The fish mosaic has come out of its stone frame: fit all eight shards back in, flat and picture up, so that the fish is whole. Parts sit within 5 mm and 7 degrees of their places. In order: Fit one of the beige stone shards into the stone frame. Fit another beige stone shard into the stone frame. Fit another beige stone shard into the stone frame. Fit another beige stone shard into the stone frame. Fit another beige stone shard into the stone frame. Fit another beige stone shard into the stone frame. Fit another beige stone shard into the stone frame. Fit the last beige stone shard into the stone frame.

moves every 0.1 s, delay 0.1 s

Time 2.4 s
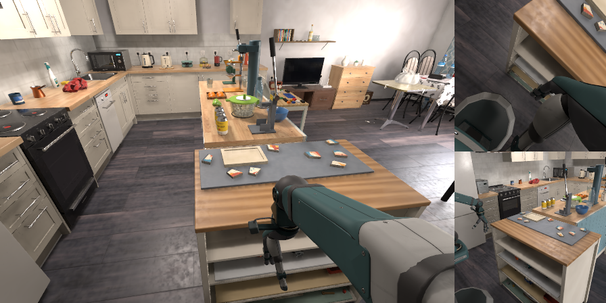C530 R529623323506582443491558581096t515488623i521606624m504606625e540533248 E494531

hold
R500498500
R500493500e500493500
R500486500e500485500
R500480500e500479500
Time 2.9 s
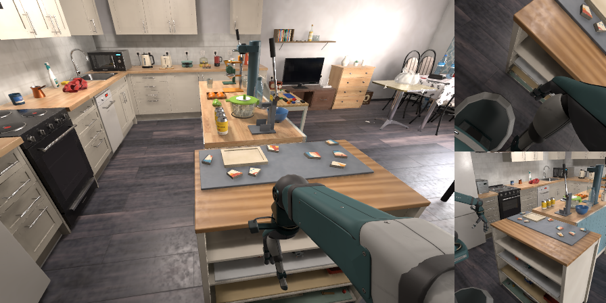C530 R529623323506582443491558581096t515488623i521606624m504606625e541533247 E494531

R500475500e500479499
R500473500e500479498
R500476500e500479499
R500479500e500479500
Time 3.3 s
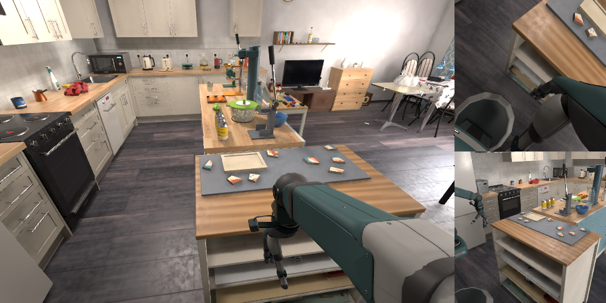C530 R529621323506582443491557581096t515488623i521606624m504606625e541534247 E494531

R500480500e500479501
R500480500e500479501
R500479500e500479500
R500480500e500479500
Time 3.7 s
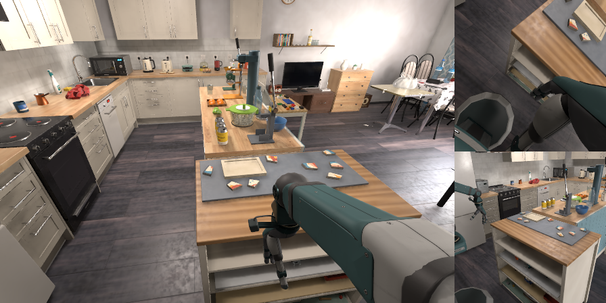C530 R529622323506582443491558581096t515488623i521606624m504606625e541533247 E494531

R500479500e500479500
R500479500e500479500
R500479500e500479500
R500481500e500479501
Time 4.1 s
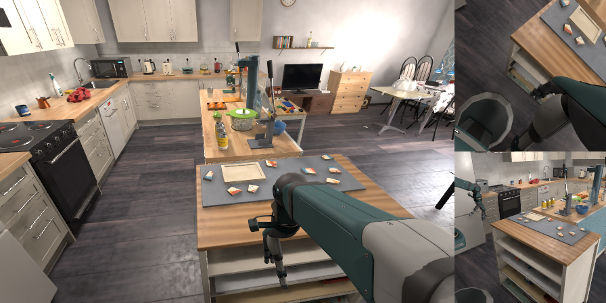C530 R529622323506582443491558581096t515488623i521606624m504606625e541534247 E494531

R501485500e500478502
R501491500e500484503
hold
hold
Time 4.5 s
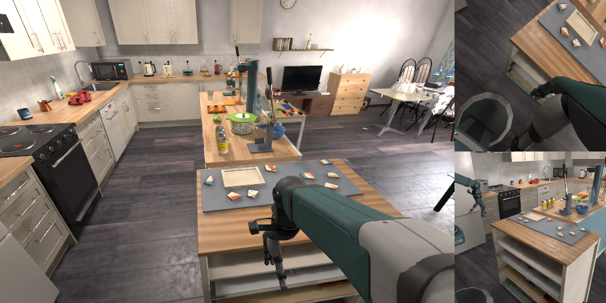C530 R529624323506582443491558581096t515488623i521606624m504606625e540533248 E494531

hold
hold
R500499500
R502500504501501500500
R506502510503503500500
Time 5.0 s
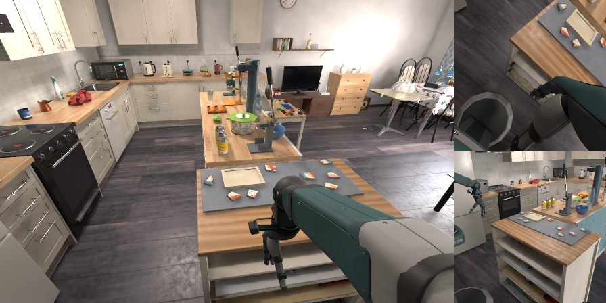C530 R529623323506582443491557581096t515488623i521606624m504606625e540533248 E494531

R512504519506506500500
R518505529509508500500
R526506537512510500500
R534507541514512500500
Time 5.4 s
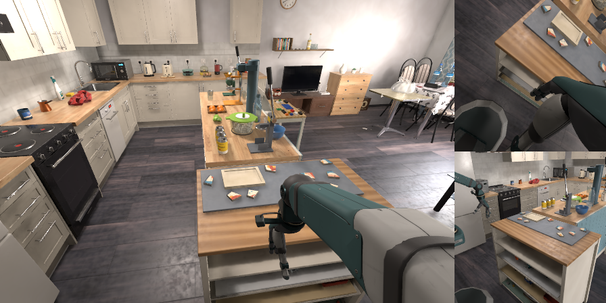C530 R536626336500588453501547588096t515488623i521606624m504606625e539532253 E494531

R540507542516513499500
R545506542516513498500
R548505540516512497500
R550504538517511496500
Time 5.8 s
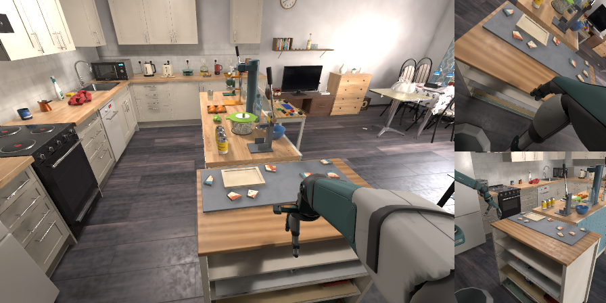C530 R550629352494595470517530594096t515488623i521606624m504606625e538531260 E494531

R549502534517510495500
R545501529515509495500
R537501524513507496500
R527500519510505496500
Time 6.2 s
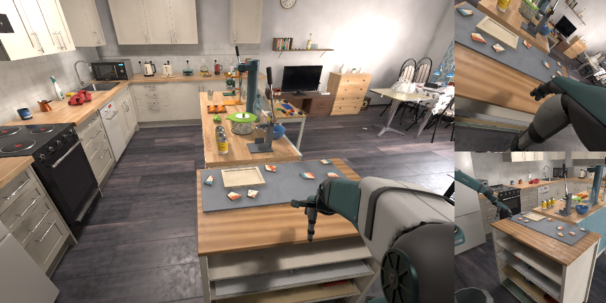C530 R568630367497600492531509595096t515488623i521606624m504606625e540531269 E494531

R518500512507502497500
hold
R503500501
hold
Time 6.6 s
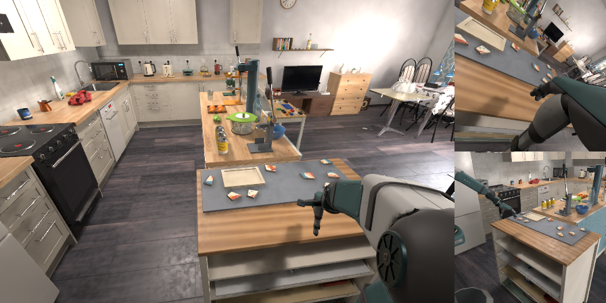C530 R574630371500600500534500594096t515488623i521606624m504606625e542531272 E494531

hold
B500500499
B500500495
B500500489
B500500481
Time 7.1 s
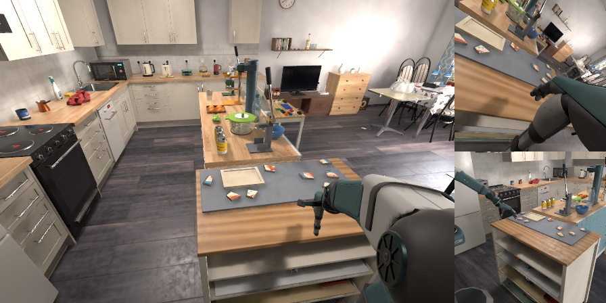C530 R574630371500600500534500594096t515488623i521606624m504606625e541531272 E494531

B500500475
R501500500 B500500469
R501500500500501500500 B500500463
B500500456
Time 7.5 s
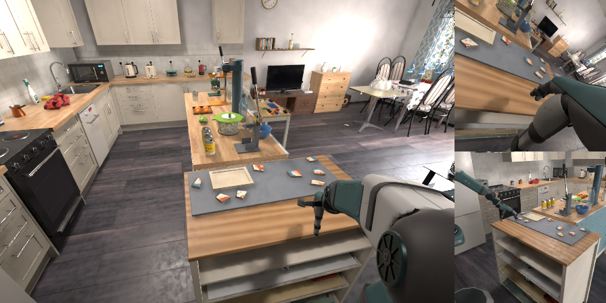C530 R574630371500600500534500594096t515488623i521606624m504606625e541531272 E494531

B500500451
B500500446
R500500499 B500500441
B500500436
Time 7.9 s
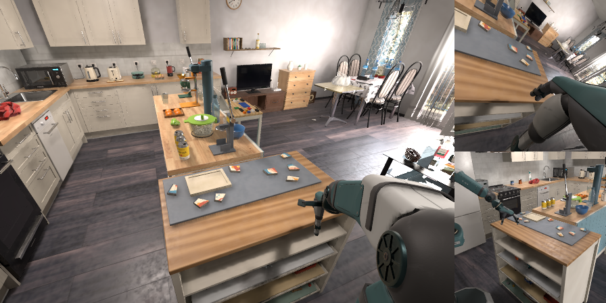C530 R574630371500600500535500594096t515488623i521606624m504606625e541531272 E494531

R501500500 B500500431
B500500428
B500500425
B500500421
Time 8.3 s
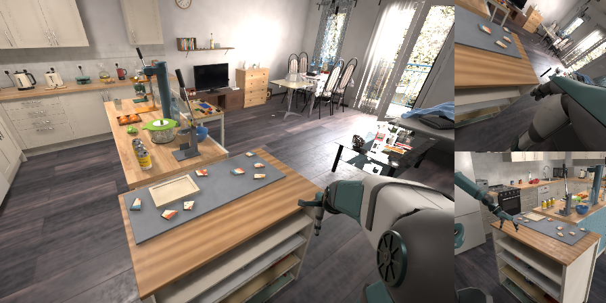C530 R574630371500600500535500594096t515488623i521606624m504606625e542531272 E494531

B500500418
B500500416
B500500414
B500500413
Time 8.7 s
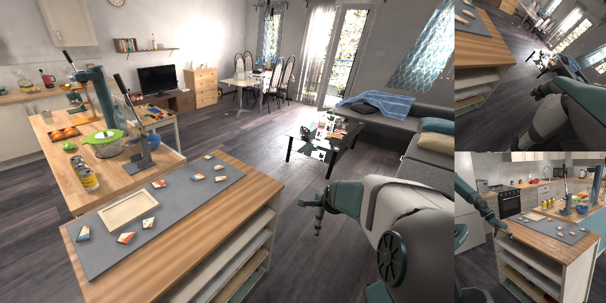C530 R574630371500600500535500594096t515488623i521606624m504606625e542531272 E494531

B500500412
B500500412
B500500413
B500500413
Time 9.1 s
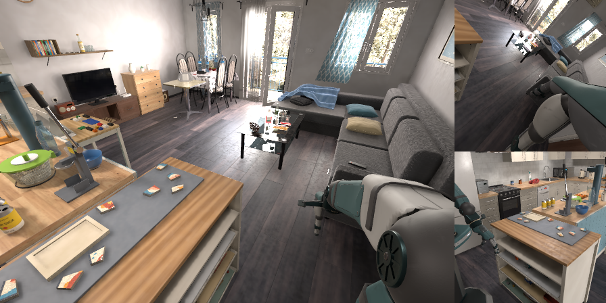C530 R574630371500600500535500594096t515488623i521606624m504606625e542531272 E494531

B500500414
B500500415
B500500418
B500500421
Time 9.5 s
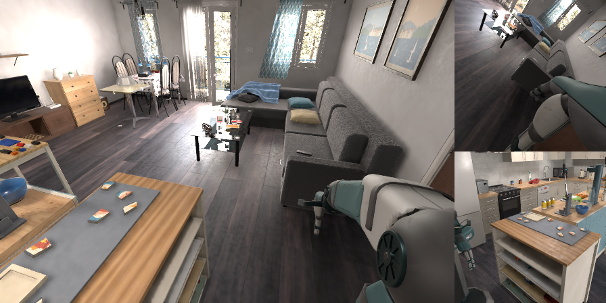C530 R574630371500600500535500594096t515488623i521606624m504606625e541531272 E494531

B500500424
B500500427
B500500431
B500500436
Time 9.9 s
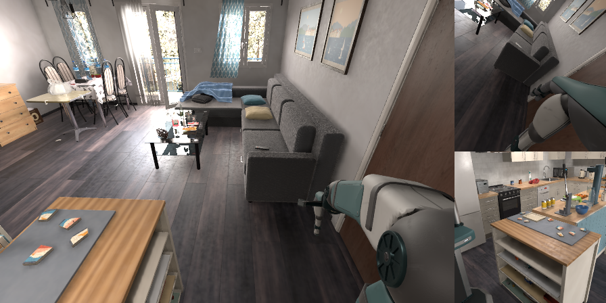C530 R574630371500600500535500594096t515488623i521606624m504606625e542531272 E494531

B500500441
B500500445
B500500451
B500500457
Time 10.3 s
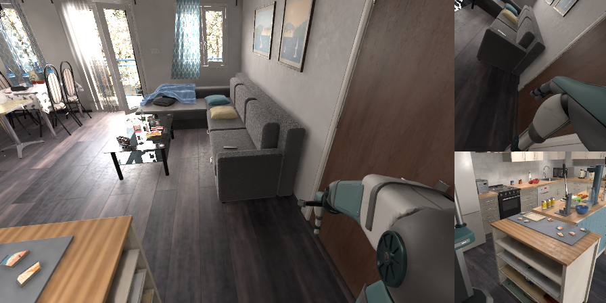C530 R574630371500600500535500594096t515488623i521606624m504606625e541531272 E494531

B500500463
R499499500 B500500468
B500500475
B500500481
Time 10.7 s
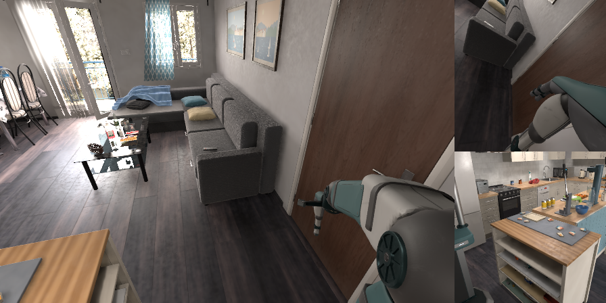C530 R574630371500600500535500594096t515488623i521606624m504606625e541531272 E494531

R500500500500500500500 B500500488
hold
B501500502
B504500509
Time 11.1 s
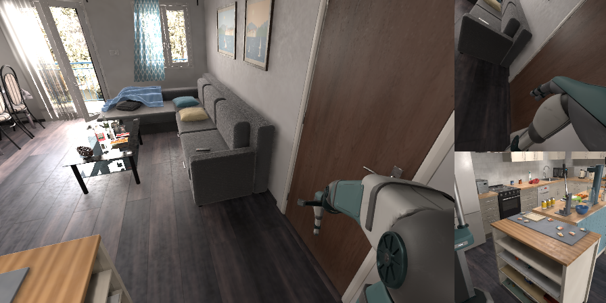C530 R574630371500600500535500594096t515488623i521606624m504606625e541531272 E494531

B508500517
B511500524
R499501501 B515500531
B518501539
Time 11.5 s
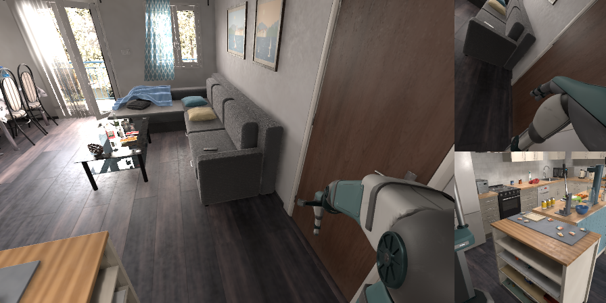C530 R574630371500600500535500594096t515488623i521606624m504606625e542531271 E494531

B521501546
B524501551
B527501556
R499500501 B529502563
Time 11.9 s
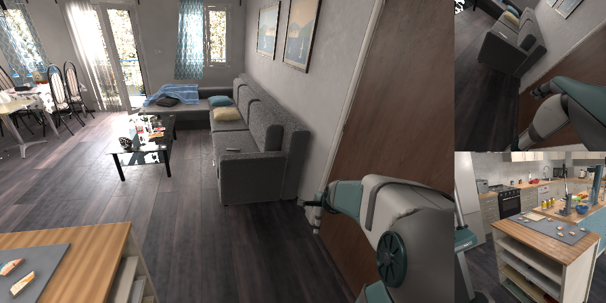C530 R574630372500600500535500594096t515488623i521606624m504606625e542531271 E494531

B532502568
B534502571
B536502575
R499500500500499500500 B537503579
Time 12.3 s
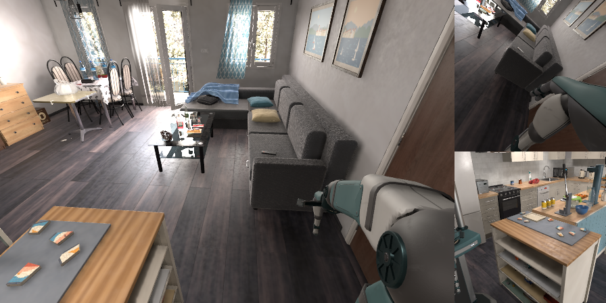C530 R573630371500600500534500594096t515488623i521606624m504606625e542531270 E494531

B539503582
B540503584
R500500501500500500500 B540503585
R500500500 B540504586
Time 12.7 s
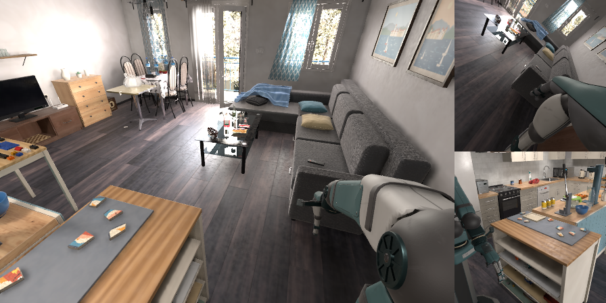C530 R573630371500600500534500594096t515488623i521606624m504606625e542531270 E494531

B541504586
B541504585
B540503583
B539503582
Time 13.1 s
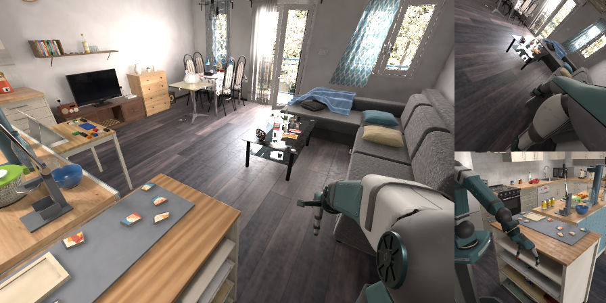C530 R573630371500600500534500594096t515488623i521606624m504606625e542531270 E494531

B538503580
B537503578
B535503574
B533503569
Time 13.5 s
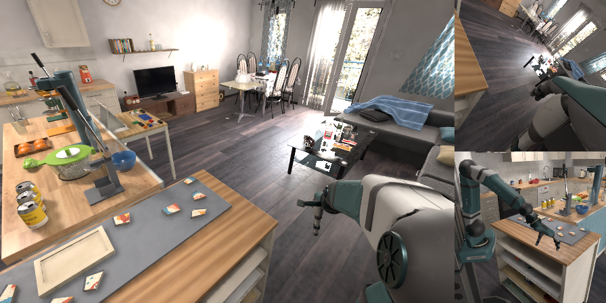C530 R573630371500600500534500594096t515488623i521606624m504606625e541531272 E494531

B531503563
B528502558
R500500500 B525502553
B522502547
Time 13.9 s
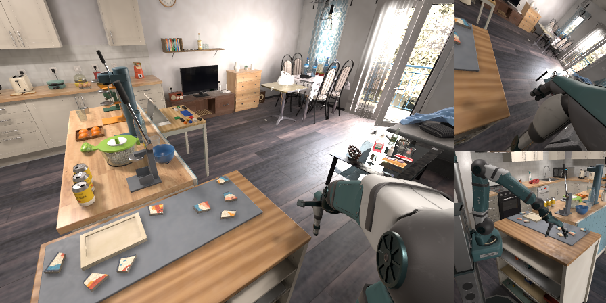C530 R573630371500600500534500594096t515488623i521606624m504606625e541531272 E494531

B520502541
R500500500 B517501534
B513501527
B509501521
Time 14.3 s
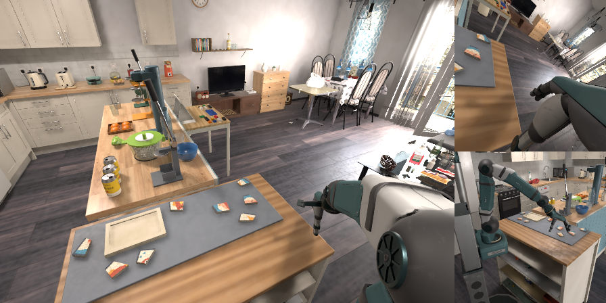C530 R573630371500600500534500594096t515488623i521606624m504606625e541531272 E494531

R501499499 B506501515
hold
hold
hold
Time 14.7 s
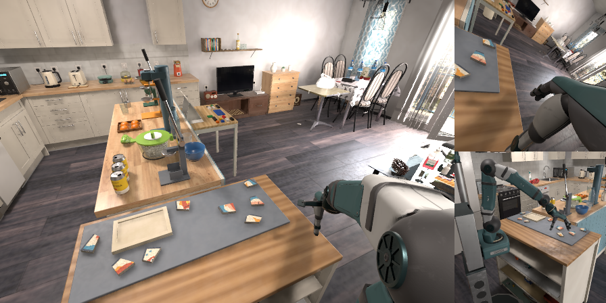C530 R574630371500600500534500594096t515488623i521606624m504606625e542531272 E494531

hold
hold
hold
hold
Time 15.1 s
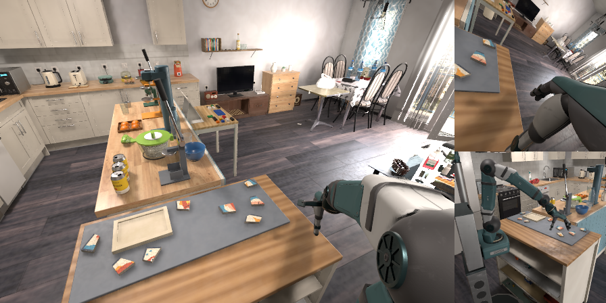C530 R574630371500600500534500594096t515488623i521606624m504606625e541531272 E494531

B500500500 E501501
E513516
E533543
E554568
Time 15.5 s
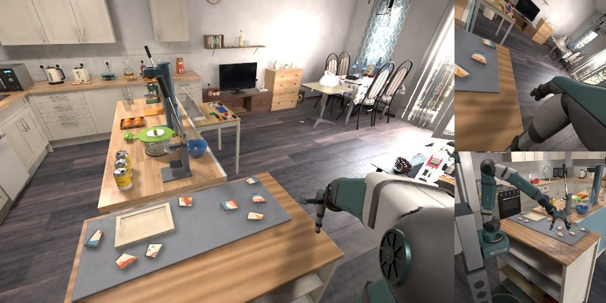C531 R577629370500600500536500593096t515488623i521606624m504606625e542531271 E496533

E561577
E549562
hold
hold
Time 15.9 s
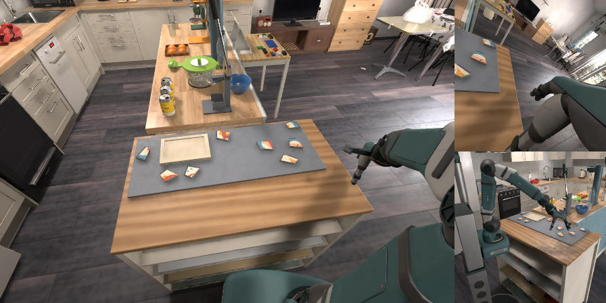C549 R608624353500600500557500582096t515488623i521606624m504606625e551526265 E509550

hold
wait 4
Rm500498500
Ri498500500m500481499
Ri496500500m500456485
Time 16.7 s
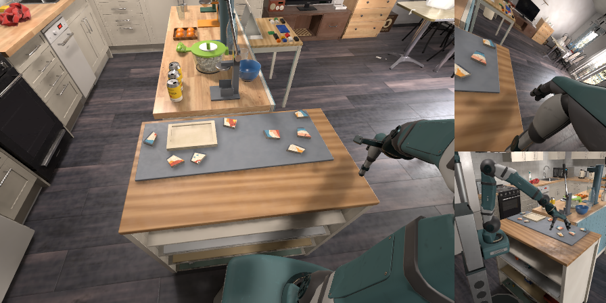C550 R609624352500600500558500581096t515488623i521606624m504605625e551525265 E510551

Ri495500500m501445462
Rm502459456
Ri498500500
Rm501496487
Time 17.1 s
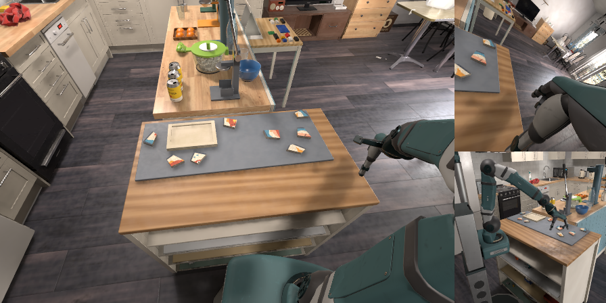C550 R609624352500600500558500581072t515488623i516604624m505546585e551525265 E510551

Rm501499493
Rt500501500i500499500
R499501507501502502500t500511501i500489501
R498503519503504504500t500514501i500488501
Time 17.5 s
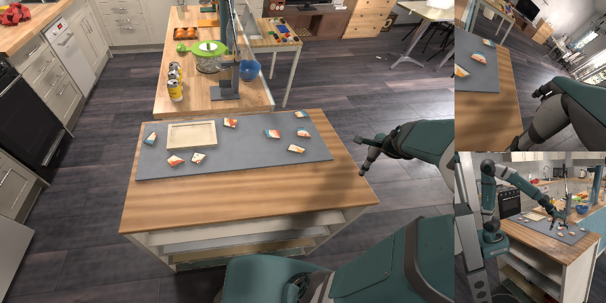C550 R609624352500600500558500581071t515488623i516605624m506544576e551525265 E510551

R496506533506507507500t500515501i500486501
R495509546508509509500t500507501i500493501m500500499
R493510553510511510500t501520500i501478500m500500497
R492511556511512511500t500508500i500493500m500500499
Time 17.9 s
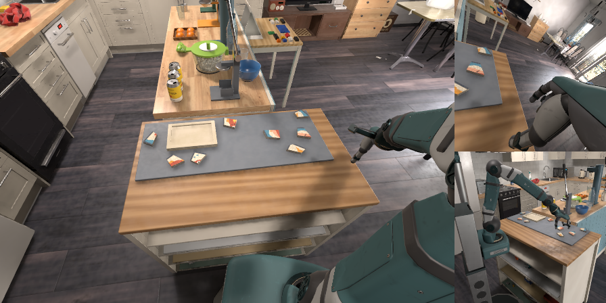C550 R607626367490599509567500574047t515504625i516588626m507543574e558528277 E510551

R491511557512511511500t501520498i501482498m500500498
R491511557513511510500t499492500i499510500m500500501
R491511557513510509500i499510500
R491511557513509509500
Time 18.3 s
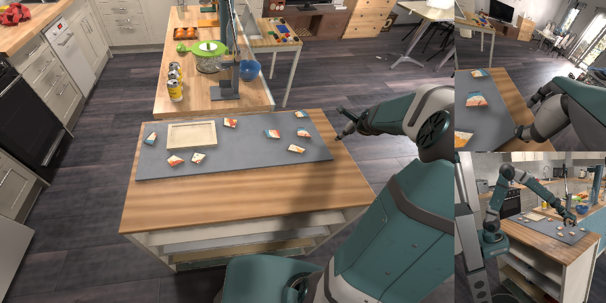C550 R603631391478593527578501562031t515515625i516579626m507543573e563534293 E510551

R491512557514508509500t500495499
R491512557514508508500
R491512557514507508500
R491513557514506508500
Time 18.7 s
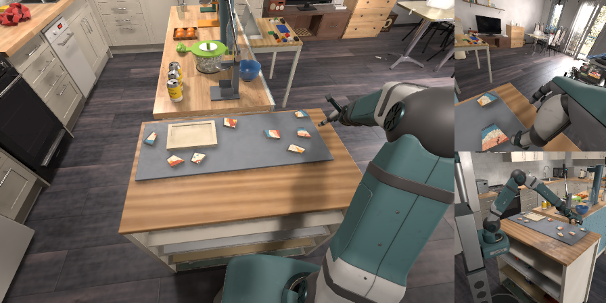C550 R600635413471585544584501554043t515507624i515587626m507543574e565541305 E510551

R492515554514505507500
R493517549512503505500
R494519544510502504500
R495521540509502504500
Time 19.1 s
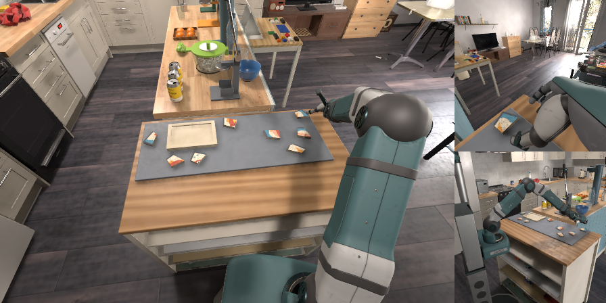C550 R596642438466571561588501548044t515506624i515587626m507543574e567559323 E510551

R496521533508501503500
R496519527506501502500
R498512517
R500505507502500501500
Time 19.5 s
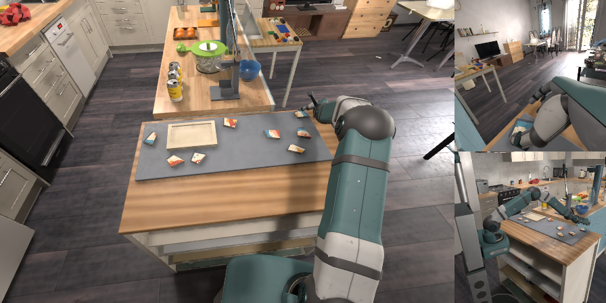C550 R594649451464564567588500547044t515506624i515587626m507543574e568569330 E510551

hold
hold
R501500500500500500500
hold
R501497499
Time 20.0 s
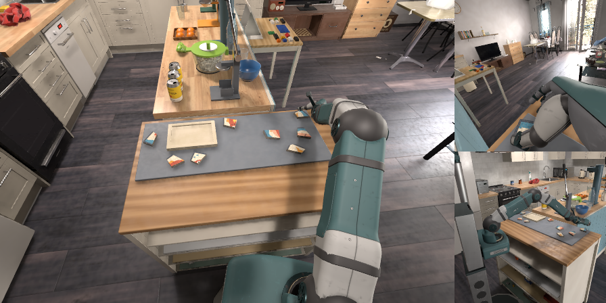C550 R594651453464563568588500547044t515506624i515587626m507543574e568571331 E510551

R501484499498499499500
R503473497495498497500
R505473495490495494500
R507481492486493492500
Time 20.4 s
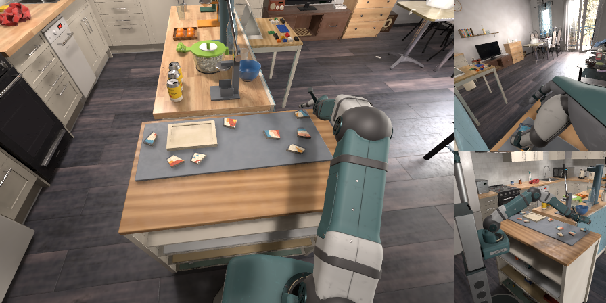C550 R595644452464568565587500549044t515506624i515587626m507543574e568566328 E510551

R508487492485491491500
R508489493485490490500
R507491493486489490500
R507491493487489490500
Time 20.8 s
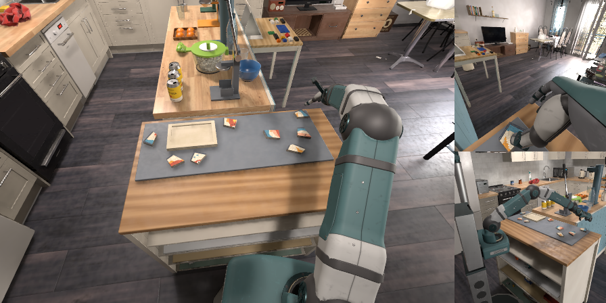C550 R597639448467582547581500558044t515506624i515587626m507543574e568565327 E510551

R507491493488488490500
R507492493489487490500
R506493494490487490500
R505493494491486490500
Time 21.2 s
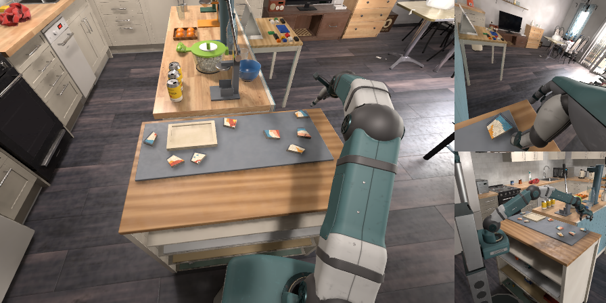C550 R601636444475594523568500573044t515506624i515587626m507543574e570566327 E510551

R505493494492486490500
R505493494492485490500
R504493494493485489500
R504494494494485489500
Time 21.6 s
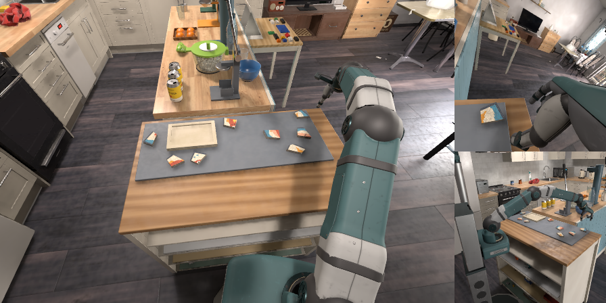C550 R604633441487599508551500586044t515506624i515587626m507543574e571567327 E510551

R503495494495486490500
R503496495496488491500
R502497498498493495500
hold
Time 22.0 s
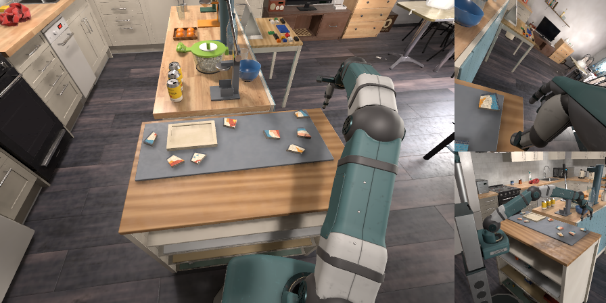C550 R606631438500600500534500594044t515506624i515587626m507543574e571566327 E510551

R500500500
R500500500500500500500
R499500501500501501500
R498503504502508506500
R495508507505515511500
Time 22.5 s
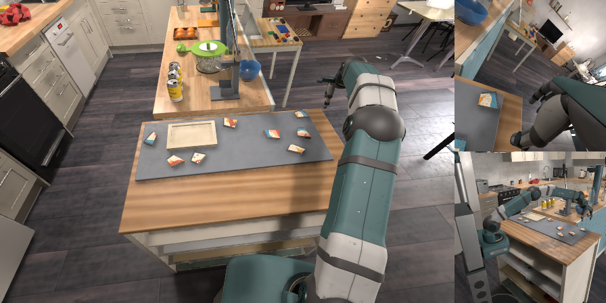C550 R605631439500600500534500594044t515506624i515587626m507543574e571567327 E510551

R492513510510523516500
R490516513514528520500
R488519515518529522500
R486524516521527522500
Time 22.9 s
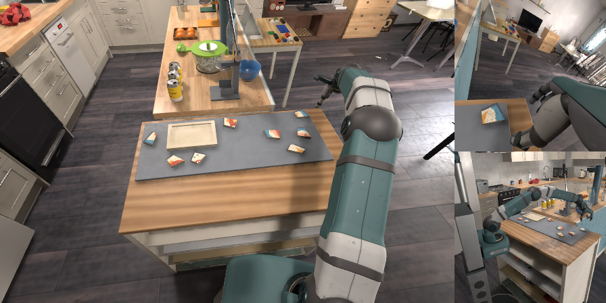C550 R602635443480597516561499580044t515506624i515587626m507543574e570567328 E510551

R484528517525524521500
R484530516527519519500
R487527514523513515500
R491520510517508510500
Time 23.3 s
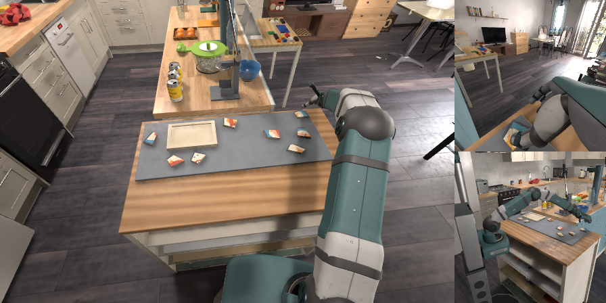C550 R595646452465576555584500554044t515506624i515587626m507543574e568569330 E510551

R495511505510504505500
hold
hold
R500497500
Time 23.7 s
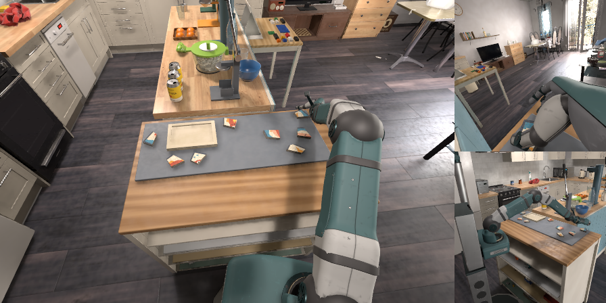C550 R592651455463562569588500547044t515506624i515587626m507543574e567573332 E510551

R501485499498499499500
R503474498495498497500
R506473495490496495500
R508480493486494492500
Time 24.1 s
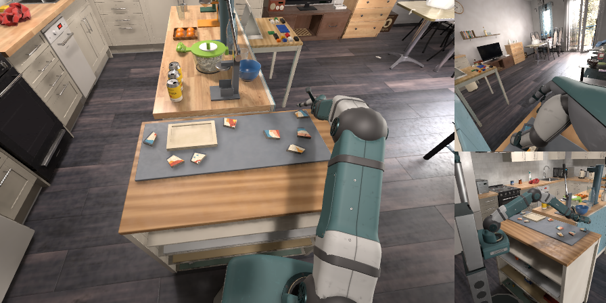C550 R593645454463565567587500548044t515506624i515587626m507543574e567570330 E510551

R508486492484492491500
R508489492485490490500
R507490492486489490500
R507491493487489490500
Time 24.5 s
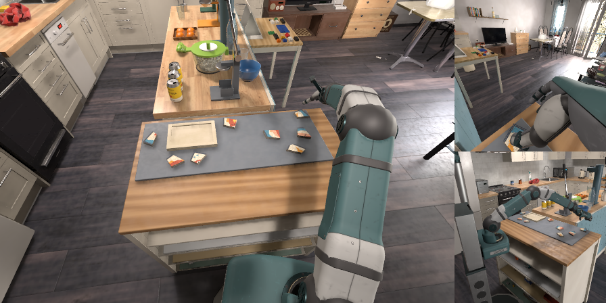C550 R596639450467583545580500560044t515506624i515587626m507543574e568566328 E510551

R507491494488488490500
R507492494488487489500
R506493494489486489500
R505493494491486490500
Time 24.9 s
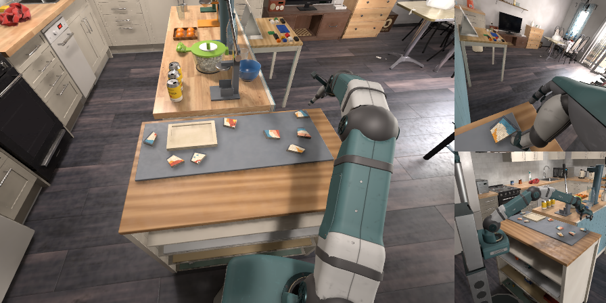C550 R599636447473593527570500571044t515506624i515587626m507543574e569568328 E510551

R505492494492486490500
R505493494492485489500
R505494494493485489500
R504494494494485489500
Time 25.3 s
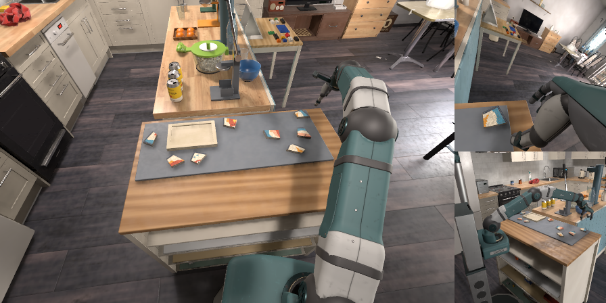C550 R602633443486599508551500586044t515506624i515587626m507543574e570570329 E510551

R503494494495485490500
R503495495496487491500
R502497497498492494500
R501499499499497498500
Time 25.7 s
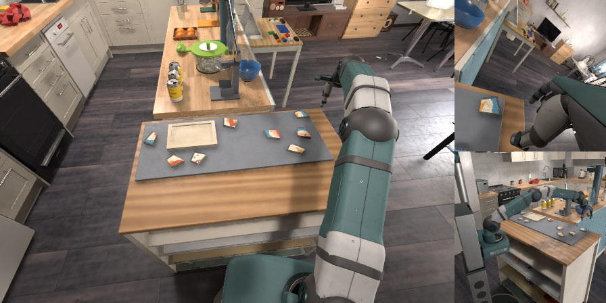C550 R604631441498600501534500594044t515506624i515587626m507543574e570569329 E510551

hold
hold
R498504503502506505500
R495507507504513510500
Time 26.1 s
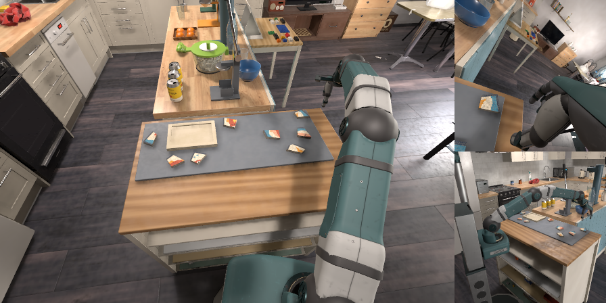C550 R604631441500600500532500595044t515506624i515587626m507543574e570569329 E510551

R492512511508520515500
R490516513511525518500
R489520514515527520500
R487523515518526520500
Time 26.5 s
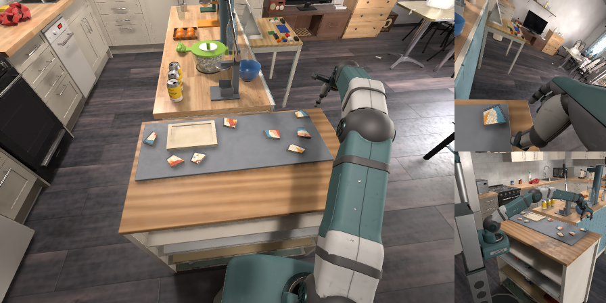C550 R600636446479597516560500580044t515506624i515587626m507543574e569570330 E510551

R486527516520523519500
R485528515521519517500
R488526512518514514500
R492519508513509509500
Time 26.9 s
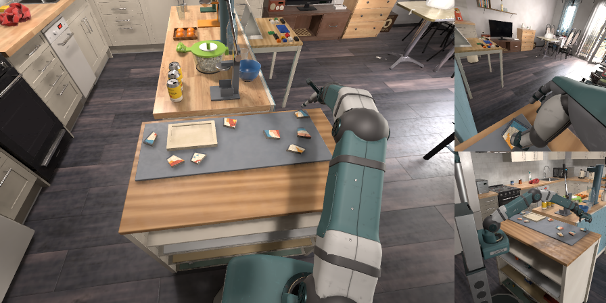C550 R594646453466582546580500560044t515506624i515587626m507543574e568571331 E510551

R496511504508504505500
hold
hold
hold
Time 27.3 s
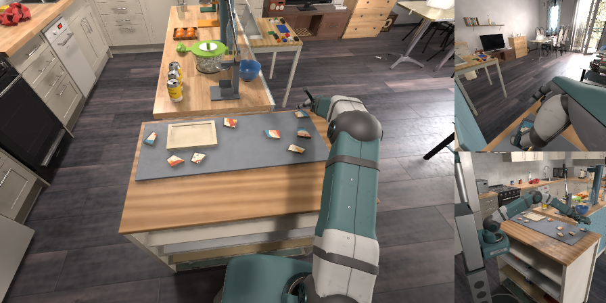C550 R592651456463572559585500553044t515506624i515587626m507543574e567574332 E510551

R501486499498499499500
R503472497495497497500
R506471494491495494500
R508480491488492491500
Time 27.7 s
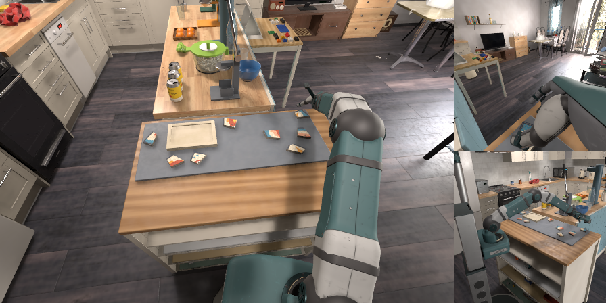C550 R592645455464574556584500554044t515506624i515587626m507543574e567571331 E510551

R509486491486490490500
R509489491486489490500
R509490491488488490500
R508491492489487489500
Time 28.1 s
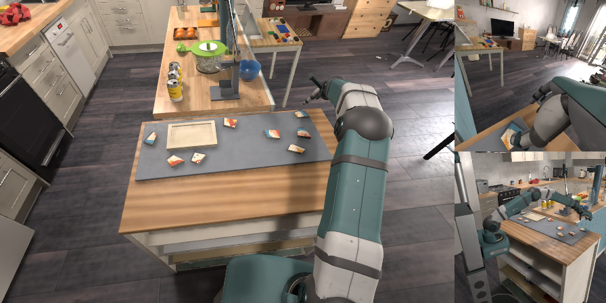C550 R596639451469588536576500565044t515506624i515587626m507543574e568569329 E510551

R507491492490486489500
R507492492490486489500
R507492492491486490500
R506492492492486490500
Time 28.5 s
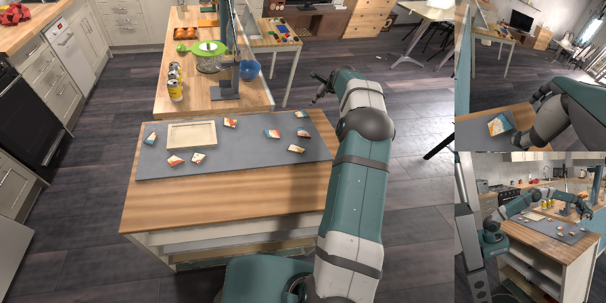C550 R600635446480597515560500580044t515506624i515587626m507543574e570570330 E510551

R505492492493485489500
R505492492494485489500
R505493493495486489500
R504494494496487491500
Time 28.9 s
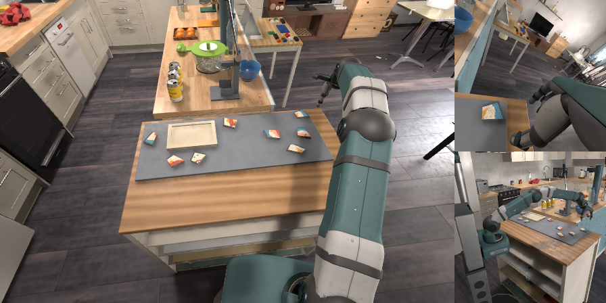C550 R603632442493600503541500591044t515506624i515587626m507543574e570570329 E510551

R503497496498492494500
hold
hold
hold
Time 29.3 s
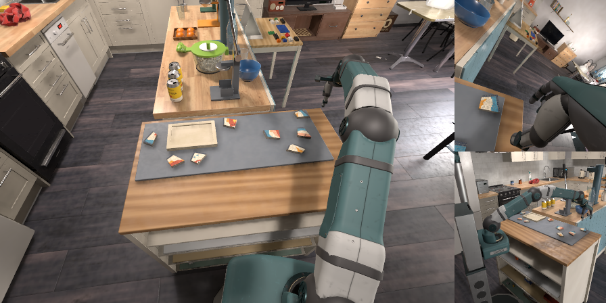C550 R604631441500600500532500595044t515506624i515587626m507543574e570569329 E510551

R498503503502507505500
R496507506505515511500
R493512509509523517500
R491516511513528520500
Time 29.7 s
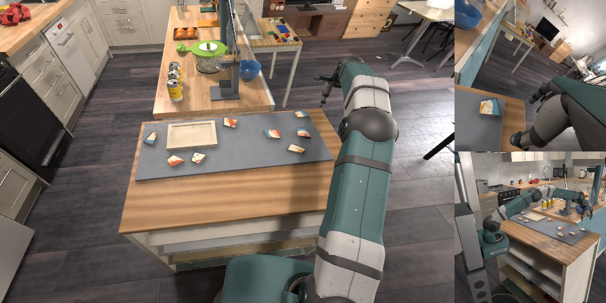C550 R603632442493600504541499591044t515506624i515587626m507543574e570569329 E510551

R490520512517529522500
R489523513521528522500
R487527513524525521500
R486530513526520520500
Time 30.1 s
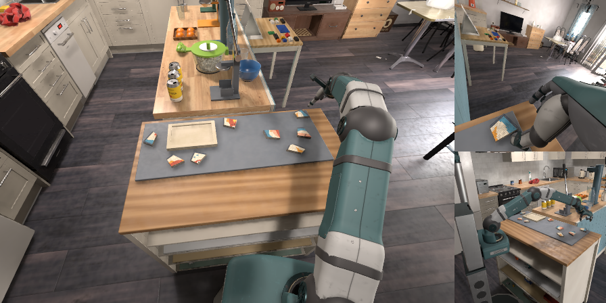C550 R598640449470589534574499567044t515506624i515587626m507543574e569568329 E510551

R488527511523514515500
R491521509518509511500
R496511505510504506500
hold
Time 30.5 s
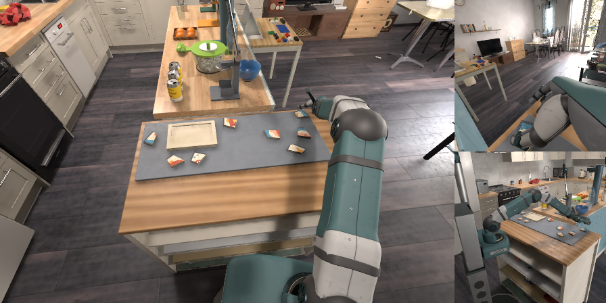C550 R593650454463565566587500549044t515506624i515587626m507543574e567572331 E510551

R500500500501500500500
hold
hold
R501485499498499499500
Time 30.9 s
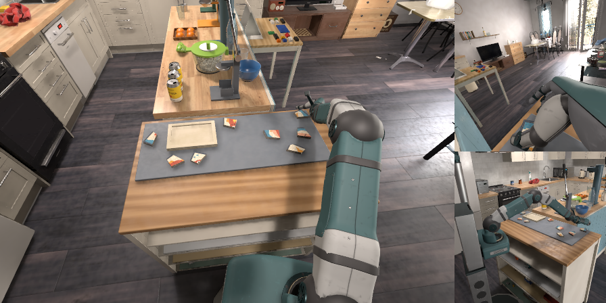C550 R592651455463563569588500547044t515506624i515587626m507543574e567573332 E510551

R503472497495498497500
R506471494490496494500
R507480493486494492500
R508487493485492491500
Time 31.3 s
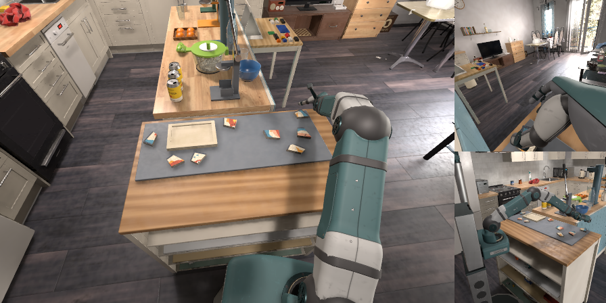C550 R594642453464571560586500551044t515506624i515587626m507543574e567567329 E510551

R508489492485490490500
R508490492486489490500
R507491493487489490500
R507492494488488490500
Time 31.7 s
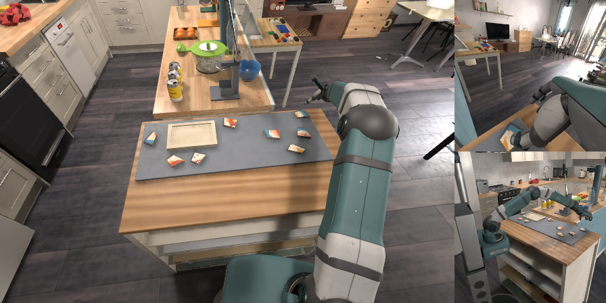C550 R597638450468585542579500561044t515506624i515587626m507543574e568566328 E510551

R506492494489487490500
R506492493490486490500
R506492494490486489500
R506493494491485489500
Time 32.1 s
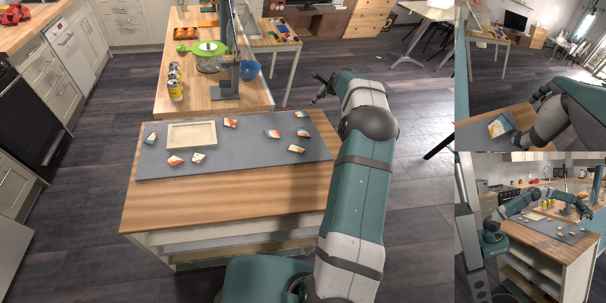C550 R600635446477595520564500577044t515506624i515587626m507543574e570568329 E510551

R505494494492485490500
R504494494494485490500
R504494494494485489500
R503494494495486490500
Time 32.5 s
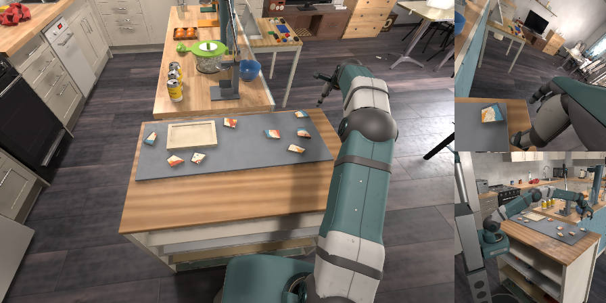C550 R603632442490599505546500589044t515506624i515587626m507543574e570569329 E510551

R503495495496487491500
R502497497498492494500
hold
hold
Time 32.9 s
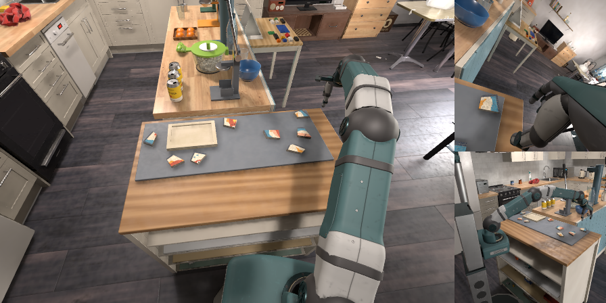C550 R604631441500600500532500595044t515506624i515587626m507543574e570569329 E510551

hold
R498503503502507506500
R496507506505516511500
R493512510509523517500
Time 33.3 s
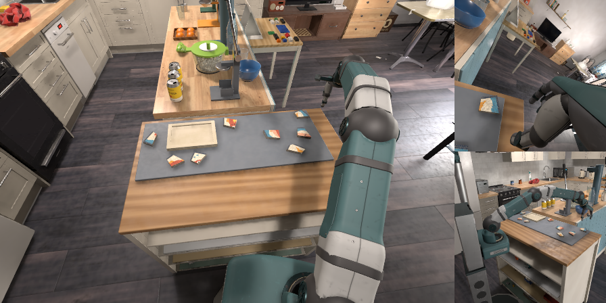C550 R604632442495600502539500592044t515506624i515587626m507543574e571569329 E510551

R491516511513528520500
R489520513517529522500
R488523513521528522500
R486527514525524521500
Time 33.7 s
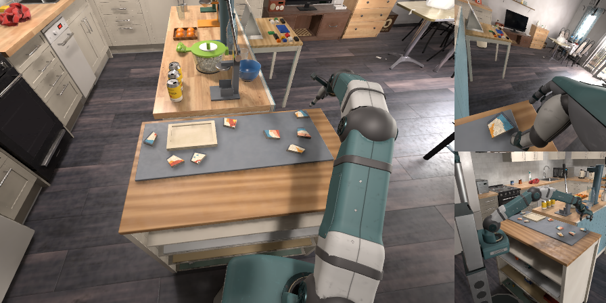C550 R598640448470589534575500567044t515506624i515587626m507543574e569568329 E510551

R486530514527520519500
R488527512523514516500
R491521509518509511500
R495511504510504506500
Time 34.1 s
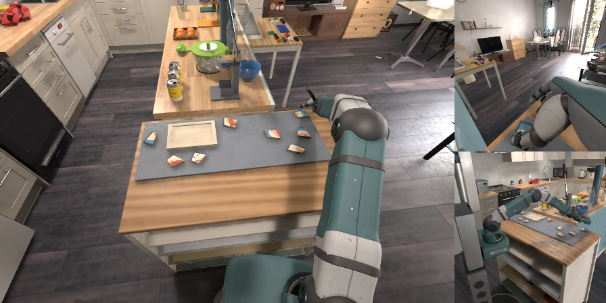C550 R593649454463567564587500549044t515506624i515587626m507543574e568571330 E510551

hold
R500500500501500500500
hold
hold
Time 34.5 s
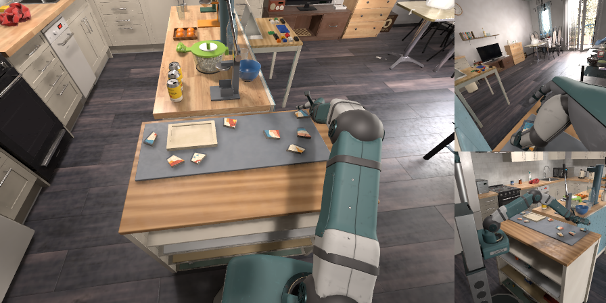C550 R592651455463562569588500547044t515506624i515587626m507543574e567573332 E510551

R501485499498499499500
R503472497495498497500
R505471495490496494500
R507480493486494492500
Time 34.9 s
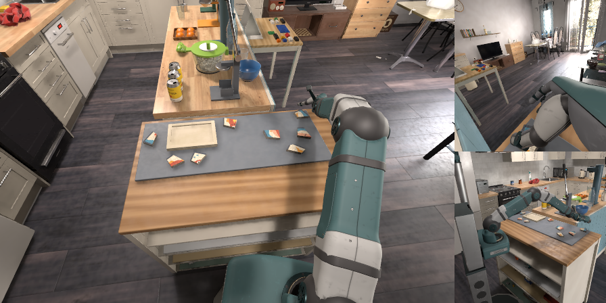C550 R593644454463566565587500549044t515506624i515587626m507543574e567569330 E510551

R508487493485492491500
R509489492485491490500
R508490492486489490500
R507491493487488490500
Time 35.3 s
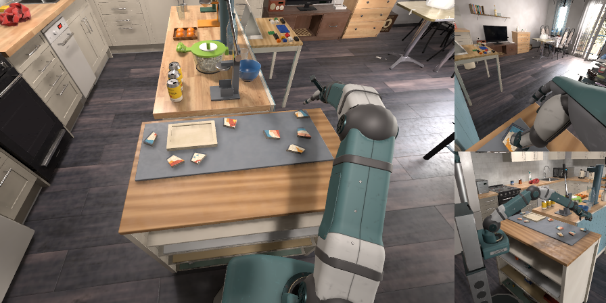C550 R596639450467583545580500559044t515506624i515587626m507543574e568566328 E510551

R506492494488488490500
R506492494488487490500
R506492493489486489500
R506492494491486489500
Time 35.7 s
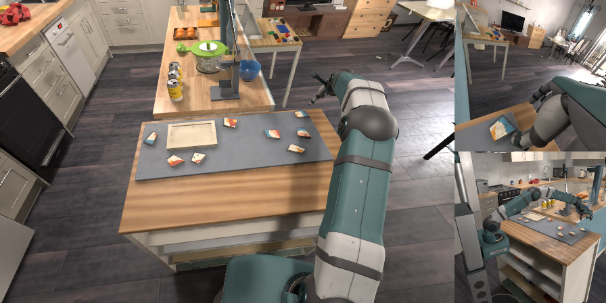C550 R600635446476595522566500575044t515506624i515587626m507543574e569568329 E510551

R506493494492486490500
R505494494492485490500
R504494494493484489500
R504494494494485489500
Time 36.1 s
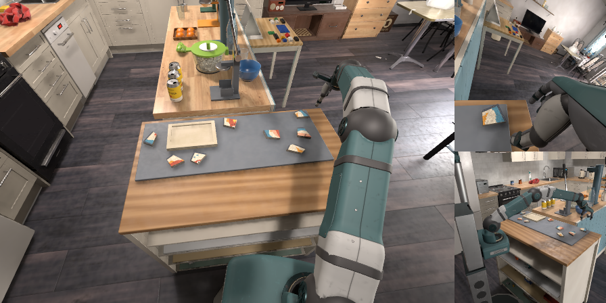C550 R602633443486599508551500586044t515506624i515587626m507543574e570569329 E510551

R504494494495486490500
R503495495496487491500
R501497497498492494500
R500499499499497498500
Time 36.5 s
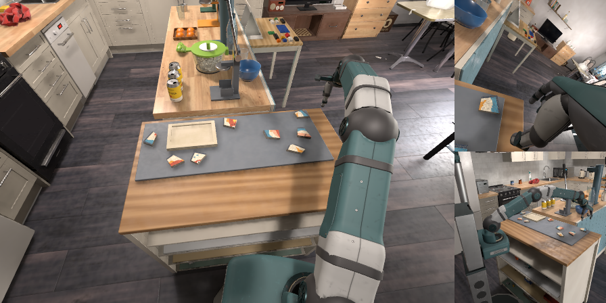C550 R604631441500600500533500595044t515506624i515587626m507543574e570569329 E510551

hold
hold
R498504503502508505500i500501500
R496507506505516511500
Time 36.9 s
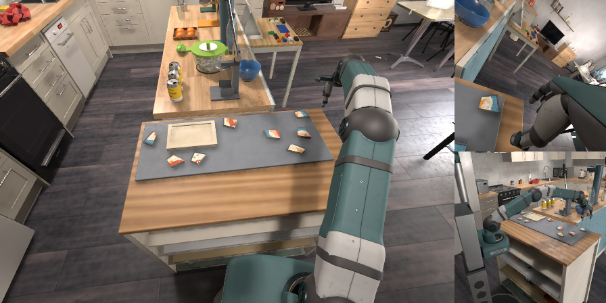C550 R604631441499600500533500595044t515506624i515587626m507543574e570569329 E510551

R494512509509523516500
R492516511513528520500
R490520511518530522500
R489523512521528522500
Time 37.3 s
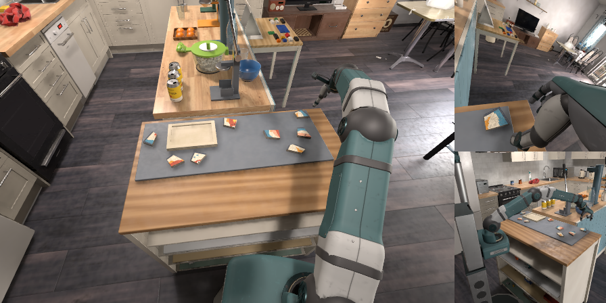C550 R599637447475594524568499574044t515506624i515588626m507543574e569568329 E510551

R487527513525525521500
R486530513527520520500
R488527511523514515500
R492521508518509511500
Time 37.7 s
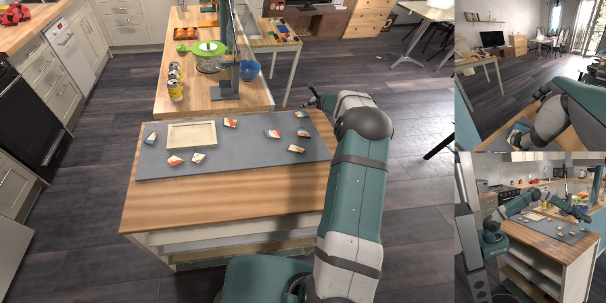C550 R594648453464570562586500550044t515506624i515588626m507543574e568570330 E510551

R496512504510504506500
hold
R500499500501500500500
hold
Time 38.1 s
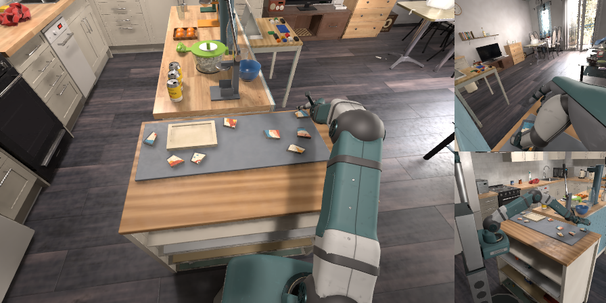C550 R592651455463562569588500547044t515506624i515588626m507543574e567573332 E510551

R500500500
R500498500
R501487499498499499500
R502476498496499498500
R504475496492497496500
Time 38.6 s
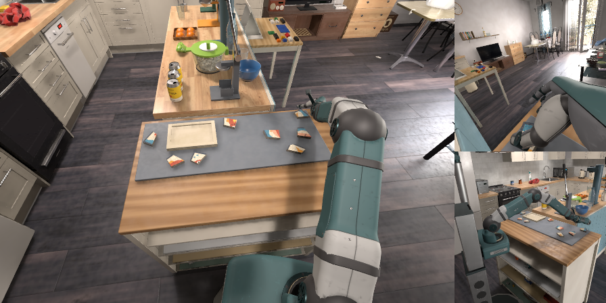C550 R593646454463564567588500548044t515506624i515588626m507543574e567570330 E510551

R506480494488494493500
R508486494486493491500
R508489493486492491500
R507490493486491491500
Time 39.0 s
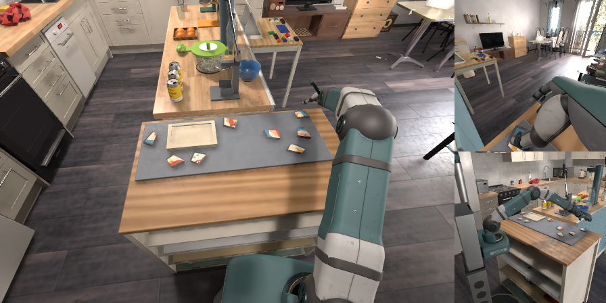C550 R595640451465577554584500555044t515506624i515588626m507543574e568566328 E510551

R506491494487490491500
R506492495488490491500
R506493495489489491500
R505493494490488491500
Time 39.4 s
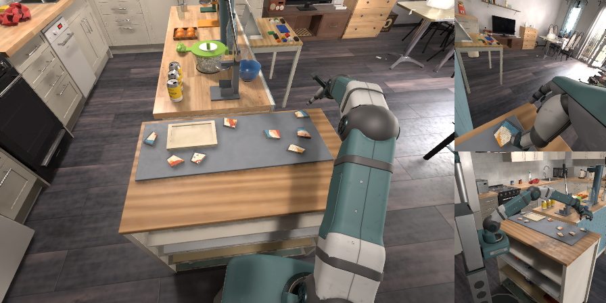C550 R598637448470589534575500566044t515506624i515588626m507543574e569567328 E510551

R505493494491488491500
R505493495492487490500
R505493495492487490500
R504494495493487490500
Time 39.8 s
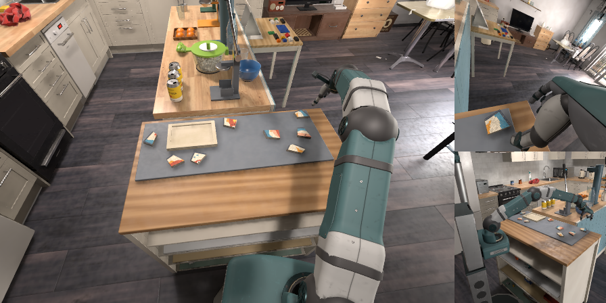C550 R601634445479596517561500579044t515506624i515588626m507543574e570568329 E510551

R504494495493487491500
R504495495494486490500
R503495495495486490500
R503495495496487491500
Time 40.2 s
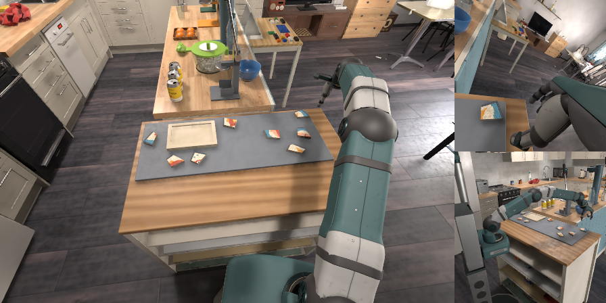C550 R603632442491599505544500590044t515506624i515588626m507543574e570570329 E510551

R502495496496489492500
R501498498498493495500
hold
R500500500
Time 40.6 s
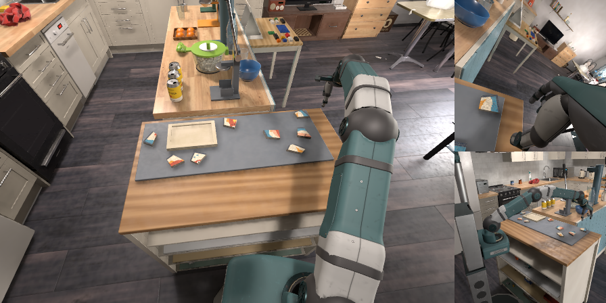C550 R604631441500600500532500595044t515506624i515588626m507543574e570569329 E510551

hold
R500500500500501501500i500499500
R498503503502507505500
R496507506505515510500
R494512509509523516500
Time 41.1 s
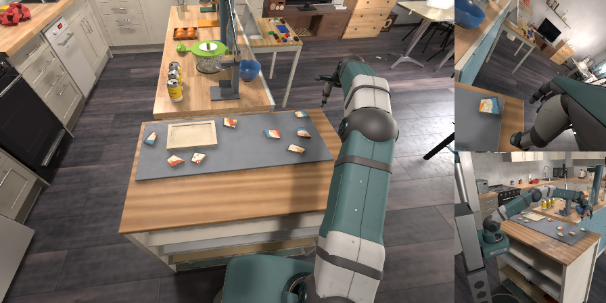C550 R603632442495600502538500592044t515506624i515587626m507543574e570569329 E510551

R492516511513528520500
R490520512517529522500
R488523512521528522500
R486527513525525521500
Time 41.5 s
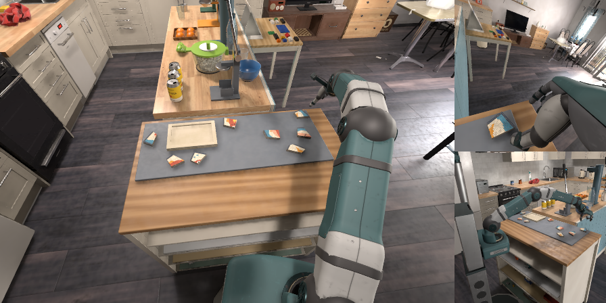C550 R599639448472592529571499570044t515506624i515587626m507543574e569569329 E510551

R486529513527520520500
R488527512523514516500
R491521509518509511500
R496511505510504505500
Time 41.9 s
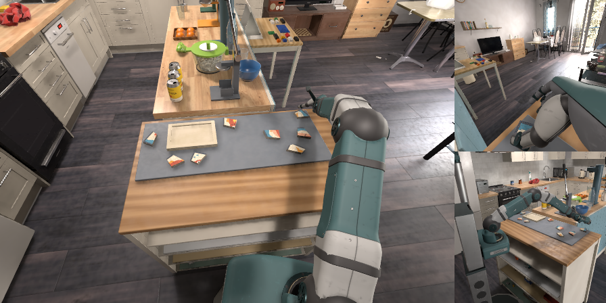C550 R593649454463567564587500549044t515506624i515587626m507543574e568570330 E510551

R499504501
R500499500501500500500
hold
R500500500
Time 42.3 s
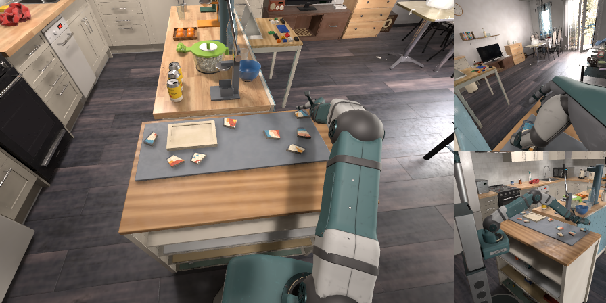C550 R592651455463562569588500547044t515506624i515587626m507543574e567573332 E510551

R500498500
R501487499498500500500
R502476498496499498500
R504474496492497495500
R507480494488494493500
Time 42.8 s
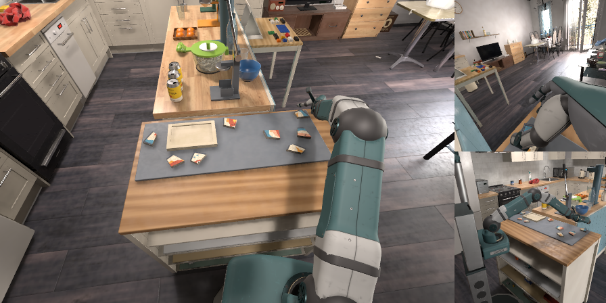C550 R593644454463565566587500549044t515506624i515587626m507543574e567568330 E510551

R508487493486493492500
R507489493486492491500
R507491493487491491500
R507491493487490491500
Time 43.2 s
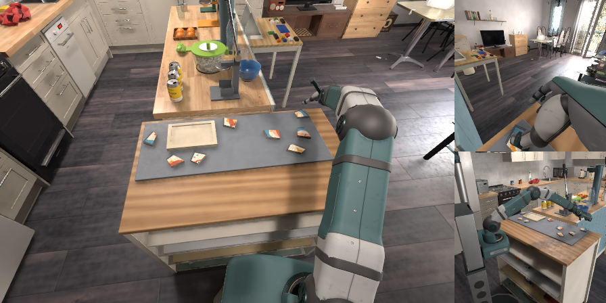C550 R596639451466581548582500558044t515506624i515587626m507543574e568566328 E510551

R506492493488489491500
R506493494489489491500
R506493494490488491500
R505493495491488491500
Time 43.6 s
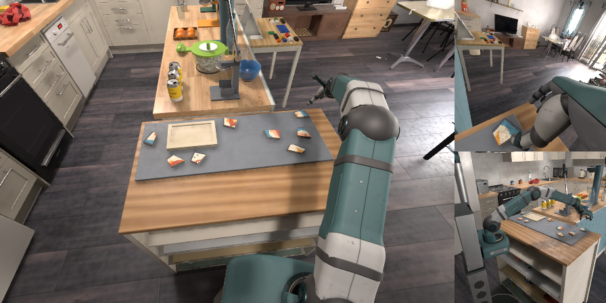C550 R598637448471590531573500568044t515506624i515587626m507543574e569567328 E510551

R505493495492487491500
R505494495492487490500
R505494494493486490500
R504494494493486490500
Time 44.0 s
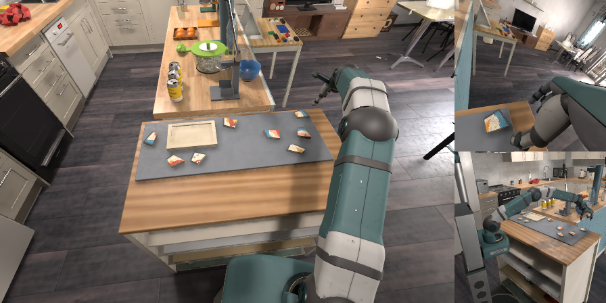C550 R601634444482597513557500582044t515506624i515587626m507543574e570569329 E510551

R503494495494486491500
R503495495495487491500
R503496495496487491500
R503496495497488492500
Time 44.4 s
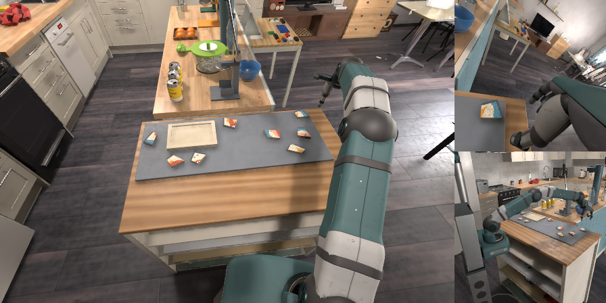C550 R603632442492600504542500591044t515506624i515587626m507543574e570569329 E510551

R502497497498493495500
hold
hold
hold
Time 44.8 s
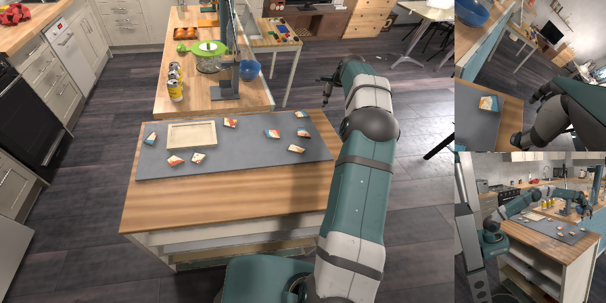C550 R604631441500600500532500595044t515506624i515587626m507543574e570569329 E510551

R498503503502507505500
R496507506505515511500
R493513510509523517500
R491516511513528520500
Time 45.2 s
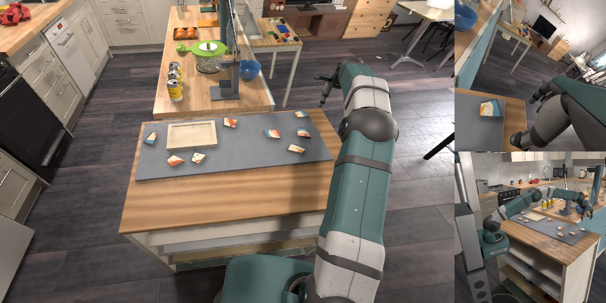C550 R603633443490599506545500589044t515506624i515587626m507543574e570569329 E510551

R489520512517529522500
R488523513521528522500
R487527514525525521500
R486529514527520519500
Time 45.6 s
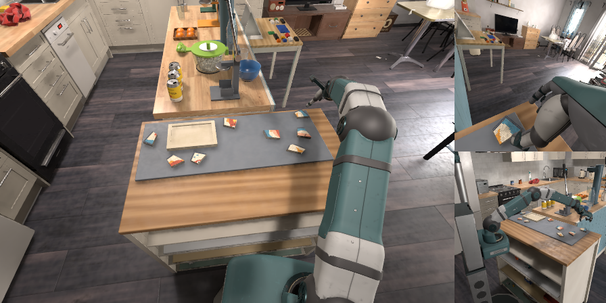C550 R597641449469587539578500563044t515506624i515587626m507543574e569568329 E510551

R487527511523514515500
R491521508517509511500
R496511505510504506500
hold
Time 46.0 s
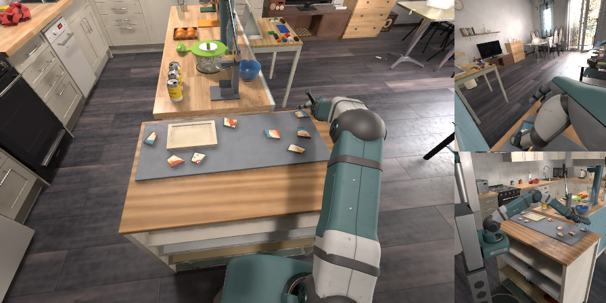C550 R592650455463564568588500548044t515506624i515587626m507543574e567572331 E510551

R500500500501500500500
R500500500
R500498500
R501485499498499499500
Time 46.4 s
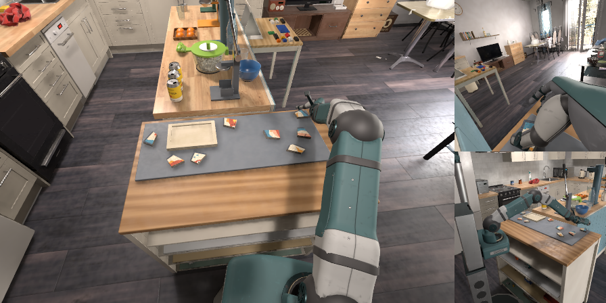C550 R592650455463562569588500547044t515506624i515587626m507543574e567573332 E510551

R503473497495498497500
R505473495490496494500
R507481493486494492500
R508487492485492491500
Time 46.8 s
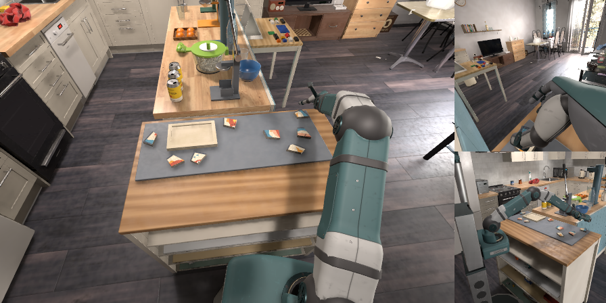C550 R594641453464573558585500552044t515506624i515587626m507543574e567567329 E510551

R508488492485491490500
R508490493486489490500
R507491493487488490500
R507492493488488490500
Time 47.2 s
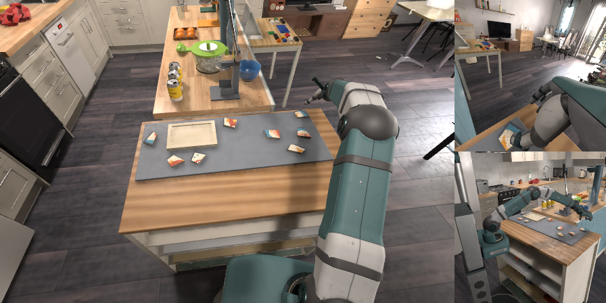C550 R597638449469588537576500565044t515506624i515587626m507543574e568567328 E510551

R506491493489487490500
R506492494489486490500
R506493494490486489500
R505494494492485489500
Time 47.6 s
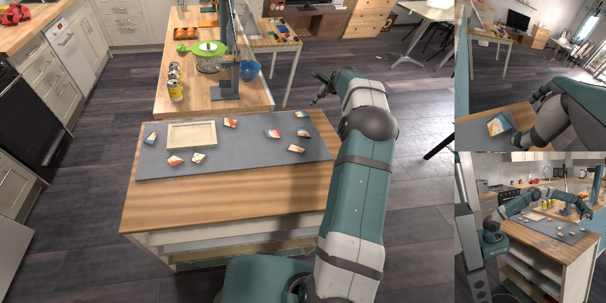C550 R600635446477595519564500577044t515506624i515587626m507543574e569568329 E510551

R505493494493485489500
R504493494493485489500
R504494494494485490500
R504495495495486490500
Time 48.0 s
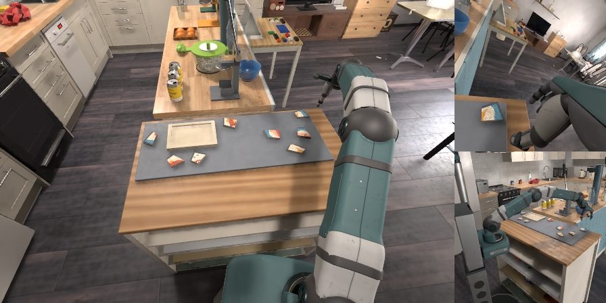C550 R603632442492600504543500590044t515506624i515587626m507543574e570569329 E510551

R503496495496487491500
R502497497497492494500
hold
R500500500
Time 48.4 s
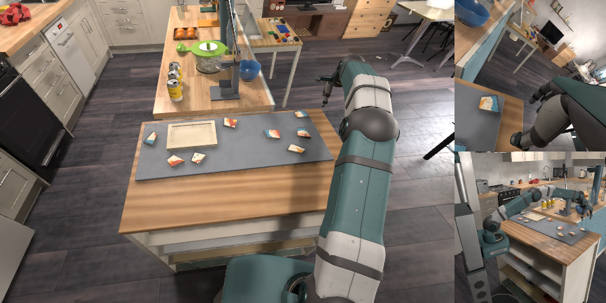C550 R604631441500600500532500595044t515506624i515587626m507543574e570569329 E510551

hold
R499500500500501501500
R498503503502506505500
R496507507504513509500
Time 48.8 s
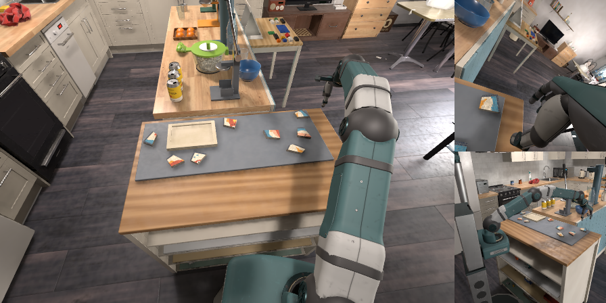C550 R604631441499600500533500594044t515506624i515587626m507543574e570569329 E510551

R493512511508520514500
R490516513511525518500
R488520514515526520500
R487523515518526520500
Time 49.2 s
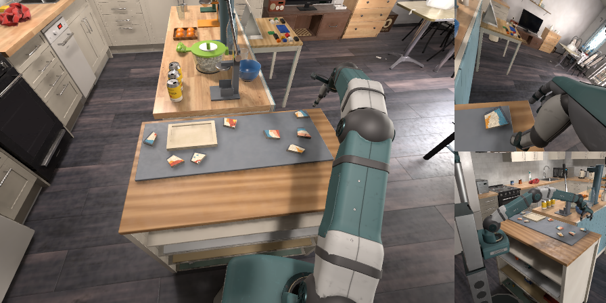C550 R600636446479597516560500580044t515506624i515587626m507543574e570570330 E510551

R486527516520523519500
R486529515521519517500
R488526512518514514500
R492519508513509510500
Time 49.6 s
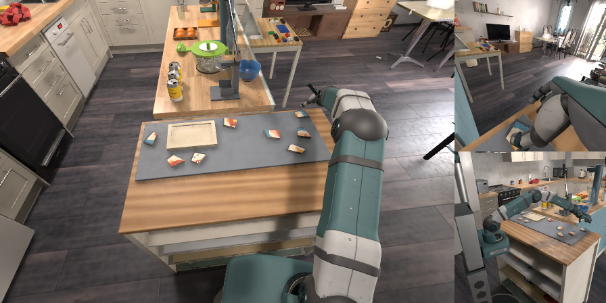C550 R593648455464577552583500556044t515506624i515587626m507543574e567572331 E510551

R496510504508504505500
R498503501503501501500
hold
R500500500
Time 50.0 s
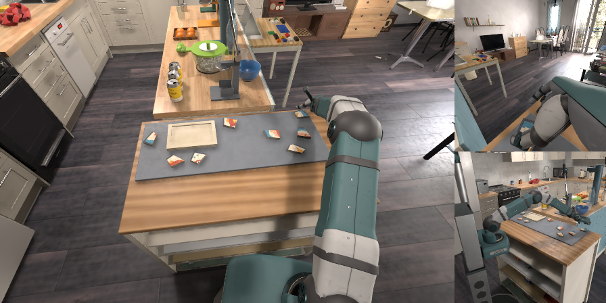C550 R592650456463572559585500553044t515506624i515587626m507543574e567574332 E510551

R501498500
R502486499498499499500
R503473497496498497500
R505472494492495494500
R508480491487492491500
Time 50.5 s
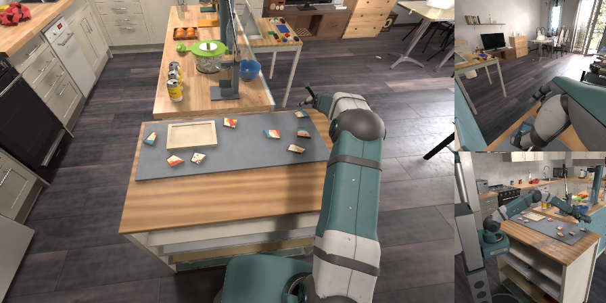C550 R592645455464574556584500554044t515506624i515587626m507543574e567571331 E510551

R510486491486490490500
R509489491487489490500
R508490491488488490500
R508491492488487489500
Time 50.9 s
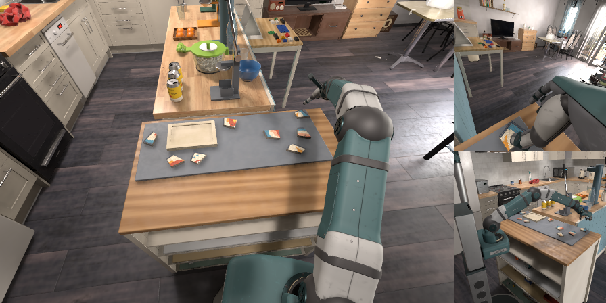C550 R596639451469587537576499565044t515506624i515587626m507543574e568569329 E510551

R508491492489486489500
R507492492490486490500
R506492492492486490500
R506492492493485489500
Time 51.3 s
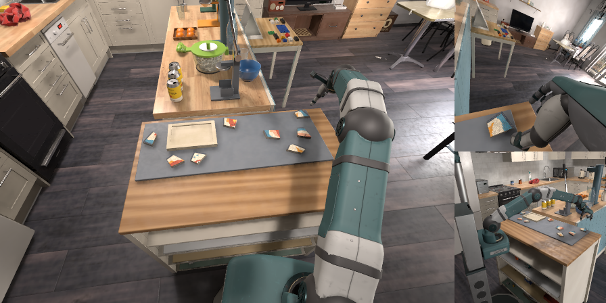C550 R600635447478596517562500579044t515506624i515587626m507543574e570570330 E510551

R506492492493485489500
R506492492494485489500
R505494493495486490500
R504494494496488491500
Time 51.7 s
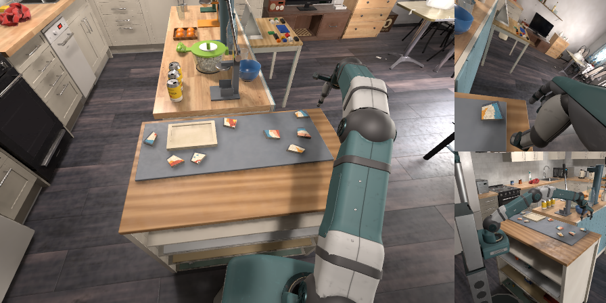C550 R603632443492600504543500590044t515506624i515587626m507543574e570570329 E510551

R502497496497492495500
R501499499499497498500
hold
hold
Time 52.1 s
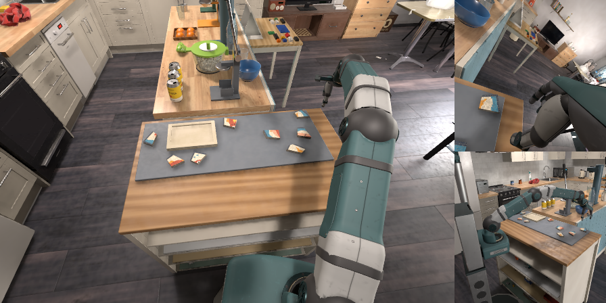C550 R604631441500600500532500595044t515506624i515587626m507543574e570569329 E510551

R498504502502507505500i500501500
R496508505505515511500
R494512509509523517500
R492515511513528520500
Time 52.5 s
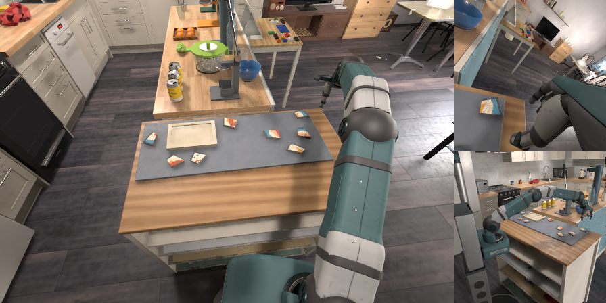C550 R603632442493600503541500591044t515506624i515587626m507543574e570570329 E510551

R490519512517529522500
R488523512521528522500
R487528513525525521500
R487529513527521520500
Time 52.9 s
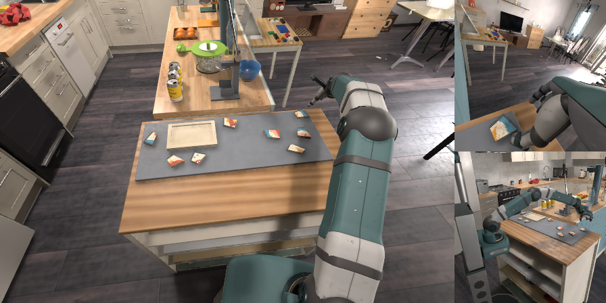C550 R598640448470589534574500567044t515506624i515588626m507543574e569568329 E510551

R488527511524514516500
R491521508518509511500
R496511504510504505500
R499504501
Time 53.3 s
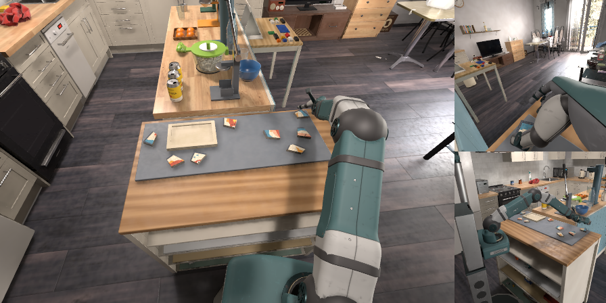C550 R593650454463565567588500548044t515506624i515588626m507543574e567572331 E510551

hold
hold
R501487499499500500500
R502475498496499498500
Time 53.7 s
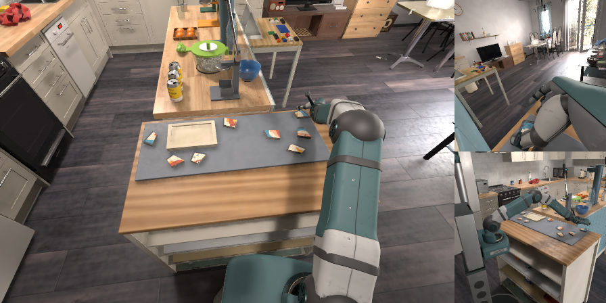C550 R592651455463562569588500547044t515506624i515588626m507543574e567572331 E510551

R504473496492496495500
R506480494488494493500
R507486493486493492500
R507489493486492492500
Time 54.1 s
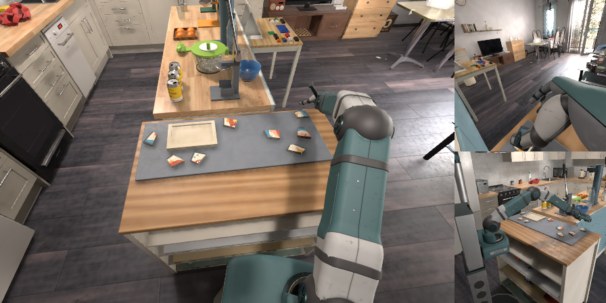C550 R594641452465573558585500552044t515506624i515588626m507543574e567566328 E510551

R507491494487491491500
R507491494487490491500
R506492494488489491500
R506492494489489491500
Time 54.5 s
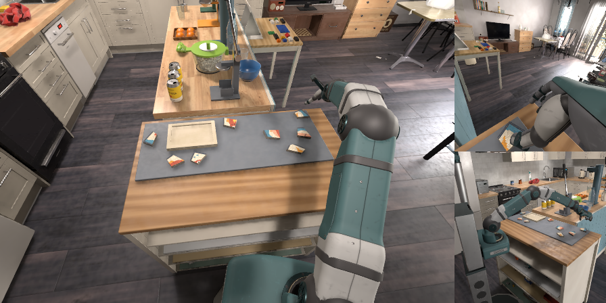C550 R597638449468585541579500562044t515506624i515588626m507543574e568566328 E510551

R506493495490488491500
R505493495491488491500
R505494495491487490500
R505493495492487490500
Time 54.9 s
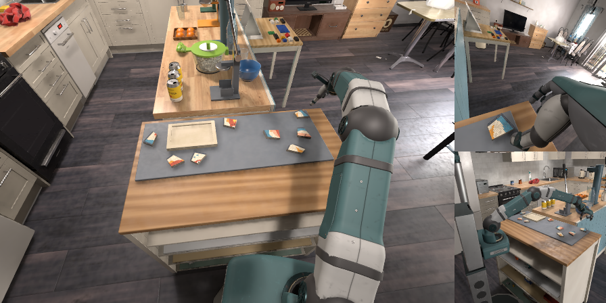C550 R600635446475594523567500574044t515506624i515588626m507543574e569568328 E510551

R504494495493487490500
R503495495493486490500
R503495495494486490500
R504495495495487491500
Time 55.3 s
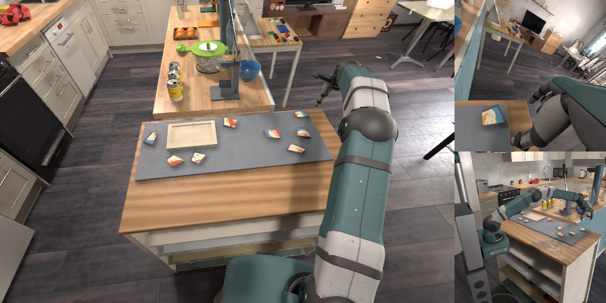C550 R602633444486599508551500586044t515506624i515588626m507543574e570570329 E510551

R503495495496487491500
R502495496496488492500
R501497498498493495500
hold
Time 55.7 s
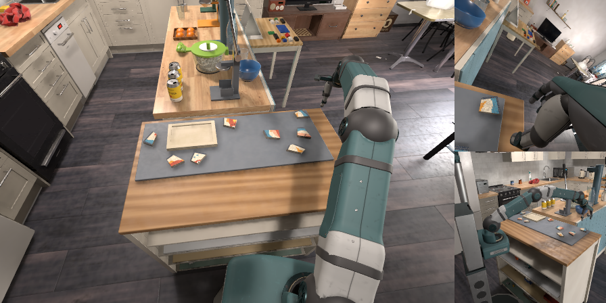C550 R604631441499600500534500594044t515506624i515588626m507543574e570569329 E510551

hold
hold
R498503502502507505500i500499500
R496507506505515511500
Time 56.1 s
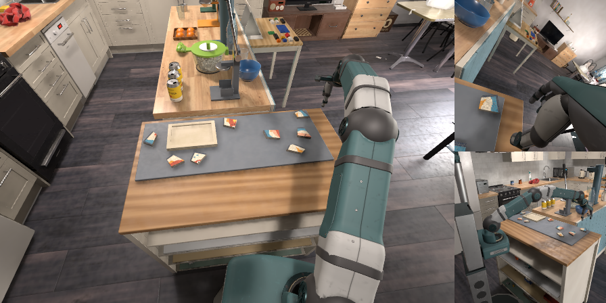C550 R604631441499600500533500595044t515506624i515588626m507543574e570569329 E510551

R494512509509523517500
R492516511513528520500
R490520512517529522500
R488523512521528522500
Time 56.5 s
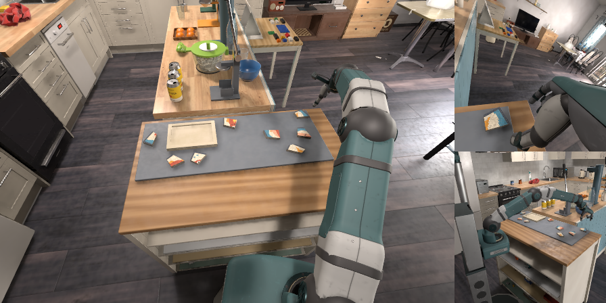C550 R599637447475594524567499574044t515506624i515587626m507543574e569569329 E510551

R487527513525525521500
R486529513527521520500
R488527511523514516500
R491521508518509511500
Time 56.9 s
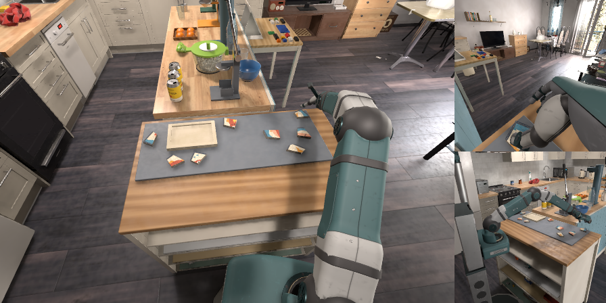C550 R593648453464570562586500550044t515506624i515587626m507543574e568570330 E510551

R496511505510504505500
hold
R500500500501500500500
hold
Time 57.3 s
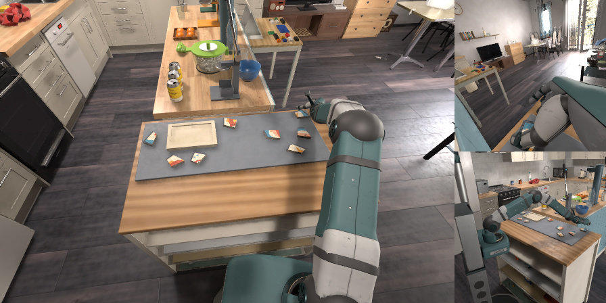C550 R592651455463562569588500547044t515506624i515587626m507543574e567573332 E510551

R500500500
R500497500
R501485499498499499500
R503473497495498497500
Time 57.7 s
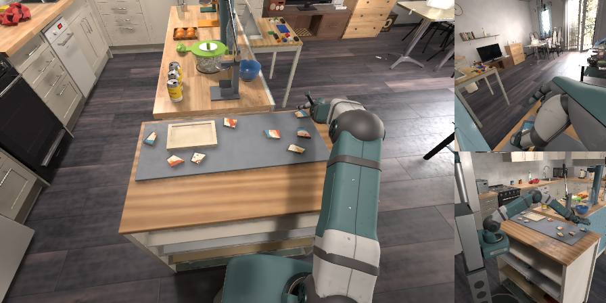C550 R592648455463563568588500548044t515506624i515587626m507543574e567571331 E510551

R505473495490496495500
R507481493486494492500
R508487493485492491500
R508489492485490490500
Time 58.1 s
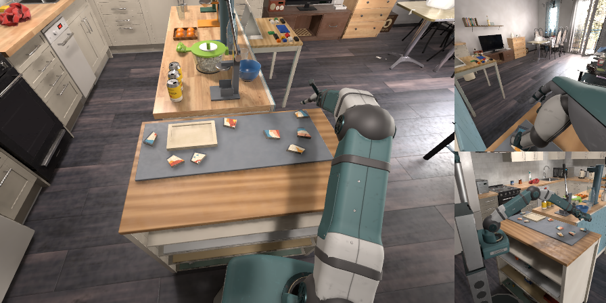C550 R595641452465575556585500553044t515506624i515587626m507543574e567567328 E510551

R508490492486489490500
R508490493487489490500
R507491494487488490500
R506492494488487490500
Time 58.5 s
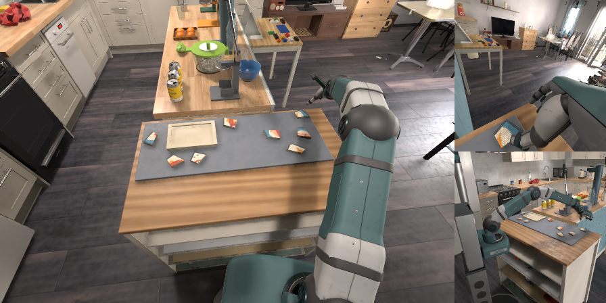C550 R598637448470589534575500566044t515506624i515587626m507543574e569566328 E510551

R506493494490486489500
R506493494491486489500
R505492494492486489500
R504493494492485489500
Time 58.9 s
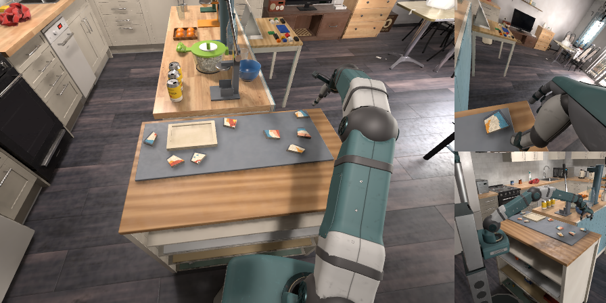C550 R601634445480597516560500580044t515506624i515587626m507543574e570568329 E510551

R504494494493485489500
R504494494494485489500
R504494494495486490500
R503495495495487491500
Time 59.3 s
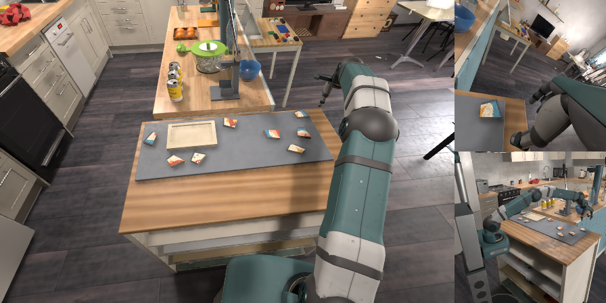C550 R604631442495600503539499592044t515506624i515587626m507543574e570569329 E510551

R502498497497492494500
hold
R500500500500500500500
hold
R499500501500501501500
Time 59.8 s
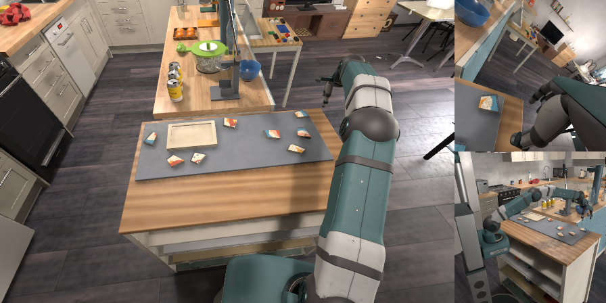C550 R604631441500600500532500595044t515506624i515587626m507543574e571569329 E510551

R498503503502506504500
R496507506504513509500
R493512510507520514500
R490516513511525518500
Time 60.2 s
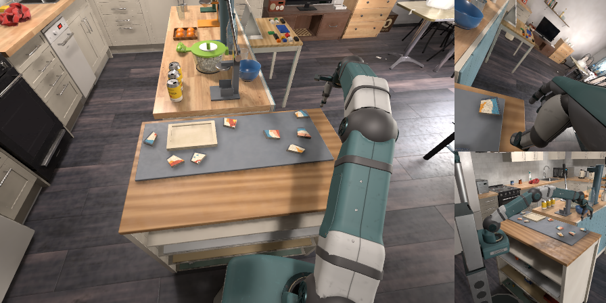C550 R603632442494600503540500591044t515506624i515587626m507543574e570570329 E510551

R488520515515526520500
R486523515518526520500
R485527516520523519500
R486528516521519517500
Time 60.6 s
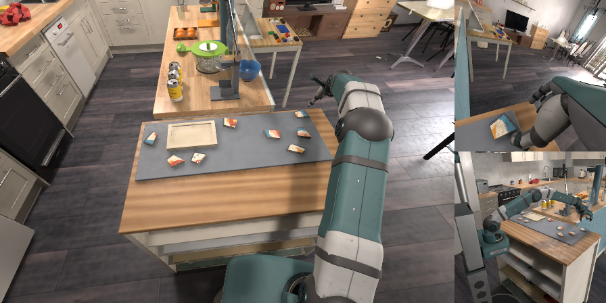C550 R597641450470590533574500568044t515506624i515587626m507543574e568570330 E510551

R488525513518514514500
R491519508514509510500
R495511504
R499504501503501501500
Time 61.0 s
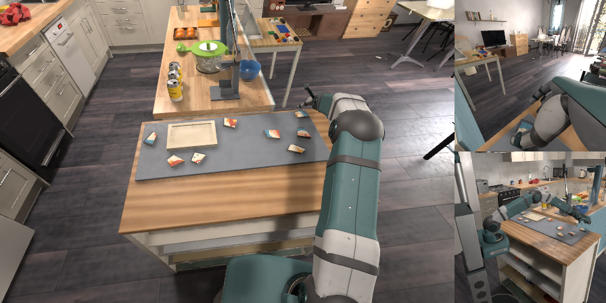C550 R592650456463573558585500553044t515506624i515587626m507543574e567574332 E510551

hold
hold
R501485499498499499500
R503472498495498497500
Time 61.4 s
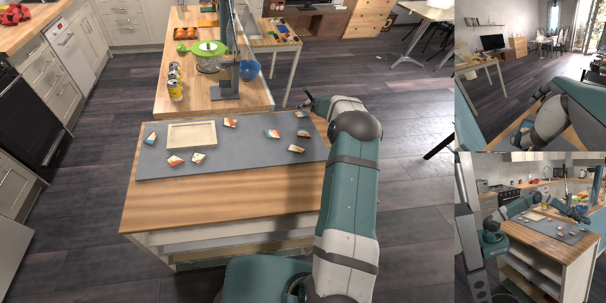C550 R592650456463572558585500553044t515506624i515587626m507543574e567573332 E510551

R506471494491495494500
R508480491487492491500
R509486491486490490500
R509489491487489490500
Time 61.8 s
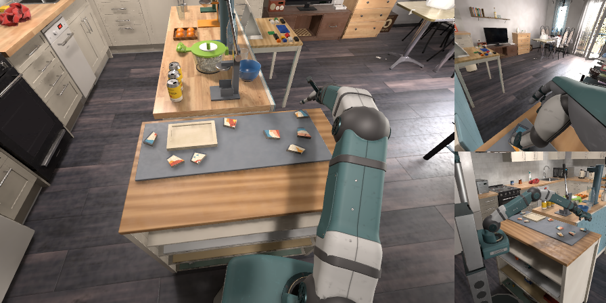C550 R594640453466583545580500560044t515506624i515587626m507543574e568569330 E510551

R509490491488488490500
R508490491489487489500
R507491492490486489500
R507491492490486489500
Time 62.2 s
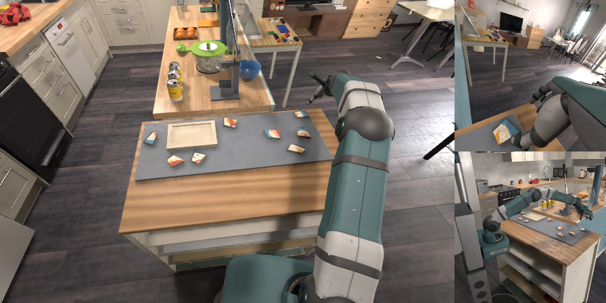C550 R598637449473592527570500572044t515506624i515587626m507543574e569569329 E510551

R507492492491486490500
R506492492492485489500
R506493492493485489500
R505493493494485489500
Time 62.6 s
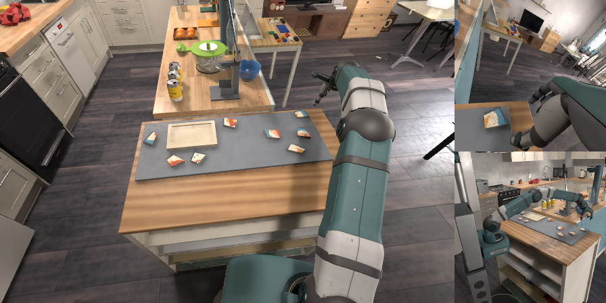C550 R601634445484598510553500585044t515506624i515587626m507543574e570570330 E510551

R505493493495486490500
R504494494496488491500
R502497496498492494500
hold
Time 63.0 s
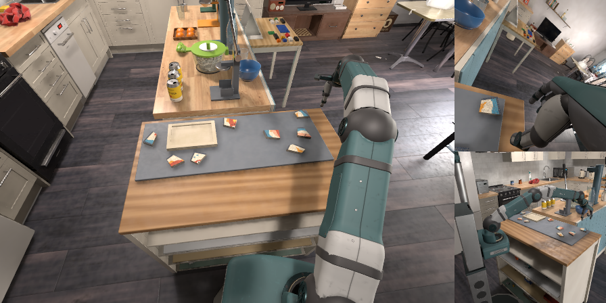C550 R604631441498600501534500594044t515506624i515587626m507543574e570569329 E510551

R500500500
hold
R500500500500501501500
R498504503502506505500
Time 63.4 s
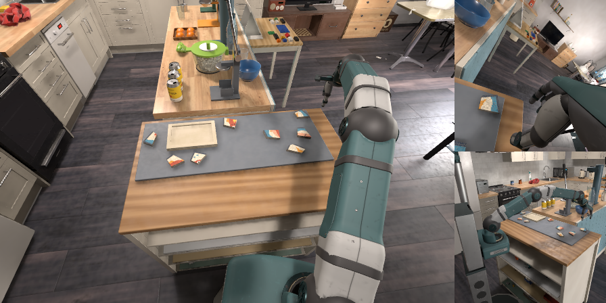C550 R604631441500600500532500595044t515506624i515587626m507543574e570569329 E510551

R496508506504513509500
R493512510507520514500
R491515513511525518500
R489520515515527520500
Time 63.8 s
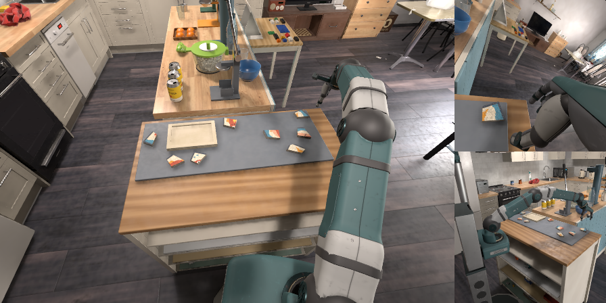C550 R601635445482598512556500583044t515506624i515587626m507543574e570571330 E510551

R487524515518526520500
R486527515520523519500
R486528514521519518500
R488525512518514514500
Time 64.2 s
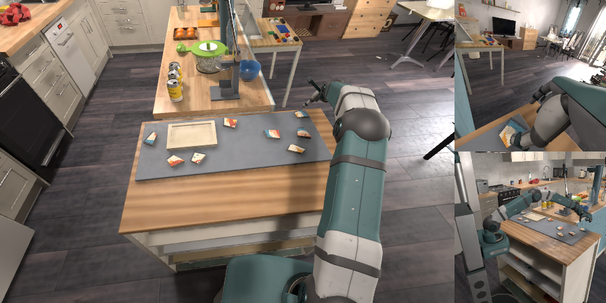C550 R594645453466582546580500560044t515506624i515587626m507543574e568571331 E510551

R492519509514509509500
R496511504508504505500
R498503501
hold
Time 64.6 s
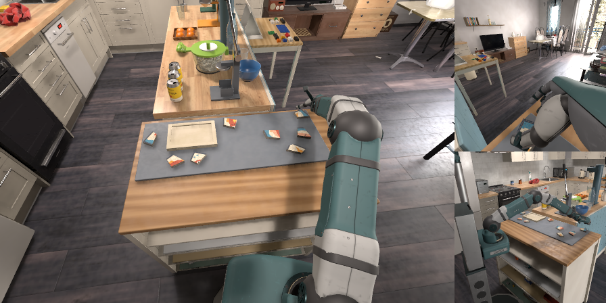C550 R592650456463572559585500553044t515506624i515587626m507543574e567574332 E510551

hold
R502486499498499498500
R503473497495497497500
R506471494491495494500
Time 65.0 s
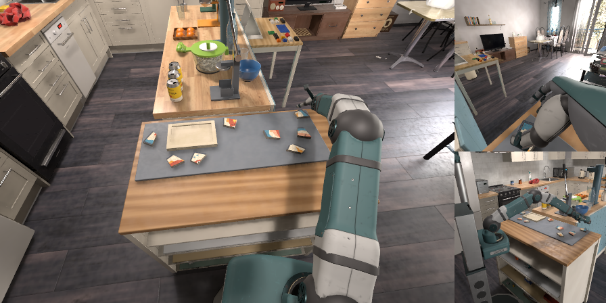C550 R592645455464574556584500554044t515506624i515587626m507543574e567571331 E510551

R508480491488492492500
R509486491486490490500
R509489491486489490500
R509490491488488489500
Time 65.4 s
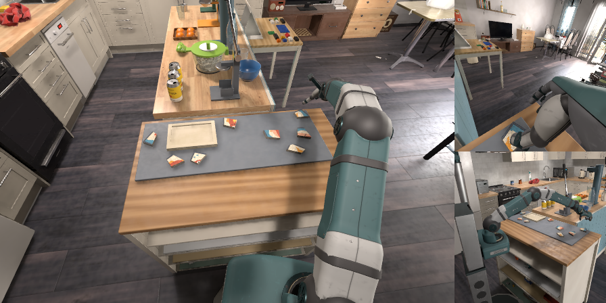C550 R596638451469588536576500565044t515506624i515587626m507543574e568569329 E510551

R508491491489487489500
R507491492490487489500
R507492492490486490500
R507492492491486489500
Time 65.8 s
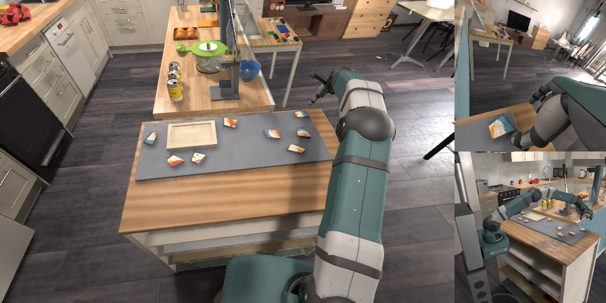C550 R599635447477595520564499577044t515506624i515587626m507543574e569569329 E510551

R506492492492485489500
R506492492493485489500
R505493492494485489500
R505494493495486490500
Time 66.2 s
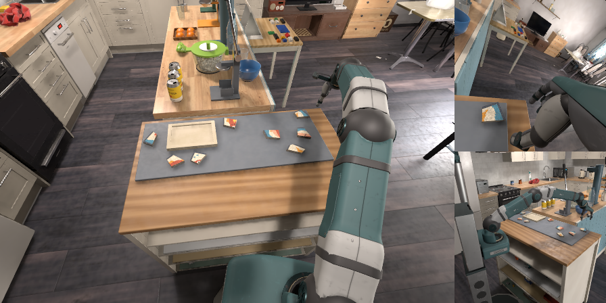C550 R602633443490599505546500589044t515506624i515587626m507543574e570570330 E510551

R504494494496487491500
R502497496498492494500
R501499499
hold
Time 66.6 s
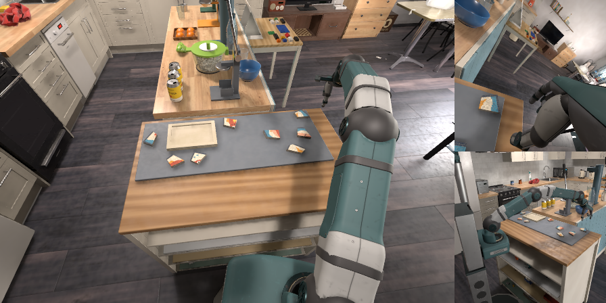C550 R604631441500600500531500595044t515506624i515587626m507543574e570569329 E510551

hold
R498504503501506505500
R495507506504513510500
R493513510508520515500
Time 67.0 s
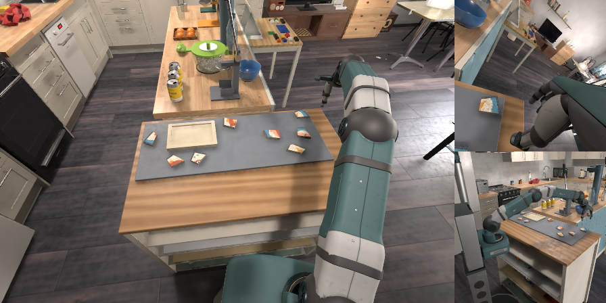C550 R603632442496600501537500593044t515506624i515587626m507543574e571570329 E510551

R491516513511525518500
R488520515514527520500
R487523515518526520500
R486527515520523519500
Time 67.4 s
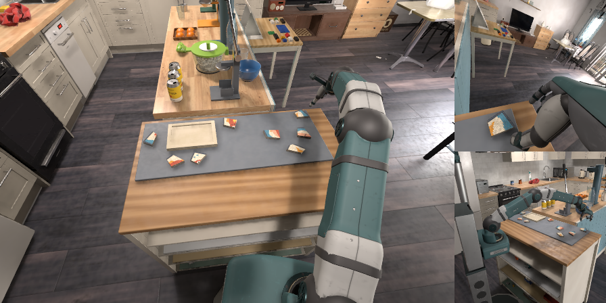C550 R598639448474594524567500574044t515506624i515587626m507543574e569571330 E510551

R486528514521519517500
R488525512518514514500
R491519509514509509500
R495511505508504505500
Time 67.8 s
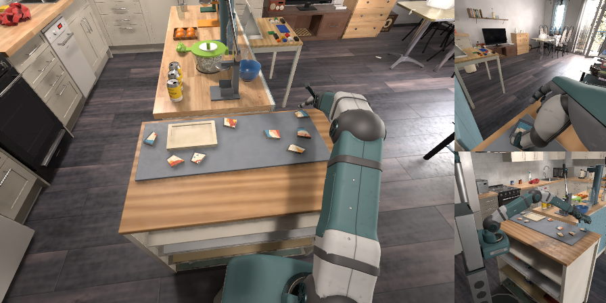C550 R592650455464574556584500554044t515506624i515587626m507543574e567573332 E510551

hold
hold
hold
R502486499498499499500
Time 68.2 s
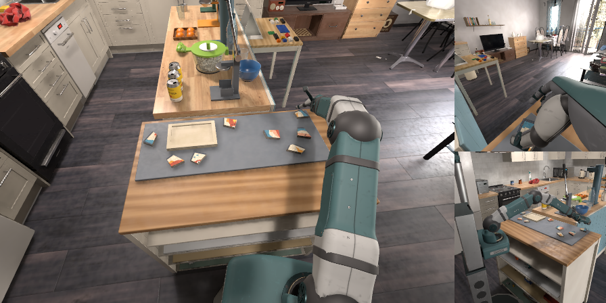C550 R592650456463572559585500553044t515506624i515587626m507543574e567574333 E510551

R504472497495498497500
R506471493491495494500
R508480491488492491500
R509486491487490490500
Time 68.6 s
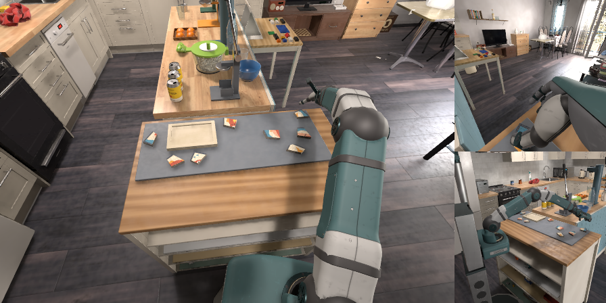C550 R594641453466581548581500559044t515506624i515587626m507543574e567569330 E510551

R509489491487489490500
R509489491487488489500
R508490491488487489500
R507492492490487489500
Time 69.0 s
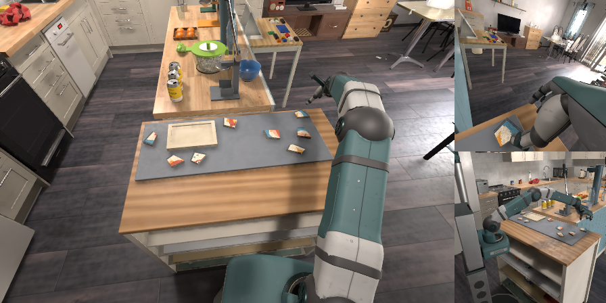C550 R598637449472591529571500570044t515506624i515587626m507543574e569569329 E510551

R507492492491486489500
R506492492491486489500
R506492492492485489500
R506493492493485489500
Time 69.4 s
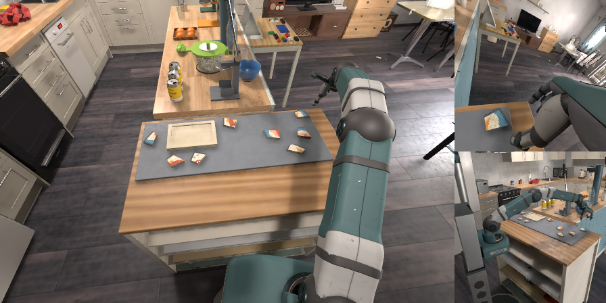C550 R601634445483598512555500583044t515506624i515587626m507543574e570570330 E510551

R506492492494485489500
R505493493495486490500
R504494494496488491500
R502497496497492495500
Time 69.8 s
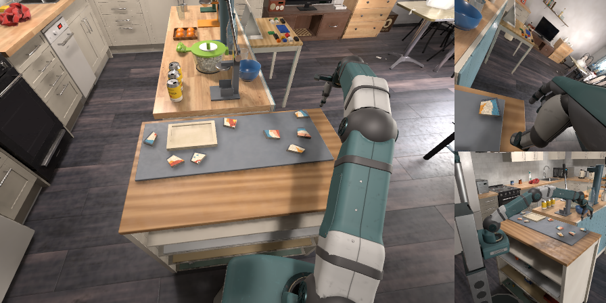C550 R604631441498600501534500594044t515506624i515587626m507543574e570569329 E510551

R501499498499497498500
hold
hold
R498504503502506504500i500501500
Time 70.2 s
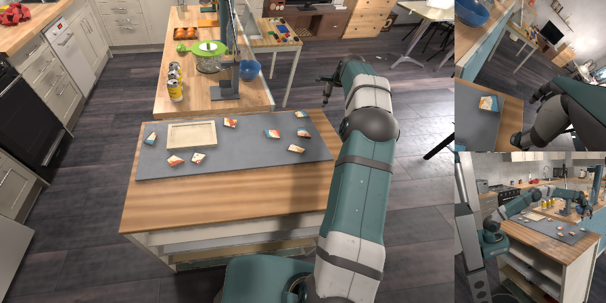C550 R604631441500600500532500595044t515506624i515587626m507543574e570569329 E510551

R497509505504513509500
R495515507507519514500
R493519509510524517500
R491523510513526519500
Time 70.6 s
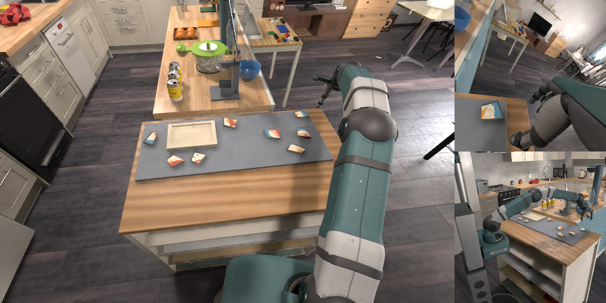C550 R602635443486599509551499586044t515506624i515587626m507543574e570570329 E510551

R491527510516526519500
R490531510520524519500
R489535511522521518500
R488537511522517516500
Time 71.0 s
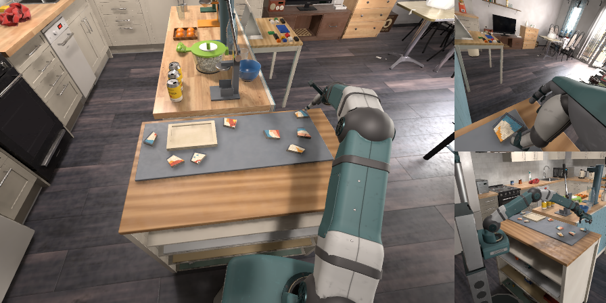C550 R597648450467583545580500560044t515506624i515588626m507543574e569570330 E510551

R489537510521513514500
R492531507517509510500
R495523505512505506500
R497512503507502503500
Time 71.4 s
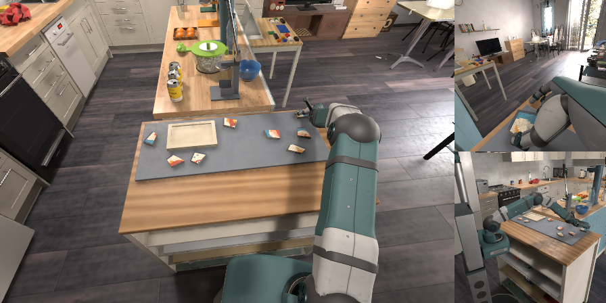C550 R593660454463565566588500548044t515506624i515588626m507543574e568576333 E510551

hold
hold
hold
R501507499501501501500t500506501i500496500
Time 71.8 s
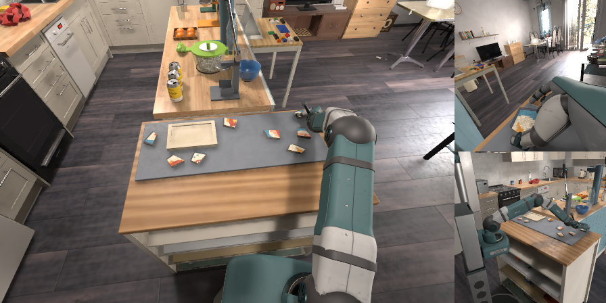C550 R592662455463562569588500547044t515506624i515588626m507543574e568579335 E510551

R501512499502501501500
R500510500t500505500i500496500
R500503500i500496500
Rt500502500i500496500
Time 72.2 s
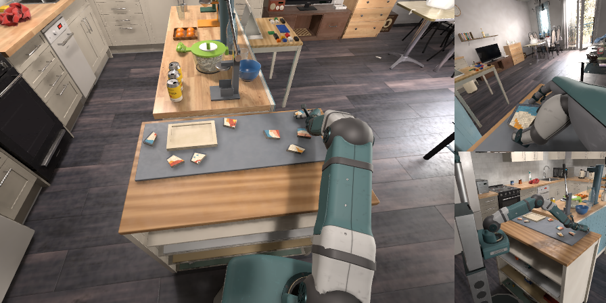C550 R592665454463560571589500546036t515512624i515583626m507543574e568582335 E510551

Rt500503500i500495500
Rt500501500i500499500
Rt500504500i500496500m500500499
R500500500499500500500t500506499i500495499m500500497
R499499500494497497500t500507499i500493499
R497498500487493493500m500500497
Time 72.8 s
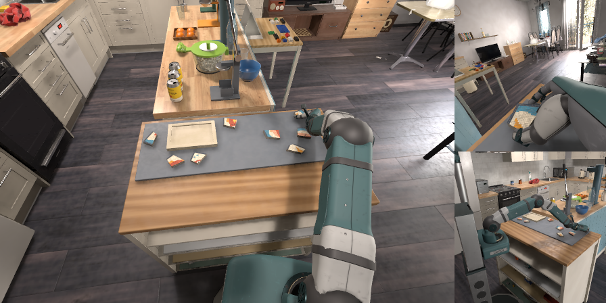C550 R592665454463561570588500547034t515513624i515581625m507543572e568581335 E510551

R496497501482489489500t500507500i501493500m500500497
R495497501480486487500m500500497
R494497501480483485500m500500497
R494497501482481485500
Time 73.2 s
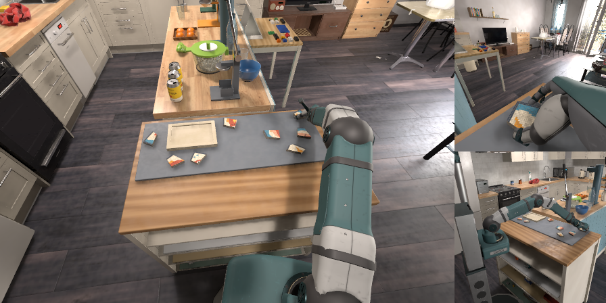C550 R591665454465580549581500559033t515514624i515581625m507544569e568581335 E510551

R494498501484480484500m500500497
R495498501487479485500
R495499501490482487500
R496499500493486491500
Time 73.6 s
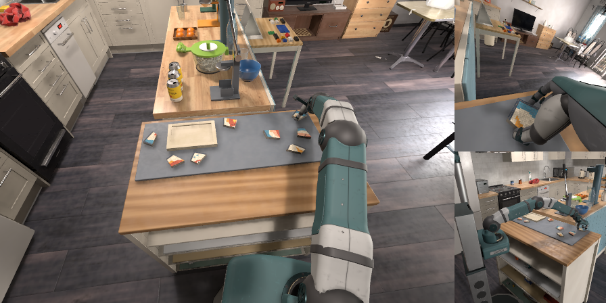C550 R589665453475595520561500580033t515514625i516580626m507544565e567586337 E510551

R498499500496493495500
R499498500
R500490500501501501500
R499479499502504503500
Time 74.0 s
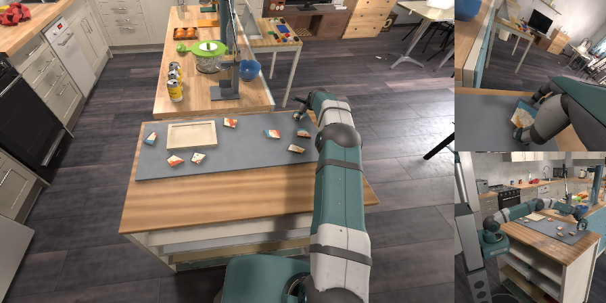C550 R589664453481598510550500587033t515514625i516580626m507544565e567588338 E510551

R495467498504508506500
R487463496506510508500
R468471493505505507500
R449484490502498504500
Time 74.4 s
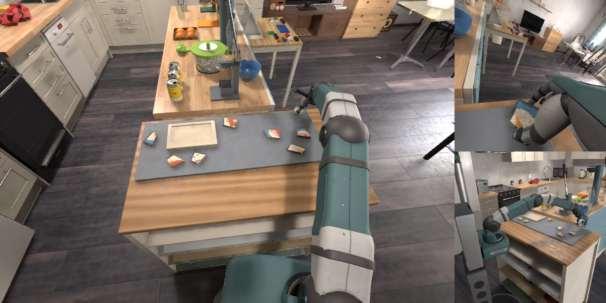C550 R584651452474595519559500581033t515514625i516580626m507544565e563574333 E510551

R438494489501493502500
R436498489500491501500
R436500488500491500500
R435500489499490500500
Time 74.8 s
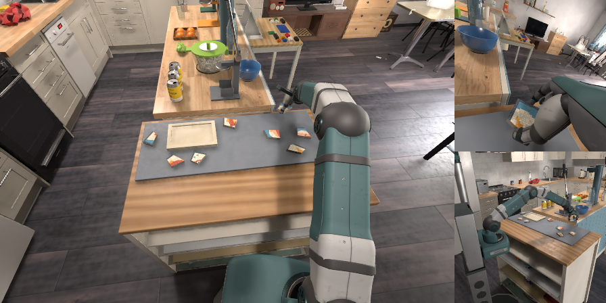C550 R562648447471594518552500585033t515514625i516580626m507544565e556566331 E510551

R434499489499490500500
R434499489500490500500
R434500489500490500500
R434500489500490500500
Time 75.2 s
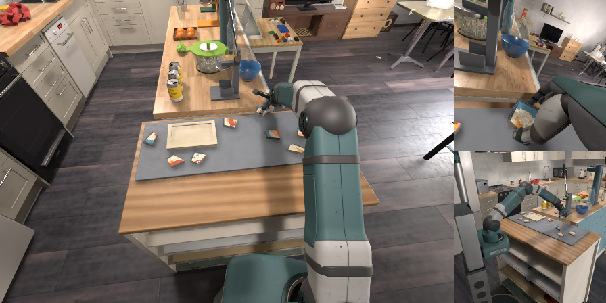C550 R532649442468594513538500593033t515514625i516580626m507544565e543561328 E510551

R434500489500490501500
R434499488500490501500
R434499488500490500500
R434499489500490500500
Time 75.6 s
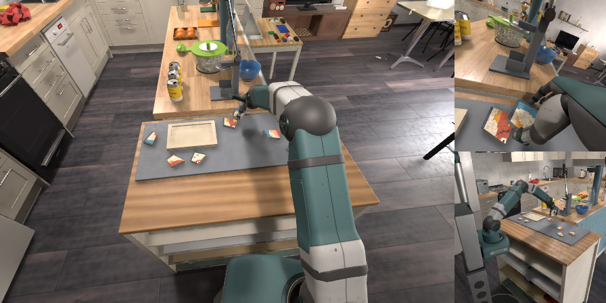C550 R509649437467594509526500597033t515514625i516580626m507544565e535560326 E510551

R434500489500490500500
R434500488500490500500
R434500488500490500500t502506499i500493499m500501499
R434500488500490500500
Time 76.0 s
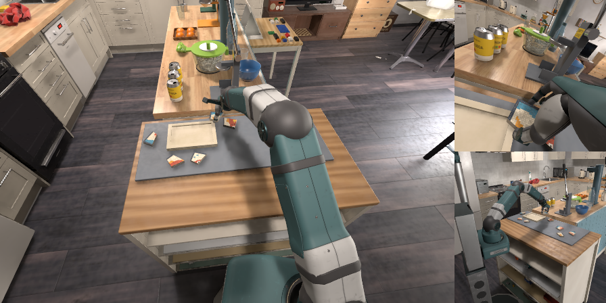C550 R482649432466594504511500599033t515514625i516580626m507544565e525563325 E510551

R436501488500491501500
R440503489500492501500
R451507490500493500500
R461511492500494500500
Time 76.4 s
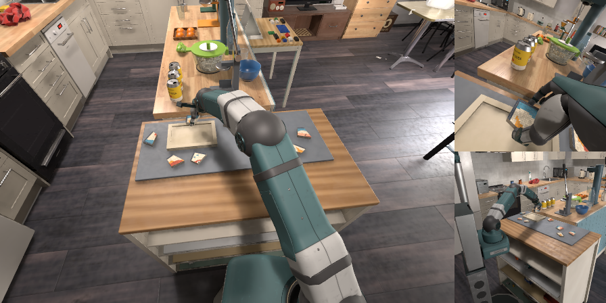C550 R453650427466594498496500600034t516513624i515580625m507544564e512571325 E510551

R470514494500496501500
R475514495500497501500t499507500
R485509497
hold
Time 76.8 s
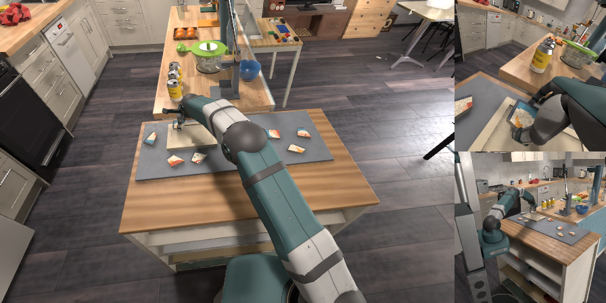C550 R442655425466594496491501600034t516513624i515580625m507544564e508577326 E510551

hold
hold
R500501500501501501500
R500503500501502502500
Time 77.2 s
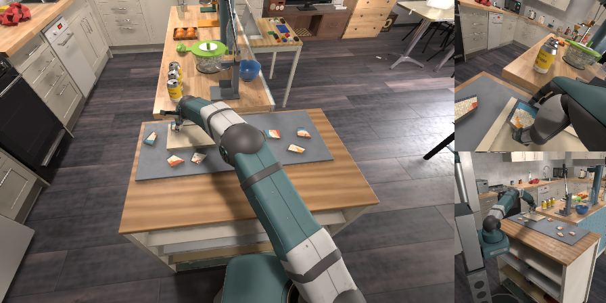C550 R440656424465594496490500600034t515513625i515580625m507544564e507578326 E510551

R501505500
R501508500
R500509500500500500500
R500509500
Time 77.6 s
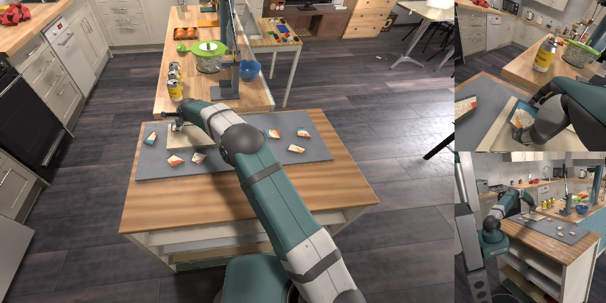C550 R440658425464593497492500600034t515513625i515580625m507544564e507578326 E510551

R499506500
R499502501
R498500501
R498500501
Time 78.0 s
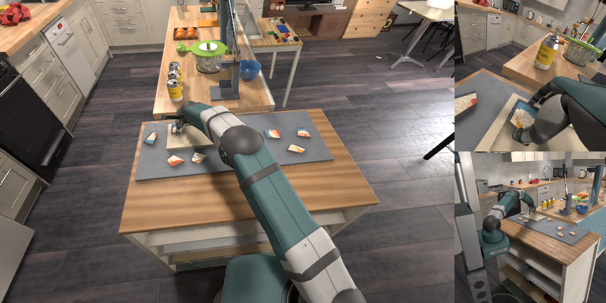C550 R440661425464593497492500600034t515513625i515580625m507544564e506580327 E510551

hold
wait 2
Rt500504500i500497500
Rt499500500i500499500
Rt500498500i500502500
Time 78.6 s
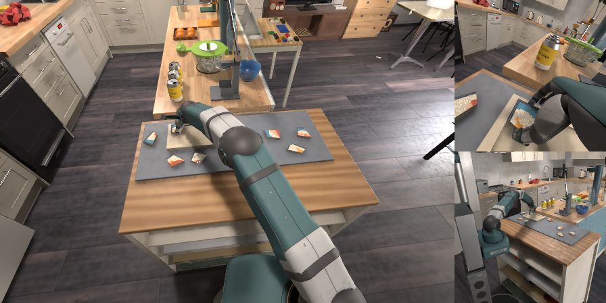C550 R439661425464593497492500600035t515513625i515580625m507544564e506581327 E510551

Rt500496500i500504500
Rt500496500i500505500
Rm500500501
Rm500499505
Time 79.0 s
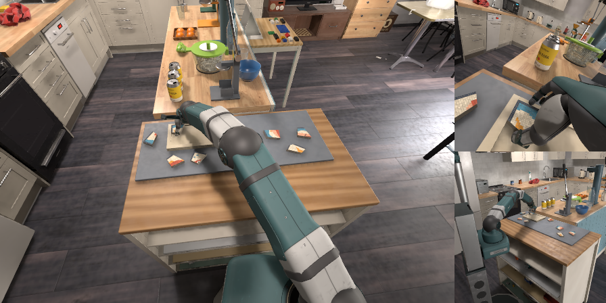C550 R439661425464593497492500600041t515509625i515585625m507544564e506581327 E510551

Rm500500506
R500496500m500500506
R500489500m500500505
R500482500m500499504
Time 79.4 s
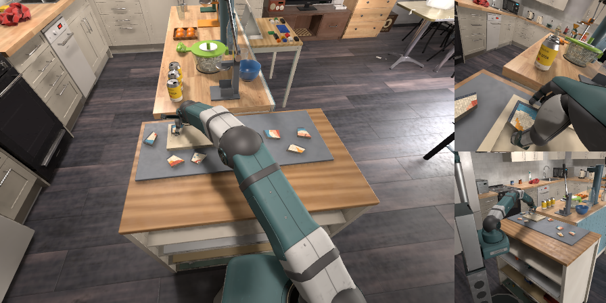C550 R439659425464593497492500600042t515508625i515585625m507544571e506580327 E510551

R500478500
R501482500
R500490500
hold
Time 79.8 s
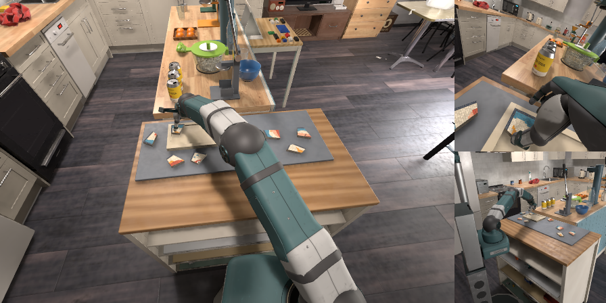C550 R439652425464593497492500600042t515508625i515585625m507543574e507577326 E510551

hold
hold
R515500499500500498500i501497500
R531499498500500496500t501505500i501493500m500500498
R546497498500500494500t501500500i500498500m500501500
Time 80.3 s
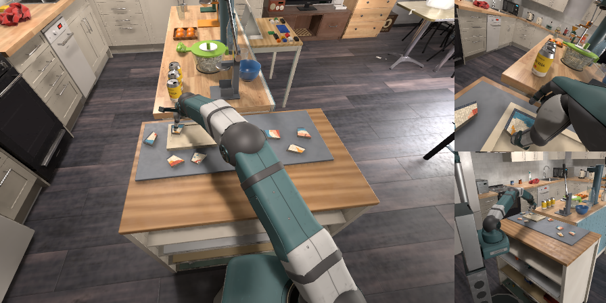C550 R441652425465593497492500600041t515508625i515585625m507543574e508576326 E510551

R555497497500499493500t500505500i500495500m500500499
R560498497501499492500t500501500i500503500m500500502
R562498497501499491500
R563498498500499491500t500499500i500503500
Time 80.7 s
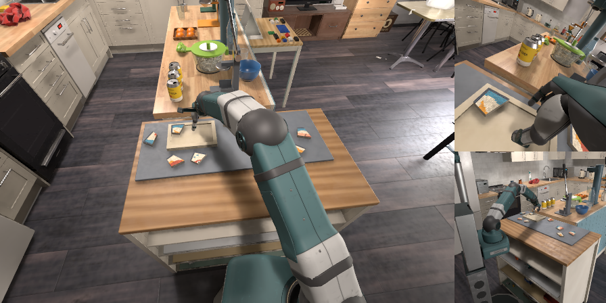C550 R463651424473596498491499600035t515511625i515580625m507543573e517565324 E510551

R563498498500499491500
R563498498500499491500
R563498497500498491500
R563498497501498491500
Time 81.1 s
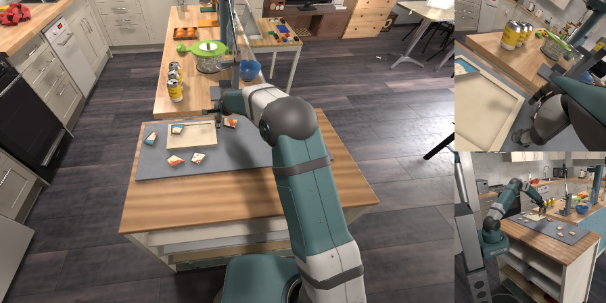C550 R489651423485599499489500599038t515511625i515583625m507543575e527557321 E510551

R563499497501499492500
R563499498500499492500
R563500498500499492500
R561505497501500492500
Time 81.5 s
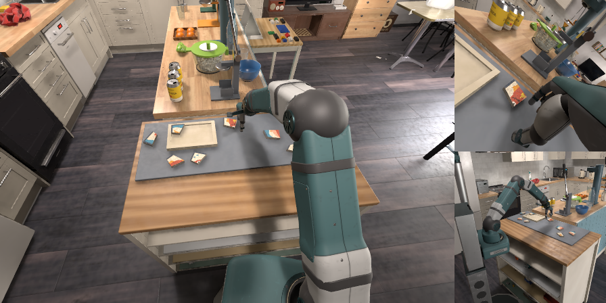C550 R519650422499600500487500599038t515510625i515583625m507543575e539551319 E510551

R556510497501500493500
R550515498500500494500
R544519499500501495500
R536519499500501496500
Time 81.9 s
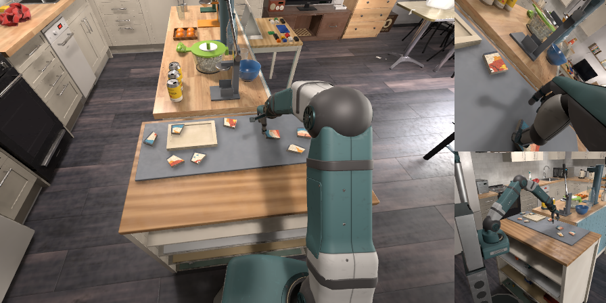C550 R539654421507600501487500599038t515510625i515583625m507543575e545551320 E510551

R528517498500501497500
R516511499
hold
R502500500
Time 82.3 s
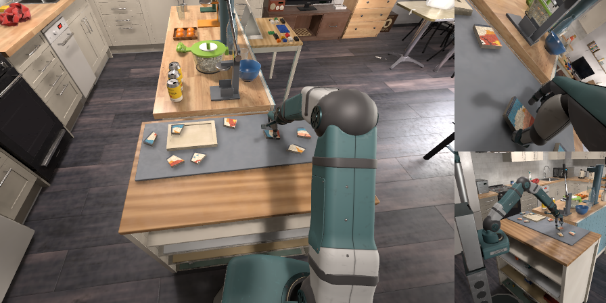C550 R550661420511599501488500599038t515510625i515583625m507543575e549554322 E510551

hold
hold
hold
R500508499t500504500i500495500
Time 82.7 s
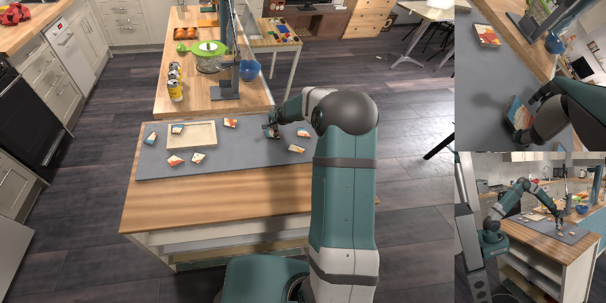C550 R551661421512599501488500599038t515510625i515583625m507543575e549554322 E510551

R500514499
R501512499t500504500i500495500
Rt500504500i500495500
Ri500495500
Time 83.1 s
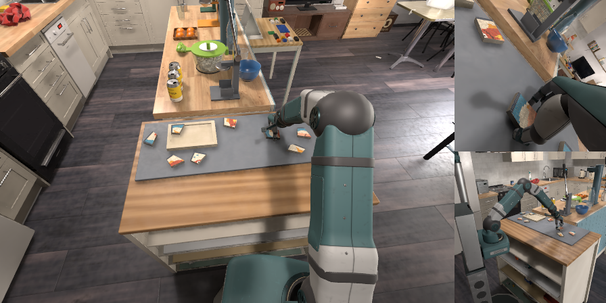C550 R551665420512599501488500599031t515514625i515578625m507543575e549556323 E510551

Rt500504500i500501500
Rt500502500i500498500m500500499
Rt500506499i500494499m500500497
R500500500500502501500
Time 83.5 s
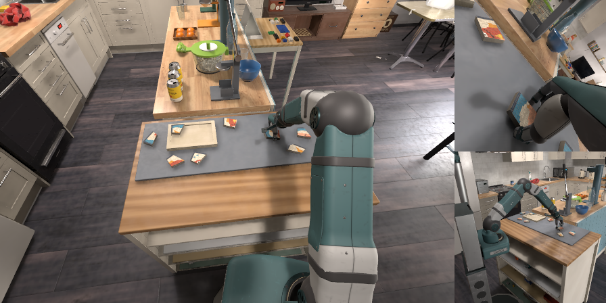C550 R551665420512599501488500599029t515516625i515576625m507543573e549556324 E510551

R500500501500507505500t501507499i501492499m500500497
R502500501500514510500m500500497
R503500500501520514500m500500497
R503500499502524517500m500500497
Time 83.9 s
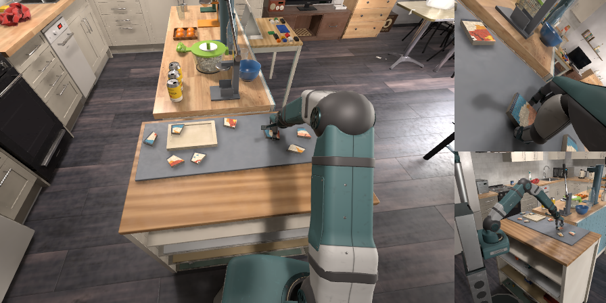C550 R551665420502600500503500600028t515516624i516575625m507543570e550556324 E510551

R503500498504525518500
R503500498505525519500m500500497
R504500498507525519500
R504501498510524519500
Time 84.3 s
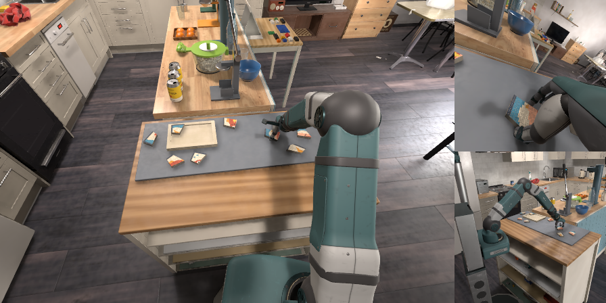C550 R551665420477597510538500592028t515517624i516575625m507543567e551555323 E510551

R503501497512523519500m500501498
R502502496514521519500
R501503496516519519500
R501504496518517519500t500505499i500495499
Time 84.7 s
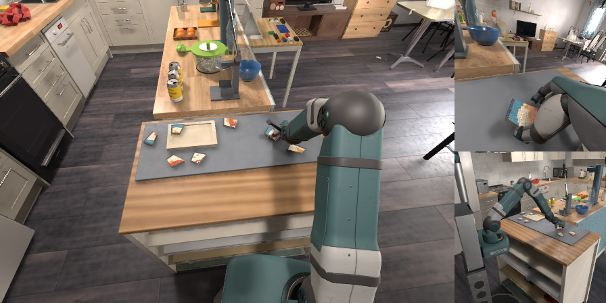C550 R551665420458583537566500575028t515517624i516575625m507544564e552554322 E510551

R501503496517513516500t500502500i500498500
R501503497513509512500t500499500i500501500m500500501
R500502499508504507500t500497500i500503500
R500501500t500495500i500505500
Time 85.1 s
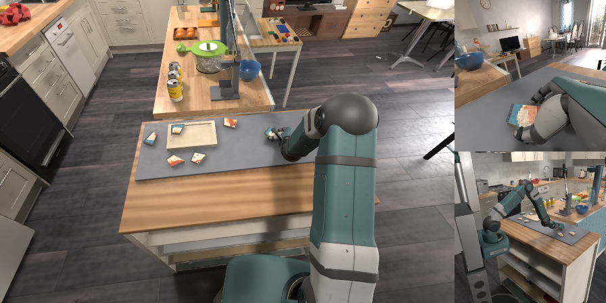C550 R551666419451562561578500563030t515515624i515577625m507544565e552558325 E510551

R500500500
hold
R500499500
R500492500498499498500
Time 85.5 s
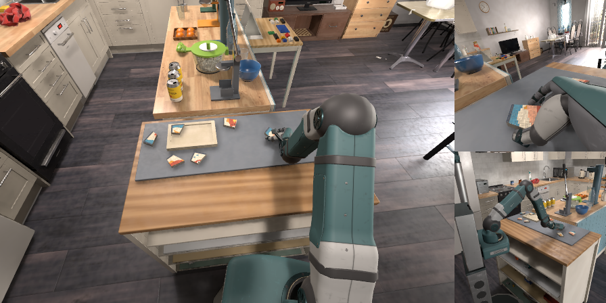C550 R551665420451562561578500563036t515511624i515581625m507544565e552558325 E510551

R500485501494497495500t500495500i500505500m500499502
R499486503487491488500t500489500i500512500m500499505
R499492505480485481500i500512500m500500506
R498496505479479477500m500500506
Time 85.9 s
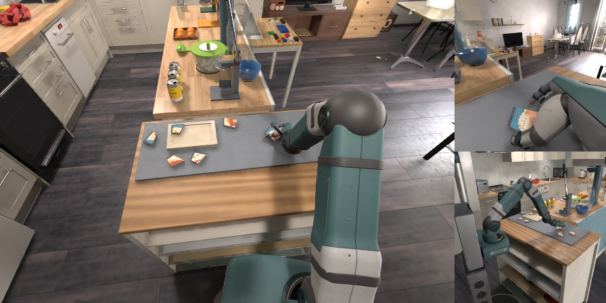C550 R551662420456578544570499572050t515503625i515591625m507543570e552553321 E510551

R498496505480475475500
R497496505484471475500
R497498504487469475500m500500501
R496499503491467475500
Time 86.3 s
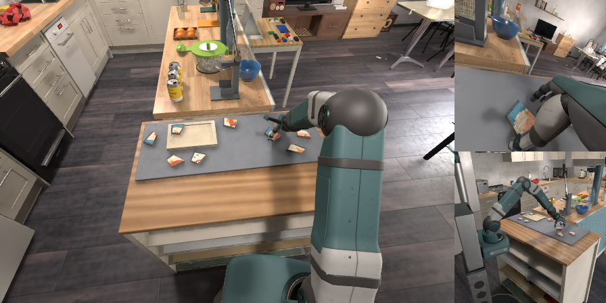C550 R551661421479597509535499594053t515500624i515593625m507543573e551553321 E510551

R496499502494467476500
R496500501498467476500
R495500500501466476500
R495501498504467475500
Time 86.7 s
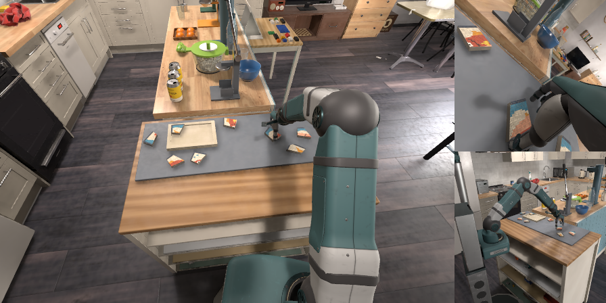C550 R551661421513599502487499599053t515500624i515593625m507543574e549554322 E510551

R496501497507468475500
R497502497510470475500
R497502497512473475500
R497502497512480480500
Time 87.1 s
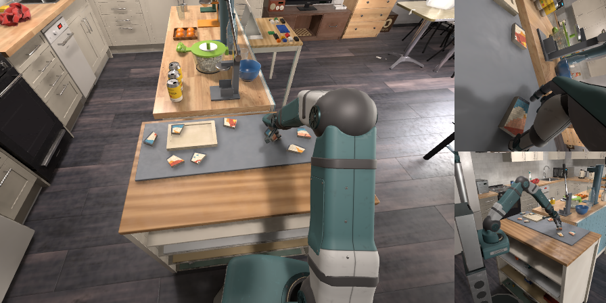C550 R550661421539589523450499586053t515500624i515593625m507543574e547553321 E510551

R499501497510487486500
R500501498506493492500
hold
hold
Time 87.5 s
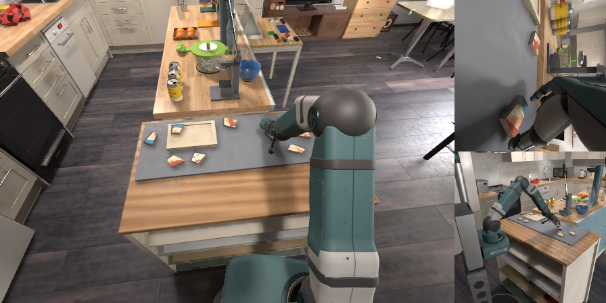C550 R550661420548577541435500576053t515500624i515593625m507543574e546552320 E510551

hold
R500501499505496495500
R499503498509492490500t501505500i500495500
R498509498508493491500
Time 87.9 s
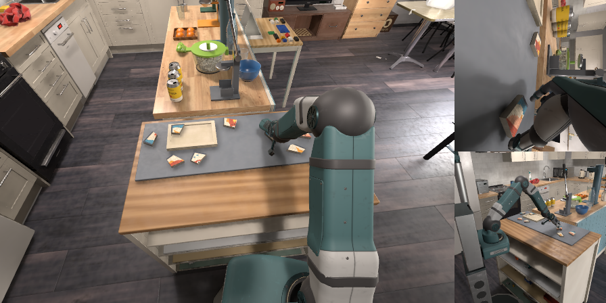C550 R550661420550573547432500574053t515500624i515593625m507543574e546552321 E510551

R499513499505496495500t500505500i500495500
R500510500t500505500i500495500
Rt500505500i500495500
R500500500500500500500t500501500i500499500
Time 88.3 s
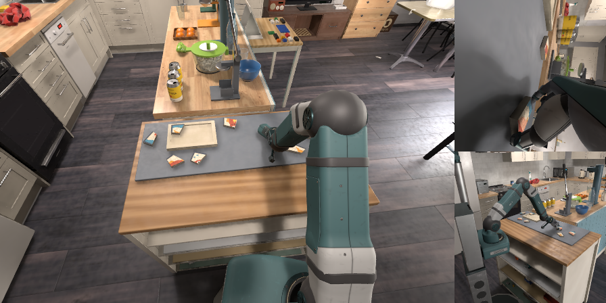C550 R550665420552566554429500570045t515506624i515587625m507543574e546555323 E510551

Rt500504500i500496500m500500499
R500500500499501501500t500507500i500493500m500500497
R501499501494505506500
R501497503489510512500t501508500i501492500m500500497
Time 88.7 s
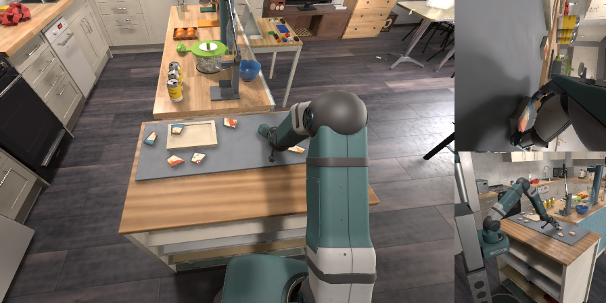C550 R550665420552568552429500571044t514507624i515587625m507544572e546555323 E510551

R502497503485515518500m500500497
R502497504484519521500i500493500m500500497
R503497504486522522500m500500497
R503498503489524522500
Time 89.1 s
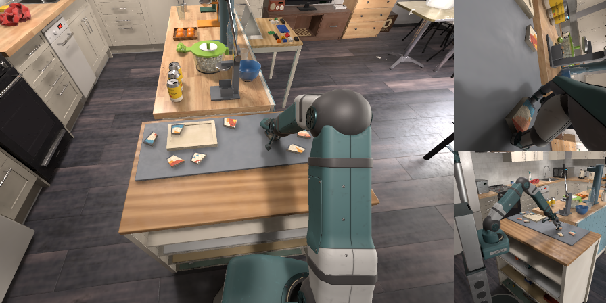C550 R550665421537590521451500587043t515507624i515586625m507544568e547555323 E510551

R503498502491526522500m500500497
R503499502494527521500
R504499502496527521500
R504500501498528520500
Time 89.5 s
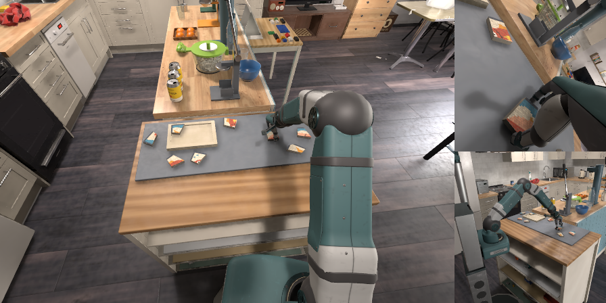C550 R550665421515599503483500599043t515507624i515586625m507544565e549556324 E510551

R504500500501528520500
R504500499503528520500
R504500498504528520500
R504501497506527520500
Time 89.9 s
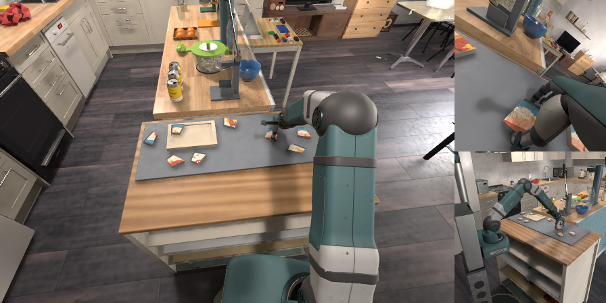C550 R551665421486599504525500597043t515507624i515586625m507544565e550556323 E510551

R504501497510526520500
R503501496512524520500
R502502496511520518500
R502502497509515514500
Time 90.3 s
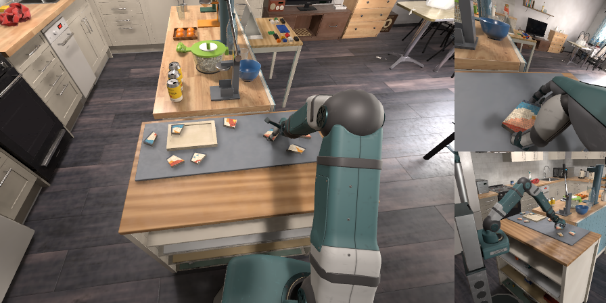C550 R551665420463589526558500582043t515507624i515586625m507544565e552554322 E510551

R501501498506508508500
R500499499
R500491500500499499500
R499481501498497497500
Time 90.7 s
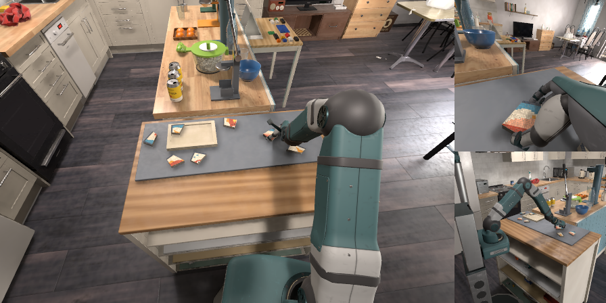C550 R551663420458583536565500576043t515507624i515586625m507544565e552553321 E510551

R495469501496494495500
R488462502494490492500
R471469503495487493500t499507500i501493500m500501499
R455481504496487495500
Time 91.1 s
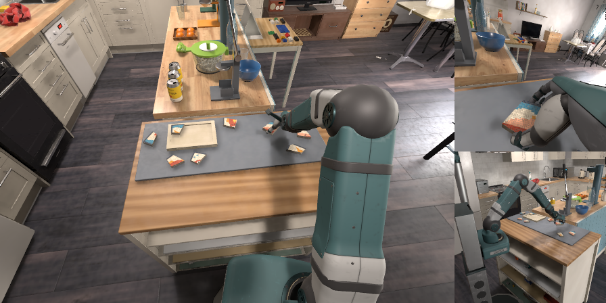C550 R548652420462589527557499582043t515507624i515586625m507544565e550548317 E510551

R444491505498488498500
R439496504500489500500
R438499503500489500500
R438500503500489500500
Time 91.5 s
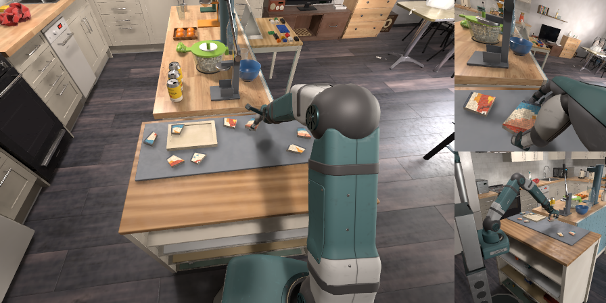C550 R525649422461590518542500591043t514507624i515586625m507545564e543547316 E510551

R437500503500490500500
R437500503500490501500
R438499503500490501500t502507500
R438499503500490500500
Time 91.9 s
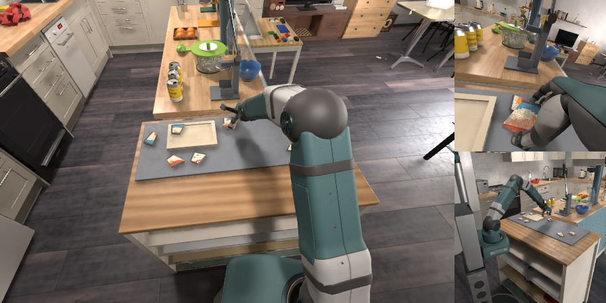C550 R499649423459590512528500596043t514507624i515586625m507545564e534551318 E510551

R438499503500491500500
R438500503501491501500
R441502502501492501500
R447505502500493501500
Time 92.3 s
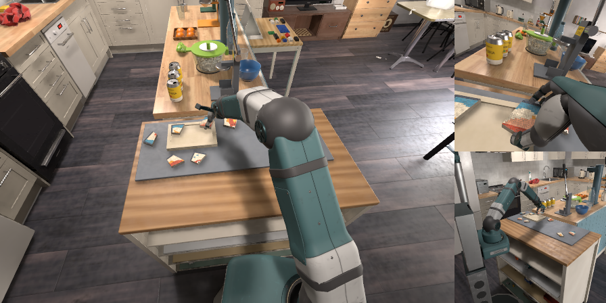C550 R471649424458590505513500599043t515507624i515586625m507545564e521559321 E510551

R456508502500494500500
R465512501501495500500
R472513500501496501500
R478513500
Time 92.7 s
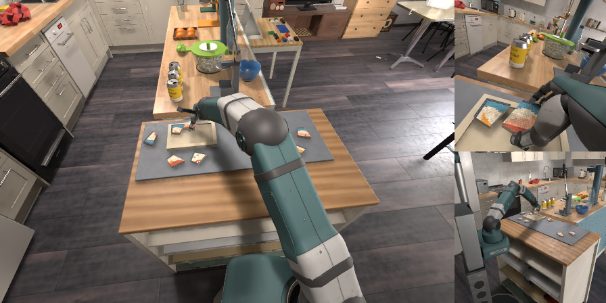C550 R455654424457590502506500600043t515507624i515586625m507545564e514567324 E510551

R487508500500499500500
R496502500500499500500
R500499500
hold
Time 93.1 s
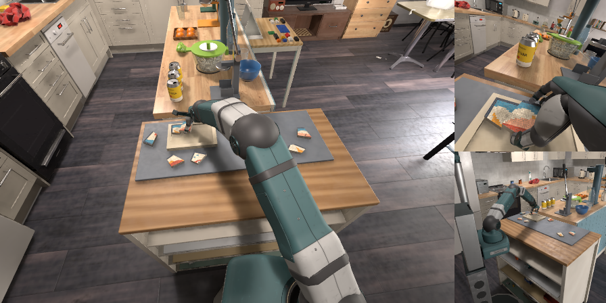C550 R452656424457590502504500600043t515507624i515586625m507545564e512570325 E510551

R500500500
R501501500500501501500
R501503500
R501506500500501501500
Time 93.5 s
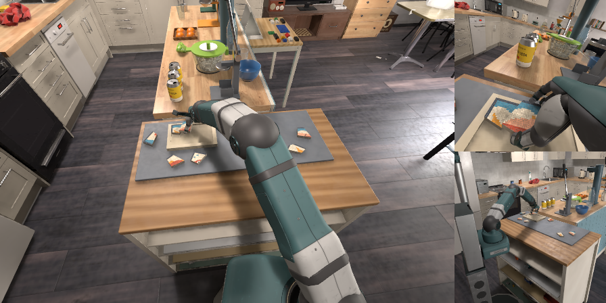C550 R452656425456590502505500600043t515507624i515586625m507545564e512570325 E510551

R501508500
R501508500
R500508500
R499505500
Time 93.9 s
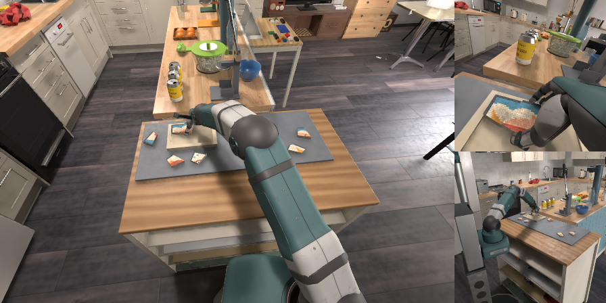C550 R452660425456590502506500600043t515507624i515586625m507545564e512571326 E510551

R499502500
R499500501
R498500501
hold
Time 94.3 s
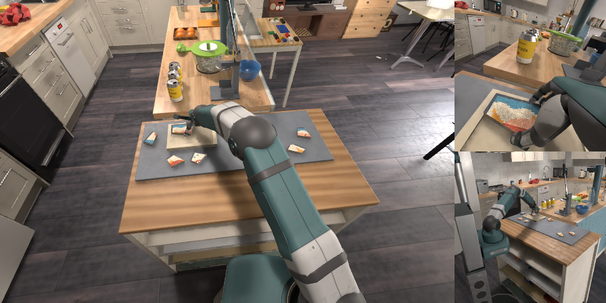C550 R451661425456590502506500600043t515507624i515586625m507545564e512572326 E510551

hold
hold
R500500500t500503500i500496500
Rt499500500i500499500
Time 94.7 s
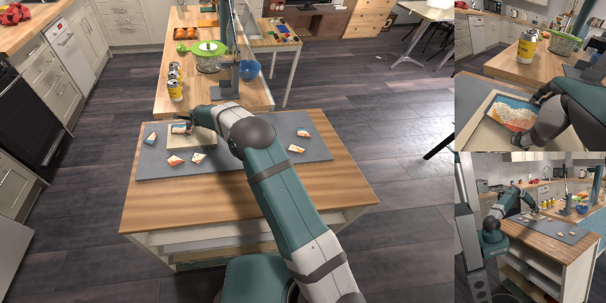C550 R451661425456590502506500600043t515507624i515586625m507545564e511573326 E510551

Rt500498500i500502500
Rt500496500i500505500
hold
Ri500504500m500500501
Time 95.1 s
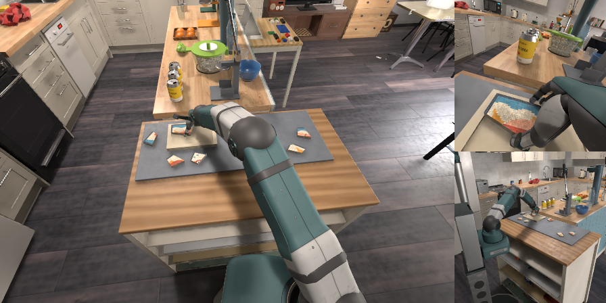C550 R451661425456590502506500600049t514503624i515590625m507545564e511573326 E510551

Ri500501500m500499505
Rt501499500m500500506
R500496500m500500506
R500489500m500500505
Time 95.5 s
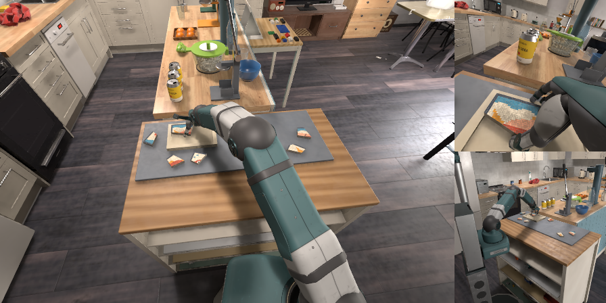C550 R451660425456590502506500600051t515502624i515591625m507544570e511573326 E510551

R500482500m500499504
R500478500
R500482500
R500491500
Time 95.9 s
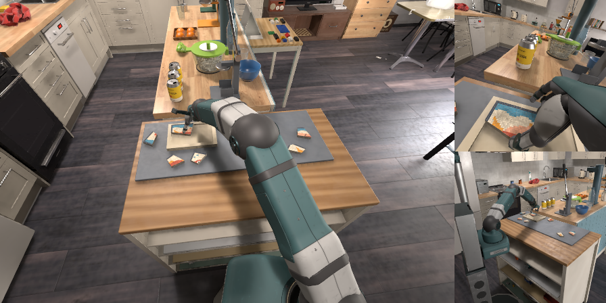C550 R451653425456590502506500600050t515502624i515591625m507543574e512570325 E510551

hold
R500500500
hold
R508499500500500499500t500503500i500496500
R521499500500500497500t500507501i500492501m500500498
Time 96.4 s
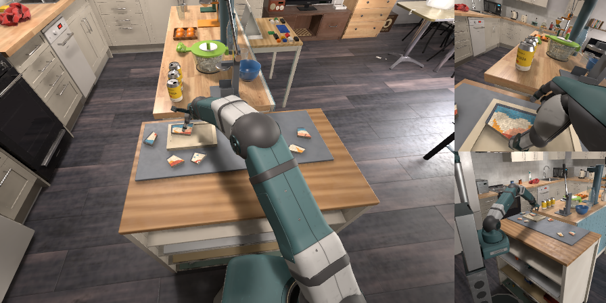C550 R451652425456590502505500600050t515502624i515591625m507543574e513568324 E510551

R537498499500500495500t500503500i500497500m500500501
R550498499500500493500
R558498499499500492500
R560498499499500492500
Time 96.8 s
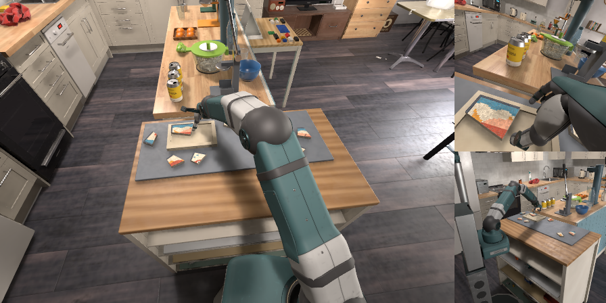C550 R468652425463593502506500600044t515506624i515587625m507543574e521561323 E510551

R561498499499500491500
R562498500499500491500
R562499500499500491500
R563499500499499491500
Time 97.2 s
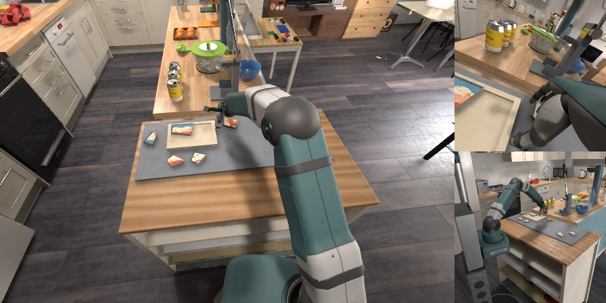C550 R494651425475597502506500600045t515506624i515587625m507543575e530556322 E510551

R563499499499499491500
R563498499499499491500
R563499499499499491500
R563498500500499491500
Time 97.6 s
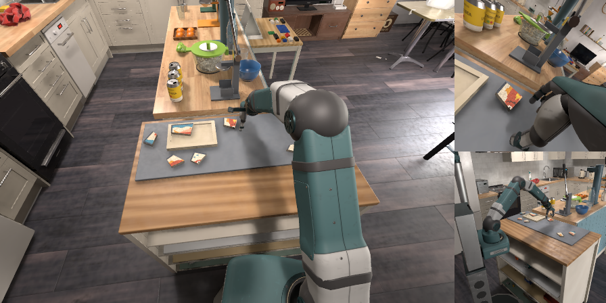C550 R516651424486599501504500600045t515506624i515587625m507543575e537553321 E510551

R562498500500499492500
R562499499499499492500
R563499499499499491500
R563499499500499491500
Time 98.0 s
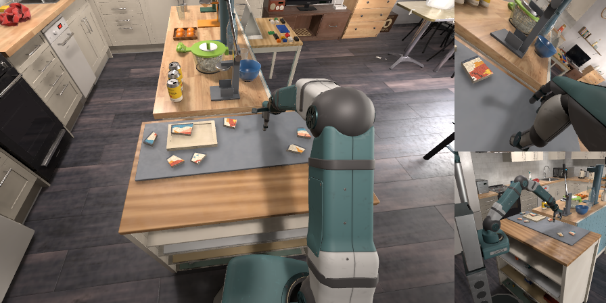C550 R546650424499600500503500600045t515506624i515587625m507543575e549552320 E510551

R561503499500499492500
R558508499500499492500
R552514499500499493500
R546517499500499494500
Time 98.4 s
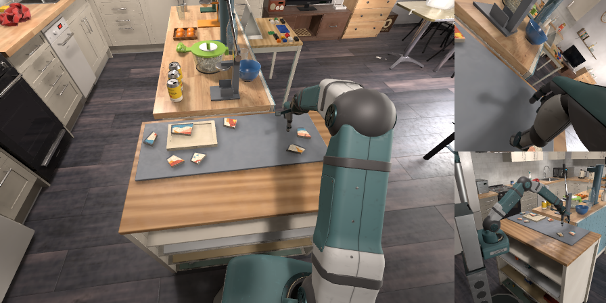C550 R570652424511599500501500600045t515506624i515587625m507543575e557554321 E510551

R539519499500500495500
R531519499500500496500
R521515499500500497500
R511507499
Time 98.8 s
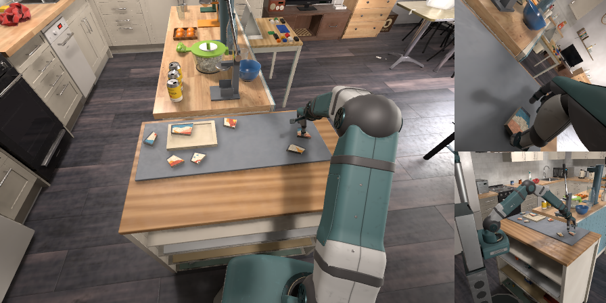C550 R585660424517598500501500600045t515506624i515587625m507543575e563559324 E510551

hold
hold
R500499500
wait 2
R500499500
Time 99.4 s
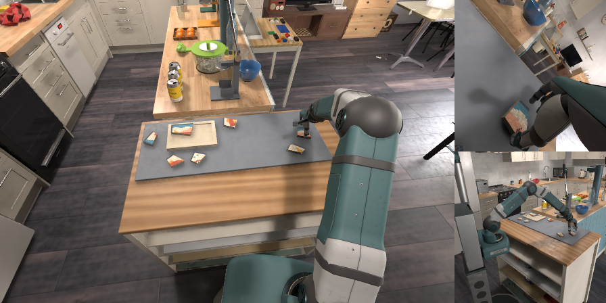C550 R587661424518598500501500600045t515506624i515587625m507543575e563559324 E510551

hold
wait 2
R500507500t500505500i500494500
R500512500
R500510500t500505500i500494500
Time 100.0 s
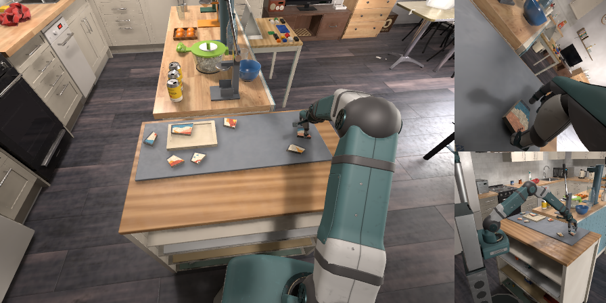C550 R587662424518598500501500600041t515508624i515584625m507543575e563559325 E510551

Rt500504500i500495500
Rt500504500i500495500
Rt500499500i500499500
Rt500503500i500496500m500500499
Rt500506500i501494500m500500497
R501500500500503502500
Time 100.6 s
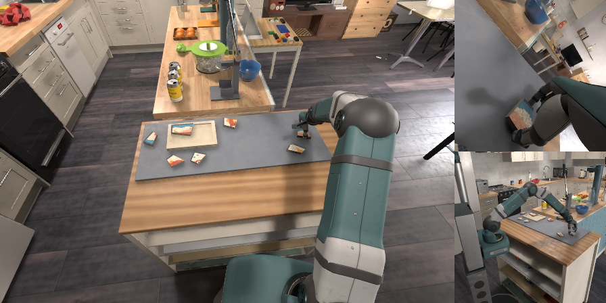C550 R587664424518598500501500600036t515511624i515580625m507543573e563561325 E510551

R502500500501510507500t501507500i501493500m500500497
R502500500502517512500m500500497
R503500499503522515500i500493499m500500497
R504500499504524517500m500500497
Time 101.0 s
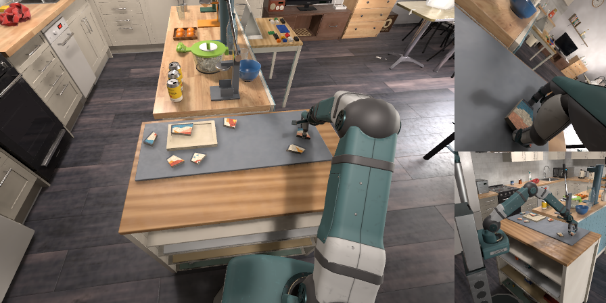C550 R587664424506600500518499598035t515511625i515579626m507543570e564561325 E510551

R504501498506525517500
R504501498508524517500t500508499m500500497
R503501497509524516500
R503501497509521515500
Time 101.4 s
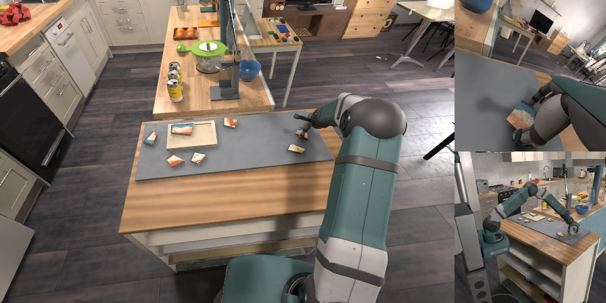C550 R587664424480597514556500583035t515512624i515579625m507543566e566560324 E510551

R503501497509517512500t501507500m500501498
R502500498507511507500
R501500499503505503500
R500495500500500500500
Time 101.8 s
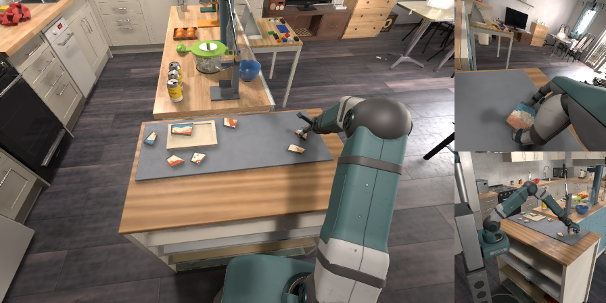C550 R588664423472592527569500572035t515512624i515579625m507544564e566559323 E510551

R499485500498498498500
R495472501497494496500
R489462502494488493500
R475465503494485492500
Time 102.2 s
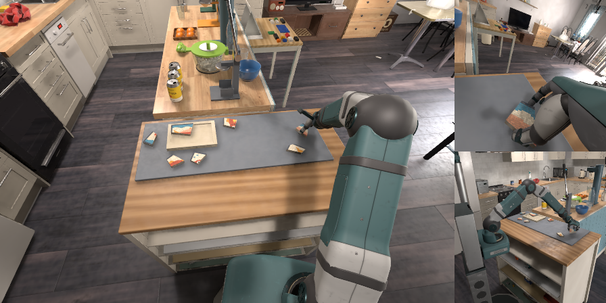C550 R586654423475595520562500578035t515512625i515579625m507544564e564554320 E510551

R456478503496485495500
R441490503498487497500
R435497503499488499500
R433499504500488500500
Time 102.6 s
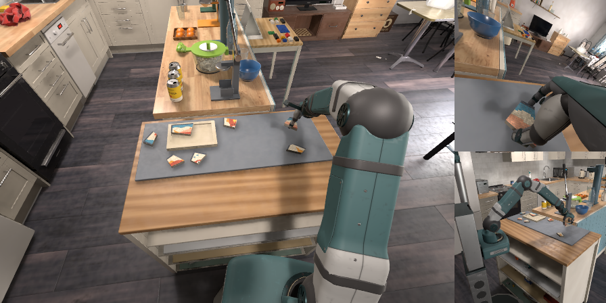C550 R568648424478597512547500588035t516512625i515579625m507544564e558550318 E510551

R433500504500489500500
R432500503500489500500
R431500503500489501500
R431499503500489500500
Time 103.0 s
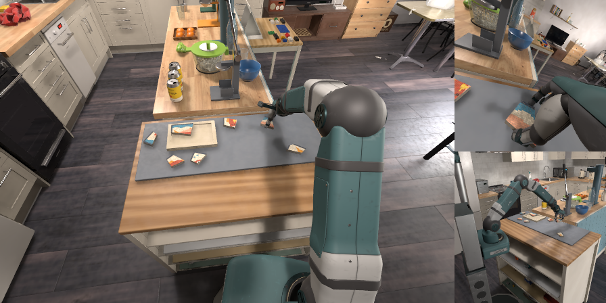C550 R540648425476597508532500595035t516512625i515579625m507544564e548550318 E510551

R432499503500489500500
R432499503500489500500
R432500502500489500500
R432500502500490501500
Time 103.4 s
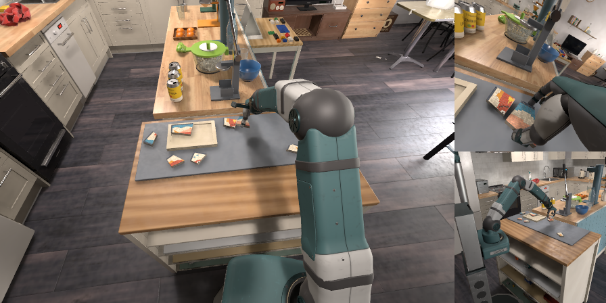C550 R513648426475597504516500599035t516512625i515579625m507544564e538552320 E510551

R432499503500490501500
R434500503500490500500
R436503502500490500500
R443506501501492501500
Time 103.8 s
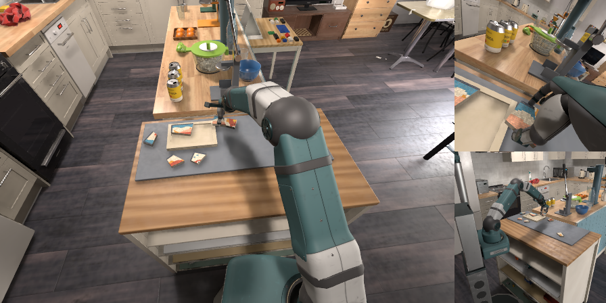C550 R482649427475597499499501600035t516512625i515579625m507544564e524560323 E510551

R454509501501494501500
R465512501500495501500
R472514501500496500500
R480512500
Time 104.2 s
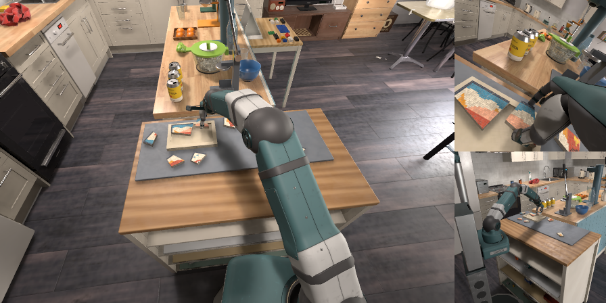C550 R467653428475597497492501600035t516512625i515579625m507544564e518566326 E510551

R490506500
hold
hold
R500499499501500500500
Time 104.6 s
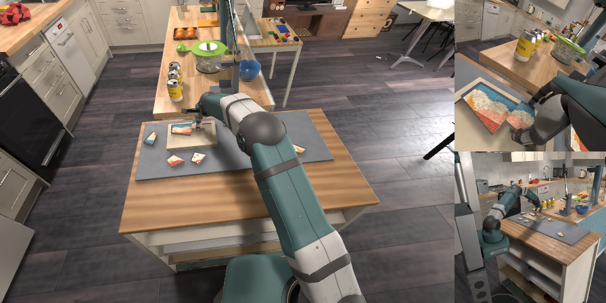C550 R463656428475597497491501600035t516512625i515579625m507544564e516570327 E510551

Rt499507500
R500499500500500500500
hold
hold
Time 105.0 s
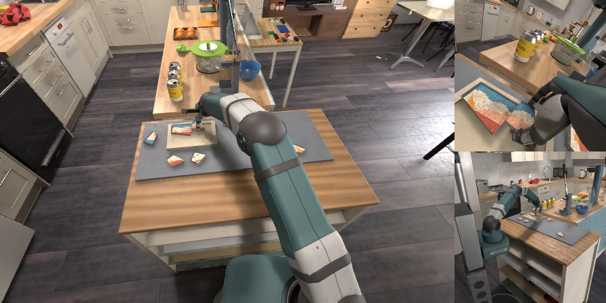C550 R463655428475597497490500600035t515512625i515579625m507544564e516570327 E510551

R501501500500502501500
R502504501499503502500
R502507501499503502500
R501509500
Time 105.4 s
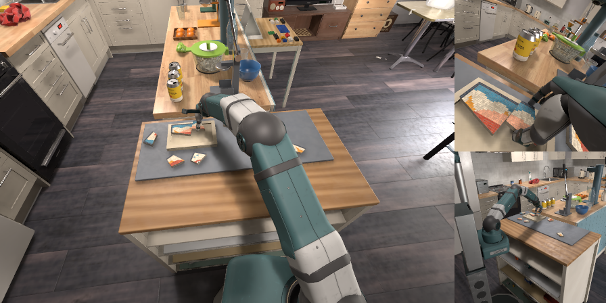C550 R463657428473596497494501600035t514512625i515579625m507544564e516571327 E510551

R500509499
R500509500
R500506501t502507499
R499502501
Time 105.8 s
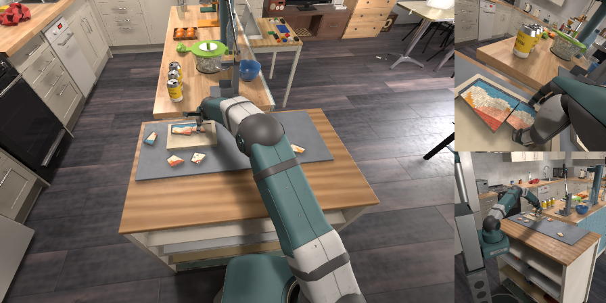C550 R463661428472596497494501600035t514512625i515579625m507544564e516572328 E510551

R499500501
R498500501
hold
hold
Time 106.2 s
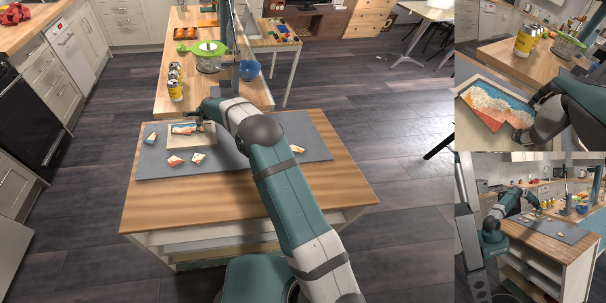C550 R463661428472596497494501600035t516511624i515579625m507544564e515573328 E510551

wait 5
R500501500t500504500i501497500
Rt500499500i500499500
Rt500498500i500502500
Rt500496500i500505500
Rt500496500
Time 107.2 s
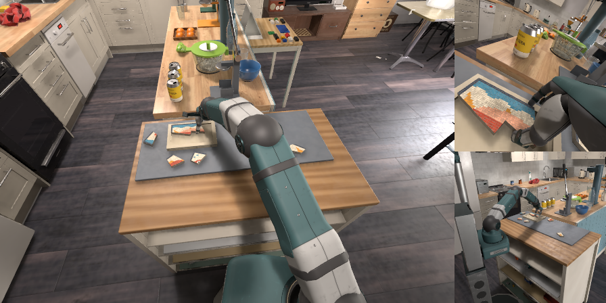C550 R463661428472596498494501600038t515509624i515579625m507544564e515573328 E510551

Rt500497500i500505500
Rt500499500
Ri499503500
R500497500t500501500i499503500
R500490500
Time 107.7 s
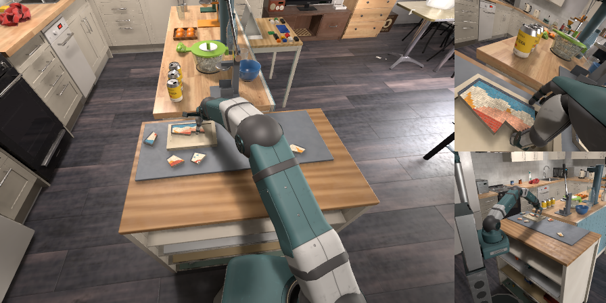C550 R463661428472596497494501600043t516506624i515584625m507544564e515573328 E510551

R500482500i500502500m500500502
R500477500501500500500i501500500m500499506
R500482499m500499507
R500491500m500500506
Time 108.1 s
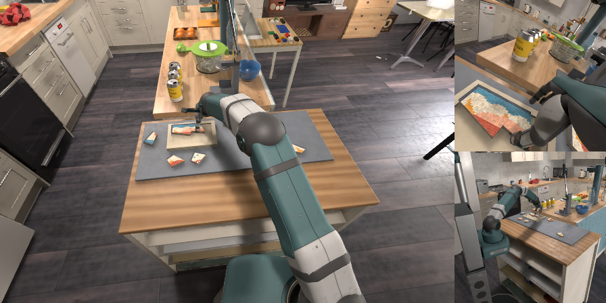C550 R463654428472596498494500600043t516507624i515586625m507543568e516569326 E510551

Rm500500504
R500500500
Rm500500502
R495499498500496498500t500505500i500494500
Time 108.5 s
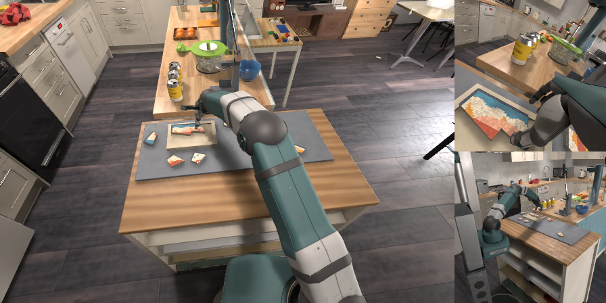C550 R463652428472596498494500600043t516507624i515586625m507543573e516569326 E510551

R486499496501490494500
R475499494502482489500
R466499491504474484500t500504500
R460499488506469482500i500496500m500500499
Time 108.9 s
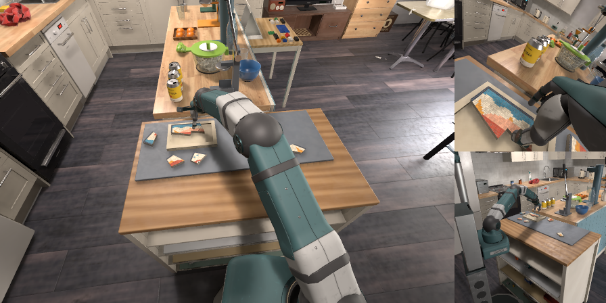C550 R456652426484599496475500597036t516511624i515580625m507543574e511574327 E510551

R458499486509467482500i500499500m499500500
R456499485511466483500t500502500i500497500
R456500483514466484500t499500500i500501500
R454503482515467486500
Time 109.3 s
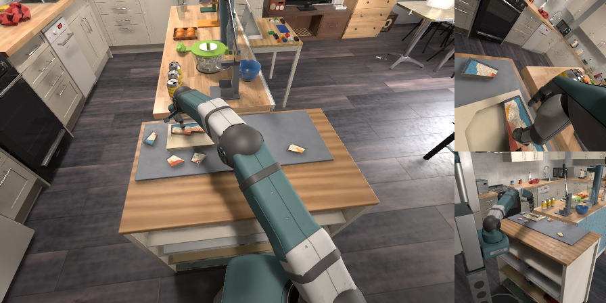C550 R439652421510599509432500573031t515514624i515578625m506543574e502580325 E510551

R453506481516469488500i500502500
R454512482515474491500
R457516483513479494500
R463517485509485497500
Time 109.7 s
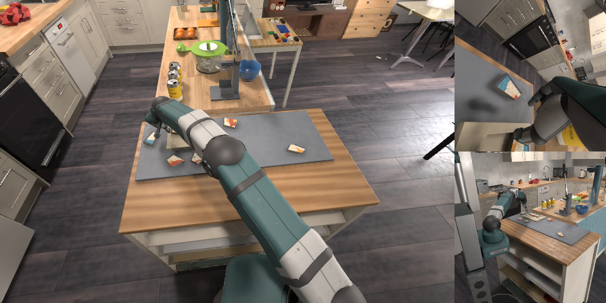C550 R421655415516592536408500539033t515514624i515579625m506543574e494586321 E510551

R470516488506490499500
R479512492504494500500
R490506496502497500500
hold
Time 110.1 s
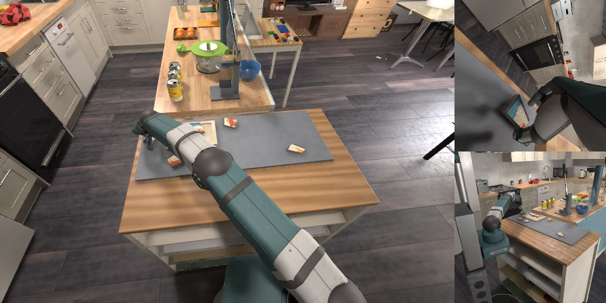C550 R410661411513588545404500527033t515514624i515579625m506543574e491591320 E510551

hold
R500500500
hold
hold
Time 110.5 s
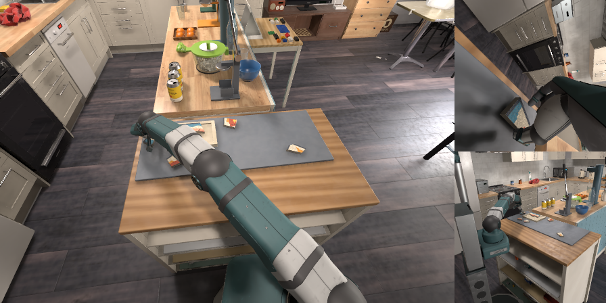C550 R409661411512588546403500526033t515514624i515579625m506543574e490592319 E510551

R501508500t501505500i500495500
R500514500
R500512500t500505500i500495500
Rt500504500i500496500
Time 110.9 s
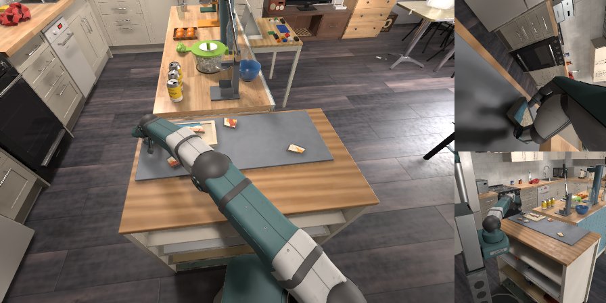C550 R410665411512588546403500526026t515518624i515575625m506543574e490594320 E510551

Rt500504500i500496500
Rt500504500i500496500
Rt500501500i500499500
Rt500505499i500495499m501500498
R501500500499501500500m501500497
R501499500494506502500t500506499i500493499m500500497
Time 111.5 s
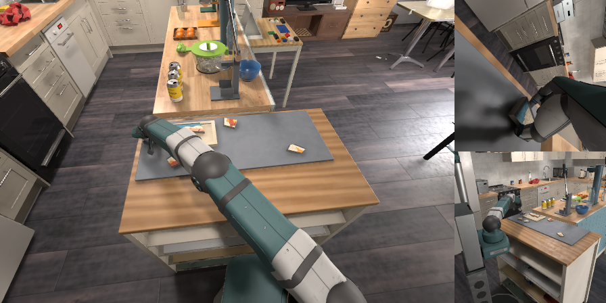C550 R410665411512588546404500526023t515521624i515573625m506543573e490595320 E510551

R502498500488513505500m500500497
R503498501483520507500t501506499m500500497
R504499501481524509500i501494499m500500497
R505499500482526511500m500500497
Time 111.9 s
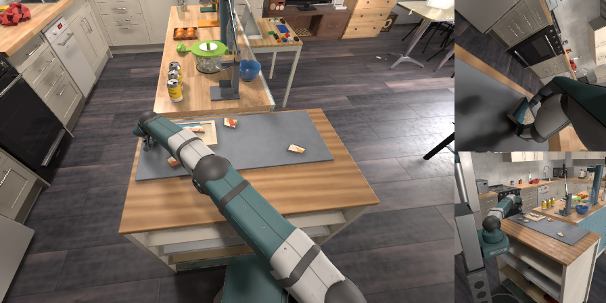C550 R410665410513595529409500542022t515521624i515572625m506543569e490601321 E510551

R505499499484526512500m500500497
R506499499486527514500
R506499499487527515500
R507499498488527516500m500501499
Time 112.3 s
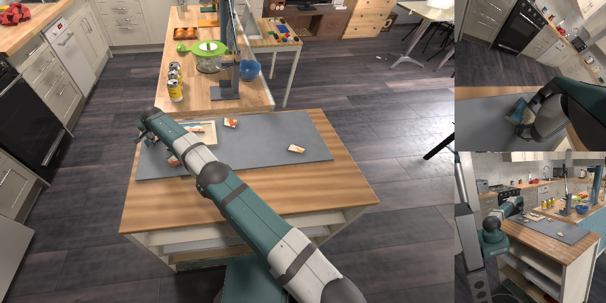C550 R412665409502600502432500573022t515521624i515572625m506543566e491605322 E510551

R507500497490527518500
R507500496492526520500
R508500495493525521500
R509501495494524522500
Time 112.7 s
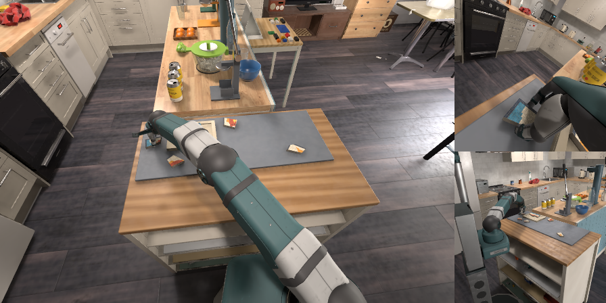C550 R413665407470595491470499595023t515521624i515572625m506544565e495585321 E510551

R509502495496522523500t500505499i500495499
R508502495498517521500t500502500i500498500
R506502495499512517500t500499500i500501500
R503501497499507510500t500497500i500503500
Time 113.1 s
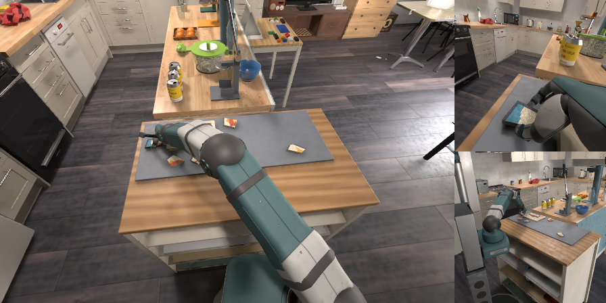C550 R416665405441581499498500600023t515520624i515573625m506544565e497577319 E510551

Rt500496500i500504500
hold
Rt500497500m500499503
R500498500i500501500m500500506
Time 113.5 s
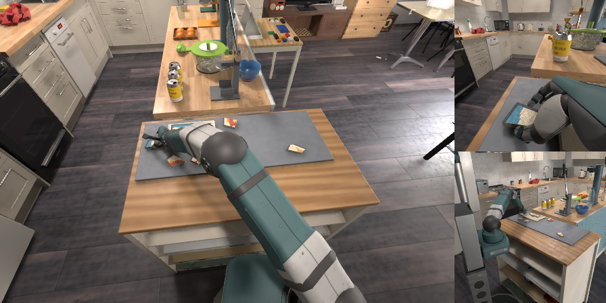C550 R416665405436577501503500600029t515517624i515577625m506544565e497577319 E510551

R500489500i500501500m500500506
R500480500501499499500t500495500i500506500m500500506
R499480500501494491500t500485500i500516500
R498486501501487482500
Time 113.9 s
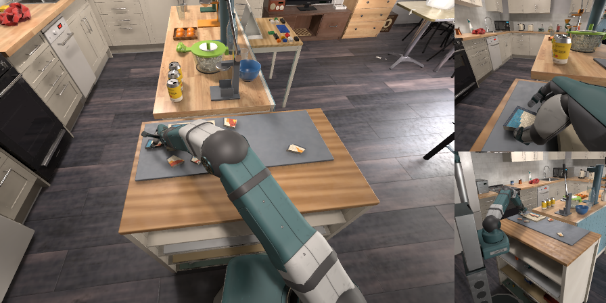C550 R416661405436577501502500600032t515515624i515578625m506544572e498574318 E510551

R495493502503479474500
R495496502505472470500
R495497500508468471500
R496498499511465474500
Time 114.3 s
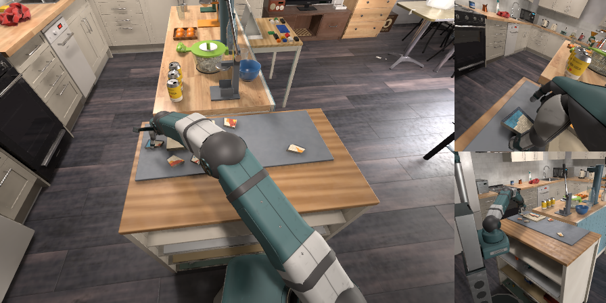C550 R415658405467594492474499596052t515501624i515593625m506544574e496578319 E510551

R496499498514464477500
R496500497517463479500
R497500496520464482500
R498500495522465484500
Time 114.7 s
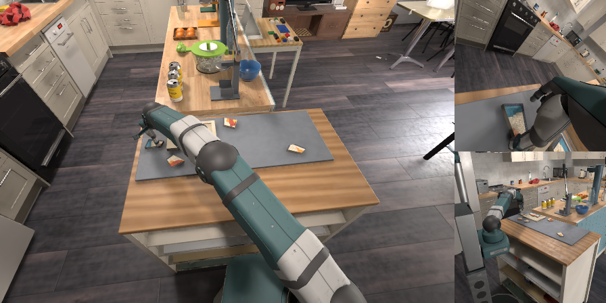C550 R415658405507599508424500565053t515500624i515593625m506544574e493585319 E510551

R500501494525466486500
R501502494527469488500
R501502495524476492500
R501502496519484495500
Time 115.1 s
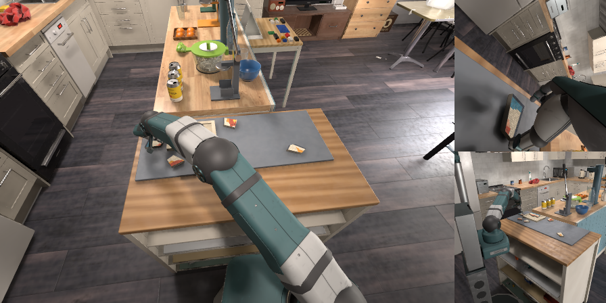C550 R415658404512589544404500528053t515500624i515593625m506544574e493578316 E510551

R501501498510492498500
R501500500
R501500501500500500500
R501500500500500500500
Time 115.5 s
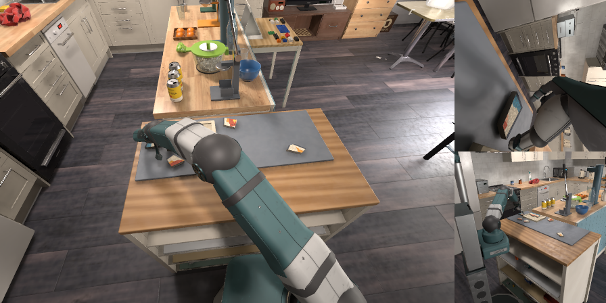C550 R415658404508579560401500514053t515500624i515593625m506544574e494574314 E510551

hold
R500500500
hold
R500501500
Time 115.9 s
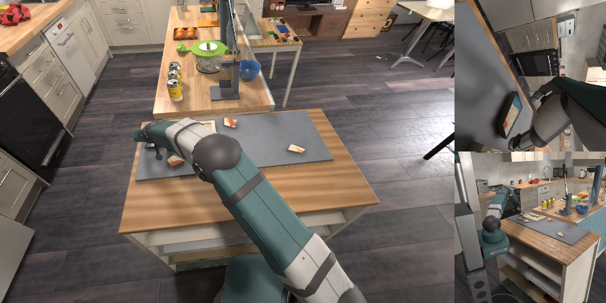C550 R415658404508579560401500514053t515500624i515593625m506544574e494574314 E510551

R501507500
R501513500t500505500i500495500
R500516501499501500500
R500514500t500505500i500495500
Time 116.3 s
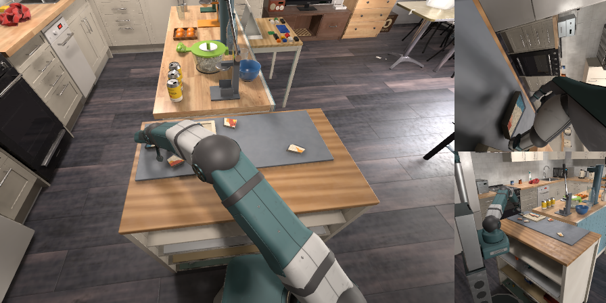C550 R415661404508579560401500514052t515501624i515592625m506544574e493575315 E510551

R500509500t500505500i500495500
Rt500505500i500495500
Rt501500500i501500500
Rt501504500i501497500
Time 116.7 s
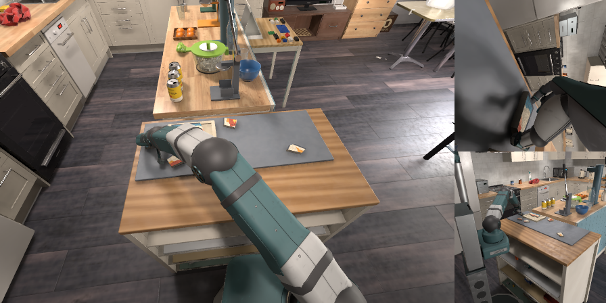C550 R415665404509580559401500514044t515506624i515587625m506544574e493578316 E510551

R500500500499501500500t500507500i500493500m500500497
R500499501493505502500i500493500
R499498502486511503500t500508500i500493500m500500497
R499498503481517505500m500500497
R499498503478522507500m500500497
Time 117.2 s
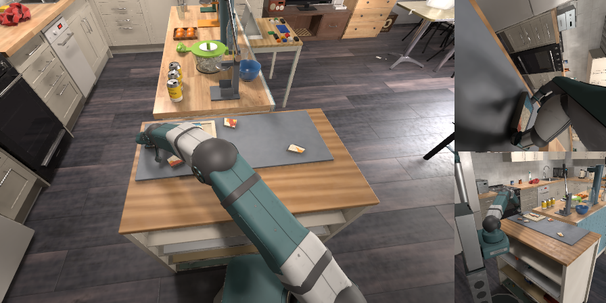C550 R415665404512587547403500525043t515507624i515586625m506544571e492581317 E510551

R500498503479525509500i500493500m500500497
R500498503481526511500
R501499503483526512500t501507500m500500497
R502500503485526513500
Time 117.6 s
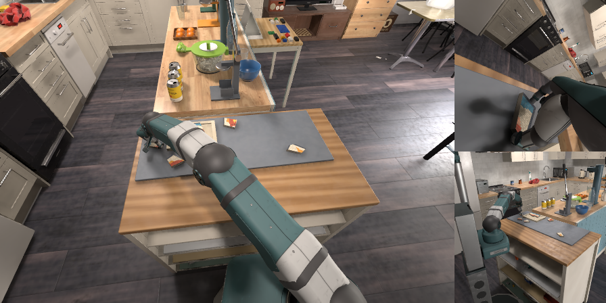C550 R415665404510598514418500558042t514508624i515586625m506544567e492588320 E510551

R503499503486527514500
R503500502488527515500
R503500501489527517500
R503500500491525517500
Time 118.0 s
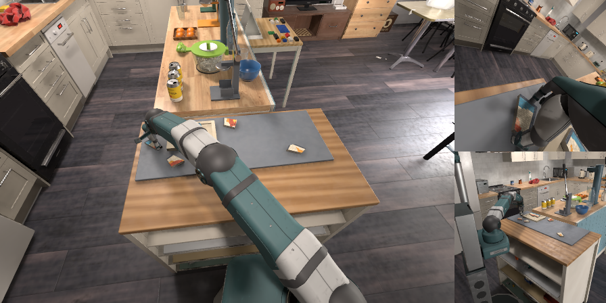C550 R415665405494600496443500582042t515508624i515586625m506544565e493588321 E510551

R504501500493521516500
R503500500495516513500
R502500500498509507500
R501499500
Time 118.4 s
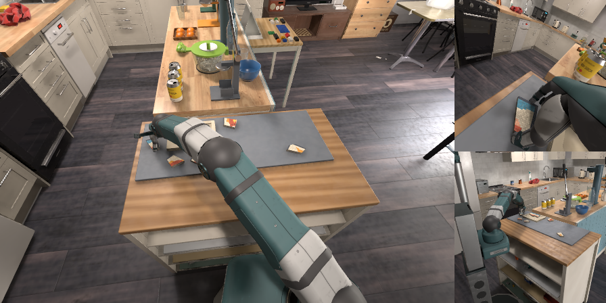C550 R415664404470595491471500596042t515508624i515586625m506544565e495582320 E510551

R501491500500499499500
R501482501501497497500
R505471502502493493500
R511466505503490490500
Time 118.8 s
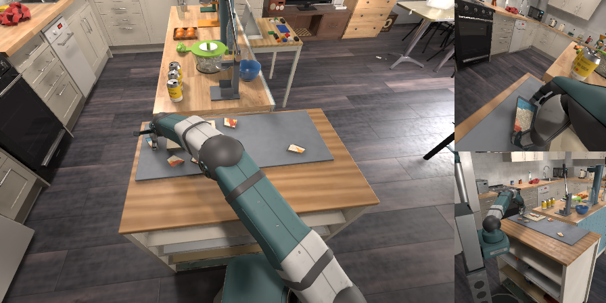C550 R416660405470595491471500596042t515508624i515586625m506544565e496579319 E510551

R527473511503494492500
R543484517502500495500
R554494520500505498500
R556498521500508499500
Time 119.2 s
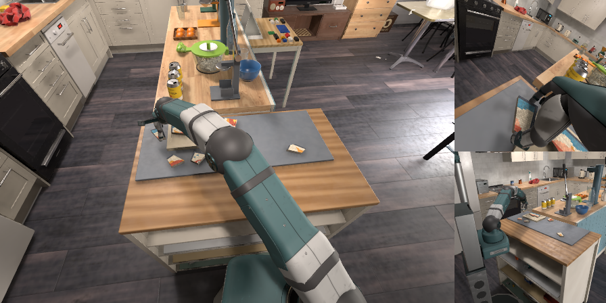C550 R427651409480598493465500594042t515508624i515586625m506544565e501573320 E510551

R556500522500509500500
R556500522500509500500
R555501521500509500500
R552503519500508500500
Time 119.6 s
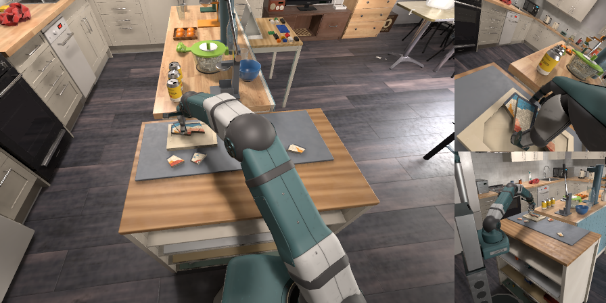C550 R453650419480598495478500598042t515508624i515585625m506544565e513566323 E510551

R543506517500507500500
R535508514500505499500
R529510511500504499500
R524510509500504500500
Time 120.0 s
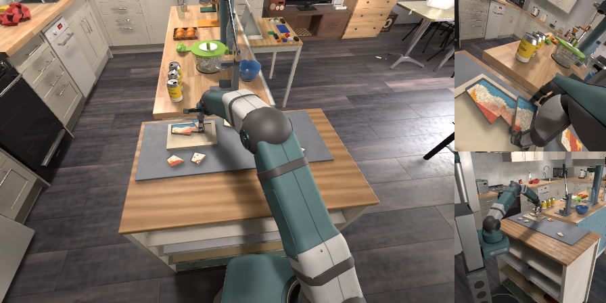C550 R468653425479598497486500599042t515508624i515585625m506544565e518566325 E510551

R514506505
hold
R501500500
hold
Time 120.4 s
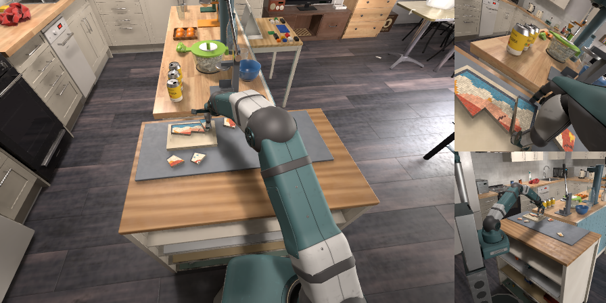C550 R474656428479598498490500599042t515508624i515585625m506544565e520567326 E510551

hold
hold
R502502500500503502500
R503504499500505504500
R502506499t499507500i501493500m500501499
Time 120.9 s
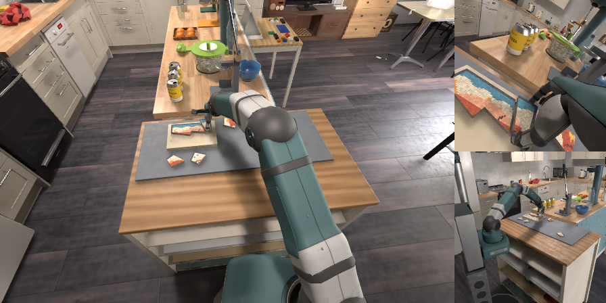C550 R474656428478598498491500600042t515508624i515585625m506544565e520567326 E510551

R500508500
R500509500
R500508500
R500505500
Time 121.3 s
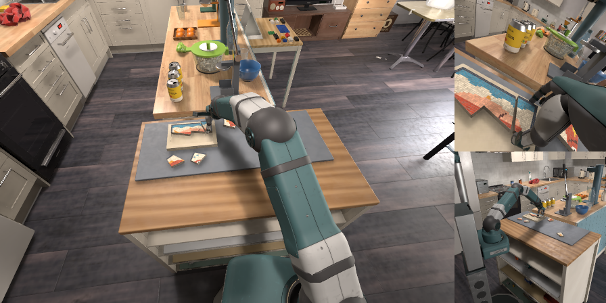C550 R475660428476597499494500600043t514508624i515586625m506545564e520568327 E510551

R499502501
hold
R499500501
hold
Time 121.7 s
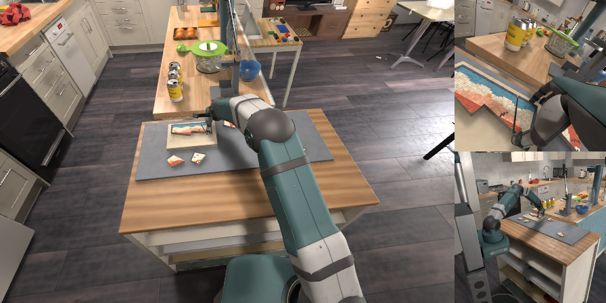C550 R474661428476597499494500600043t514508624i515586625m506545564e520569328 E510551

hold
Rt502507500
hold
Rt501505500i500495500
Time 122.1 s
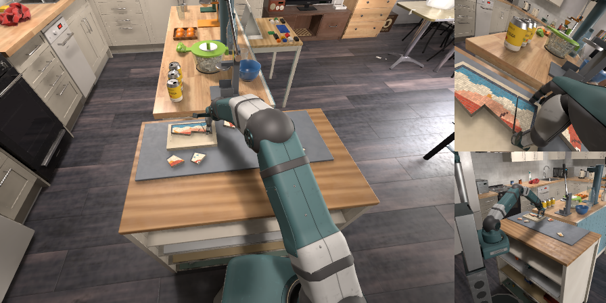C550 R474661428476597499494500600043t514507624i515585625m506545564e520569328 E510551

R500500500t499502500i500498500
Rt499499500i500501500
Rt499497500i500503500
Rt499496500i500505500
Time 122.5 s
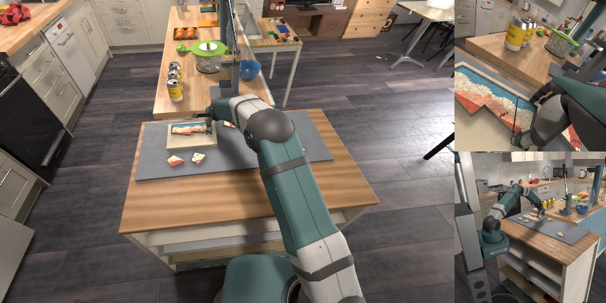C550 R474661428476597499494500600045t514506624i515586625m506545564e520569328 E510551

hold
Rt500498500m500499503
Rt501500500m500499506
R500499500t501500500m500500506
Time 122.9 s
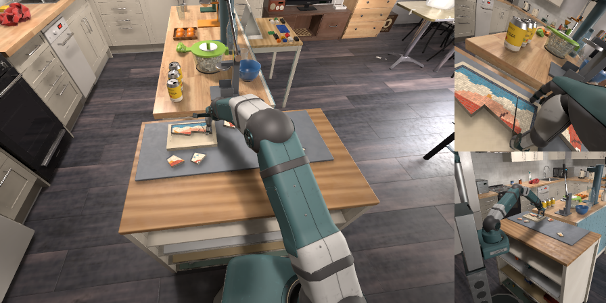C550 R474661428476597499494500600050t514503624i515591625m506544566e520569328 E510551

R500493500t501500500m500500506
R500485500m500500504
R500479500m500500503
R500478500
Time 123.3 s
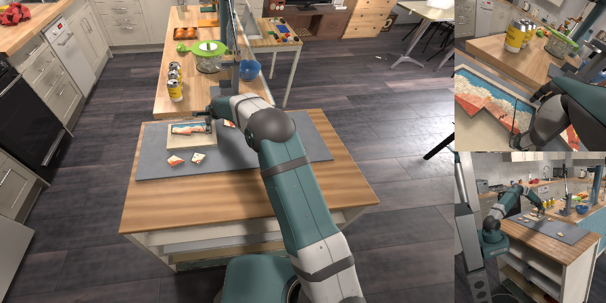C550 R474658428476597499494500600049t515503624i515591625m506544572e520568327 E510551

R501486500m500500501
hold
R500500500
hold
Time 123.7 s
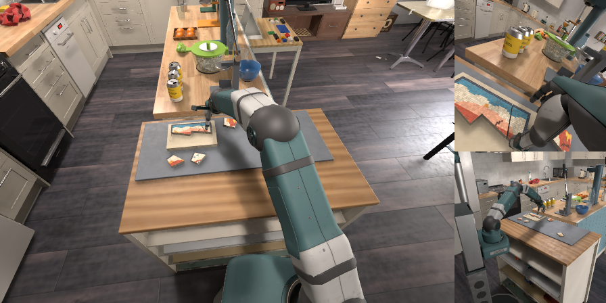C550 R474652428476597499494500600049t515503624i515591625m506544574e521565326 E510551

R502500499499501500500t500506500i500493500
R515499495500502500500t500502500i500498500
R530499491500504500500t500506500i500494500m500500498
R546498485500506500500t500504500i500495500m500500501
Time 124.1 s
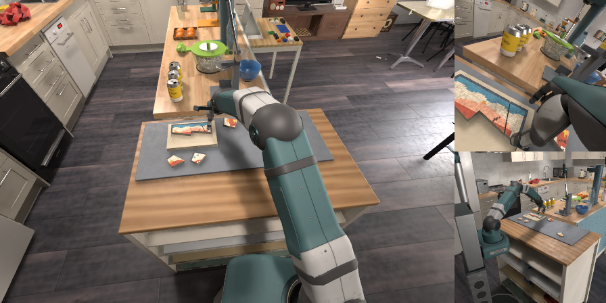C550 R478652427476597499496500600044t515506624i515587625m506544574e522564325 E510551

R558498482500508500500t500504500m500500501
R563498481500509499500t500504500i500495500m500500501
R564498481499509499500t500504500i500497500
R565498481499509499500t500504500
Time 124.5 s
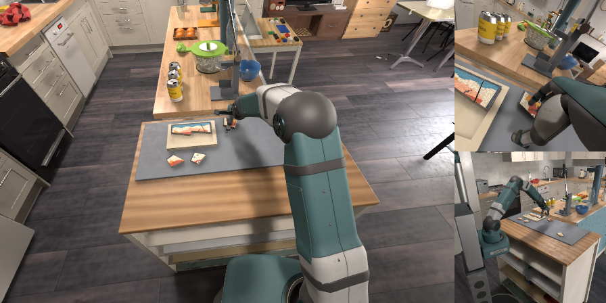C550 R501651420476597502508500600036t515511624i515581625m506544574e531553319 E510551

R565498481499510499500i500496500m500500499
R566498480499510499500i500499500m499500500
R565498480499511499500i500501500m499500500
R565498481500511499500i500502500m500500501
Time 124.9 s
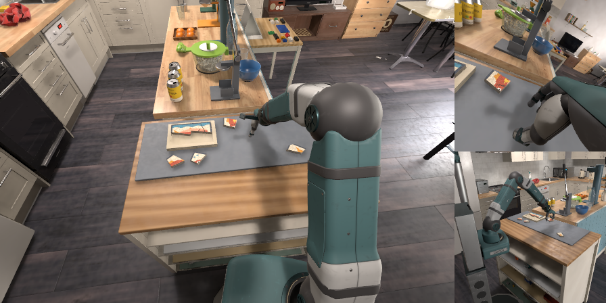C550 R531650411477597506524500597032t515514624i515578625m506544574e543544311 E510551

R566500481500511499500
R564504482499511499500
R559509483499511499500
R553515485499510499500
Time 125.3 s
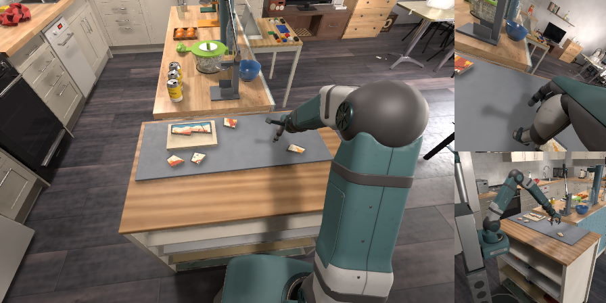C550 R554651404479597509538500593033t515514624i515580625m506544575e550541308 E510551

R546519486500509499500
R538521489500507500500
R529519491500505500500
R517511495500503500500
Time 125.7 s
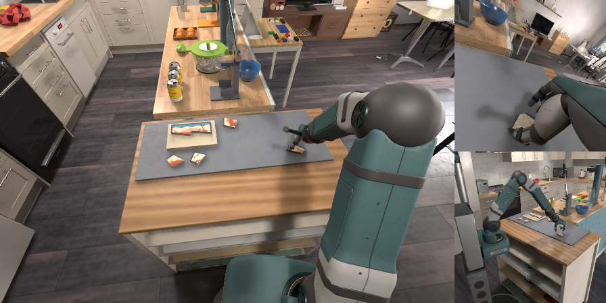C550 R572660399480597511549500587033t515514624i515580625m506544575e558543310 E510551

R508504498
hold
hold
hold
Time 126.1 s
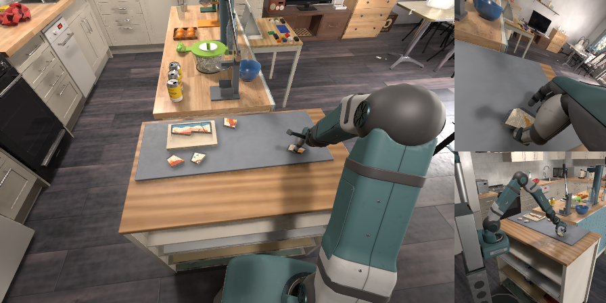C550 R574661399481597511550500586033t515514624i515580625m506544575e559544310 E510551

hold
hold
R501499500500500500500
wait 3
R499508500t500505500i500495500
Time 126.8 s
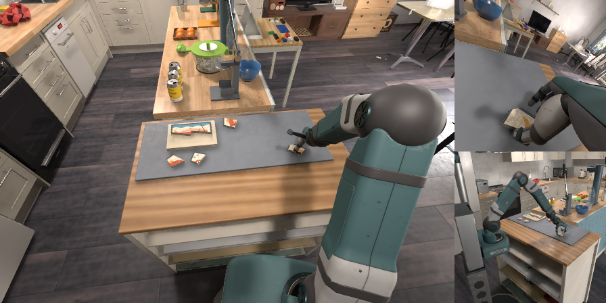C550 R574661399481597511550500586033t515514624i515580625m506544575e559544310 E510551

R499514500
R500512500t500505500i500495500
Rt500504500i500495500
Rt500504500i500495500
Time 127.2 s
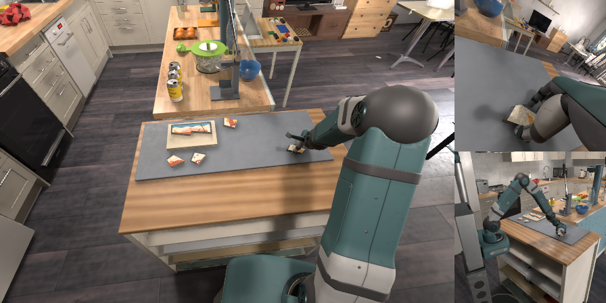C550 R574665398481597511550500586025t515519624i515575625m506544575e560546312 E510551

Rt500504500i500495500
Rt500502499i500497499m500500499
Rt501506499i501494499m500500497
R499500500499498499500
R499500501497492494500t501507499i501494499m500500497
R498499502495484489500t500507499i500493499m500500497
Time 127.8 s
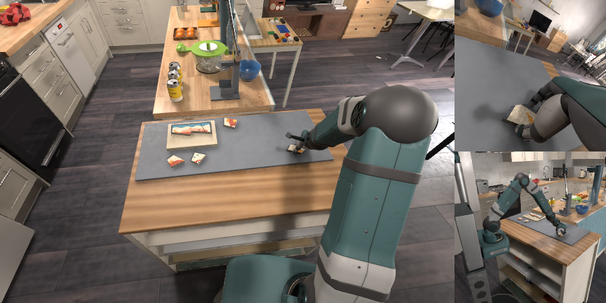C550 R574665398481598510549500587023t515520624i515572625m506544572e560546312 E510551

R497499501494477485500m500500497
R496500501494473482500m500500497
R496500501496471480500
R496500500498471479500m500500497
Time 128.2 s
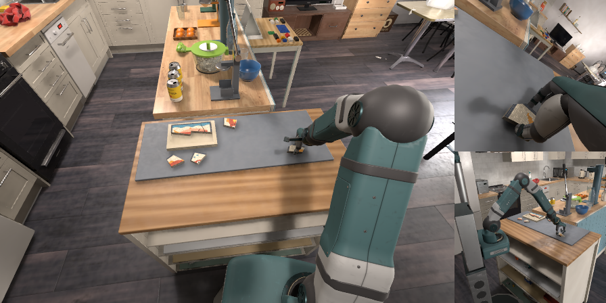C550 R573665399504600499516500599022t515521624i515572625m506544568e558546313 E510551

R496501498501472479500
R496501498503472478500
R496501497505473477500m500501498
R496502497507475477500t500505499i501495499
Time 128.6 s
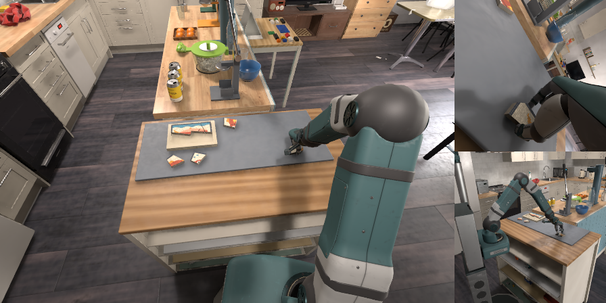C550 R573665399530595507479499598022t515521624i515572625m506544566e557546313 E510551

R497502497508480480500t500502500i500498500m500500501
R498502497507485484500t500499500i500501500
R499501498505492491500t500497500i500503500m500499501
Rt500495500i500505500
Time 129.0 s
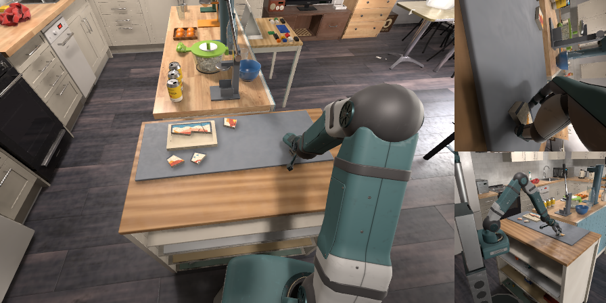C550 R573665398553580530450500587024t515520624i515573626m506544566e555546313 E510551

hold
R500500500500500500500i500503500m500500503
R500499500t500499500m500500506
R501492500498502502500m500500506
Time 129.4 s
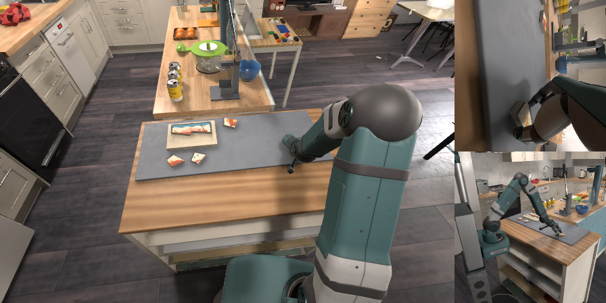C550 R573665398553579531449500586030t515516624i515577625m506544568e555546313 E510551

R501485501496505506500t500495500i501505500m500500505
R502487502494514515500t500485500i501515500
R503494503491523523500i500514500
R505497504491529527500
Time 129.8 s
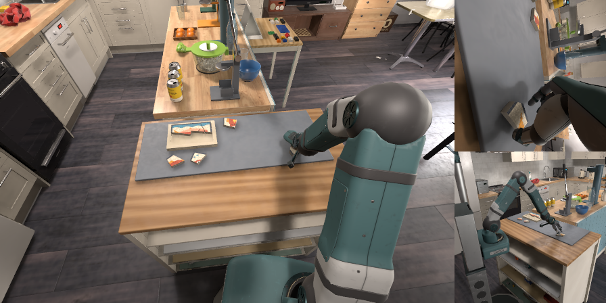C550 R573661398547585523457499590038t515510625i515584626m506543573e555543310 E510551

R505498502494532528500
R505498501498534527500
R505499500501535526500
R505500499505535525500
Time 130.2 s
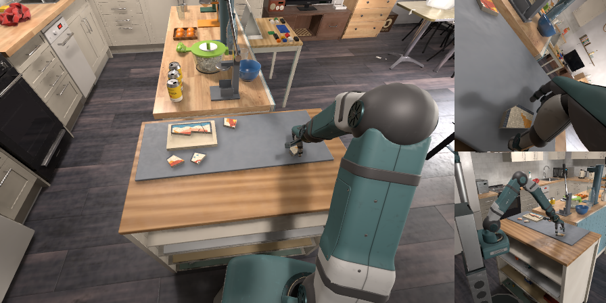C550 R573661398514599500502500600053t515501624i515592626m506544574e557544310 E510551

R505500497508535524500
R505500496512535524500
R504501495515533524500
R503503495519531523500
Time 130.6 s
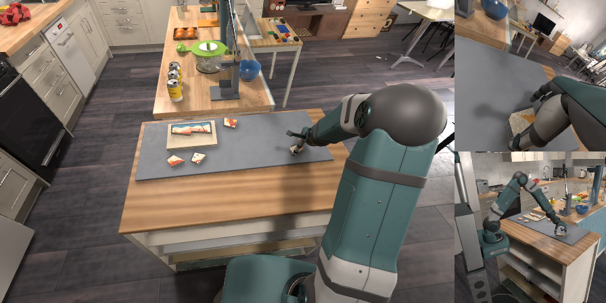C550 R574661398480597512551499586053t515500624i515592626m506544574e559543309 E510551

R502503494521527521500
R502503494519520517500
R501502496516514512500
R501502498509507507500
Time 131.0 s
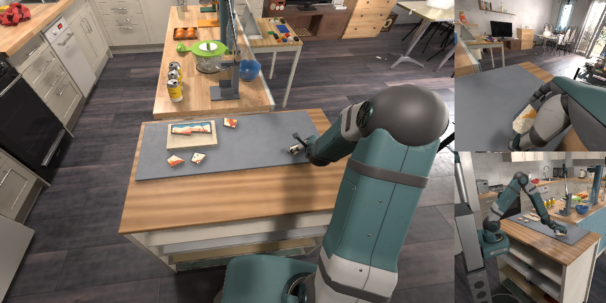C550 R574661397464578551582500558053t515500624i515592626m506544574e561545311 E510551

hold
hold
hold
R500501499507504504500
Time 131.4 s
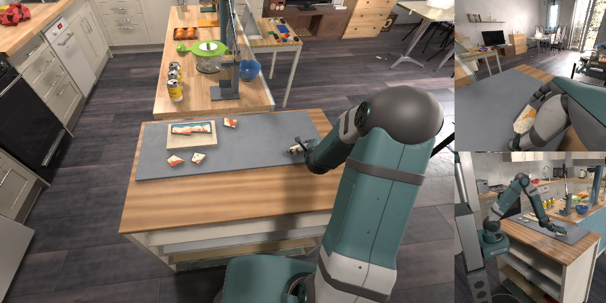C550 R574661397463574557584500554053t515500624i515592626m506544574e561546312 E510551

R500503498514507508500t500505500i500496500
R500510498512506507500
R500514499507503504500t500505500i500496500
R500510500t500505500i500496500
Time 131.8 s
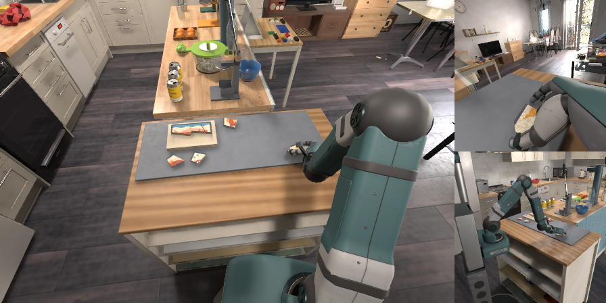C550 R574662397462563568588500548048t515504624i515590626m506544574e562549316 E510551

R500504500t500505500i500496500
Rt500499500i500496500
Rt500502500i500498500
Rt500506500i501494500m500500498
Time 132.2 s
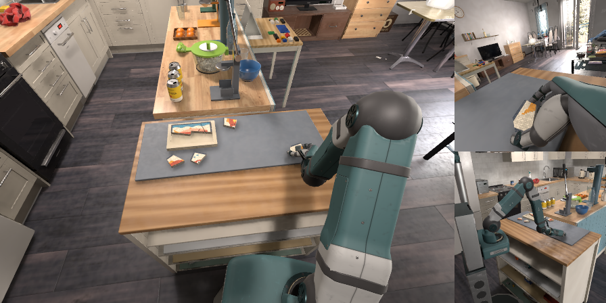C550 R574665397462560570588500547044t516506624i515586625m506544574e563552318 E510551

Rt500508500m500500497
R500500500499499499500i500494500m500500497
R500499501493497496500t499508500i500493500m500500497
R500497503486493492500m500500497
R500497504481488488500t499507500m500500497
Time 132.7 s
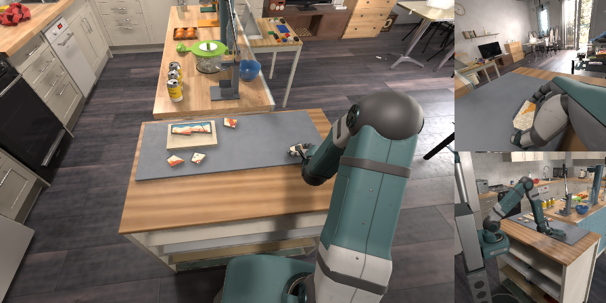C550 R574665397462566565586500550042t516508624i515586625m506544570e562549316 E510551

R500497504478484485500
R500497504479481483500m500500497
R500497504481479483500
R499498504484477483500
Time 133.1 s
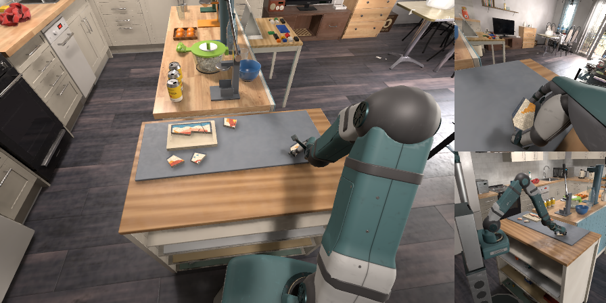C550 R574665397468589533572499570041t515508624i515585625m506544566e561545312 E510551

R498498503486477483500m500501498
R498498503490480486500
R499499502494485490500
R499500501497491494500
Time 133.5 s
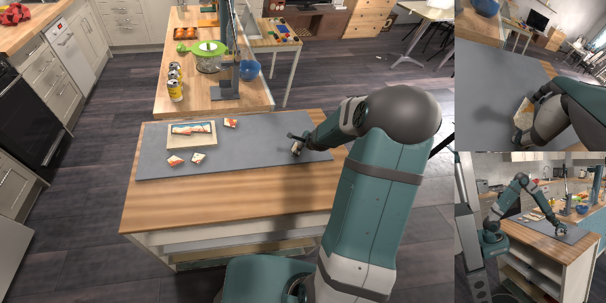C550 R575664398481598510550500587041t515509624i515585625m506545564e560545312 E510551

R499498500499497498500
R499490500500501501500
R498479500501503502500
R495468500503506505500
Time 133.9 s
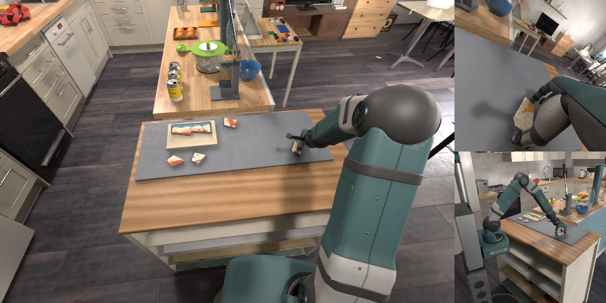C550 R574662398485599507544500590041t515509624i515585625m506545564e559543309 E510551

R487463500504508507500
R468471502503503506500
R450484505502495504500t501507500
R439494507501490502500
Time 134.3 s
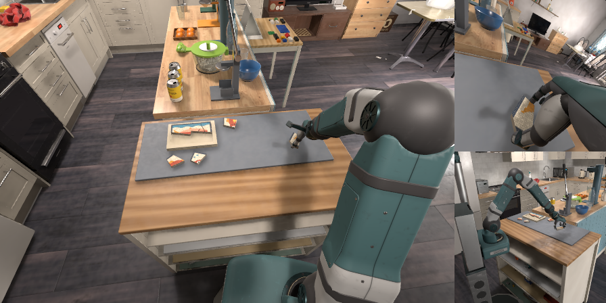C550 R568650398478597512550500587041t515509624i515585625m506545564e555538303 E510551

R436498507500488501500
R435499507500487500500
R433500507500487500500
R432500507500487500500
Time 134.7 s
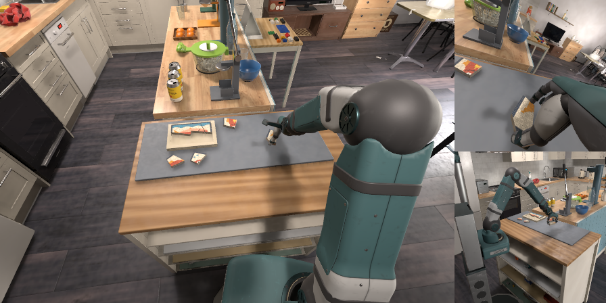C550 R542648401475596509535500594041t515509624i515585625m506545564e547538303 E510551

R433500507500487500500
R433500506500488500500
R432500506500488501500
R432500506500488501500
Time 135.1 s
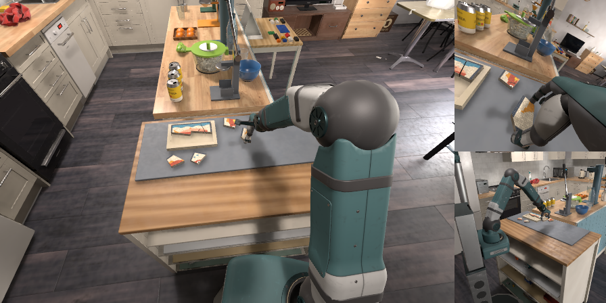C550 R515648403474597504517500599041t515509624i515585625m506545564e538541306 E510551

R433500506500489501500
R433500506500489501500
R433499506501489501500
R434500506501490500500
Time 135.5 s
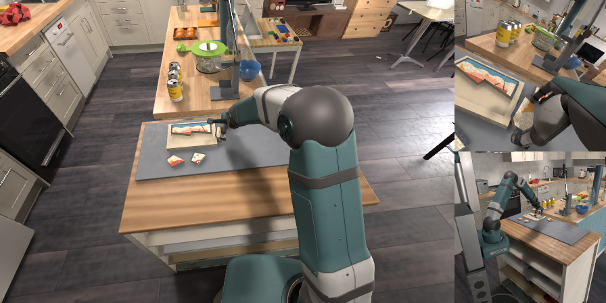C550 R485648406474597499499501600041t515509624i515585625m506545564e526547311 E510551

R434500506500490500500
R436502506500491501500
R440504505501492501500
R450508504501494501500
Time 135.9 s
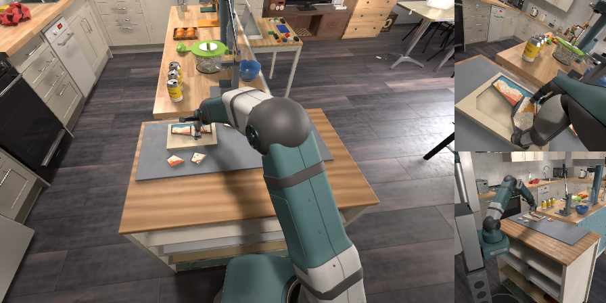C550 R461649408474597495486501599041t515509624i515585625m506545564e517554315 E510551

R461511503501495501500
R470514503500496500500
R476514502500497500500
R486509501
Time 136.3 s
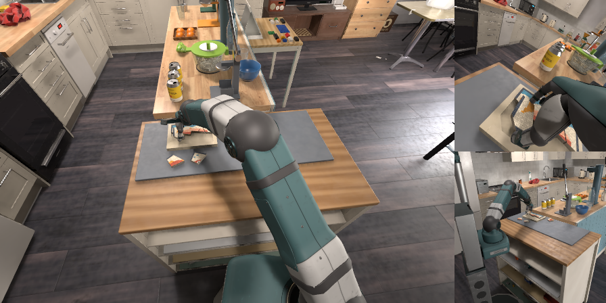C550 R444653410475597494478501598041t515509624i515585625m506545564e509563319 E510551

R495503500
hold
hold
R502502499500505505500
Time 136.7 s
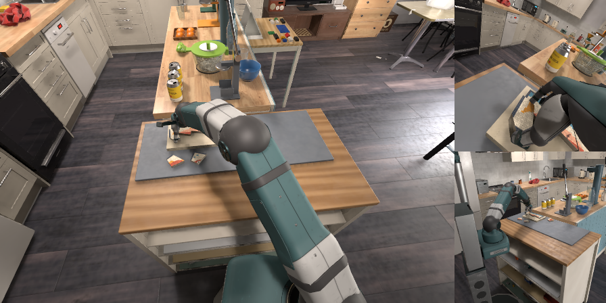C550 R440656410474596493477501597041t515509624i515585625m506545564e507567320 E510551

R504504498499509508500
R504506498499507506500
R502508500
R501506502
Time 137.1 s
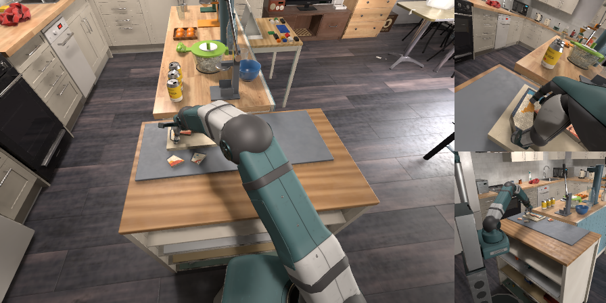C550 R441657409467594495485500599041t515509624i515585625m506545564e507565319 E510551

R501502502
R501500501502500501500
R501501499504500503500
R501502499505500503500
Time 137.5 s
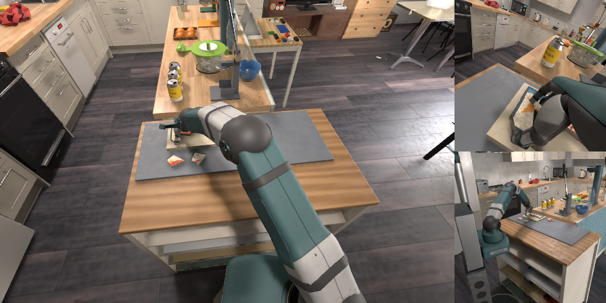C550 R441659410466594497485498599041t515509624i515585625m506545564e508566319 E510551

R501501498505500503500
R501502499505500503500
R501502498504500503500
hold
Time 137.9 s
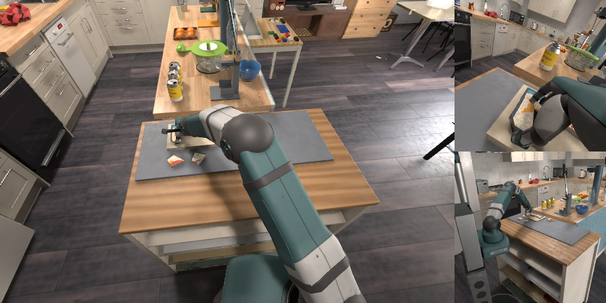C550 R441660410461592503486490598041t515509624i515585625m506545564e508565319 E510551

R500501499501500501500
R499501499
hold
hold
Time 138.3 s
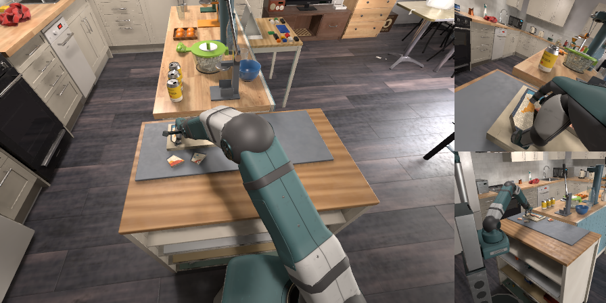C550 R441660409460592505486489598041t515509624i515585625m506545564e508564319 E510551

Rt502506500i500493500
Rt502505500i500495500
Rt500502500i500498500
Rt499499500i500501500
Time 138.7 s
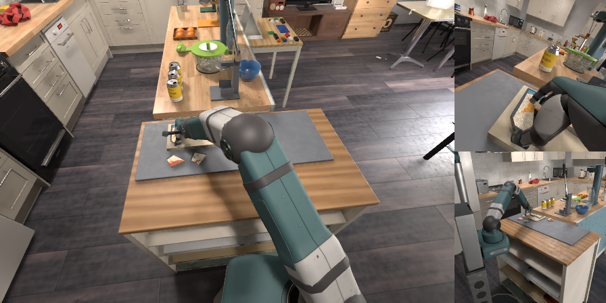C550 R441660409460592505486489598041t515509624i515585625m506545564e508565319 E510551

Rt499496500i500503500
Rt500495500i501504500
hold
Rt500495500i500502500
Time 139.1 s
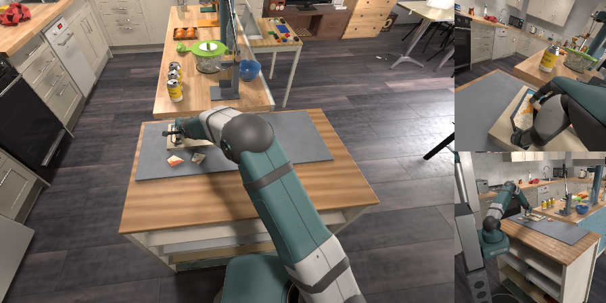C550 R441660409460592505486489598045t515507625i515589625m506545564e508565319 E510551

Rt499495500
R501500500t499495500
R501493500499501500500t499495500
R501485501497502500500
R500479502493503500500t500499500m500499503
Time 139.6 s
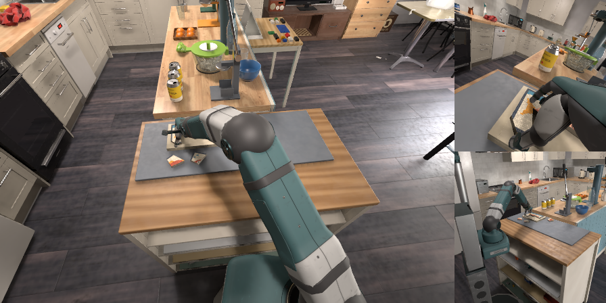C550 R441657409460592503487491599051t515501625i515590625m506545564e508563318 E510551

R500479502491504499500t500501500m500500506
R500487501493503499500m500500506
Rm500500506
R500499500m500499505
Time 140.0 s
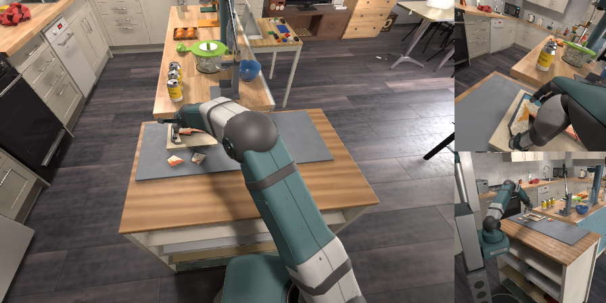C550 R441651409461592496491500600050t515502625i515590625m506544570e509562317 E510551

hold
R500500499500499499500t500503500i500496500
R500500492501494495500
R499501482502488490500t500503500
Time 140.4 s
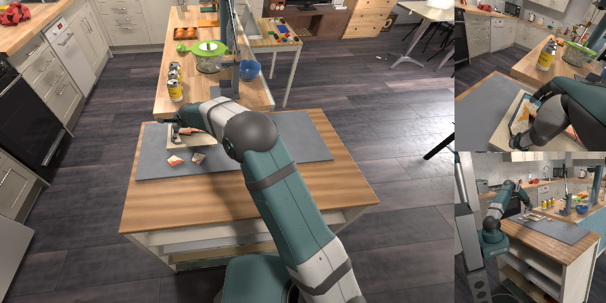C550 R441651409462593496490500599047t515504625i515588625m506543574e509562317 E510551

R498502470503480485500t500503500
R497505461505474482500i500496500m500500499
R497511457506473483500i500499500m500501500
R497516457506476486500t500502500i500497500
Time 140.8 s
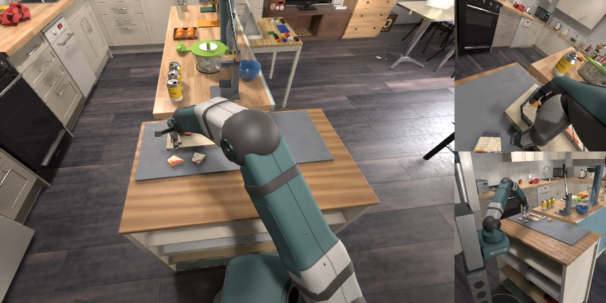C550 R441654393488599495456500590042t515507625i515584625m506543574e508556311 E510551

R498518463504482491500t500501500i500502500m500500501
R499517472503489495500
R499511484501495498500
hold
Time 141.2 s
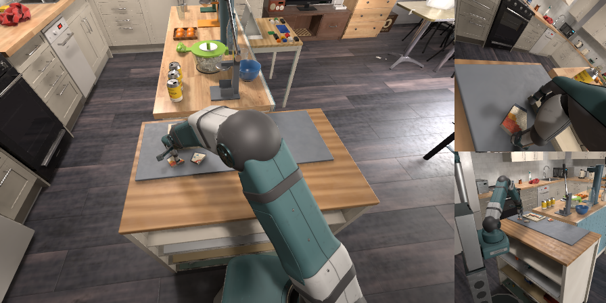C550 R442660382498600499440500580042t515508625i515586625m506544575e507554308 E510551

hold
hold
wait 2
R500507499t500503500i500495500
R500514499
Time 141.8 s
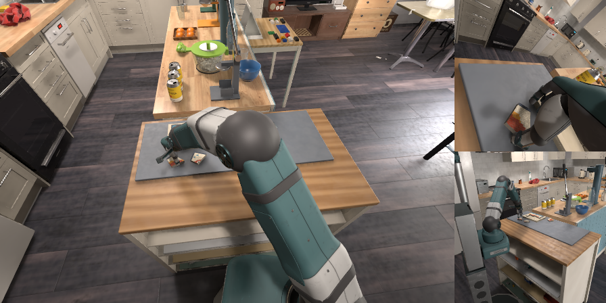C550 R441661382498600498440500580042t515508625i515586625m506544575e506554308 E510551

R500512499i500495500
Rt500503500i500495500
Ri500495500
Rt500503500i501500500
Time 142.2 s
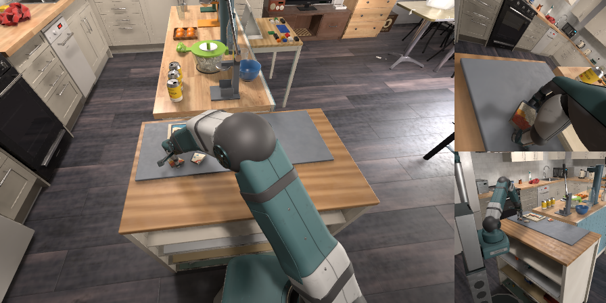C550 R441665381498600498440500580037t515511625i515581625m506544575e505556309 E510551

Rt500503500i500501500
Ri500496500m500500499
R500500500501498499500t501505499i500492499m500500497
R499500499504492496500
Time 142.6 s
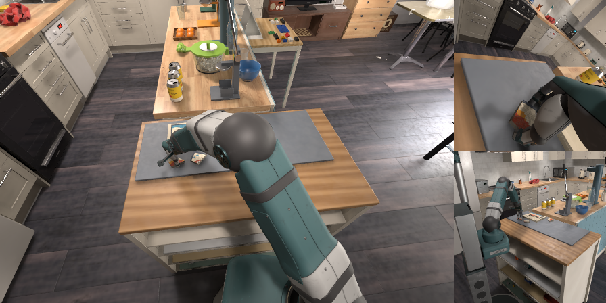C550 R441665381498600498440500580034t515513625i515579626m506544574e505556309 E510551

R499500498507485492500t501507499i501492499m500500497
R499499497511479489500m500500497
R498500496514475488500m500500497
R498500495516474489500t500507500m500500497
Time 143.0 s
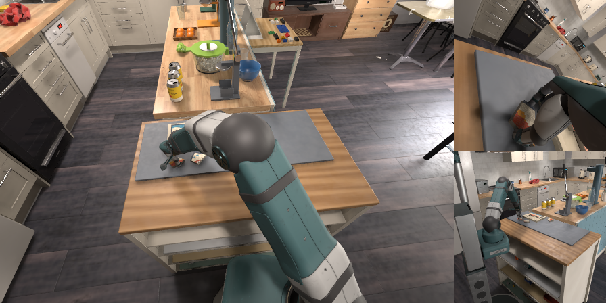C550 R441665381507599508425500566033t515513624i515577625m506544571e505555308 E510551

R499501495518474489500
R500501494521475491500m500500497
R501502494522477492500t499505500i500495500
R501502495520482494500t500502500i500498500m500500501
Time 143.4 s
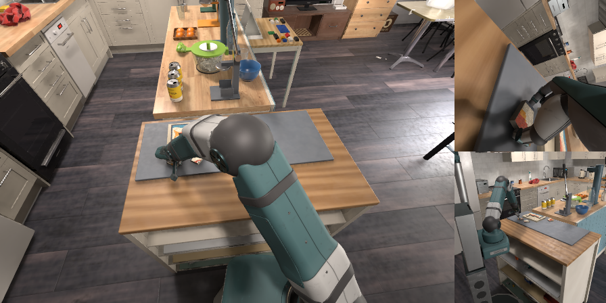C550 R441665380513589543405499530033t515513624i515577625m506544567e504554305 E510551

R501502496516487496500t500499500i500501500
R501501498509493498500t500497500i500503500
Rt500495500i500505500
hold
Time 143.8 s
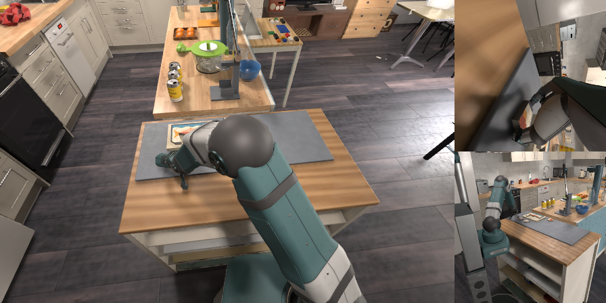C550 R441665379509579561401500514035t515511625i515579625m506544568e504553305 E510551

R500500500500500500500t500498500i500504500m500500502
R500498500m500500504
R500492500497502501500t500501500m500500505
R500486501493506502500t500504500i500498500m500500504
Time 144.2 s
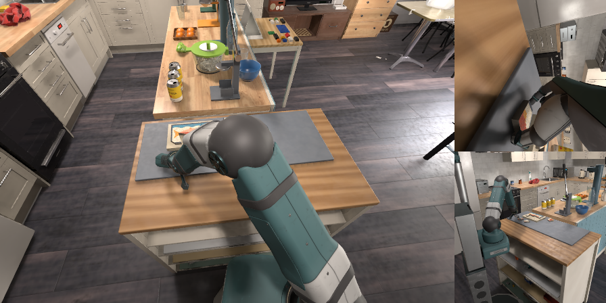C550 R441665379509579561401500514041t515508625i515584625m506544571e504553304 E510551

R500487503484514504500i500496500m500500502
R500493505476522507500i500498500m500500501
R501497506473529510500t500503500i500497500
R502498506475532513500t500501500i500501500
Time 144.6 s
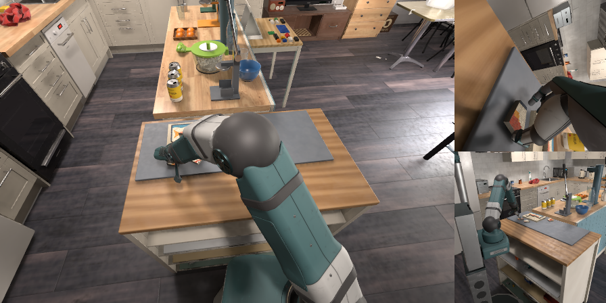C550 R441661380513590541405499532036t515511625i515581625m506544574e505552304 E510551

R503498505478534515500i500501500
R504499504480535517500i500501500
R505500503483536519500
R506500503486535522500
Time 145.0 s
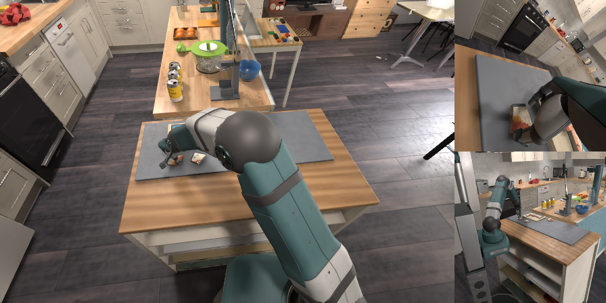C550 R442661380500600500437500578035t515512625i515582625m506544574e507553307 E510551

R506500502489535524500
R507501500491533527500
R508502499494531529500
R508503499496527530500
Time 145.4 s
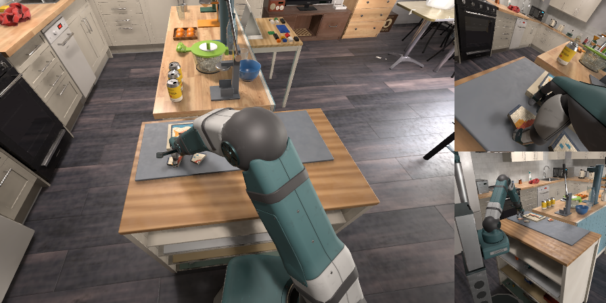C550 R443661380462592493482500598035t515512625i515582625m506544574e509551307 E510551

R506503499499521526500
R504502499500513520500
R502501499501507511500
hold
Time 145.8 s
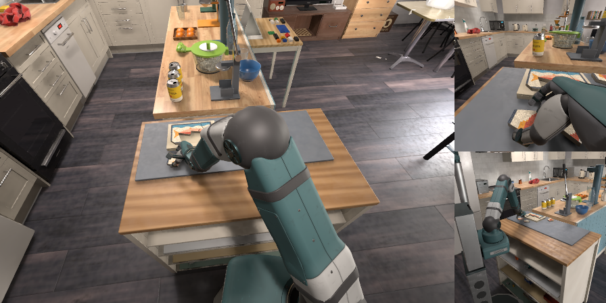C550 R444661380433574506509500600035t515512625i515582625m506544574e509552308 E510551

hold
R500500500500500500500
R500501500t500505500i500495500
R501508500
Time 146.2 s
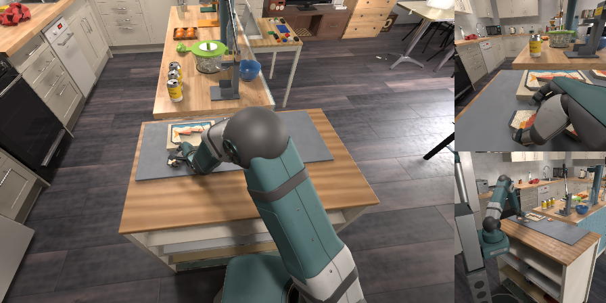C550 R444661380432573507510500600035t515512625i515582625m506544574e509552308 E510551

R501515501500500499500i500495500
R501512501t500504500i500495500
Rt500504500i500495500
Rt500500499i500499500
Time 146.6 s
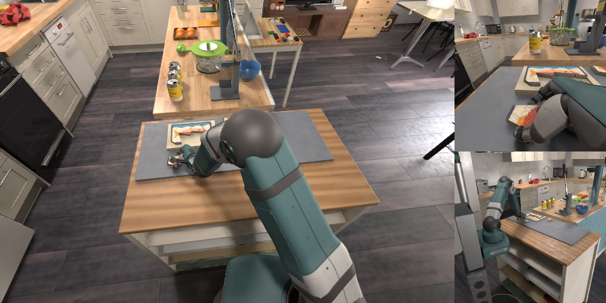C550 R444666381432573506510500600027t515517625i515575626m506544574e508555310 E510551

Rt500504499i500496499m500500499
R500500501500499499500t500506499i501493499m500500497
R499499501500495492500
R498497501499490485500t500507499m500500497
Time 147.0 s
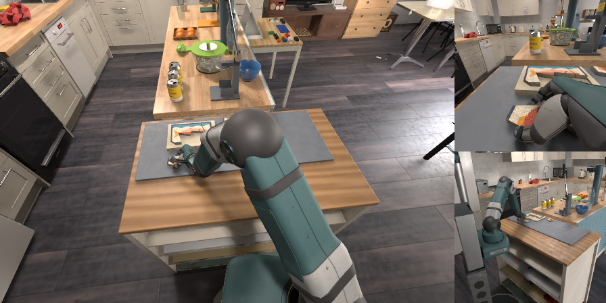C550 R444666381434575506508500600027t515517624i515574625m506544572e508555310 E510551

R496497502500485479500m500500497
R496497502501481477500i500494499m500500497
R496498501503478477500m500500497
R496498501504477478500
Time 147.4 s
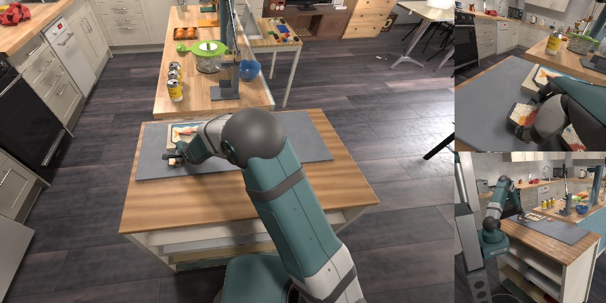C550 R444665381463593493481499598026t515518624i515574625m506544568e508553309 E510551

R495498500506475480500m500500497
R495498500507474481500
R496499499509474483500
R497499498510474484500
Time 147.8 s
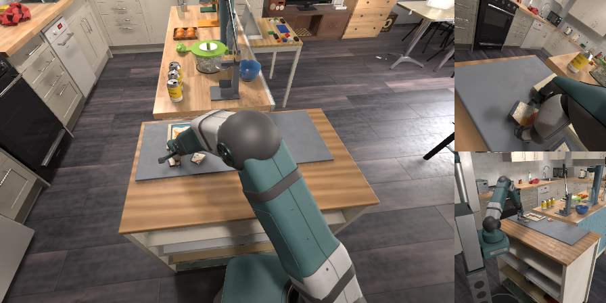C550 R443665381493600496447500585026t515518624i515574625m506544565e507555309 E510551

R497499498512474485500
R497500497513474486500
R498501497515474488500
R499501496517474489500
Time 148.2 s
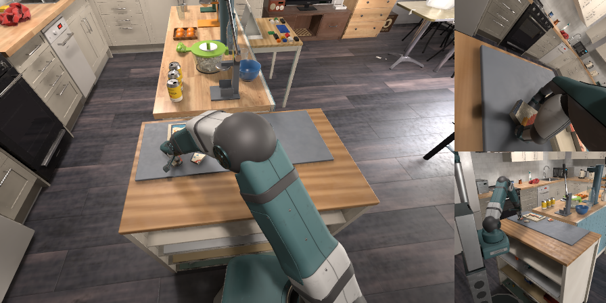C550 R443665381511598516419500558025t515519624i515574625m506544565e505555308 E510551

R499501496518475490500
R500501495520476491500
R500502495522478492500
R501502496523480493500t500505500m500501499
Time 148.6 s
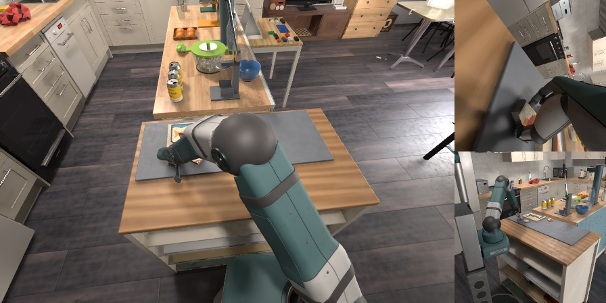C550 R443665380513587548404499526025t515519624i515574625m506544565e505553306 E510551

R501502497521484495500t500501500i500498500m500501500
R501502497517489497500t500499500i500501500m500499500
R501501498509494499500t500497500i500504500m500499501
Rt500495500i500505500
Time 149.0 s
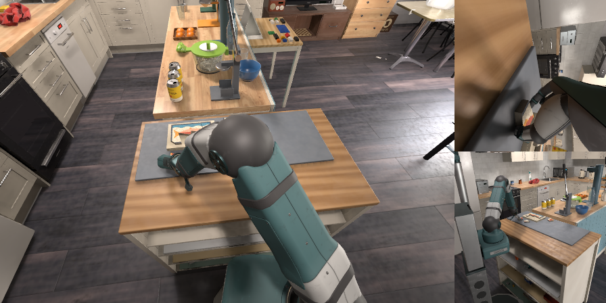C550 R443665380506573568400500509026t515518624i515575625m506544565e504554305 E510551

Rt500496500
R500500500500500500500i500503500m500500504
R500499500m500500506
R500492500498501500500m500500506
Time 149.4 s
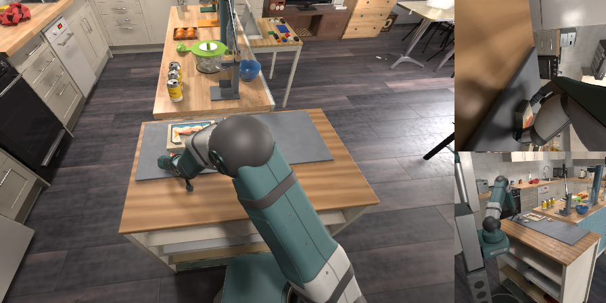C550 R443665380506572569400500509032t515514624i515579625m506543568e504554305 E510551

R500485501494504501500t500495500i500505500m500500505
R499486503485511503500t500493500i500507500
R499493504476518505500
R499497505472524508500
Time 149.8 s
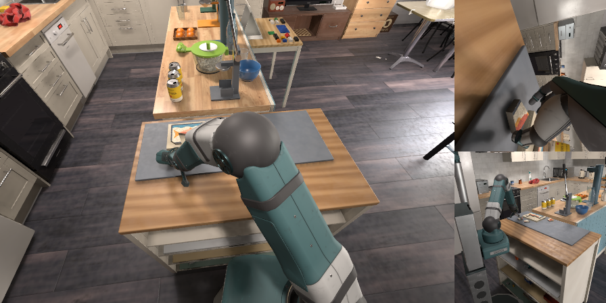C550 R442661380512585552403499523041t515508624i515586625m506543574e506551304 E510551

R499497505473528510500
R500497505475531512500
R501498504478532514500
R502499503481533516500
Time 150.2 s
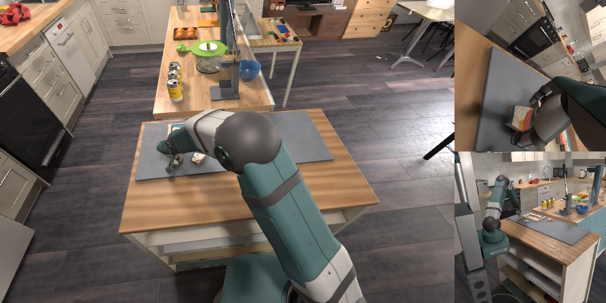C550 R442661381510599512422500562043t515507624i515586625m506543574e506553307 E510551

R503500503484534518500
R504500502486533520500
R504500501488533522500
R505501500491532524500
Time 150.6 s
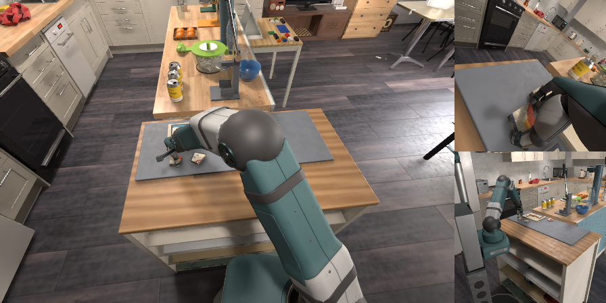C550 R442661381482598492460500592043t515507624i515587625m506543574e508552307 E510551

R506502499493530527500
R506503498496528529500
R505503498498524529500
R504503498500518525500
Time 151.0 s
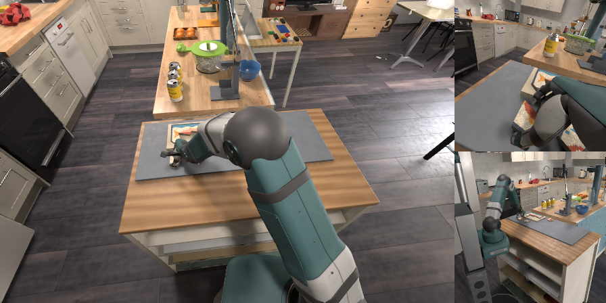C550 R443661381443582500500500600043t515507624i515587625m506543574e509552308 E510551

R503502498501512519500
R501501499501506510500
R500501500500502504500
R500500500
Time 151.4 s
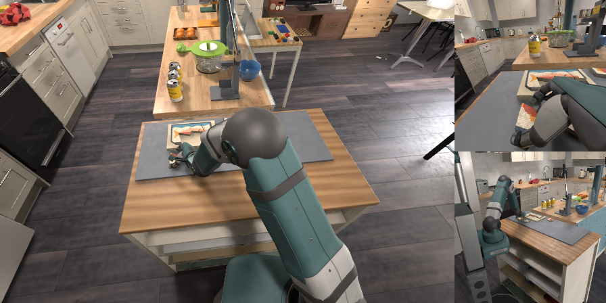C550 R443661380429570508511500599043t515507624i515587625m506543574e509553309 E510551

hold
R500500500500500501500
R501501501501503506500
R502503502502505512500t500507500i500494500
R502508502502505510500
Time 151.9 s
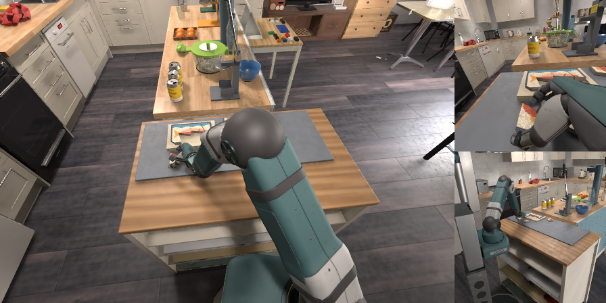C550 R443661381427567510513500599043t515507624i515587625m506543574e508554309 E510551

R501513501501502506500
R500509500t500504500i500495500
R500503500t500503500i500499500
R501501500500500500500t500501500i500497500
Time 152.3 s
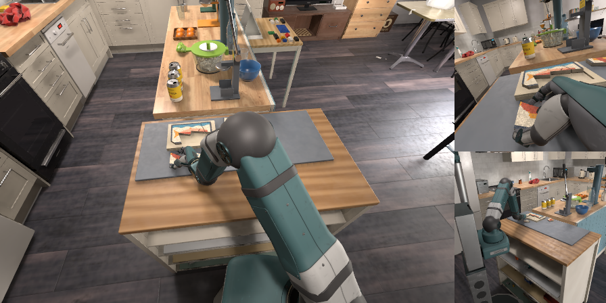C550 R443665381421560514518500598034t515513624i515581625m506543574e506558312 E510551

Rt501505500i501493500m500500498
R500500500499500499500m500500497
R499499500499497493500t500507500i501493500m500500497
R498498501498494486500m500500497
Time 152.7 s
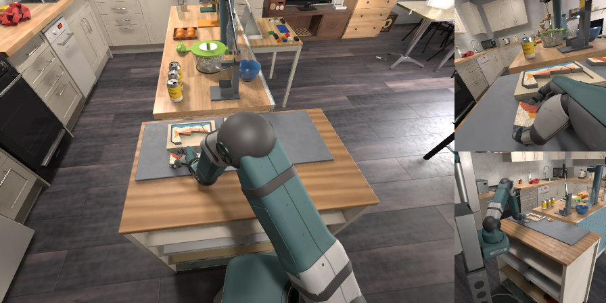C550 R443665381422561513517500598033t516514624i515579626m506543572e507557312 E510551

R498497502498490480500i500493499m500500497
R498497502498487477500t499507499m500500497
R497497502499484476500
R497497501500483477500m500500497
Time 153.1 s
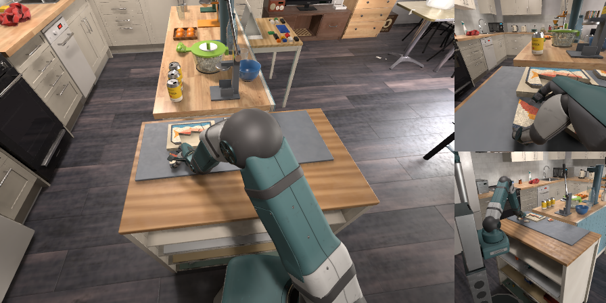C550 R443665382438579503505500600033t516514625i515579625m506543568e508554310 E510551

R497498501502481478500
R497498501503481480500
R497498501503483485500m500501499
R498499500503487489500
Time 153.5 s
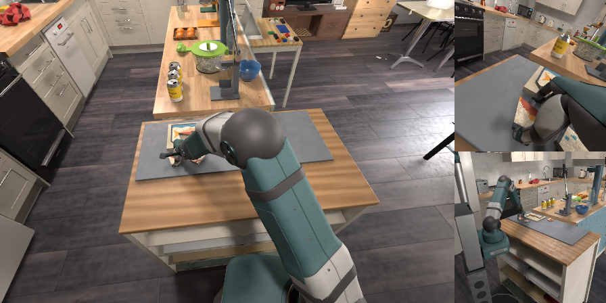C550 R443664382470595492475500597032t515514624i515579625m506543565e508554309 E510551

hold
R500498500
R500491500
R501482502499503502500
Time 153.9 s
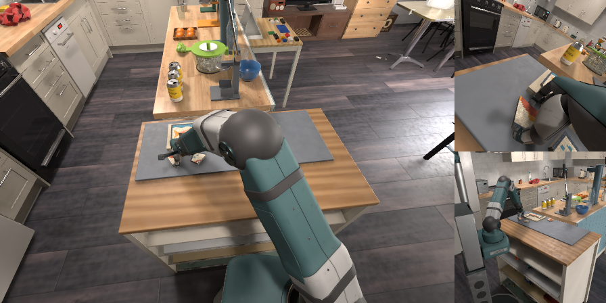C550 R443664382477597492467500594033t515514624i515579625m506544565e508553308 E510551

R504474508498508505500
R507471517498512508500
R511479532499512506500
R514490545499510503500
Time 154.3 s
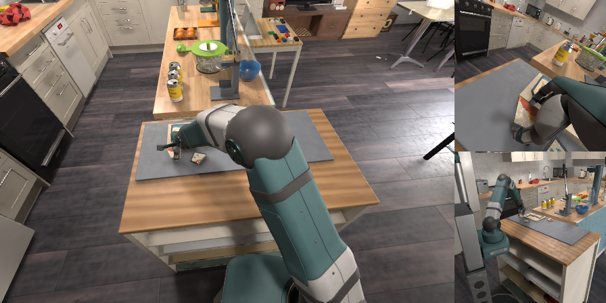C550 R444655385470595492476500597033t515514624i515579625m506544565e511550307 E510551

R514501545500507501500
R512505538500505501500
R510507530501504500500
R509507524501503500500
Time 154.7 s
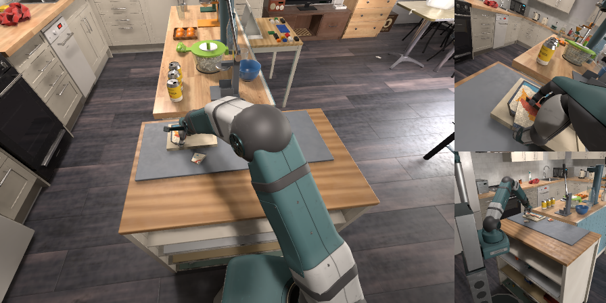C550 R449653402467594495487501599033t515514624i515579625m506544565e512556314 E510551

R506505515
hold
hold
hold
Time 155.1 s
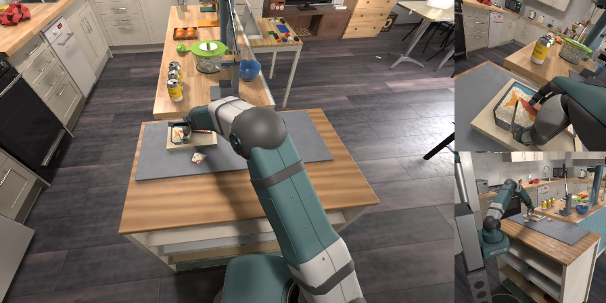C550 R451656409466594496490500600033t515514624i515579625m506544565e512560318 E510551

R501503500500502501500
R501505500500502502500
R501507500
R500507500500501501500
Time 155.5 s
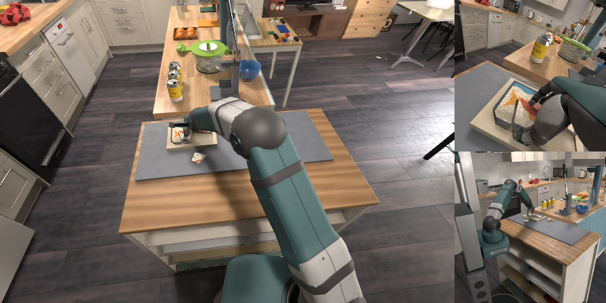C550 R451657409465594497492500600033t515514624i515579625m506544565e512560318 E510551

hold
R499501501
R498500502
R498500502
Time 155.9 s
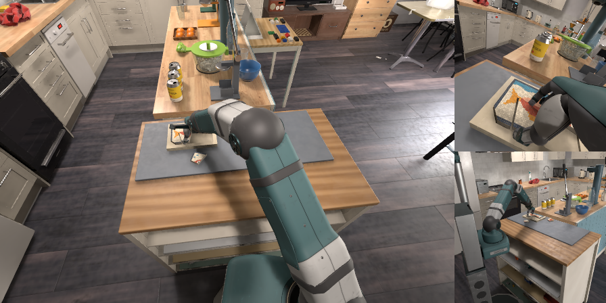C550 R451659409464593497493500600033t515514624i515579625m506544565e512562319 E510551

R498499501
R498500501
R499500501502500501500
R500501499504500502500
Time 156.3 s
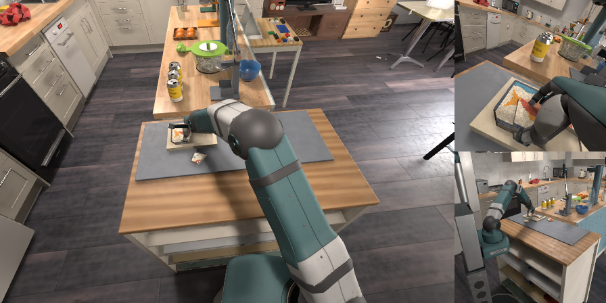C550 R450659410464593497492500600033t514514624i515579625m506544565e511562319 E510551

R501501499505500503500
R501501499504500503500
R501501499504500503500
R501501499504500503500
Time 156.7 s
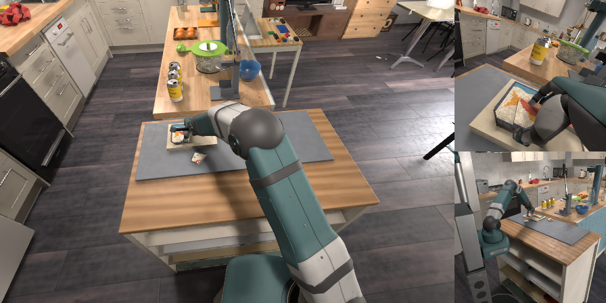C550 R450659410461592503493493599033t514513624i515579625m506544565e512561319 E510551

R501501499504500503500
R501501499504500503500
R500501498503500502500
hold
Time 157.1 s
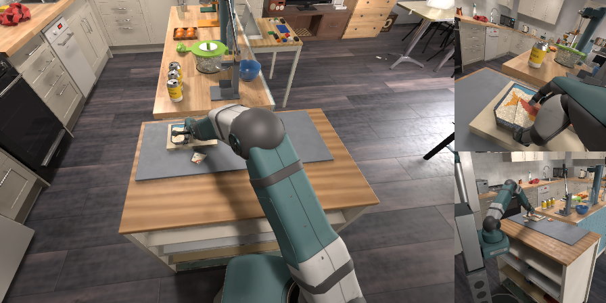C550 R450660410457590508493488599033t514513624i515579625m506544565e512561318 E510551

hold
R500501499
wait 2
Rt501505500i501495500
Rt500501500i500498500
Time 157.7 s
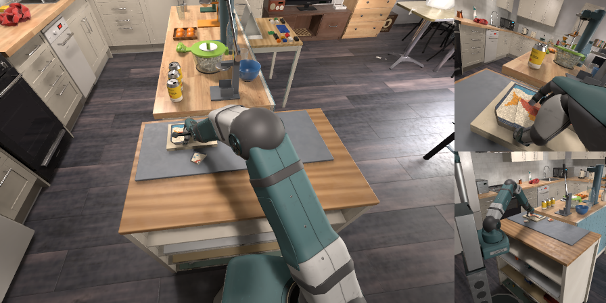C550 R450660409457590509493487599033t514514624i515579625m506544565e512561318 E510551

Rt500499500i500501500
Rt500496500i500503500
Rt500494500i500504500
hold
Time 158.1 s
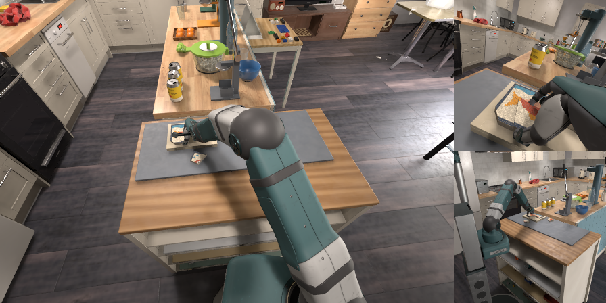C550 R450660409457590509493487599035t515514624i515582625m506544565e512561318 E510551

hold
Rt499496500
R500500500t499495500
R500495500
R500490500499501500500
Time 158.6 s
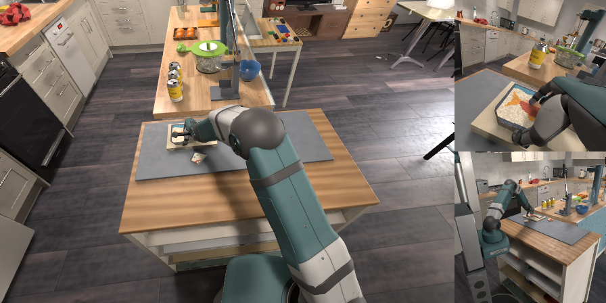C550 R450660409457590509493487599039t515510624i515584625m506544565e512561318 E510551

R500485501496502500500t500499500m500500503
R501484501492503500500t500501500m500499506
R500484502491504500500t501502500m500500506
R500487502492504500500m500500505
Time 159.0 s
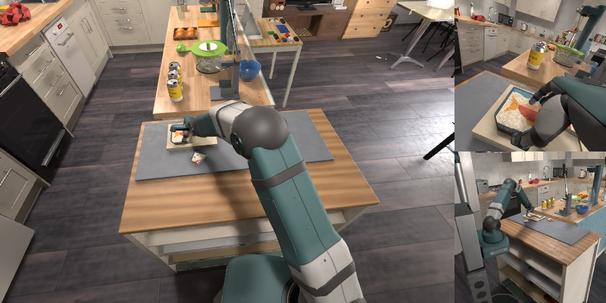C550 R450654409457590505496493600042t514507624i515585625m506544568e513558317 E510551

R500492501495502500500m500500504
hold
hold
hold
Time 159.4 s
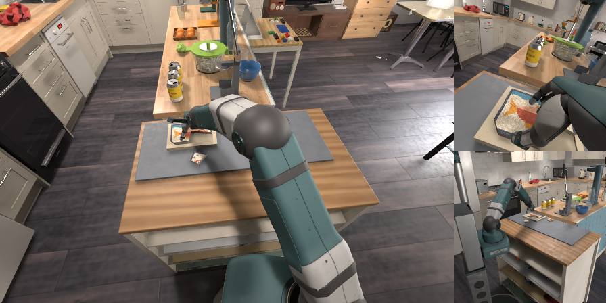C550 R450651409457590500500500600041t515508624i515585625m506543574e513558316 E510551

R513500507500502500500
R527500515500505500500
R540500522500508501500
R549500527500509501500
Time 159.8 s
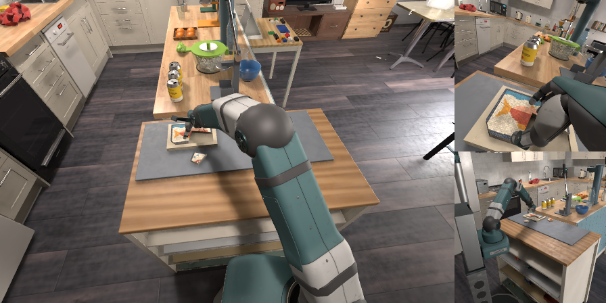C550 R457651414457590502504500600041t515508624i515585625m506543574e517558318 E510551

R554501530500510500500
R556502531500510500500
R554506530500510501500
R551509528500509501500
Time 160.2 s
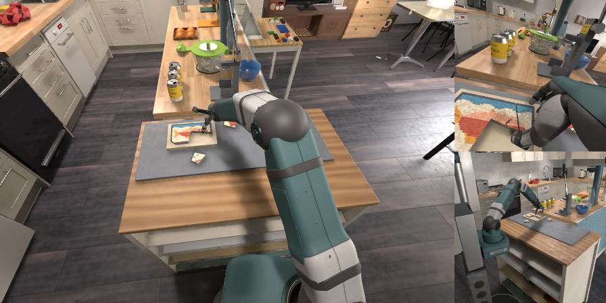C550 R479652426457590508519501598041t515508624i515585625m506543574e525560323 E510551

R546514525500508500500
R540517522501507500500
R532517518501505500500
R526515513501504500500
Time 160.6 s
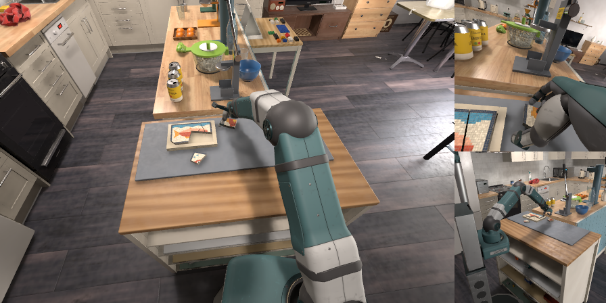C550 R494657435458590512529501596041t515509624i515585625m506543574e529564328 E510551

R516509508
R507504503500501500500
hold
hold
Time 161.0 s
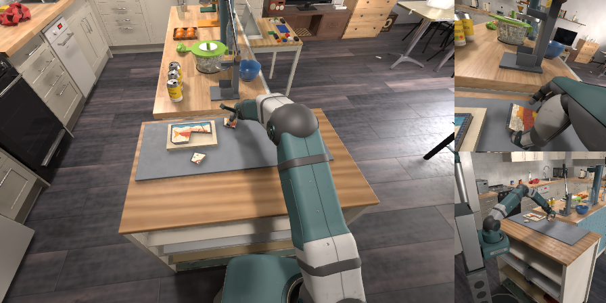C550 R501661439458590514532500595041t515509624i515585625m506543574e532568331 E510551

R501507499t500505500i501495500
R500514499500501501500
R500512500t500505500i500495500
Rt500504500i500495500
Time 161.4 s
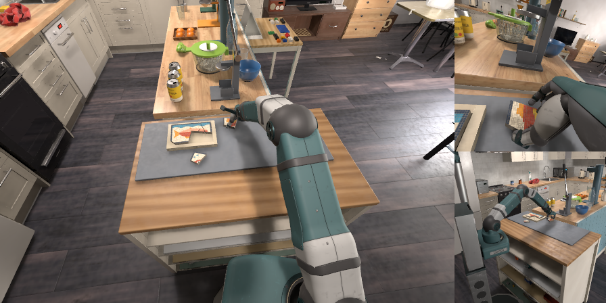C550 R501664439458590514533500594036t515512624i515581625m506543574e532569331 E510551

Rt500503500i500495500
Rt500499500i500499500
Rt500504500i500496500m500500499
Rt500506500i500494500m500500497
R500500500500499499500
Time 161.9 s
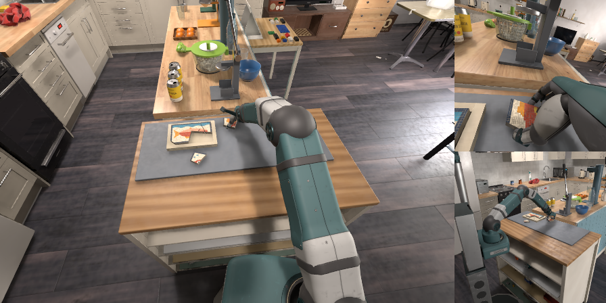C550 R501665439458589514533500594032t515514624i515578626m506544573e532570332 E510551

R499499500498493493500t501508499i501493499m500500497
R498499501497486487500i501492499m500500497
R497499502496480482500t500508499m500500497
R496499502497475479500m500500497
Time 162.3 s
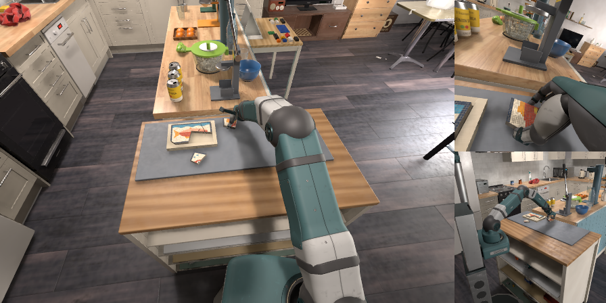C550 R501665439468595507520500598031t516515624i515577626m506544569e531572333 E510551

R495499501499473479500
R496499500501472479500m500500497
R496500500503472480500
R496500499505472480500
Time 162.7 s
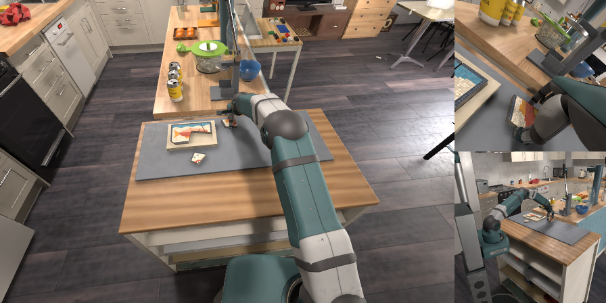C550 R501665439494600499486500599031t516515624i515577626m506544567e530575334 E510551

R496500498507472481500
R497500497510473481500
R497501496512473482500
R498501496514475482500t500506499i501494499m500501499
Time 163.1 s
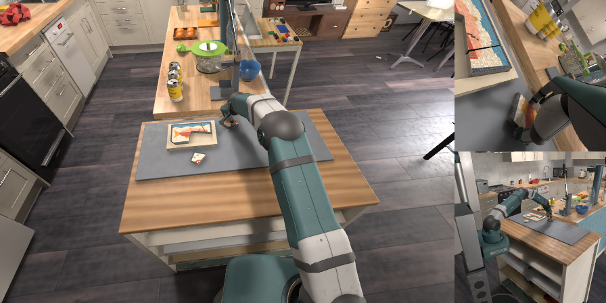C550 R500665439523596516443500582031t515515624i515577626m506544565e527573332 E510551

R499501496513479485500t500502500i500498500m500501500
R499501497511485488500t500499500i500501500m500499500
R499501498507492494500t500497500i500503500m500499501
R500500499503497498500t500495500i500505500
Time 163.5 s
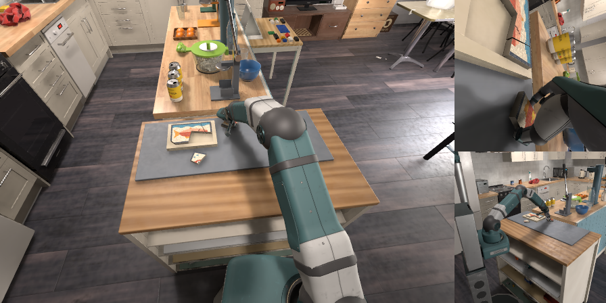C550 R500665439534585540423500564033t516514624i515579626m506544565e527570331 E510551

R500500500t500495500i500506500m500500504
Rt500497500i500504500m500500506
Rt500499500i500501500m500500506
Rt500501500m500500505
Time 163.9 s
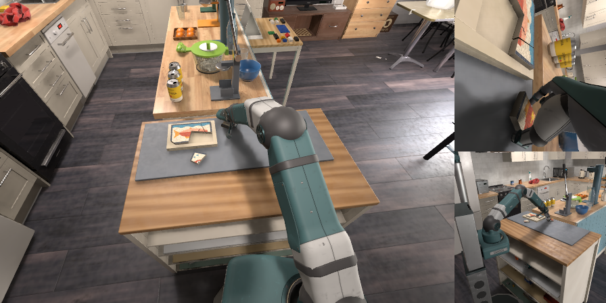C550 R500665439534585541423500563040t515509624i515584626m506543570e527570330 E510551

R500496500499501501500
R500488500497502502500
R501485502493508506500t500492500i500508500
R502490503488516512500
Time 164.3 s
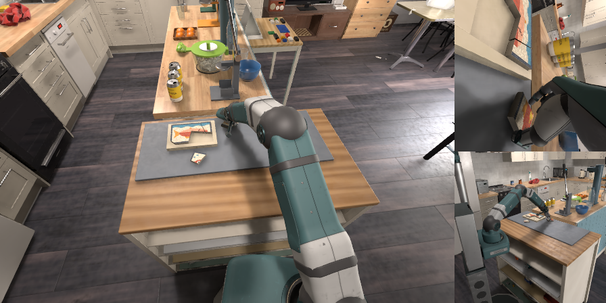C550 R500663439533586539424500564039t515510624i515584626m506543573e527569330 E510551

R502497504485524518500m500500501
R502499504485528520500
R503498504488531521500
R504499503491532522500
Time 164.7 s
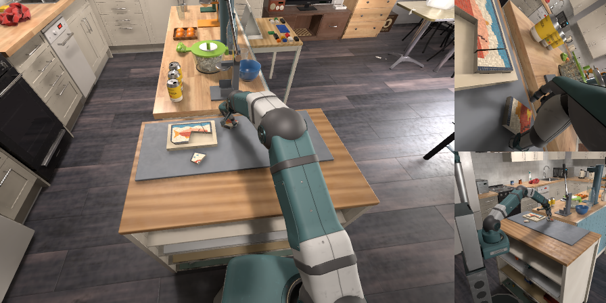C550 R500661439517598509452500588051t515502624i515592626m506543574e528573333 E510551

R504500502494532523500
R504500500496532523500
R505500499498532524500
R505500498501531525500
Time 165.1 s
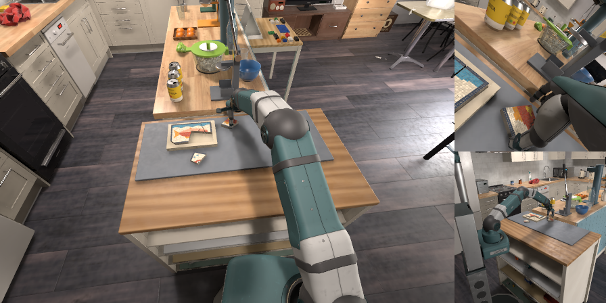C550 R500661439490599499491500600051t515502624i515592626m506543574e530573333 E510551

R505502497505529526500
R504502497508527526500
R503502497508522523500
R503502497508515518500
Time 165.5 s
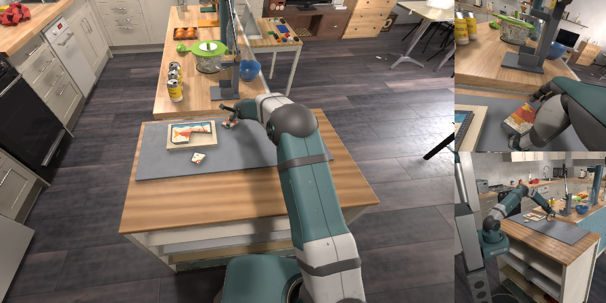C550 R501661439456589516534500594051t515502624i515592626m506543574e532568330 E510551

R502502498506509512500
hold
hold
R500500500500500500500
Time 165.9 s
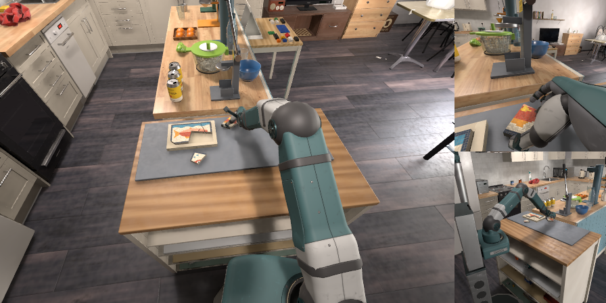C550 R501661439444577531548500588051t515502624i515592626m506543574e532566330 E510551

hold
R500501499501501502500
R501503499502503504500
R502506499503503505500t500506500i500496500
R501510500
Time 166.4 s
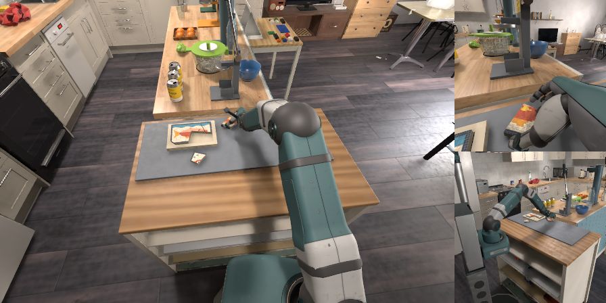C550 R501662439442574534551500586051t515502624i515592626m506543574e532567330 E510551

R500510500t500506500
R500505500t500505500i500496500
Rt500505500
Rt499500500i500496500
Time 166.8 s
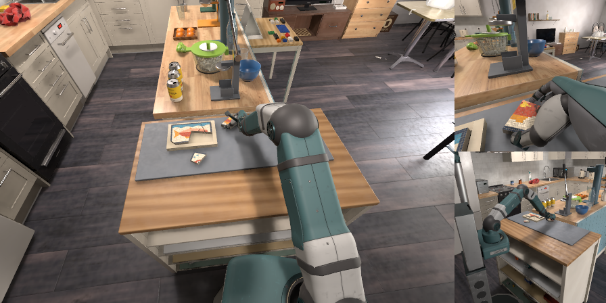C550 R501665439442573535551500586043t516508624i515587626m506543574e532569331 E510551

Rt500502500i500498500
Rt500506500i500494500m500500497
Rt500507500
R500499500498498497500t500507500m500500497
R499499501495494491500t500507500i500494500m500500497
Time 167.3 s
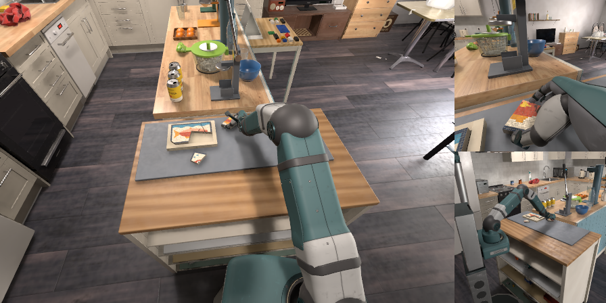C550 R501665439442573535551500586041t515509624i515586626m506543572e532569331 E510551

R499498502493489486500i501494500m500500497
R498498503491485482500m500500497
R498498503491482480500
R497498503493480480500m500500497
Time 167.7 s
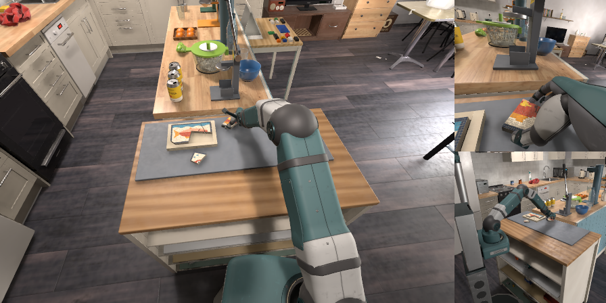C550 R501665439455588517536500593040t516509624i515586626m506543568e532570332 E510551

R497498502495481482500
R498499501497485487500
R499499500499490492500m500501498
hold
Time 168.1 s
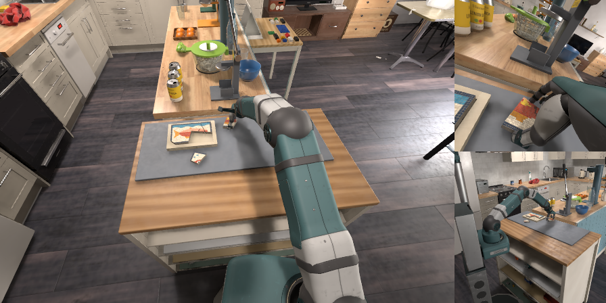C550 R501664439473596503514500599040t515509624i515586626m506543566e531572333 E510551

R499494500500500500500
R499485500500502502500
R495474496501504504500
R487467489501507508500
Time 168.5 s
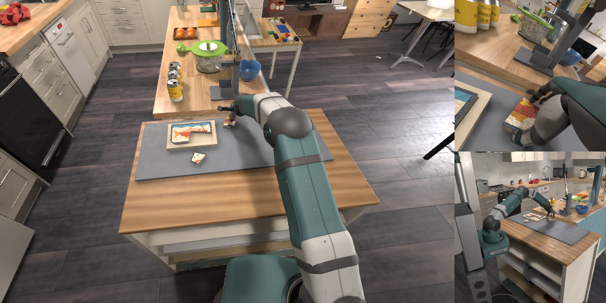C550 R501662439475597502511500599041t515509624i516586626m506544564e531571332 E510551

R473471480501505508500
R459484470500498505500
R449496465500492501500
R446501464500490500500
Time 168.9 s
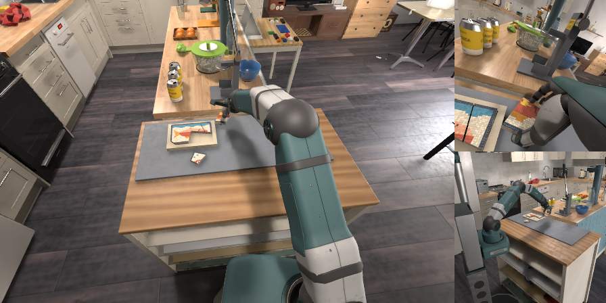C550 R490651431466594505515500599041t515510624i516586626m506544564e528561325 E510551

R451503467500491500500
R459505472500492500500
R467508478499494500500
R472509482499495500500
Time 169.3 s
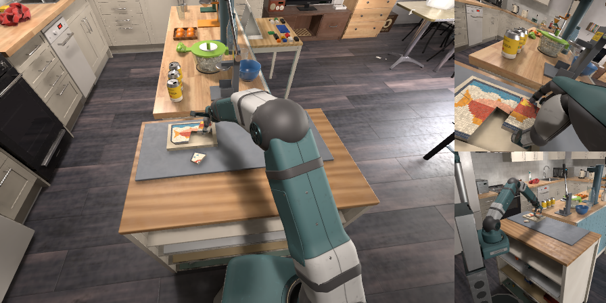C550 R471652418466594501502500600041t515510624i516586626m506544564e521557320 E510551

R480507487500496500500t502507500i500494500
R490503493
hold
hold
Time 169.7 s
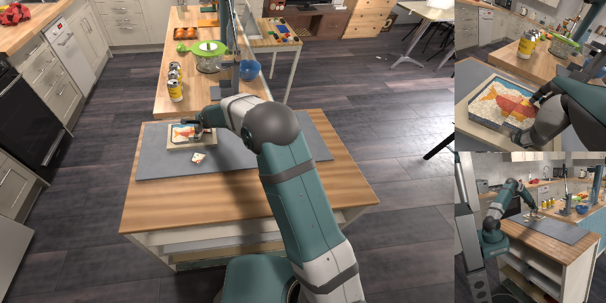C550 R463655412466594499497500600041t516510625i515586626m506544564e517558318 E510551

hold
hold
R500500500
hold
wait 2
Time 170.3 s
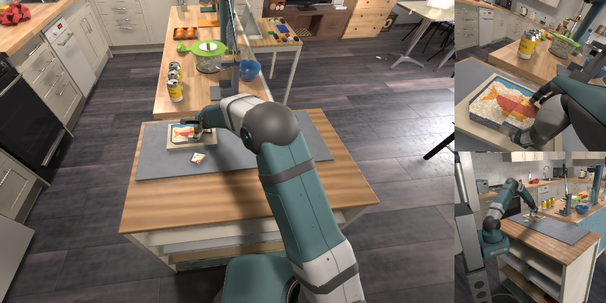C550 R463656412466594499497500600041t516510625i515586626m506544564e517558318 E510551

R499502499500499499500
R499505499501498499500
R500507499
R500507500t499506500
hold
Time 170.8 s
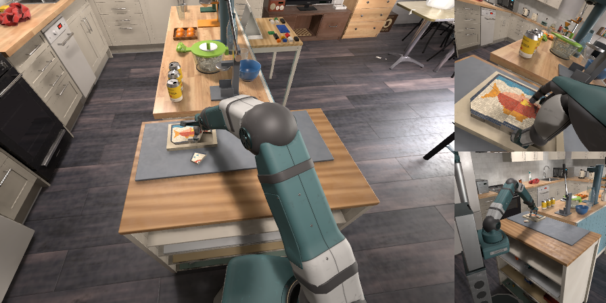C550 R462657412467594499495500600041t516510625i515586626m506544564e517559319 E510551

R500501501
R500499502
R500500502
R500500501502500501500
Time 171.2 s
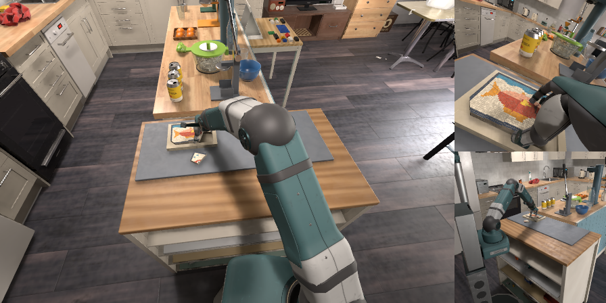C550 R462659413467594499495499600041t515509625i515586626m506544564e516560320 E510551

R500501499504500502500
R501501498505500502500
R501501498505500502500
R501501499505500502500
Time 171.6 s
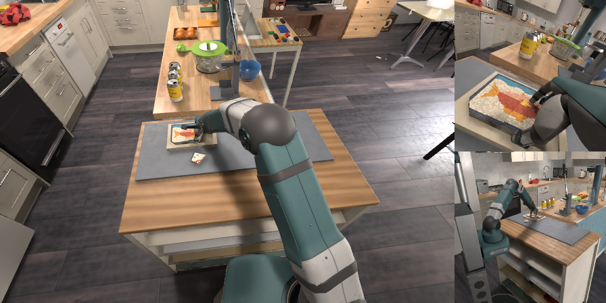C550 R462659412465594503495495600041t515509625i515586626m506544564e516559319 E510551

R501501499505500503500t501507500
R500501498
R499500498
hold
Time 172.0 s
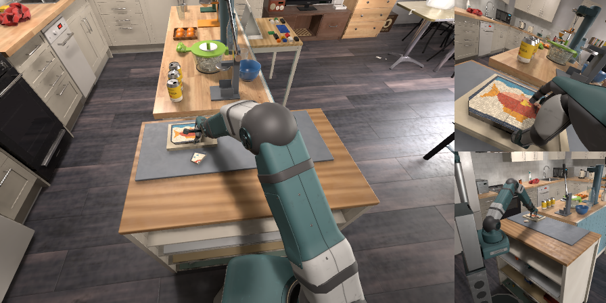C550 R462660412462592509496489599041t515509625i515586626m506544564e517559319 E510551

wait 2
R500501500t500503500i500497500
Rt500499500i500499500
Rt500498500i500502500
Rt500496500i500503500
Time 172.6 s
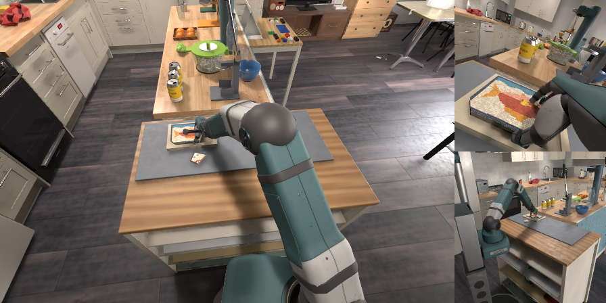C550 R462660412462592509495489599041t515509625i515586625m506544564e516559319 E510551

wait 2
Rt500497500
Rt500496500
R500496500
R500489500498501500500t499496500
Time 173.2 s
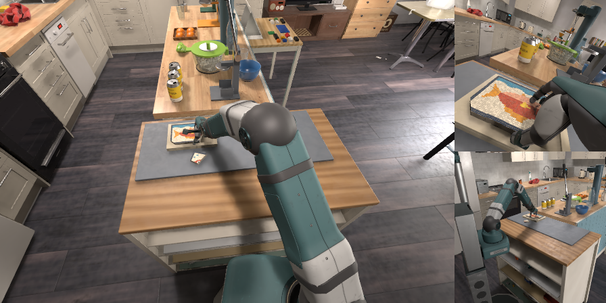C550 R462660412462592509495489599044t516507625i515589625m506544564e516559319 E510551

R500482501495502500500m500500502
R501479502491504500500t500499500m500499506
R501482502491504500500m500500506
R500491501m500500506
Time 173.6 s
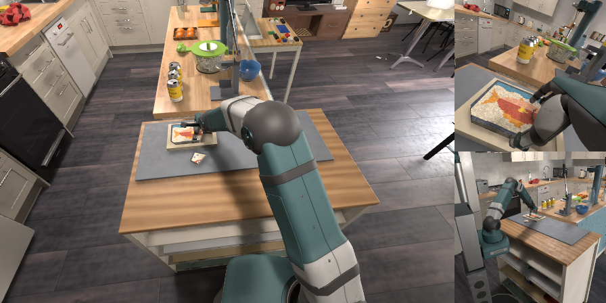C550 R462652412462593502500498600048t515504625i515589625m506543568e518556317 E510551

R500497500m500500504
Rm500500503
hold
Rm500500501
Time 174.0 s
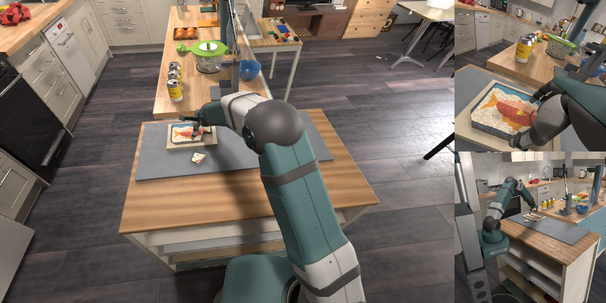C550 R462651412462593500500500600048t515504625i515589625m506544573e518556317 E510551

R500500499500499499500t500503500i500495500
R500500496500494495500
R499500493500488490500
R499500490502481484500t500503500i500498500
R499501487504475481500
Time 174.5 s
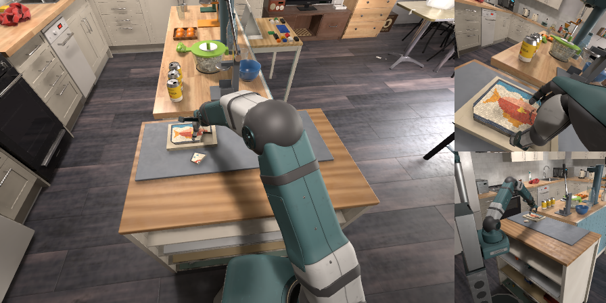C550 R462651410473596497489500599043t515506625i515585625m506544574e517555316 E510551

R499500486506472480500t500503500
R499500484507470480500t500499500i500499500
R499501483510470481500t500503500i501494500m500500499
R499503482512470482500t500501500i500499500m500500501
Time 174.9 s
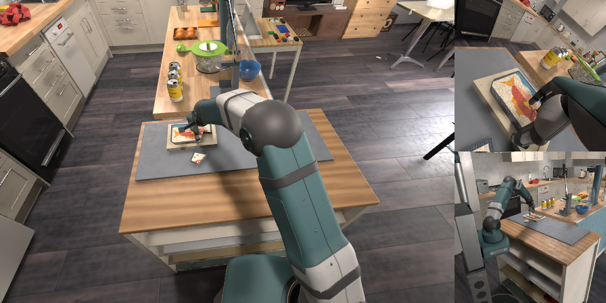C550 R463652404502600501449500586040t515508625i515583625m506544574e516553313 E510551

R500503480514470484500t500502500i500498500m499500500
R501504477516471485500i500503500m500500501
R503508473517473486500
R505512469517476488500i500502500
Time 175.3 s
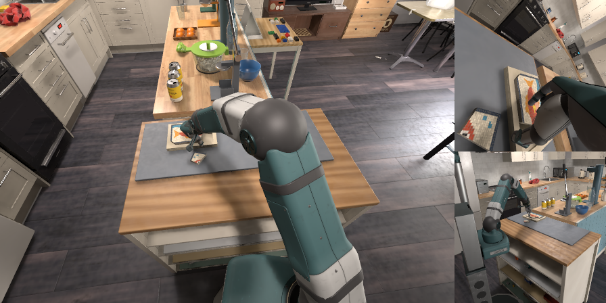C550 R464653397518595524421499561038t515510625i515581625m506543574e516549309 E510551

R505513471514483492500
R504511477509489496500
R502507487504495498500
hold
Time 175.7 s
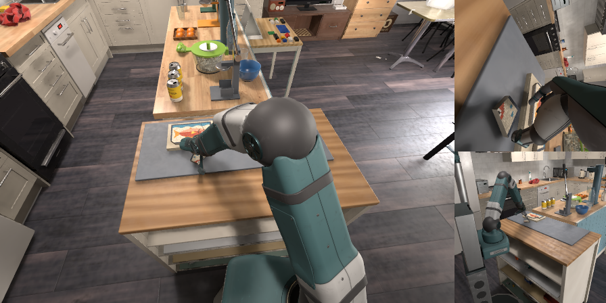C550 R466657387520586548407500538038t515510625i515583625m506544575e516545304 E510551

R500500499
R500500500500500500500
hold
R500501500
R500507500
R500513500t500503500i500495500
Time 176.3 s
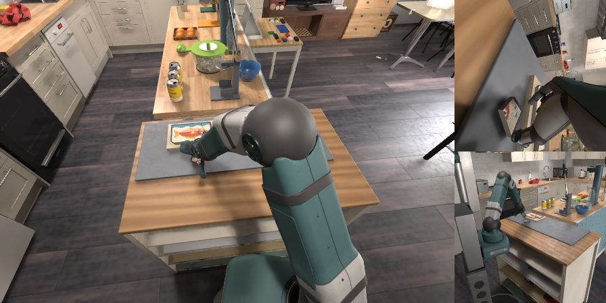C550 R466658386519585549407500536038t515510625i515583625m506544575e516545304 E510551

R500517500
R501516500t500504500i500495500
R501510500t500503500i500495500
Rt500504500i500495500
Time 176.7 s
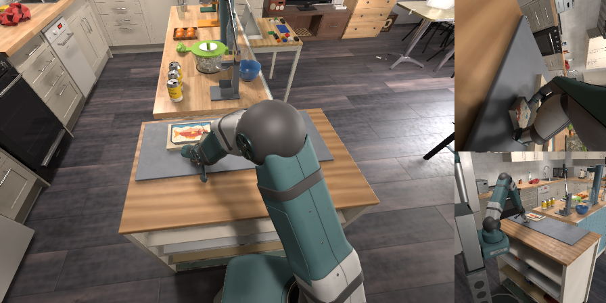C550 R466665386519585549407500536033t515514625i515578626m506544575e514548307 E510551

Ri500501500
Rt500501500i500498500
R500499500499501500500t500505499i500494499m500500498
R500499501494506503500i500492499m500500497
R500498503487513506500t500507499i501491499m500500497
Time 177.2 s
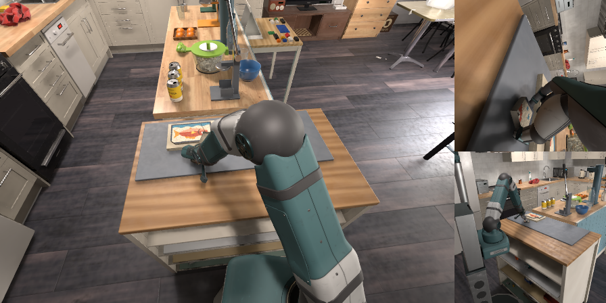C550 R466665386520587546408500540030t515515625i515576625m506544573e514549307 E510551

R500498504483520510500i501492499m500500497
R500498504481524512500m500500497
R502498503482527514500m500500497
R503499503484528515500m500500497
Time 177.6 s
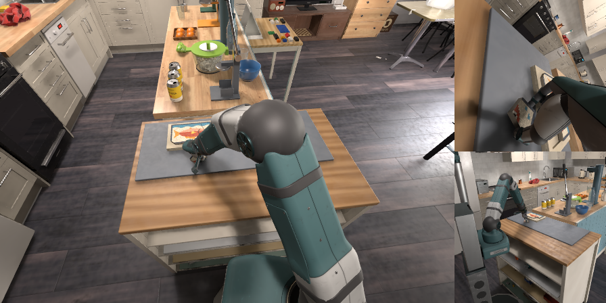C550 R466665386516597519423500563030t515515624i515575625m506544570e515549309 E510551

R503499503487528516500
R503500502489528517500m500500497
R504500501491528518500
R504500500492528519500
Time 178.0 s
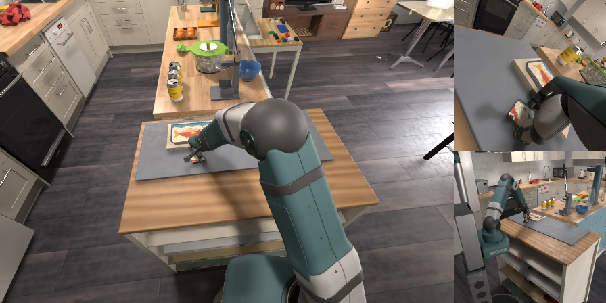C550 R466665386496600498455500589029t515515624i515575625m507544566e516550310 E510551

R504501500494528520500
R505501499496527522500
R505501499498526524500
R505502498500524525500
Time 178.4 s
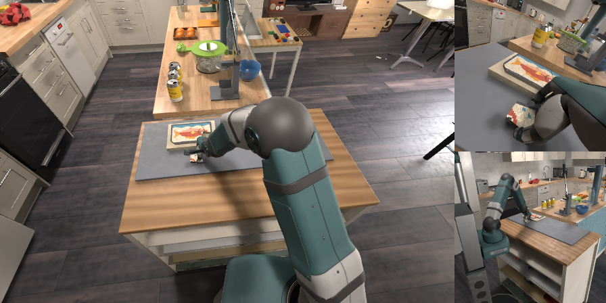C550 R467665386460592499498500600029t515515624i515575625m507544565e518549310 E510551

R504503497503522527500
R504504497505519528500t501505500i500495500m500501499
R504504497505515525500t500502500i500498500m500500499
R503503498505510520500t500499500i500501500m500499500
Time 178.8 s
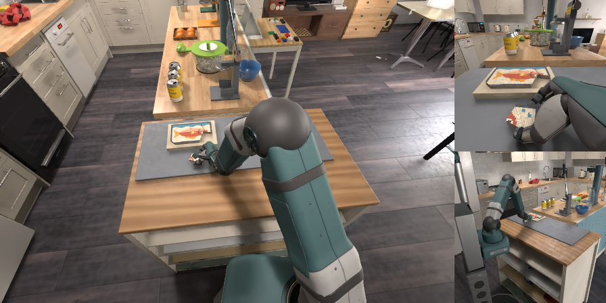C550 R467665386433573517524500597029t515515624i515575626m507544565e517551312 E510551

R502502499503505511500t500497500i500503500m500499501
R501501499501502504500t500495500i500505500
hold
Rt500499500i500504500m500500503
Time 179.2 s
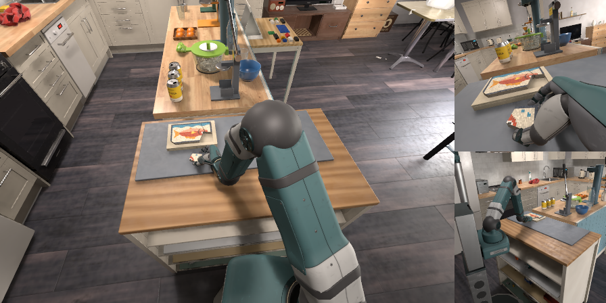C550 R468665385425562524531501595035t515512625i515579626m507543565e516554315 E510551

Rm500500505
Rm500500506
R500500501m500500505
Rm500500504
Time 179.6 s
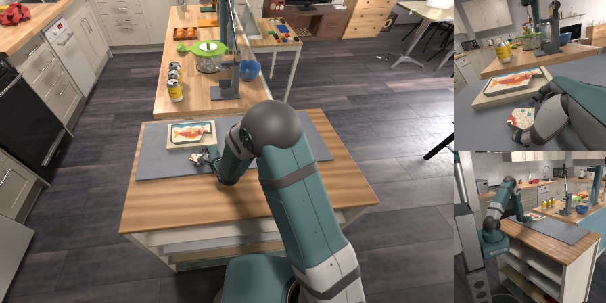C550 R467665385425562524531501595036t515511624i515581626m507543571e516554315 E510551

hold
R500500500
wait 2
R500490500500500499500
R500482500499498496500t500496500i500505500
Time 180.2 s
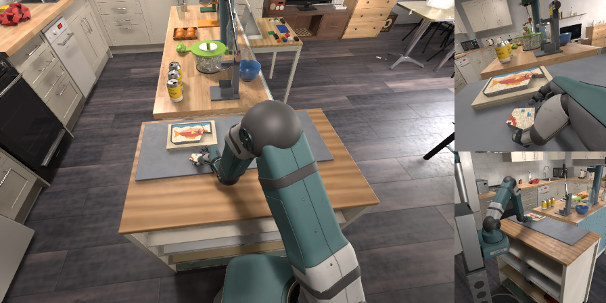C550 R467665385425562524531501595036t515511624i515582626m507543574e517553314 E510551

R498484501497493486500
R497491502494487476500
R495495503494480470500i500501500
R495496503496475468500
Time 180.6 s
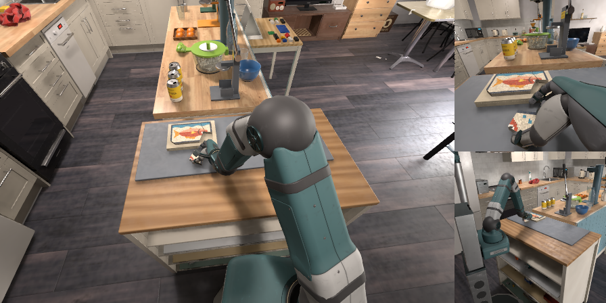C550 R467661386436576514521500598042t515508625i515586626m507543574e519548309 E510551

R495496502500471469500
R495497501502469471500
R495498500505467473500
R495499499508466476500
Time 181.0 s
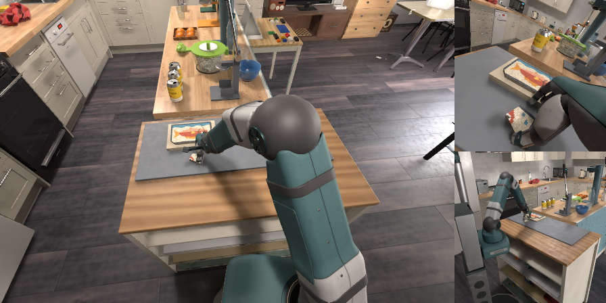C550 R466660386475597496481499598043t515507624i515586626m507543574e519547307 E510551

R495500498511466478500
R496500497513466480500
R497500496516466481500
R497501495519467482500
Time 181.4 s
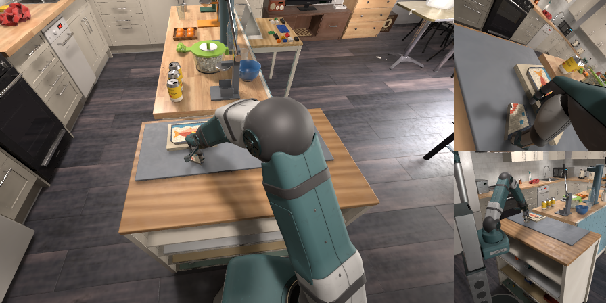C550 R466660386508599507436500577043t515507624i515586626m507543574e517547307 E510551

R498502494522469484500
R499502494524472486500
R500502495521479490500
R500502496516486493500
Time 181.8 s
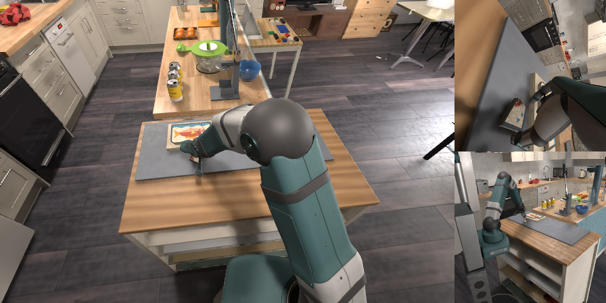C550 R466660385519588543409500541043t515507624i515586626m507543574e516546305 E510551

R500501498509493497500
hold
hold
R500504499503498499500
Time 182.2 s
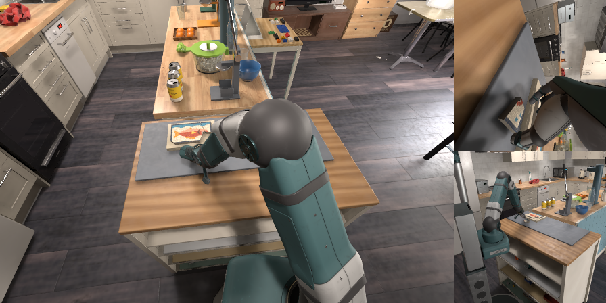C550 R465660385517579559404500529043t515507624i515586626m507543574e515546304 E510551

R500508497506496498500t500504500i500496500
R500511497505497498500
R500511499t500504500i500496500
R500508500500500500500t500504500i500496500
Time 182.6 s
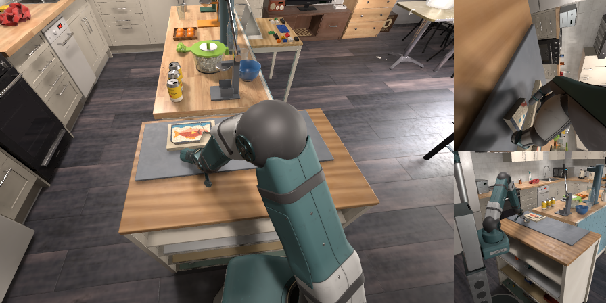C550 R465663384516575564403500524038t515510624i515583626m507543574e513548306 E510551

R500503500500500500500i500496500
Rt500503500i500495500
Rt500503500i500499500
Rt500501500i500498500
Rt501506499i501494499m500501498
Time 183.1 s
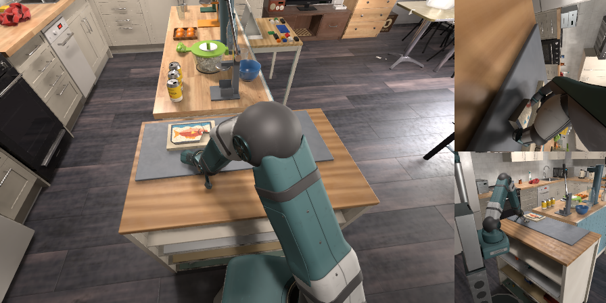C550 R465665384516575564403500524033t515513625i515580626m507543574e513549307 E510551

Ri501493499m500500497
Rt501507499i501492499m500500497
R500499500t500507500m500500497
Rm500500497
Rm500500497
Rm500500497
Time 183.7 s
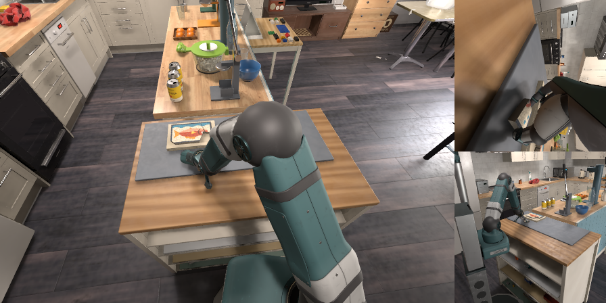C550 R465665384516575564403500524032t515514625i516578625m507543569e513549307 E510551

R500499501496503501500
R500498502488509504500m500500497
R500498504482515507500
R500498505478520509500
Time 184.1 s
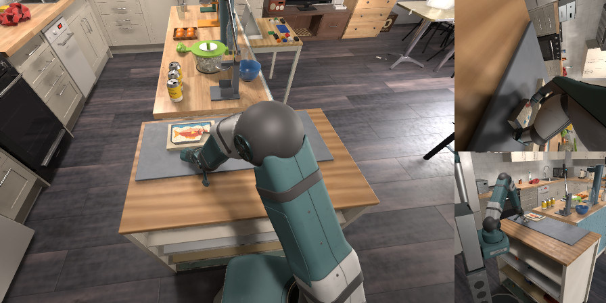C550 R465665384518582554405500532032t515514625i516578625m507544566e514548306 E510551

R501498505478524511500
R501497504480526513500
R502498504482527514500
R502499504484528515500
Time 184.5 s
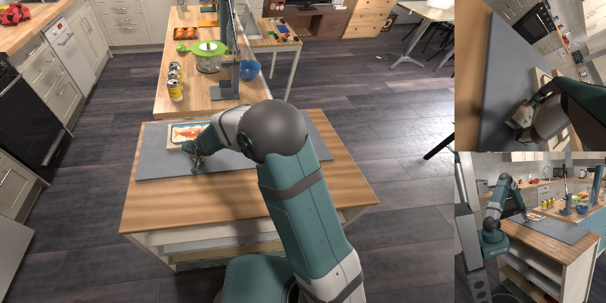C550 R466664385514598516426500567032t515514625i516578625m507543565e515549308 E510551

R503499503486529516500
R503499503489529517500
R504500502491529518500
R505500501492528519500
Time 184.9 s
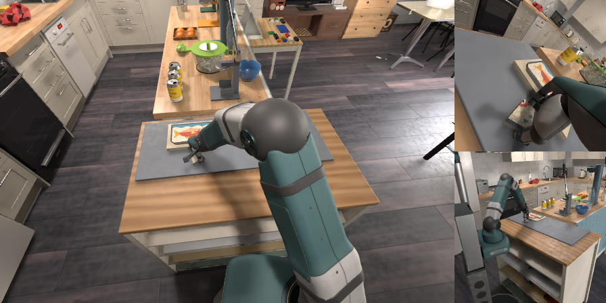C550 R466664385495600498455500589032t515514625i516578625m507543565e516549309 E510551

R505500501494528521500
R505501500496527522500
R505501499498524521500
R504501499500519519500
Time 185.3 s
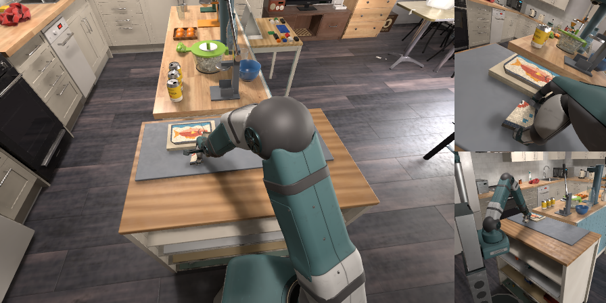C550 R466664385464593497494500600032t515514625i516578625m507543565e518549309 E510551

R503501499501512513500
R502501500500505506500
R501496500500501501500
R500487501500498498500
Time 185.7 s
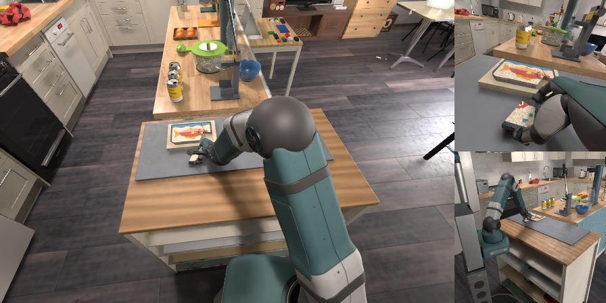C550 R467664385450587504509500600032t515514625i516578625m507543565e518549310 E510551

R500478504500495494500
R501470510500490488500
R506473523499491487500
R511483539499497492500
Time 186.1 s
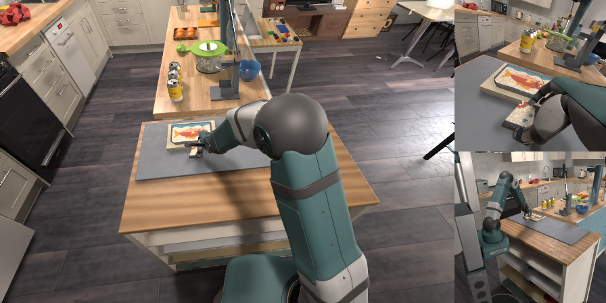C550 R467655389460592500499500600032t515514625i516578625m507543565e520545306 E510551

R514495545500502496500
R514502541500504499500
R512505533500504500500
R510508528501503500500
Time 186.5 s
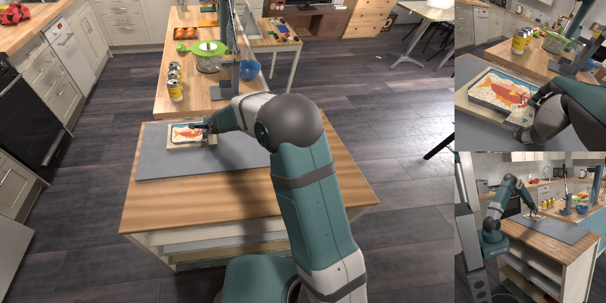C550 R473653405465594500502501600032t515514625i516578625m507543565e522549312 E510551

R508507520501502500500
R505504509
R502500502
hold
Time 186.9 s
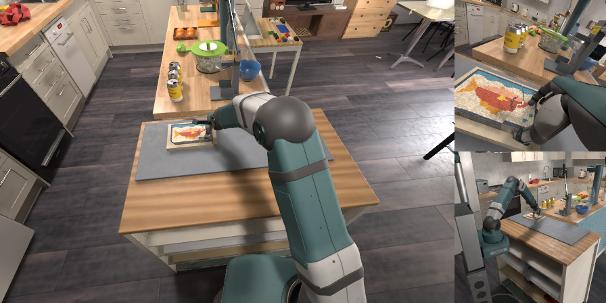C550 R475656412466594501504500600032t515514625i516578625m507543565e522554318 E510551

hold
hold
R501501500
R501503501500499499500
R501506501t502507499m500501500
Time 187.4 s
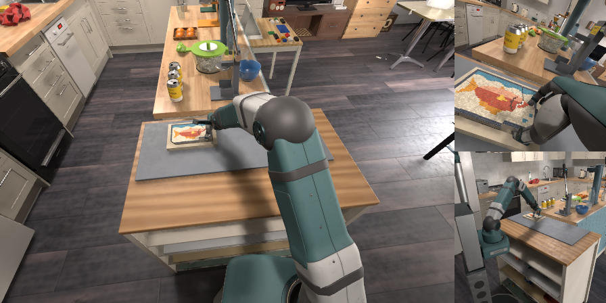C550 R475656412465594501504500600032t515514625i516578625m507543565e522554318 E510551

R501507501
R500505501
R499502502
R500501501502500501500
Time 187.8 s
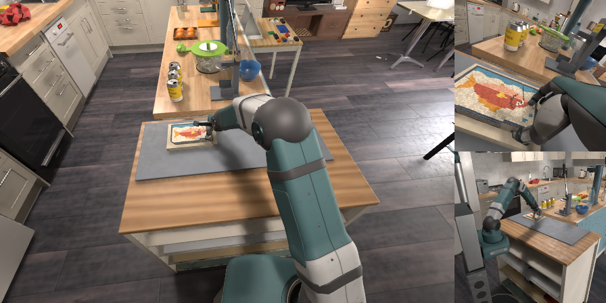C550 R475658413466594501503500600032t516514624i516578625m507544565e522556319 E510551

R501501500504500501500
R501501499505500502500
R500501499505500502500
R500501499504500502500
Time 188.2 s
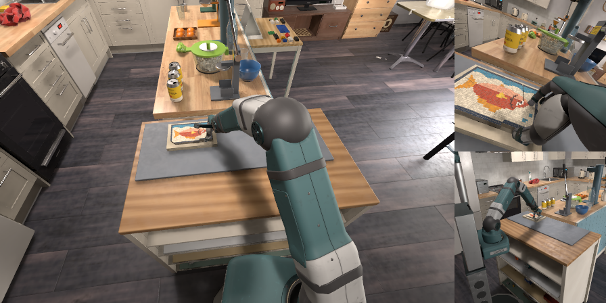C550 R475659413465593505503496600032t516514624i516578625m507544565e522556319 E510551

R501501498504500502500
R501501498505500502500
R501501499505500502500
R501501499
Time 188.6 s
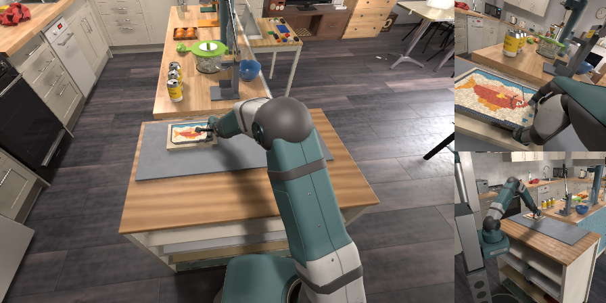C550 R475659413462592512503488599032t516514624i516578625m507544565e522555319 E510551

hold
R500500499t499507500
hold
hold
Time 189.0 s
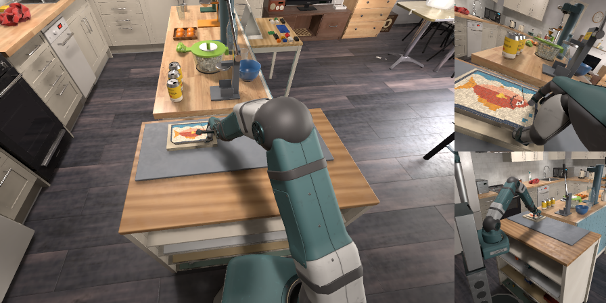C550 R475660413461591513504487599032t516514624i516578625m507544565e522555319 E510551

hold
Rt500503500i500497500
Rt500499500i500499500
Rt500498500i500502500
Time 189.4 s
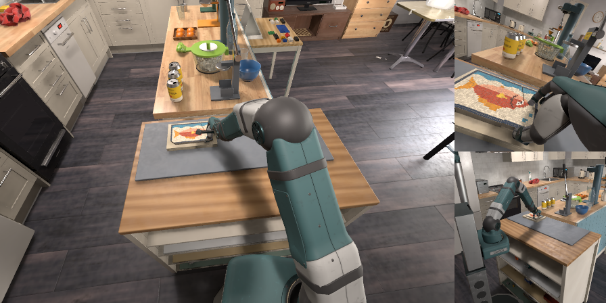C550 R475660412461591513504487599032t516514625i515579625m507544565e522555318 E510551

Rt500495500i500504500
Rt500495500i500504500
hold
Rt499496500
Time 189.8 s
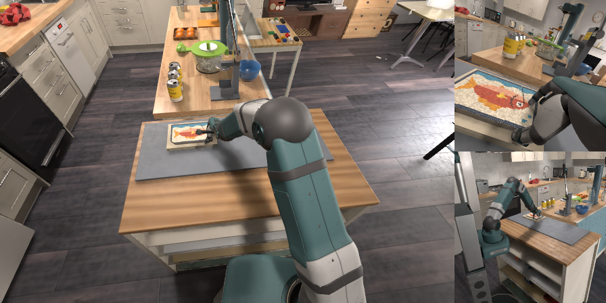C550 R475660412461591513504487599038t516510625i515583625m507544565e522555318 E510551

hold
R500497500t499496500
R500492500
R500487500498501500500t500499500m500500502
R500485501494502500500t500501500i500501500m500499505
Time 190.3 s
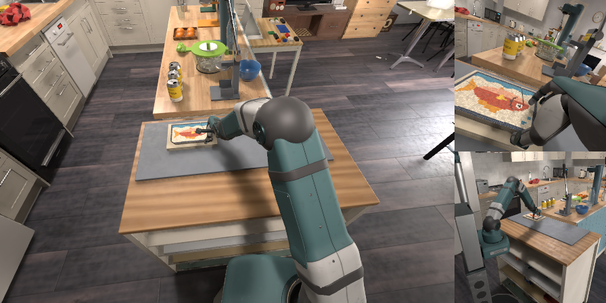C550 R475657412461591512504488599042t516507625i515583625m507544565e522554317 E510551

R500485502492503500500t500502500m500500506
R500486502491504501500m500500506
R501489501493503501500m500500504
Rm500500503
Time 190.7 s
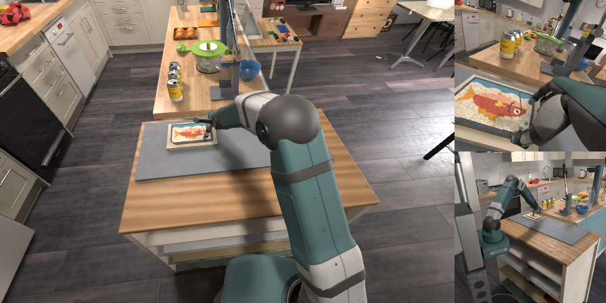C550 R475652413461592505509499600040t516509625i515584625m507544572e523552316 E510551

R500499500499500500500
R500500500
hold
R501492500t500487500i500513500
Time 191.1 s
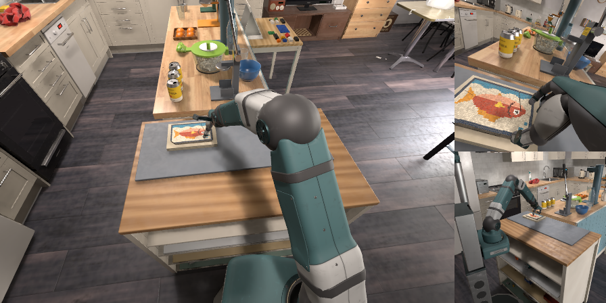C550 R475651413461592503509500600040t516509625i515584625m507544574e523552316 E510551

R503477500500499498500t500485500i500515500
R507467501500496495500
R514466501500491490500
R518472502500488486500
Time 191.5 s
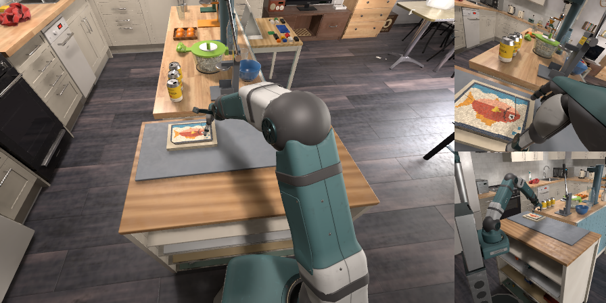C550 R478641413466594502505500600062t515494625i515599625m507544574e525549313 E510551

R519479502500486486500
R518483502500486486500
R518485502501486486500
R517486501502486487500
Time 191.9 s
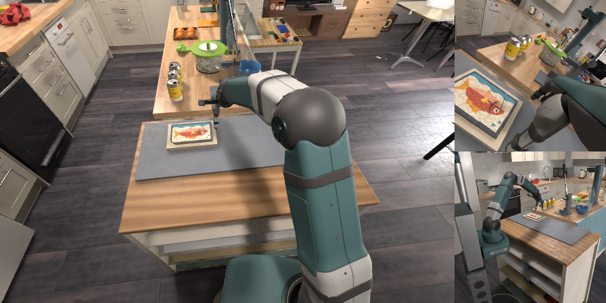C550 R487632413488599498482500598063t516494625i515599625m507544574e529545310 E510551

R515487501503487489500
R511491500502491492500
R506496500
R502499500500499499500
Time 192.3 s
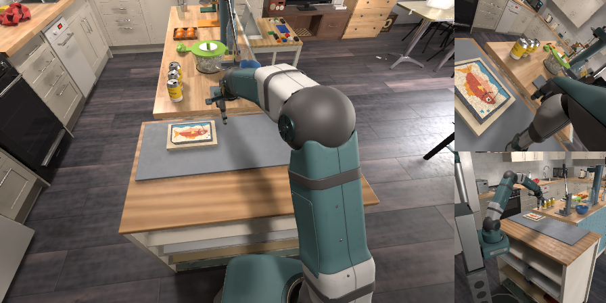C550 R492628414500600500469500595063t516494625i515599625m507544574e530544309 E510551

hold
hold
hold
hold
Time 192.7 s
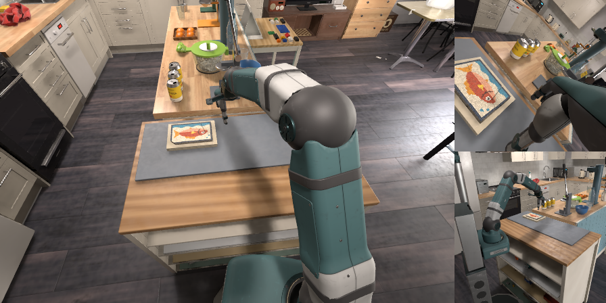C550 R492628414500600500469500595063t516494625i515599625m507544574e530544309 E510551

hold
hold
hold
hold
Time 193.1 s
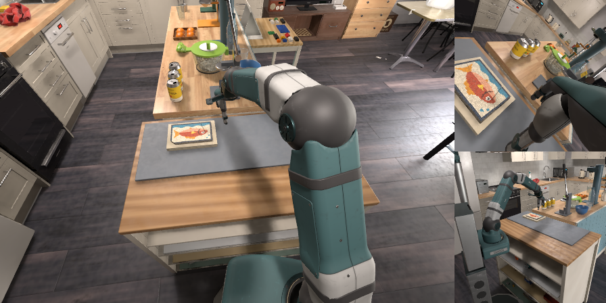C550 R492628414500600500469500595063t516494625i515599625m507544574e530544309 E510551

done
